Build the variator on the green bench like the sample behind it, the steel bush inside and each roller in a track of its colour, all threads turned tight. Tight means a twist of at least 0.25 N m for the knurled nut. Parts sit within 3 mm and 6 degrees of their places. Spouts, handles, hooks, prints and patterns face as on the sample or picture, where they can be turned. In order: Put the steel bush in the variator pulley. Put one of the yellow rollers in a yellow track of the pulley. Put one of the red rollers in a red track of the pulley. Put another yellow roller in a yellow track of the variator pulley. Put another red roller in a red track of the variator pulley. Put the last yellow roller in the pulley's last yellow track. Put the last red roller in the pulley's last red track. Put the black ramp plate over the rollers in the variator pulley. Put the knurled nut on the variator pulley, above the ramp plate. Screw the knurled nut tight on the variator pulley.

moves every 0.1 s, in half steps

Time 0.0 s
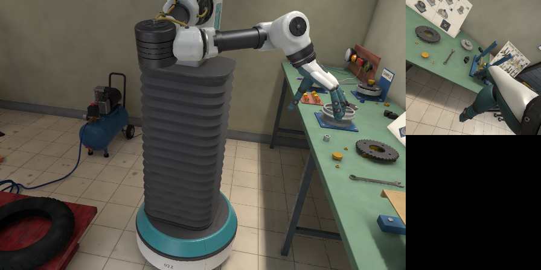C528 R579573428500600500596500474096t515488623i521606624m504606625r487607622l472604602e475537427

R503498504
B500503500
B499512500
R503496504 B498524500
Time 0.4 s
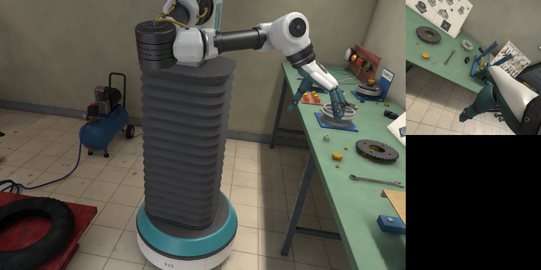C528 R579574429500600501596500473096t515488623i521606624m504606625r487607622l472604602e476537429

B497536501
B497546501
B496555501
B496562501
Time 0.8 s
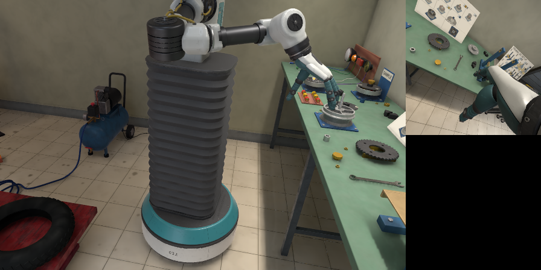C528 R584573450500600500597500474096t515488623i521606624m504606625r487607622l472604602e479536446

B496565501
B496567501
B495567501
B495564501
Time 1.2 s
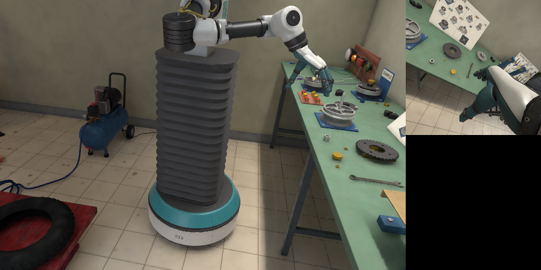C528 R590573477500600500597500474096t515488623i521606624m504606625r487607622l472604602e485536473

B496559501
B497553500
B497544500
B498532500
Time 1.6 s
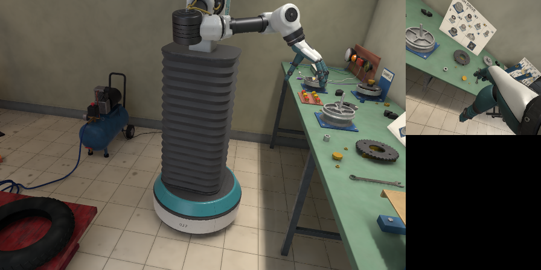C528 R594573498500600500597500474096t515488623i521606624m504606625r487607622l472604602e490536495

B498521501
hold
hold
hold
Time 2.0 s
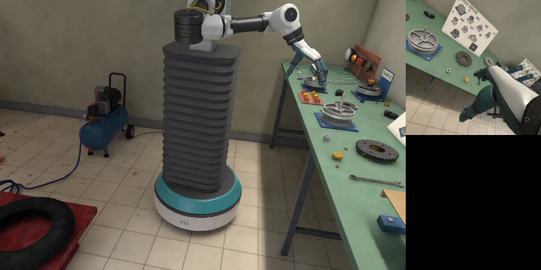C528 R595574501500600500597500474096t515488623i521606624m504606625r487607622l472604602e491536500

hold
hold
hold
hold
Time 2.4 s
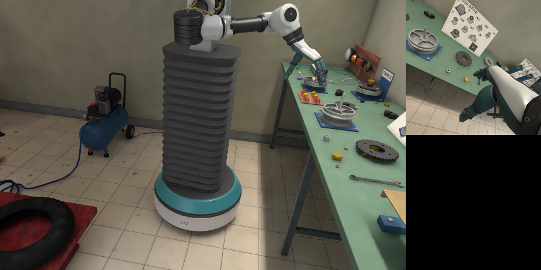C528 R594573501500600500597500474096t515488623i521606624m504606625r487607622l472604602e491536500

hold
hold
R502498501
Ri499500500m500493500r500499500
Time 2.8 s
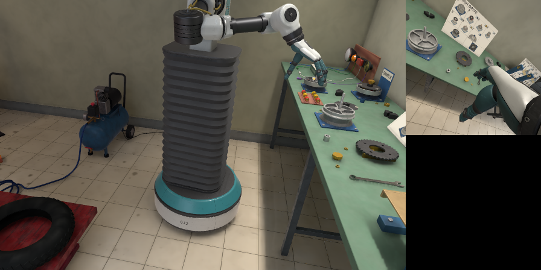C528 R594574501500600500597500474096t515488623i521606624m504606625r487607622l472604602e491536500

Ri497500500m500467494r500480501l501492504
Ri495500500m501444473r501448487l503463506
Ri495500500m502449457r502437457l507439486
Rm501472460r502458447l506446460
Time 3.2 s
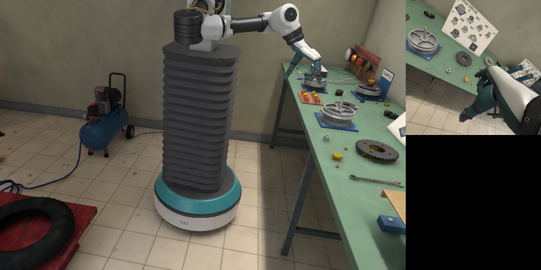C528 R594573501500600500597500474073t515488623i516605624m505547592r489545595l476552600e491536500

Rm501492478r502486460l505473455
Rm501498492r501499487l501496473
Rm500499495r500500498l500500491
Rm500500496r500500498
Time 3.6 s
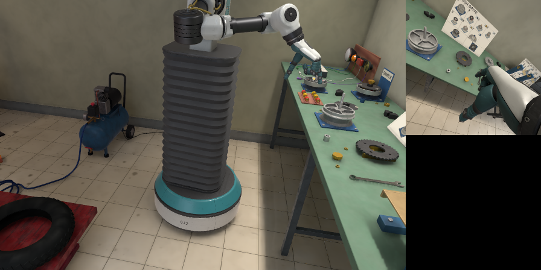C528 R594574501500600500597500474072t515488623i515605624m506543576r490540570l479539563e491536500

Rl500500498
hold
Rr500500498l500500498
Rt500505502i500490502r500500499l500500498e504516502
R506500501t500512502i500483502
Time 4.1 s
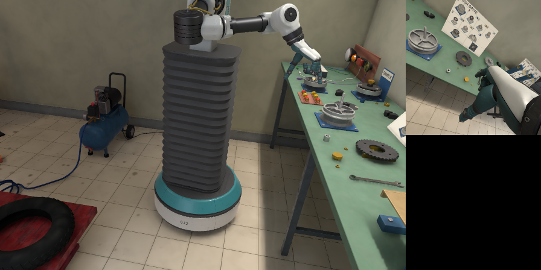C528 R594573501500600500597500474070t515489623i515603624m506544575r490540566l479539561e491537500

R513504505t500511501i500484501
R520508509t500512500i500489500
R525510512t500509500i500489500
R533516511t500511500i500488500
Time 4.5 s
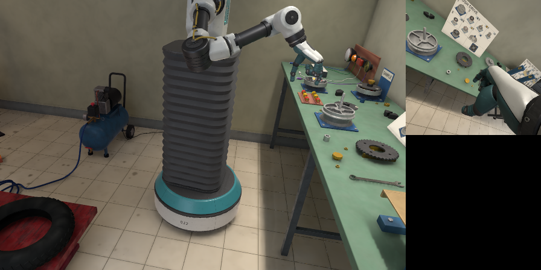C528 R598575502500600500597500474046t515504625i515584626m506544575r490540566l478539560e501561507

R542522514t500511500i500489500
R557530517t500510500i500495500
R571540521t500510500i500495500
R582548525t500509500
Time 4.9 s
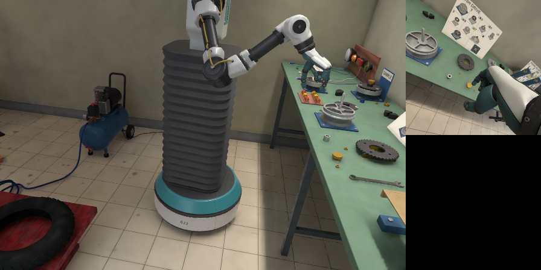C528 R608582504500600501597500474028t515516625i515575626m506544574r490540566l478539560e522581524

R586552527t500507499i501488498m500500499r500500499l500500499
R586552527498502499500t500502500i500498500m500499500r499500500l501500500
R582552525t501509498i501491498m500500499r500500499l501500499
R573548522t499500500i499504501m500500501r500500501l501500500
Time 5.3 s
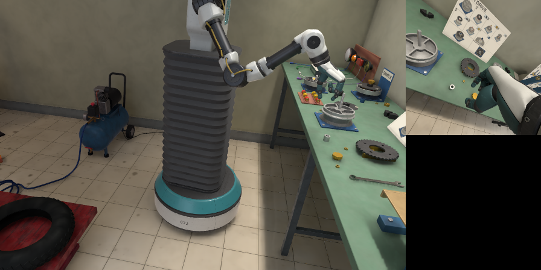C528 R626593509500600501597501474017t515523624i516568625m506543574r490540566l479539559e542586543

R558538516
R542530512t499496501
R526520507
R513514505
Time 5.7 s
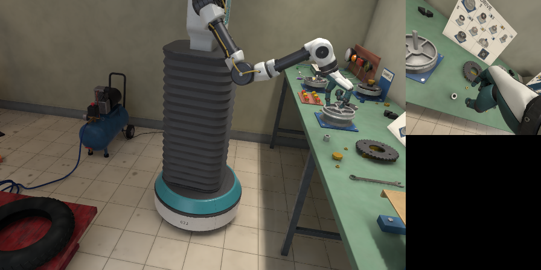C528 R636600512500600500596500474020t515522624i515571626m506543575r490540566l479539559e549586550

hold
R500500504
hold
hold
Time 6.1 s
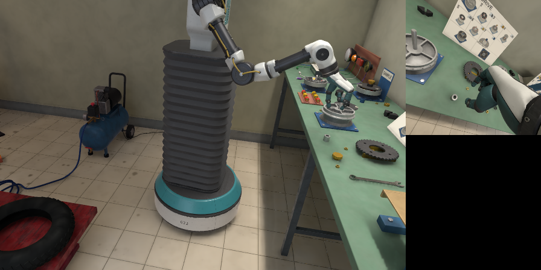C528 R637601512500600500596500474020t515522625i515571626m506543575r490540567l479539559e549586550

hold
R499494502
R498492504
hold
hold
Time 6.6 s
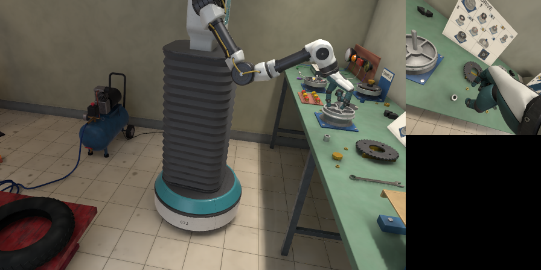C528 R637601512500600500596500473020t515522625i515571626m506543575r490540567l479539559e549586550

hold
R499510502
R499524502
R499544502
R499558502
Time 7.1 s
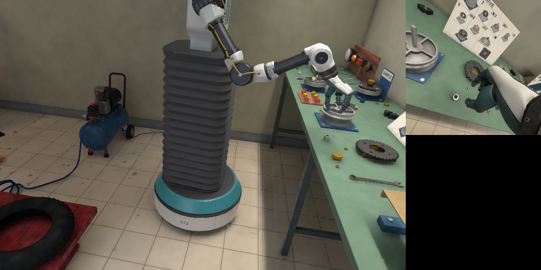C528 R637606512500600500596500474020t515522625i515571626m506543575r490540567l479539559e548587551

R499574502
R500582500499502502500
R502570501
R501554503
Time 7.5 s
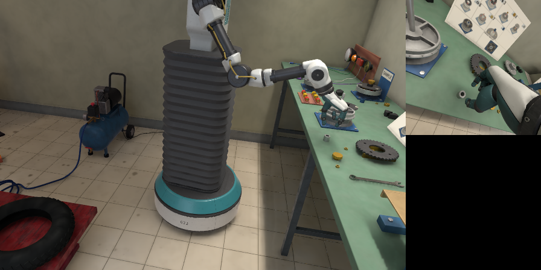C528 R637622511499600500596501473020t515522625i515571626m506544575r490540567l479539559e545590553

R499538502
R499526502
R499510502
hold
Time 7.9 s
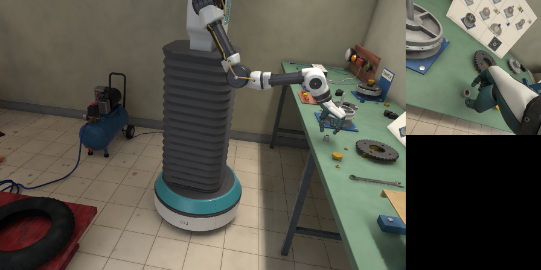C528 R637628512499600500596501473020t515522625i515571626m506543575r490540567l479539559e545590554

hold
R499510502
R501524503t501506500i500494500
R500530504
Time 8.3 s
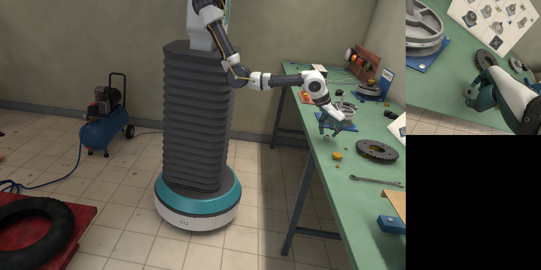C528 R637632512499600500596501473016t515525625i515568626m506543575r490540567l479539559e545591555

R498524504499500497500t500506500i500493500
Rt500505500i500493500
R497502501t500505500i501493500
Rt500501499i500497499
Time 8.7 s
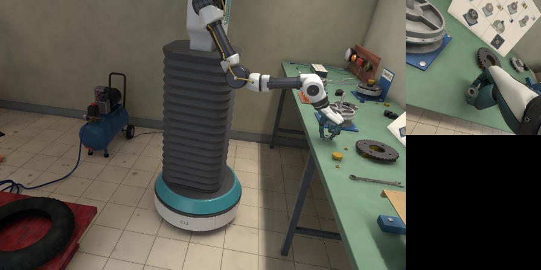C528 R637634512500600500596500473010t515528625i515562627m506543575r490540567l479539559e544591555

Rt500507498i501492497m500500498r500500499
Rt501514496i502486495m500500497r500500497l500500498
Rt502519494i503483494
Rm500500497r500500497l501500497
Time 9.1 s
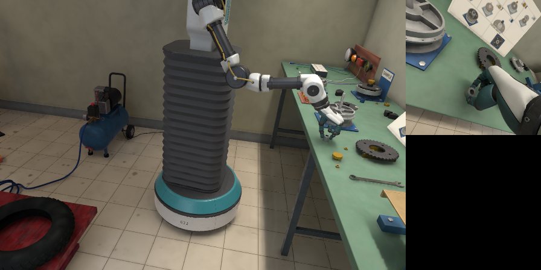C528 R637635512500600500596500473008t515529624i516561625m506544572r490540564l479539558e544591555

R498492504i503483494m500500497r500500497
R496480503m500500497r500500497l501501497
R492464498m500500497r500500497
R478444490500496500500
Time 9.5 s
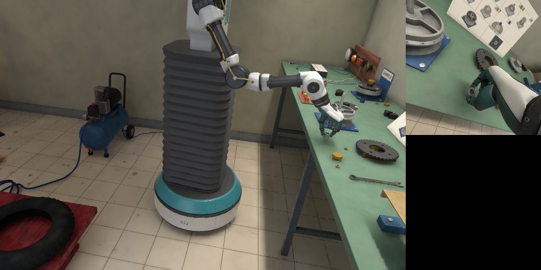C528 R636630511500600500596500473008t515530624i516561626m506544568r490540561l479540554e543591555

R462428481500492500500m500500497r500500497l500500498
R446416473500490500500
R436408467500490500500t502517495m500500497r500501497l500500498
R432406465502488501500
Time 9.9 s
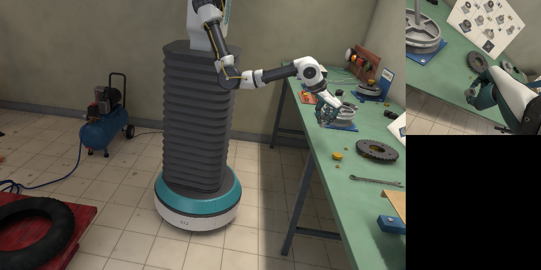C528 R625614505501600499598499479008t515530624i516561626m506544565r490540558l479540552e535591545

R432408465502486501500m500500497l500501499
R432410462500488500500
R431412464500488500500m500501498r499501499
R440428472502490501500
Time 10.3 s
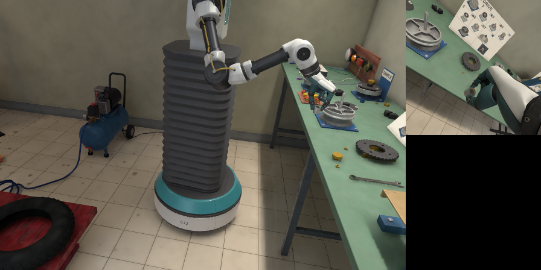C528 R612597498501600499599499488008t515530624i516561626m506545563r490541557l479541551e521583526

R454444479501490503500r499502499l500501499
R468462484502492501500
R478474490500494500500
R487488495500496500500
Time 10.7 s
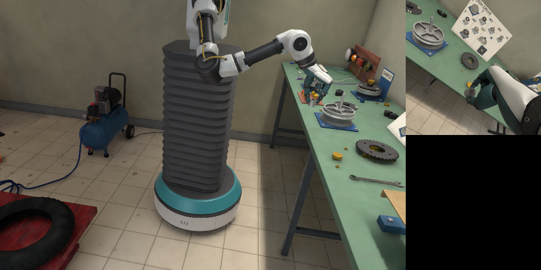C528 R605590494500600500600500493009t515530624i516561626m506545562r490543556l478542551e511574515

hold
hold
hold
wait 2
B501505506
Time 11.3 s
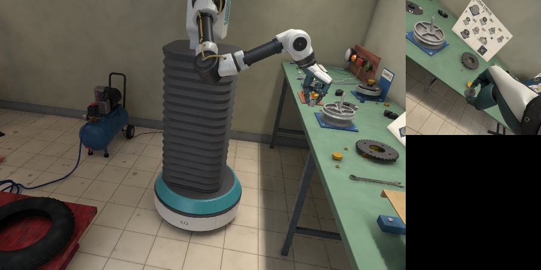C528 R605590494500600500600500494009t515530624i516561626m506545562r490543556l478542551e510573514

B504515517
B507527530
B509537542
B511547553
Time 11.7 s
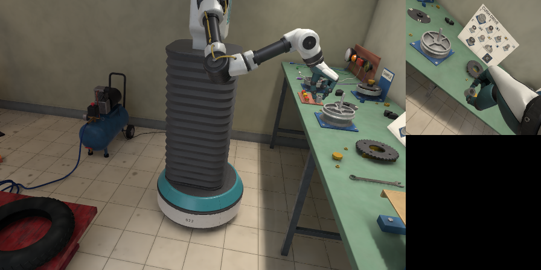C528 R619590509500600500600500501009t515530624i516561626m506545562r490543556l478542551e523573523

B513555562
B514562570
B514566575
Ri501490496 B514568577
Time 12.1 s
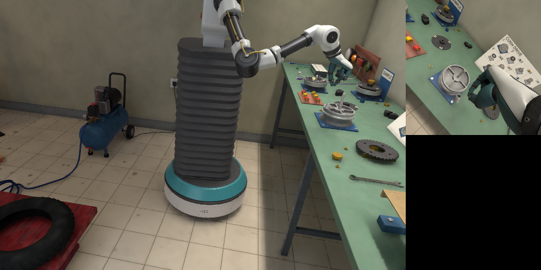C528 R650590555500600500598500520000t516540622i518550622m506545562r490543556l478542551e553573549

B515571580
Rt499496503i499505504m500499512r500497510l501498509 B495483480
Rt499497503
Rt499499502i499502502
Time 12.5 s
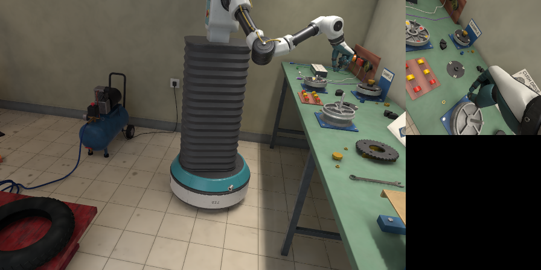C528 R667584591502600496595499531000t516537624i516554626m506543571r490540563l479539557e572571563

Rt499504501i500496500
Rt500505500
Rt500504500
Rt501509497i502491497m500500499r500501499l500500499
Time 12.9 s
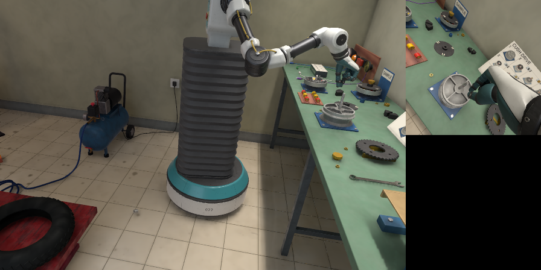C528 R652591554500600502597499523000t515540625i516552626m506544574r490540566l479539560e553569547

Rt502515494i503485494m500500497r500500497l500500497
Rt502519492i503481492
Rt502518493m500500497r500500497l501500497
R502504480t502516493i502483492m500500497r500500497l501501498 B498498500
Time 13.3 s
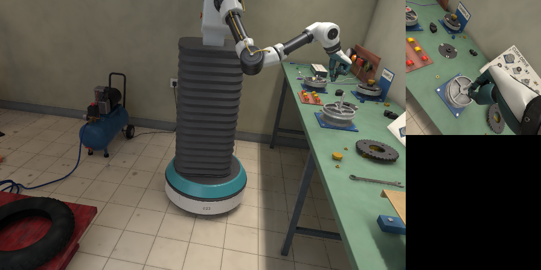C528 R654590563500600499597500522000t515542624i519551626m506544571r490540563l479540557e557574555

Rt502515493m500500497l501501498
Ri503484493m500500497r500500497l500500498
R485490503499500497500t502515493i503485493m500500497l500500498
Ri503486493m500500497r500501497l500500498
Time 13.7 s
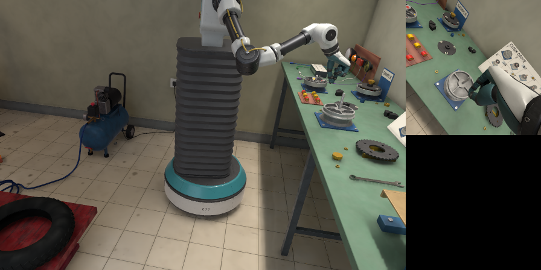C528 R647589557501600500598499522000t514541624i517550625m506544567r490540560l479540554e552571550

Rt502512494i503488495m500500497r500501497l500501498
Rt501503498i502497499m500500497l500501498
Rt501500499i501500500m500501498r500501499
R491498500500498500500t500499499i499501500r500501500
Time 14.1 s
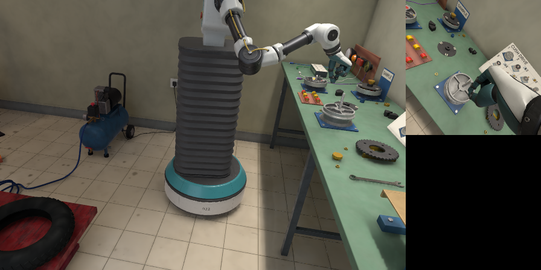C528 R650590559500600500598500522000t514540623i519551625m506544564r490541557l478541552e552572551

R485500515500494500500t500494500i499507501m500500503r500500503l500500501
R479506530500488500500t500484501i498517502m500498507l500499503
R469514547500484500500t500481501i497522501m500499507r500499508l501498507
R458520559500482500500i498516500m500500506r500499506l500499504
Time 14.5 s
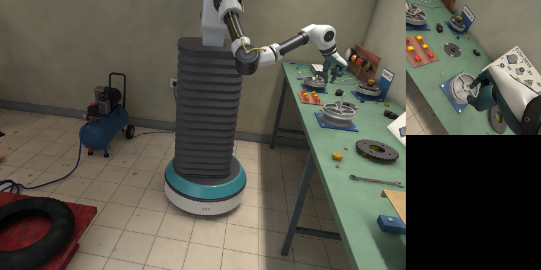C528 R646592564500600500596500529013t514527623i517566627m506543570r490541561l478540555e549571549

R448526570500482500500m500500502l500500502
R438532580500482500500t500498500i499501499m500500503r500500502l500500502
R435534585500482500500t501500501
R435534585500480500500t501501501l501499502
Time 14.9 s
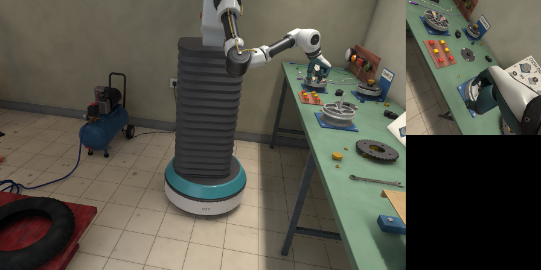C528 R634598579500600499591500541023t514520624i515573626m506543573r490540566l478539558e539574549

R439534583500480500500i500499500
R445534575502482501500t500501500
R457530561502484501500t500501500
R469524544499484502500t500501500
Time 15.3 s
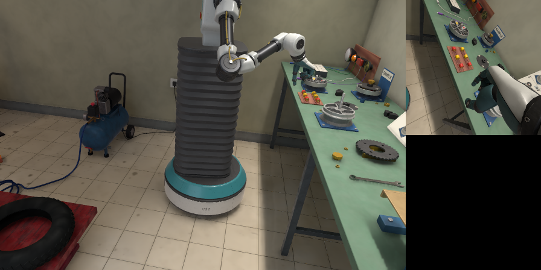C528 R623605593501600500585499552022t515521624i515572626m506543574r490540566l479539559e532584557

R478518531499486502500t500501500
R487512520500490500500
R494506511500494500500
hold
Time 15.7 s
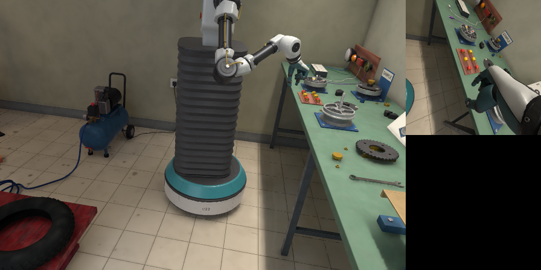C528 R620608598501600500581500558021t515522624i515572626m506543574r490540566l479539559e529588562

hold
hold
hold
R503498504
R504500505
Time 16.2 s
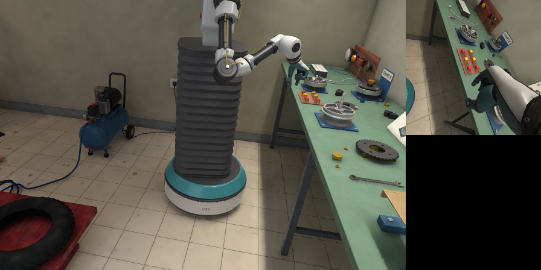C528 R620609598500600500581500559021t515522624i515572626m506543574r490540566l479539559e530588563

hold
R503498504
hold
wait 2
B499500498
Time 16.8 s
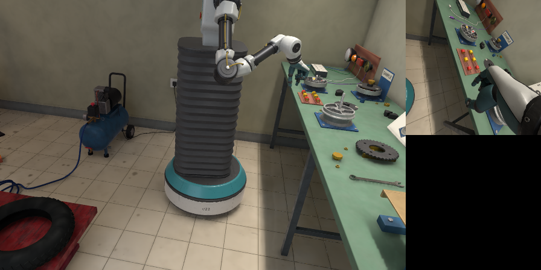C528 R620609598500600500581500559021t515522624i515572626m506543574r490540566l479539559e530589564

B498499494
B496498489
B494497484
B492496480
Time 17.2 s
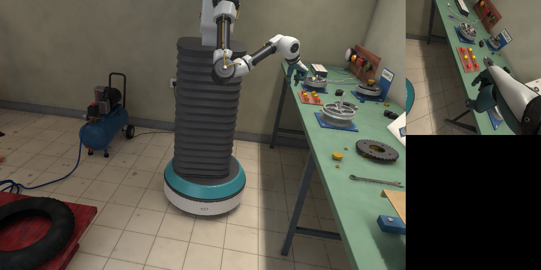C528 R618609595500600500583500556021t515522624i515572626m506543574r490540566l479539559e526589563

B490495475
B488494471
B486494466
B485493462
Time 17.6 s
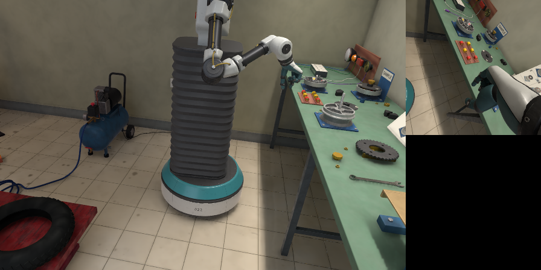C528 R607609585500600500587500550021t515522624i515572626m506543574r490540566l479539559e514589561

B483492457
B481491454
B479491450
B478490445
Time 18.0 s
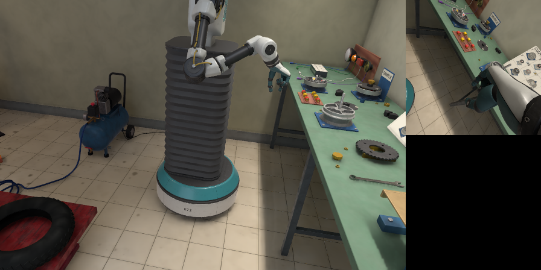C528 R590609571500600500593500538021t515522624i515572626m506543574r490540566l479539559e494589560

B476490442
B475489439
B473488435
B472488430
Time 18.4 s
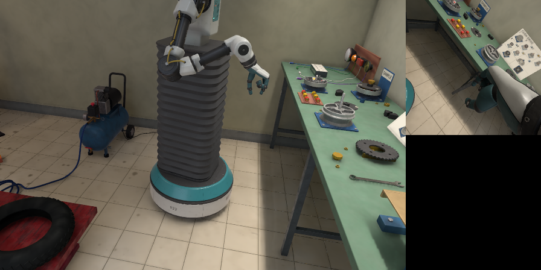C528 R563609557500600500598500521021t515522624i515572626m506543574r490540566l479539559e467589562

B471488428
B469487425
B468486423
B467486421
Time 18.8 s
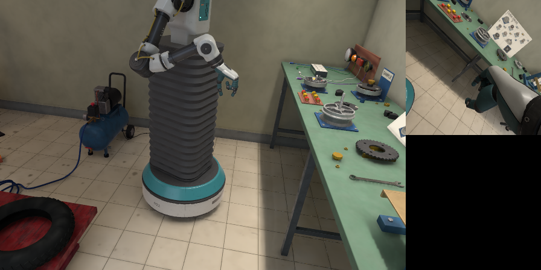C528 R529609546500600500600500500021t515522624i515572626m506543574r490540566l479539559e436589572

B466486417
B465486415
B465486414
B464485411
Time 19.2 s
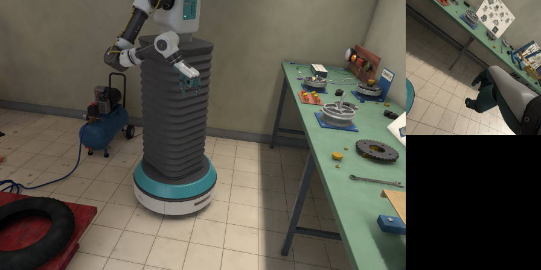C528 R487609543500600500597500476021t515522624i515572626m506543574r490540566l479539559e403590590

B464485411
B463485410
B462485408
B461484407
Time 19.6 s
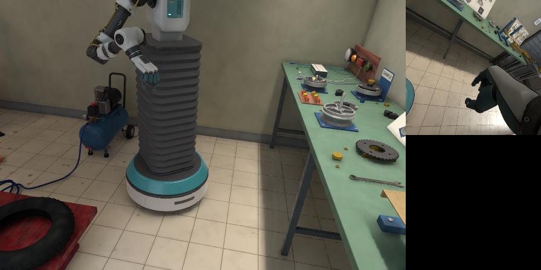C528 R444609550500600500588500452021t515522624i515572626m506543574r490540566l479539559e375590617

B461484407
B462485409
B462485408
B462485408
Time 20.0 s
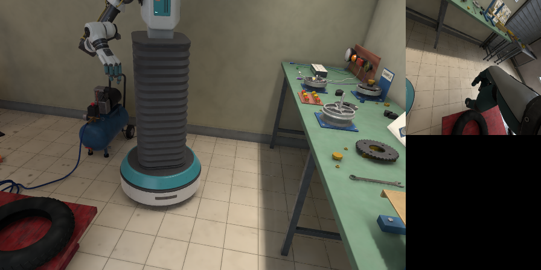C528 R402609570500600500572500431021t515522624i515572626m506543574r490540566l479539559e353590652

B462484407
B463485409
B463485410
B463485411
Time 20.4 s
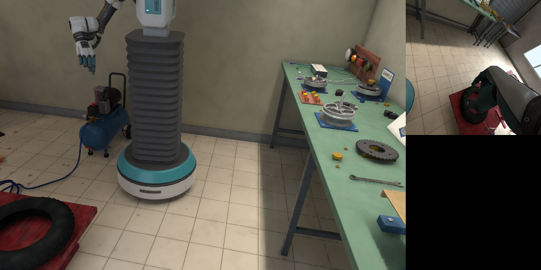C528 R368609599500600500552500414021t515522624i515572626m506543574r490540566l479539559e342590691

B464485413
B465486414
B465486414
B466486417
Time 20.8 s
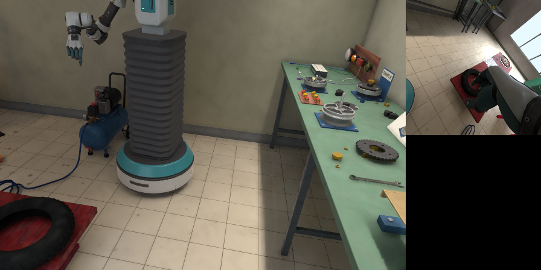C528 R343609633500600500529500404021t515522624i515572626m506543574r490540566l479539559e341590730

B467486421
B468486422
B469487425
B471488428
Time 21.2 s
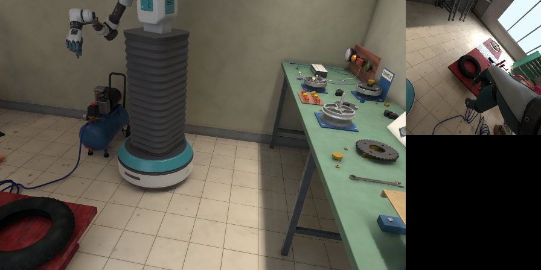C528 R329609669500600500507500400021t515522624i515572626m506543574r490540566l479539559e347590764

B472488432
B473488434
B474489437
B477490442
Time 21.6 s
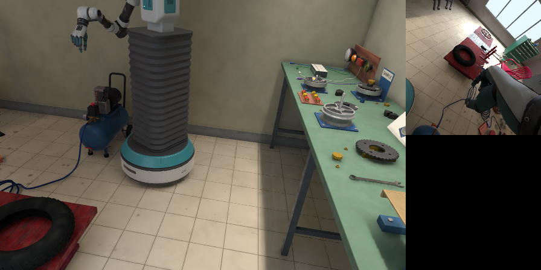C528 R323609701500600500488500401021t515522624i515572626m506543574r490540566l479539559e359590790

B478490445
B479491449
B481492454
B483492457
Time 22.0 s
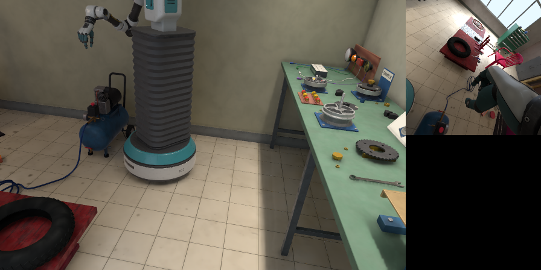C528 R323609727500600500474500403021t515522624i515572626m506543574r490540566l479539559e372590809

B485493461
B486494466
B488494471
B490495475
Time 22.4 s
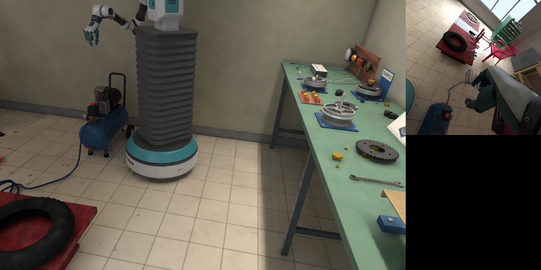C528 R325609744499600500464500407021t515522624i515572626m506543574r490540566l479539559e382589821

B492496479
B494497484
B496498489
B497499494
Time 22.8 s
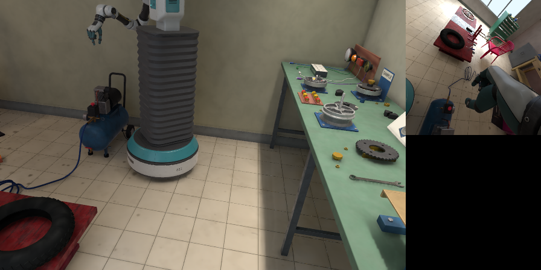C528 R327609752499600500460500408021t515522624i515572626m506543574r490540566l479539559e387589827

hold
hold
hold
R495518502501508498500
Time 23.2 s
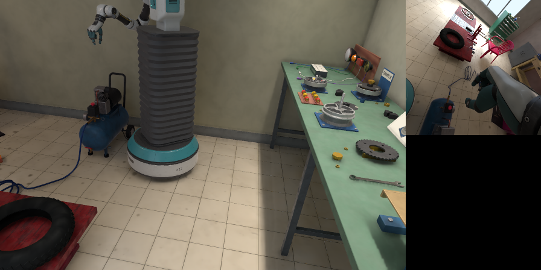C528 R327609753499600500459500409021t515522624i515572626m506543574r490540566l479539559e388589827

R492540507500516496500
R491566513502524492500
R492582518505528491500
R499594522508530490500
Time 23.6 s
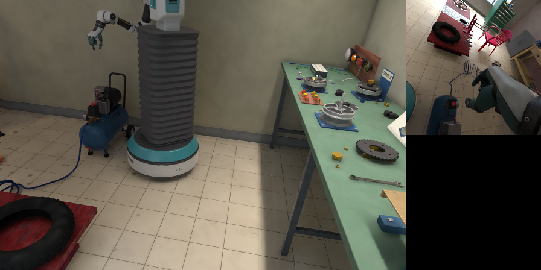C528 R325621756505600501446503416021t515522624i515572626m506543574r490540566l479539559e395594823

R508594523510530490500
R519598524511528488500
R528598524511526488500
R535594524512522491500
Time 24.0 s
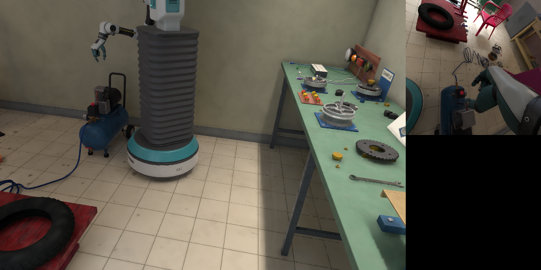C528 R329641761514599506431514429021t515522624i515572626m506543574r490540566l479539559e406600815

R542590523515520490500
R548586520515518490500
R554584518515518490500
R561580518516516488500
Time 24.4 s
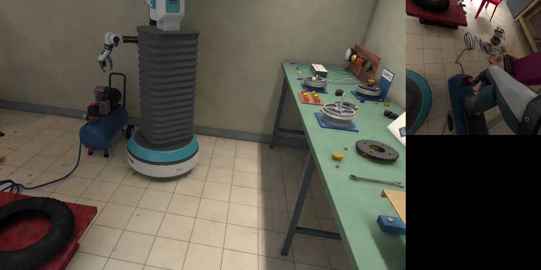C528 R338660766523597513424526440021t515522624i515572626m506543574r490540566l479539559e417602808

R562576516516514488500
R557576513511514488500
R547576510509518487500
R531576510507524488500
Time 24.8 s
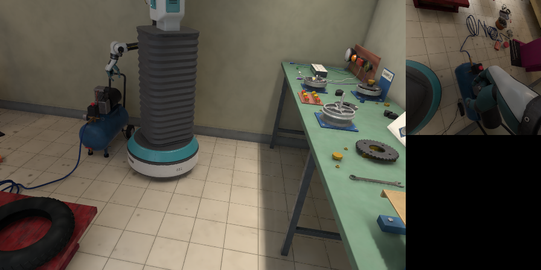C528 R350676769533593518421538452021t515522624i515572626m506543574r490540566l479539559e424603802

R515576510504530489500
R509576512502534488500
R511572513502534488500
R515570515503534490500
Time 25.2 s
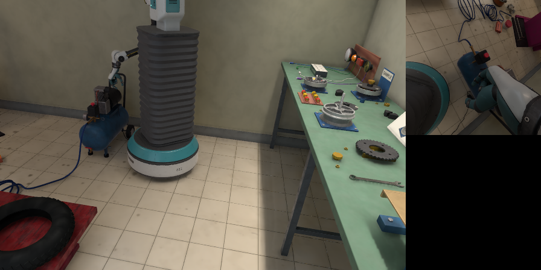C528 R354692772545589511416546471021t515522624i515572626m506543574r490540566l479539559e420604799

R515566518503532490500
R520564518503532490500
R521562521505532491500
R525554521505530491500
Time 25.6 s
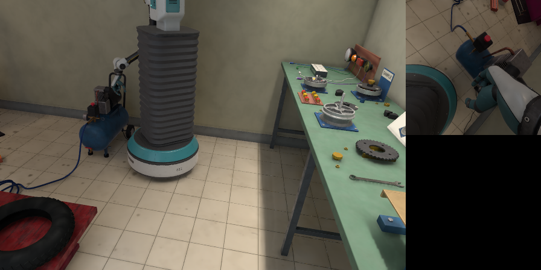C528 R358705775553585502415553492021t515522624i515572626m506543574r490540566l479539559e416605796

R522546519504528493500
R518534517503522495500
R512522511504516497500
R508510507
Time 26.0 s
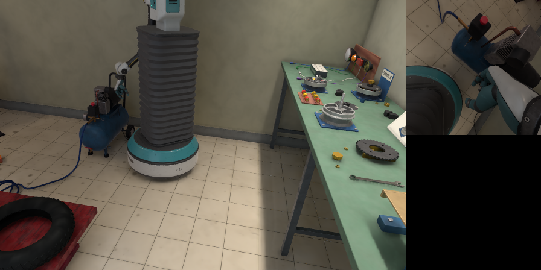C528 R362713779556583495418556506021t515522624i515572626m506543574r490540566l479539559e413605794

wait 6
R500498500
hold
hold
R500496500
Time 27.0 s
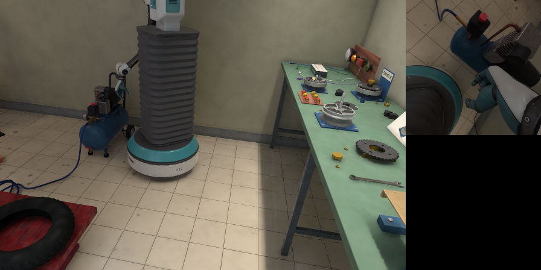C528 R362714779556583495418556507021t515522624i515572626m506543574r490540566l479539559e413605794

hold
R500498500
R501504498e497506501
R501512498e497516501
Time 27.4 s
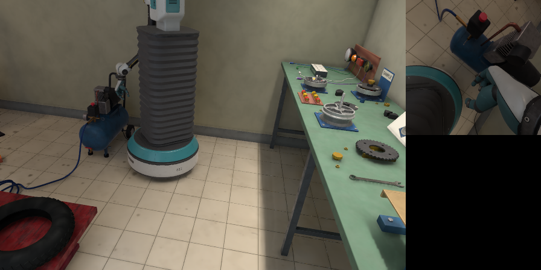C528 R362714779556583495418556507021t515522624i515572626m506543574r490540566l479539559e413605794

R503522499501500498500e499524502
R500528500e499532502
R500534500e501540503
R500540500e501544503
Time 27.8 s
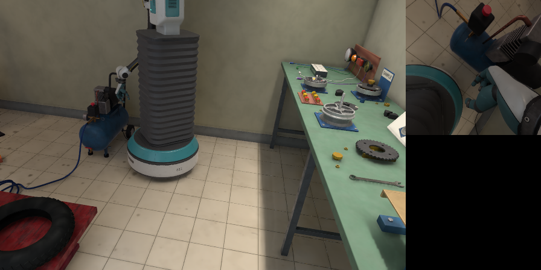C528 R363721779557582495418557508021t515522624i515572626m506543574r490540566l479539559e412611794

R501546498e497546501
R501552498e493546496
R501550498e495546497
R500546500e497546501
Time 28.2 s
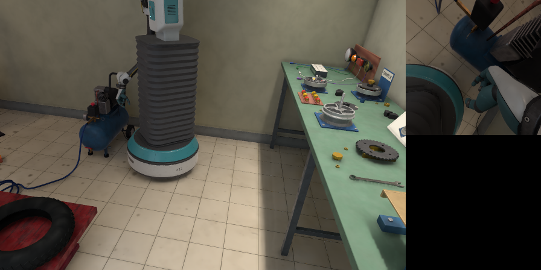C528 R363732779557582495418557508021t515522624i515572626m506543574r490540566l479539559e411621793

R500540500e501546503
R502540501e501546503
R503540499e499544502
R503540499e499544502
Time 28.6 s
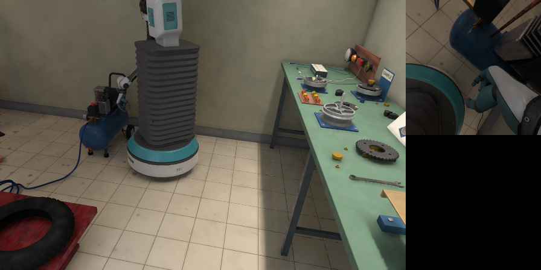C528 R363741780557582495418557508021t515522624i515572626m506543574r490540566l479539559e412630793

R501538498e501544503
R500540500e499544502
R502540501501500498500e499544502
R500540500e499546502
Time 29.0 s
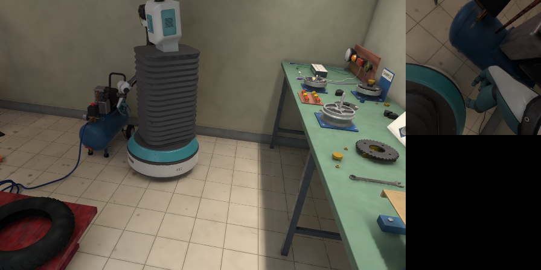C528 R363750780557582495419557508021t515522624i515572626m506543574r490540566l479539559e412639794

R502542501e501546503
R502542501e501546503
R502540501e501546503
R501544498e499546502
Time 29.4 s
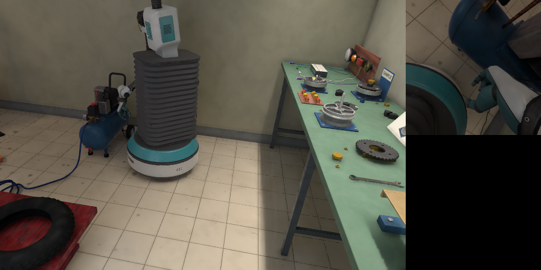C528 R364759780557582495419558508021t515522624i515572626m506543574r490540566l479539559e412649794

R501542498e499546502
R501540498e501546503
R502542501e501546503
R502544501e501546503
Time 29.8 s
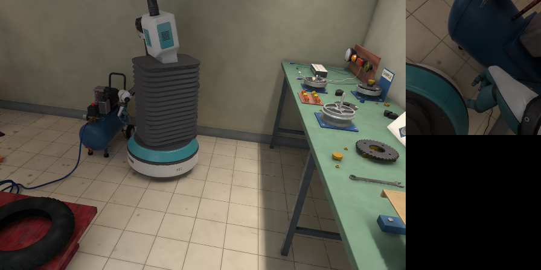C528 R364769780558582496419558508021t515522624i515572626m506543574r490540566l479539559e412658794

R500540500e503546504
R500540500e501546503
R502540501e503546504
R500540500e501546503
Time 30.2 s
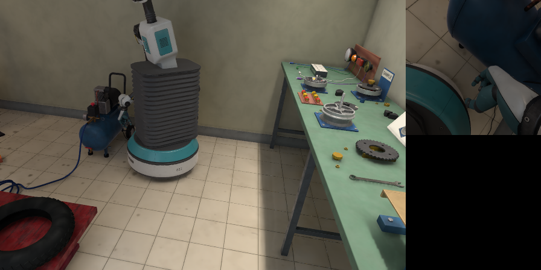C528 R364777780557582495419558508021t515522624i515572626m506543574r490540566l479539559e413667795

R500540500e501546503
R500540500e501546503
R500540500e503548504
R500540500e502548505
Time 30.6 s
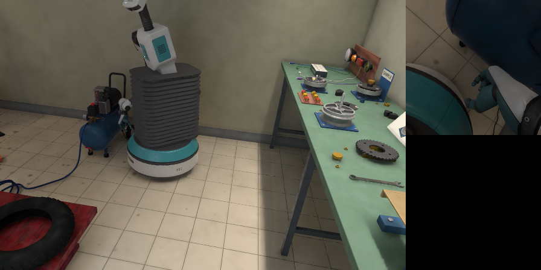C528 R364786780557582496419558508021t515522624i515572626m506543574r490540566l479539559e413677796

R501540498e503548504
R501542498e501548503
R500540500e501548503
R498540499e500546504
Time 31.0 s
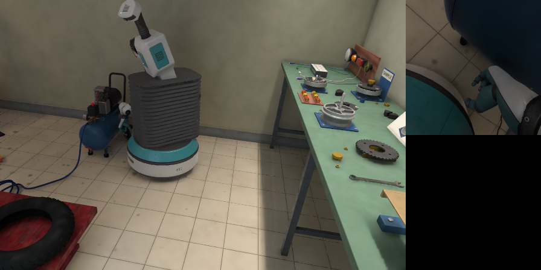C528 R363795780557582496419558508021t515522624i515572626m506543574r490540566l479539559e414686797

R498538499e502546505
R499534497e503546506
R498528499499500502500e508544511
R496520498e504532509
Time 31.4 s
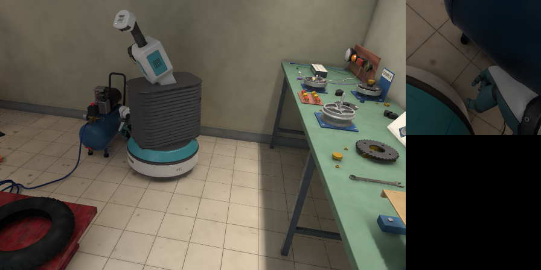C528 R363802780557582495418557508021t515522624i515572626m506543574r490540566l479539559e414696798

R496512498e500520504
hold
R500500500
hold
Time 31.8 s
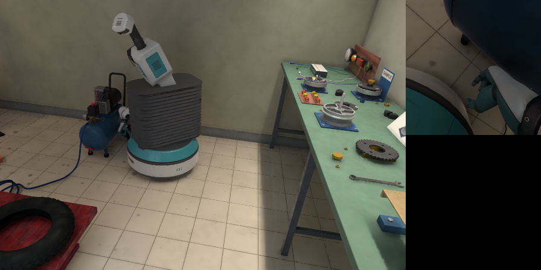C528 R362803779557582495418557507021t515522624i515572626m506543574r490540566l479539559e415698799

hold
Ri500499500
Rt506503501i500503500m500500502
Rt531518497i500518499m499502518r500499508l500500502
Rt549538484i503550489m497534548r498512538l499501517
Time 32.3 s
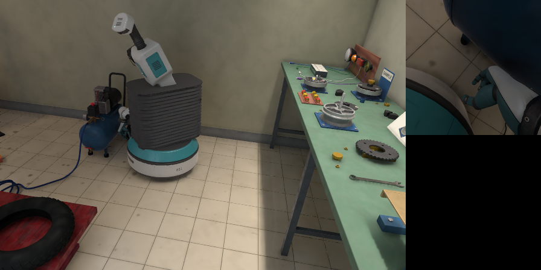C528 R362803779557582495418557507018t534531624i515583626m506543585r490539571l479539561e414698799

Rt545555467i506559478m497587541r494557553l491525542
Rt517561456i509546476m499604508r493600524l481568534
Rt490549463i509524482m501577480r494591494l480581507
Rt490526479i506511490r498547482l488555488
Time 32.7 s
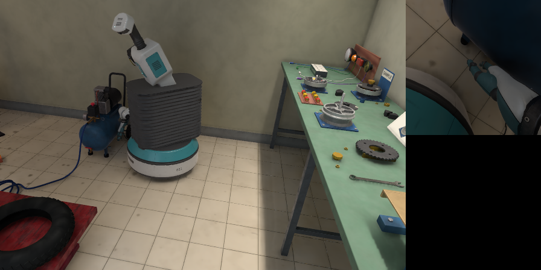C528 R362803779557582495418557507031t562598578i525640601m504650607r483636605l459610596e414698799

Rt494509491i503506494m501508492r500512490l498519488
Rt496503499m500502497r500506494l501506494
R504504497496498500500r500505495l501505495
R510512494490494497500
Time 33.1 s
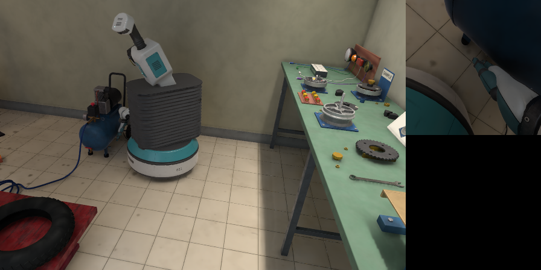C528 R363804779557582494418557506030t557603574i527644597m504653602r482645598l460622586e414698799

R514518492487492495500
R515520490485490494500
R513520489481490497500
R513520489481492497500
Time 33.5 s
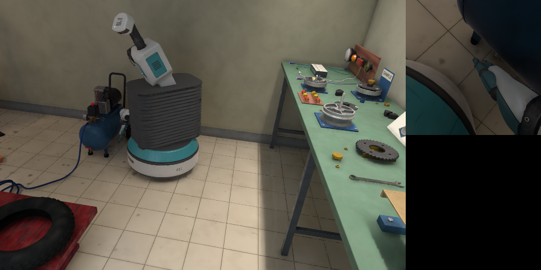C528 R365808776560579489420560493030t556604575i527644597m504654602r483645598l461623586e412699799

R510520490480492498500
R509518489479492500500
R508518490478492502500
R505518491480494503500
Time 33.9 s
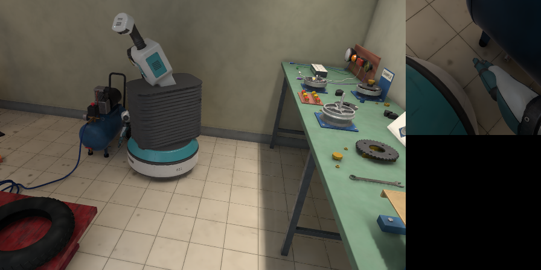C528 R367813774561577481421558480030t556604575i527644597m504654602r483645598l461623585e408700800

R501518494481496506500
R498518495480496507500
R493516496481498510500
R488516500483500514500
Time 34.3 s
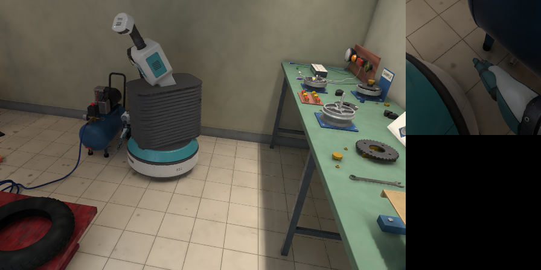C528 R366817772558577472419550471030t556604575i527644597m504654602r483645598l461623585e402701800

R486516501484502516500
R487514507487504516500
R491514509490506515500
R498514512492506514500
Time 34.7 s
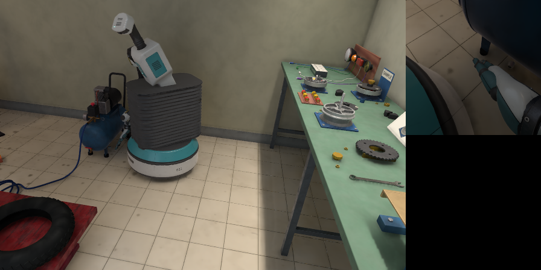C528 R363821773548580464413539469030t556604575i527644597m504654602r483645598l461623585e397702801

R500514516495508513500
R499512518499508513500
R496510523501510514500
R493510526504510514500
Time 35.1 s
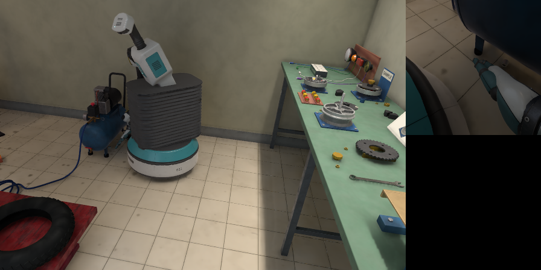C528 R363824778538584460408530475030t556604575i527644597m504654602r483645598l461623585e393702801

R488510530507512513500
R487510532508512514500
R489508537513512514500
R486506538514512512500
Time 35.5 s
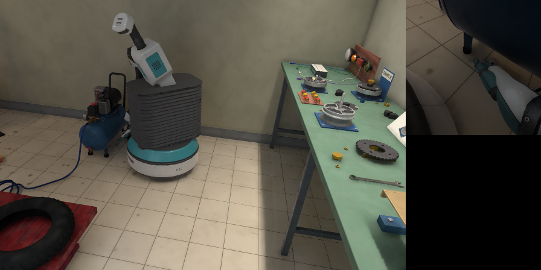C528 R359827785527589464404523484030t556604575i527644597m504654602r483645598l461623585e389702801

R489504533511510509500
R492502523508508507500
R498500512505504503500
hold
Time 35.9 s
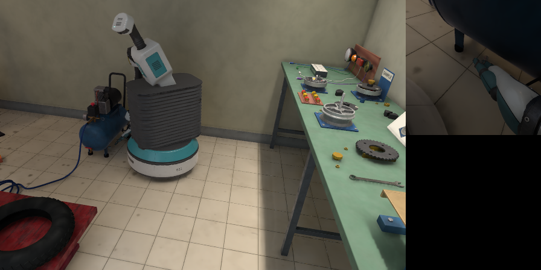C528 R358828789522592468403520490030t556604575i527644597m504654602r483645598l461623585e386702801

R499496502502500501500
hold
hold
hold
R501496498
hold
R501496498
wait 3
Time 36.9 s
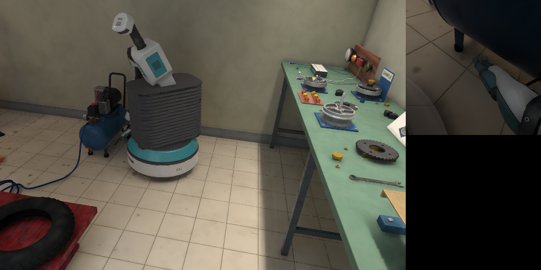C528 R358828789522592468402520490030t556604575i527644597m504654602r483645598l461623585e387702802

R497496496
R494498494
R491498495501500503500
R491500495503500504500
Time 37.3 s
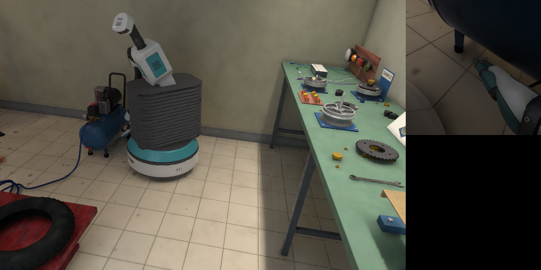C528 R357828788521593468402519490030t556604575i527644597m504654602r483645598l461623585e386702801

R493500496
R491498495504500502500
R488498493
R486498492503498504500
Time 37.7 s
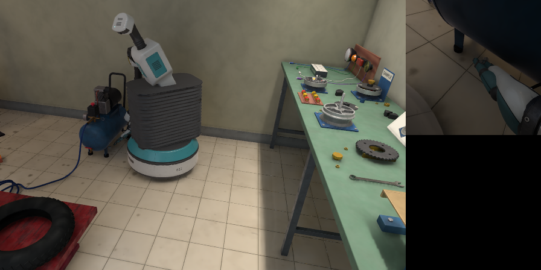C528 R356829788520593470402518491030t556604575i527644597m504654602r483645598l461623585e385702800

R484498491
R482498495503500504500
R479498493
R477498492502500505500
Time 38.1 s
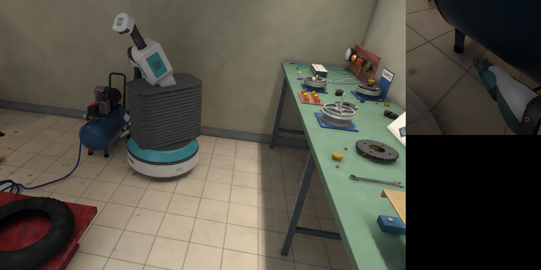C528 R355830787520594472402518491030t556604575i527644597m504654602r483645598l461623585e384703798

R475498491
R503498504500500500500
R500498500500500500500
hold
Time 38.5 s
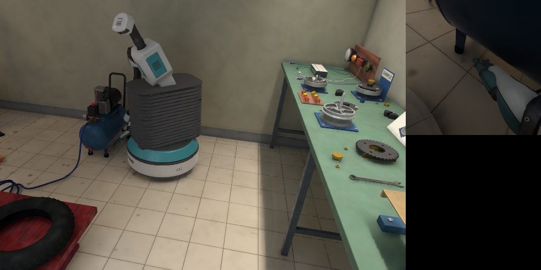C528 R354830786519594472402517491030t556604575i527644597m504654602r483645598l461623585e383703797

hold
hold
hold
R507496492498496499500
R513496484496494498500
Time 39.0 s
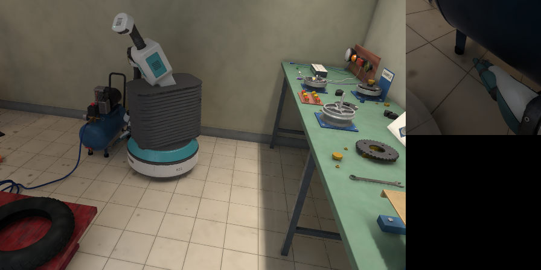C528 R354830785519594472402517490030t556604575i527644597m504654602r483645598l461623585e383703797

R521496479497492496500
R521494479497492496500
R514490478498492499500
R509490480500492500500
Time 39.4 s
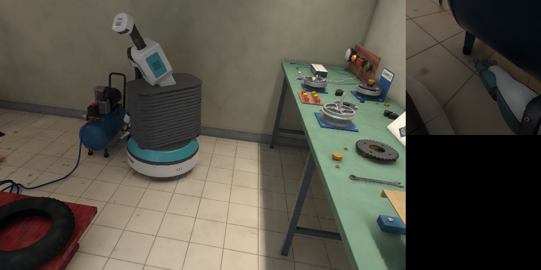C528 R357830781522593471403518484030t556604575i527644597m504654602r483645598l461623585e389703798

R506488481499492502500
R503486481499494502500
R501488489502496501500
R498492492504498502500
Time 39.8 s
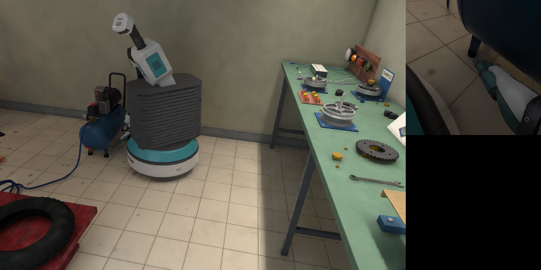C528 R358828777523593472404518480030t556604575i527644597m504654602r483645598l461623585e395703798

R496496495504498500500
R495498497504500500500
R492496498505500503500
R488494498505500503500
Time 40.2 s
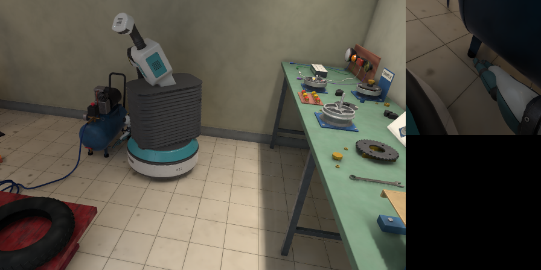C528 R357828777523594475404518480030t556604575i527644597m504654602r483645598l461623585e397703797

R487492495505500503500
R487492495504500505500
R487492495
R490492497503500504500
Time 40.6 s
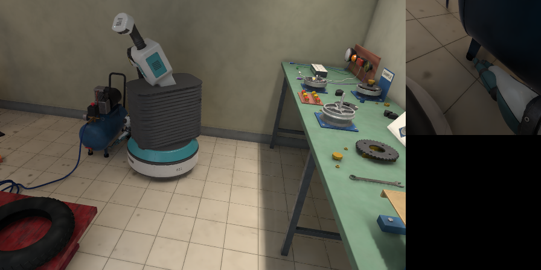C528 R354827776521595478403516480030t556604575i527644597m504654602r483645598l461623585e398704795

R495494497
hold
hold
B497498502
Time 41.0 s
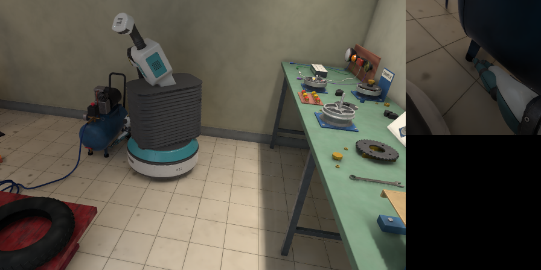C528 R353827776520596478403516480030t556604575i527644597m504654602r483645598l461623585e399704794

B488492509
B476484519
B466476527
B460471531
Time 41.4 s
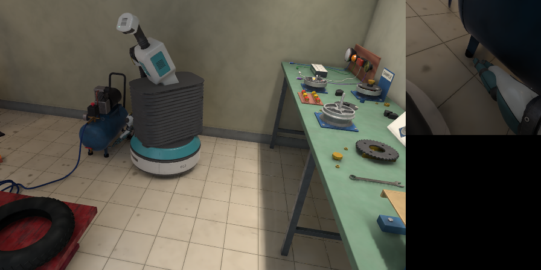C528 R357827782521596480404515475030t556604575i527644597m504654602r483645598l461623585e401704802

B459471531
B464474528
B474481521
R499496497 B487490511
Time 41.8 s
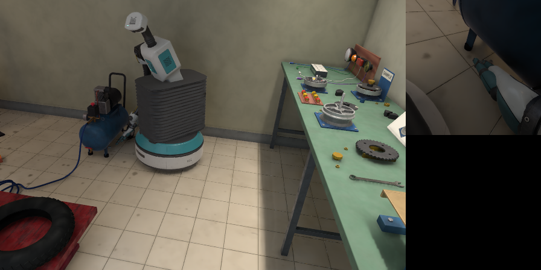C528 R361827792522596481407515468030t556604575i527644597m504654602r483645598l461623585e404704815

hold
hold
hold
hold
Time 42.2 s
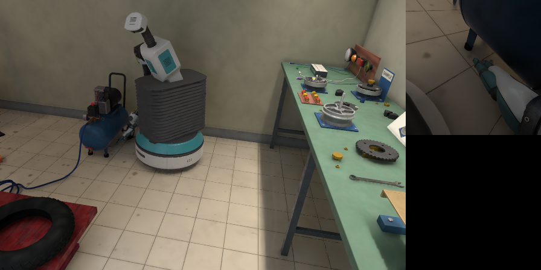C528 R361827791522596481407516468030t556604575i527644597m504654602r483645598l461623585e404704816

hold
hold
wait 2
R496498498500502500500
R493500496500504500500
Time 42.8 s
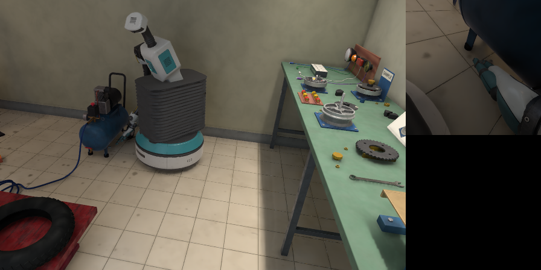C528 R360827792522596481406516468030t556604575i527644597m504654602r483645598l461623585e404704816

R491500495500504500500
R491500495500504500500
R491500495502504501500
R491502495502504501500
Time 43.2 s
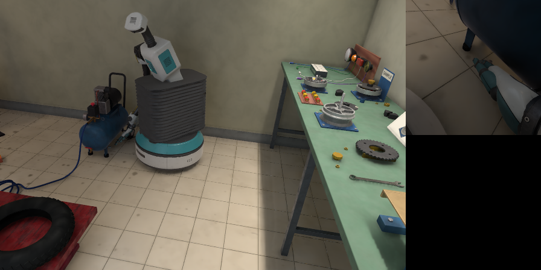C528 R358828791522596481406516471030t556604575i527644597m504654602r483645598l461623585e402704814

R491502495500504500500
R489500496500506500500
R489500496
R491500495500504500500
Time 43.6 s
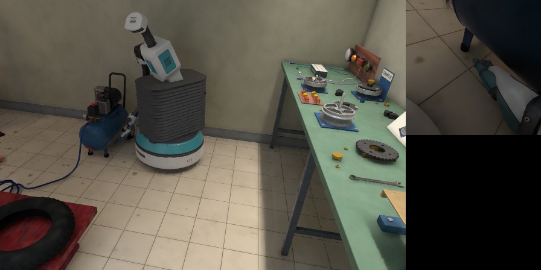C528 R357829790521596480405516474030t556604575i527644597m504654602r483645598l461623585e400705812

R489500494500504500500
R490500492500506500500
R492500493
R491500495502504501500
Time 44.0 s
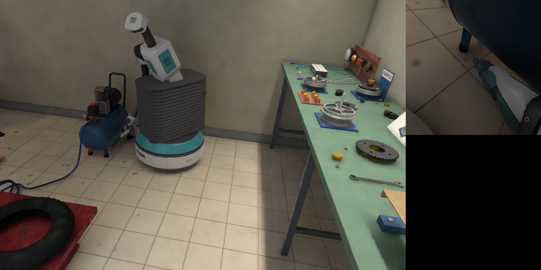C528 R355829788521596479404516477030t556604575i527644597m504654602r483645598l461623585e399706810

R491498495502504501500
R491498495500506500500
R491500495
R490500492499504502500
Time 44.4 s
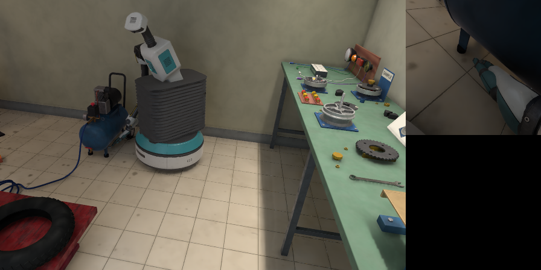C528 R353830788520596479403516481030t556604575i527644597m504654602r483645598l461623585e397706807

R492498493499504502500
R492498493500504500500
R493498496
R495498497500502500500
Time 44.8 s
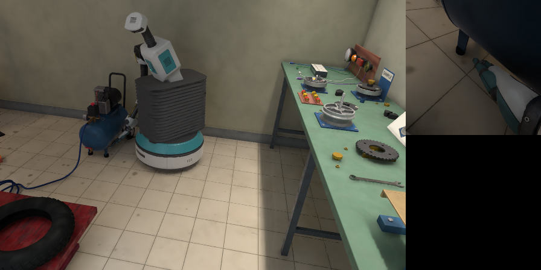C528 R351831786520596478403516483030t556604575i527644597m504654602r483645598l461623585e395707806

R500496500
hold
hold
hold
R498496499
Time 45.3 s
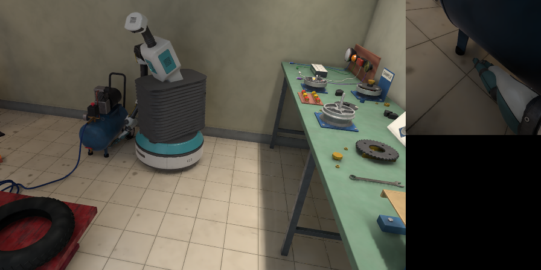C528 R351831786519596478403516483030t556604575i527644597m504654602r483645598l461623585e395707806

R496496498500502500500
R495498497
R493498496500504500500
R491498495
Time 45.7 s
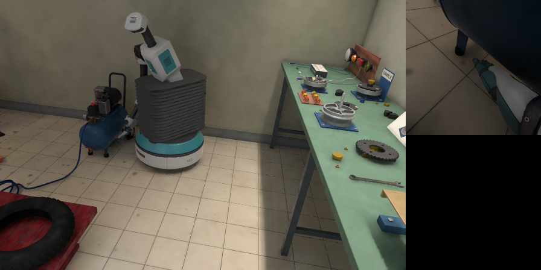C528 R350831786519596478402516485030t556604575i527644597m504654602r483645598l461623585e394707805

R493498496502504501500
R495498497
R493498496500504500500
R493498496
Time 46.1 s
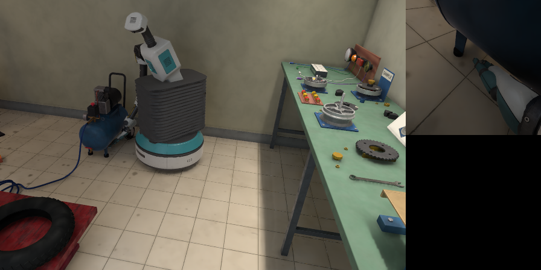C528 R348831785518596478402516487030t556604575i527644597m504654602r483645598l461623585e393707803

R495498497
R496496498
hold
hold
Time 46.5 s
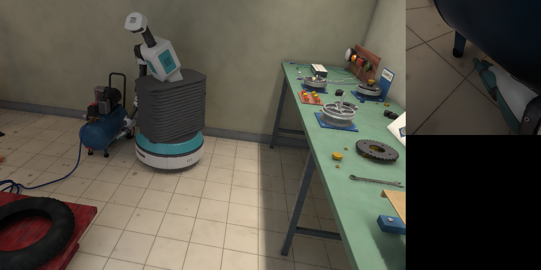C528 R347832785518596477402516488030t556604575i527644597m504654602r483645598l461623585e391707802

R500496500500502500500
hold
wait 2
R499496497
R499498497499502497500
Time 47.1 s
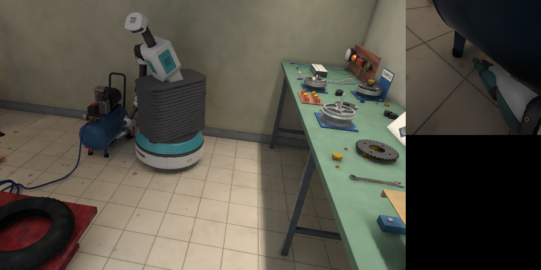C528 R347832785518596477402516489030t556604575i527644597m504654602r483645598l461623585e391707802

R497498496
R496498498498502495500
R499498497
R498498499499502497500
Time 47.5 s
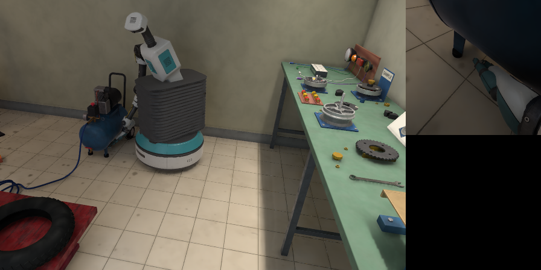C528 R347832784521595476402519490030t556604575i527644597m504654602r483645598l461623585e389707801

hold
hold
hold
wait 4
R500494500
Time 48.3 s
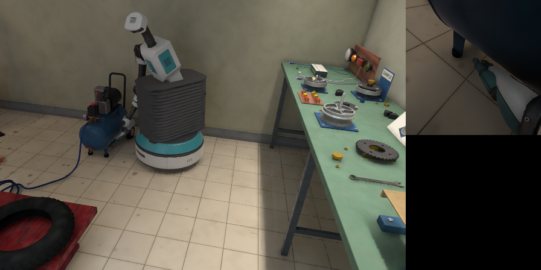C528 R346832784521595476402519490030t556604575i527644597m504654602r483645598l461623585e388707800

R499494502499500497500
R500494500498502495500
R497494501498502492500
hold
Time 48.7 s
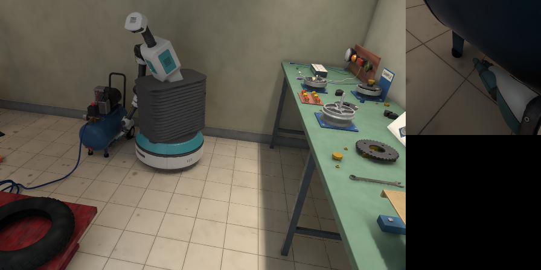C528 R346832784525593474403523491030t556604575i527644597m505654601r482645597l461623585e388707800

R500496500499500497500m500499501
R501496498500500500500
R500496500
Rm499499501r500499501
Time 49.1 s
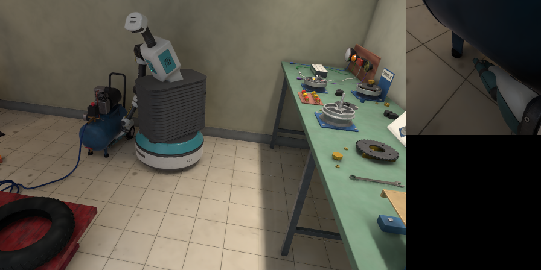C528 R346832784524594474403523491030t556604575i527644597m505654601r482645597l461623585e388707800

hold
Rm499499501
hold
R503496499499500497500m498499502
R507496499
R513496501r500499501
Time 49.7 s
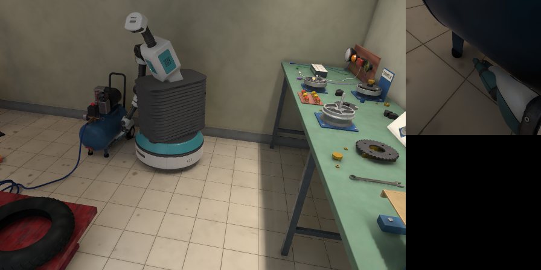C528 R347832784525593474403523491030t556604575i527644597m505654602r482645597l461623585e388707801

R520498502501498498500
R522498501
R522498501500496500500r500499502
R523498504498496499500
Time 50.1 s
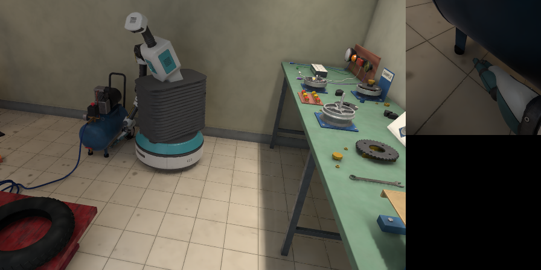C528 R351832785525594475403523489030t556604575i527644597m504654601r482646597l461623585e391707802

R520498504499496497500
R520496504499496497500r500498502
R522496505500494496500m498498502r501497503
R522496505
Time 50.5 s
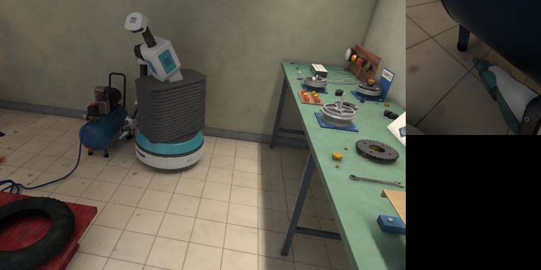C528 R354832786526593476404523485030t556604575i527644597m504654602r482645598l461623585e394707804

R520496504499496497500m498498501r501499501
R523496504499496497500m498499500
R520496504499496497500m498499501
R519498503499496497500m498498502
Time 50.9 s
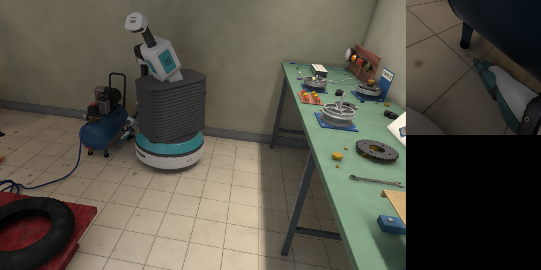C528 R358832787528593476404524483030t556604575i527644597m504654601r482645597l461623585e397707806

R514498503499496497500
R510496503m498498502
Rm498498503
Rm498497503
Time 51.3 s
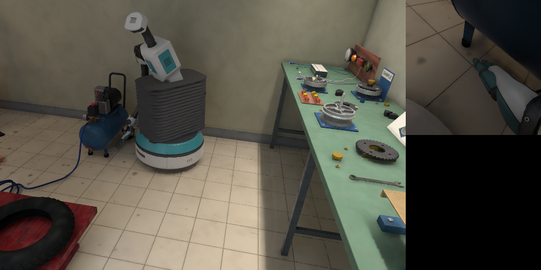C528 R360832787528593477405524481030t556604575i527644597m504653602r482645597l461623585e398706807

Rm498498502
hold
Rm498498502
B499501500
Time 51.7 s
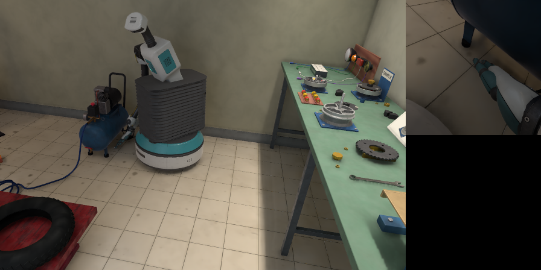C528 R360832787528593476405524481029t556604575i527644597m504653602r482645597l461623585e398706807

B498502500
B497502500
Rm498498503 B496503500
B495504500
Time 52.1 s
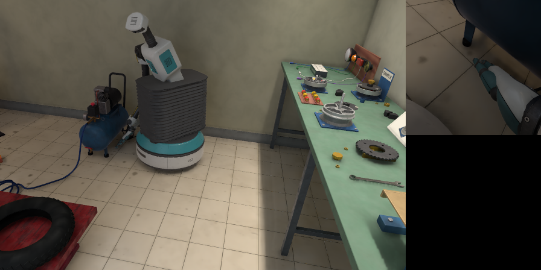C528 R361832787528593476405524481030t556604575i527644597m504653602r482645597l461623585e399706807

Rm498498502 B494506500
Rm498499502r501498501 B493507500
B492507500
B491508500
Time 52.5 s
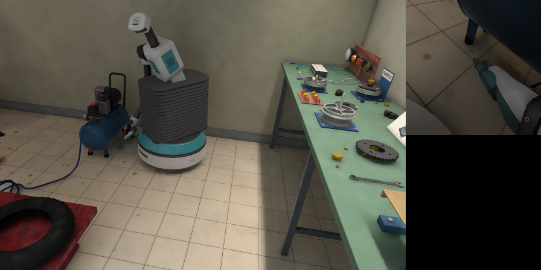C528 R365832787528593477405524481030t556604575i527644597m504654602r482644597l461623585e403706807

Rr501500501 B490509500
Rm499498502r501501500 B489509500
Rr501500501 B488510500
Rr501499502 B488510500
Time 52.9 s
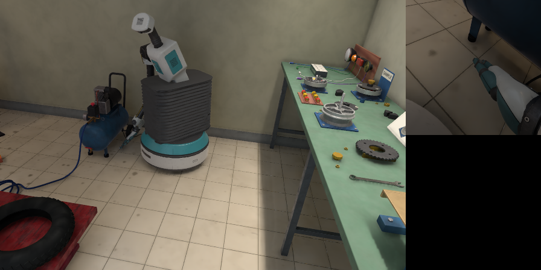C528 R371832787528593476405524481029t556604575i527644597m505652604r482645597l461623585e409706807

Rm498500500 B488511500
B487511500
Rm498501498r501499501 B487512500
Rm498500498 B487512500
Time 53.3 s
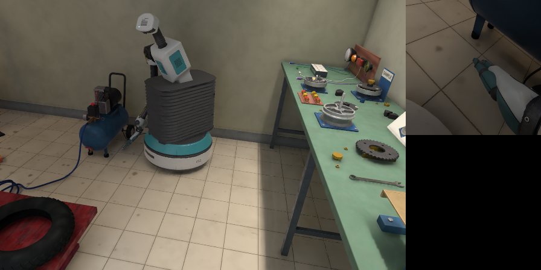C528 R378831786528593476405524481029t556604575i527644597m505652604r482645598l461623585e416706807

Rm498500498 B487512500
Rm497501497r501499500 B486511500
Rm497501497 B486511500
Rm497502496 B487511500
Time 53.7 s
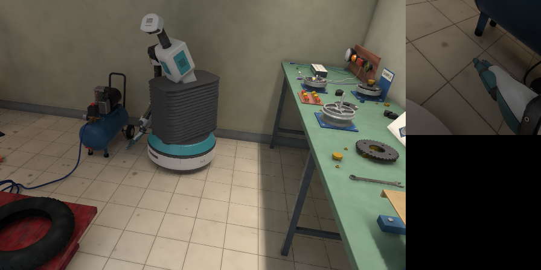C528 R386832786528593476405524481029t556604575i527644597m504652604r482644597l461623585e423706806

Rm498503494r501498502 B487511500
Rm498503493r501499501 B488511500
Rm498504492 B488511500
Rm498504492 B489510500
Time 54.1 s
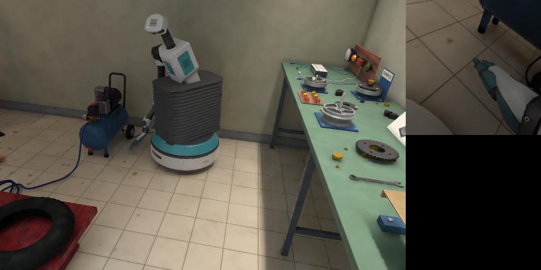C528 R392832786529593476405525481031t556604575i527644597m503656597r483645597l461623585e430706806

Rm499502494r501499501 B489509500
Rm500499500 B490508500
Rm501497505r500500501 B491508500
Rm502497507r499501500 B492507500
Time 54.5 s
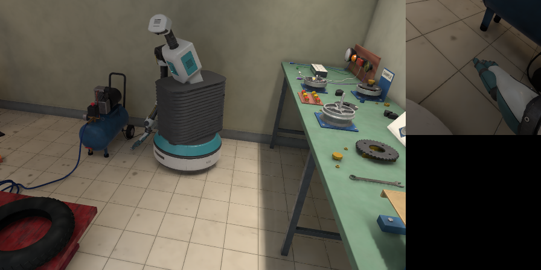C528 R398832786529593476405525481032t556604575i527644597m504657595r483644598l461623585e435706806

B493507500
Rm501497505 B494505500
Rm500498503 B495505500
B496503500
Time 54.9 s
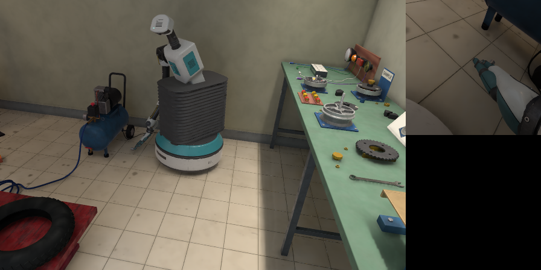C528 R401832786529593476405525481030t556604575i527644597m505653602r482645598l461623585e438706806

B497503500
hold
hold
hold
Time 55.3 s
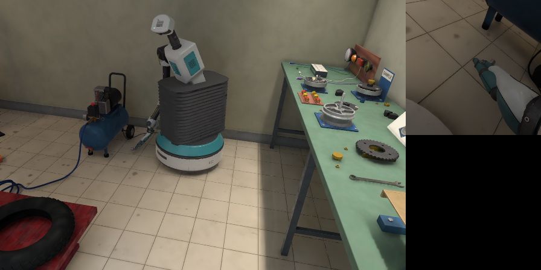C528 R402832786529593476405525481030t556604575i527644597m505653602r482645598l461623585e439706805

R503492495499492502500
R507488488499484502500
R508482482498476504500
R512480479499470506500
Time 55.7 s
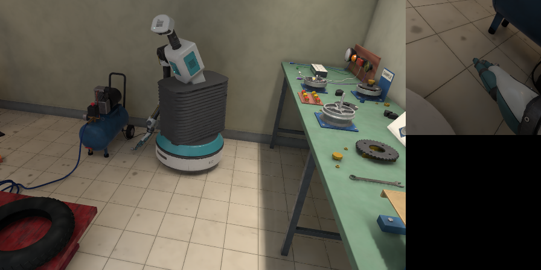C528 R403830783530593479408523470030t556604575i527644597m505653602r482645598l461623585e441706807

R511482483501466507500
R513488489503466506500
R511492497505466507500
R512494500507466508500
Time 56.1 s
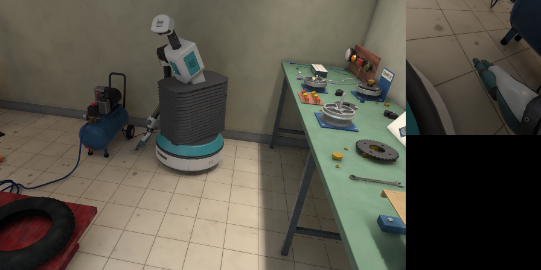C528 R405828782529595489417520449030t556604575i527644597m505653602r482645598l461623585e444706808

R511496504507466508500
R510496503507464508500
R509496505507464508500
R510496503506466510500
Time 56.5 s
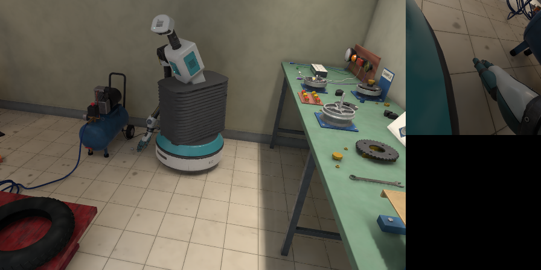C528 R407828783525597501431518430030t556604575i527644597m505653602r482645598l461623585e444705809

R510496503506466510500
R508496502504466509500
R508496502504466509500
R507496504504466509500
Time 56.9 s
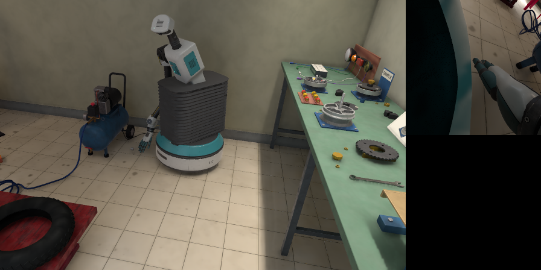C528 R408828784517598509449517416030t556604575i527644597m505653602r482645598l461623585e445705810

R507494504504466509500
R505494503504466509500
R505496503504470509500
R504496500503472506500
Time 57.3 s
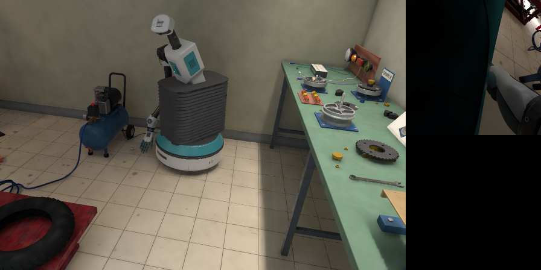C528 R409828785508599515468517407030t556604575i527644597m505653602r482645598l461623585e446705810

R504496502502480505500
R502496501500486504500
hold
R500496500502498501500
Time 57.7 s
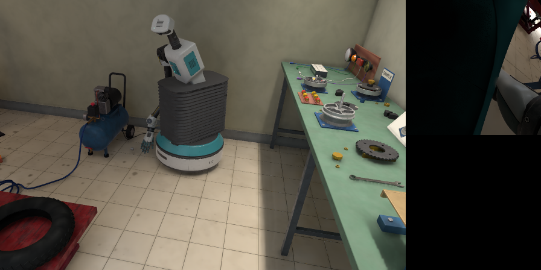C528 R409828785504599516476517404030t556604575i527644597m505653602r482645598l461623585e446705810

hold
R503496499500500500500
hold
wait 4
R499498502
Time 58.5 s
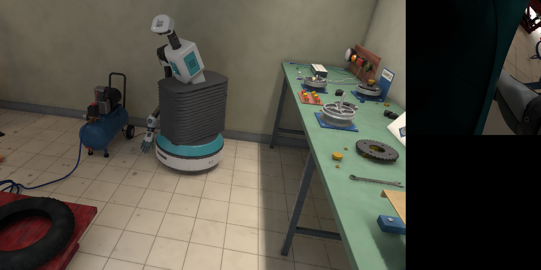C528 R410828785504599516476517404030t556604575i527644597m505653602r482645598l461623585e446705810

hold
R500498500
hold
hold
Rt503498501i499498502m500499501
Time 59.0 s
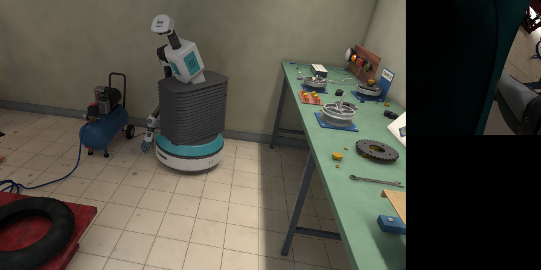C528 R409828785504599516476517404030t556604575i527644597m505653602r482645598l461623585e446705810

Rt518481511i496490510m499483513r500491508l500499501
Rt521453529i492478519m499430522r502454523l501482513
Rt500425543i490469522m501399490r506410505l511439515
Rt460408540i493475516m502415461r507410466l517421485
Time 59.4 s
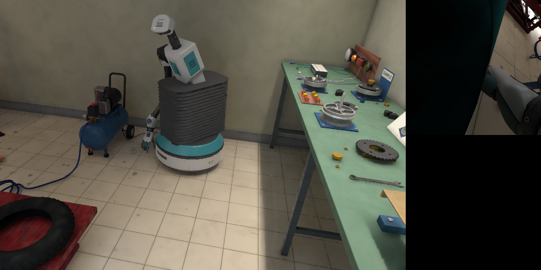C528 R408828784504599516475516405017t565559610i517618618m503564613r487574616l467582604e445705810

Rt453417524i496482509m503459456r505444449l514440462
Rt453445503l511476461
Rt477477496m500498493l505498482
Rt490492497m500500495r500500494
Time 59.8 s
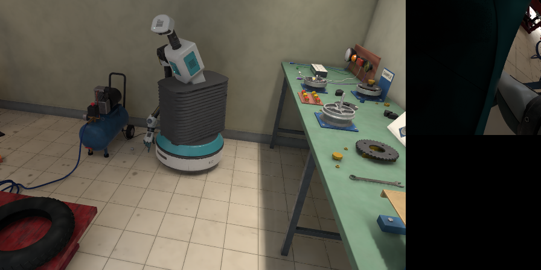C528 R409828785504599516476517404071t516488623i515606624m506543578r490540569l479539561e446705810

Rm500500496l501500498
Rt499500500r500500498
Rl500500499
hold
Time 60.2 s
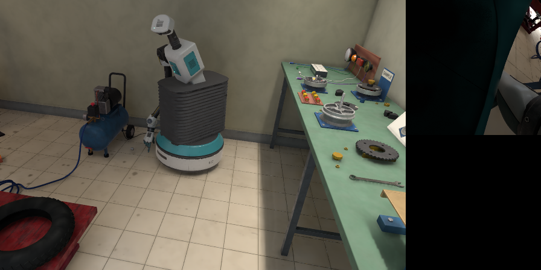C528 R410828785504599516476517404072t514487623i515606624m506543575r490540566l479539560e446705810

hold
hold
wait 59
R499496502501508498500t500502501i500496501
R495498504502516496500t500512502i500483502
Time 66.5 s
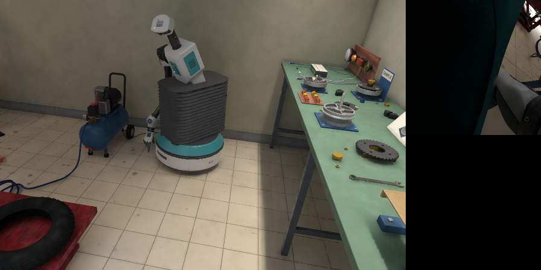C528 R409828785506598517473518405069t515489623i515603624m506543575r490540566l479539560e446705810

R493498508503524495500i500483501
R491500509502530492500t500513501i500487501
R488498509502534492500i500489500
R486498508501536494500i500488500
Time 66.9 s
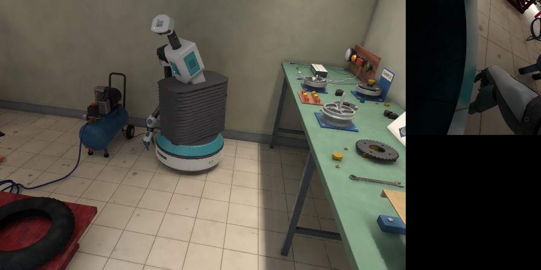C528 R407828787514598516455521413044t515504626i515583626m506543575r490540566l479539560e445705810

R489498508501536494500t500503498
R489498508499536493500t500507499
R485498506498536495500t500510500i500496500
R483496506498536495500t500511500
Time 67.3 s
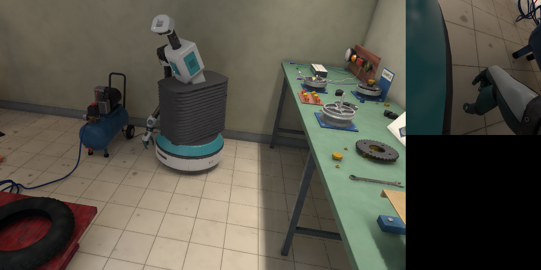C528 R405828788522597510435523427033t515512625i515575625m506543575r490540566l479539560e445705809

R484496505498536495500t500501500i500499500
R485496506497534496500t500504499i500493499m500500499r500500499l500500499
R486496504497534496500t500503500i500499500l500500499
R485494503496536495500t500505500l501500500
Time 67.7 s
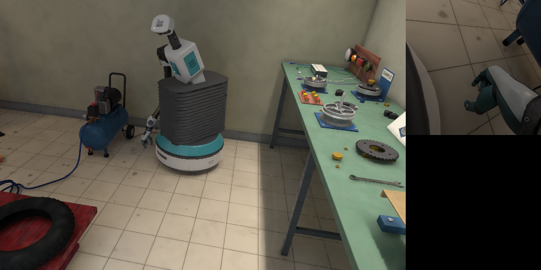C528 R402828789528596502420524445026t515517624i515572625m506543574r490540566l479539559e444705809

R483494502495534497500t500501500i500501500l500500501
R486494504495530497500t500506499i500493499l500500499
R489496503496522498500t500502500i499500500l500500501
R493496501498514499500t500506499i500496499l500500499
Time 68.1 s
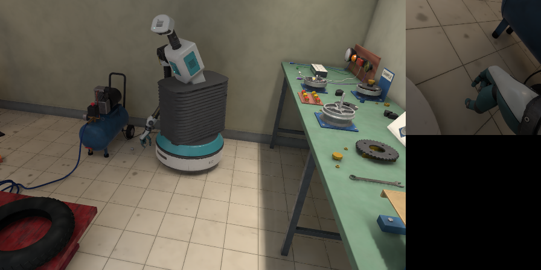C528 R400828789529595494412525460021t515521624i515571625m506543574r490540566l479539560e444705809

R496496500499508502500t500500501i500504501m500501501r500500501l500500501
hold
hold
Rt500499500
hold
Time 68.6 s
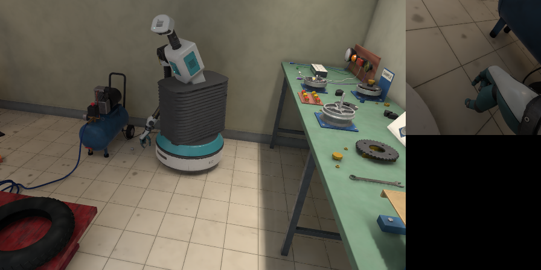C528 R399828789528596493410524462023t515521625i515574626m506544574r490540566l478539560e444705809

B504501495
B512503486
B522506476
B531508467
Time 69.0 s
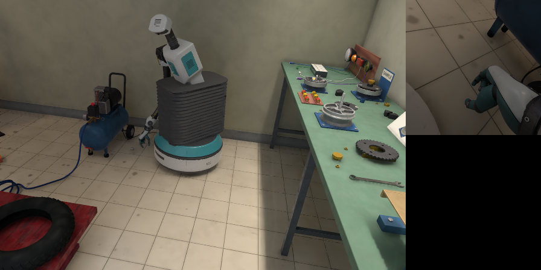C528 R396828789528596491409524467023t515520624i515574626m506544574r490540566l478539560e442705807

B539510459
B545511451
B550512445
B553512442
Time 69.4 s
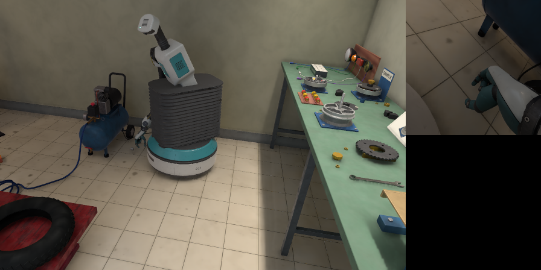C528 R387828787527596487405524480023t515520624i515574626m506544574r490540566l478539560e436705799

B555512440
B555512441
B554512442
B550512446
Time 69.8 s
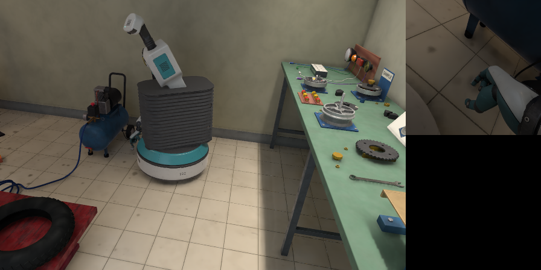C528 R376828787524596483403524496023t515520624i515574626m506544574r490540566l478539560e426705790

B544511451
B538509458
B530507467
B521505477
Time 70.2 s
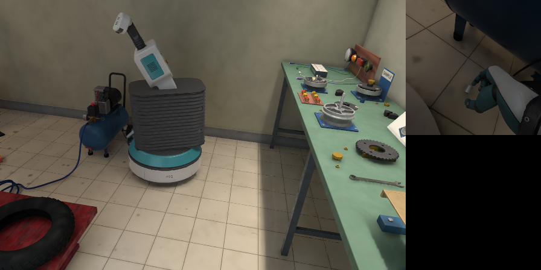C528 R369828788522596481403524507023t515520624i515574626m506544574r490540566l478539560e418705786

B512503487
hold
hold
hold
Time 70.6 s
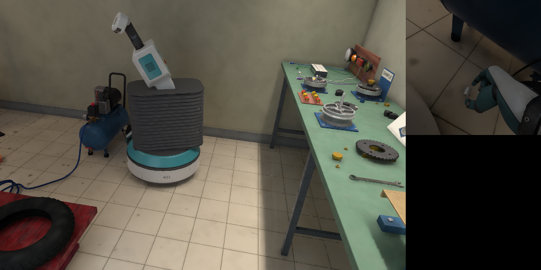C528 R368828788522596480403524508023t515520624i515574626m506544574r490540566l478539560e417705785

R500498500
R499502497
R499506497502498501500
R499508497
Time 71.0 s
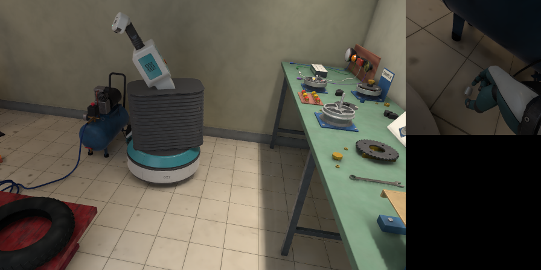C528 R368829788522596481403523508023t515520624i515574626m506544574r490540566l478539560e415706784

R498508499502498501500
R500508500504498502500
R498508499
R499508497504498502500
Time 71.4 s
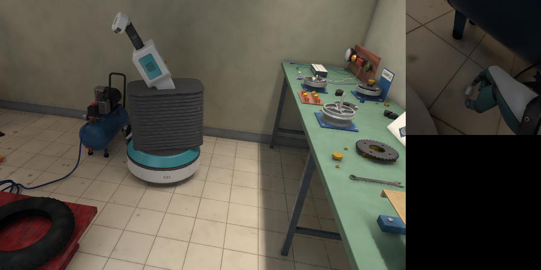C528 R368832788521596483403522507023t515520624i515574626m506544574r490540566l478539560e412706784

R498508499
R500508500504498502500
R500508500504498502500
R501506498504498500500
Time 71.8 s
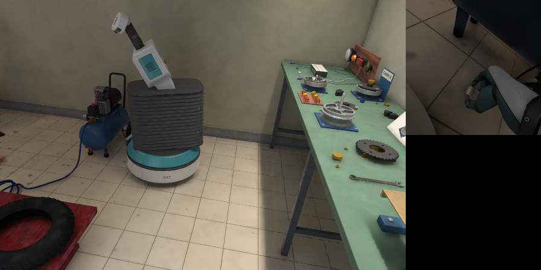C528 R368834788520597485402521506023t515520624i515574626m506544574r490540566l478539560e407707783

R498506499504498500500
R499506497504498500500
R497504501504500500500
R500502500504500500500
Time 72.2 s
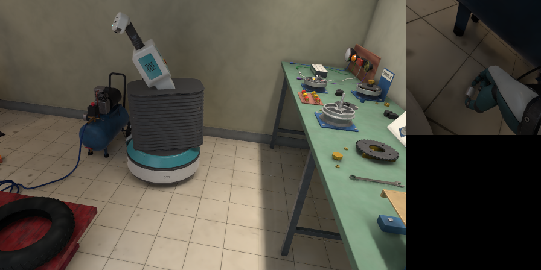C528 R367836788520597488402521506023t515520624i516572626m506544574r490540566l478539560e403707782

R503496499500500500500i499500500
Ri499502500
R503494499
hold
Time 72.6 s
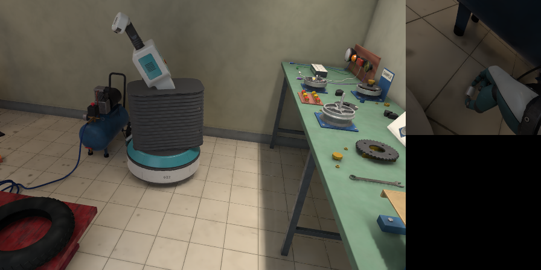C528 R367835788520597488402521506023t515520624i515573626m506544575r490540566l478539560e403707782

hold
R500496500
Rt500505500i500494500
R500498500502500501500
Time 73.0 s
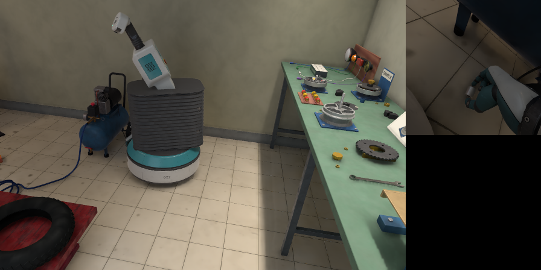C528 R367835788520597488402521506020t515523624i515571626m506544575r490540566l478539560e403707782

Rt500505500i500494500
R497498501t500505500i500494500
R500498500503500499500t500504500i500494500
Rt500505500i500494500
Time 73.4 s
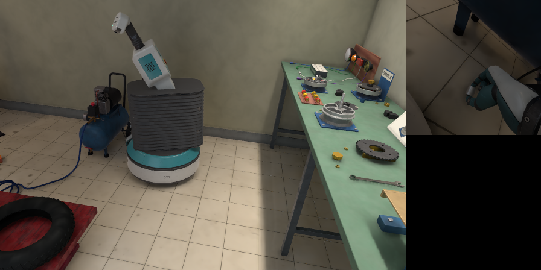C528 R367836788520597490402520506012t515528625i515565626m506544575r490540566l478539560e402707782

Rt500502500
Rt501507498i501491497m500500499r500500499l501500499
Rt501515495i502485494m500500497r500500497l501500497
R503498499t502520493i503480492
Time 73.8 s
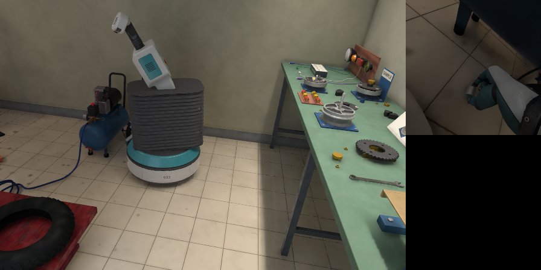C528 R367836788520597490402521506005t515532624i516559624m506544573r490540565l479539558e402707782

Ri503484494m500500497r500500497l501500497
Rm500500497r500500497l501500497
R500494500498498499500m500500497r500500497
R501486498494498499500m500500497r500500497l500500498
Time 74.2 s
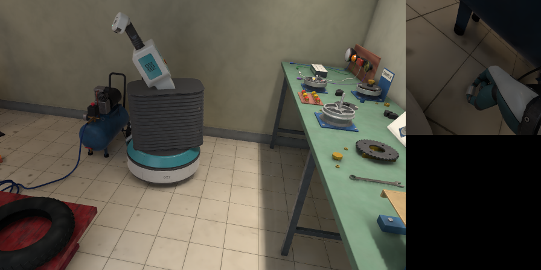C528 R367836788521597489402521505004t515533623i517559624m506544569r490540561l479539555e402707782

R504474500489496499500m500500497r500500497l500500498
R509462500489496494500
R510456503493496492500m500500497r500501498l500501498
R513454501494496490500
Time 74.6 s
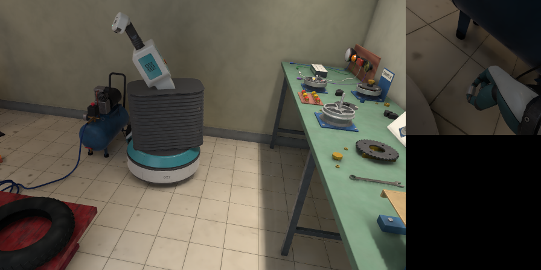C528 R369829788525595484403526501004t515533623i517559624m506544566r491540558l479540553e413706784

R525452500497492485500m500500497r499501498
R534448496500490479500
R539446499505492475500m500501498r500501499l500501499
R536444506509496475500
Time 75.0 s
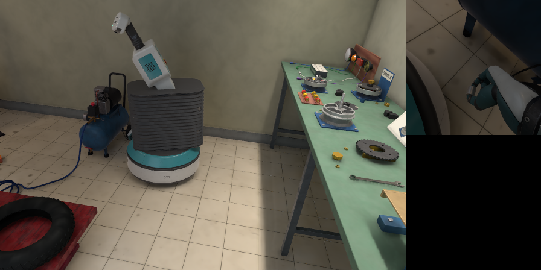C528 R376819788540591486408540496004t515533623i517559624m506545563r490541557l478541552e426703787

R530440507514496475500
R523438504514494478500r499501499l500501499
R517442502515494481500
R513448505513496484500
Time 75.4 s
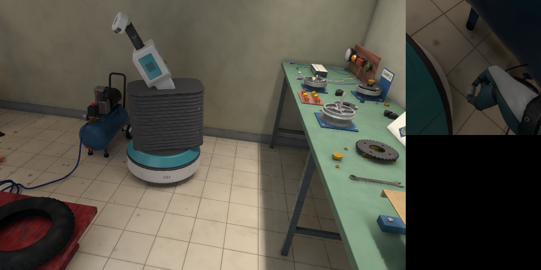C528 R381807790553585497415553498005t515533623i517559624m506545563r490542556l478542551e434699788

R510460508511498488500
R506470506508498493500
R505484503505500496500
R502492501501500498500
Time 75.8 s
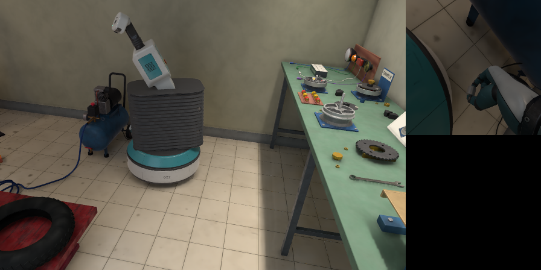C528 R383802791557582501418557501005t515533623i517559624m506545563r490542556l478542551e437698788

hold
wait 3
R500496500
R498490499t503515495r500501500e498494499
R496480498e496486498
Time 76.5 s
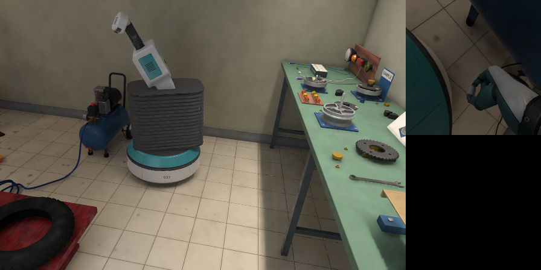C528 R382802791557582501418557500005t516533623i517559624m506545563r490542556l478542551e437698789

R495470497e497476496
R498466499499500502500e496468495
R498460499e496460495
R498452499e496454495
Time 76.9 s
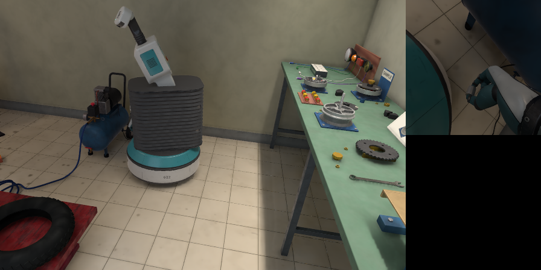C528 R381795791556583501417556500005t517532623i517559624m506545563r490543556l478542551e436691788

R500446500e499452497
R500440500e503450499
R500444500e503450499
R501452498e499454497
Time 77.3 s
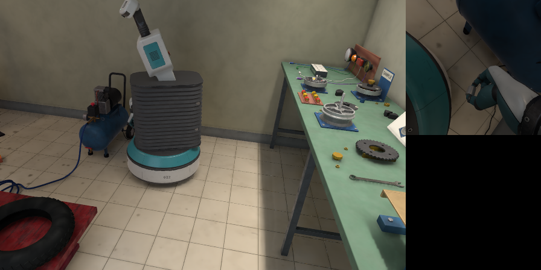C528 R381784790556583501417556500005t517532623i517559624m506545563r490543556l478542551e437681788

R501454498e497456496
R500456500e496456495
R500456500e496454495
R500454500e497454496
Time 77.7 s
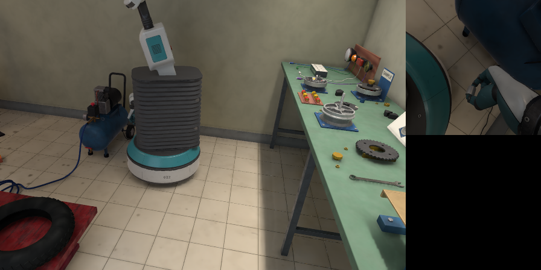C528 R381775790556583501417556500005t517532623i517559624m506545563r490543556l478542551e436672787

R501454498e497454496
R503454499e499454497
R501454498e497454496
R500456500e497454496
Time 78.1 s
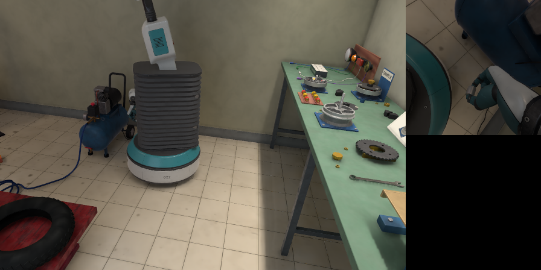C528 R381766790556583501417556500005t517532623i517559624m506545563r490543556l478542551e436663787

R500456500e496454498
R502452501e501454498
R503452499e501454498
R503454499e499454497
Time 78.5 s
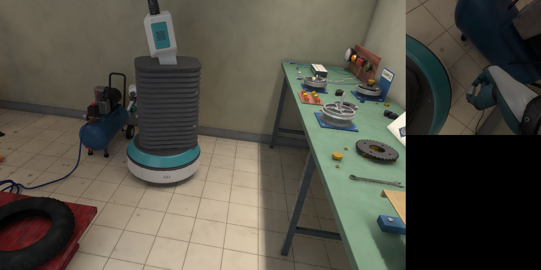C528 R381757791556583501417556500004t517532623i517559624m506545563r490543556l478542551e436654786

R503458499e497456496
R502456501e496456498
R501454498e501456498
R501456498e498458499
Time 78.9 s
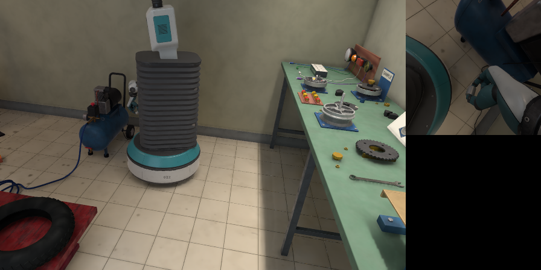C528 R381749790556583501417556500004t517532623i517559624m506545563r490543556l478542551e435645786

R503456499e500458500
R502456501e498456499
R502454501e498454499
R500454500e498454499
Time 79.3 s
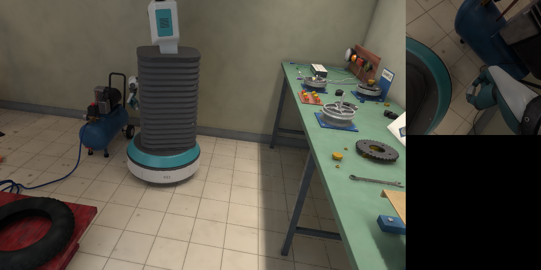C528 R381740791557582501418557500004t517532623i517558624m506545563r490543556l478542551e435636786

R501456498e496456498
R503456499t501516495e496456498
R503452499e498454499
R502452501e498454499
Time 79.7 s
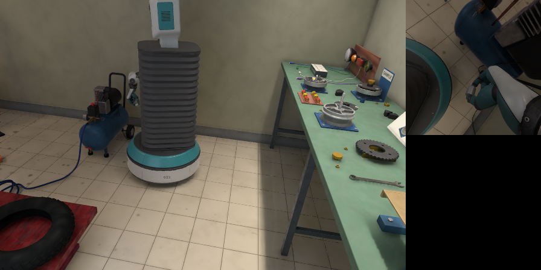C528 R382732791556583501417556500004t517533623i517559624m506545563r490543556l478542551e435627785

R502452501e498454499
R500454500501500498500e496456498
R501452498e498456499
R501454498e498456499
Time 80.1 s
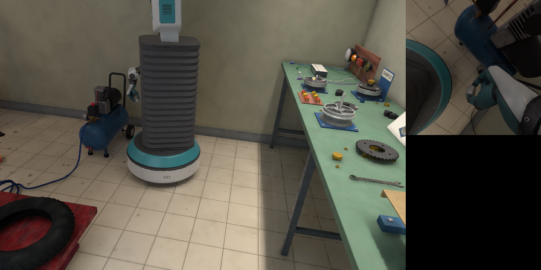C528 R382723791557582501418557500004t516533623i517559624m506545563r490543556l478542551e435617785

R503456499e498454499
R500460500e492454498
R501466498e487456495
R501472498e490464497
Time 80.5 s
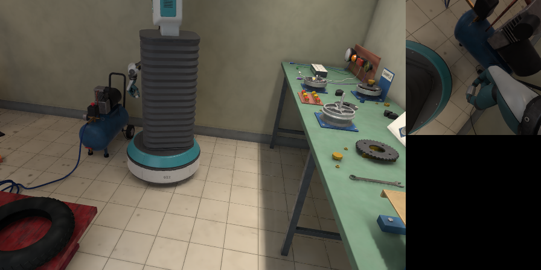C528 R382715791557582501418557500004t516533623i517559624m506545563r490543556l478542551e434608785

R503482499e494478499
hold
hold
hold
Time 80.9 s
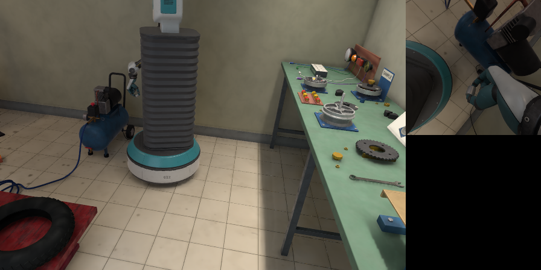C528 R383713791557582501418557500004t516533623i517559624m506545563r490543556l478542551e433605784

hold
hold
R484478500500498504500
R464460503498496508500
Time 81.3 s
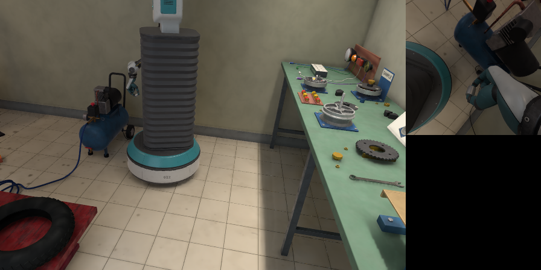C528 R381711791556583501417556499004t516533623i517559624m506545563r490543556l478542551e434605785

R447440505496494511500
R436426504494490515500
R434414500493488517500
R438408496493486517500
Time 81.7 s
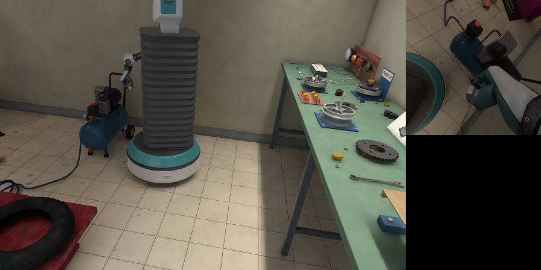C528 R368696792546589501412546491004t516533623i517559624m506545563r490543556l478542551e436604790

R444404490493486517500
R448402490493484517500
R448404492491484516500
R443408500492484514500
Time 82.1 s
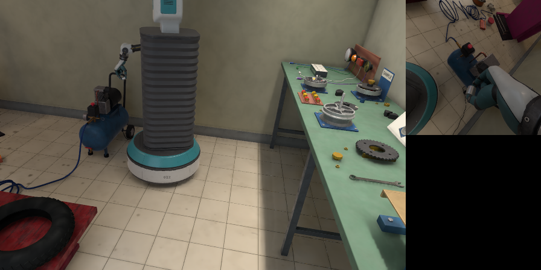C528 R357678790535594501409535479004t516533623i517559624m506545563r490543556l478542551e438603796

R439412507492484514500
R433414513494482515500
R433412513494482515500
R437408511492480514500
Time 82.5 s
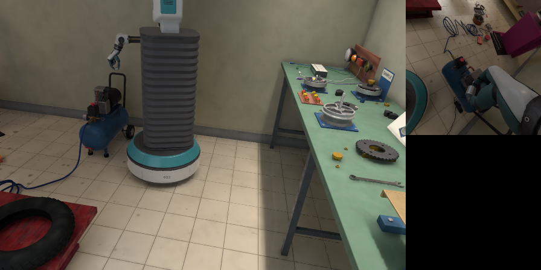C528 R343660793525597501409524466004t516533623i517559624m506545563r490543556l478542551e432600806

R444404506493478512500
R448400503495476513500
R453398499495474513500
R456398501496476511500
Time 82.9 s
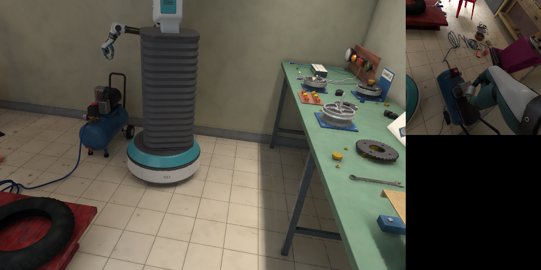C528 R332641794516599501415514450004t516533623i517559624m506545563r490543556l478542551e424594818

R449410522499484511500
R441428545501494507500
R436434558501498507500
R439432560501500507500
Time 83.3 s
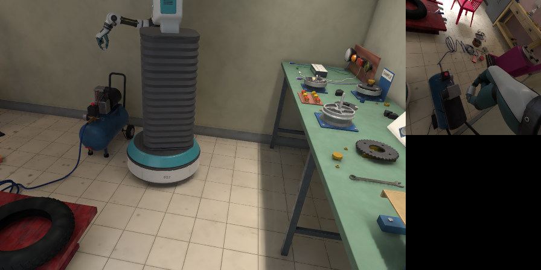C528 R320626803510599502417510445004t516533623i517559624m506545563r490543556l478542551e414585828

R444426560501502507500
R448424558501504507500
R453420556500504509500
R457418556500506509500
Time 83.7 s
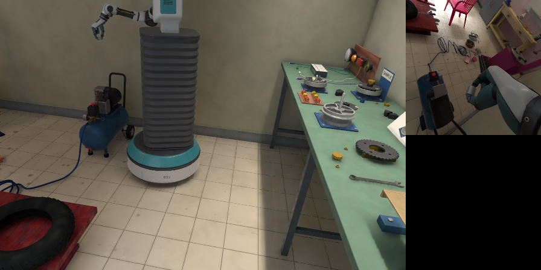C528 R309611816505600502415505447004t516533623i517559624m506545563r490543556l478542551e406573836

R464422553500506509500
R470430545499504506500
R479444534499504506500
R486458522
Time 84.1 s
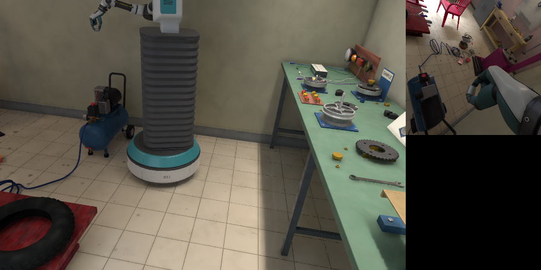C528 R303599825501600501413501450004t516533623i517559624m506545563r490543556l478542551e402564842

R494478511501502503500
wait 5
R502496496
hold
R502496496
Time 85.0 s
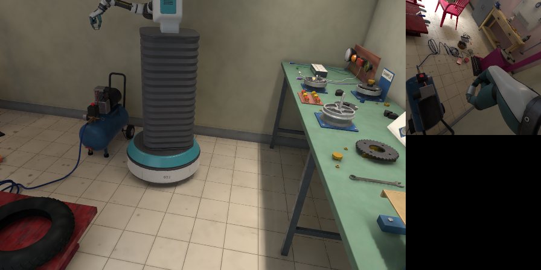C528 R303597825500600501413500451004t516533623i517558624m506545563r490543556l478542551e402562842

R502496496
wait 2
B500500501
B501502506
B502503512
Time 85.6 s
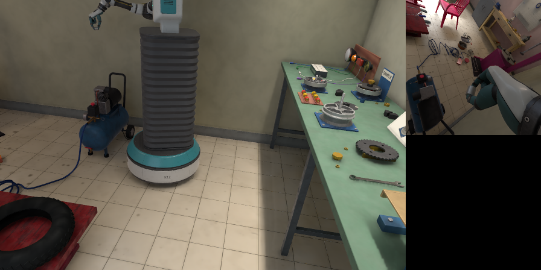C528 R302597824500600501413500450004t516533623i517558624m506545563r490543556l478542551e401562842

B503505519
B504507526
B505510533
B505511540
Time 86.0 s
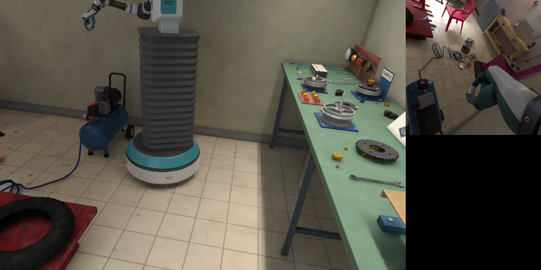C528 R294597809500600501418500443004t516533623i517558624m506545563r490543556l478542551e393562836

B506513545
B507514551
B508516556
B508517562
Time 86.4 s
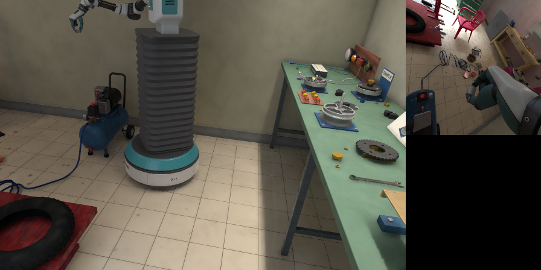C528 R283597779500600501427500432004t516533623i517558624m506545563r490543556l478542551e377562821

B509518566
B510520571
B510521576
B510522579
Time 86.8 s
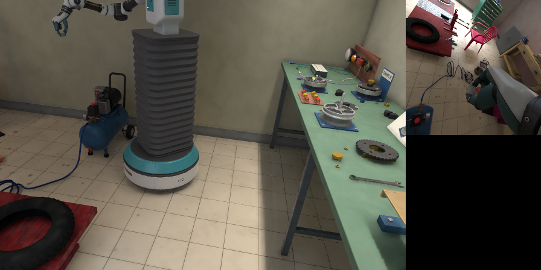C528 R274597736500600501443501418004t516533623i517558624m506545563r490543556l478542551e359562797

B511523582
B511524585
B511525587
B511525587
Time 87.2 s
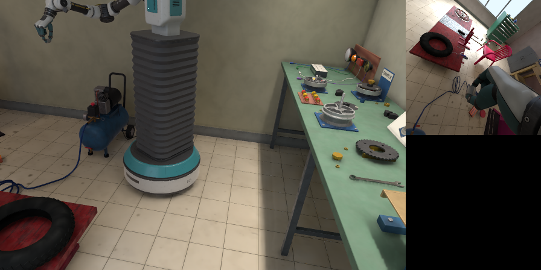C528 R276597684499600501464501407004t516533623i517558624m506545563r490543556l478542551e343562765

B512526589
B512526591
B512526591
B511525590
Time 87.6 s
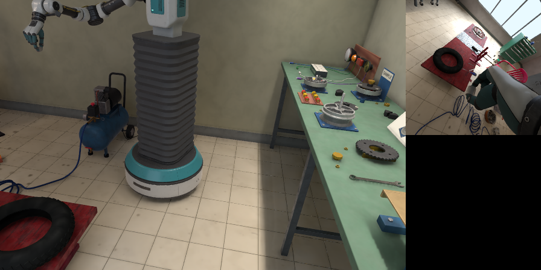C528 R292597632499600501489501401004t516533623i517558624m506545563r490543556l478542551e336562727

B511525590
B511525588
B511524586
B511524584
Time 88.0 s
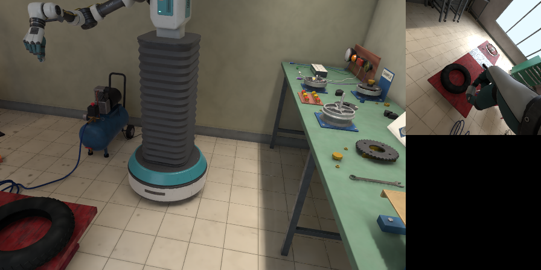C528 R319597587499600501514501401004t516533623i517558624m506545563r490543556l478542551e339562689

B511523581
B510522577
B509520572
B509519570
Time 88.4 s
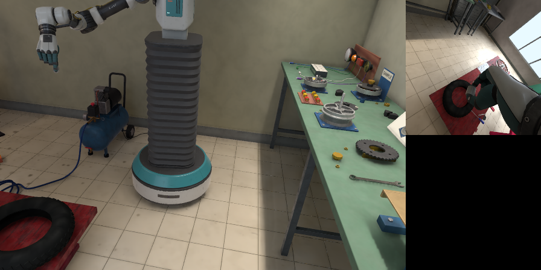C528 R351597554499600500535501406004t516533623i517558624m506545563r490543556l478542551e349562658

B509518565
B508517560
B507515553
B507513548
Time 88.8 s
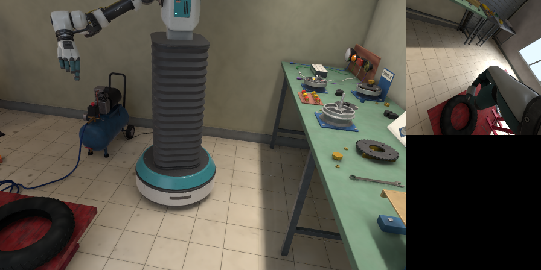C528 R381597533499600500550501413004t516533623i517558624m506545563r490543556l478542551e361562634

B506511542
B505510536
B504508530
B503507523
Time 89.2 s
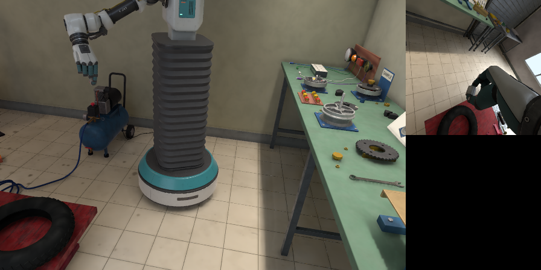C528 R399597524499600500558501419004t516533623i517558624m506545563r490543556l478542551e371562622

B502505516
Ri502486495 B502503509
B501501505
B501501505
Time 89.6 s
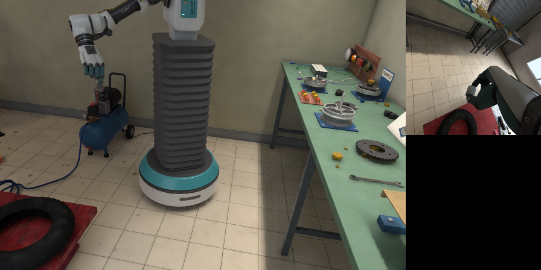C528 R404597522499600500561501420004t516533623i517559624m506545563r490543556l478542551e374562618

B501503510
B503505518
B504507525
B505509532
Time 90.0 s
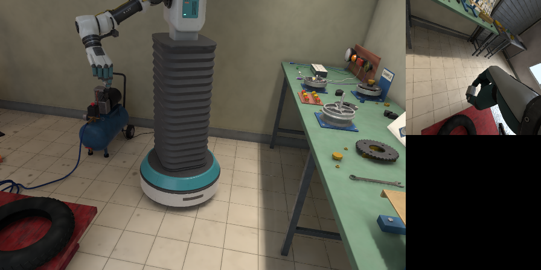C528 R415597518499600500565500424004t516533623i517559624m506545563r490543556l478542551e379562613

B505511538
B506512544
B507514550
B508516556
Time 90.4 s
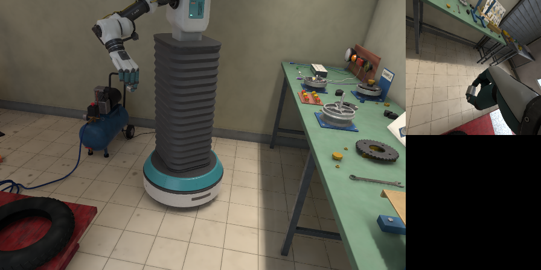C528 R442597510499600500574500433004t516533623i517559624m506545563r490543556l478542551e392562601

B509518562
B509519567
B510520571
B510521574
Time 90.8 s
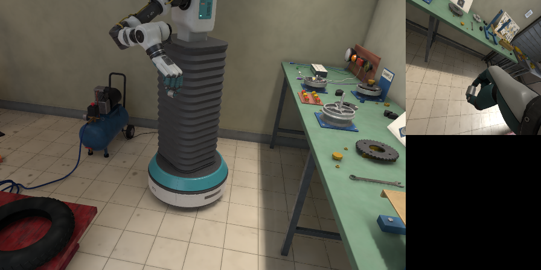C528 R483597505499600499586500448004t516533623i517559624m506545563r490543556l478542551e416562585

B511523579
B511524582
B511524583
B511524586
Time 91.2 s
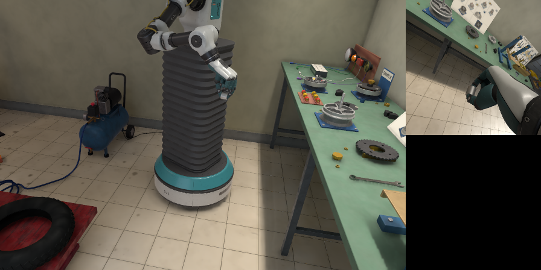C528 R533597511499600499595501470004t516533623i517559624m506545563r490543556l478542551e449562573

B512525588
B512526591
B512527591
B512527591
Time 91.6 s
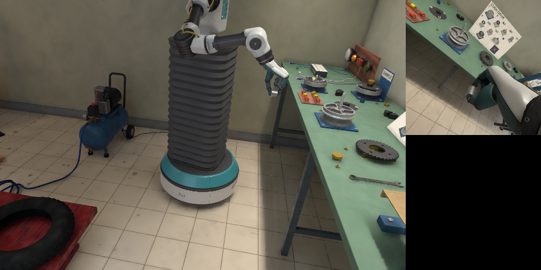C528 R585597529499600499600501495004t516533623i517559624m506545563r490543556l478542551e487562568

B512526590
B512525588
B511525587
B511524584
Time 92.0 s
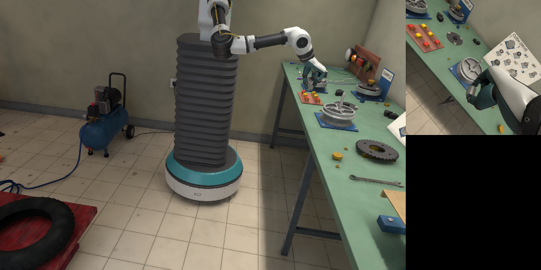C528 R629597560500600499598501520004t516533623i517559624m506545563r490543556l478542551e525562573

B511524583
B511523580
B510522577
B510520572
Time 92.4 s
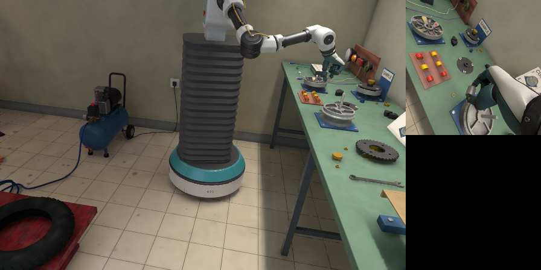C528 R661597596500600499591501542004t516533623i517559624m506545563r490543556l478542551e557562586

B509519568
B509518563
B508517558
B508515552
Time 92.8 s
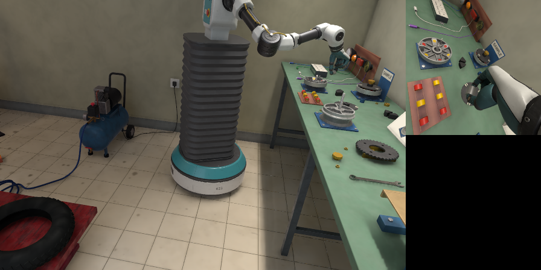C528 R680597628500600499582501557004t516533623i517559624m506545563r490543556l478542551e580562600

B506513547
B506511540
B505510534
B504508527
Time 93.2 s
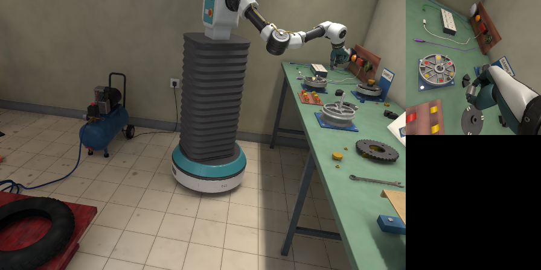C528 R688597650500600499575501566004t516533623i517559624m506545563r490543556l478542551e594562613

B503506521
B502504514
B501502507
hold
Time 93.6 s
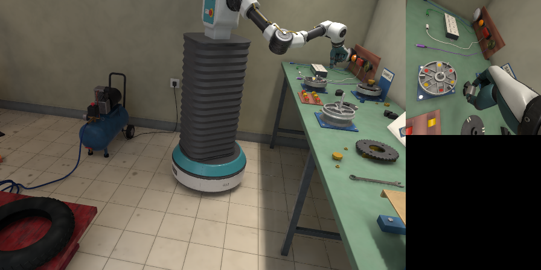C528 R691597658500600499573501568004t516533623i517559624m506545563r490543556l478542551e598562618

hold
R497510494
R496524486501498498500
R495546477
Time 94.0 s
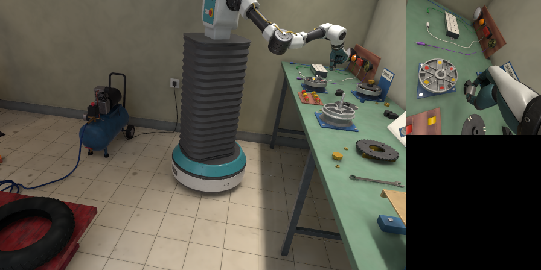C528 R690601655501600500572500569004t516533623i517559624m506545563r490543556l478542551e598562617

R494562465504498497500
R493578455504498497500
R492590448504496497500
R493592450
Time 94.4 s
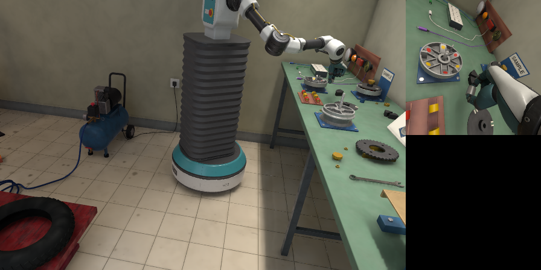C528 R689618646502600502571497570004t516533623i517559624m506545563r490543556l478542551e594564615

R493588455501498498500
R493570467501498498500
R493552476501498498500
R496534486501498498500
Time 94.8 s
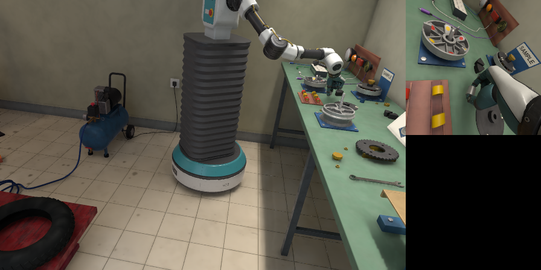C528 R688632639503600503570496571004t516533623i517559624m506545563r490543556l478542551e593569619

R496524495501498498500
R497510501
R499500502
hold
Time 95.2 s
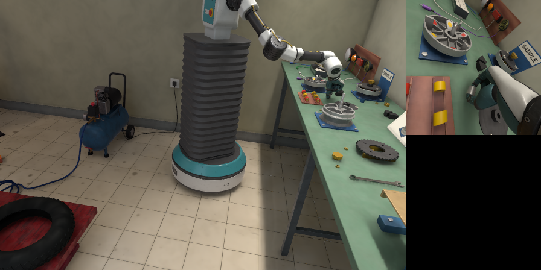C528 R689635639503600504569495572004t516533623i517559624m506545563r490543556l478542551e593571620

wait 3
R497498501
hold
R497500501
R499500502
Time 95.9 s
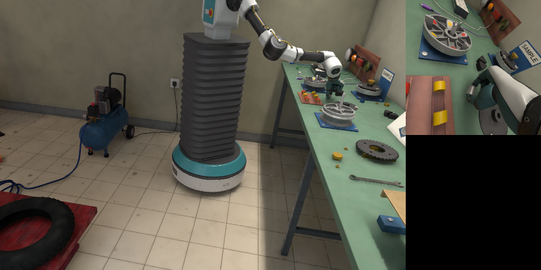C528 R688635639503600504569495572004t516533623i517559624m506545563r490543556l478542551e594571621

R499502502
R499502502
R497502501
R496500503
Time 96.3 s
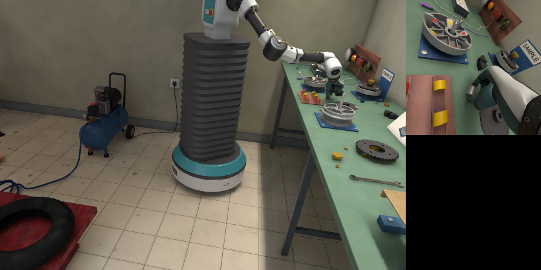C528 R689637639503600504569495572004t516533623i517559624m506545563r490543556l478542551e594572622

R496502503
R499496502
R499496502
hold
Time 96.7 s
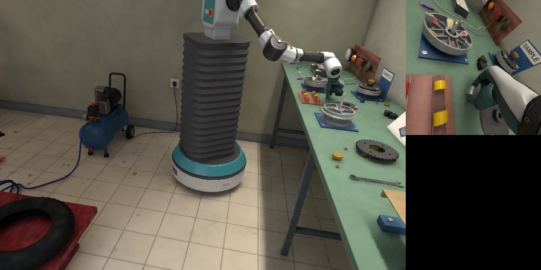C528 R689637639503600504569495572004t516533623i517559624m506545563r490543556l478542551e594572622

hold
hold
hold
Ri501487496
Rt501508498i501494498
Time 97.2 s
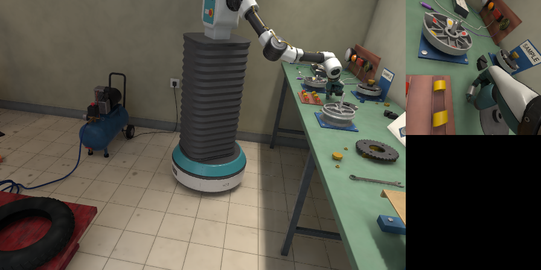C528 R689636639503600504569495572004t516533623i516559624m506545563r490543556l478542551e594572622

Rt500499500i501500500
Rt500498500i501502500
Rt500496500i500504500
Rt500490500i499510500m500499503r500499502l500499502
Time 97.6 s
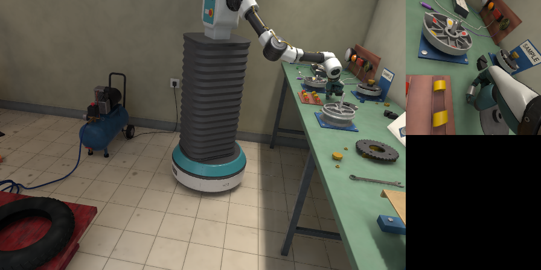C528 R689637639503600504569495572009t516529623i517562624m506545563r490543556l478542551e594572622

R496496503t499489501i498512501m500498507r500499504l500499503
Rt499492501m500498507r500497505l501498506
Rt499497501i499504501m500499507r500499506l501499503
Rm500500505
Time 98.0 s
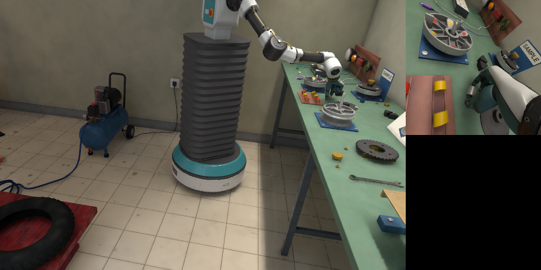C528 R689636639503600504569495572023t515520625i515573626m506543572r490540562l478540556e594572622

Rr500501503l500500502
Rr500500502
Rr500500502
Rt500501500i500499500l500500502
R499488502r500500501
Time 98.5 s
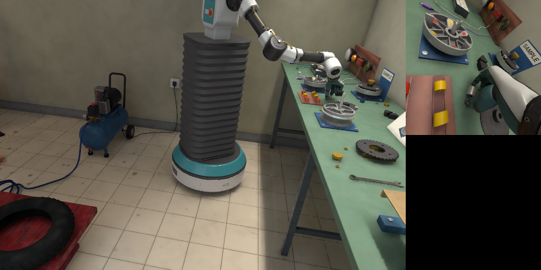C528 R688636639503600504569495572022t515521625i515573626m506543574r490541565l478540558e594572622

R497472501
R497466501502508501500l501499501
R497476501506520506500
R496486498510530508500
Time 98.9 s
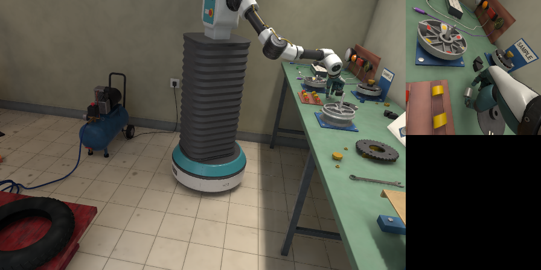C528 R688632639501600506576495565022t515521625i515573626m506543574r490540566l479539560e592569618

R496490498512534507500
R496490498512536507500
R496490498514536508500
R496492498515536506500
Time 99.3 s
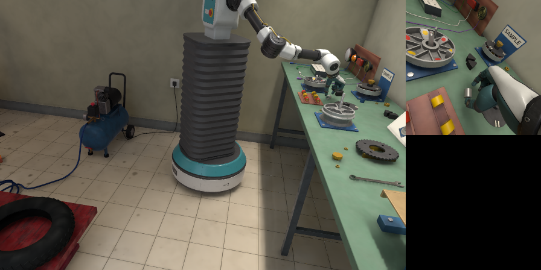C528 R688630638499599515590494544022t515521625i515573626m506543574r490540566l479539560e589567615

R495492497513536505500
R493494496513536505500
R495494497514536503500
R495496497515536501500
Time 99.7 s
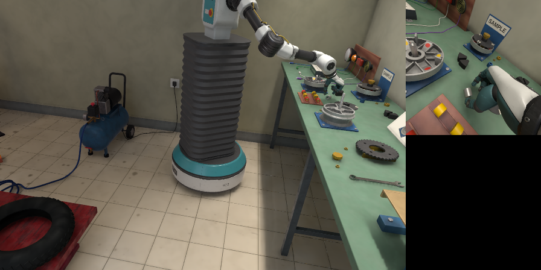C528 R687630638502597525598493519022t515521625i515573626m506543574r490540566l479539560e586565611

R495494497515536501500
R492496498515536501500
R492496498516538500500
R492498498514538499500
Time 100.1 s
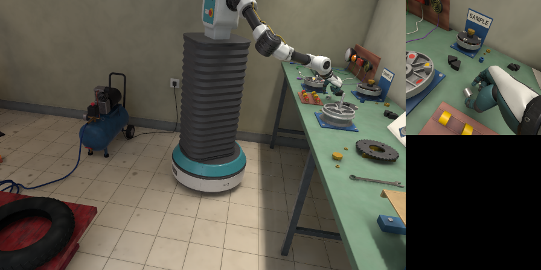C528 R687629637509594534599493493022t515521625i515573626m506543574r490540566l479539560e581564609

R494500499515536497500
R493500501515536497500
R493502501516536495500
R495500502515538494500
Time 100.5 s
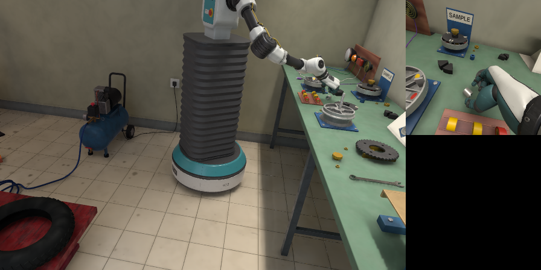C528 R686630637521589540594493468022t515521625i515573626m506543574r490540566l479539560e577567609

R496502500513538493500
R495500502513536493500
R495502502514536492500
R496500503512534491500
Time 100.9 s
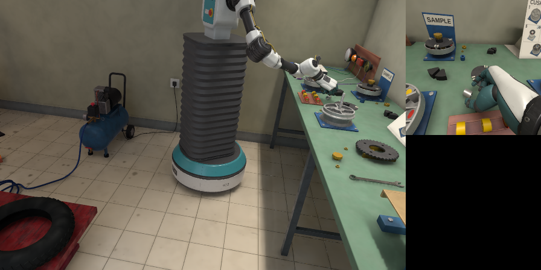C528 R686631637536584541582492444022t515521625i515573626m506543574r490540566l479539560e572572612

R496502503509530491500
R499500502506520494500
R499500502504510497500
hold
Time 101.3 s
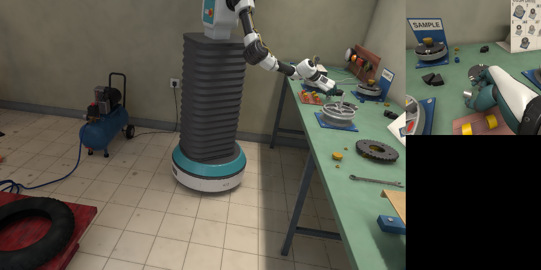C528 R686631637544581539575492434022t515521625i515573626m506543574r490540566l479539560e570577615

hold
R499496502
hold
R501502503
R504514505
R505520507
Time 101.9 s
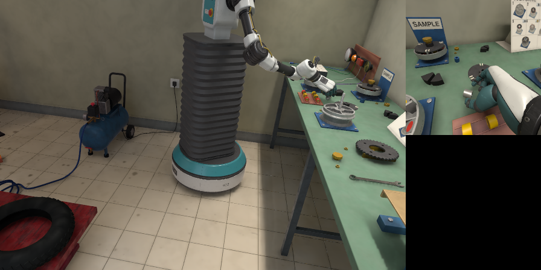C528 R686632637543581539575492434022t515521625i515573626m506543574r490540566l479539560e570579616

R507518508
R506514506
R503510504
R501504503
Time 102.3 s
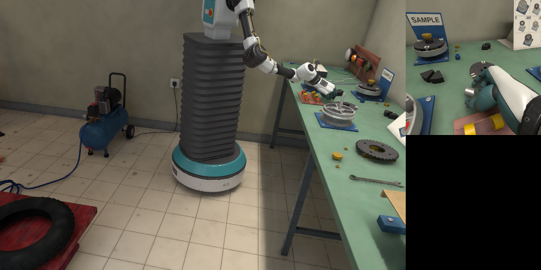C528 R687636638543581539575492434022t515521625i515573626m506543574r490540566l479539560e570583620

hold
hold
Rt500502500i500498500
Rt500506500i500494500
Ri500494500
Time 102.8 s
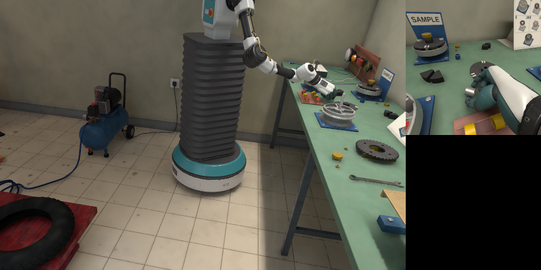C528 R687636638543581539575492434017t516525625i515569626m506543574r490540566l479539560e570583621

Rt500505500i500493500
Rt499505500i500493500
Rt499505500i500493500
Rt500505500i501493500
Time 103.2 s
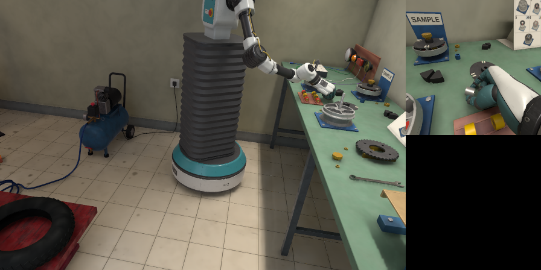C528 R687636638543581539575492434009t515529625i515563626m506543574r490540566l479539560e570583621

Rt500505498i501493498
Rt501513496i502486495m500500498r500500497l500500498
Rt502518494i503482493m500500497l501500497
Rt501512496i501490496m500500497r500500497
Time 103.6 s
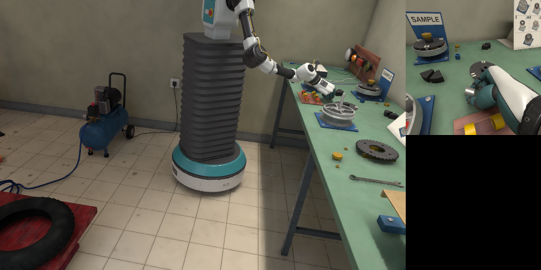C528 R687636638543581539575492434008t515529625i516561626m506543572r490540563l479539557e570583621

Rt501510497i501492497m500500497r500500497l501501497
Rm500500497r500500497
Rt501509498m500500497l500500498
Rm500500497r500500497l500500498
hold
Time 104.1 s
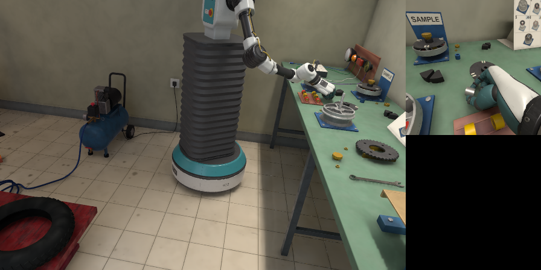C528 R687636638543581539575492434009t515529624i515562625m506544568r490540560l479540554e570583621

Rm500500497r500501497l500501498
hold
Rm500500497l500501498
hold
Rm500501498r500501499l500501499
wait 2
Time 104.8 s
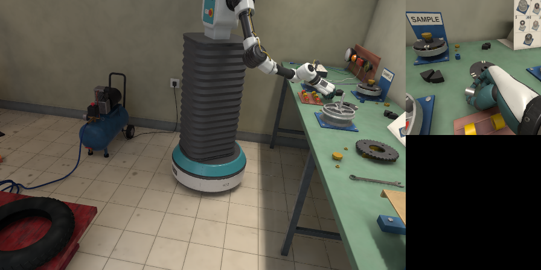C528 R687636638543581539575492434009t515529624i515562625m507545563r490542557l478542551e570583621

R499490502r499501499
R501484503499500502500
R502480501494492506500
R504478502488482509500
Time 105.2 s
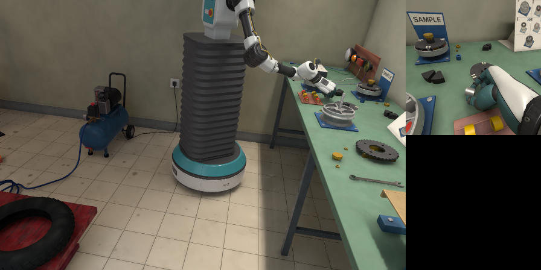C528 R688634638540583539577492437009t515529624i515562625m507545563r490542556l478542551e571581619

R505480503482474513500t501511497
R507482504481472514500t502513497i502489497r500501500
R507486504478472515500t502515496i502487496
R504490505479472513500t502517495i502485495
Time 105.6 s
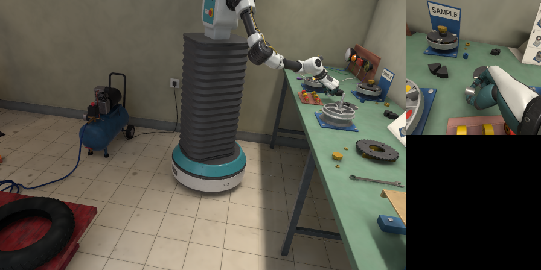C528 R688632638524591533588493454008t515530624i515562625m507545563r490543556l478542551e576577617

R503494506477472513500t502518494i503482494
R503494506475474512500t502520494i503480493
R505494507475474509500
R503494506475474509500
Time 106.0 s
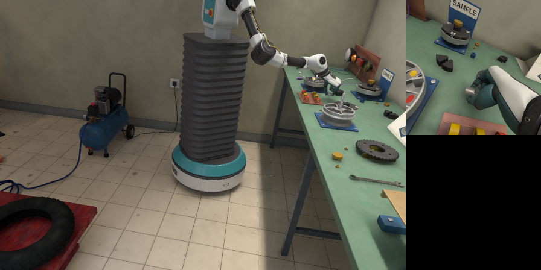C528 R689632638512597520596494473008t515530624i515562625m507545563r490543556l478542551e580577618

R503494506473474508500
R503494506471474507500
R502496508470474504500
R502496508470474504500
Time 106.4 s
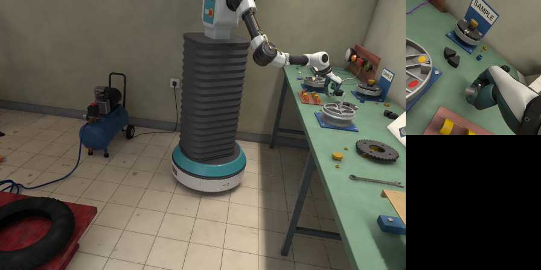C528 R689632639506600502600495492008t515530624i515562626m507545563r490543556l478542551e583580622

R501496507470474504500
R501496507470476501500
R500496509469478499500
R500496509470478497500
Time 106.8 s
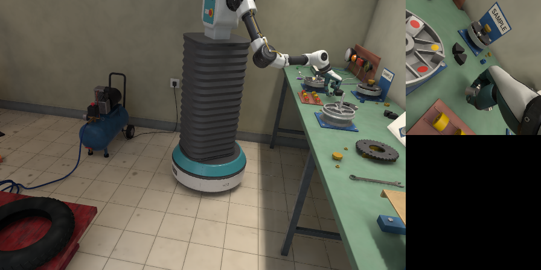C528 R690631639506598481599496509008t515530624i515562626m507545563r490543556l478542551e584584628

R500496509470478497500
R500498509470478497500
R498498508468480496500
R498500508467480493500
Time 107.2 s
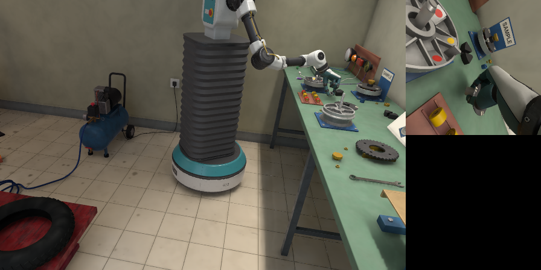C528 R690631640512591461597498525008t515530624i515562626m507545563r490543556l478542551e583588633

R498500508468482492500
R496500507468482492500
R496502507467482489500
R496504507467484489500
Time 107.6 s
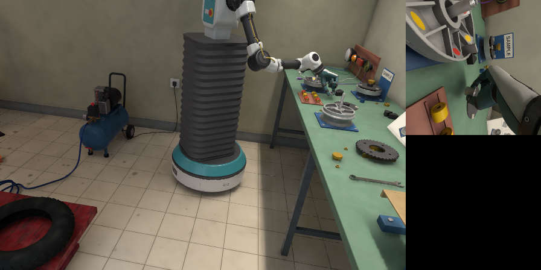C528 R690632640524579444593498538008t515530624i515562626m507545563r490543556l478542551e580592638

R496508507468486487500
R499508506470488488500
R497512505474490490500
R497510505480492491500
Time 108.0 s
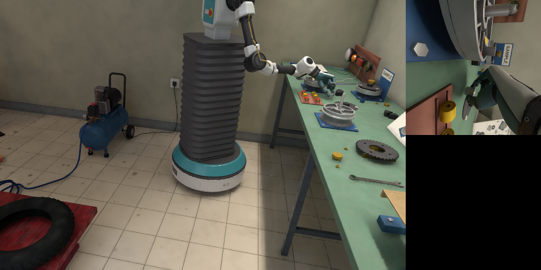C528 R691634641534565432589500545008t515531624i515562626m507545563r490543556l478542551e576596644

R498510504
R499508502
hold
R497502501
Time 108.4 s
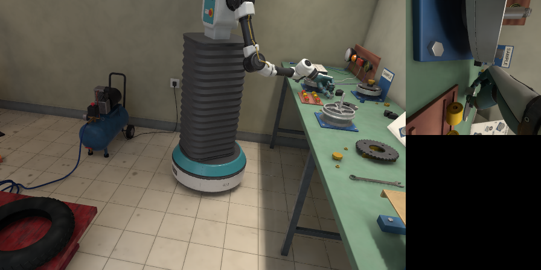C528 R691635641536562431589500546008t515530624i515562626m507545563r490543556l478542551e575597645

hold
hold
R499496502
hold
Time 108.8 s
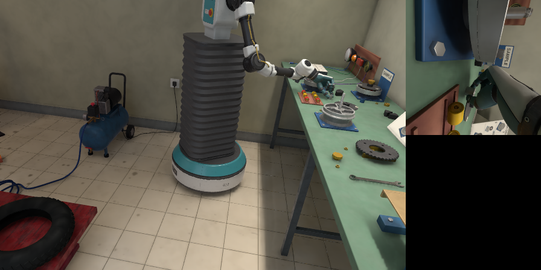C528 R691636641536562431589500546008t515530624i515562626m507545563r490543556l478542551e575597645

Rt501515495i502485495
Rt501505499i501495499
Rt500499500i500501500
Rt500497500i500503500
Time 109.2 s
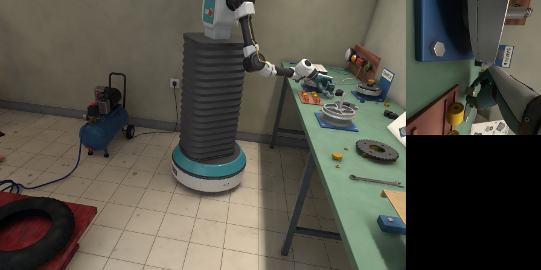C528 R691636641536562431589500546010t516529625i515564626m507545563r490543556l478542551e575597645

R499494502t500495500i500505500
R499480502t500492500i500509500m500499505r500498503l501498502
R498466499t500494500i500507500m500499504r500499503l501497503
R499468497511500506500t500497500i500503500m500500506r500498507l500499504
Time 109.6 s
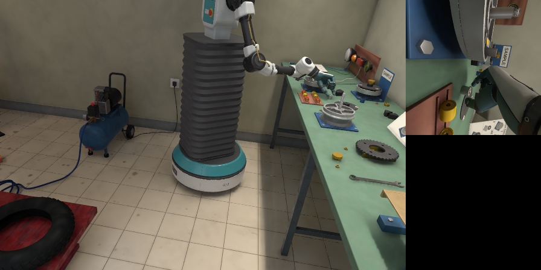C528 R690632641536563431589500546021t515522625i515572626m507544567r490542559l479539553e575596644

R500478496523500513500m500500506r500500504l500499503
R503482495530498516500m500500506r500500504
R502486496532498517500m500500502r500500502l500500502
R502486496533498518500m500500502r500500502l501500502
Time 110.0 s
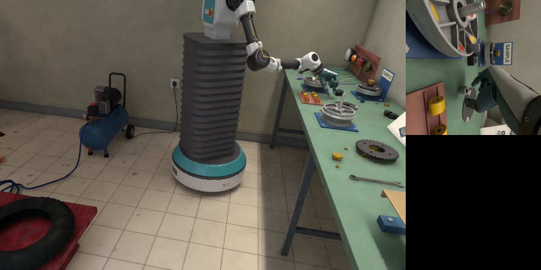C528 R691630640529579446588500547021t515522625i515571626m507544572r490541564l478539557e579591636

R501486498535500519500m500500502r500500502
R502486496535500519500l501500502
R502488496535500519500r500499501
R502488496535498519500r500499501l500500502
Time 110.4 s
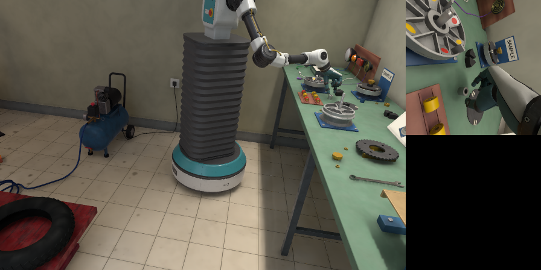C528 R691629640517593467588501548021t515522625i515571626m507543574r490541566l479539559e584582626

R502490496536498518500l500500501
R502490496534500517500
R500492496533500518500
R500490496532498517500
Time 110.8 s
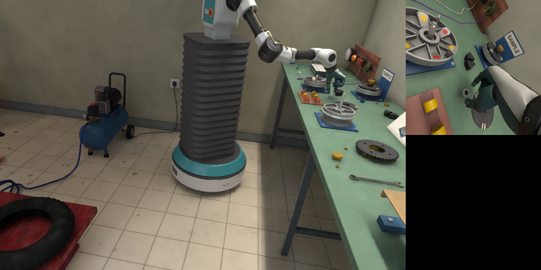C528 R691628640505599491587500548021t515522625i515571626m507543574r490540566l479539560e588574620

R501490498526498514500
R500494500514500508500
hold
hold
R497496501500500500500
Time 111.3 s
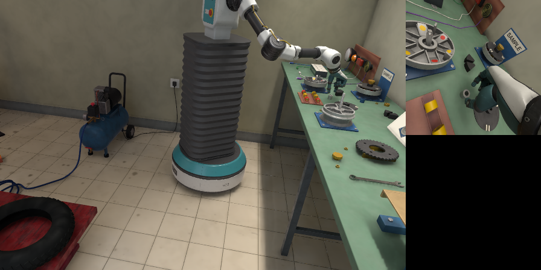C528 R691627640501600500587500549021t515522625i515571626m507543574r490540566l479539560e591570619

hold
hold
R498512504
R498526504t500506500i500493500
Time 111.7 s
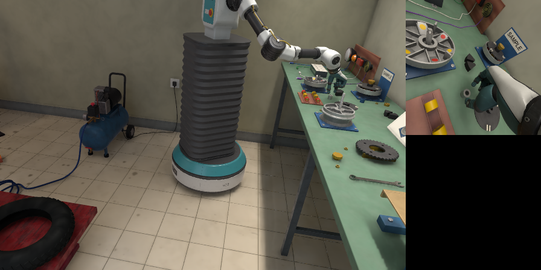C528 R691629640500600500587500549021t515522625i515571626m507543574r490540566l479539560e591571619

R496530503
R497522501500500500500i500493500
R499512502t499505500i500493500
Rt499505500i500493500
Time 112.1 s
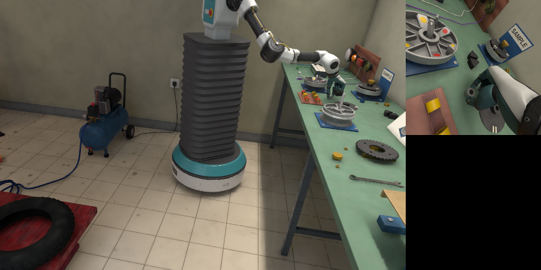C528 R691634640500600500587500549010t515528625i515563626m507544574r490540566l479539560e591574622

Rt499500500
Rt501506498i501492497m500500499r500500499l500500499
R497498501t502514496i502486495m500500497r500500497l501500498
Rt503520494i503483493l501500497
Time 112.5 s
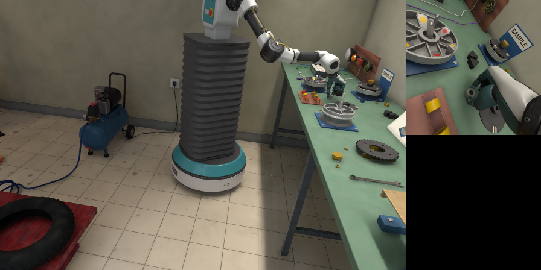C528 R691634640500600500587500549009t515528625i515560626m507544572r490540564l479539558e591574622

Ri503484494m500500497r500500497
R496494503t502520494i503483494m500500497r500500497l501500497
R498480504m500500497r500500497
R497462505500498500500m500500497r500500497l500501498
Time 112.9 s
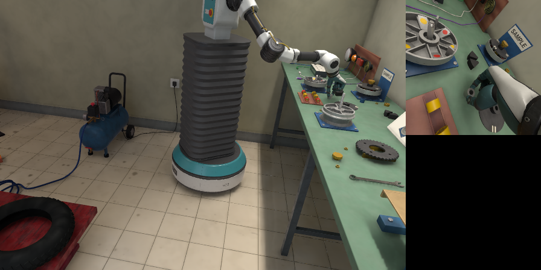C528 R691632640500600500587500549008t515529624i516560626m507544569r490540561l479539555e591574622

R494444519501490498500t503519494m500500497r500500497l500500498
R489436537502482496500
R482434561503476495500i503482493m500500497r500501497l500501498
R479436580505472496500
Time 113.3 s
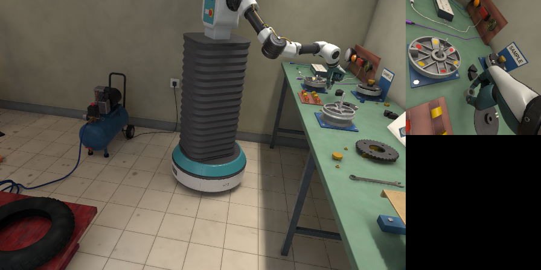C528 R689620649503600501580497560008t515529624i516561626m507544566r490540558l479540552e591568616

R475446591505472496500m500500497
R475452598505470496500
R475462596505470496500t502518495m500501498r500501499l500501499
R477468592505472496500
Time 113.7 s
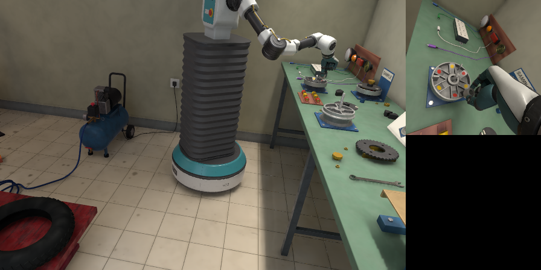C528 R684611668505600505566493575009t515529624i516560626m507545563r490541557l478541551e592570619

R481478576505472498500
R484486562505472498500r499502499
R488494542505476498500
R492500527504480497500
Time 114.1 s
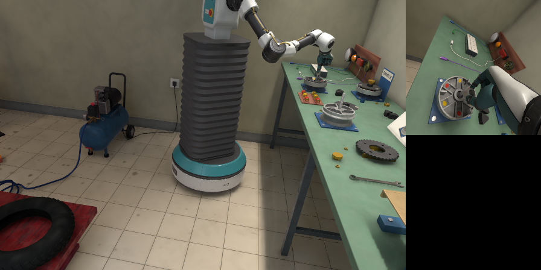C528 R682610679505599509551489585009t515529624i516560626m507545563r490543556l478542551e594575625

R495500513
R497498505501496498500
hold
hold
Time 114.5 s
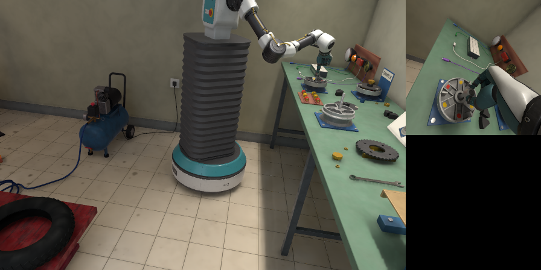C528 R681610680506599510548488587009t515529624i516560626m507545563r490543556l478542551e595576627

R499496502
R501500503
R502504505
R502508505t503519494i502483494
R501508503
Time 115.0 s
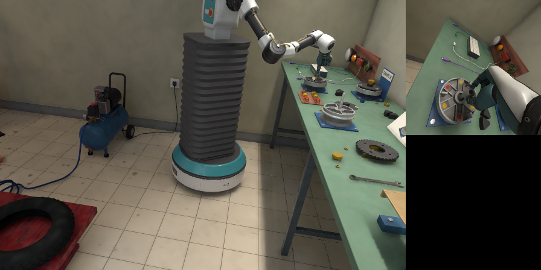C528 R682611681506599510548488587009t515529624i516560626m507545563r490543556l478542551e595577628

R498508499
R497506501
R497504501
R500500504497500501500
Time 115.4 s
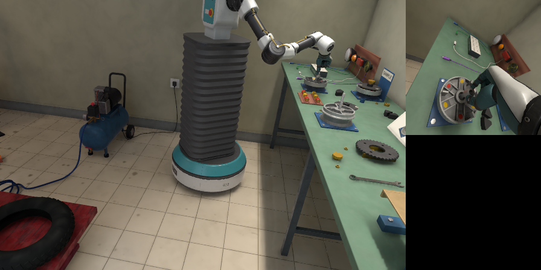C528 R682613681506599510548488587009t516529624i515561626m507545563r490543556l478542551e595578629

R502500508
R501500510494500503500
R501500507490500506500
R500502504487500507500
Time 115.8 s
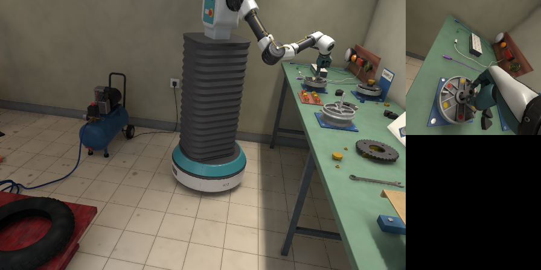C528 R682614681503600506548493587009t516529624i515561626m507545563r490543556l478542551e596580633

R500508504487500507500
R500510504491500504500
R498508504
R499508502
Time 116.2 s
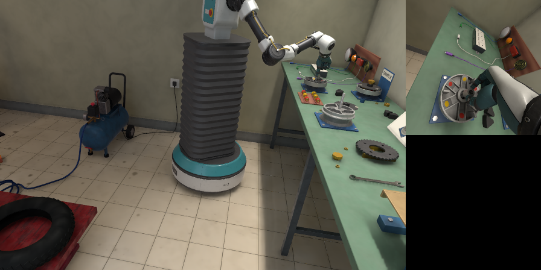C528 R683616682500600500549500587009t516529624i515561626m507545563r490543556l478542551e598583638

R497508501
R499508502
R499508502
R499508502
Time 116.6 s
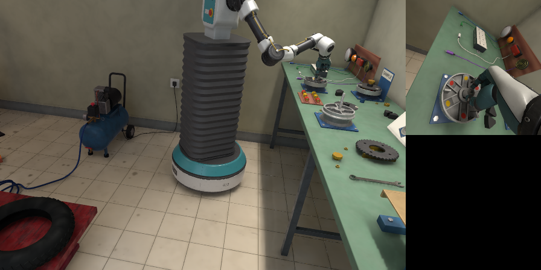C528 R683619682500600500549500587009t517529624i515560626m507545563r490543556l478542551e597584639

R499508502
R499510502
R499510502
R499508502t500518495
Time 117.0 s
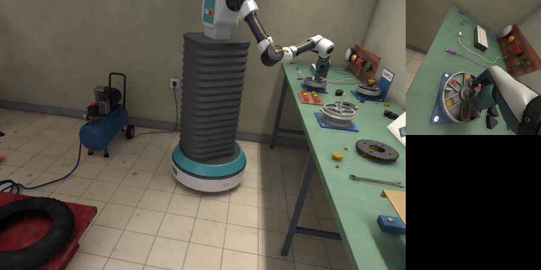C528 R683622682500600500549500587009t517529624i515560626m507545563r490543556l478542551e597585640

R499508502
R499506502
hold
hold
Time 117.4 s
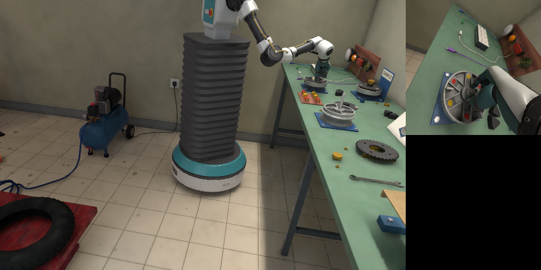C528 R683623682500600500549500587009t516528625i515560626m507545562r490543556l478542551e596585641

R499498502499500502500t501515496i503486496
Rt500506499i501495499
Rt500499500i500501500
R497496501t500497500i499503500
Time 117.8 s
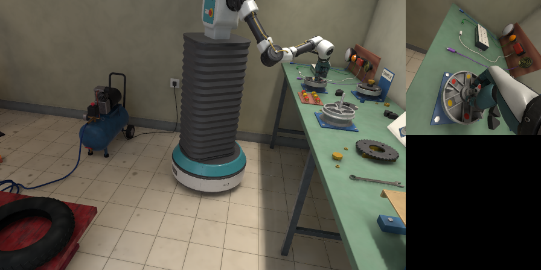C528 R683623682499600500549501587011t516526625i516561626m507545562r490543556l478542551e597585641

R497482501t500496500i499505500
R498462499t500500499i499503500m500500502r500499502l500499501
R497438494499494497500t500498500i500506500m500499504r500498504l500499503
R492422482501490498500t499500500r500499503
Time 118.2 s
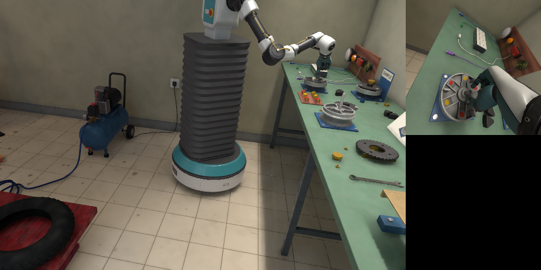C528 R682615681501600499546500589016t516525625i515567626m507544565r490542558l478541553e598583638

R483424452500486500500t499500500i500503499m499499507r500498506l501498503
R474440422499484502500m499499507r500499505l501499505
R469474403500484500500m500500506r500499505
R466506397502484501500m500500502r500500502l500500503
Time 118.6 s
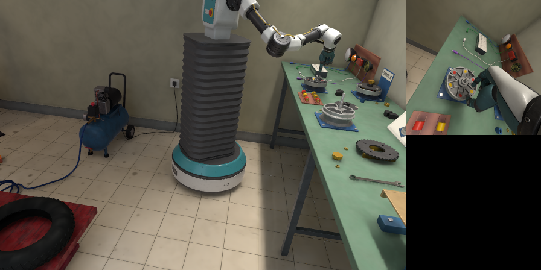C528 R678606665500600499537501593016t515525624i515569625m506543572r490540564l478539558e597566619

R467532395502482501500m500501502r500500502l500500502
R469544399502482501500
R471554404500482500500
R471558411500484500500m500500501
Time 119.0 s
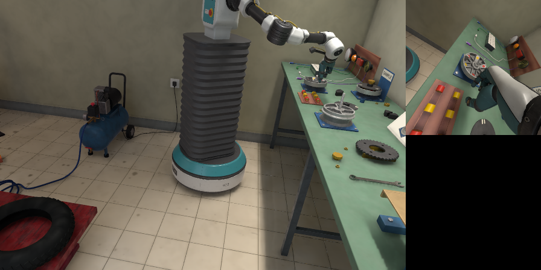C528 R672616644500600500525500597017t515525624i515569625m506544574r490540566l478539559e592550607

R475552429500484500500
R481542448500486500500
R486532467500488500500
R491522479499490502500
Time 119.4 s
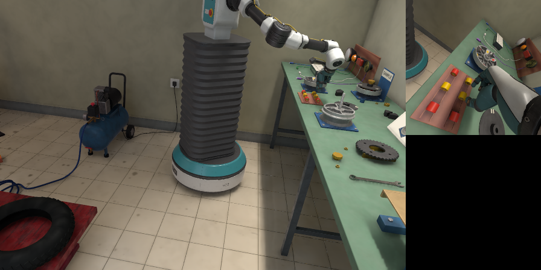C528 R668625634500600501516499599016t515525624i515569625m506543574r490540566l478539559e591553608

hold
hold
R497496501498498499500
hold
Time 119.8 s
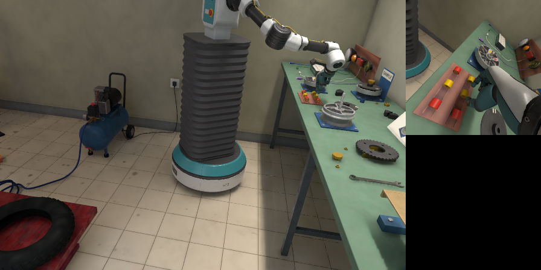C528 R668626633500600500513500599016t515525624i515569625m506543574r490540566l478539559e592555609

hold
R496512503
R496526503t500505500i500496500
R496530503
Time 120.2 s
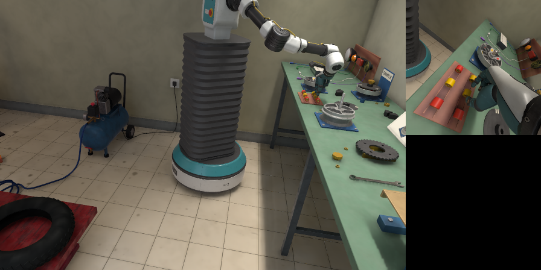C528 R668630633500600500513500599013t515527624i515567625m506543574r490540566l478539559e592558610

R498522499t500505500i500496500
R497512501t500504500i500496500
Rt500504500i500496500
Rt500504500i500496500
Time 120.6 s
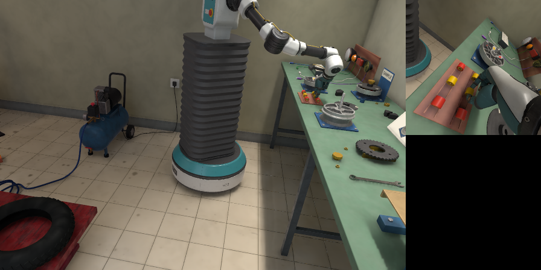C528 R668633633500600500513500599007t515532625i515563625m506544574r490540566l478539559e592561612

Rt500502500i500495500
Rt501506498i501494498m500500499
R499494502t501513496i502488496m500500497r500500497l501500497
R499482502t502519493i503483493
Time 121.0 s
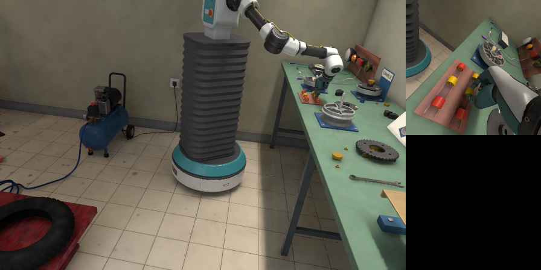C528 R668632633500600500513500599005t515533624i516561625m506544573r490540564l479539558e592561612

R501464507m500500497r500500497
R506448519503508499500t502519494i503483494m500500497r500500497l501501498
R513438535505516498500t501518494m500500497l501501498
R523436554507520499500m500500497r500500497l501501498
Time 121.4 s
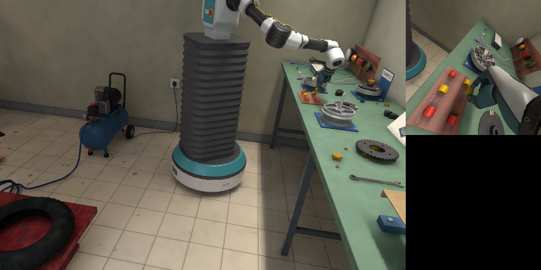C528 R670622637501600502520498598004t515534624i516561625m507544569r490540561l479540555e591553608

R531438572508522498500m500500497r500501497l500500498
R536448584508524498500
R539458590508524498500t502518494m500500497r500501497l500500498
R540470593508524498500
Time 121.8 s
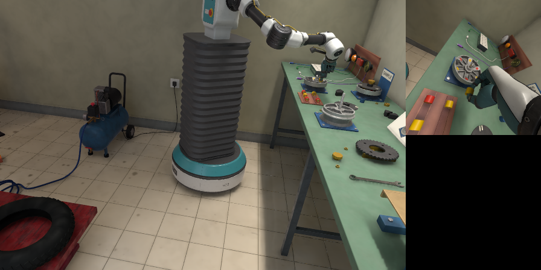C528 R678613654502600507536492593004t515534624i516561625m507544566r490541558l479540553e593555610

R541478596507524495500m500500497r500501498l500501498
R539494590507524495500
R536508584507524495500
R525522562506524497500t503517494m500501499r499501499l500501499
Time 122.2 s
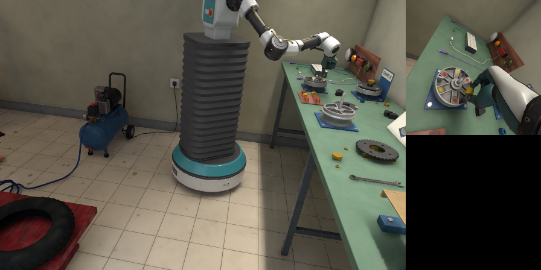C528 R686613672507599512551486585004t515534624i516561625m507544563r490542556l478541551e595571622

R515530543506522497500
R506530519505518496500
R501524507505516496500
R497510501
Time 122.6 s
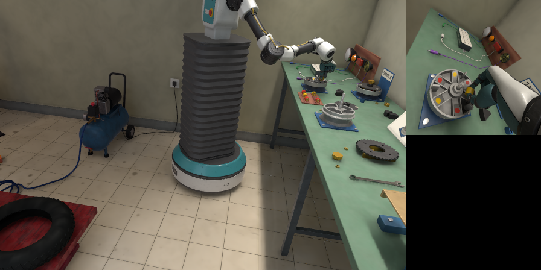C528 R688619676510598514561482577004t516534624i516561625m507545563r489543556l478542551e593579628

R497502501
R499498502499500497500
hold
hold
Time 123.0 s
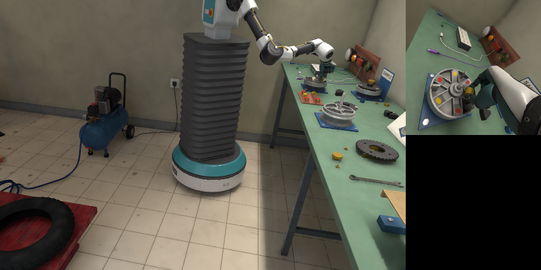C528 R688619676511598514561482577004t516534624i516561625m507545563r489543556l478542551e592579628

R497496501
R497500501
R497506501
R497510501
R497508501
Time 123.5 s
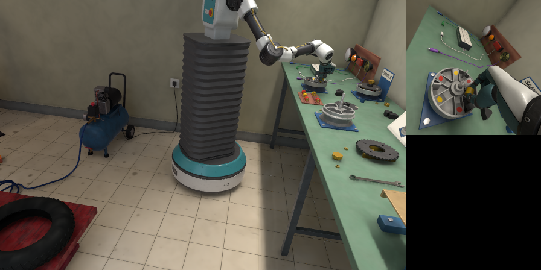C528 R688621676511598514561482577004t516534624i516561625m507545563r489543556l478542551e592580629

R496502500
R495498497499500502500
R497498501493500505500
R502502505484500512500
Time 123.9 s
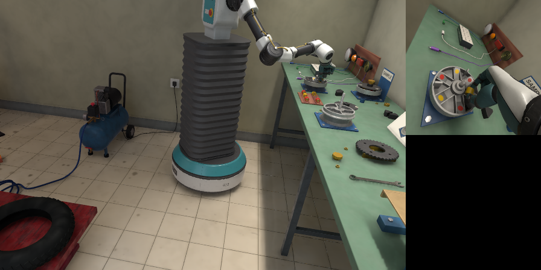C528 R687622675509599511561486578004t516534624i516561625m507545563r489543556l478542551e592580629

R504508509483500514500
R504508509483500514500
R503508506485500510500
R500502504490500506500
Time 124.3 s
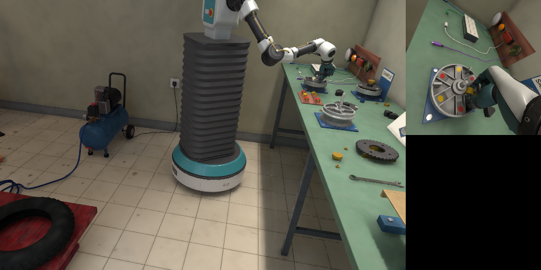C528 R688624676500600501562499579004t516534624i516561625m507545563r489543556l478542551e597584639

hold
R497496501
hold
Rt502513496i502486496
Rt500504499i500495499
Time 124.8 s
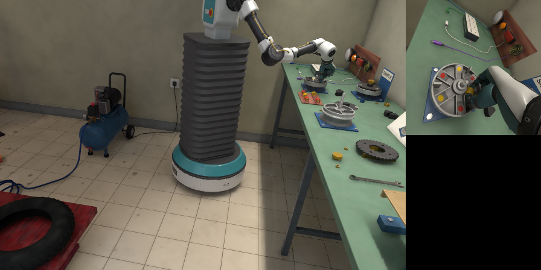C528 R688624676500600500562500579004t516534624i516562626m507545563r489543556l478542551e597584640

R499496502502500501500t500499500i500501500
Rt500497500i500503500
R497494501500500500500t500495500i500505500
R497480501t500493500i500506500m500499505r500498504l501498504
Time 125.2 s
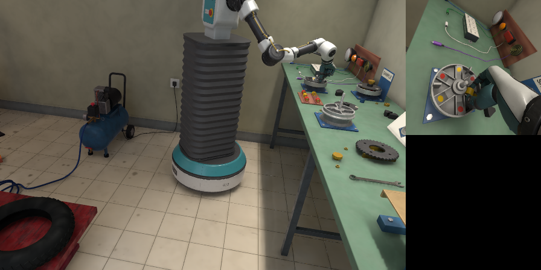C528 R688624676499600500562500579011t516530624i516566626m507545563r489543556l478542551e598584640

R496462500i499504500m500499506r500499504l500499503
R495440493500496500500m500500506r500498507l501498506
R492426482501490503500m500500506l500499503
R484424455503484504500m500500502r500500504
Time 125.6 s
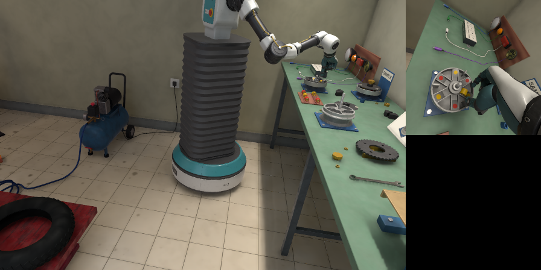C528 R687612674498600501558500581016t516525624i515569626m507544571r490540563l478539556e599579635

R472436427504482505500t499500500m499500502r500500502l500500502
R463464406504480505500m499500502r500500502
R460490398503480506500r500500502
R461512396503482506500m500500502l501500501
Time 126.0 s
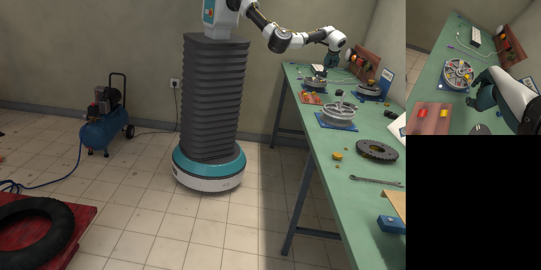C528 R680607654495600502546500589016t515525624i515569626m506544573r490540565l478539558e596560615

R462526399503482506500m500500502l501500501
R462536404503482506500
R463542406502482505500
R464548407502480505500l500500501
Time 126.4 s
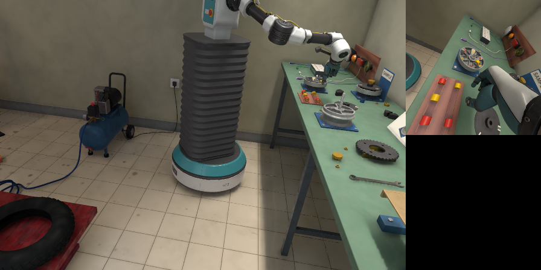C528 R673615634491600503535500594016t515525624i515569626m506543574r490541566l479539559e594549608

R468548414502480505500
R471544432502482505500
R477536451500484504500
R485528469500486504500
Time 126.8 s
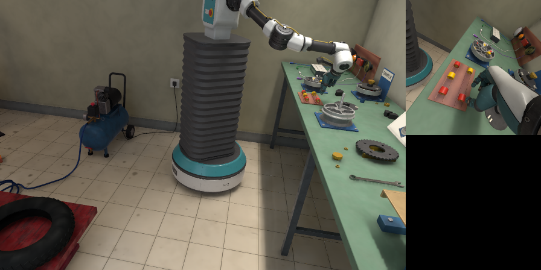C528 R668624621487599503523500597016t515525624i515569626m506543574r490541566l478539560e596556612

R489520483500488504500
R492508493
R496500500499496502500
hold
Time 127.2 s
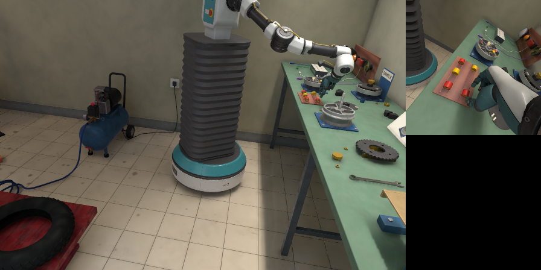C528 R667626619485599503519500598016t515525624i515569626m506543574r490541566l478539560e599559616

hold
R494510503
R493524505t500505500i500494500
R493530505
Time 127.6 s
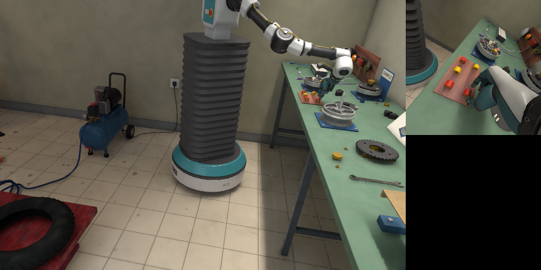C528 R666630619485599503519500598013t515527624i515566626m506543574r490541566l478539560e600561618

R497522505t500505500i500494500
R498510504498500499500t500504500i500493500
R496502503t500504500i501494500
Rt500502500
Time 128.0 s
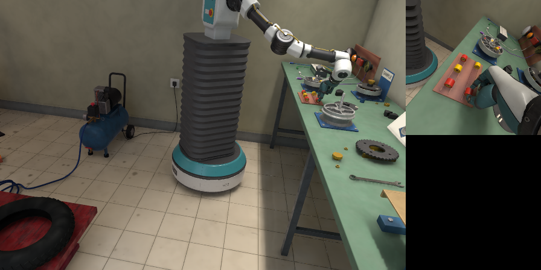C528 R667633619485599503519500598006t515531625i515561626m506544574r490541566l478539560e601563620

Rt501507498i502492497m500500499l501500499
Rt501514496i502486495m500500497r500500497l501500497
R496494503t502519493i503481492
R498480508i503482493m500500497r500500497
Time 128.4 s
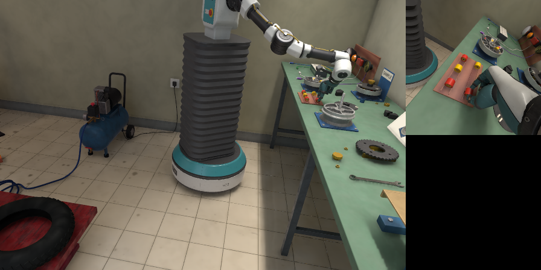C528 R666632619485599503519500598005t515532624i516559626m506544572r490540563l479539557e601563620

R501466514500498500500t502519494i503481493m500500497r500500497l501500498
R507454533502494496500t502519494m500500497l501501498
R512448552504490493500m500500497r500500497l501501498
R519442570505486491500m500500497r500501497l500500498
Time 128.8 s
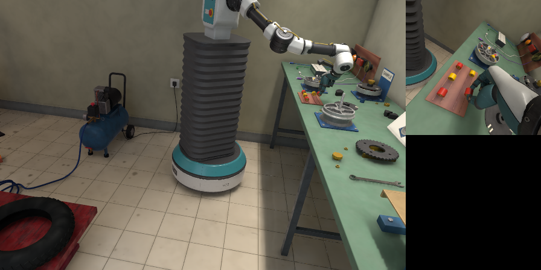C528 R669624627488599503514498599005t515532624i516559626m506544568r490541560l479540555e599560617

R525440582505482491500
R528444591505482491500m500500497r500501497l500500498
R529446593506482489500
R529450593508482490500m500500497r500501498l500501498
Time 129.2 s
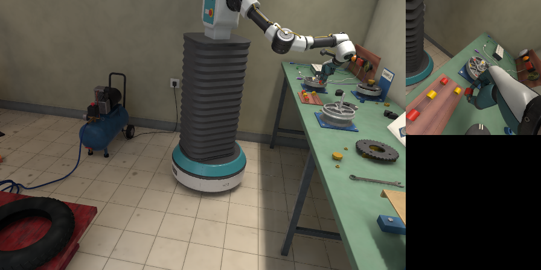C528 R675613645494600505500495600005t515532624i516559626m506544565r490541557l479540552e602562620

R529454596508480490500
R529462596507482492500
R531468597508482490500t503519494m500501499r500501499l500501499
R532478600508482490500
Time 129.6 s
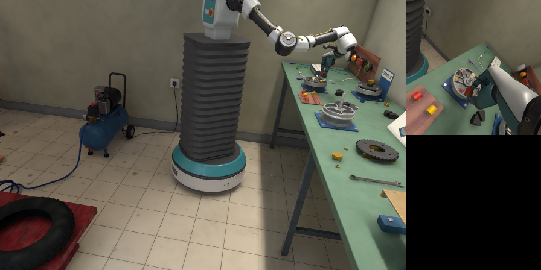C528 R682606664499599510487490599005t515532624i516559626m506545563r490542556l478541551e609567632

R532490600508482490500
R528516591508482493500
R523538579508482493500
R513550551508482493500
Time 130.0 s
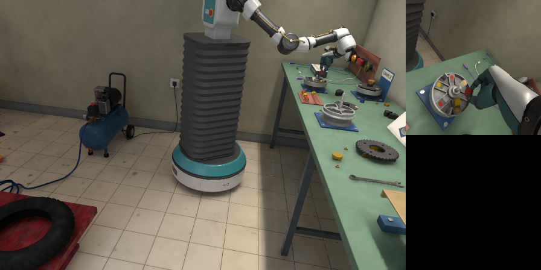C528 R689611682502599516474485595005t515532624i516559626m506545563r490543556l478542551e618570651

R506546526507484492500
R501536507507486492500
R496526503506488494500
R496512500
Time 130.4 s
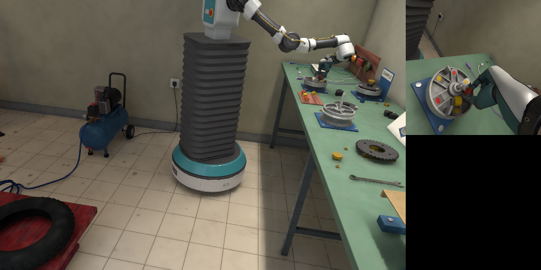C528 R689619684505598521464482592005t515532624i516559626m506545563r490543556l478542551e621569657

hold
hold
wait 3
R494494499
hold
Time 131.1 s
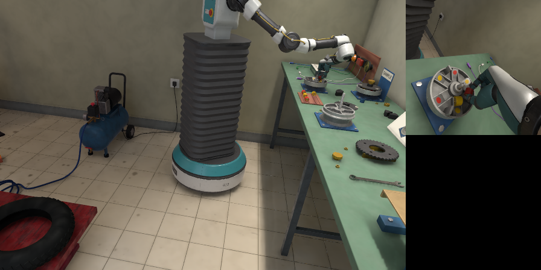C528 R689619684505598521464482592005t515532624i516559626m506545563r490543556l478542551e620569657

hold
hold
R497498501
R498500504
R500504504
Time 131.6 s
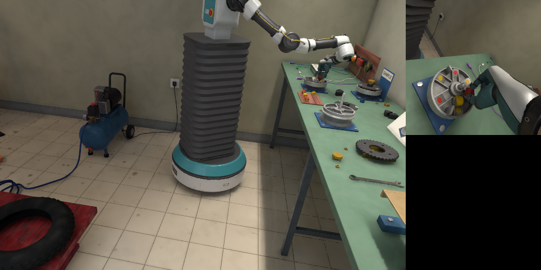C528 R689619684505598521464482592005t515532624i516559626m506545563r490543556l478542551e620569657

R498506504
R496506503
R497504501
R499498497
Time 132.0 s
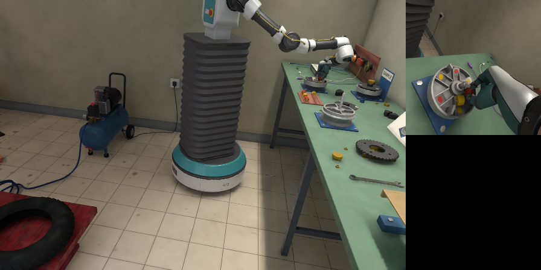C528 R689622684505598521464482592005t515532624i516559626m506545563r490543556l478542551e621569658

R498498499495500497500
R494500503485500494500
R491506509480500491500
R492506510480500491500
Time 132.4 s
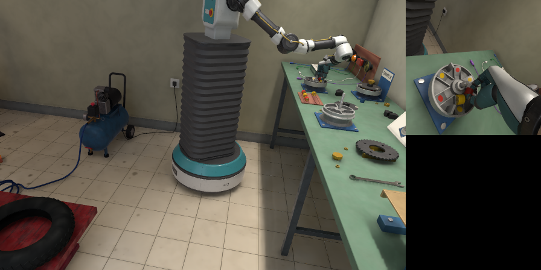C528 R689622684508599513463491593005t516532624i516559626m506545563r490543556l478542551e619572659

R495506509483500493500
R494504506489500496500
hold
hold
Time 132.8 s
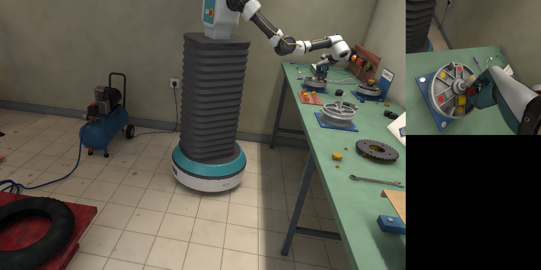C528 R689624685511599504463500593005t516532624i516559626m506545563r490543556l478542551e617575660

R497496501
hold
Rt501517494i503483493
Rt500508498i501492498
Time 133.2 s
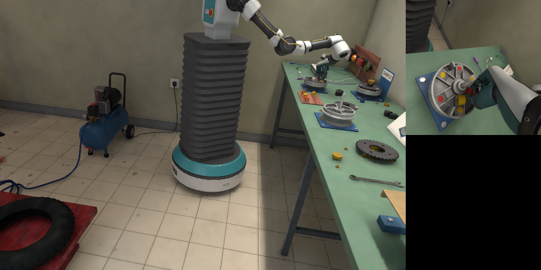C528 R689624685511599504463500593005t516532624i516559626m506545563r490543556l478542551e617575660

Rt500499500i500501500
Rt500498500i500503500
Rt500496500i499504500
R497486501t500493500i499508500m500500502r500498502l500499501
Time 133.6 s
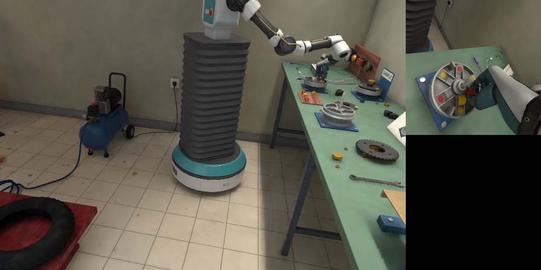C528 R689624685511599504463500593009t515529625i515562626m506545563r490543556l478542551e617575660

R496468500t500498500i500503500m500499506r500497504l501498505
R490448490498504504500t500498500i500504500m500499504r500498506l500499504
R480436475496510507500m500499507l501498504
R464436453496516511500l501499504
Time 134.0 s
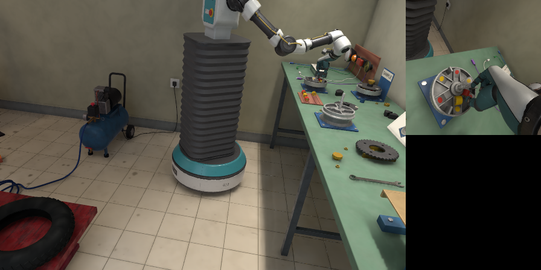C528 R688616683509600503466500594015t515526625i515568626m506544568r490540561l478540555e616574656

R450444429497520514500i500500499m500500505r500500502l501499504
R440460414496520516500r500500502
R436474410498520517500m500500502r500500502
R434488409498520517500r500500502l500500501
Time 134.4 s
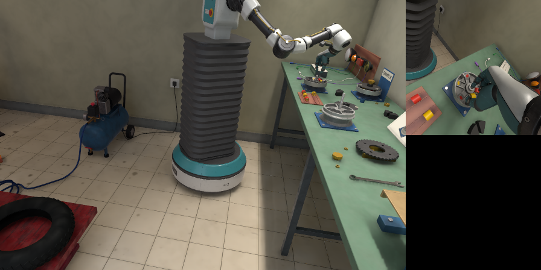C528 R676608666499600499479500598015t515526625i515568625m506544573r490540564l479539559e607571634

R436498410498520517500r500500502
R435510411498520517500
R436522412499520518500
R441538417500520516500
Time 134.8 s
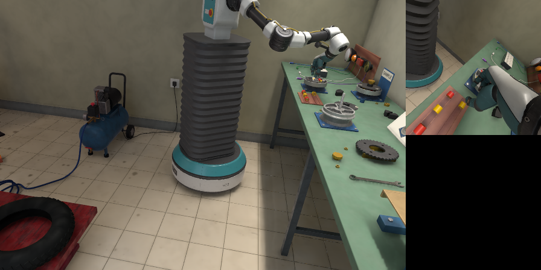C528 R663610648487599499493500600015t515526625i515568625m506543574r490540566l479539560e596556612

R448552424500520516500
R462556445500520516500
R476554464500520516500
R488546484501518514500
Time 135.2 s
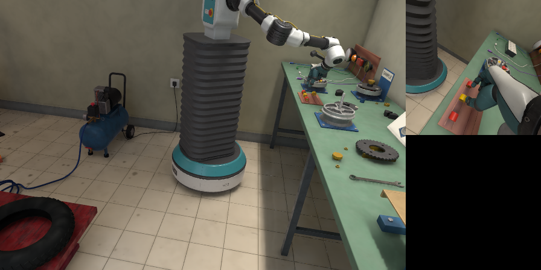C528 R654621636476597502508500600015t515526625i515568625m506543574r490540566l479539560e592551607

R494534494500514512500
R496520500501508507500
hold
hold
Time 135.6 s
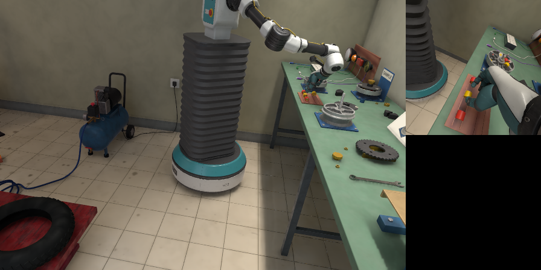C528 R654626635471595505515499599015t515526625i515568625m506543574r490540566l479539560e592557610

R499496502
hold
hold
R501506503
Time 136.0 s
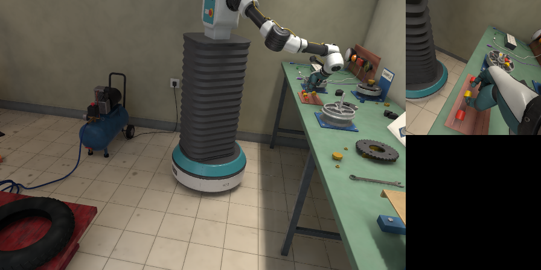C528 R654626635471596505514500599015t515526625i515568625m506543574r490540566l479539560e592557610

R501520503t500503500i500499500
R500530504t500506500i500496500
R499528502497500501500
R501516503t500505500i500496500
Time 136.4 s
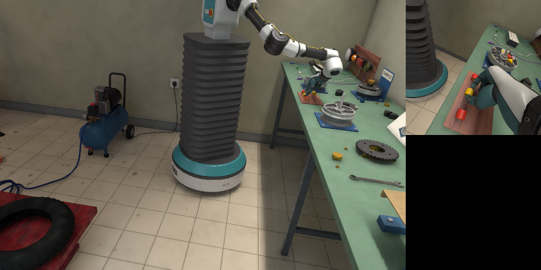C528 R654632635470595504515500599008t515531625i515565625m506543574r490540566l479539560e592563614

Rt500505500i500496500
Ri500496500
Rt499500500i500498500
Rt500506498i501495498
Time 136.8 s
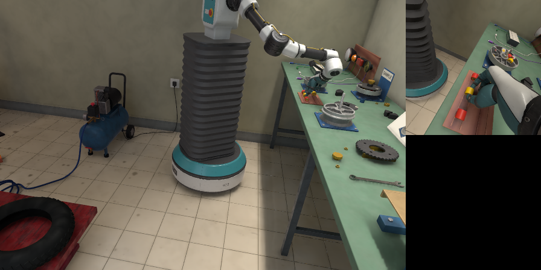C528 R654633635471595504514501599006t515532625i515563626m506543574r490540566l479539560e593564615

Rt501513495i502488496m500500497r500500497l500500498
R498486504t502519493i503483494l501500497
R499470506500498500500m500500497r500500497
R506454522502492496500m500500497r500500497l501501497
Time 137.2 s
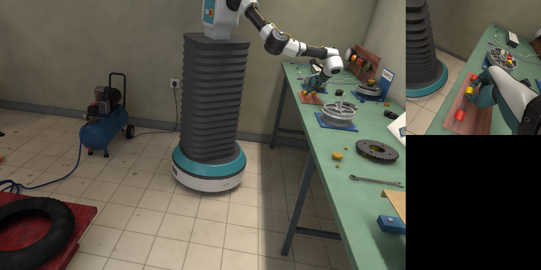C528 R655629636471596503513501599003t515535624i516562625m507544571r490540563l479539557e592562613

R517450544505486491500i502483494m500500497r500500497
R529450568508480486500m500500497r500500497l500500498
R537454587509476484500m500500497r500500497l500500498
R540460597509476484500
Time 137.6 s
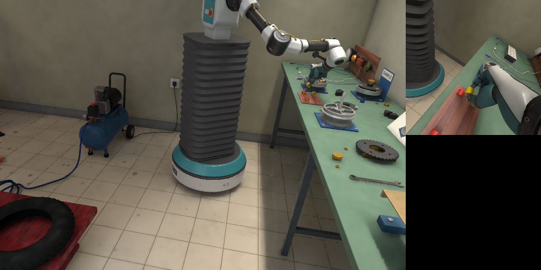C528 R661620650479598505499495600003t515535624i515562625m507544567r491540559l479540554e596564617

R541468600510476485500m500500497r500501498l500501498
R543476599510474485500
R543484597512474486500m500500497r499501498l500501498
R534492583512476486500
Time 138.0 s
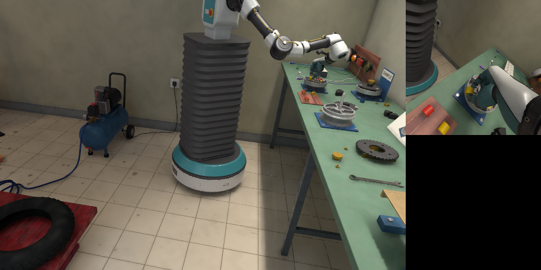C528 R671617670488599510480488597003t515535624i515562625m507544564r490541557l479541552e605573633

R526500565511476488500
R516506541511478488500m500501499r500502499l500501499
R509512525510480490500
R502510513506488494500
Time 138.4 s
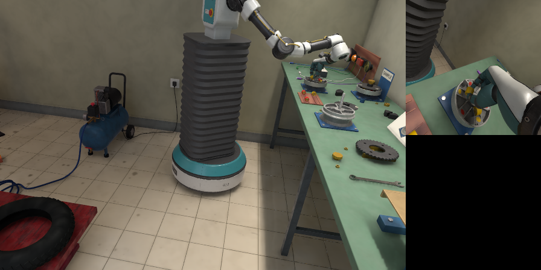C528 R675619678493599516465483592004t515535624i515562625m507545563r490543556l478542551e611575645

hold
hold
R497496501501500498500
hold
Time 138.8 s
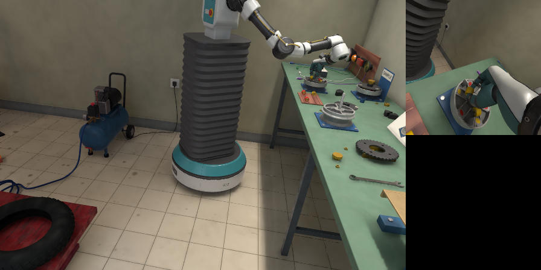C528 R675619678494598516464483592004t515535624i515562625m507545563r490543556l478542551e611575646

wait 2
R496500498
R497504496
R497506496
R498506499
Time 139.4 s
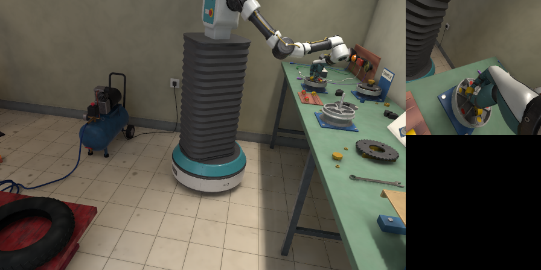C528 R675621677494598516464483592004t515535624i515562625m507545563r490543556l478542551e611575646

R499504502
R498500499
R498498499497500501500
R496500503489500496500
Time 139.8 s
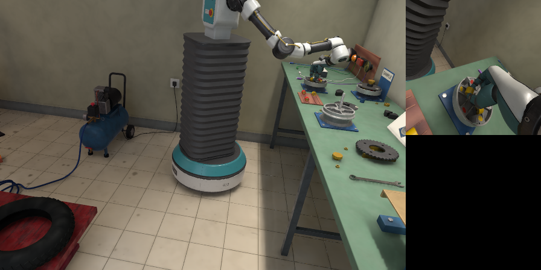C528 R675622677494599516464483592004t515535624i515562625m507545563r490543556l478542551e611575647

R495504509480500491500
R493506508480500491500
R493506508482500492500
R494506506487500495500
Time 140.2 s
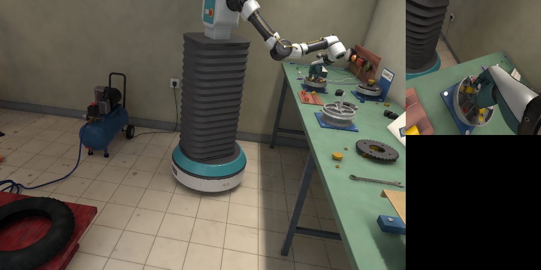C528 R675623678499600503463497593004t515535624i515562625m507545563r490543556l478542551e609579649

hold
R497498501498500499500
hold
hold
Rt501509497i502490497
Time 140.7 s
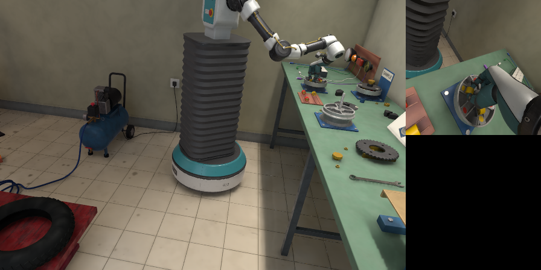C528 R675624678500600500464500593004t515535624i515562625m507545563r490543556l478542551e609580649

R497496501499500502500t500501500i500499500
Rt500498500i500502500
R497494501500500500500t500496500i500504500
R497480501i500504500
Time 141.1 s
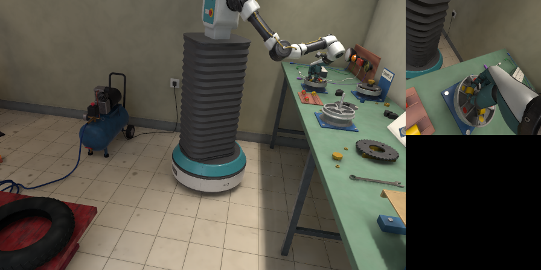C528 R675624678499600500463500593008t515532624i515565625m507545563r490543556l478542551e609580650

R496462500t500501500i500499500
R494442494499508502500t500495500i500501500m500499505r500500503l500498504
R487434482498516504500i500501500m500499506r500499504l500499503
R471446457497524505500m499501507r500498507l501498506
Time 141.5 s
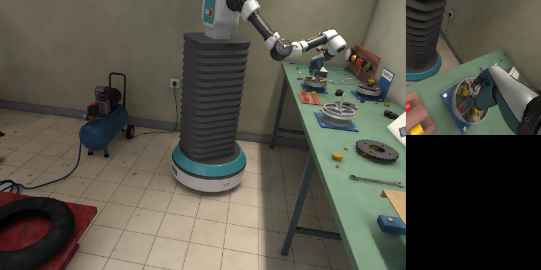C528 R674615677498600499468500595012t515528624i515567625m507544566r490542558l478540553e608577644

R457468433499526506500t500497500m499500506r500499504l500500503
R446500420500526509500i500501500m500500505r500501504l500500503
R446526420500526509500m500499504r500500502l500500502
R450544425500528509500m500500502r500500502
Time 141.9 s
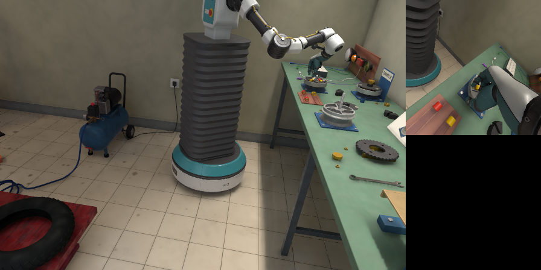C528 R664614662493600499486500599016t515526624i515569625m506544573r490542564l478540557e597567620

R459548434501526507500
R468544450501526507500m500500501r500499501l501500501
R476536464499526506500r500499501
R484526475499522506500r500499501
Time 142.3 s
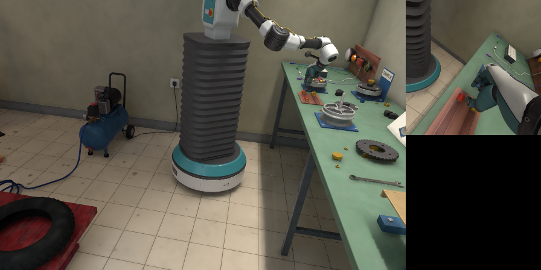C528 R657623651488599500505500600016t515525624i515569625m506543574r490541565l479540559e590556609

R490520485500516504500l500499501
R495510493501510503500r500500501
hold
hold
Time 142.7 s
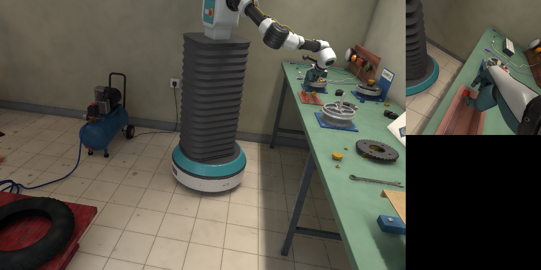C528 R656626648485599502513500599016t515525624i515569625m506543574r490540566l479539560e589554607

hold
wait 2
R500498504
hold
hold
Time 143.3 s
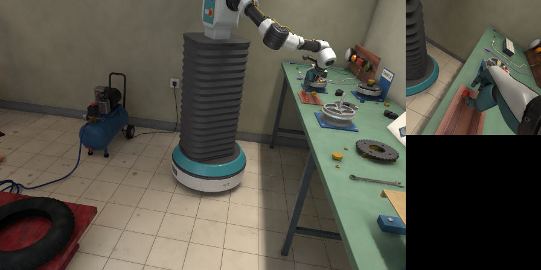C528 R656626649485599502513500599016t515525624i515569625m506543574r490540566l479539560e589555608

hold
R497512501
R497526501t500504500i500496500
R497532501
R497524501i500496500
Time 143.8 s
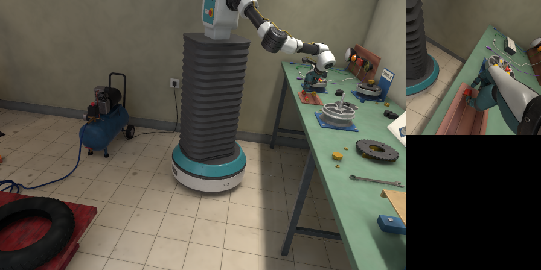C528 R656631649485599502513500599012t515528624i516566625m506543574r490540566l479539560e588560610

R497512501t500503500i500496500
Rt500503500i500496500
R499498502i500496500
Rt500503500i500495500
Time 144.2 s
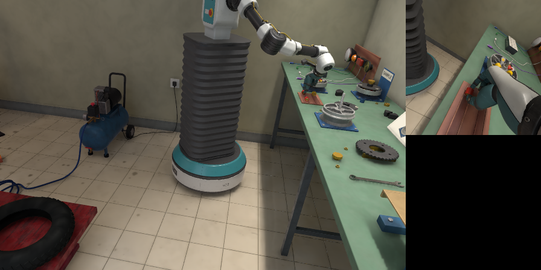C528 R656633648485599502513500599007t515531624i516562626m506543574r490540566l479539560e588562611

Rt500501499i500497499
R499494502t500509498i501491497m500500498r500500498l500501498
R500482504t501515495i502485494m500500497r500500497l501500497
R503466511500502500500t502518494i503484494m500500497l501501497
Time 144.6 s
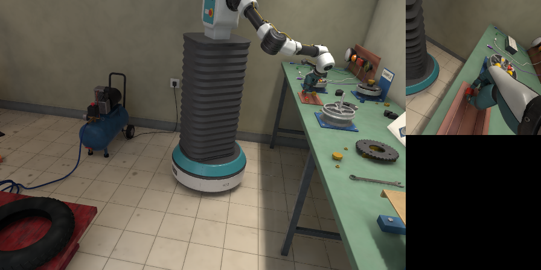C528 R656632649485599502513500599005t515532624i516560625m506544573r490540565l479539558e588561610

R511454529501510498500t502518494i503483494m500500497r500500497l501501497
R521448548505518496500m500500497r500500497
R531446567507526492500m500500497l500500498
R539444579508528490500m500500497r500500497l500500498
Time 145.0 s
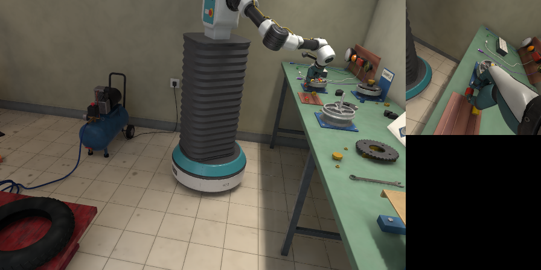C528 R660623657488599505524497597004t515532624i516560625m506544569r490540561l479540555e589556608

R541448587509528489500
R544456590507528488500m500500497r500501497l500501498
R544470590506528489500
R541482587506530489500m500500497r499501498l500501498
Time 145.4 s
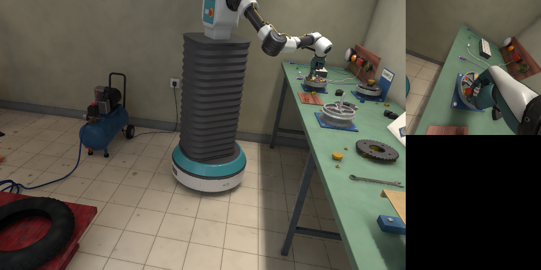C528 R670614675498599511542491590005t515532624i516560625m507544566r491541558l479541553e590566615

R530504569504528489500
R520520547502528488500
R509528525504524489500m500501498r500501499l500501499
R501524510503520490500
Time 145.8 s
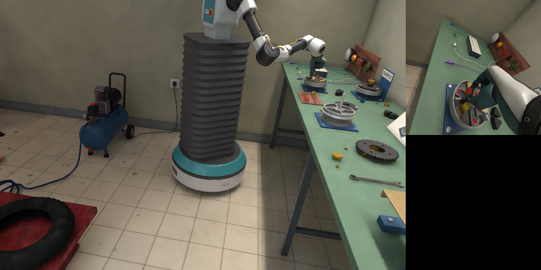C528 R675617686507599514557484580005t515532624i516560625m507544564r490541557l478542551e587581626

R499514502501512494500
hold
hold
hold
R498500504
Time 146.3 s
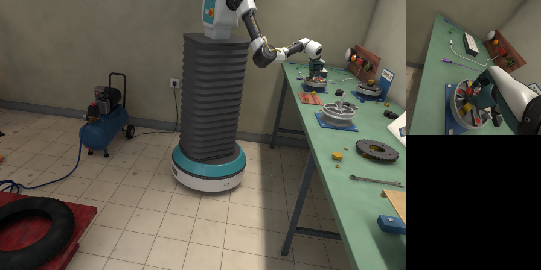C528 R675619686511598514561482577005t515532624i516560625m507545563r490542556l478542551e584583627

R498504504
R498508504
R499508502
R499506502
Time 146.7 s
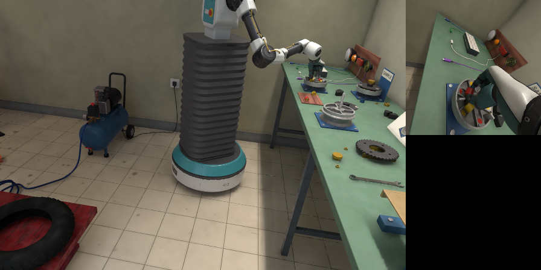C528 R675621686511598514561482577005t515532624i516560625m507545563r490542556l478542551e584584628

R496502498
R496500498496500503500
R501500503489500508500
R504504509483500511500
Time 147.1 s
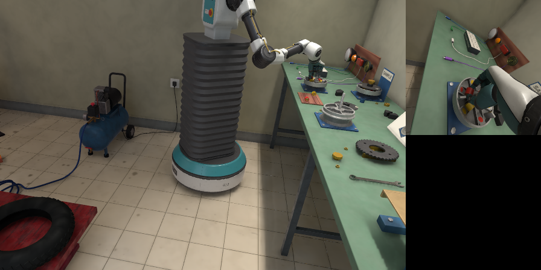C528 R675622686509599511562486577005t515533624i516560625m507545563r490542556l478542551e584585630

R503508511482500513500
R502508508484500512500
R502506505488500509500
hold
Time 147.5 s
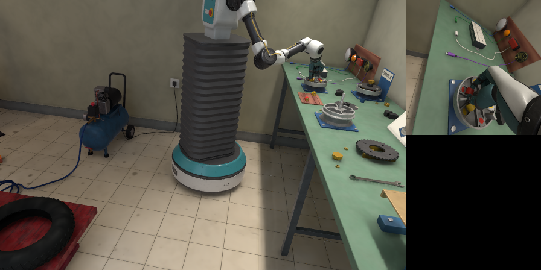C528 R676624687500600500562499578005t515532624i516560625m507545563r490542556l478542551e588590640

hold
R499496502
hold
Rt501510497i501491497
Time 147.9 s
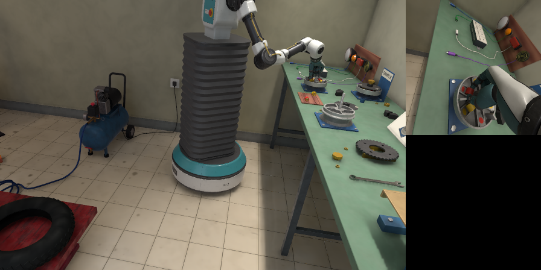C528 R676624687500600500562500578005t515532624i516560625m507545563r490542556l478542551e589590641

R499498502502500501500t500501500i500499500
Rt500498500i500502500
R499496502500500500500t500496500i500504500
R499490502t500495500i500507500m500500502r500499502l500499501
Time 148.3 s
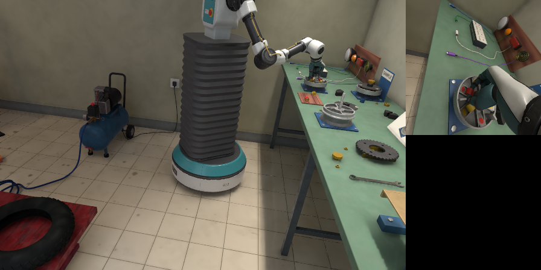C528 R676624687499600500562500578009t515530624i516562625m507545563r490542556l478542551e589590641

R499474502t500495500m500499505r500500504l500498503
R497456494498496499500t500497500m500497506r500499504l501498506
R494440478498488499500m500499507r500499506l501499503
R490440451500480500500m500500506l500500502
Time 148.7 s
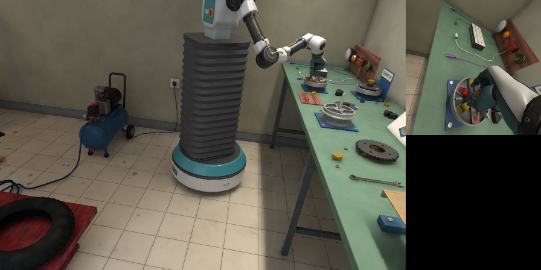C528 R676617685500600499559501580015t515525624i516568626m507542569r490541561l479540556e591586636

R486456422500474500500i499500500r500499505l500500502
R483480399500472500500r500500502
R482502392502472501500m500500502r500500502
R482520396502474501500l500500502
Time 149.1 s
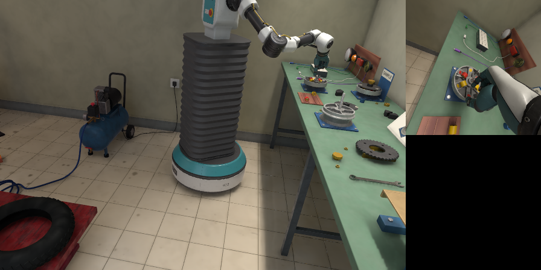C528 R673613666500600499543501590016t515525624i515568626m507543573r490540565l478540557e591563613

R485534403500474500500
R486542417500474500500
R489544441500474500500l501499501
R492540466500476500500
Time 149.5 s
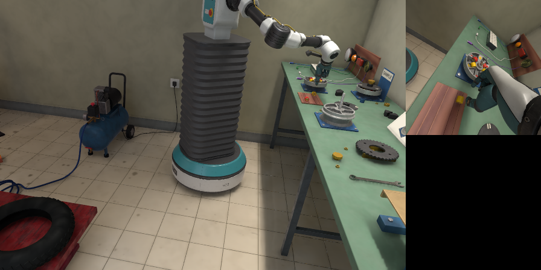C528 R670621649500600500526500596016t515525624i515568626m507543574r490540566l478540559e591555608

R495534484500478500500
R497522494499484502500
R497508501499492502500
hold
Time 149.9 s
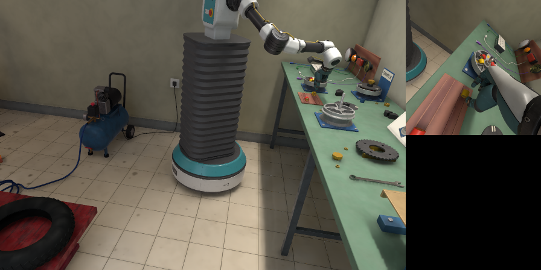C528 R670626646500600500515500599016t515525624i515568626m507543574r490540566l479539560e592562613

hold
hold
R498512504500498500500
R498526504t500504501i500494500
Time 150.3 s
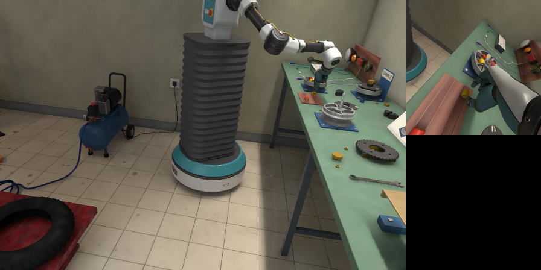C528 R670627646500600500515500599016t515525624i515568626m507543574r490540566l479539560e592563614

R498532504
R499524502t500504500i500494500
R499512502t500506500i501494500
R497502501t500506500i501494500
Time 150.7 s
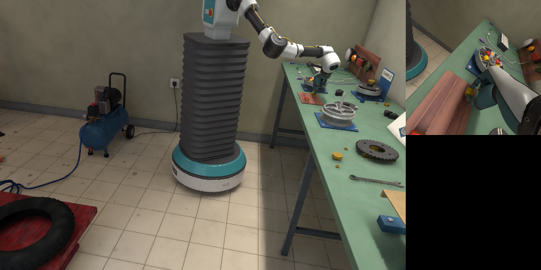C528 R670633647499600500514500599008t515530625i515562626m507543574r490540566l479539560e592567617

Rt500503500i501493500
Rt501506498i501492498m500500499r500500499l500500499
Rt501513495i502486494m500500497r500500497l500500498
R499496502t502520493i503481492l501500497
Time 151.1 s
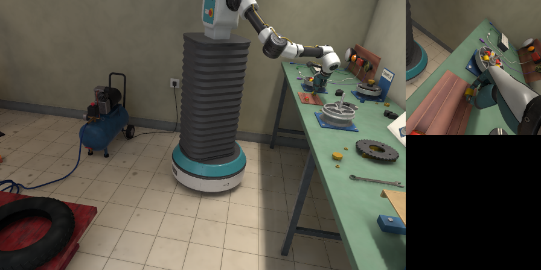C528 R670633647500600500514500599006t515531625i516559626m507543573r490540565l479539559e592567617

R500482504m500500497r500500497
R501466510t502520493m500500497r500500497l501501497
R503460515501512498500i503481493m500500497r500500497
R504462523501526498500m500500497r500500497l500500498
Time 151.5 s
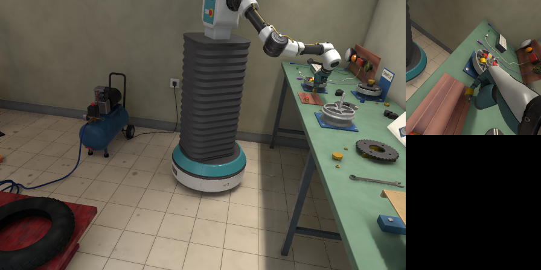C528 R670628648500600500517500599004t515532624i516559626m507543569r490540561l479540555e592564614

R506460531503534499500t502519494m500500497r500500497l500500498
R508456539505538498500
R511454543505538498500m500500497r500501497l500501498
R512456545504538497500
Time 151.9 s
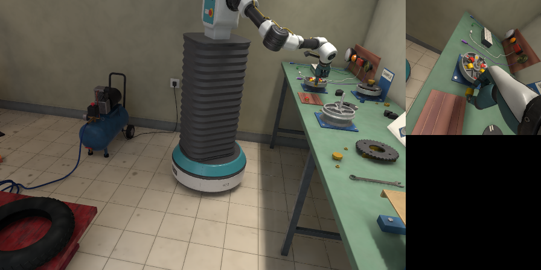C528 R672620655501600502541497591005t515532624i516559626m507544566r491540558l479540553e589556608

R511456550504538497500m500500497l500501498
R510458551504538497500
R512460552504540497500m500501498r499501499l500501499
R513462555505540496500
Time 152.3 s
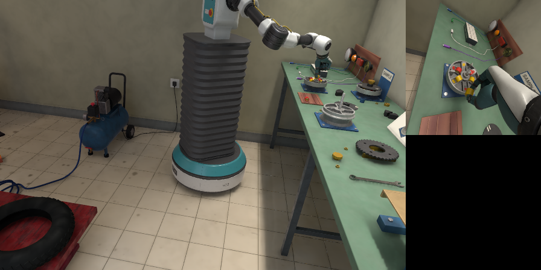C528 R675612665504600504564495577005t515532624i516559626m507544563r490541557l479541551e588556608

R515466556505540496500
R516470559504538497500r500502499
R516476562502538496500
R516484562502538496500
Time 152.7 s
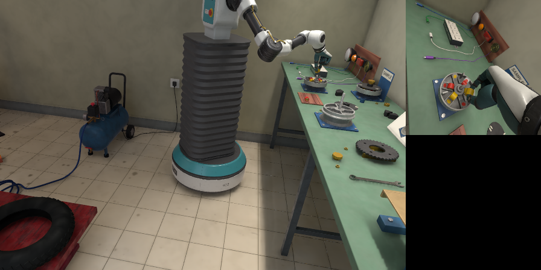C528 R678606676507600505582491557005t515532624i516559626m507545563r490543556l478542551e587575621

R515502561501540494500
R513518555500540496500
R510532544500540496500
R507536529500538496500
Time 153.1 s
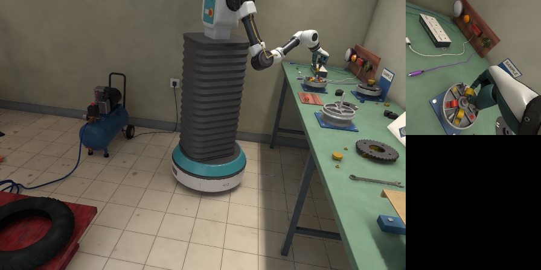C528 R682609687511599504594488532005t515532624i516559626m507545563r490543556l478542551e585595648

R501538514500538496500
R499532506500538496500
R498526504498538495500
R498520504498538495500
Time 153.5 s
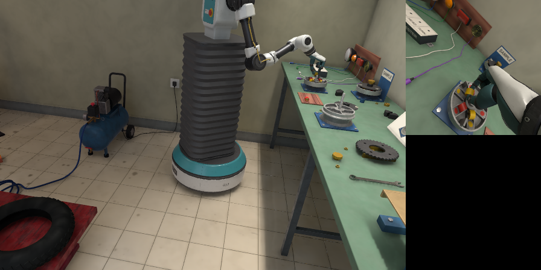C528 R682616689515599501599485505005t515532624i516559626m507545563r490543556l478542551e580601664

R497514505498534495500
R498510504497528496500
R499504502498516499500
hold
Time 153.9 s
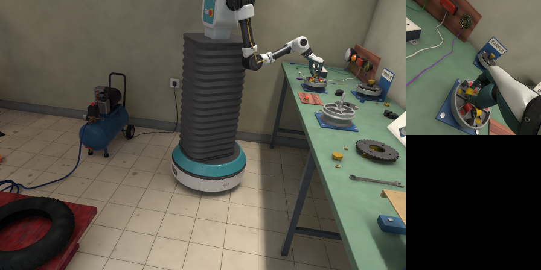C528 R682619690517598497598483486005t515532624i516559626m507545563r490543556l478542551e578602672

hold
R497498501
hold
R499502502
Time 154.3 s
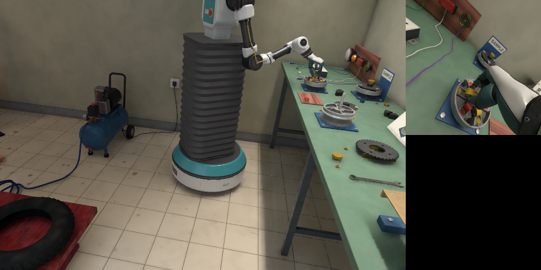C528 R682619689517599497598483486005t515532624i516559626m507545563r490543556l478542551e578602672

R501506503
R499508502501502498500
R497506501
R496502500
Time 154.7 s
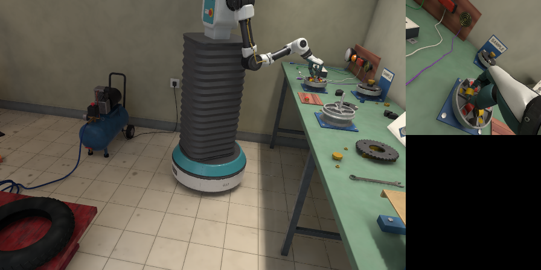C528 R682621689518598498597482485005t515532624i516559626m507545563r490543556l478542551e577603672

R495500502
R499500502500498509500
R504504502501498519500
R506506501504500523500
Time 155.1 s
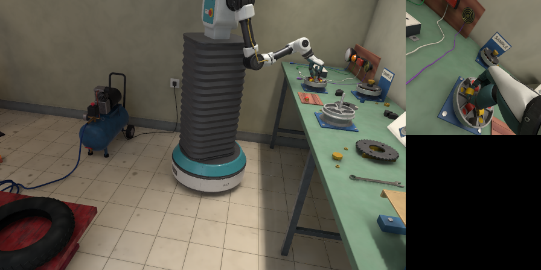C528 R683622690510600498599490486005t515532624i515559626m507545563r490543556l478542551e580602672

R504508500503500520500
R504506500502500517500
hold
R500498500
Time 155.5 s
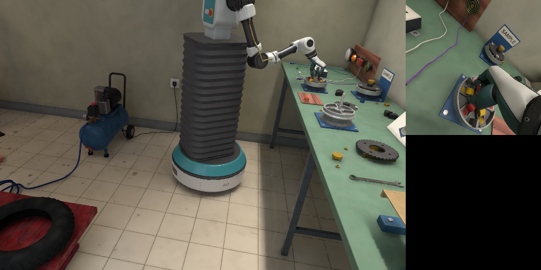C528 R683624689500600500599500486005t515532624i515559626m507545563r490543556l478542551e585600673

R497498501500500500500
hold
Rt502514496i502485495
Rt501505499i501495499
Rt500499500i500501500
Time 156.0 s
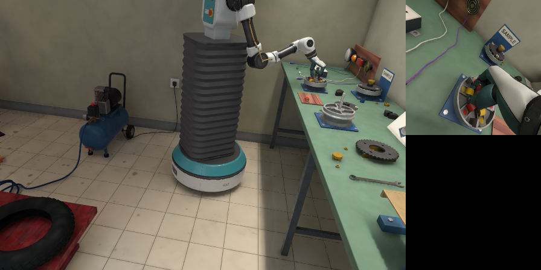C528 R683624689500600500599500486006t515531625i515560626m507545563r490543556l478542551e585600673

Rt500497500i500503500
R497494501t500495500i499505500
R497480501t500493500i499509499m500499505r500498504l500498504
R498464499500502500500t500495500i499506499m500499504r500499504l500499503
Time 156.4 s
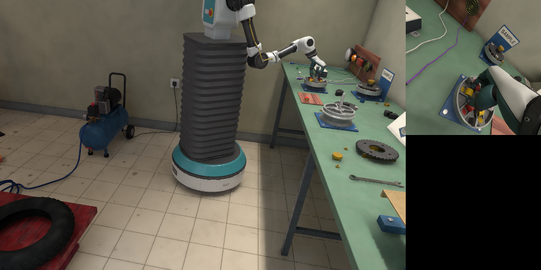C528 R683622689500600500599500486015t515525625i515567626m507544565r490542558l478540553e585600672

R495452493503514499500t500499500m499499508r500498507l501498506
R491448484505526498500i500501500
R481450464505534498500m499501504r500500504l500500503
R473456446505538498500i500499500m500500502r500500502l500500502
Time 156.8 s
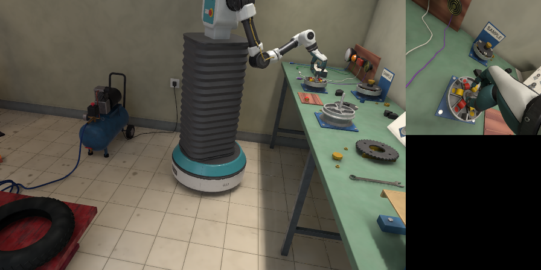C528 R681613684501600503595500468016t515525625i515569625m506544571r490541564l478540557e587599671

R466470433505538498500i500499500m500500502r500500502l500500502
R463480427506538497500m500500502
R461494426506538497500m500500502r500500502
R461500426506540497500
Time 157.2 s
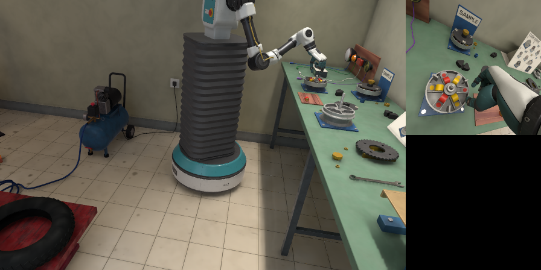C528 R674610669505600507582500443016t515525625i515569625m506543573r490541566l479539559e584598657

R462504429505538496500
R462508429505538496500
R463512427505540496500m500501501
R463514430505540496500
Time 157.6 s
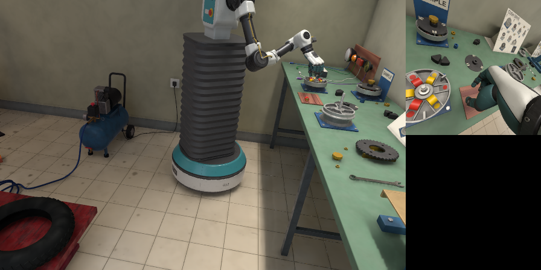C528 R666613654511599509564500423016t515525625i515569625m506543574r490541566l479539559e577593638

R463518430505538496500
R464520432503538495500
R463522430504540493500
R464522432504538493500
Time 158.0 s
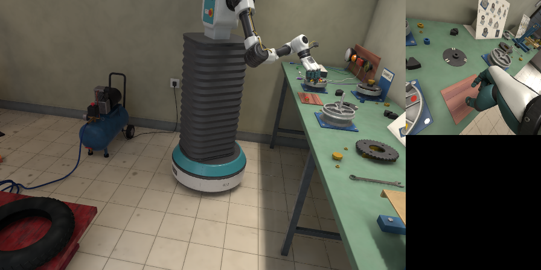C528 R659617640518598508540500409016t515525625i515569625m506544574r490541566l479539559e572582620

R466522433501538494500
R467524436501540494500
R471524445501540494500
R475520454501540494500
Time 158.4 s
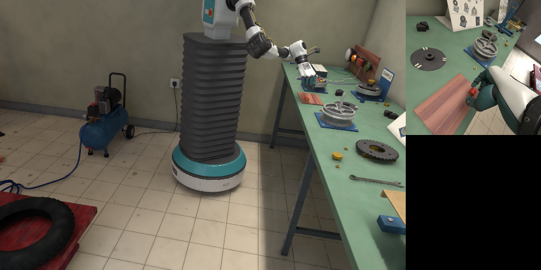C528 R653623627524597503514500401016t515525625i515569625m506544574r490541566l479539559e570567607

R482516467501538494500
R485514473499538493500
R490512485499534493500
R493510492498530495500
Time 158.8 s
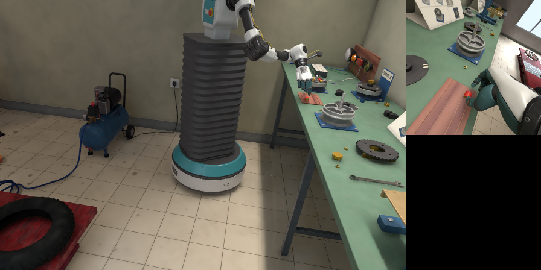C528 R650626622529596497489500401016t515525625i515569625m506544574r490541566l479539559e569571610

R495504497499518497500
hold
hold
R501498503
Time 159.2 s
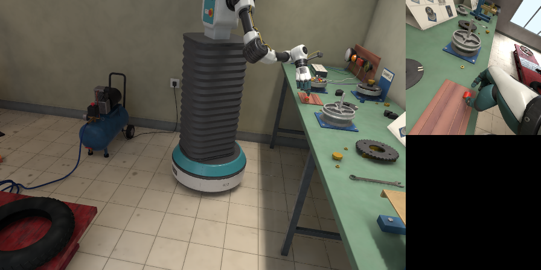C528 R650626621529596495484500401016t515525625i515569625m506544574r490541566l479539559e568574612

R501500503
R500512504500498500500
R499526506500494500500t500506500i500494500
R499530506500494500500
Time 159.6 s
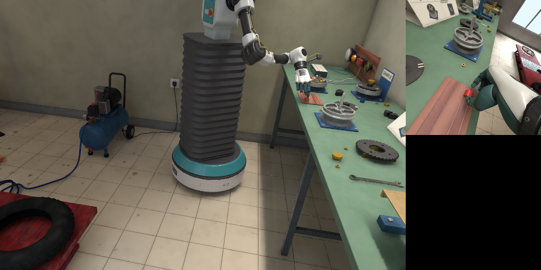C528 R650630621529596496486500401012t515528625i515566626m506544575r490541566l479539559e567577615

R498524504500494500500t500506500i500494500
R499512502t500505500i501494500
Rt500505500i501494500
R501498503t500503499i500496499
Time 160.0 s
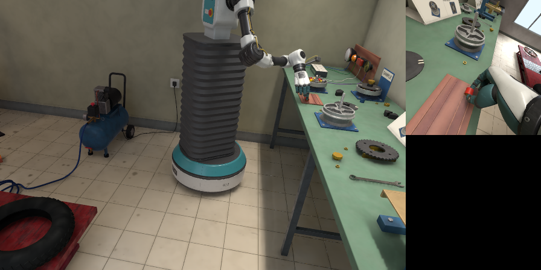C528 R650633622529596497488500401006t515532625i516562626m506544575r490541566l479539559e565580617

Rt501510496i502490496m500500498r500500498l500500499
Rt502517494i503484494m500500497r500500497l501500497
R501496503t502519493i503482493m500500497
R503484506m500500497r500500497
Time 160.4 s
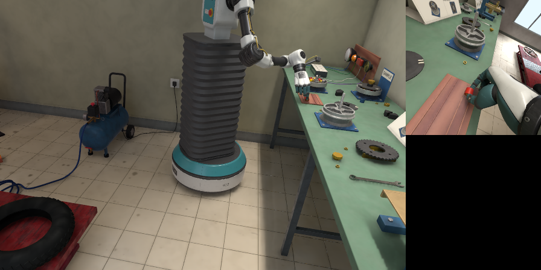C528 R650633622529596497488500401004t515533624i516560625m506544572r490541563l479539557e565580617

R507470513498498499500m500500497r500500497l501500498
R513468523496488503500m500500497l500500498
R518474530497476505500m500500497r500500497l500500498
R522478539496468507500m500500497l500500498
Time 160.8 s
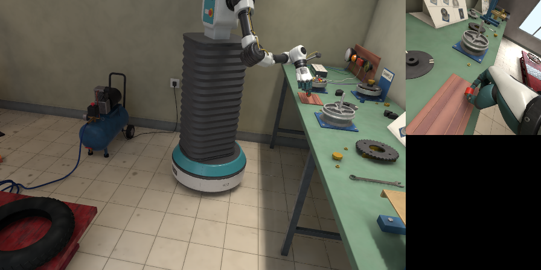C528 R652627626527596498499499400004t515533624i516560625m507544568r490540560l479539554e567581617

R527478547496464507500m500500497r500500497l500501498
R531478551494462506500
R532478554494462506500m500500497r500501498l500501498
R531480556494462506500
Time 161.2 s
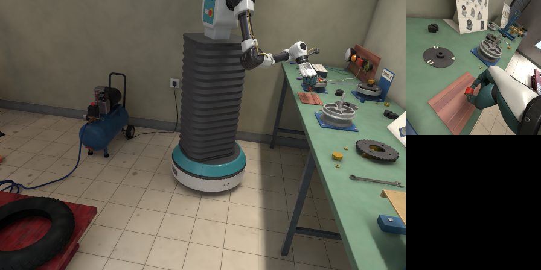C528 R658623636522597501525496403004t515533624i516560625m507544565r491541558l479541552e568587625

R531482556493462505500
R533482557493462505500m500501498r499501499l500501499
R531484556494464503500
R531484556494464503500
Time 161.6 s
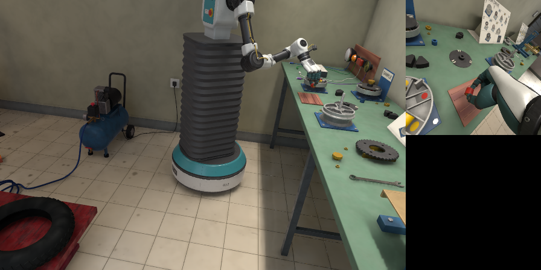C528 R665620647519598502550493413005t515533624i516560625m507545563r490542557l478541551e571594636

R531484556492464502500r500501499
R533484557492462502500
R530488558492462502500
R530488558492462502500
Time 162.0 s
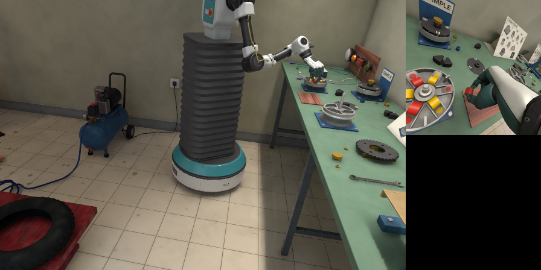C528 R671618659516599501571489430005t515533624i516560625m507545562r490543556l478542551e574598647

R531490556493464501500
R528492549493464501500
R523494545491462500500
R518496537492462498500
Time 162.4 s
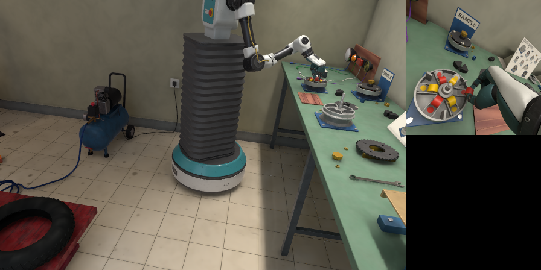C528 R677617668515599499587486452005t515533624i516560625m507545562r490543556l478542551e577600655

R515500531492464498500
R512502525492464498500
R507502520492464498500
R504506514495468497500
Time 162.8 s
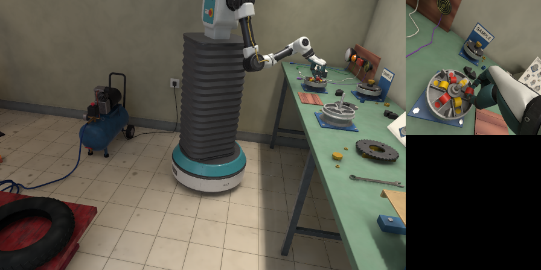C528 R680618673517599497596483476005t515533624i516560625m507545562r490543556l478542551e577600654

R502506508495472497500
R500504504496482498500
hold
hold
hold
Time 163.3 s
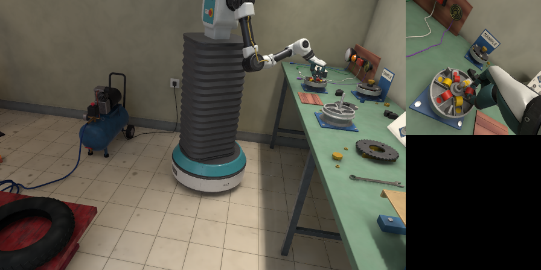C528 R680619673518598497597482486005t515533624i516560625m507545562r490543556l478542551e575599651

R499498502
R498504499
R498508499
R498508499
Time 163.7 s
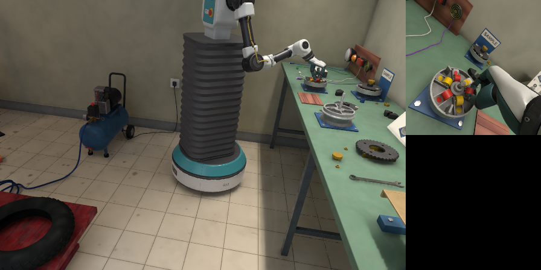C528 R680621673518598497597482486005t515533624i515560625m507545562r490543556l478542551e575599651

R497504501
R495500502
R496498503502502505500
R501502503503500515500
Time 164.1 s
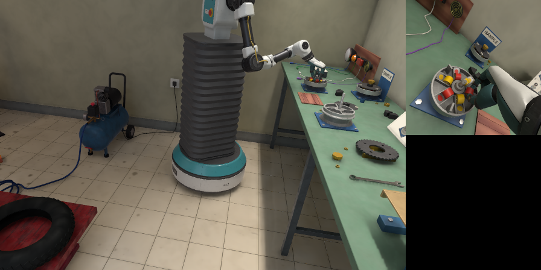C528 R680622673515599498598485485005t515533624i515561625m507545562r490543556l478542551e575599651

R506504501502500522500
R507508499502500522500
R506508501504500518500
R504504502502500513500
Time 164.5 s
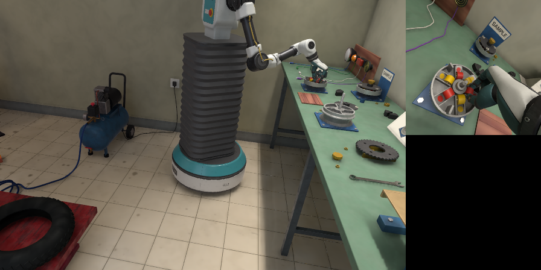C528 R681624673501600500599499486005t515533624i515561625m507545562r490543556l478542551e581598652

hold
hold
Rt501516495
Rt501508498i502491498
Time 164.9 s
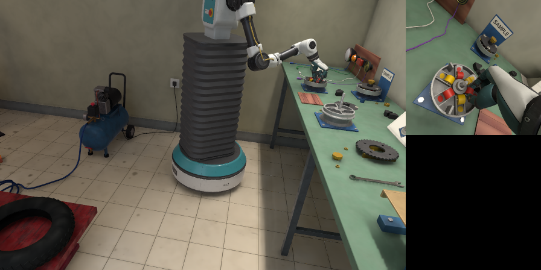C528 R681624673500600500599500485005t515533624i515560625m507545562r490543556l478542551e583597653

R500498500t500499500i500501500
Rt500498500i500502500
R499496502t500496500i499504500
R497480501t500495500i499506500m500499503r500499502l500499502
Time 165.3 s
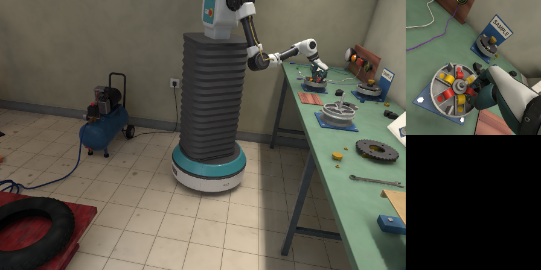C528 R681624673500600500599500485010t515530624i515564626m507545562r490543556l478542551e583597652

R497464501t500495500m500499504r500499504l500499503
R502448496t500497500m500499508r500497505l501497504
R505442491m500500504r500499506l501499505
R510442478r500500504
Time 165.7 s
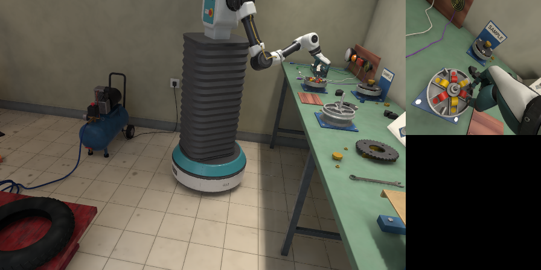C528 R682614672500600500599500485015t515526624i515568626m507544569r490540562l479539556e586595650

R512454466m499500502r500501503l500500503
R514474462r500500502
R514492467r500500502l500500502
R509506475m500500502
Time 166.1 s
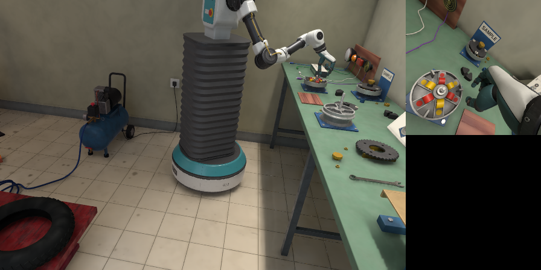C528 R685610664500600500599500485015t515526624i515569626m506544571r490541565l478539559e589589641

R506508485m500500502r500500501
R501504494m500500502
Rm500500502
Rm500500502
hold
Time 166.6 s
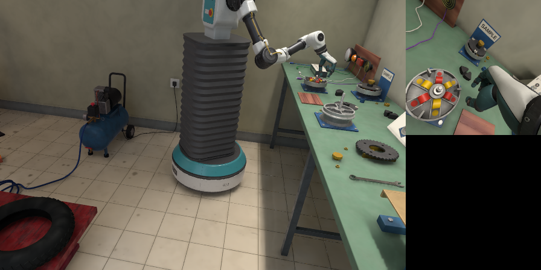C528 R685612663500600500599500485015t515526624i515569626m506543574r490541566l478539559e589588638

hold
Rt500496501i500505501m500500505
Rt500485502i501516502m499504521
Rt500472501i504528501m498525543
Rt500468498i507530498m499549545
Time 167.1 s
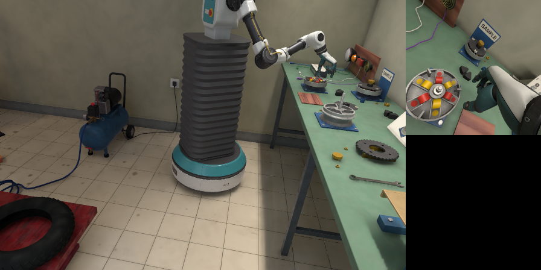C528 R685612663500600500599500485052t515506626i517591628m505555608r490541566l478539559e589588639

Rt500476497i506521496m501557528
Ri505510497m502536508
Rm502520500
hold
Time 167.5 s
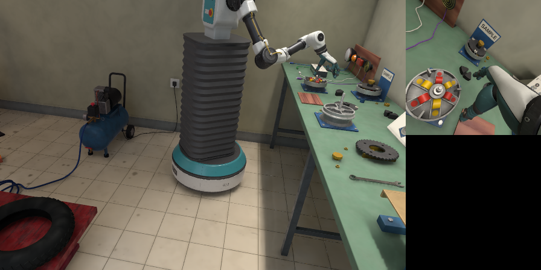C528 R685612663500600500599500485096t515488623i523602625m506604626r490541566l478539559e589588639

hold
hold
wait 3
R504502489t500513502i501494500m500491500
R512506475t500517502i501490500m500488500
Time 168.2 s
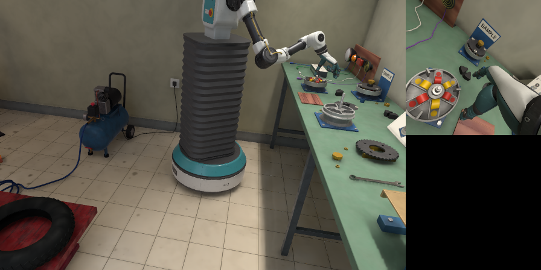C528 R686612661500600500599500485091t515494624i524599626m507602626r490541566l478539559e589588638

R519512453t500515501i500490500m500489500
R525516438t500510500i500491500m500489500
R532522422t500509500i500489500m500488500
R538526411t500511500i500489500m500488500
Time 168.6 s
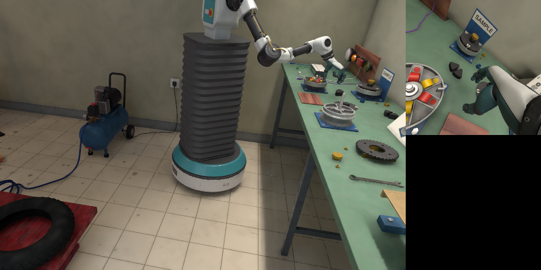C528 R692617647499600500599501486061t515510625i524585626m507587626r490541566l478539559e590582630

R540528406t500511500i500490500m500488500
R540530406t500509500i500490500m500489500
R539530409t500502499i500497499m500497499
R537530413t500501500i500496500m500496500
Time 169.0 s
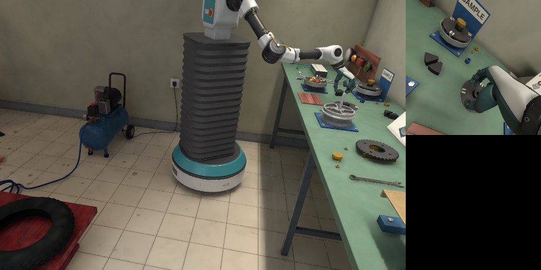C528 R700624628499600500599501486043t515518625i524576625m507576625r490541566l478539559e594576627

R528524429t500504499i500497499m500497499
R520520447t501511498i499493499m499493499r500500497l501500498
R514516467t500503500i500498500m500498500r500499500l501500500
R509514480t500497501i500501501m500501501r500500501
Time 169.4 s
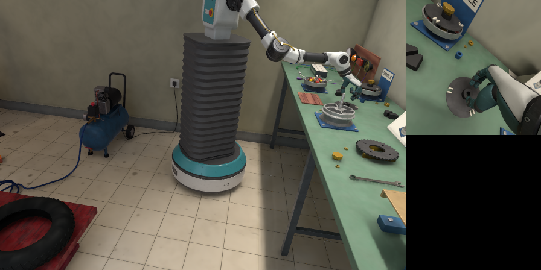C528 R705628617500600500599500486032t515524624i523571625m506572625r490540565l479539558e600574629

R503506490r500500502
Rt500497500l500500501
hold
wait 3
R496510503
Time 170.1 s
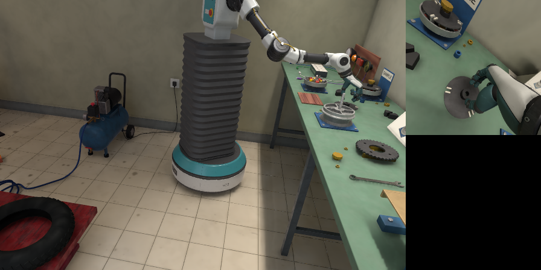C528 R705629616500600500599500485038t515520624i524573626m506573626r490540566l479539560e601574631

R496526503t500505500i500494500m500494500
R496532503
R498522504t500505500i500494499m500494499
R496510503t500504500i500493499m500494499
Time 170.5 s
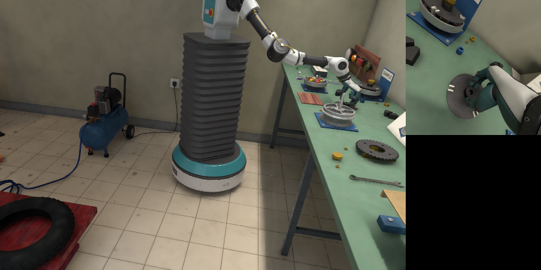C528 R705635617500600500599500486029t515524624i524567626m506568625r490540566l479539560e602576633

Rt500499500i500494500m500495500
R497498501t501500500i500501500m500501500
Rt501507499i499499499m500498499r500500499l500500499
Rt501515497i499496498m500496498r500500497l500500497
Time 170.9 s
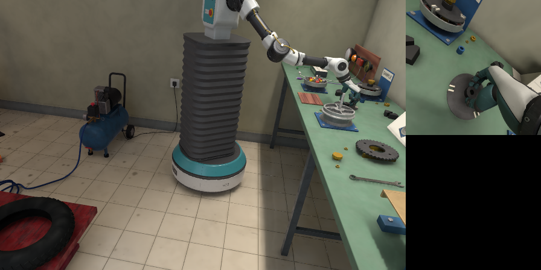C528 R705636617500600500599500485027t515524624i524566625m506566625r490540566l479539560e602576634

Rt501519495i499493498m500493497
Rt501517495i499493498r500500497
Rt501517495i499492498m499492497r500500497l501501498
R499486502l501501498
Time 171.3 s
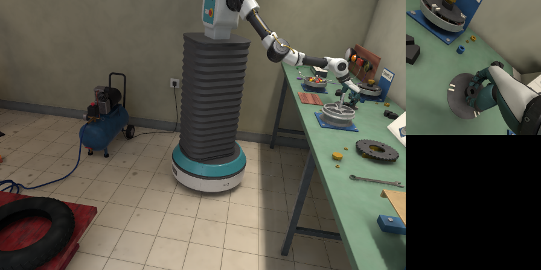C528 R705636617500600500599500485024t515526624i524565625m506566625r490540562l479540556e602576634

R498476504r500500497l501501498
R494466511499508497500t501516496i499491498r500500497l500500498
R488458521499518497500
R480450541499524497500r500501497l500500498
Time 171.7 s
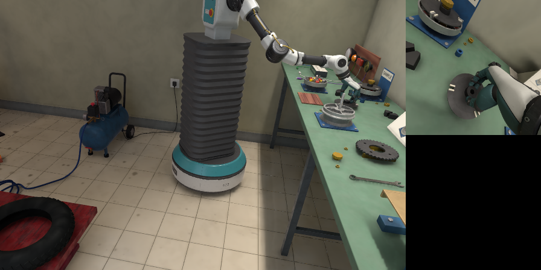C528 R704631619501600500598499480024t515526624i524565625m506566625r491540559l479540554e599577631

R475444562499526497500
R469444581499526497500
R466448591499526497500r499501499l500501499
R465450597499526497500
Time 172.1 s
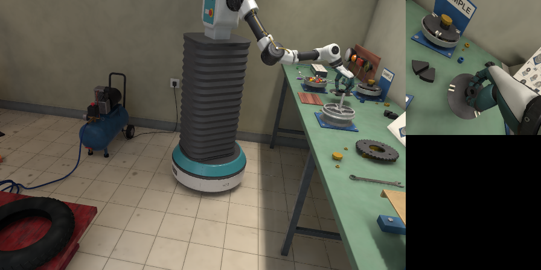C528 R699621633503600499593497462024t515526624i524565625m506566625r490541557l479541552e594581632

R464454599499526497500
R464458599499526497500r500501499l500501499
R462460602498526499500
R461464604498526499500
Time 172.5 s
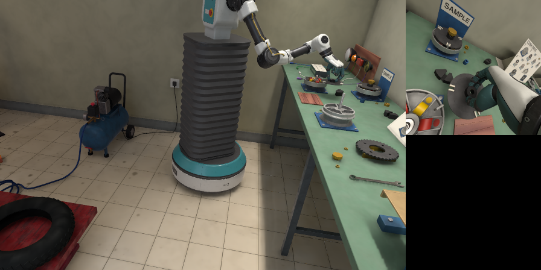C528 R692613653505600497584494446024t515526624i524565625m506566625r490542556l478542551e594590648

R463468605498526499500
R464476603496526498500
R465482597496526498500
R469494581498526499500
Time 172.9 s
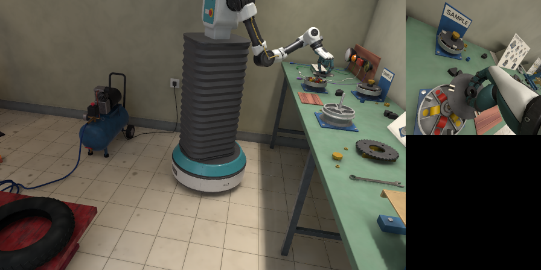C528 R685609673506600494572492431024t515526624i524565625m506566625r490543556l478542551e593596674

R478502561498524499500
R484512537498520499500
R490514522498516499500
R493508508498510499500
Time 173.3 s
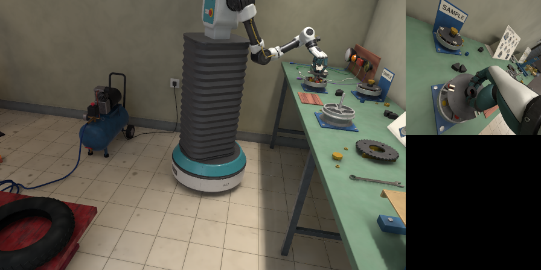C528 R682611682506600492561490421024t515526624i524565625m506566625r490543556l478542551e592596686

R498500504
hold
hold
hold
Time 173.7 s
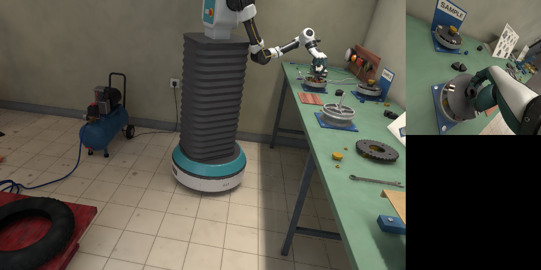C528 R682612682506599492559490420024t515526624i524565625m506566625r490543556l478542551e592596687

hold
R496494500
R496494498
hold
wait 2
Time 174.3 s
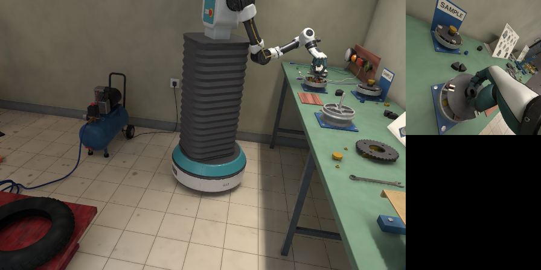C528 R682612682506599492559490420024t515526624i524565625m506566625r490543556l478542551e592596687

R497498501
R496502503501502498500
R496506503502502496500
R496506503
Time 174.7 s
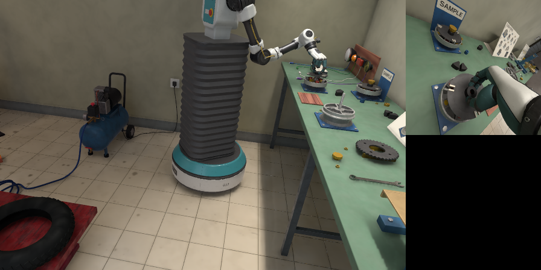C528 R681613682507599492559490420024t515526624i524565625m506566625r490543556l478542551e591597687

R497506501
R499504502
R499502502
R500500500
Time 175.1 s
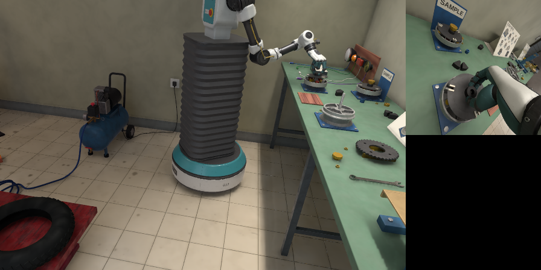C528 R682615682507599493559490420024t515526624i524565625m506566625r490543556l478542551e590597686

R499498497
R500498496504500502500
R499498497509500505500
R499500497511500506500
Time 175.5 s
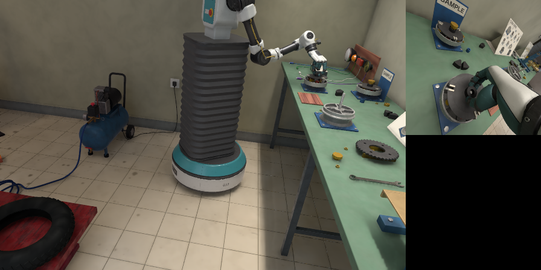C528 R682616681505600496559494419024t515526624i524565625m506566625r490543556l478542551e591597685

R498502499510500508500
R499502502506498506500
R499500502504494502500t500516496i498491497m501493498
R497500501500498500500
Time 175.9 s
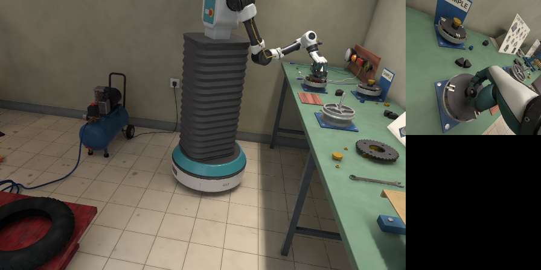C528 R682618681502600500561499421024t515526624i524565625m506566625r490543556l478542551e592596683

R496498500500510500500
R497498501500512500500
R497500501500504500500
R497502501500496500500
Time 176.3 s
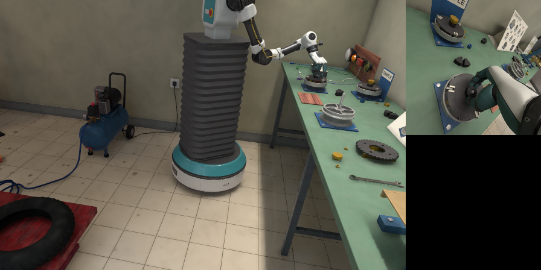C528 R682619681502600500557499418024t514526624i523564625m507566625r490543556l478542551e593596684

R497504501500494500500
R497504501
hold
hold
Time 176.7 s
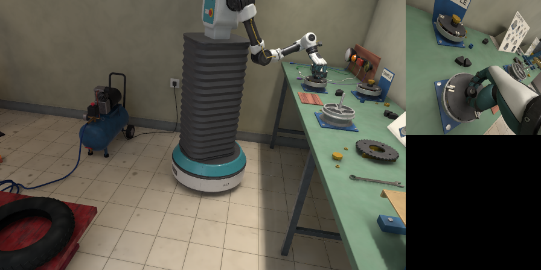C528 R682620681502600500559499419024t514526624i523565625m507566625r490543556l478542551e592596683

Rt502517495
hold
R497498501t501509498i499495499m500496499
R497498501501500498500t500501500i500499500m500499500
Rt500498500i500502500m500502500
Rt500496500i500504500m500504500
R497490501t500494500i500507500m500507500r500499502l500499501
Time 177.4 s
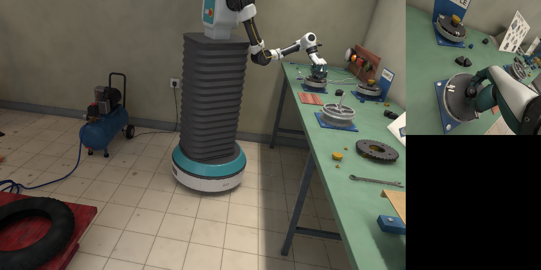C528 R682620681502600501559499419031t514523624i523568625m507569625r490542556l478542551e592597683

R497474501i500507500m500506500r500499504l500498503
R499456490498502499500t500499500i500504500l501498506
R500442470499506497500m500501500r500499506l501499503
R503436445497510496500t501501500l500500502
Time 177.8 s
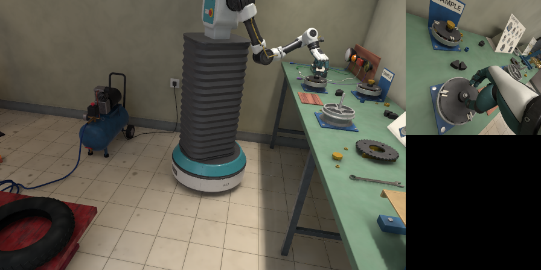C528 R682611678504600500556498417038t514520624i523573625m507574625r490541562l479540556e594596681

R505438421498512495500r500500503l500500502
R505442404498514495500r500500502
R504448397498516495500r500500502
R505454395499518497500l500500502
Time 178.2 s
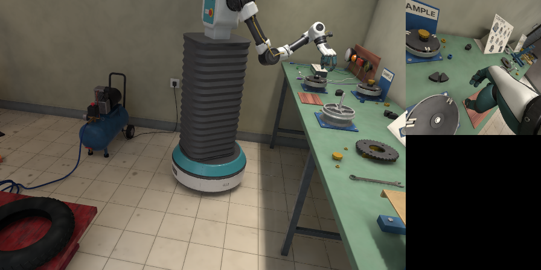C528 R684601658507600499547495412038t515520624i523573625m507574625r490541565l478540558e599592665

R505458395499518497500r500500502
R507460396500516500500
R507464392502516501500l501499501
R507468392501516503500
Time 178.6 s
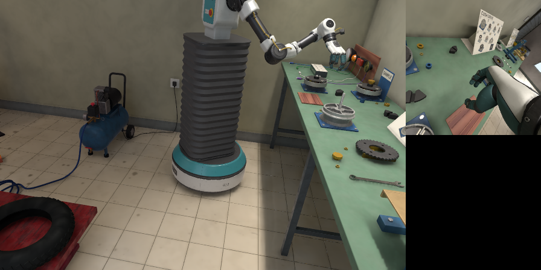C528 R686594636507600499537496407038t515520624i523573625m507574625r490541566l479539560e602583644

R506470394502516505500
R507472404502516505500
R507480421502514505500
R504488443502512505500
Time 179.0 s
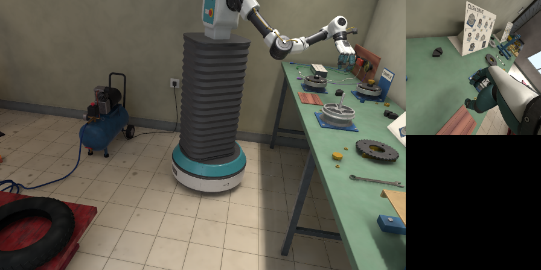C528 R687590617502600500527499404038t515520624i523573625m507574625r490541566l479539560e604572631

R502494462502510505500
R499498477500508504500
R499498490
hold
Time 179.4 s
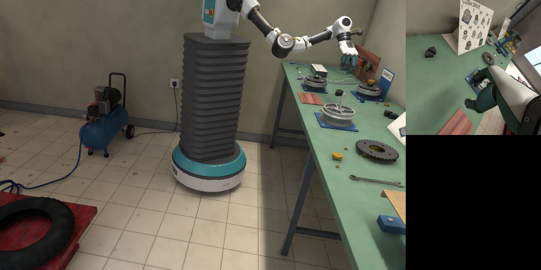C528 R687590613500600500522500403038t515520624i523573625m507574625r490541566l479539560e605569630

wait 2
B500499499
B498495496
B496489491
B493483485
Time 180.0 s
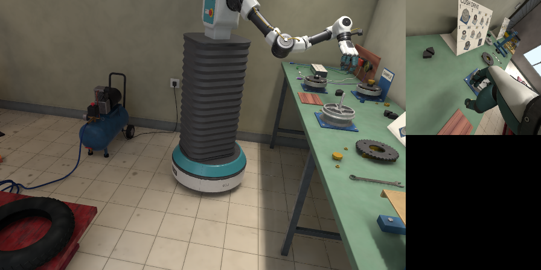C528 R687590610500600500521500402038t515520624i523573625m507574625r490541566l479539560e605569627

B491477480
B489472476
B488468472
B486464469
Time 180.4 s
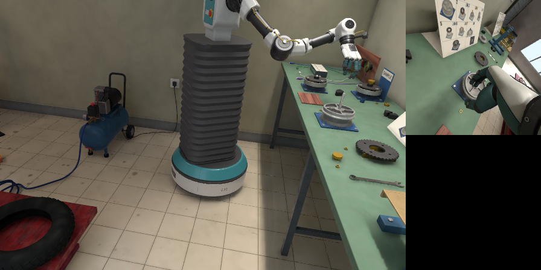C528 R680590587500600500515500401038t515520624i523573625m507574625r490541566l479539560e599569611

B484461466
B484459465
B483458463
B483458463
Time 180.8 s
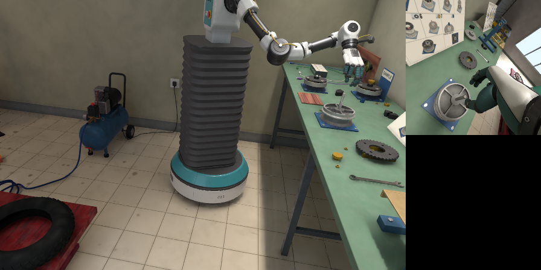C528 R667590555500600500505500400038t515520624i523573625m507574625r490541566l479539560e589569587

B483459464
B485461466
B485463468
B487467471
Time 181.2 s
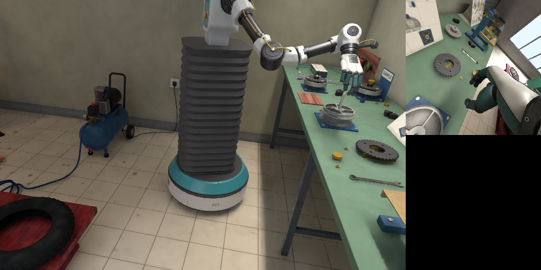C528 R651590525500600500495500400038t515520624i523573625m507574625r490541566l479539560e577569565

B489472475
B491477479
B493482484
B496488490
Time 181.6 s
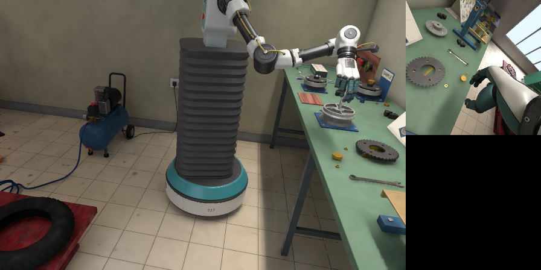C528 R639590507500600500489500401038t515520624i523573625m507574625r490541566l479539560e568569551

B498494495
hold
hold
hold
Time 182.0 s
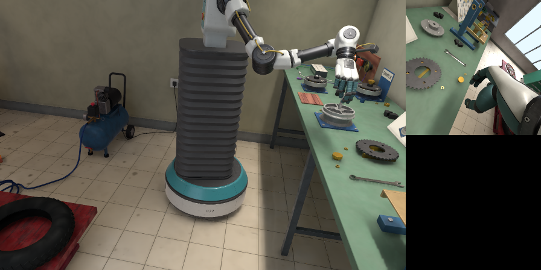C528 R638590505500600500488500401038t515520624i523573625m507574625r490541566l479539560e567569549

hold
hold
hold
hold
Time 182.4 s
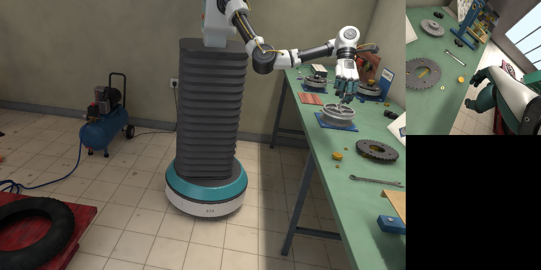C528 R638590505500600500488500401038t515520624i523573625m507574625r490541566l479539560e567569549

hold
R498506495500496500500t500498500i500503500m499502500
R497518485500490500500
R495534472500486500500t500498500
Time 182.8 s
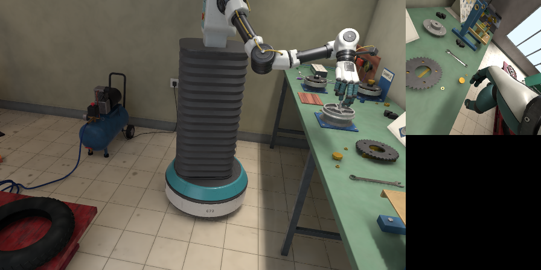C528 R638593503500600500492500400042t515519624i524576625m506575626r490541566l479539560e565569548

R492546464500484500500m500501500
R492560452498482499500
R491570445498482499500
R490576440499484497500
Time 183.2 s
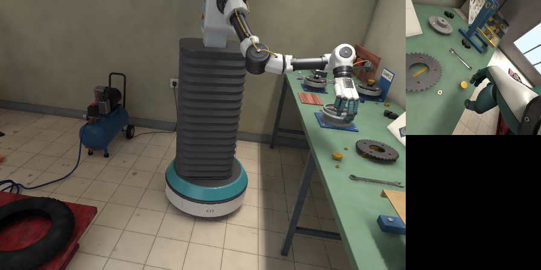C528 R636606492499600500505500400043t515518624i524576625m506576626r490541566l479539560e559569545

R492578441501484498500
R491574445498482499500
R493570450498482499500
R493556459498484499500
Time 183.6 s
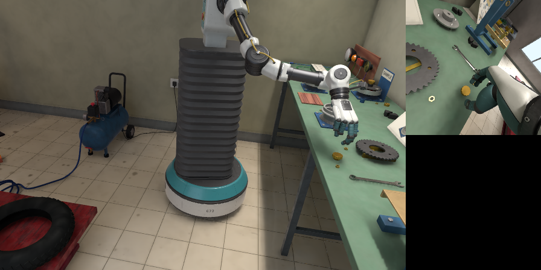C528 R635622481500600500516500401043t515518624i524576625m506576626r490541566l479539560e559570547

R495544472498486499500
R496530482498488499500
R496520491498490499500
R497508496
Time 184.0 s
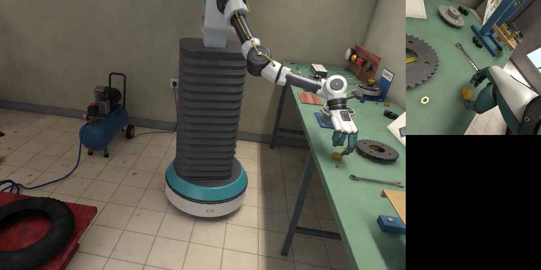C528 R634628477500600500524500403043t515518624i524576625m506576626r490541566l479539560e561571548

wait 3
R498496504
hold
R499496506
hold
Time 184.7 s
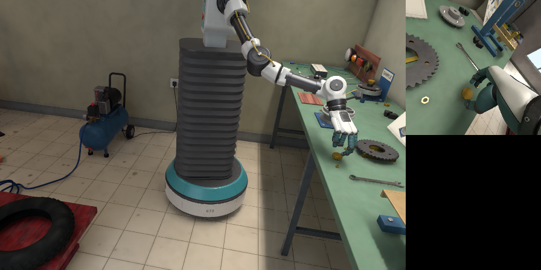C528 R635629477500600500524500403043t515518624i524576625m506576626r490541566l479539560e562572549

hold
hold
R496510500
R494524499t500505500i500495500m500495500
R496528500
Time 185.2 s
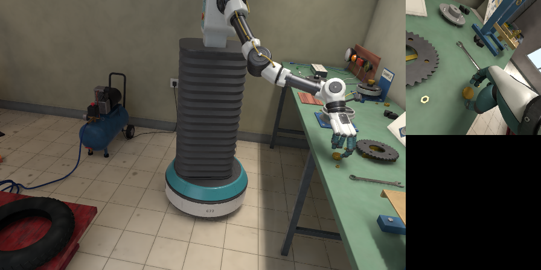C528 R634631477500600500524500403041t515519624i524575625m506575626r490541566l479539560e563573550

R497522501500500500500t500505500i500495500m500495500
Rt500504500i500495500m500494500
R496502503t500499500i500495500m500495500
Rt500501500i500499500m500499500
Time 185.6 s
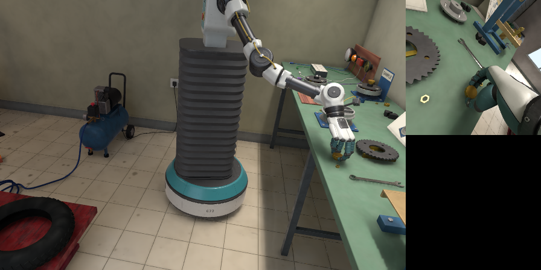C528 R634635477500600500524500403032t515522625i524569626m506569626r490541566l479539560e565573551

Rt501508498i500498499m500498498r500500498l500500499
Rt501516497i499496499m500496498r500500497l500500497
R498496504t501519495i499493498m500493497l501500497
Rt501517496r500500497
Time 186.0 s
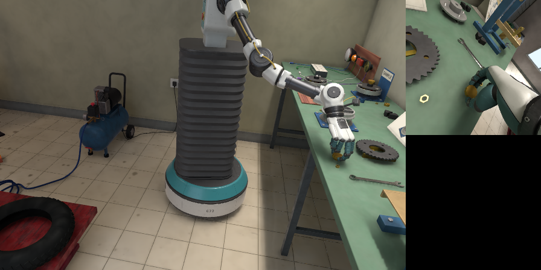C528 R634635476500600500524500403029t515525624i524569625m506569625r490540564l479539557e565573551

R498492504i499491498m500491497r500500497l501501497
R498480508
R501466514500496500500r500500497l500500498
R506454535500486500500r500500497l500500498
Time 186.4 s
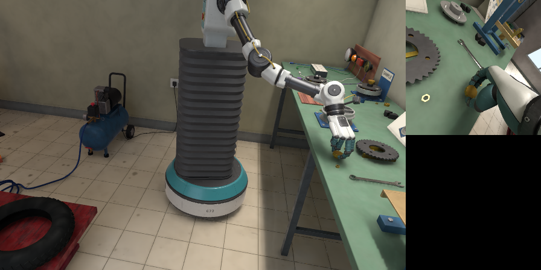C528 R634632478500600500525500403029t515525624i524569625m506569625r490540561l479540555e562573550

R510448556500474500500
R514444578500466500500r500501497l500501498
R519442590500464500500
R521442598502462501500
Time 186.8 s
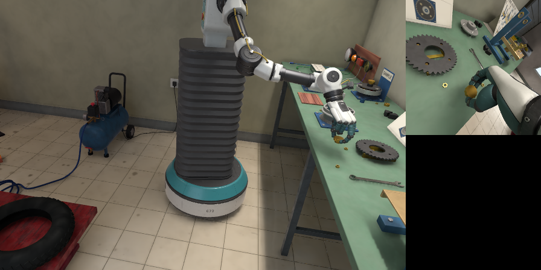C528 R637622491500600499545499411029t515525624i524569625m506569625r491541557l479540552e549569543

R521444598502462501500r499501499l500501499
R521446598502460501500
R521446598501460498500
R521446598501462498500t501517496m500492498r500501499
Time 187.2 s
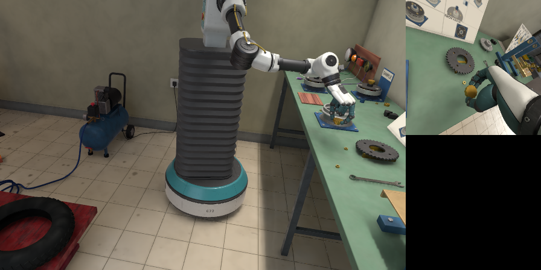C528 R642612511500600499567500426029t515525624i524569625m506569625r490542557l478541551e543561537

R521446598502462501500
R521446598502460501500
R523448599502460501500
R524450598500462500500
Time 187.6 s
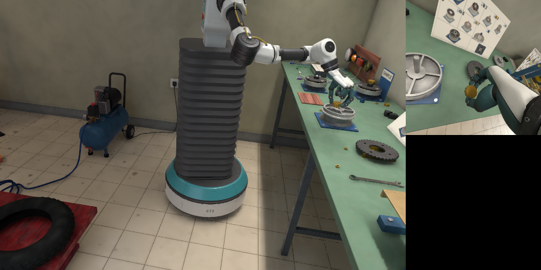C528 R646602531499600500585500447029t515525624i524569625m506569625r490543556l478541551e544558535

R525450600501462498500
R522452597501462498500
R520456593500462500500
R518464579500462500500
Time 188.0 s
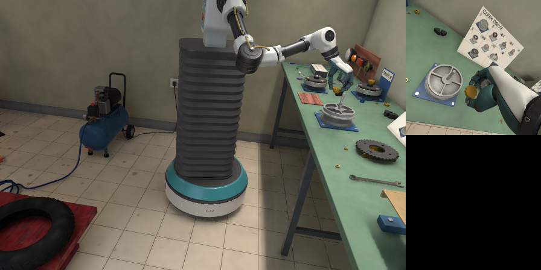C528 R651593550500600500596500471029t515525624i524569625m506569625r490543556l478541551e551569543

R515472561500462500500
R509482542502466501500
R506490531502472501500
R502494517500484500500
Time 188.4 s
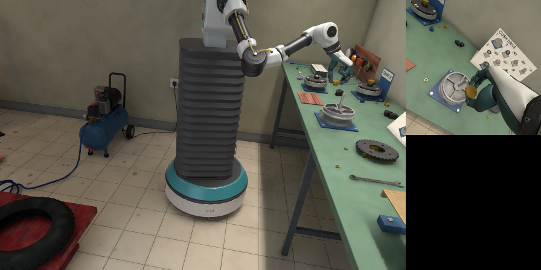C528 R653590560500600500600500495029t515525624i524569625m506569625r490543556l478541551e556572547

hold
hold
R499496502501500498500
hold
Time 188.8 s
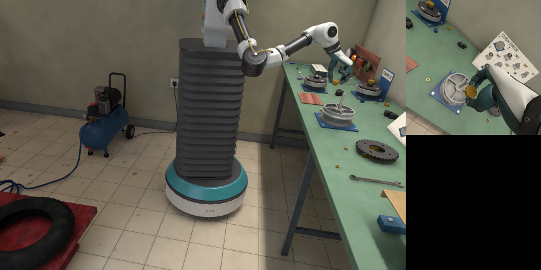C528 R653590560500600500600500498029t515525624i524569625m506569625r490543556l478541551e556572547

hold
hold
B501500507
B501500518
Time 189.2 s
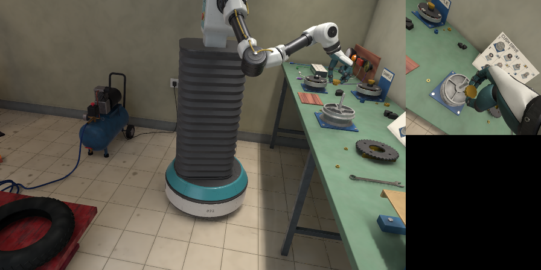C528 R654589562500600500600500499029t515525624i524569625m506569625r490543556l478541551e556572546

B502501533
B503501545
B505501557
B506501565
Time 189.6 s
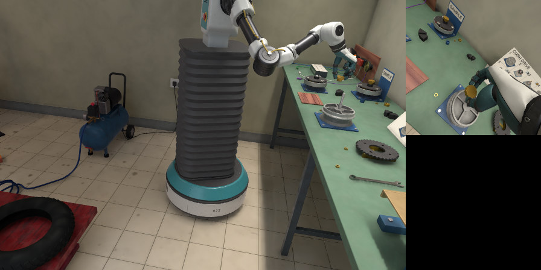C528 R667589580500600500599500512029t515525624i524569625m506569625r490543556l478541551e570572551

B506502573
B506502578
B506502581
B506502580
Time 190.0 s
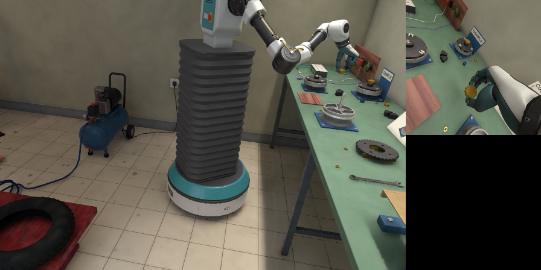C528 R683590615500600500594500534029t515525624i524569625m506569625r490543556l478541551e594572564

B506502576
B506502572
B505501564
B504501554
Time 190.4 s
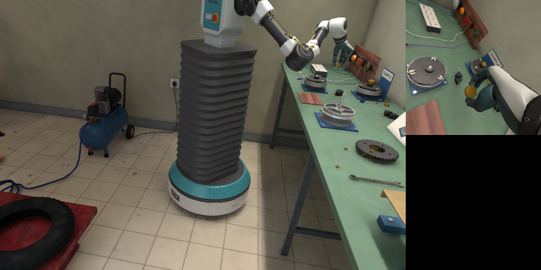C528 R690590647500600500586500552029t515525624i524569625m506569625r490543556l478541551e613572581

B503501542
B502501529
B501500516
hold
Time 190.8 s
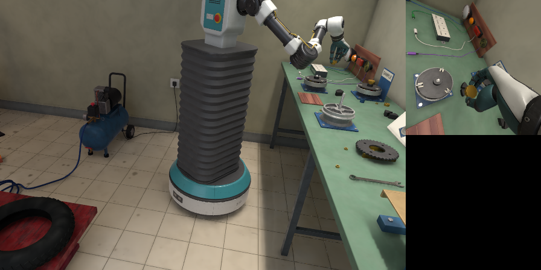C528 R691590659500600500582500558029t515525624i524569625m506569625r490543556l478541551e621572589

hold
hold
hold
hold
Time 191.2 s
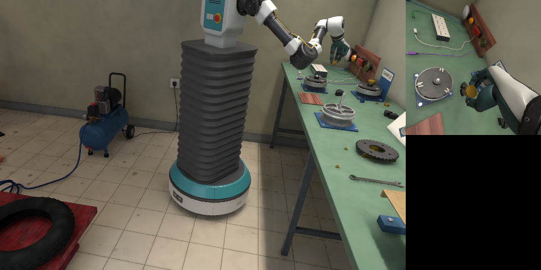C528 R691590659500600500582500558029t515525624i524569625m506569625r490543556l478541551e621572589

R492506514500488500500
R488516525500476500500
R483532543500468500500
R478542556500464500500
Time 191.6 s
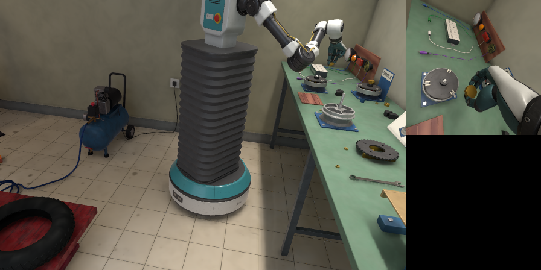C528 R688595665500600500571500571029t515525624i524569625m506569625r490543556l478541551e620576594

R471554569500462500500
R470562575500464500500
R473554565500464500500
R479544550500464500500
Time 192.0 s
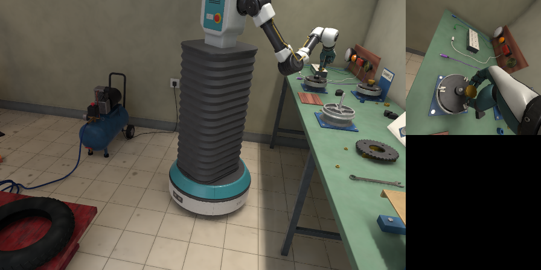C528 R683607678500600500550500587029t515525624i524569625m506569625r490543556l478541551e614588611

R485530531501468498500
R490522518501474498500
R493508508
R496500503500494500500
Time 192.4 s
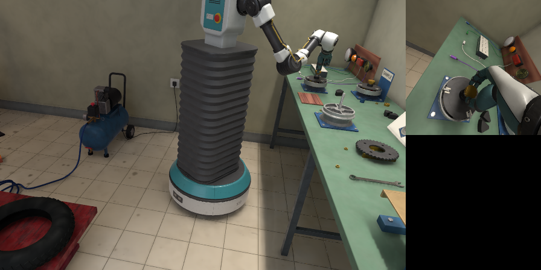C528 R682611682500600500537500593029t515525624i524569625m506569625r490543556l478541551e614589615

R497496501
hold
hold
R496500498
R496502495
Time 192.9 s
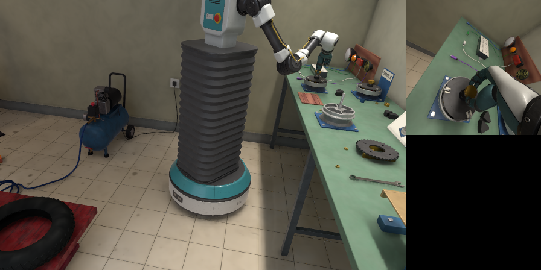C528 R682612682500600500536500593029t515525624i524569625m506569625r490543556l478541551e614589615

R496506495
R496506498
hold
R497498501
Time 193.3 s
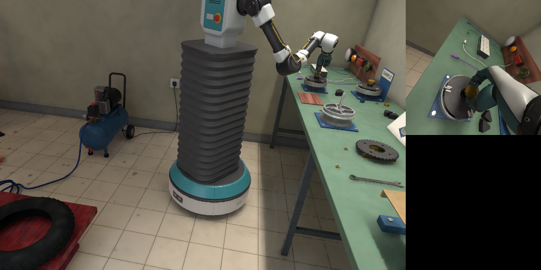C528 R682613681500600500536500593029t515525624i524569625m506569626r490543556l478541551e613589615

hold
hold
R497498501500530500500
R497498501500562500500
R497498501500588500500
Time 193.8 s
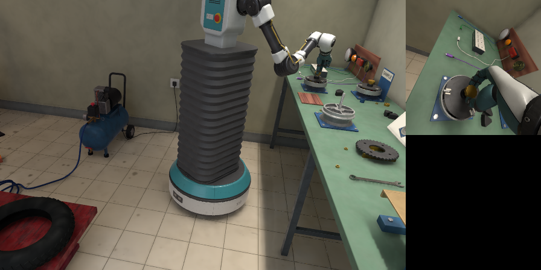C528 R682613681500600500554500584029t515525624i524569625m506569626r490543556l478541551e610592616

R497498501500598500500
R497498501498596499500t503516496m499491497
R497498501498586499500
R497498501498556499500
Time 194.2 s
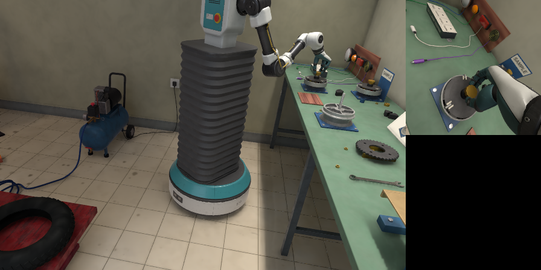C528 R682613681500600501594500535029t515525624i524569625m506569625r490543556l478541551e599599632

hold
R497498501499506502500
hold
R497498501500500500500
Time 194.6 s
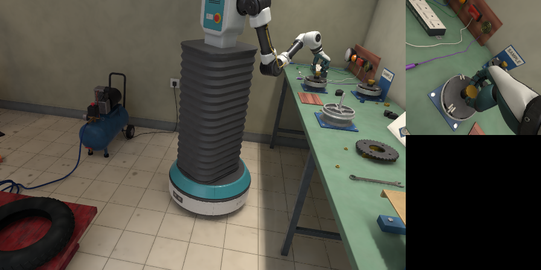C528 R682613681499600500597500525029t516525624i524569625m506568625r490543556l478541551e598599636

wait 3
R497494501
R497490501
Rt501516496
hold
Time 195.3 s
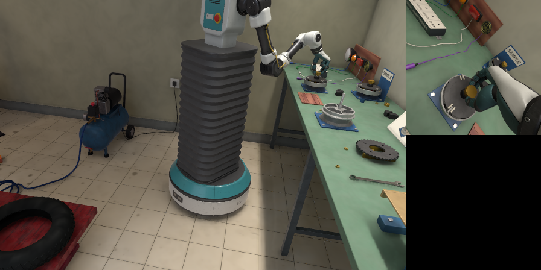C528 R682613681500600500597500525029t516525624i524569625m506568625r490543556l478541551e598599636

hold
R497492501500524500500t501519494i499489497m500490496
R497492501500552500500t501524493i499487497m500488496
R497494501498584499500t501525492i498487496
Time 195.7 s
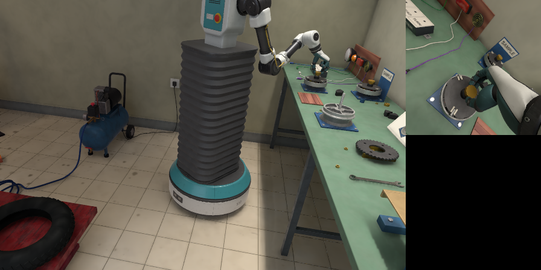C528 R682613681499600501600501502028t515525624i524568625m506568625r490543556l478541551e596599641

R497496501498604499500t502526492i498486496m500487495
R497496501498616499500
R497498501500616500500t502520495i499490498m500490497
R497498501500596500500t501507498i499497499m500496499
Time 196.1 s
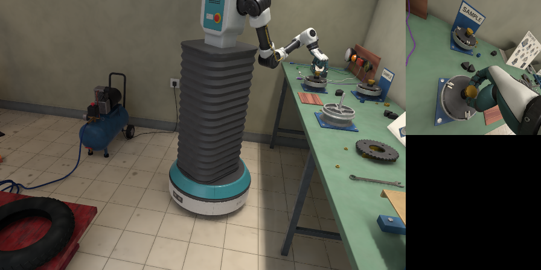C528 R682613682501600501572500431029t514525624i524568625m506569626r490543556l478541551e598593657

R496498500499564502500t500499500i500501500m500501500
R496498500499502502500t501497500i500503500m500503500
R496498500499440502500t501495500i500505500m500505500
R496500498500400500500t501494500i499506500m500505500r500500503l500500503
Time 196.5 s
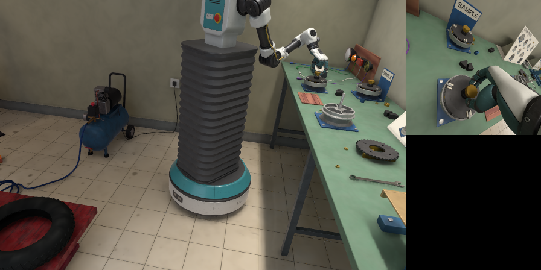C528 R682613682499600500579501438037t515521624i524573625m506573626r490543556l478541551e599592659

R497498496500386500500t500496500i499504500m500504499r500499504l500499503
R499496497501382498500i500501500m500501499r500498507l501498506
R498496499501382498500r500499504
R497496501501384498500r500501503l500500503
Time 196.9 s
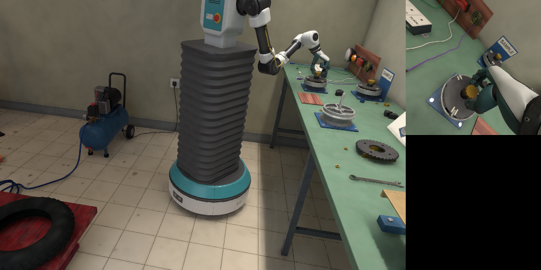C528 R682613681500600500599500516042t515518624i524575625m506575625r490541563l479539557e596599641

R497496501500386500500r500500502l500500502
R497496501500388500500r500499503l500500502
R497496501502392501500
R497496501502390501500
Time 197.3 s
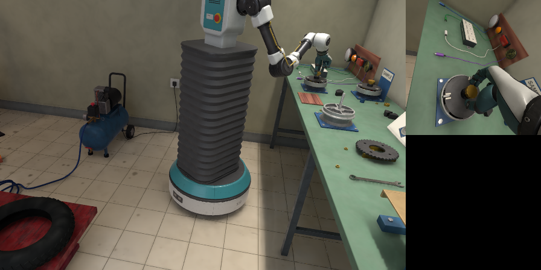C528 R682613681500600499559501581042t515518624i524575625m506575625r490540566l479539559e606595621

R500496500502386501500t500502500i500497500m500498500
R500496500502384501500t500505500i500495500m500496500
R500496500501384503500i500495500
R497494501501390503500t500505500i500495500m500496500
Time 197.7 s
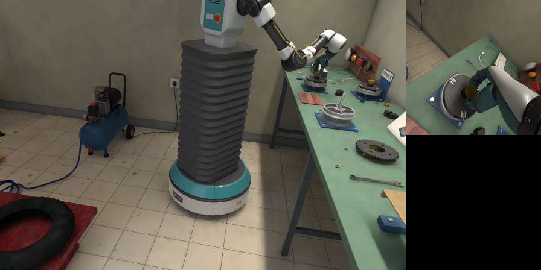C528 R682614681500600499484501599034t515522624i524571626m506572625r490540566l479540559e620585619

R496494503502396501500t500504500i500494500m500496500
R496494503502446501500t500504500i500499500m500496500
R497496501500524500500t500502499i499498499m500501500
R497498496500584500500t500513497i499495499m500497499r500500499l500500499
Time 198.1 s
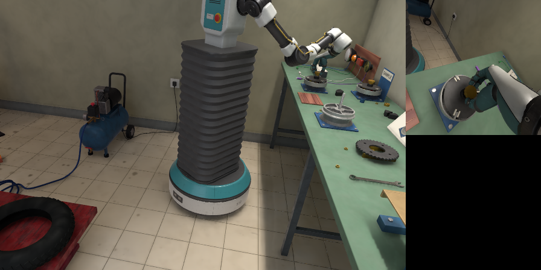C528 R682614682500600499467501594032t514523624i524569625m506569625r490540566l479540559e625580627

R495496497500606500500t501522494i498490497m500493497r500500497l500500497
R496496500500612500500t503526492i498486496m500489496l501500497
R496496503500616500500t505524493r500500497
R498496504501616498500i498485496m500488496r500500497l501501498
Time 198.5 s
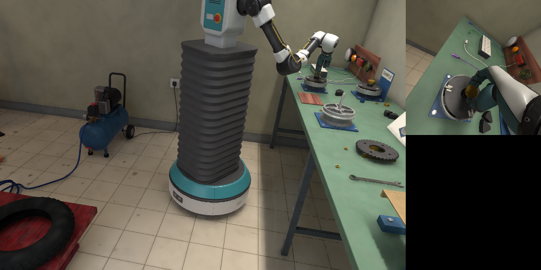C528 R682614681499600500544501590028t513526624i524568625m506569625r490540562l479540556e614589615

R498496504501612498500l500500498
R497496501499610497500t505525492r500500497l500500498
R497496501498612499500t506525492r500500497l500500498
R497496501498612499500
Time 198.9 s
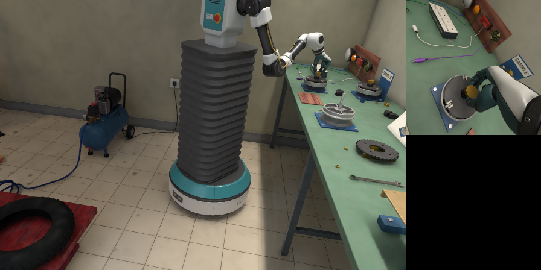C528 R682614681500600501594500534028t514525624i524568625m506568625r490540559l479540553e600598630

R499498502497618501500r500501498l500501498
R497498501497620501500
R497498501497620501500
R499498502498616499500t502517496i498490498m500493498
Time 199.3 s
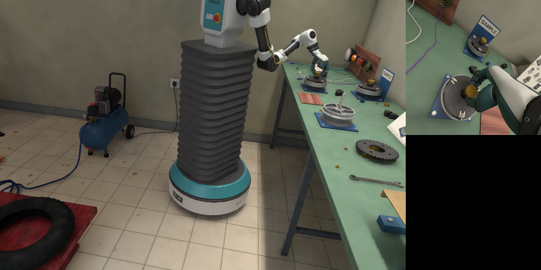C528 R682614681499600501589501454028t515525624i524568625m506568625r490541557l478541552e596596651

R499496502497610501500t500504500i500498500m500498500
R497496501497582501500t500499500i500502500m500502500l500500501
R497498501497510501500t501497500i500504500m500504500
R497498501498438499500t502495500i500507500m500506500r500499501l500499501
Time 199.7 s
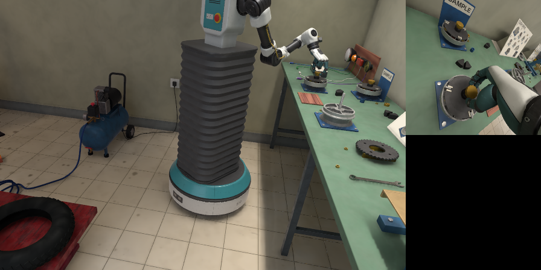C528 R682614682500600500570501428034t514522624i524571626m506571625r490541558l478541553e601590660

R496496500500398500500t502495500m500506500r500500502l500500502
R496494500500386500500t500497500i500503500m500503500r500499506l500500503
R496496498500384500500l500500503
R498498499501382498500l500500503
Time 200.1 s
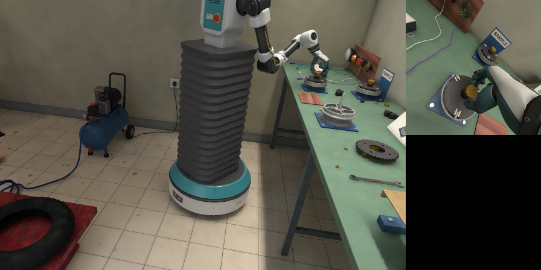C528 R682614681499600500600501499042t515518624i524575626m506575625r491540563l478540556e595598646

R497496501501384498500i499500500r500500502
R497496501501386498500r500501503l501499503
R497496501500388500500
R497496501501392503500
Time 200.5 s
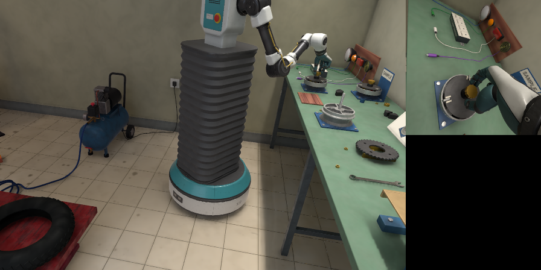C528 R682614681501600499571500571042t515518624i523575626m506575625r491540566l479539559e603597624

R497496501501388503500
R499496502502386501500t500505500i500494500m500496500
R500496500502386501500
R500494500502386501500t500505500i500494500m500496500
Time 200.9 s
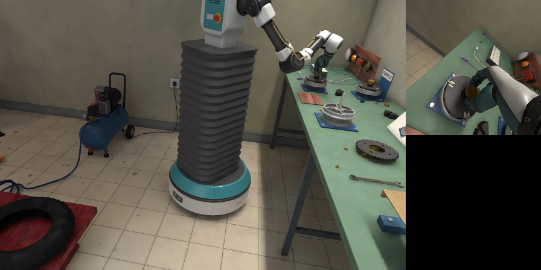C528 R682614681501600499499501600034t515522624i523570626m506572625r491541566l479539559e617587617

R500494500501390503500t500504500i500494500m500496500
R499494502501398503500t500504500i500498500m500496501
R496494503502430501500t500499500m500496500
R496494500500468500500t500504499i500495499m500499500
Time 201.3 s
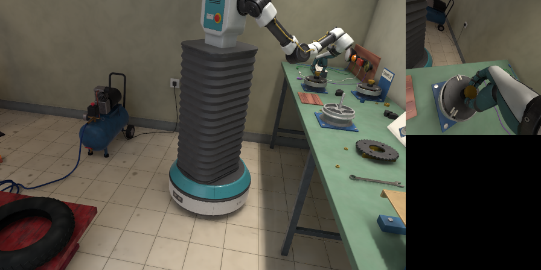C528 R682614682500600501443499582032t516521625i524569626m506568626r491541566l479539559e627578631

Rt500515497i499491498m500496498r499500498l500500499
R496496498t500525493i499487496m500492496r499500497l500500497
Rt501528491i498486495m500489495
Rt502527491i498485495m500488495r500500497
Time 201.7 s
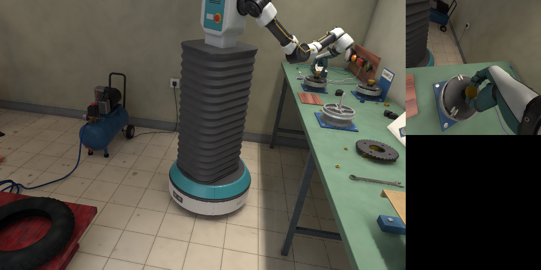C528 R682614681500600500443500582028t515525624i524567625m506568625r490540563l479540557e627578632

R497496501500514500500i498485496m500488496r500500497l501501498
R497496501500550500500l501501498
R498496499501586498500r500500497l501501498
R498496499501604498500l500500498
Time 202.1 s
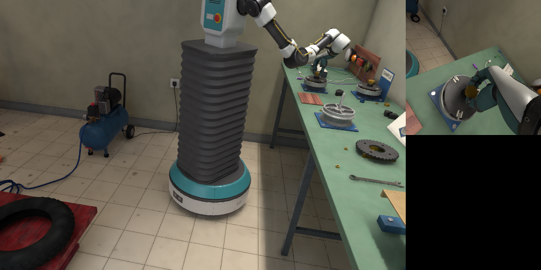C528 R682614681500600500480500598028t515525624i525567626m507568625r490540560l479541554e623582623

R497496501500610500500r500501497l500500498
R497498501500614500500
R497498501500616500500t504526492r500501498l500501498
R497496501500614500500
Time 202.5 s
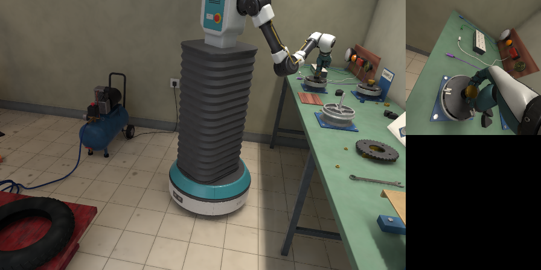C528 R682614681500600500555500583028t514525624i525567626m507569625r490541558l478541552e611591616

R497498501500612500500r500501498
R497498501498612499500
R497498501497612501500
R497498501497614501500
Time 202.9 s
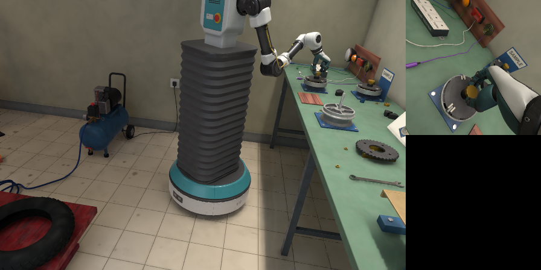C528 R682614681500600501598500520028t515525624i525567626m507568625r490542556l478541551e598599634

R497498501497616501500
R497498501497618501500t505527491r500501499
R497498501499616502500t504522494i497488497m499490497
R497498501499612502500t501508498i499495499m500496499r499500500
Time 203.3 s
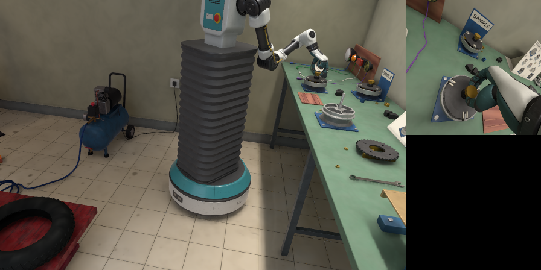C528 R682614681501600501582500442028t515524624i524567626m506568625r490543556l478541551e596595654

R497496501499598502500t499499500i500501500m500501500r500499500
R497496501499532502500t499497500i501503500m500503500
R497498501499454502500t500496500i500505500m500505500
R496498500500404500500t501494500i499509500m500507500r500500503l500499503
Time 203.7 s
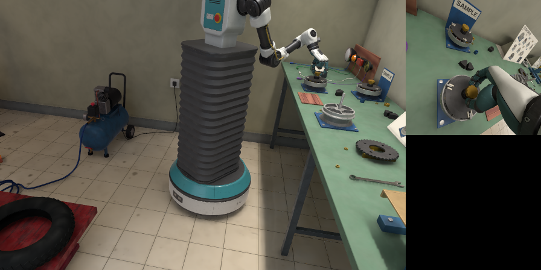C528 R682614682499600500578501437036t514521624i525571626m506573625r490542556l478541551e599592659

R495496497500388500500t501496500i499506500r500499504
R496496498501384498500t500498500i499502499m500501500r500499508l501497504
R500496500501380498500l501499504
R499496502501384498500t500501500l500500503
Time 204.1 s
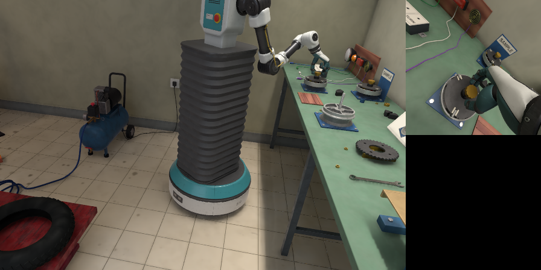C528 R682614681500600500599500514042t515518624i524575625m506575625r490541564l479539556e596599642

R497496501500384500500r500500502l500500503
R497496501500388500500r500500502
R497496501502390501500
R497496501502390501500l500500501
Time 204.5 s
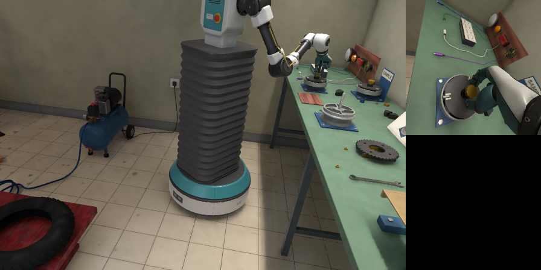C528 R682614681500600499560501580041t515519624i524575625m506575625r490541566l478539559e606595621

R497496501502386501500t500501500m500499500
R499494502502386501500t500505500i500496500m500495500
R499494502501386503500m500495500
R499494502501388503500t500505500i500496500m500495500
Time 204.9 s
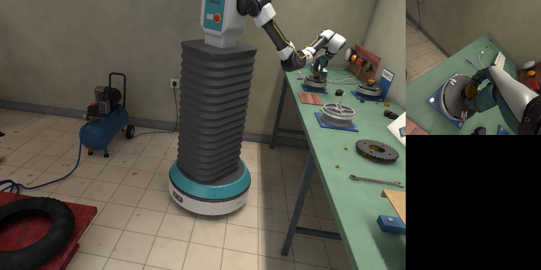C528 R682614681501600499485501599034t515522624i524571625m506571625r490541566l478539559e620585619

R499494502501394503500t500504500i500496500m500495500
R497494501502440501500t500499500i500496500m500499500
R496496500500518500500t499501499i500501500m500499499
R496496498500578500500t499512497i499498499m500496498r500500499l501500499
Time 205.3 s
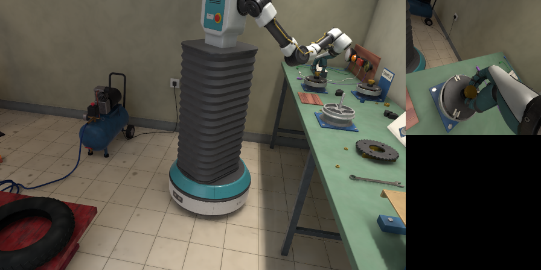C528 R682614682500600499466501594033t515522624i524570625m506569625r490541566l478539559e625580627

R495496497500604500500t501522495i499493499m500491497r500500497l501500497
R496496500500612500500t504527492i499488497m499487495
R496496503500618500500t505525493r500500497
R496496503501618498500i498487497m499485495r500500497l501501498
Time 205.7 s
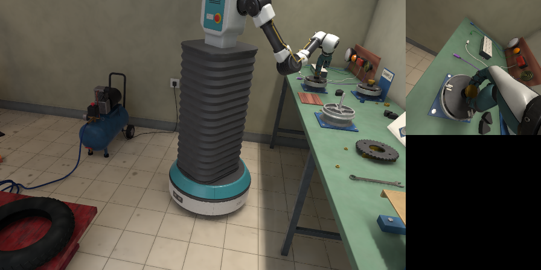C528 R682614681499600499541501591028t514525624i524569625m506569625r490541563l479539556e614589616

R496496503501614498500i498488497l501501498
R496496503501612498500t505525492r500500497l500501498
R499496502498612499500
R499496502498614499500m500487495r500500497l500500498
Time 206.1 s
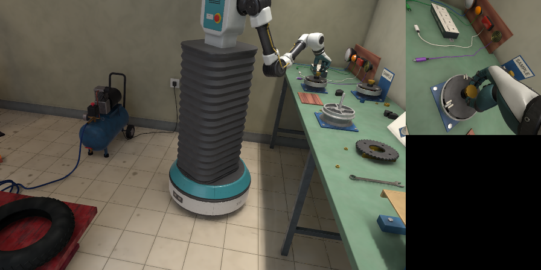C528 R682614681499600500593500536028t515525624i523569625m505568625r490541560l479540554e600598629

R498496504498618499500
R496496503498618499500r500501497l500501498
R498496504497620501500
R499496502497616501500t502518495i499491498m500491497
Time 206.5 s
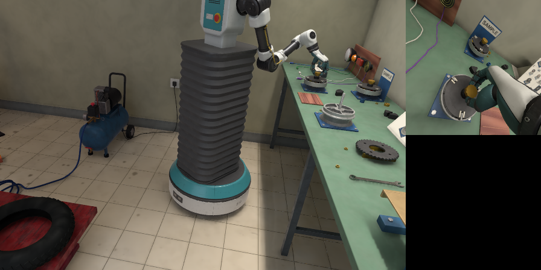C528 R682614681499600500590501456028t515525624i523569625m505568625r491541557l479541552e596597651

R499496502498612499500t500505499i500498499m500497499r500499501l500499501
R499496502498590499500t500499500i500501500m500501500l500499501
R497496501498516499500t501497500i500504500m500504500
R497496501500444500500t501495500i500506500m500506500r500500501
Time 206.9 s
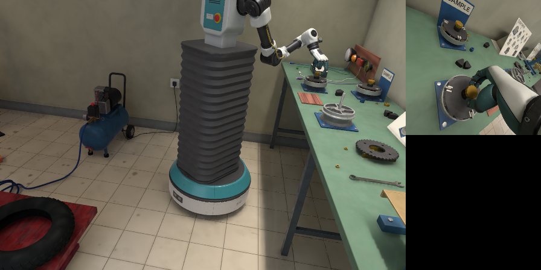C528 R682614682500600500569500427034t515522624i524571625m505571625r491540558l478540553e601590661

R496496500500400500500t501495500m500506500r500500502l500500502
R496494498500388500500t500497500m501504500r499501504l501498503
R496496500500382500500t500499500m501501500r499500504l501499505
R497496501501380498500
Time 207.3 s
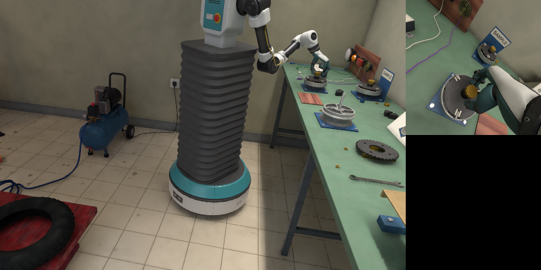C528 R682614681499600500600501497042t515518624i524575625m506575625r490540562l479539557e595598646

R499496502501384498500r500500502l500500503
R499496502501386498500r500500502
R497496501500390500500r500500502l500500502
R497498501502392501500r500500502
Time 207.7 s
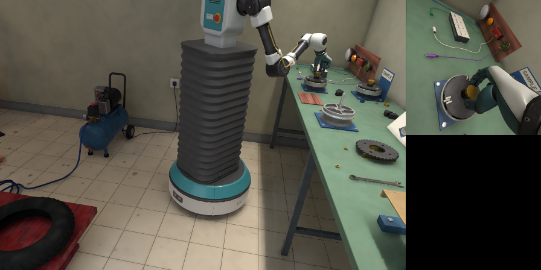C528 R682614681501600499572500569042t515518624i524575625m506575625r490540565l478539559e603597624

R497496501501390503500
R498496499501386503500t500504500i500497500m500496500r500500501
R500496500502386501500t500505500i500496500m500495500
R500496500502386501500t500505500i500496500m500495500
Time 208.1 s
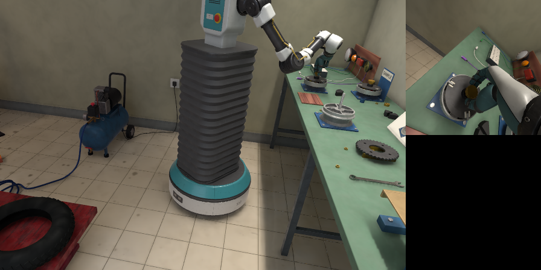C528 R682614681501600499501501600035t515522624i524572625m506571625r490540566l478539560e617587617

R500494500502390501500t500504500i500496500m500495500
R499494502502396501500t500504500i500496500m500495500
R496494503502426501500t500499500i500496500m500499500
R496494500500466500500t500507499i500498500m500497499
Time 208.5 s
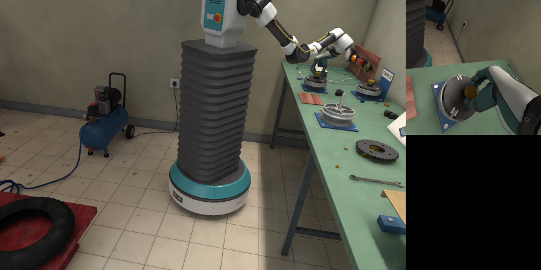C528 R682614682500600501443499582032t516521625i524569625m506568626r490540566l478539560e627578631

Rt500518495i499495498m500494497r500500497l501501498
R496496498t501527492i499491498m499489496
Rt501526492i499490497m499488495r500500497l501500497
R497496501500528500500t501526492i499489497m500486495r500500497l501500497
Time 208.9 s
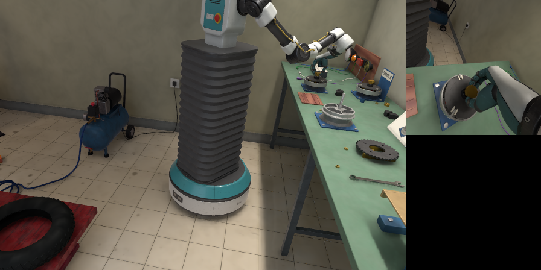C528 R682614681500600500444500583029t515525624i524568625m506568625r490540563l479539557e627578632

R497496501498566499500
R497496501498596499500m500487495r500500497l500500498
R496496500500608500500t502526492r500500497l500500498
R497496501502614501500
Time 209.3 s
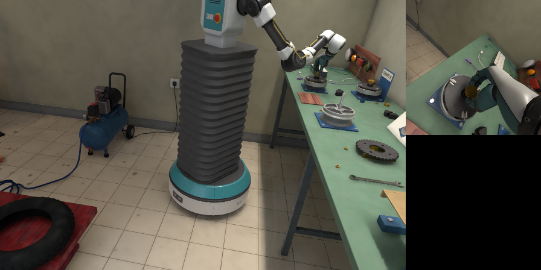C528 R682614681500600500506501600028t514525624i524568625m506568625r490540559l479540554e620585618

R497496501500616500500r500501497l500501498
R497496501500618500500
R497496501501614498500
R497496501498614499500t504526492r500501499l500501498
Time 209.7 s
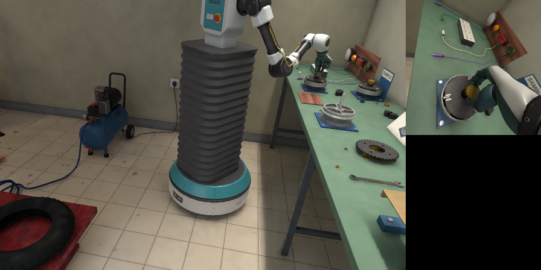C528 R682614681500600501577500564028t514525624i524568625m506568625r490541557l478540552e606595620

R497496501497614501500
R497498501497614501500
R497496501497614501500r499501499
R497496501497618501500
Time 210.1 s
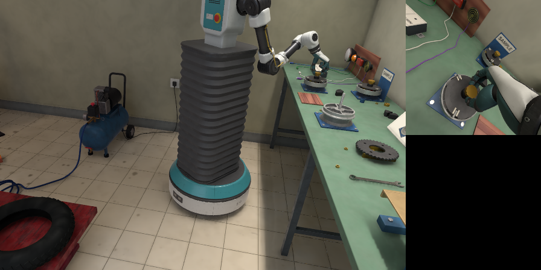C528 R682614681500600501599501489028t516525624i524568625m506568625r490542556l478541551e595599642

R497498501497620501500
R497496501497616501500t501515497i499494499m500493498
R497496501497610501500t500502500i500499500m500499500
R497496501497568501500t500498500i500502500m500502500r501500500
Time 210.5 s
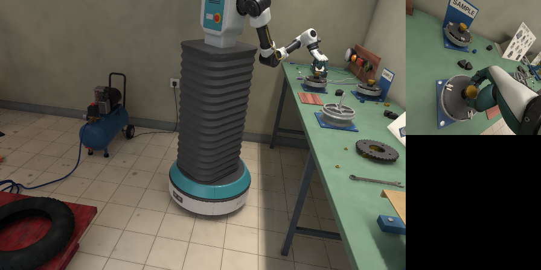C528 R682614681500600501564500423031t515523625i524569625m506569626r490542556l478541551e599592659

R497496501499492502500t501497500i500504500m500504500
R496498500499426502500t501495500i500507500m500506500r500499502l500499501
R495498497500394500500m500506500r500499504l500499504
R496496500500384500500i500502501m500503500l501497504
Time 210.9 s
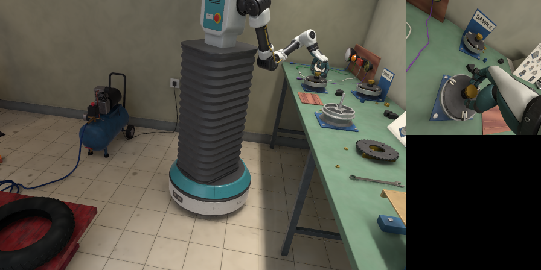C528 R682614681499600500593501463042t515518625i524575625m506575625r490541559l478540553e596595654

R497496501501382498500t500500499r500499507l501499505
R499496502501384498500i499499500r500499505
R497496501500386500500r500499505l500500503
R497496501500388500500
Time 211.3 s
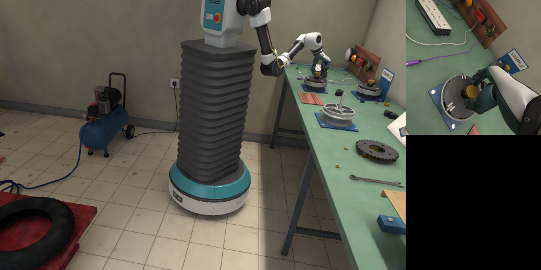C528 R682614681500600499591500542041t516519624i524574625m506575625r490540565l479539558e598599634

R497498501502388501500i500501500l500500502
R497496501502392501500
R497496501501388503500
R497496501501384503500t499504501i500495500m500495500
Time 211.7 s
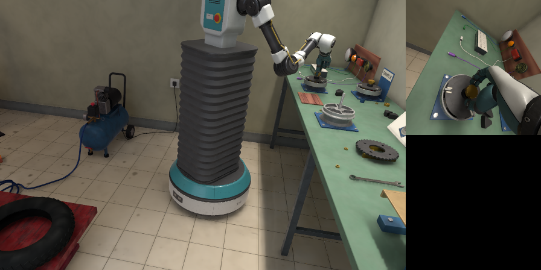C528 R682614681500600499535501594041t516519624i524575625m506575625r490540566l478539559e611591616

R500496500502384501500
R500496500502386501500t500504500i500495500m500495500
R499496502501392503500t500505500i500495500m500495500
R496494503501408503500t500505500i500499500m500499500
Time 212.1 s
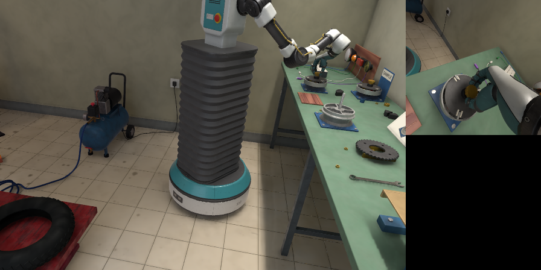C528 R682615681500600500459500591032t515523625i524570626m506569626r490540566l478539559e624582625

R496494500502476501500t500505499i500497499m500498499
R496496498500550500500t501515496i499494498m500494497r500501498l501500498
R495496497498596499500t502524493i499489497m500490496r500500497
R496496498500610500500t504525492i498488497m499488496l501500497
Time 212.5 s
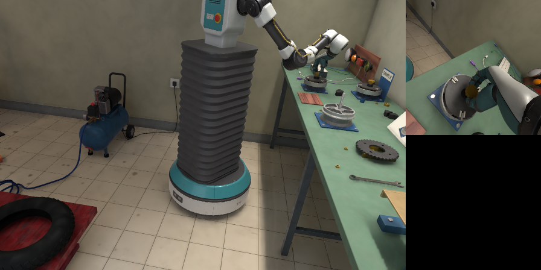C528 R682615681500600499492501600029t513525624i524569625m506569625r490540564l479539557e622583621

R497496501501616498500t505525492i498486496m499487495r500500497
R496496503501618498500r500500497l500500498
R496494503501614498500t504524493l500500498
R496494503500612500500r500500497l500501498
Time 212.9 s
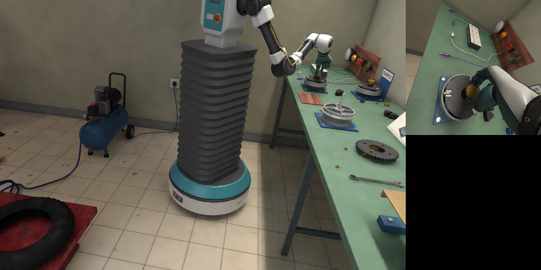C528 R682615681499600500566500575028t514525624i524569625m505568625r491540561l479539555e608593618

R497494501498612499500
R497496501498612499500m500488496r500501497l500501498
R497496501498616499500
R497494501498618499500
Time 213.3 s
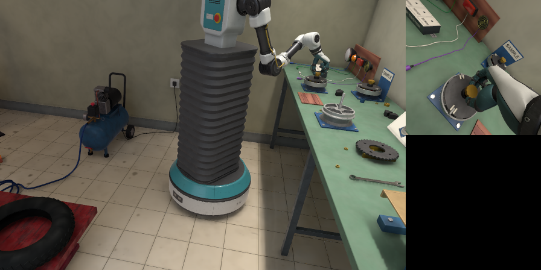C528 R682615681499600501600501506028t515525624i524569625m506568625r491541558l479540552e597599638

R497496501498620499500r499501498l500501498
R497496501498620499500t503523493i498487497r499501499l500501499
R497494501498616499500t501512498i499494499m500495499
R497494501497608501500t499500500i500501500m500501500r501499501l500499501
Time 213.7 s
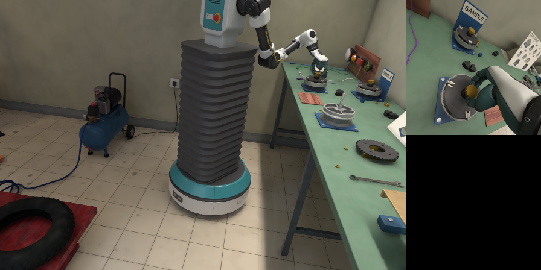C528 R682615681500600501573501432029t515524625i524569625m506568625r490542557l478541551e598594656

R497494501497556501500t500498500i500503500m500503500
R497496501498476499500t500496500i500504500m500504500
R498496499501416498500t501494500i500506500m500505500r500500502l500500502
R496496498500390500500i500503500m501506500r499500504
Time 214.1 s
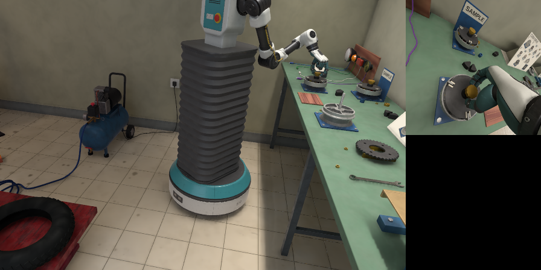C528 R682615681499600500585501448040t515519625i524575625m506573625r491541558l478540553e598594657

R496494498500382500500t500498500m501503500r499499504l501499505
R497496501501382498500r499500505l500500503
R499496502501382498500m500499500r500500504l500500503
R499496502501384498500r500501503l500500502
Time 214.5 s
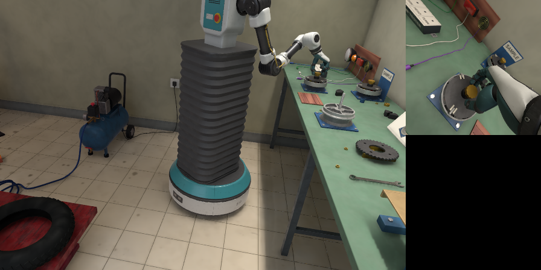C528 R682615681500600499596501528042t515518625i524575625m506575625r490540564l478540557e597599638

R497496501501386498500r500500502
R497496501502388501500
R497496501502388501500r500500501l500500501
R497496501502388501500
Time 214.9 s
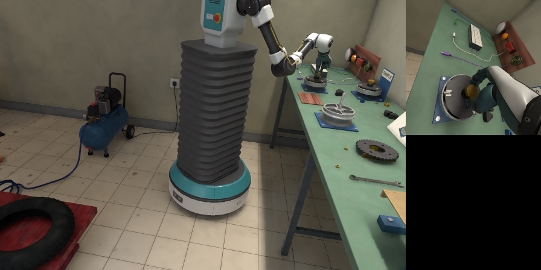C528 R682615681501600499548501588042t515518625i524575625m506575625r490540566l478540559e608593618

R497496501502388501500t500506500i500495500m500495500l501499501
R500496500501388503500
R500494500501388503500t500506500i500495500m500495500
R499494502502392501500t500505500i500495500m500495500
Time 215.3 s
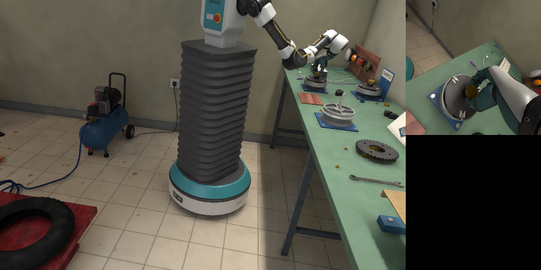C528 R682615681500600499472501596032t515523625i524570625m506570625r490540566l479539559e622584621

R496494503502408501500t500502499i500499500m500499500
R496494500502446501500t500512497i499495499m500495498r500500498l500500499
R496494500500480500500t501522493i499491497m500492496r500500497l500500497
Rt501527491i499489497m500490496l501500497
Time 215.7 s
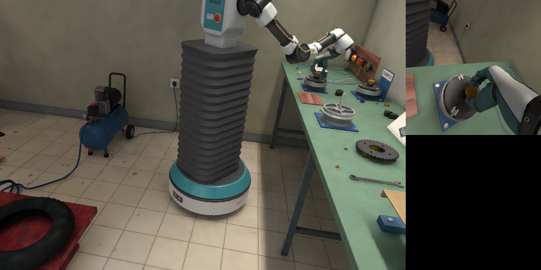C528 R682615681500600500442500582029t516525624i524568625m506569625r490540564l479539558e627578632

Rt501526492r500500497
R497494501500512500500i498489497m500489496r500500497l501501497
R497496501498548499500
R497496501498582499500t502526492r500500497l500500498
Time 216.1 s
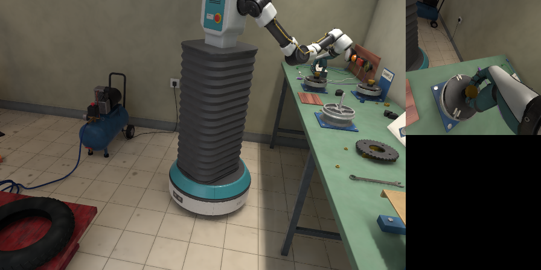C528 R682615681500600499461501592028t515525624i524568625m507569625r490540561l479540554e626580629

R497496501501604498500r500500497l500500498
R497496501501610498500
R497496501500614500500
R497496501500616500500r500501498l500501499
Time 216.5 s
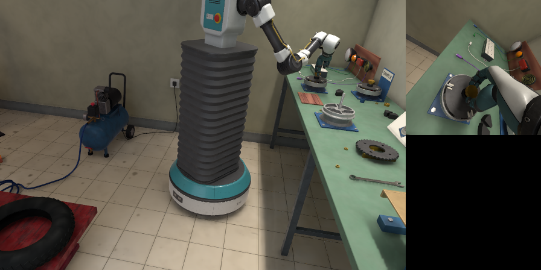C528 R682615681500600500536501593028t515525624i524568625m507569625r490540558l479540553e614589616

R497496501500614500500
R497496501500610500500
R499496502500610500500r499501499l500501499
R497496501498614499500
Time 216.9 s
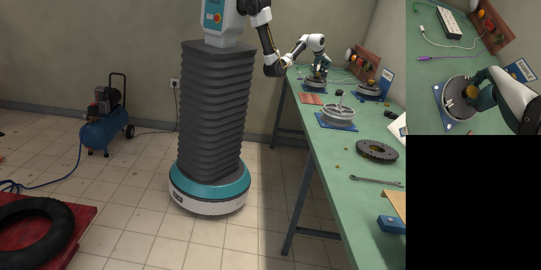C528 R682615681500600501591500541028t514525624i524568625m507569625r490541557l478541551e601598627

R497496501497616501500
R497496501497618501500t503525492r500502499
R497496501497618501500
R498496499497616501500t503521494i499490498m499490497
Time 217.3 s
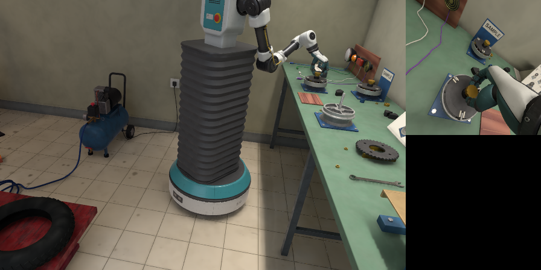C528 R682615682500600501592500461028t515526624i524569625m507569625r490543556l478541551e595597650

R498496499499612502500t501509498i500496499m500496499r500499500
R498496499499602502500t500499500i500501500m500501500
R497496501497538501500t499497500i499503500m500503500
R497496501498462499500t500496500i499505500m500505500
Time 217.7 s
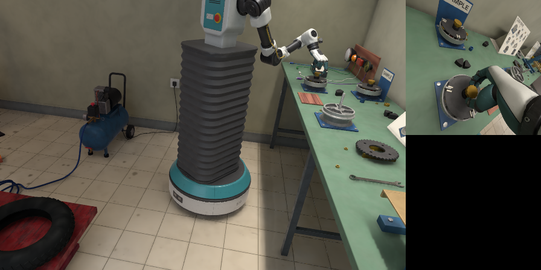C528 R682615682500600500565500424033t514523624i524571625m506571625r490542556l478541551e601590661

R496496498500408500500t500494500i500506500m500506500r500499502l500499503
R495496497500388500500t501496500i500503500m500504500r500499506
R496496498500382500500m500501500r500499505l501498504
R497498501501382498500m500499500l501499504
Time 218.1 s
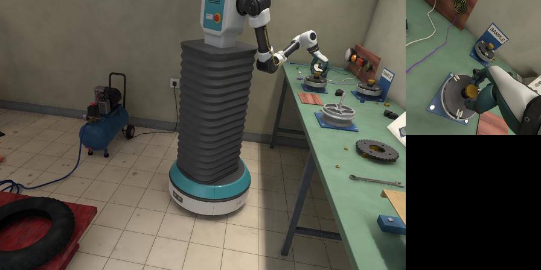C528 R682615681500600499600500491042t515519624i523575625m506576625r490541561l479540555e595598648

R499496502503382499500r500500502l500500503
R499496502502386501500r500500502l500500503
R497496501502388501500r500500502
R497496501502390501500r500500502
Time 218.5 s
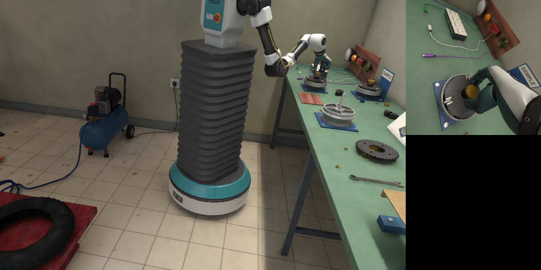C528 R682615681500600499576501565041t515518624i523575625m506575625r490541563l478539558e602597626

R497496501502392501500r500500502l500500501
R497496501502390501500r500500502l500500501
R497496501502388501500t500505500i500496500m500496500
R499494502502388501500
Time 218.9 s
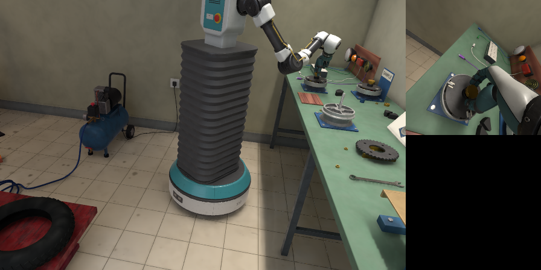C528 R682615681501600499509501600037t515521624i523573625m506573625r490541565l478539559e615588616

R499494502502388501500t500505500i500496500m500495500
R499494502502394501500t500504500i500496500m500495500
R497494501502426501500t500504500i500496500
R497496501500500500500t499502500i500499500m500499500
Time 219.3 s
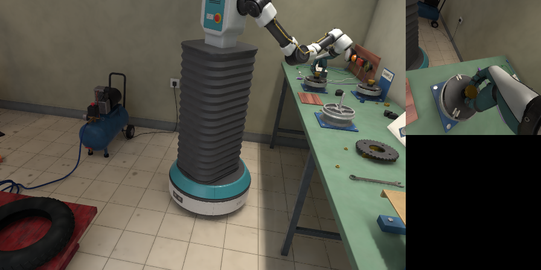C528 R682615682500600500451500587032t516522625i524569625m506569625r490541566l478539559e626580629

R496496498500568500500t500512497i500496499m500496498r500500499l501500499
R495496497500602500500t501522494i499492498m500492497r500500497l501500497
R496496500500610500500t503526492i499489497m500489496
R496496503500616500500i498488497m499488496r500500497
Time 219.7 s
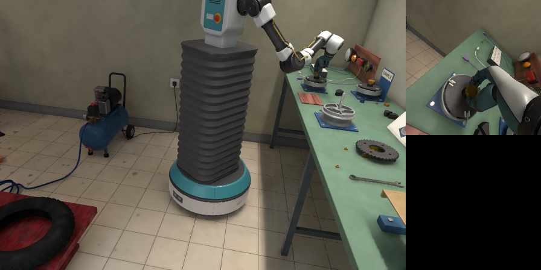C528 R682615681500600499518501598028t514526624i524569625m507570625r490540563l479539557e618586617

R496496503500618500500t505524492i498486496m499486495r500500497l501500498
R496496503501616498500l501501498
R498496504501616498500r500500497l500500498
R499496502498616499500t504525492l500500498
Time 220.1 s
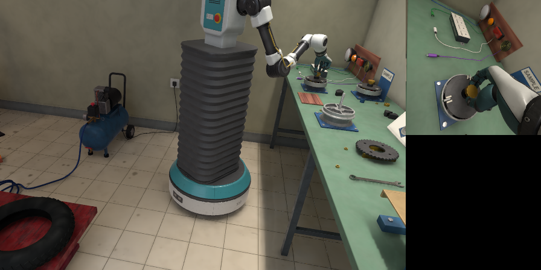C528 R682615681500600501583500555028t514525624i524569625m506568625r490540560l479540554e603597623

R499496502498614499500r500501497l500500498
R497496501498616499500
R497496501498620499500
R499496502497622501500t504525492m500488496r499501498l500501499
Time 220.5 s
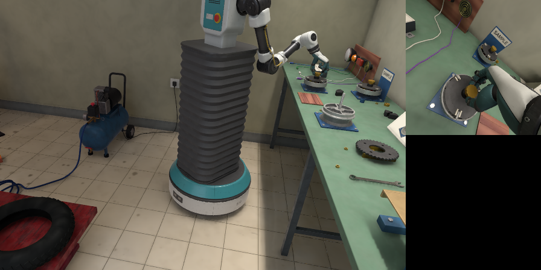C528 R682615681500600501597501478028t515525624i524568625m506568625r490541557l479540553e595598645

R499496502497618501500t503519495i498490498m500491497r500501499
R497496501498614499500t501507498i500497499m500497499r500501500
R497496501498594499500t500499500i500501500m500501500r500499501l500499501
R497496501497524501500t500497500i500504500m500503500r500499501
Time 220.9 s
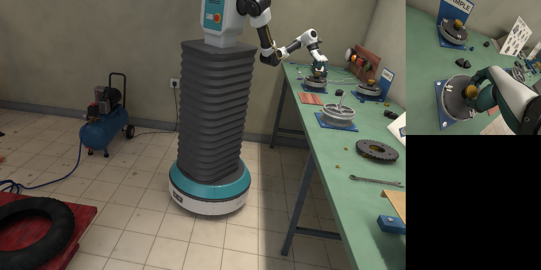C528 R682615681500600501560500420031t514523624i524570625m506570625r490541557l478540552e600591660

R497496501497448501500t500496500i500505500m500505500
R496496498500402500500t501495500i500506500m500506500r500499502l501499503
R496494498501388498500i500503500r500498503l501499504
R497494501501384498500t500498500m501502500r500499506l500500503
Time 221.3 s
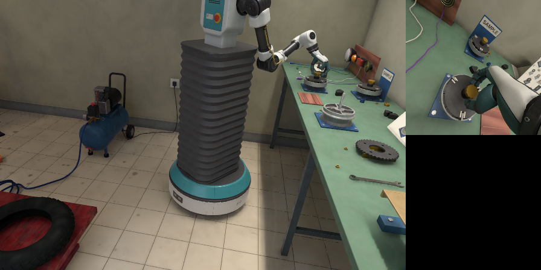C528 R682615681500600500597500474042t515519624i524575625m506576625r490539560l479539556e595597651

R497496501500382500500m501500500l500500502
R497498501500382500500l500500502
R497496501501386498500r500500502
R497496501503388499500r500500502l500500502
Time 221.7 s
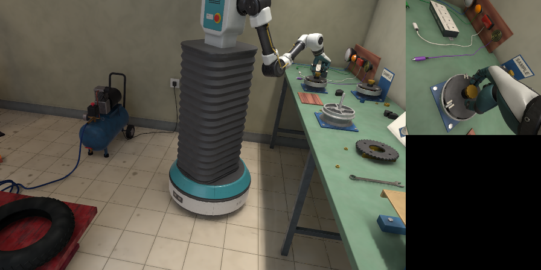C528 R682615681500600499585500553042t515518624i524575625m507575625r490539565l479539558e599599630

R497496501502386501500
R497496501501386503500r500501501
R500496500502388501500t500502500i500498500m500498500
R500496500502388501500t500505500i500496500m500495500
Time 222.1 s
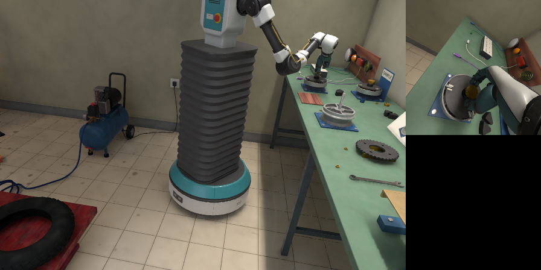C528 R682615681501600499522500598040t515519624i524574625m507574625r490540566l478539559e613590616

R500496500502388501500i500496500
R499494502502390501500t500504500i500496500m500495500
R497494501500396500500t500504500i500496500m500495500
R496494503500422500500t500501500i500496500m499500500
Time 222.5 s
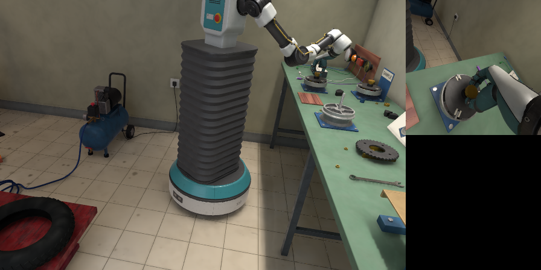C528 R682615681501600500451500587032t515523624i524570625m506569625r490540566l478539559e625581627

R496494500500460500500i499500500m500499500
Rt500511497i499497499m500496498r500500499
R496496498t501521495i499492498m500490497r500500497l501500497
Rt501523494i499490498
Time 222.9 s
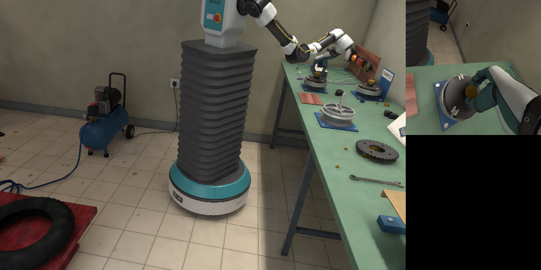C528 R682615681500600500442500582029t515524624i523569625m506569625r491540564l479539557e627578632

R497496501500524500500m500489496r500500497
R497496501500562500500i499490497r500500497l501501498
R497496501500594500500t501523493i499490497m499489496l501501498
R497496501500608500500t501520495i499491498m499490497r499500497l500500498
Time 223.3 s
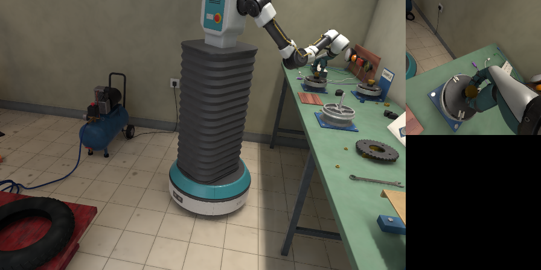C528 R682615681500600500485500599029t515525624i524568625m506568625r491540561l480540555e622583622

R497498501500612500500t502519495i499492498r499500497l500500498
R497498501500614500500l500500498
R497498501500614500500t502522493i498490497m500488496r500501497l500501498
R497498501500614500500t502525492i498488497m500487495
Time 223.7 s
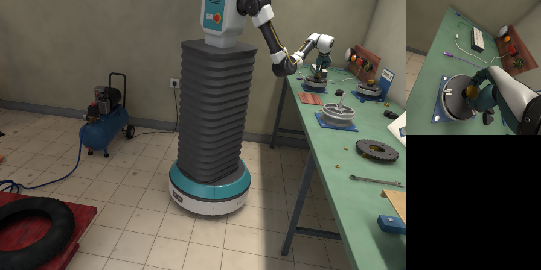C528 R682615681500600500560500580029t515525624i524568625m506568625r490541558l479540552e609592617

R497498501500612500500l500501499
R497498501498612499500r500501499l500501499
R499498502497614501500
R498498499497616501500
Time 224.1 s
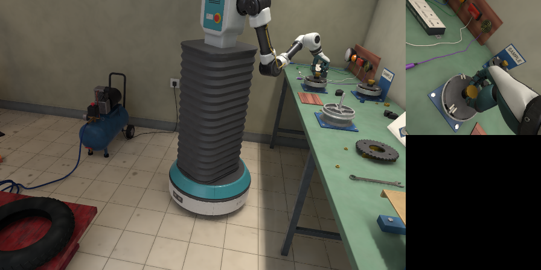C528 R682615682500600501599500514029t515525624i524568625m507568625r490542556l478541551e597599636

R498498499497616501500r500502499
R497498501497618501500t503524493i499489497
R497498501499616502500t501514497i499494499m499493498r500501500
R497496501499612502500t500503500i500499500m500498500r500499500
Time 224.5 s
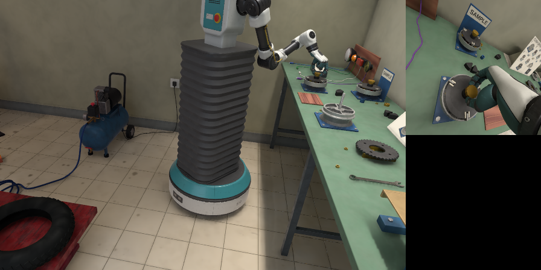C528 R682615681500600501578500437029t515524624i524568625m506569625r490543556l478542551e597595655

R496496498497586501500t500499500i500502500m500501500
R496496500498530499500t500497500i500504500m500504500r500499500
R496498500500470500500t500495500i500506500m500506500r500499501l500500501
R496498498502420501500t501495500m500506500r500499504l500499504
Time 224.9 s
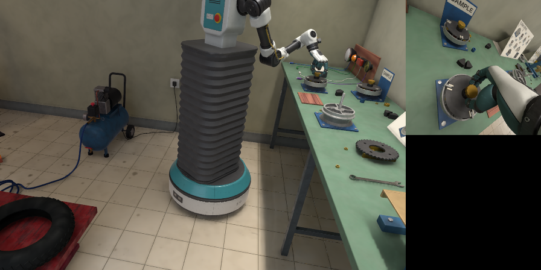C528 R682615682499600500571500430039t515520625i524573626m506574626r490541557l478541551e600591660

R498496499500394500500t500497500m500503500l500499503
R498496499501384498500i499501500r500499507l501498505
R497496501501382498500l500500503
R497496501501380498500l500500503
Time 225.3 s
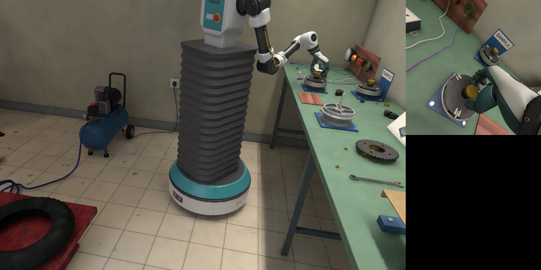C528 R682615681500600500600500503042t515518624i523575626m506576625r491540564l478540557e595599644

R499496502500382500500r500500502l500500502
R499496502502384501500t500501500r500500502
R497494501502386501500l501499502
R497494501502388501500
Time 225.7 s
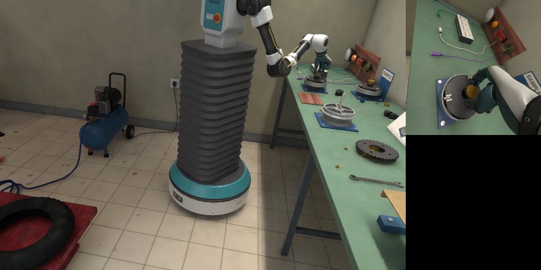C528 R682615681500600499566501575042t515519625i523575626m506576625r491540566l479539559e604596623

R497496501502388501500t500505500i500495500m500495500
R497496501502388501500t500505500
R497494501504390502500t500505500i500495500m500495500
R499494502504410502500t500505500i500495500m500495500
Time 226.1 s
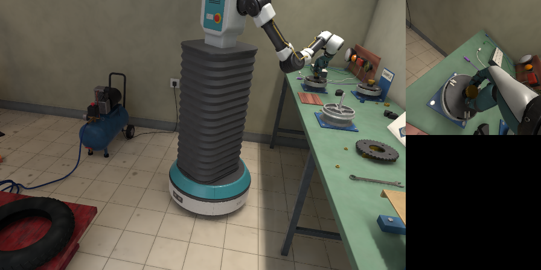C528 R681615681500600499495501600033t515523625i523570626m506571626r491540566l479539559e618586617

R499494502502436501500t500499500i500494500m500499500
R497494501500494500500t499501500i500499500m500499500
R498496499500554500500t499511497i500496498m500496498r500500499l500500499
R496496498500588500500t501522494i499492497m500491496r500500497l500500497
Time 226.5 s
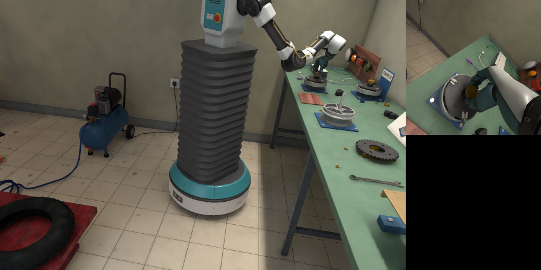C528 R682615681500600499503501600030t514524624i524568625m506569625r491540566l479539559e619585618

R496496498502590501500t503528491i498488496m499487495
R497494501502560501500t504525492r500500497l501500497
Ri498487497r500500497l501501498
R499494502499506497500l501501498
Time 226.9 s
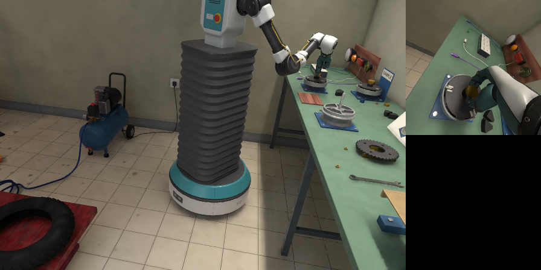C528 R682615681499600500537500593028t514525624i523568625m505569625r491540562l479540555e612590615

Rr499500497l500500498
hold
R497494501500500500500t504529491i498485496m500486495r500500497l500500498
R497494501500506500500t506541481i497478492m500479491r500501498l500501498
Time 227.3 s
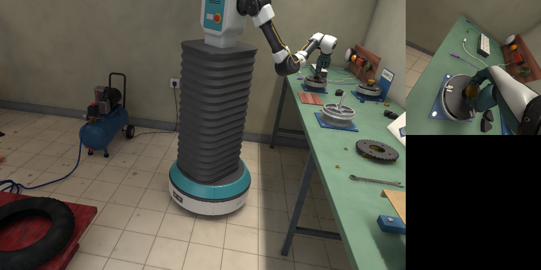C528 R682615681500600500538500593028t515525624i524568625m506568625r490540559l479540553e612590615

R497494501500512500500t506543480r500501498
R497494501500520500500t506544479i497476491m499477490l500501499
R497494501500526500500t506544479m499477490r500501499l500501499
R497494501500530500500
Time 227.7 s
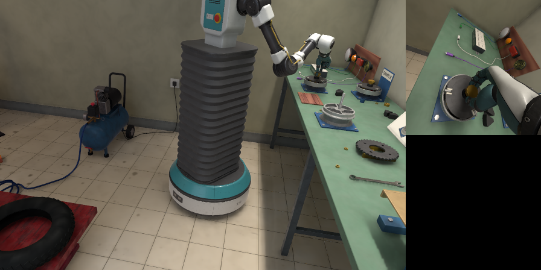C528 R682615681500600500551500586027t515526624i523568625m505568625r490541557l478541552e610592616

R499494502500532500500
R497494501500532500500r499501499
R497494501498530499500
R497496501498530499500
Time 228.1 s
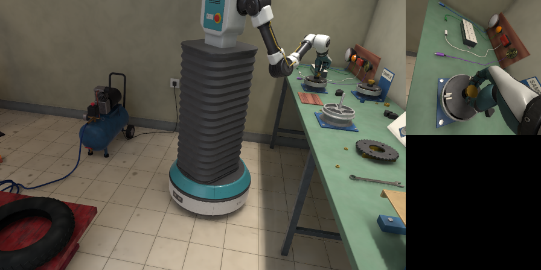C528 R682615681500600500569500573027t515525624i523567625m505568625r490542556l478541551e606595620

R497494501500532500500
R498494499500532500500
R497496501500530500500
R497494501498530499500
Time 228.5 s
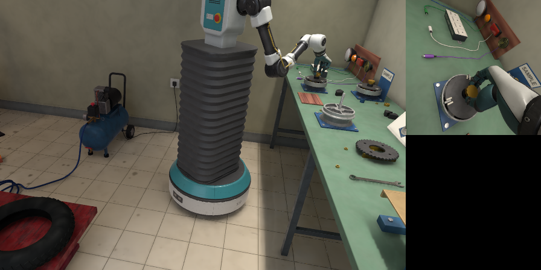C528 R682615681500600500583500556027t516525624i523567625m505568625r490542556l478541551e602597625

R497494501498530499500
R497494501500532500500
R497494501500532500500
R498494499500530500500
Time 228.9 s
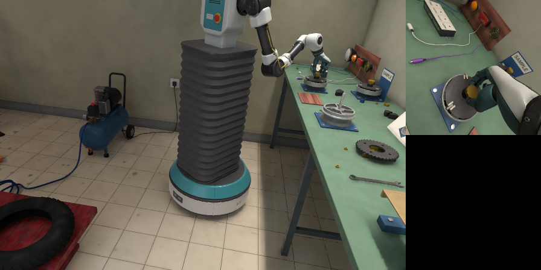C528 R682615682499600500593500536027t513525624i524567625m506568625r490542556l478541551e599599631

R498494499498530499500
R498494499498532499500
R498494499498532499500
R496494498500524500500
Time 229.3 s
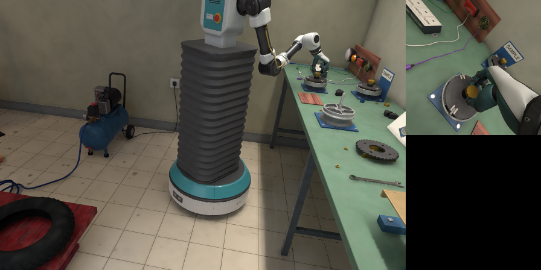C528 R682615682500600500599500516027t514525624i524567625m506568625r490542556l478541551e596599638

R496494498500516500500
R498494499500512500500
R498494499500510500500
R496494500500510500500
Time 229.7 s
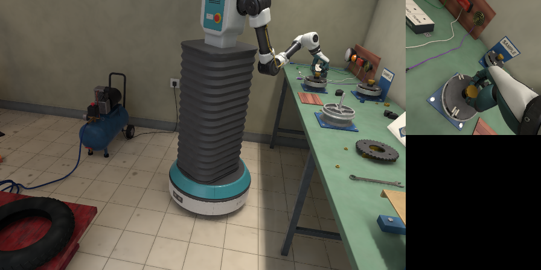C528 R682615682499600500600501508027t515525624i524567625m506568625r490542556l478541551e596599640

R496494500498512499500
R498496499498518499500
R496494498500524500500
R496494498500530500500
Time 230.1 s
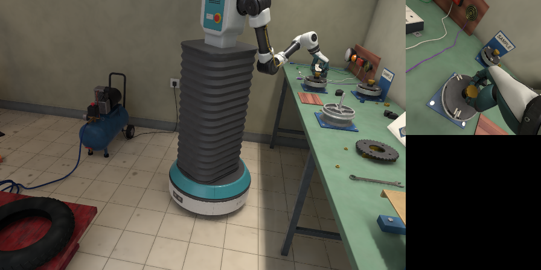C528 R682615682500600500600500493027t515525624i524567625m506568625r490542556l478541551e595599644

R498496499500532500500
R496494500500532500500
R496494500500532500500
R498496499500530500500
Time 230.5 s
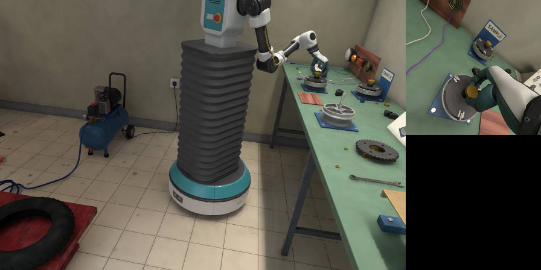C528 R682615682500600500596501471027t515525624i524567625m506568625r490542556l478541551e595597649

R496494498500530500500
R496494500498532499500t507545478i497476491r500501499
R496494500498532499500
R496494498500532500500
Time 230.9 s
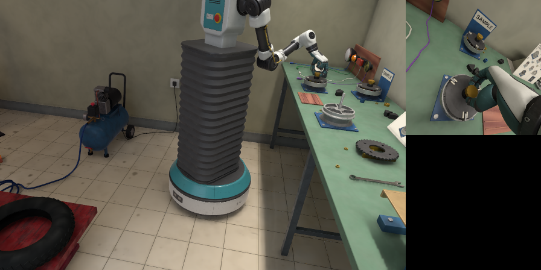C528 R682615682500600500587500452027t514525624i525567625m506568625r490543556l478541551e596596654

R496494498500530500500
R496494498500524500500
R496494500500518500500
R496494498500514500500t510545478
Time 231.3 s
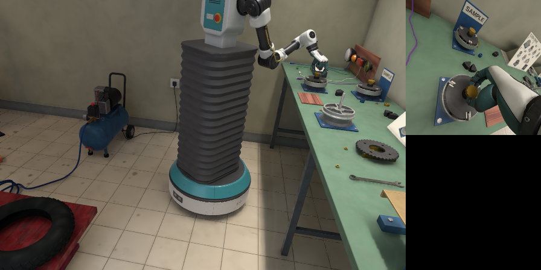C528 R682615682500600500579500439027t513525624i525566625m506568626r490543556l478541551e597594657

R496494498500510500500
R496494498500510500500
R496494500500512500500
R496494500500512500500
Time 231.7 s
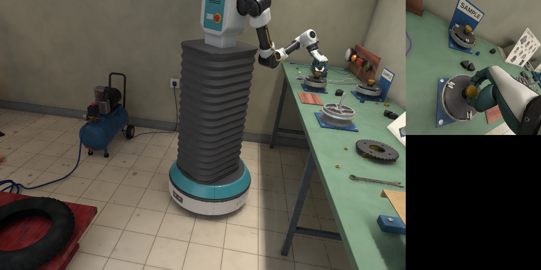C528 R682615682500600500574500433027t513525624i525566625m506568625r490543556l478541551e598593658

R496494498500512500500
R496494498500512500500t512545478m499477489
R496494498500512500500
R496494500500510500500
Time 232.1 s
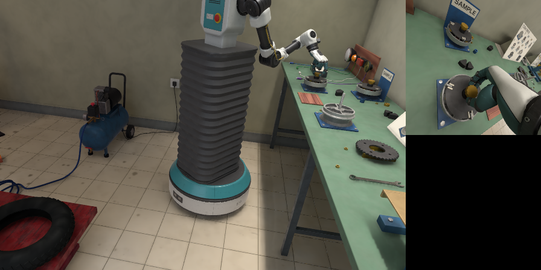C528 R682615682500600500569500428027t513525624i525566625m506568625r490543556l478541551e599592659

R497496501500500500500
R498496499500496500500
hold
hold
hold
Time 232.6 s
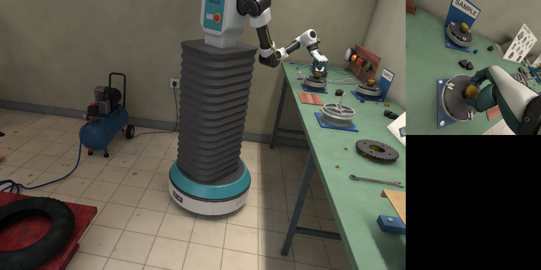C528 R682615682500600500571500429027t514525624i525566625m505568625r490543556l478541551e599592659

Rt512546477i495476490
R496496500500504500500
R496496500500510500500
R496496500500514500500
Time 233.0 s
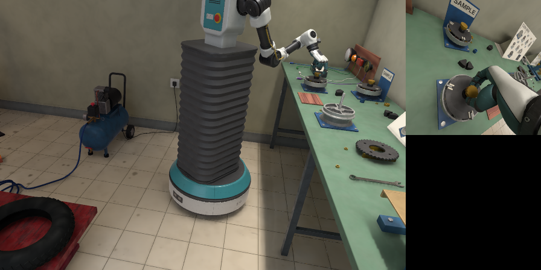C528 R682615682500600500568500427027t514525624i521567625m505568625r490543556l478541551e599592659

R496496500500496500500
Ri499476491
hold
R497496501
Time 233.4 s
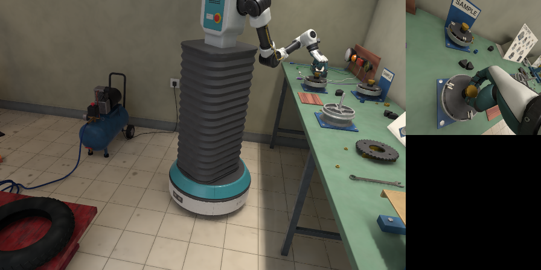C528 R682615681500600500571500429027t517525624i524567625m505567625r490543556l478541551e599592659

hold
Rt506530490i497485495m500486495
R499496502500504500500t501505499i499497499m500497499
Rt500498500i500502500m500502500
R497494501t501497500i500504500m500503500
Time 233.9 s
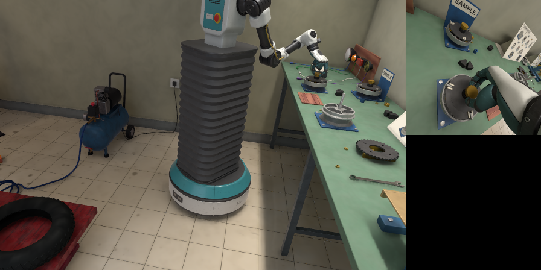C528 R682615682500600500570500428032t515523625i524569625m505569625r490543556l478541551e599592659

R497492501501490498500t501492500i500508500m500507500r500499501l500499501
R497494501501466498500i500508500m501509500r500497503l500499504
R496496498500438500500t499496500i500504500m501506500r500498506l500499503
R496498498500412500500t499500500i501500500m501500500r500499504l501499506
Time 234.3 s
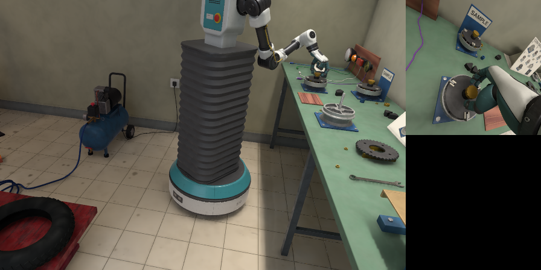C528 R682615682500600500588501452046t516516625i523576625m506578626r490540560l478540554e597594655

R496496498500392500500t499502500i500498500r500500503l501499504
R498496499499382497500i500499500r500500502l501499504
R497496501501390498500r500500502
R497496501501410498500r500500502
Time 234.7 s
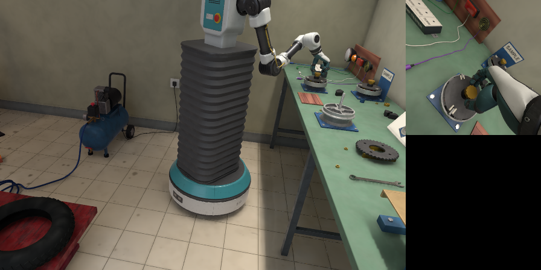C528 R682615681500600500596500527042t515518625i524575625m506575626r490540563l479539559e597599638

R497496501501436498500r500500502l500500501
R496496503502468501500r500500502
R496496503502490501500r500500502
hold
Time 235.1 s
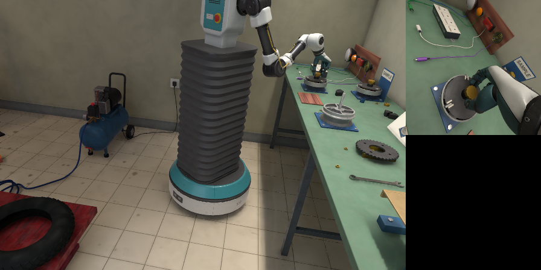C528 R682615682500600500588500547042t515518625i524575625m506575626r490540566l478539560e600598629

hold
R498498499
hold
R499500497
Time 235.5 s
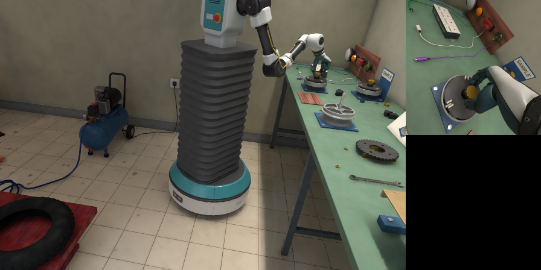C528 R682615682500600501588499547042t515518625i524575625m506575626r490540566l478539560e600598629

hold
hold
hold
R497496501500498500500t500506500i500495500m500495500
R495496502497496501500
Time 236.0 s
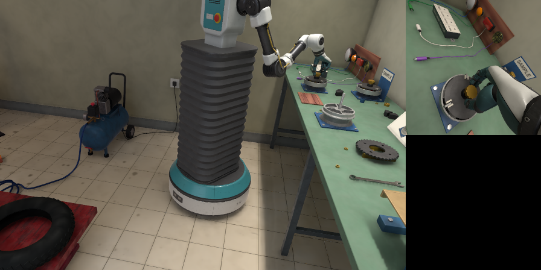C528 R682615681500600500588500547037t515521625i524573625m506573626r490540566l478539560e600598628

Rt500506500i500495500m500494500
R496496503t500505500i500495500m500494500
Rt500501500i500499500m500499500
Rt501518495i499492498m500492497r500500499l501500499
R497496501t504534487i498484495m499485493r500500497l501500497
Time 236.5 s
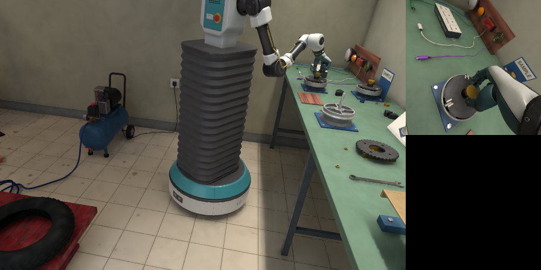C528 R682615681500600499588501548029t515525625i524569625m506569625r490540566l479539559e600598629

Rt506545478i497477492m499478490
R498494504t506543479r500500497
R498492504t506543479i497476492m500478490r500500497l501500497
hold
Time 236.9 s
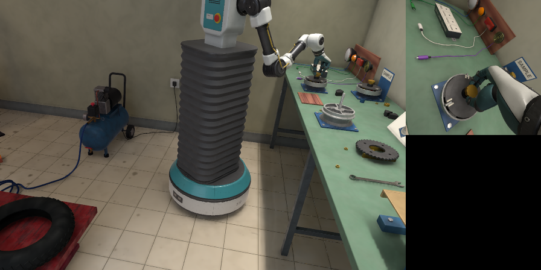C528 R682615681500600499588501548027t514526624i524569625m506568625r490540562l479539555e600598629

Rr500500497
Rr500501497l500500498
hold
hold
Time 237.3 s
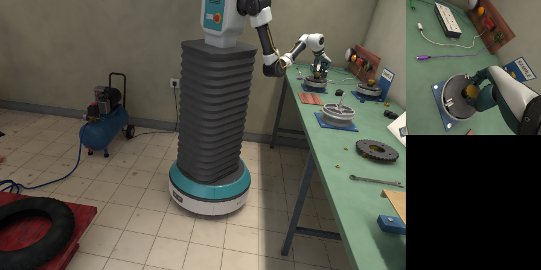C528 R682615681500600499588501548027t514526624i524569625m507568625r490540558l479539553e600598629

R498492504501504498500r500501498l500501498
R498492504501508498500
R497492505501512498500
R498492504500516500500t508544479r499501499l500501499
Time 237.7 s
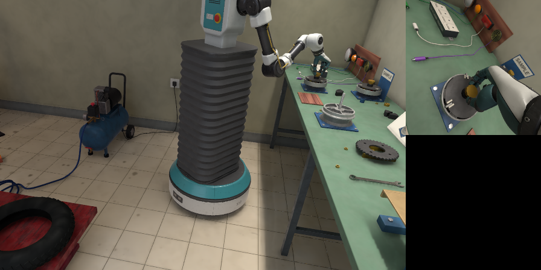C528 R682615681500600499590500543027t513526624i524568625m507569625r490541557l479540551e599599630

R498492504500518500500
R498492504500518500500
R498492504501518498500t510544478m498477490r500502499l500501500
R499492502501518498500
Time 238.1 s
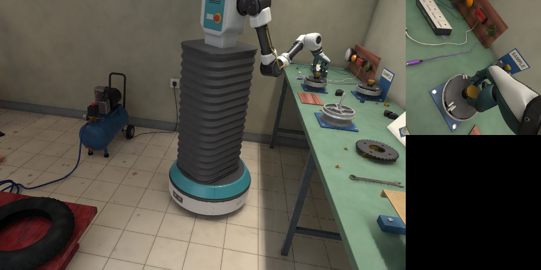C528 R682615682500600500595500531027t510526624i524567625m507569625r490543556l478541551e598599634

R499492502500518500500
R499492502500518500500t514544478i496478492m498476489
R497492501500518500500
R498492499500516500500
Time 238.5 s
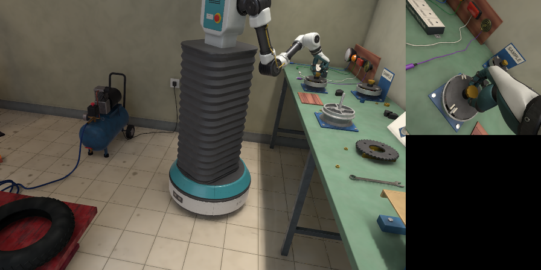C528 R682615682500600500598500521027t508526624i524567625m507569625r490543556l478542551e596599637

R498492499500512500500t517544478i497479492
R497496501500500500500
hold
Rt518545477
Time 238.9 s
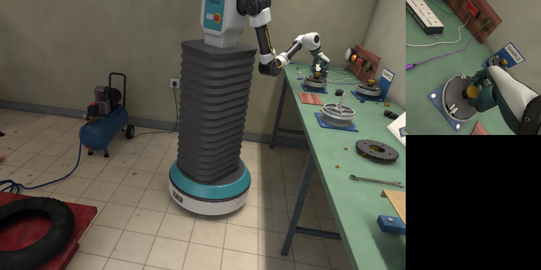C528 R682615682500600500598500521027t509526624i524567625m507569625r490543556l478542551e596599637

R497496501
hold
Rt517542481i496481493m498478490
Rt509520495i498491498m499490497
Rt500499500i500501500m501500500
Rt500497500i501502500m501503500
Rt501496500i500504500m501504500
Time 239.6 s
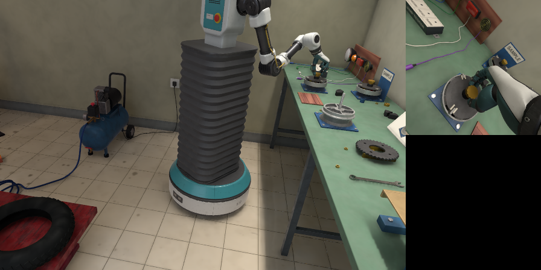C528 R682615682500600500598500520031t508523624i525568625m507571626r490543556l478542551e596599638

Rt503488500i500513500m500512500r500499502l500499501
Rt505484500i499517500m500515500r500498506l500500503
R497486501t504489500i499511500m500508500r500498504l500499504
R497468501t503496500i499503500m500502499r500497504l501498506
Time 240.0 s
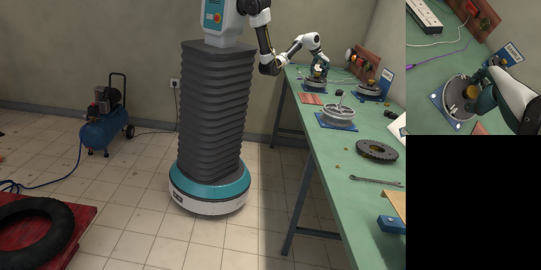C528 R681615682499600500598501520060t513509624i524584626m507584626r490541560l478541554e596599638

R497452501t502501500i500499500r500498504
R496448500l501500502
R498450499l500500502
R498456499r500500502
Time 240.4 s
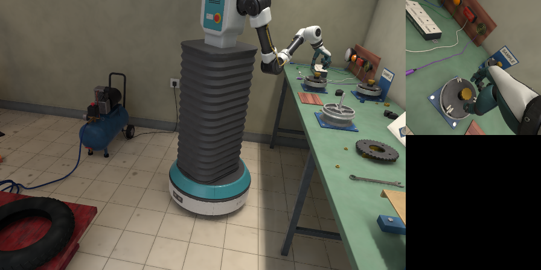C528 R681605682500600500598500519058t515510624i524583626m507583625r490539564l478540558e600597640

R498466499
R497472501l501500501
R497482501r500501501
hold
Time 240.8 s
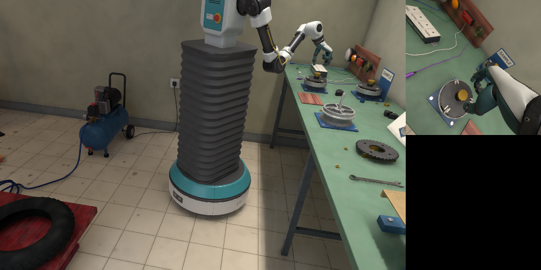C528 R682600682499600500598500520058t515510624i524583626m507583625r490540565l479539559e602596641

hold
hold
hold
hold
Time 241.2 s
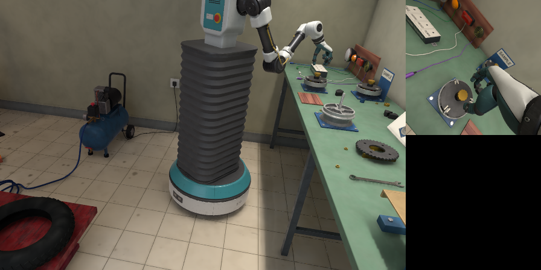C528 R682600682499600500598501520058t515510624i524583626m507583625r490540566l479540560e602596641

hold
hold
hold
hold
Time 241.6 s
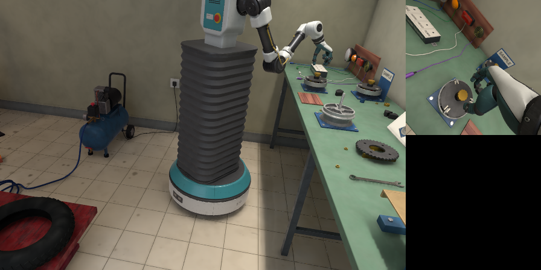C528 R682600682499600500598501520058t515510624i524583626m507583625r490540566l479540560e602596641

done
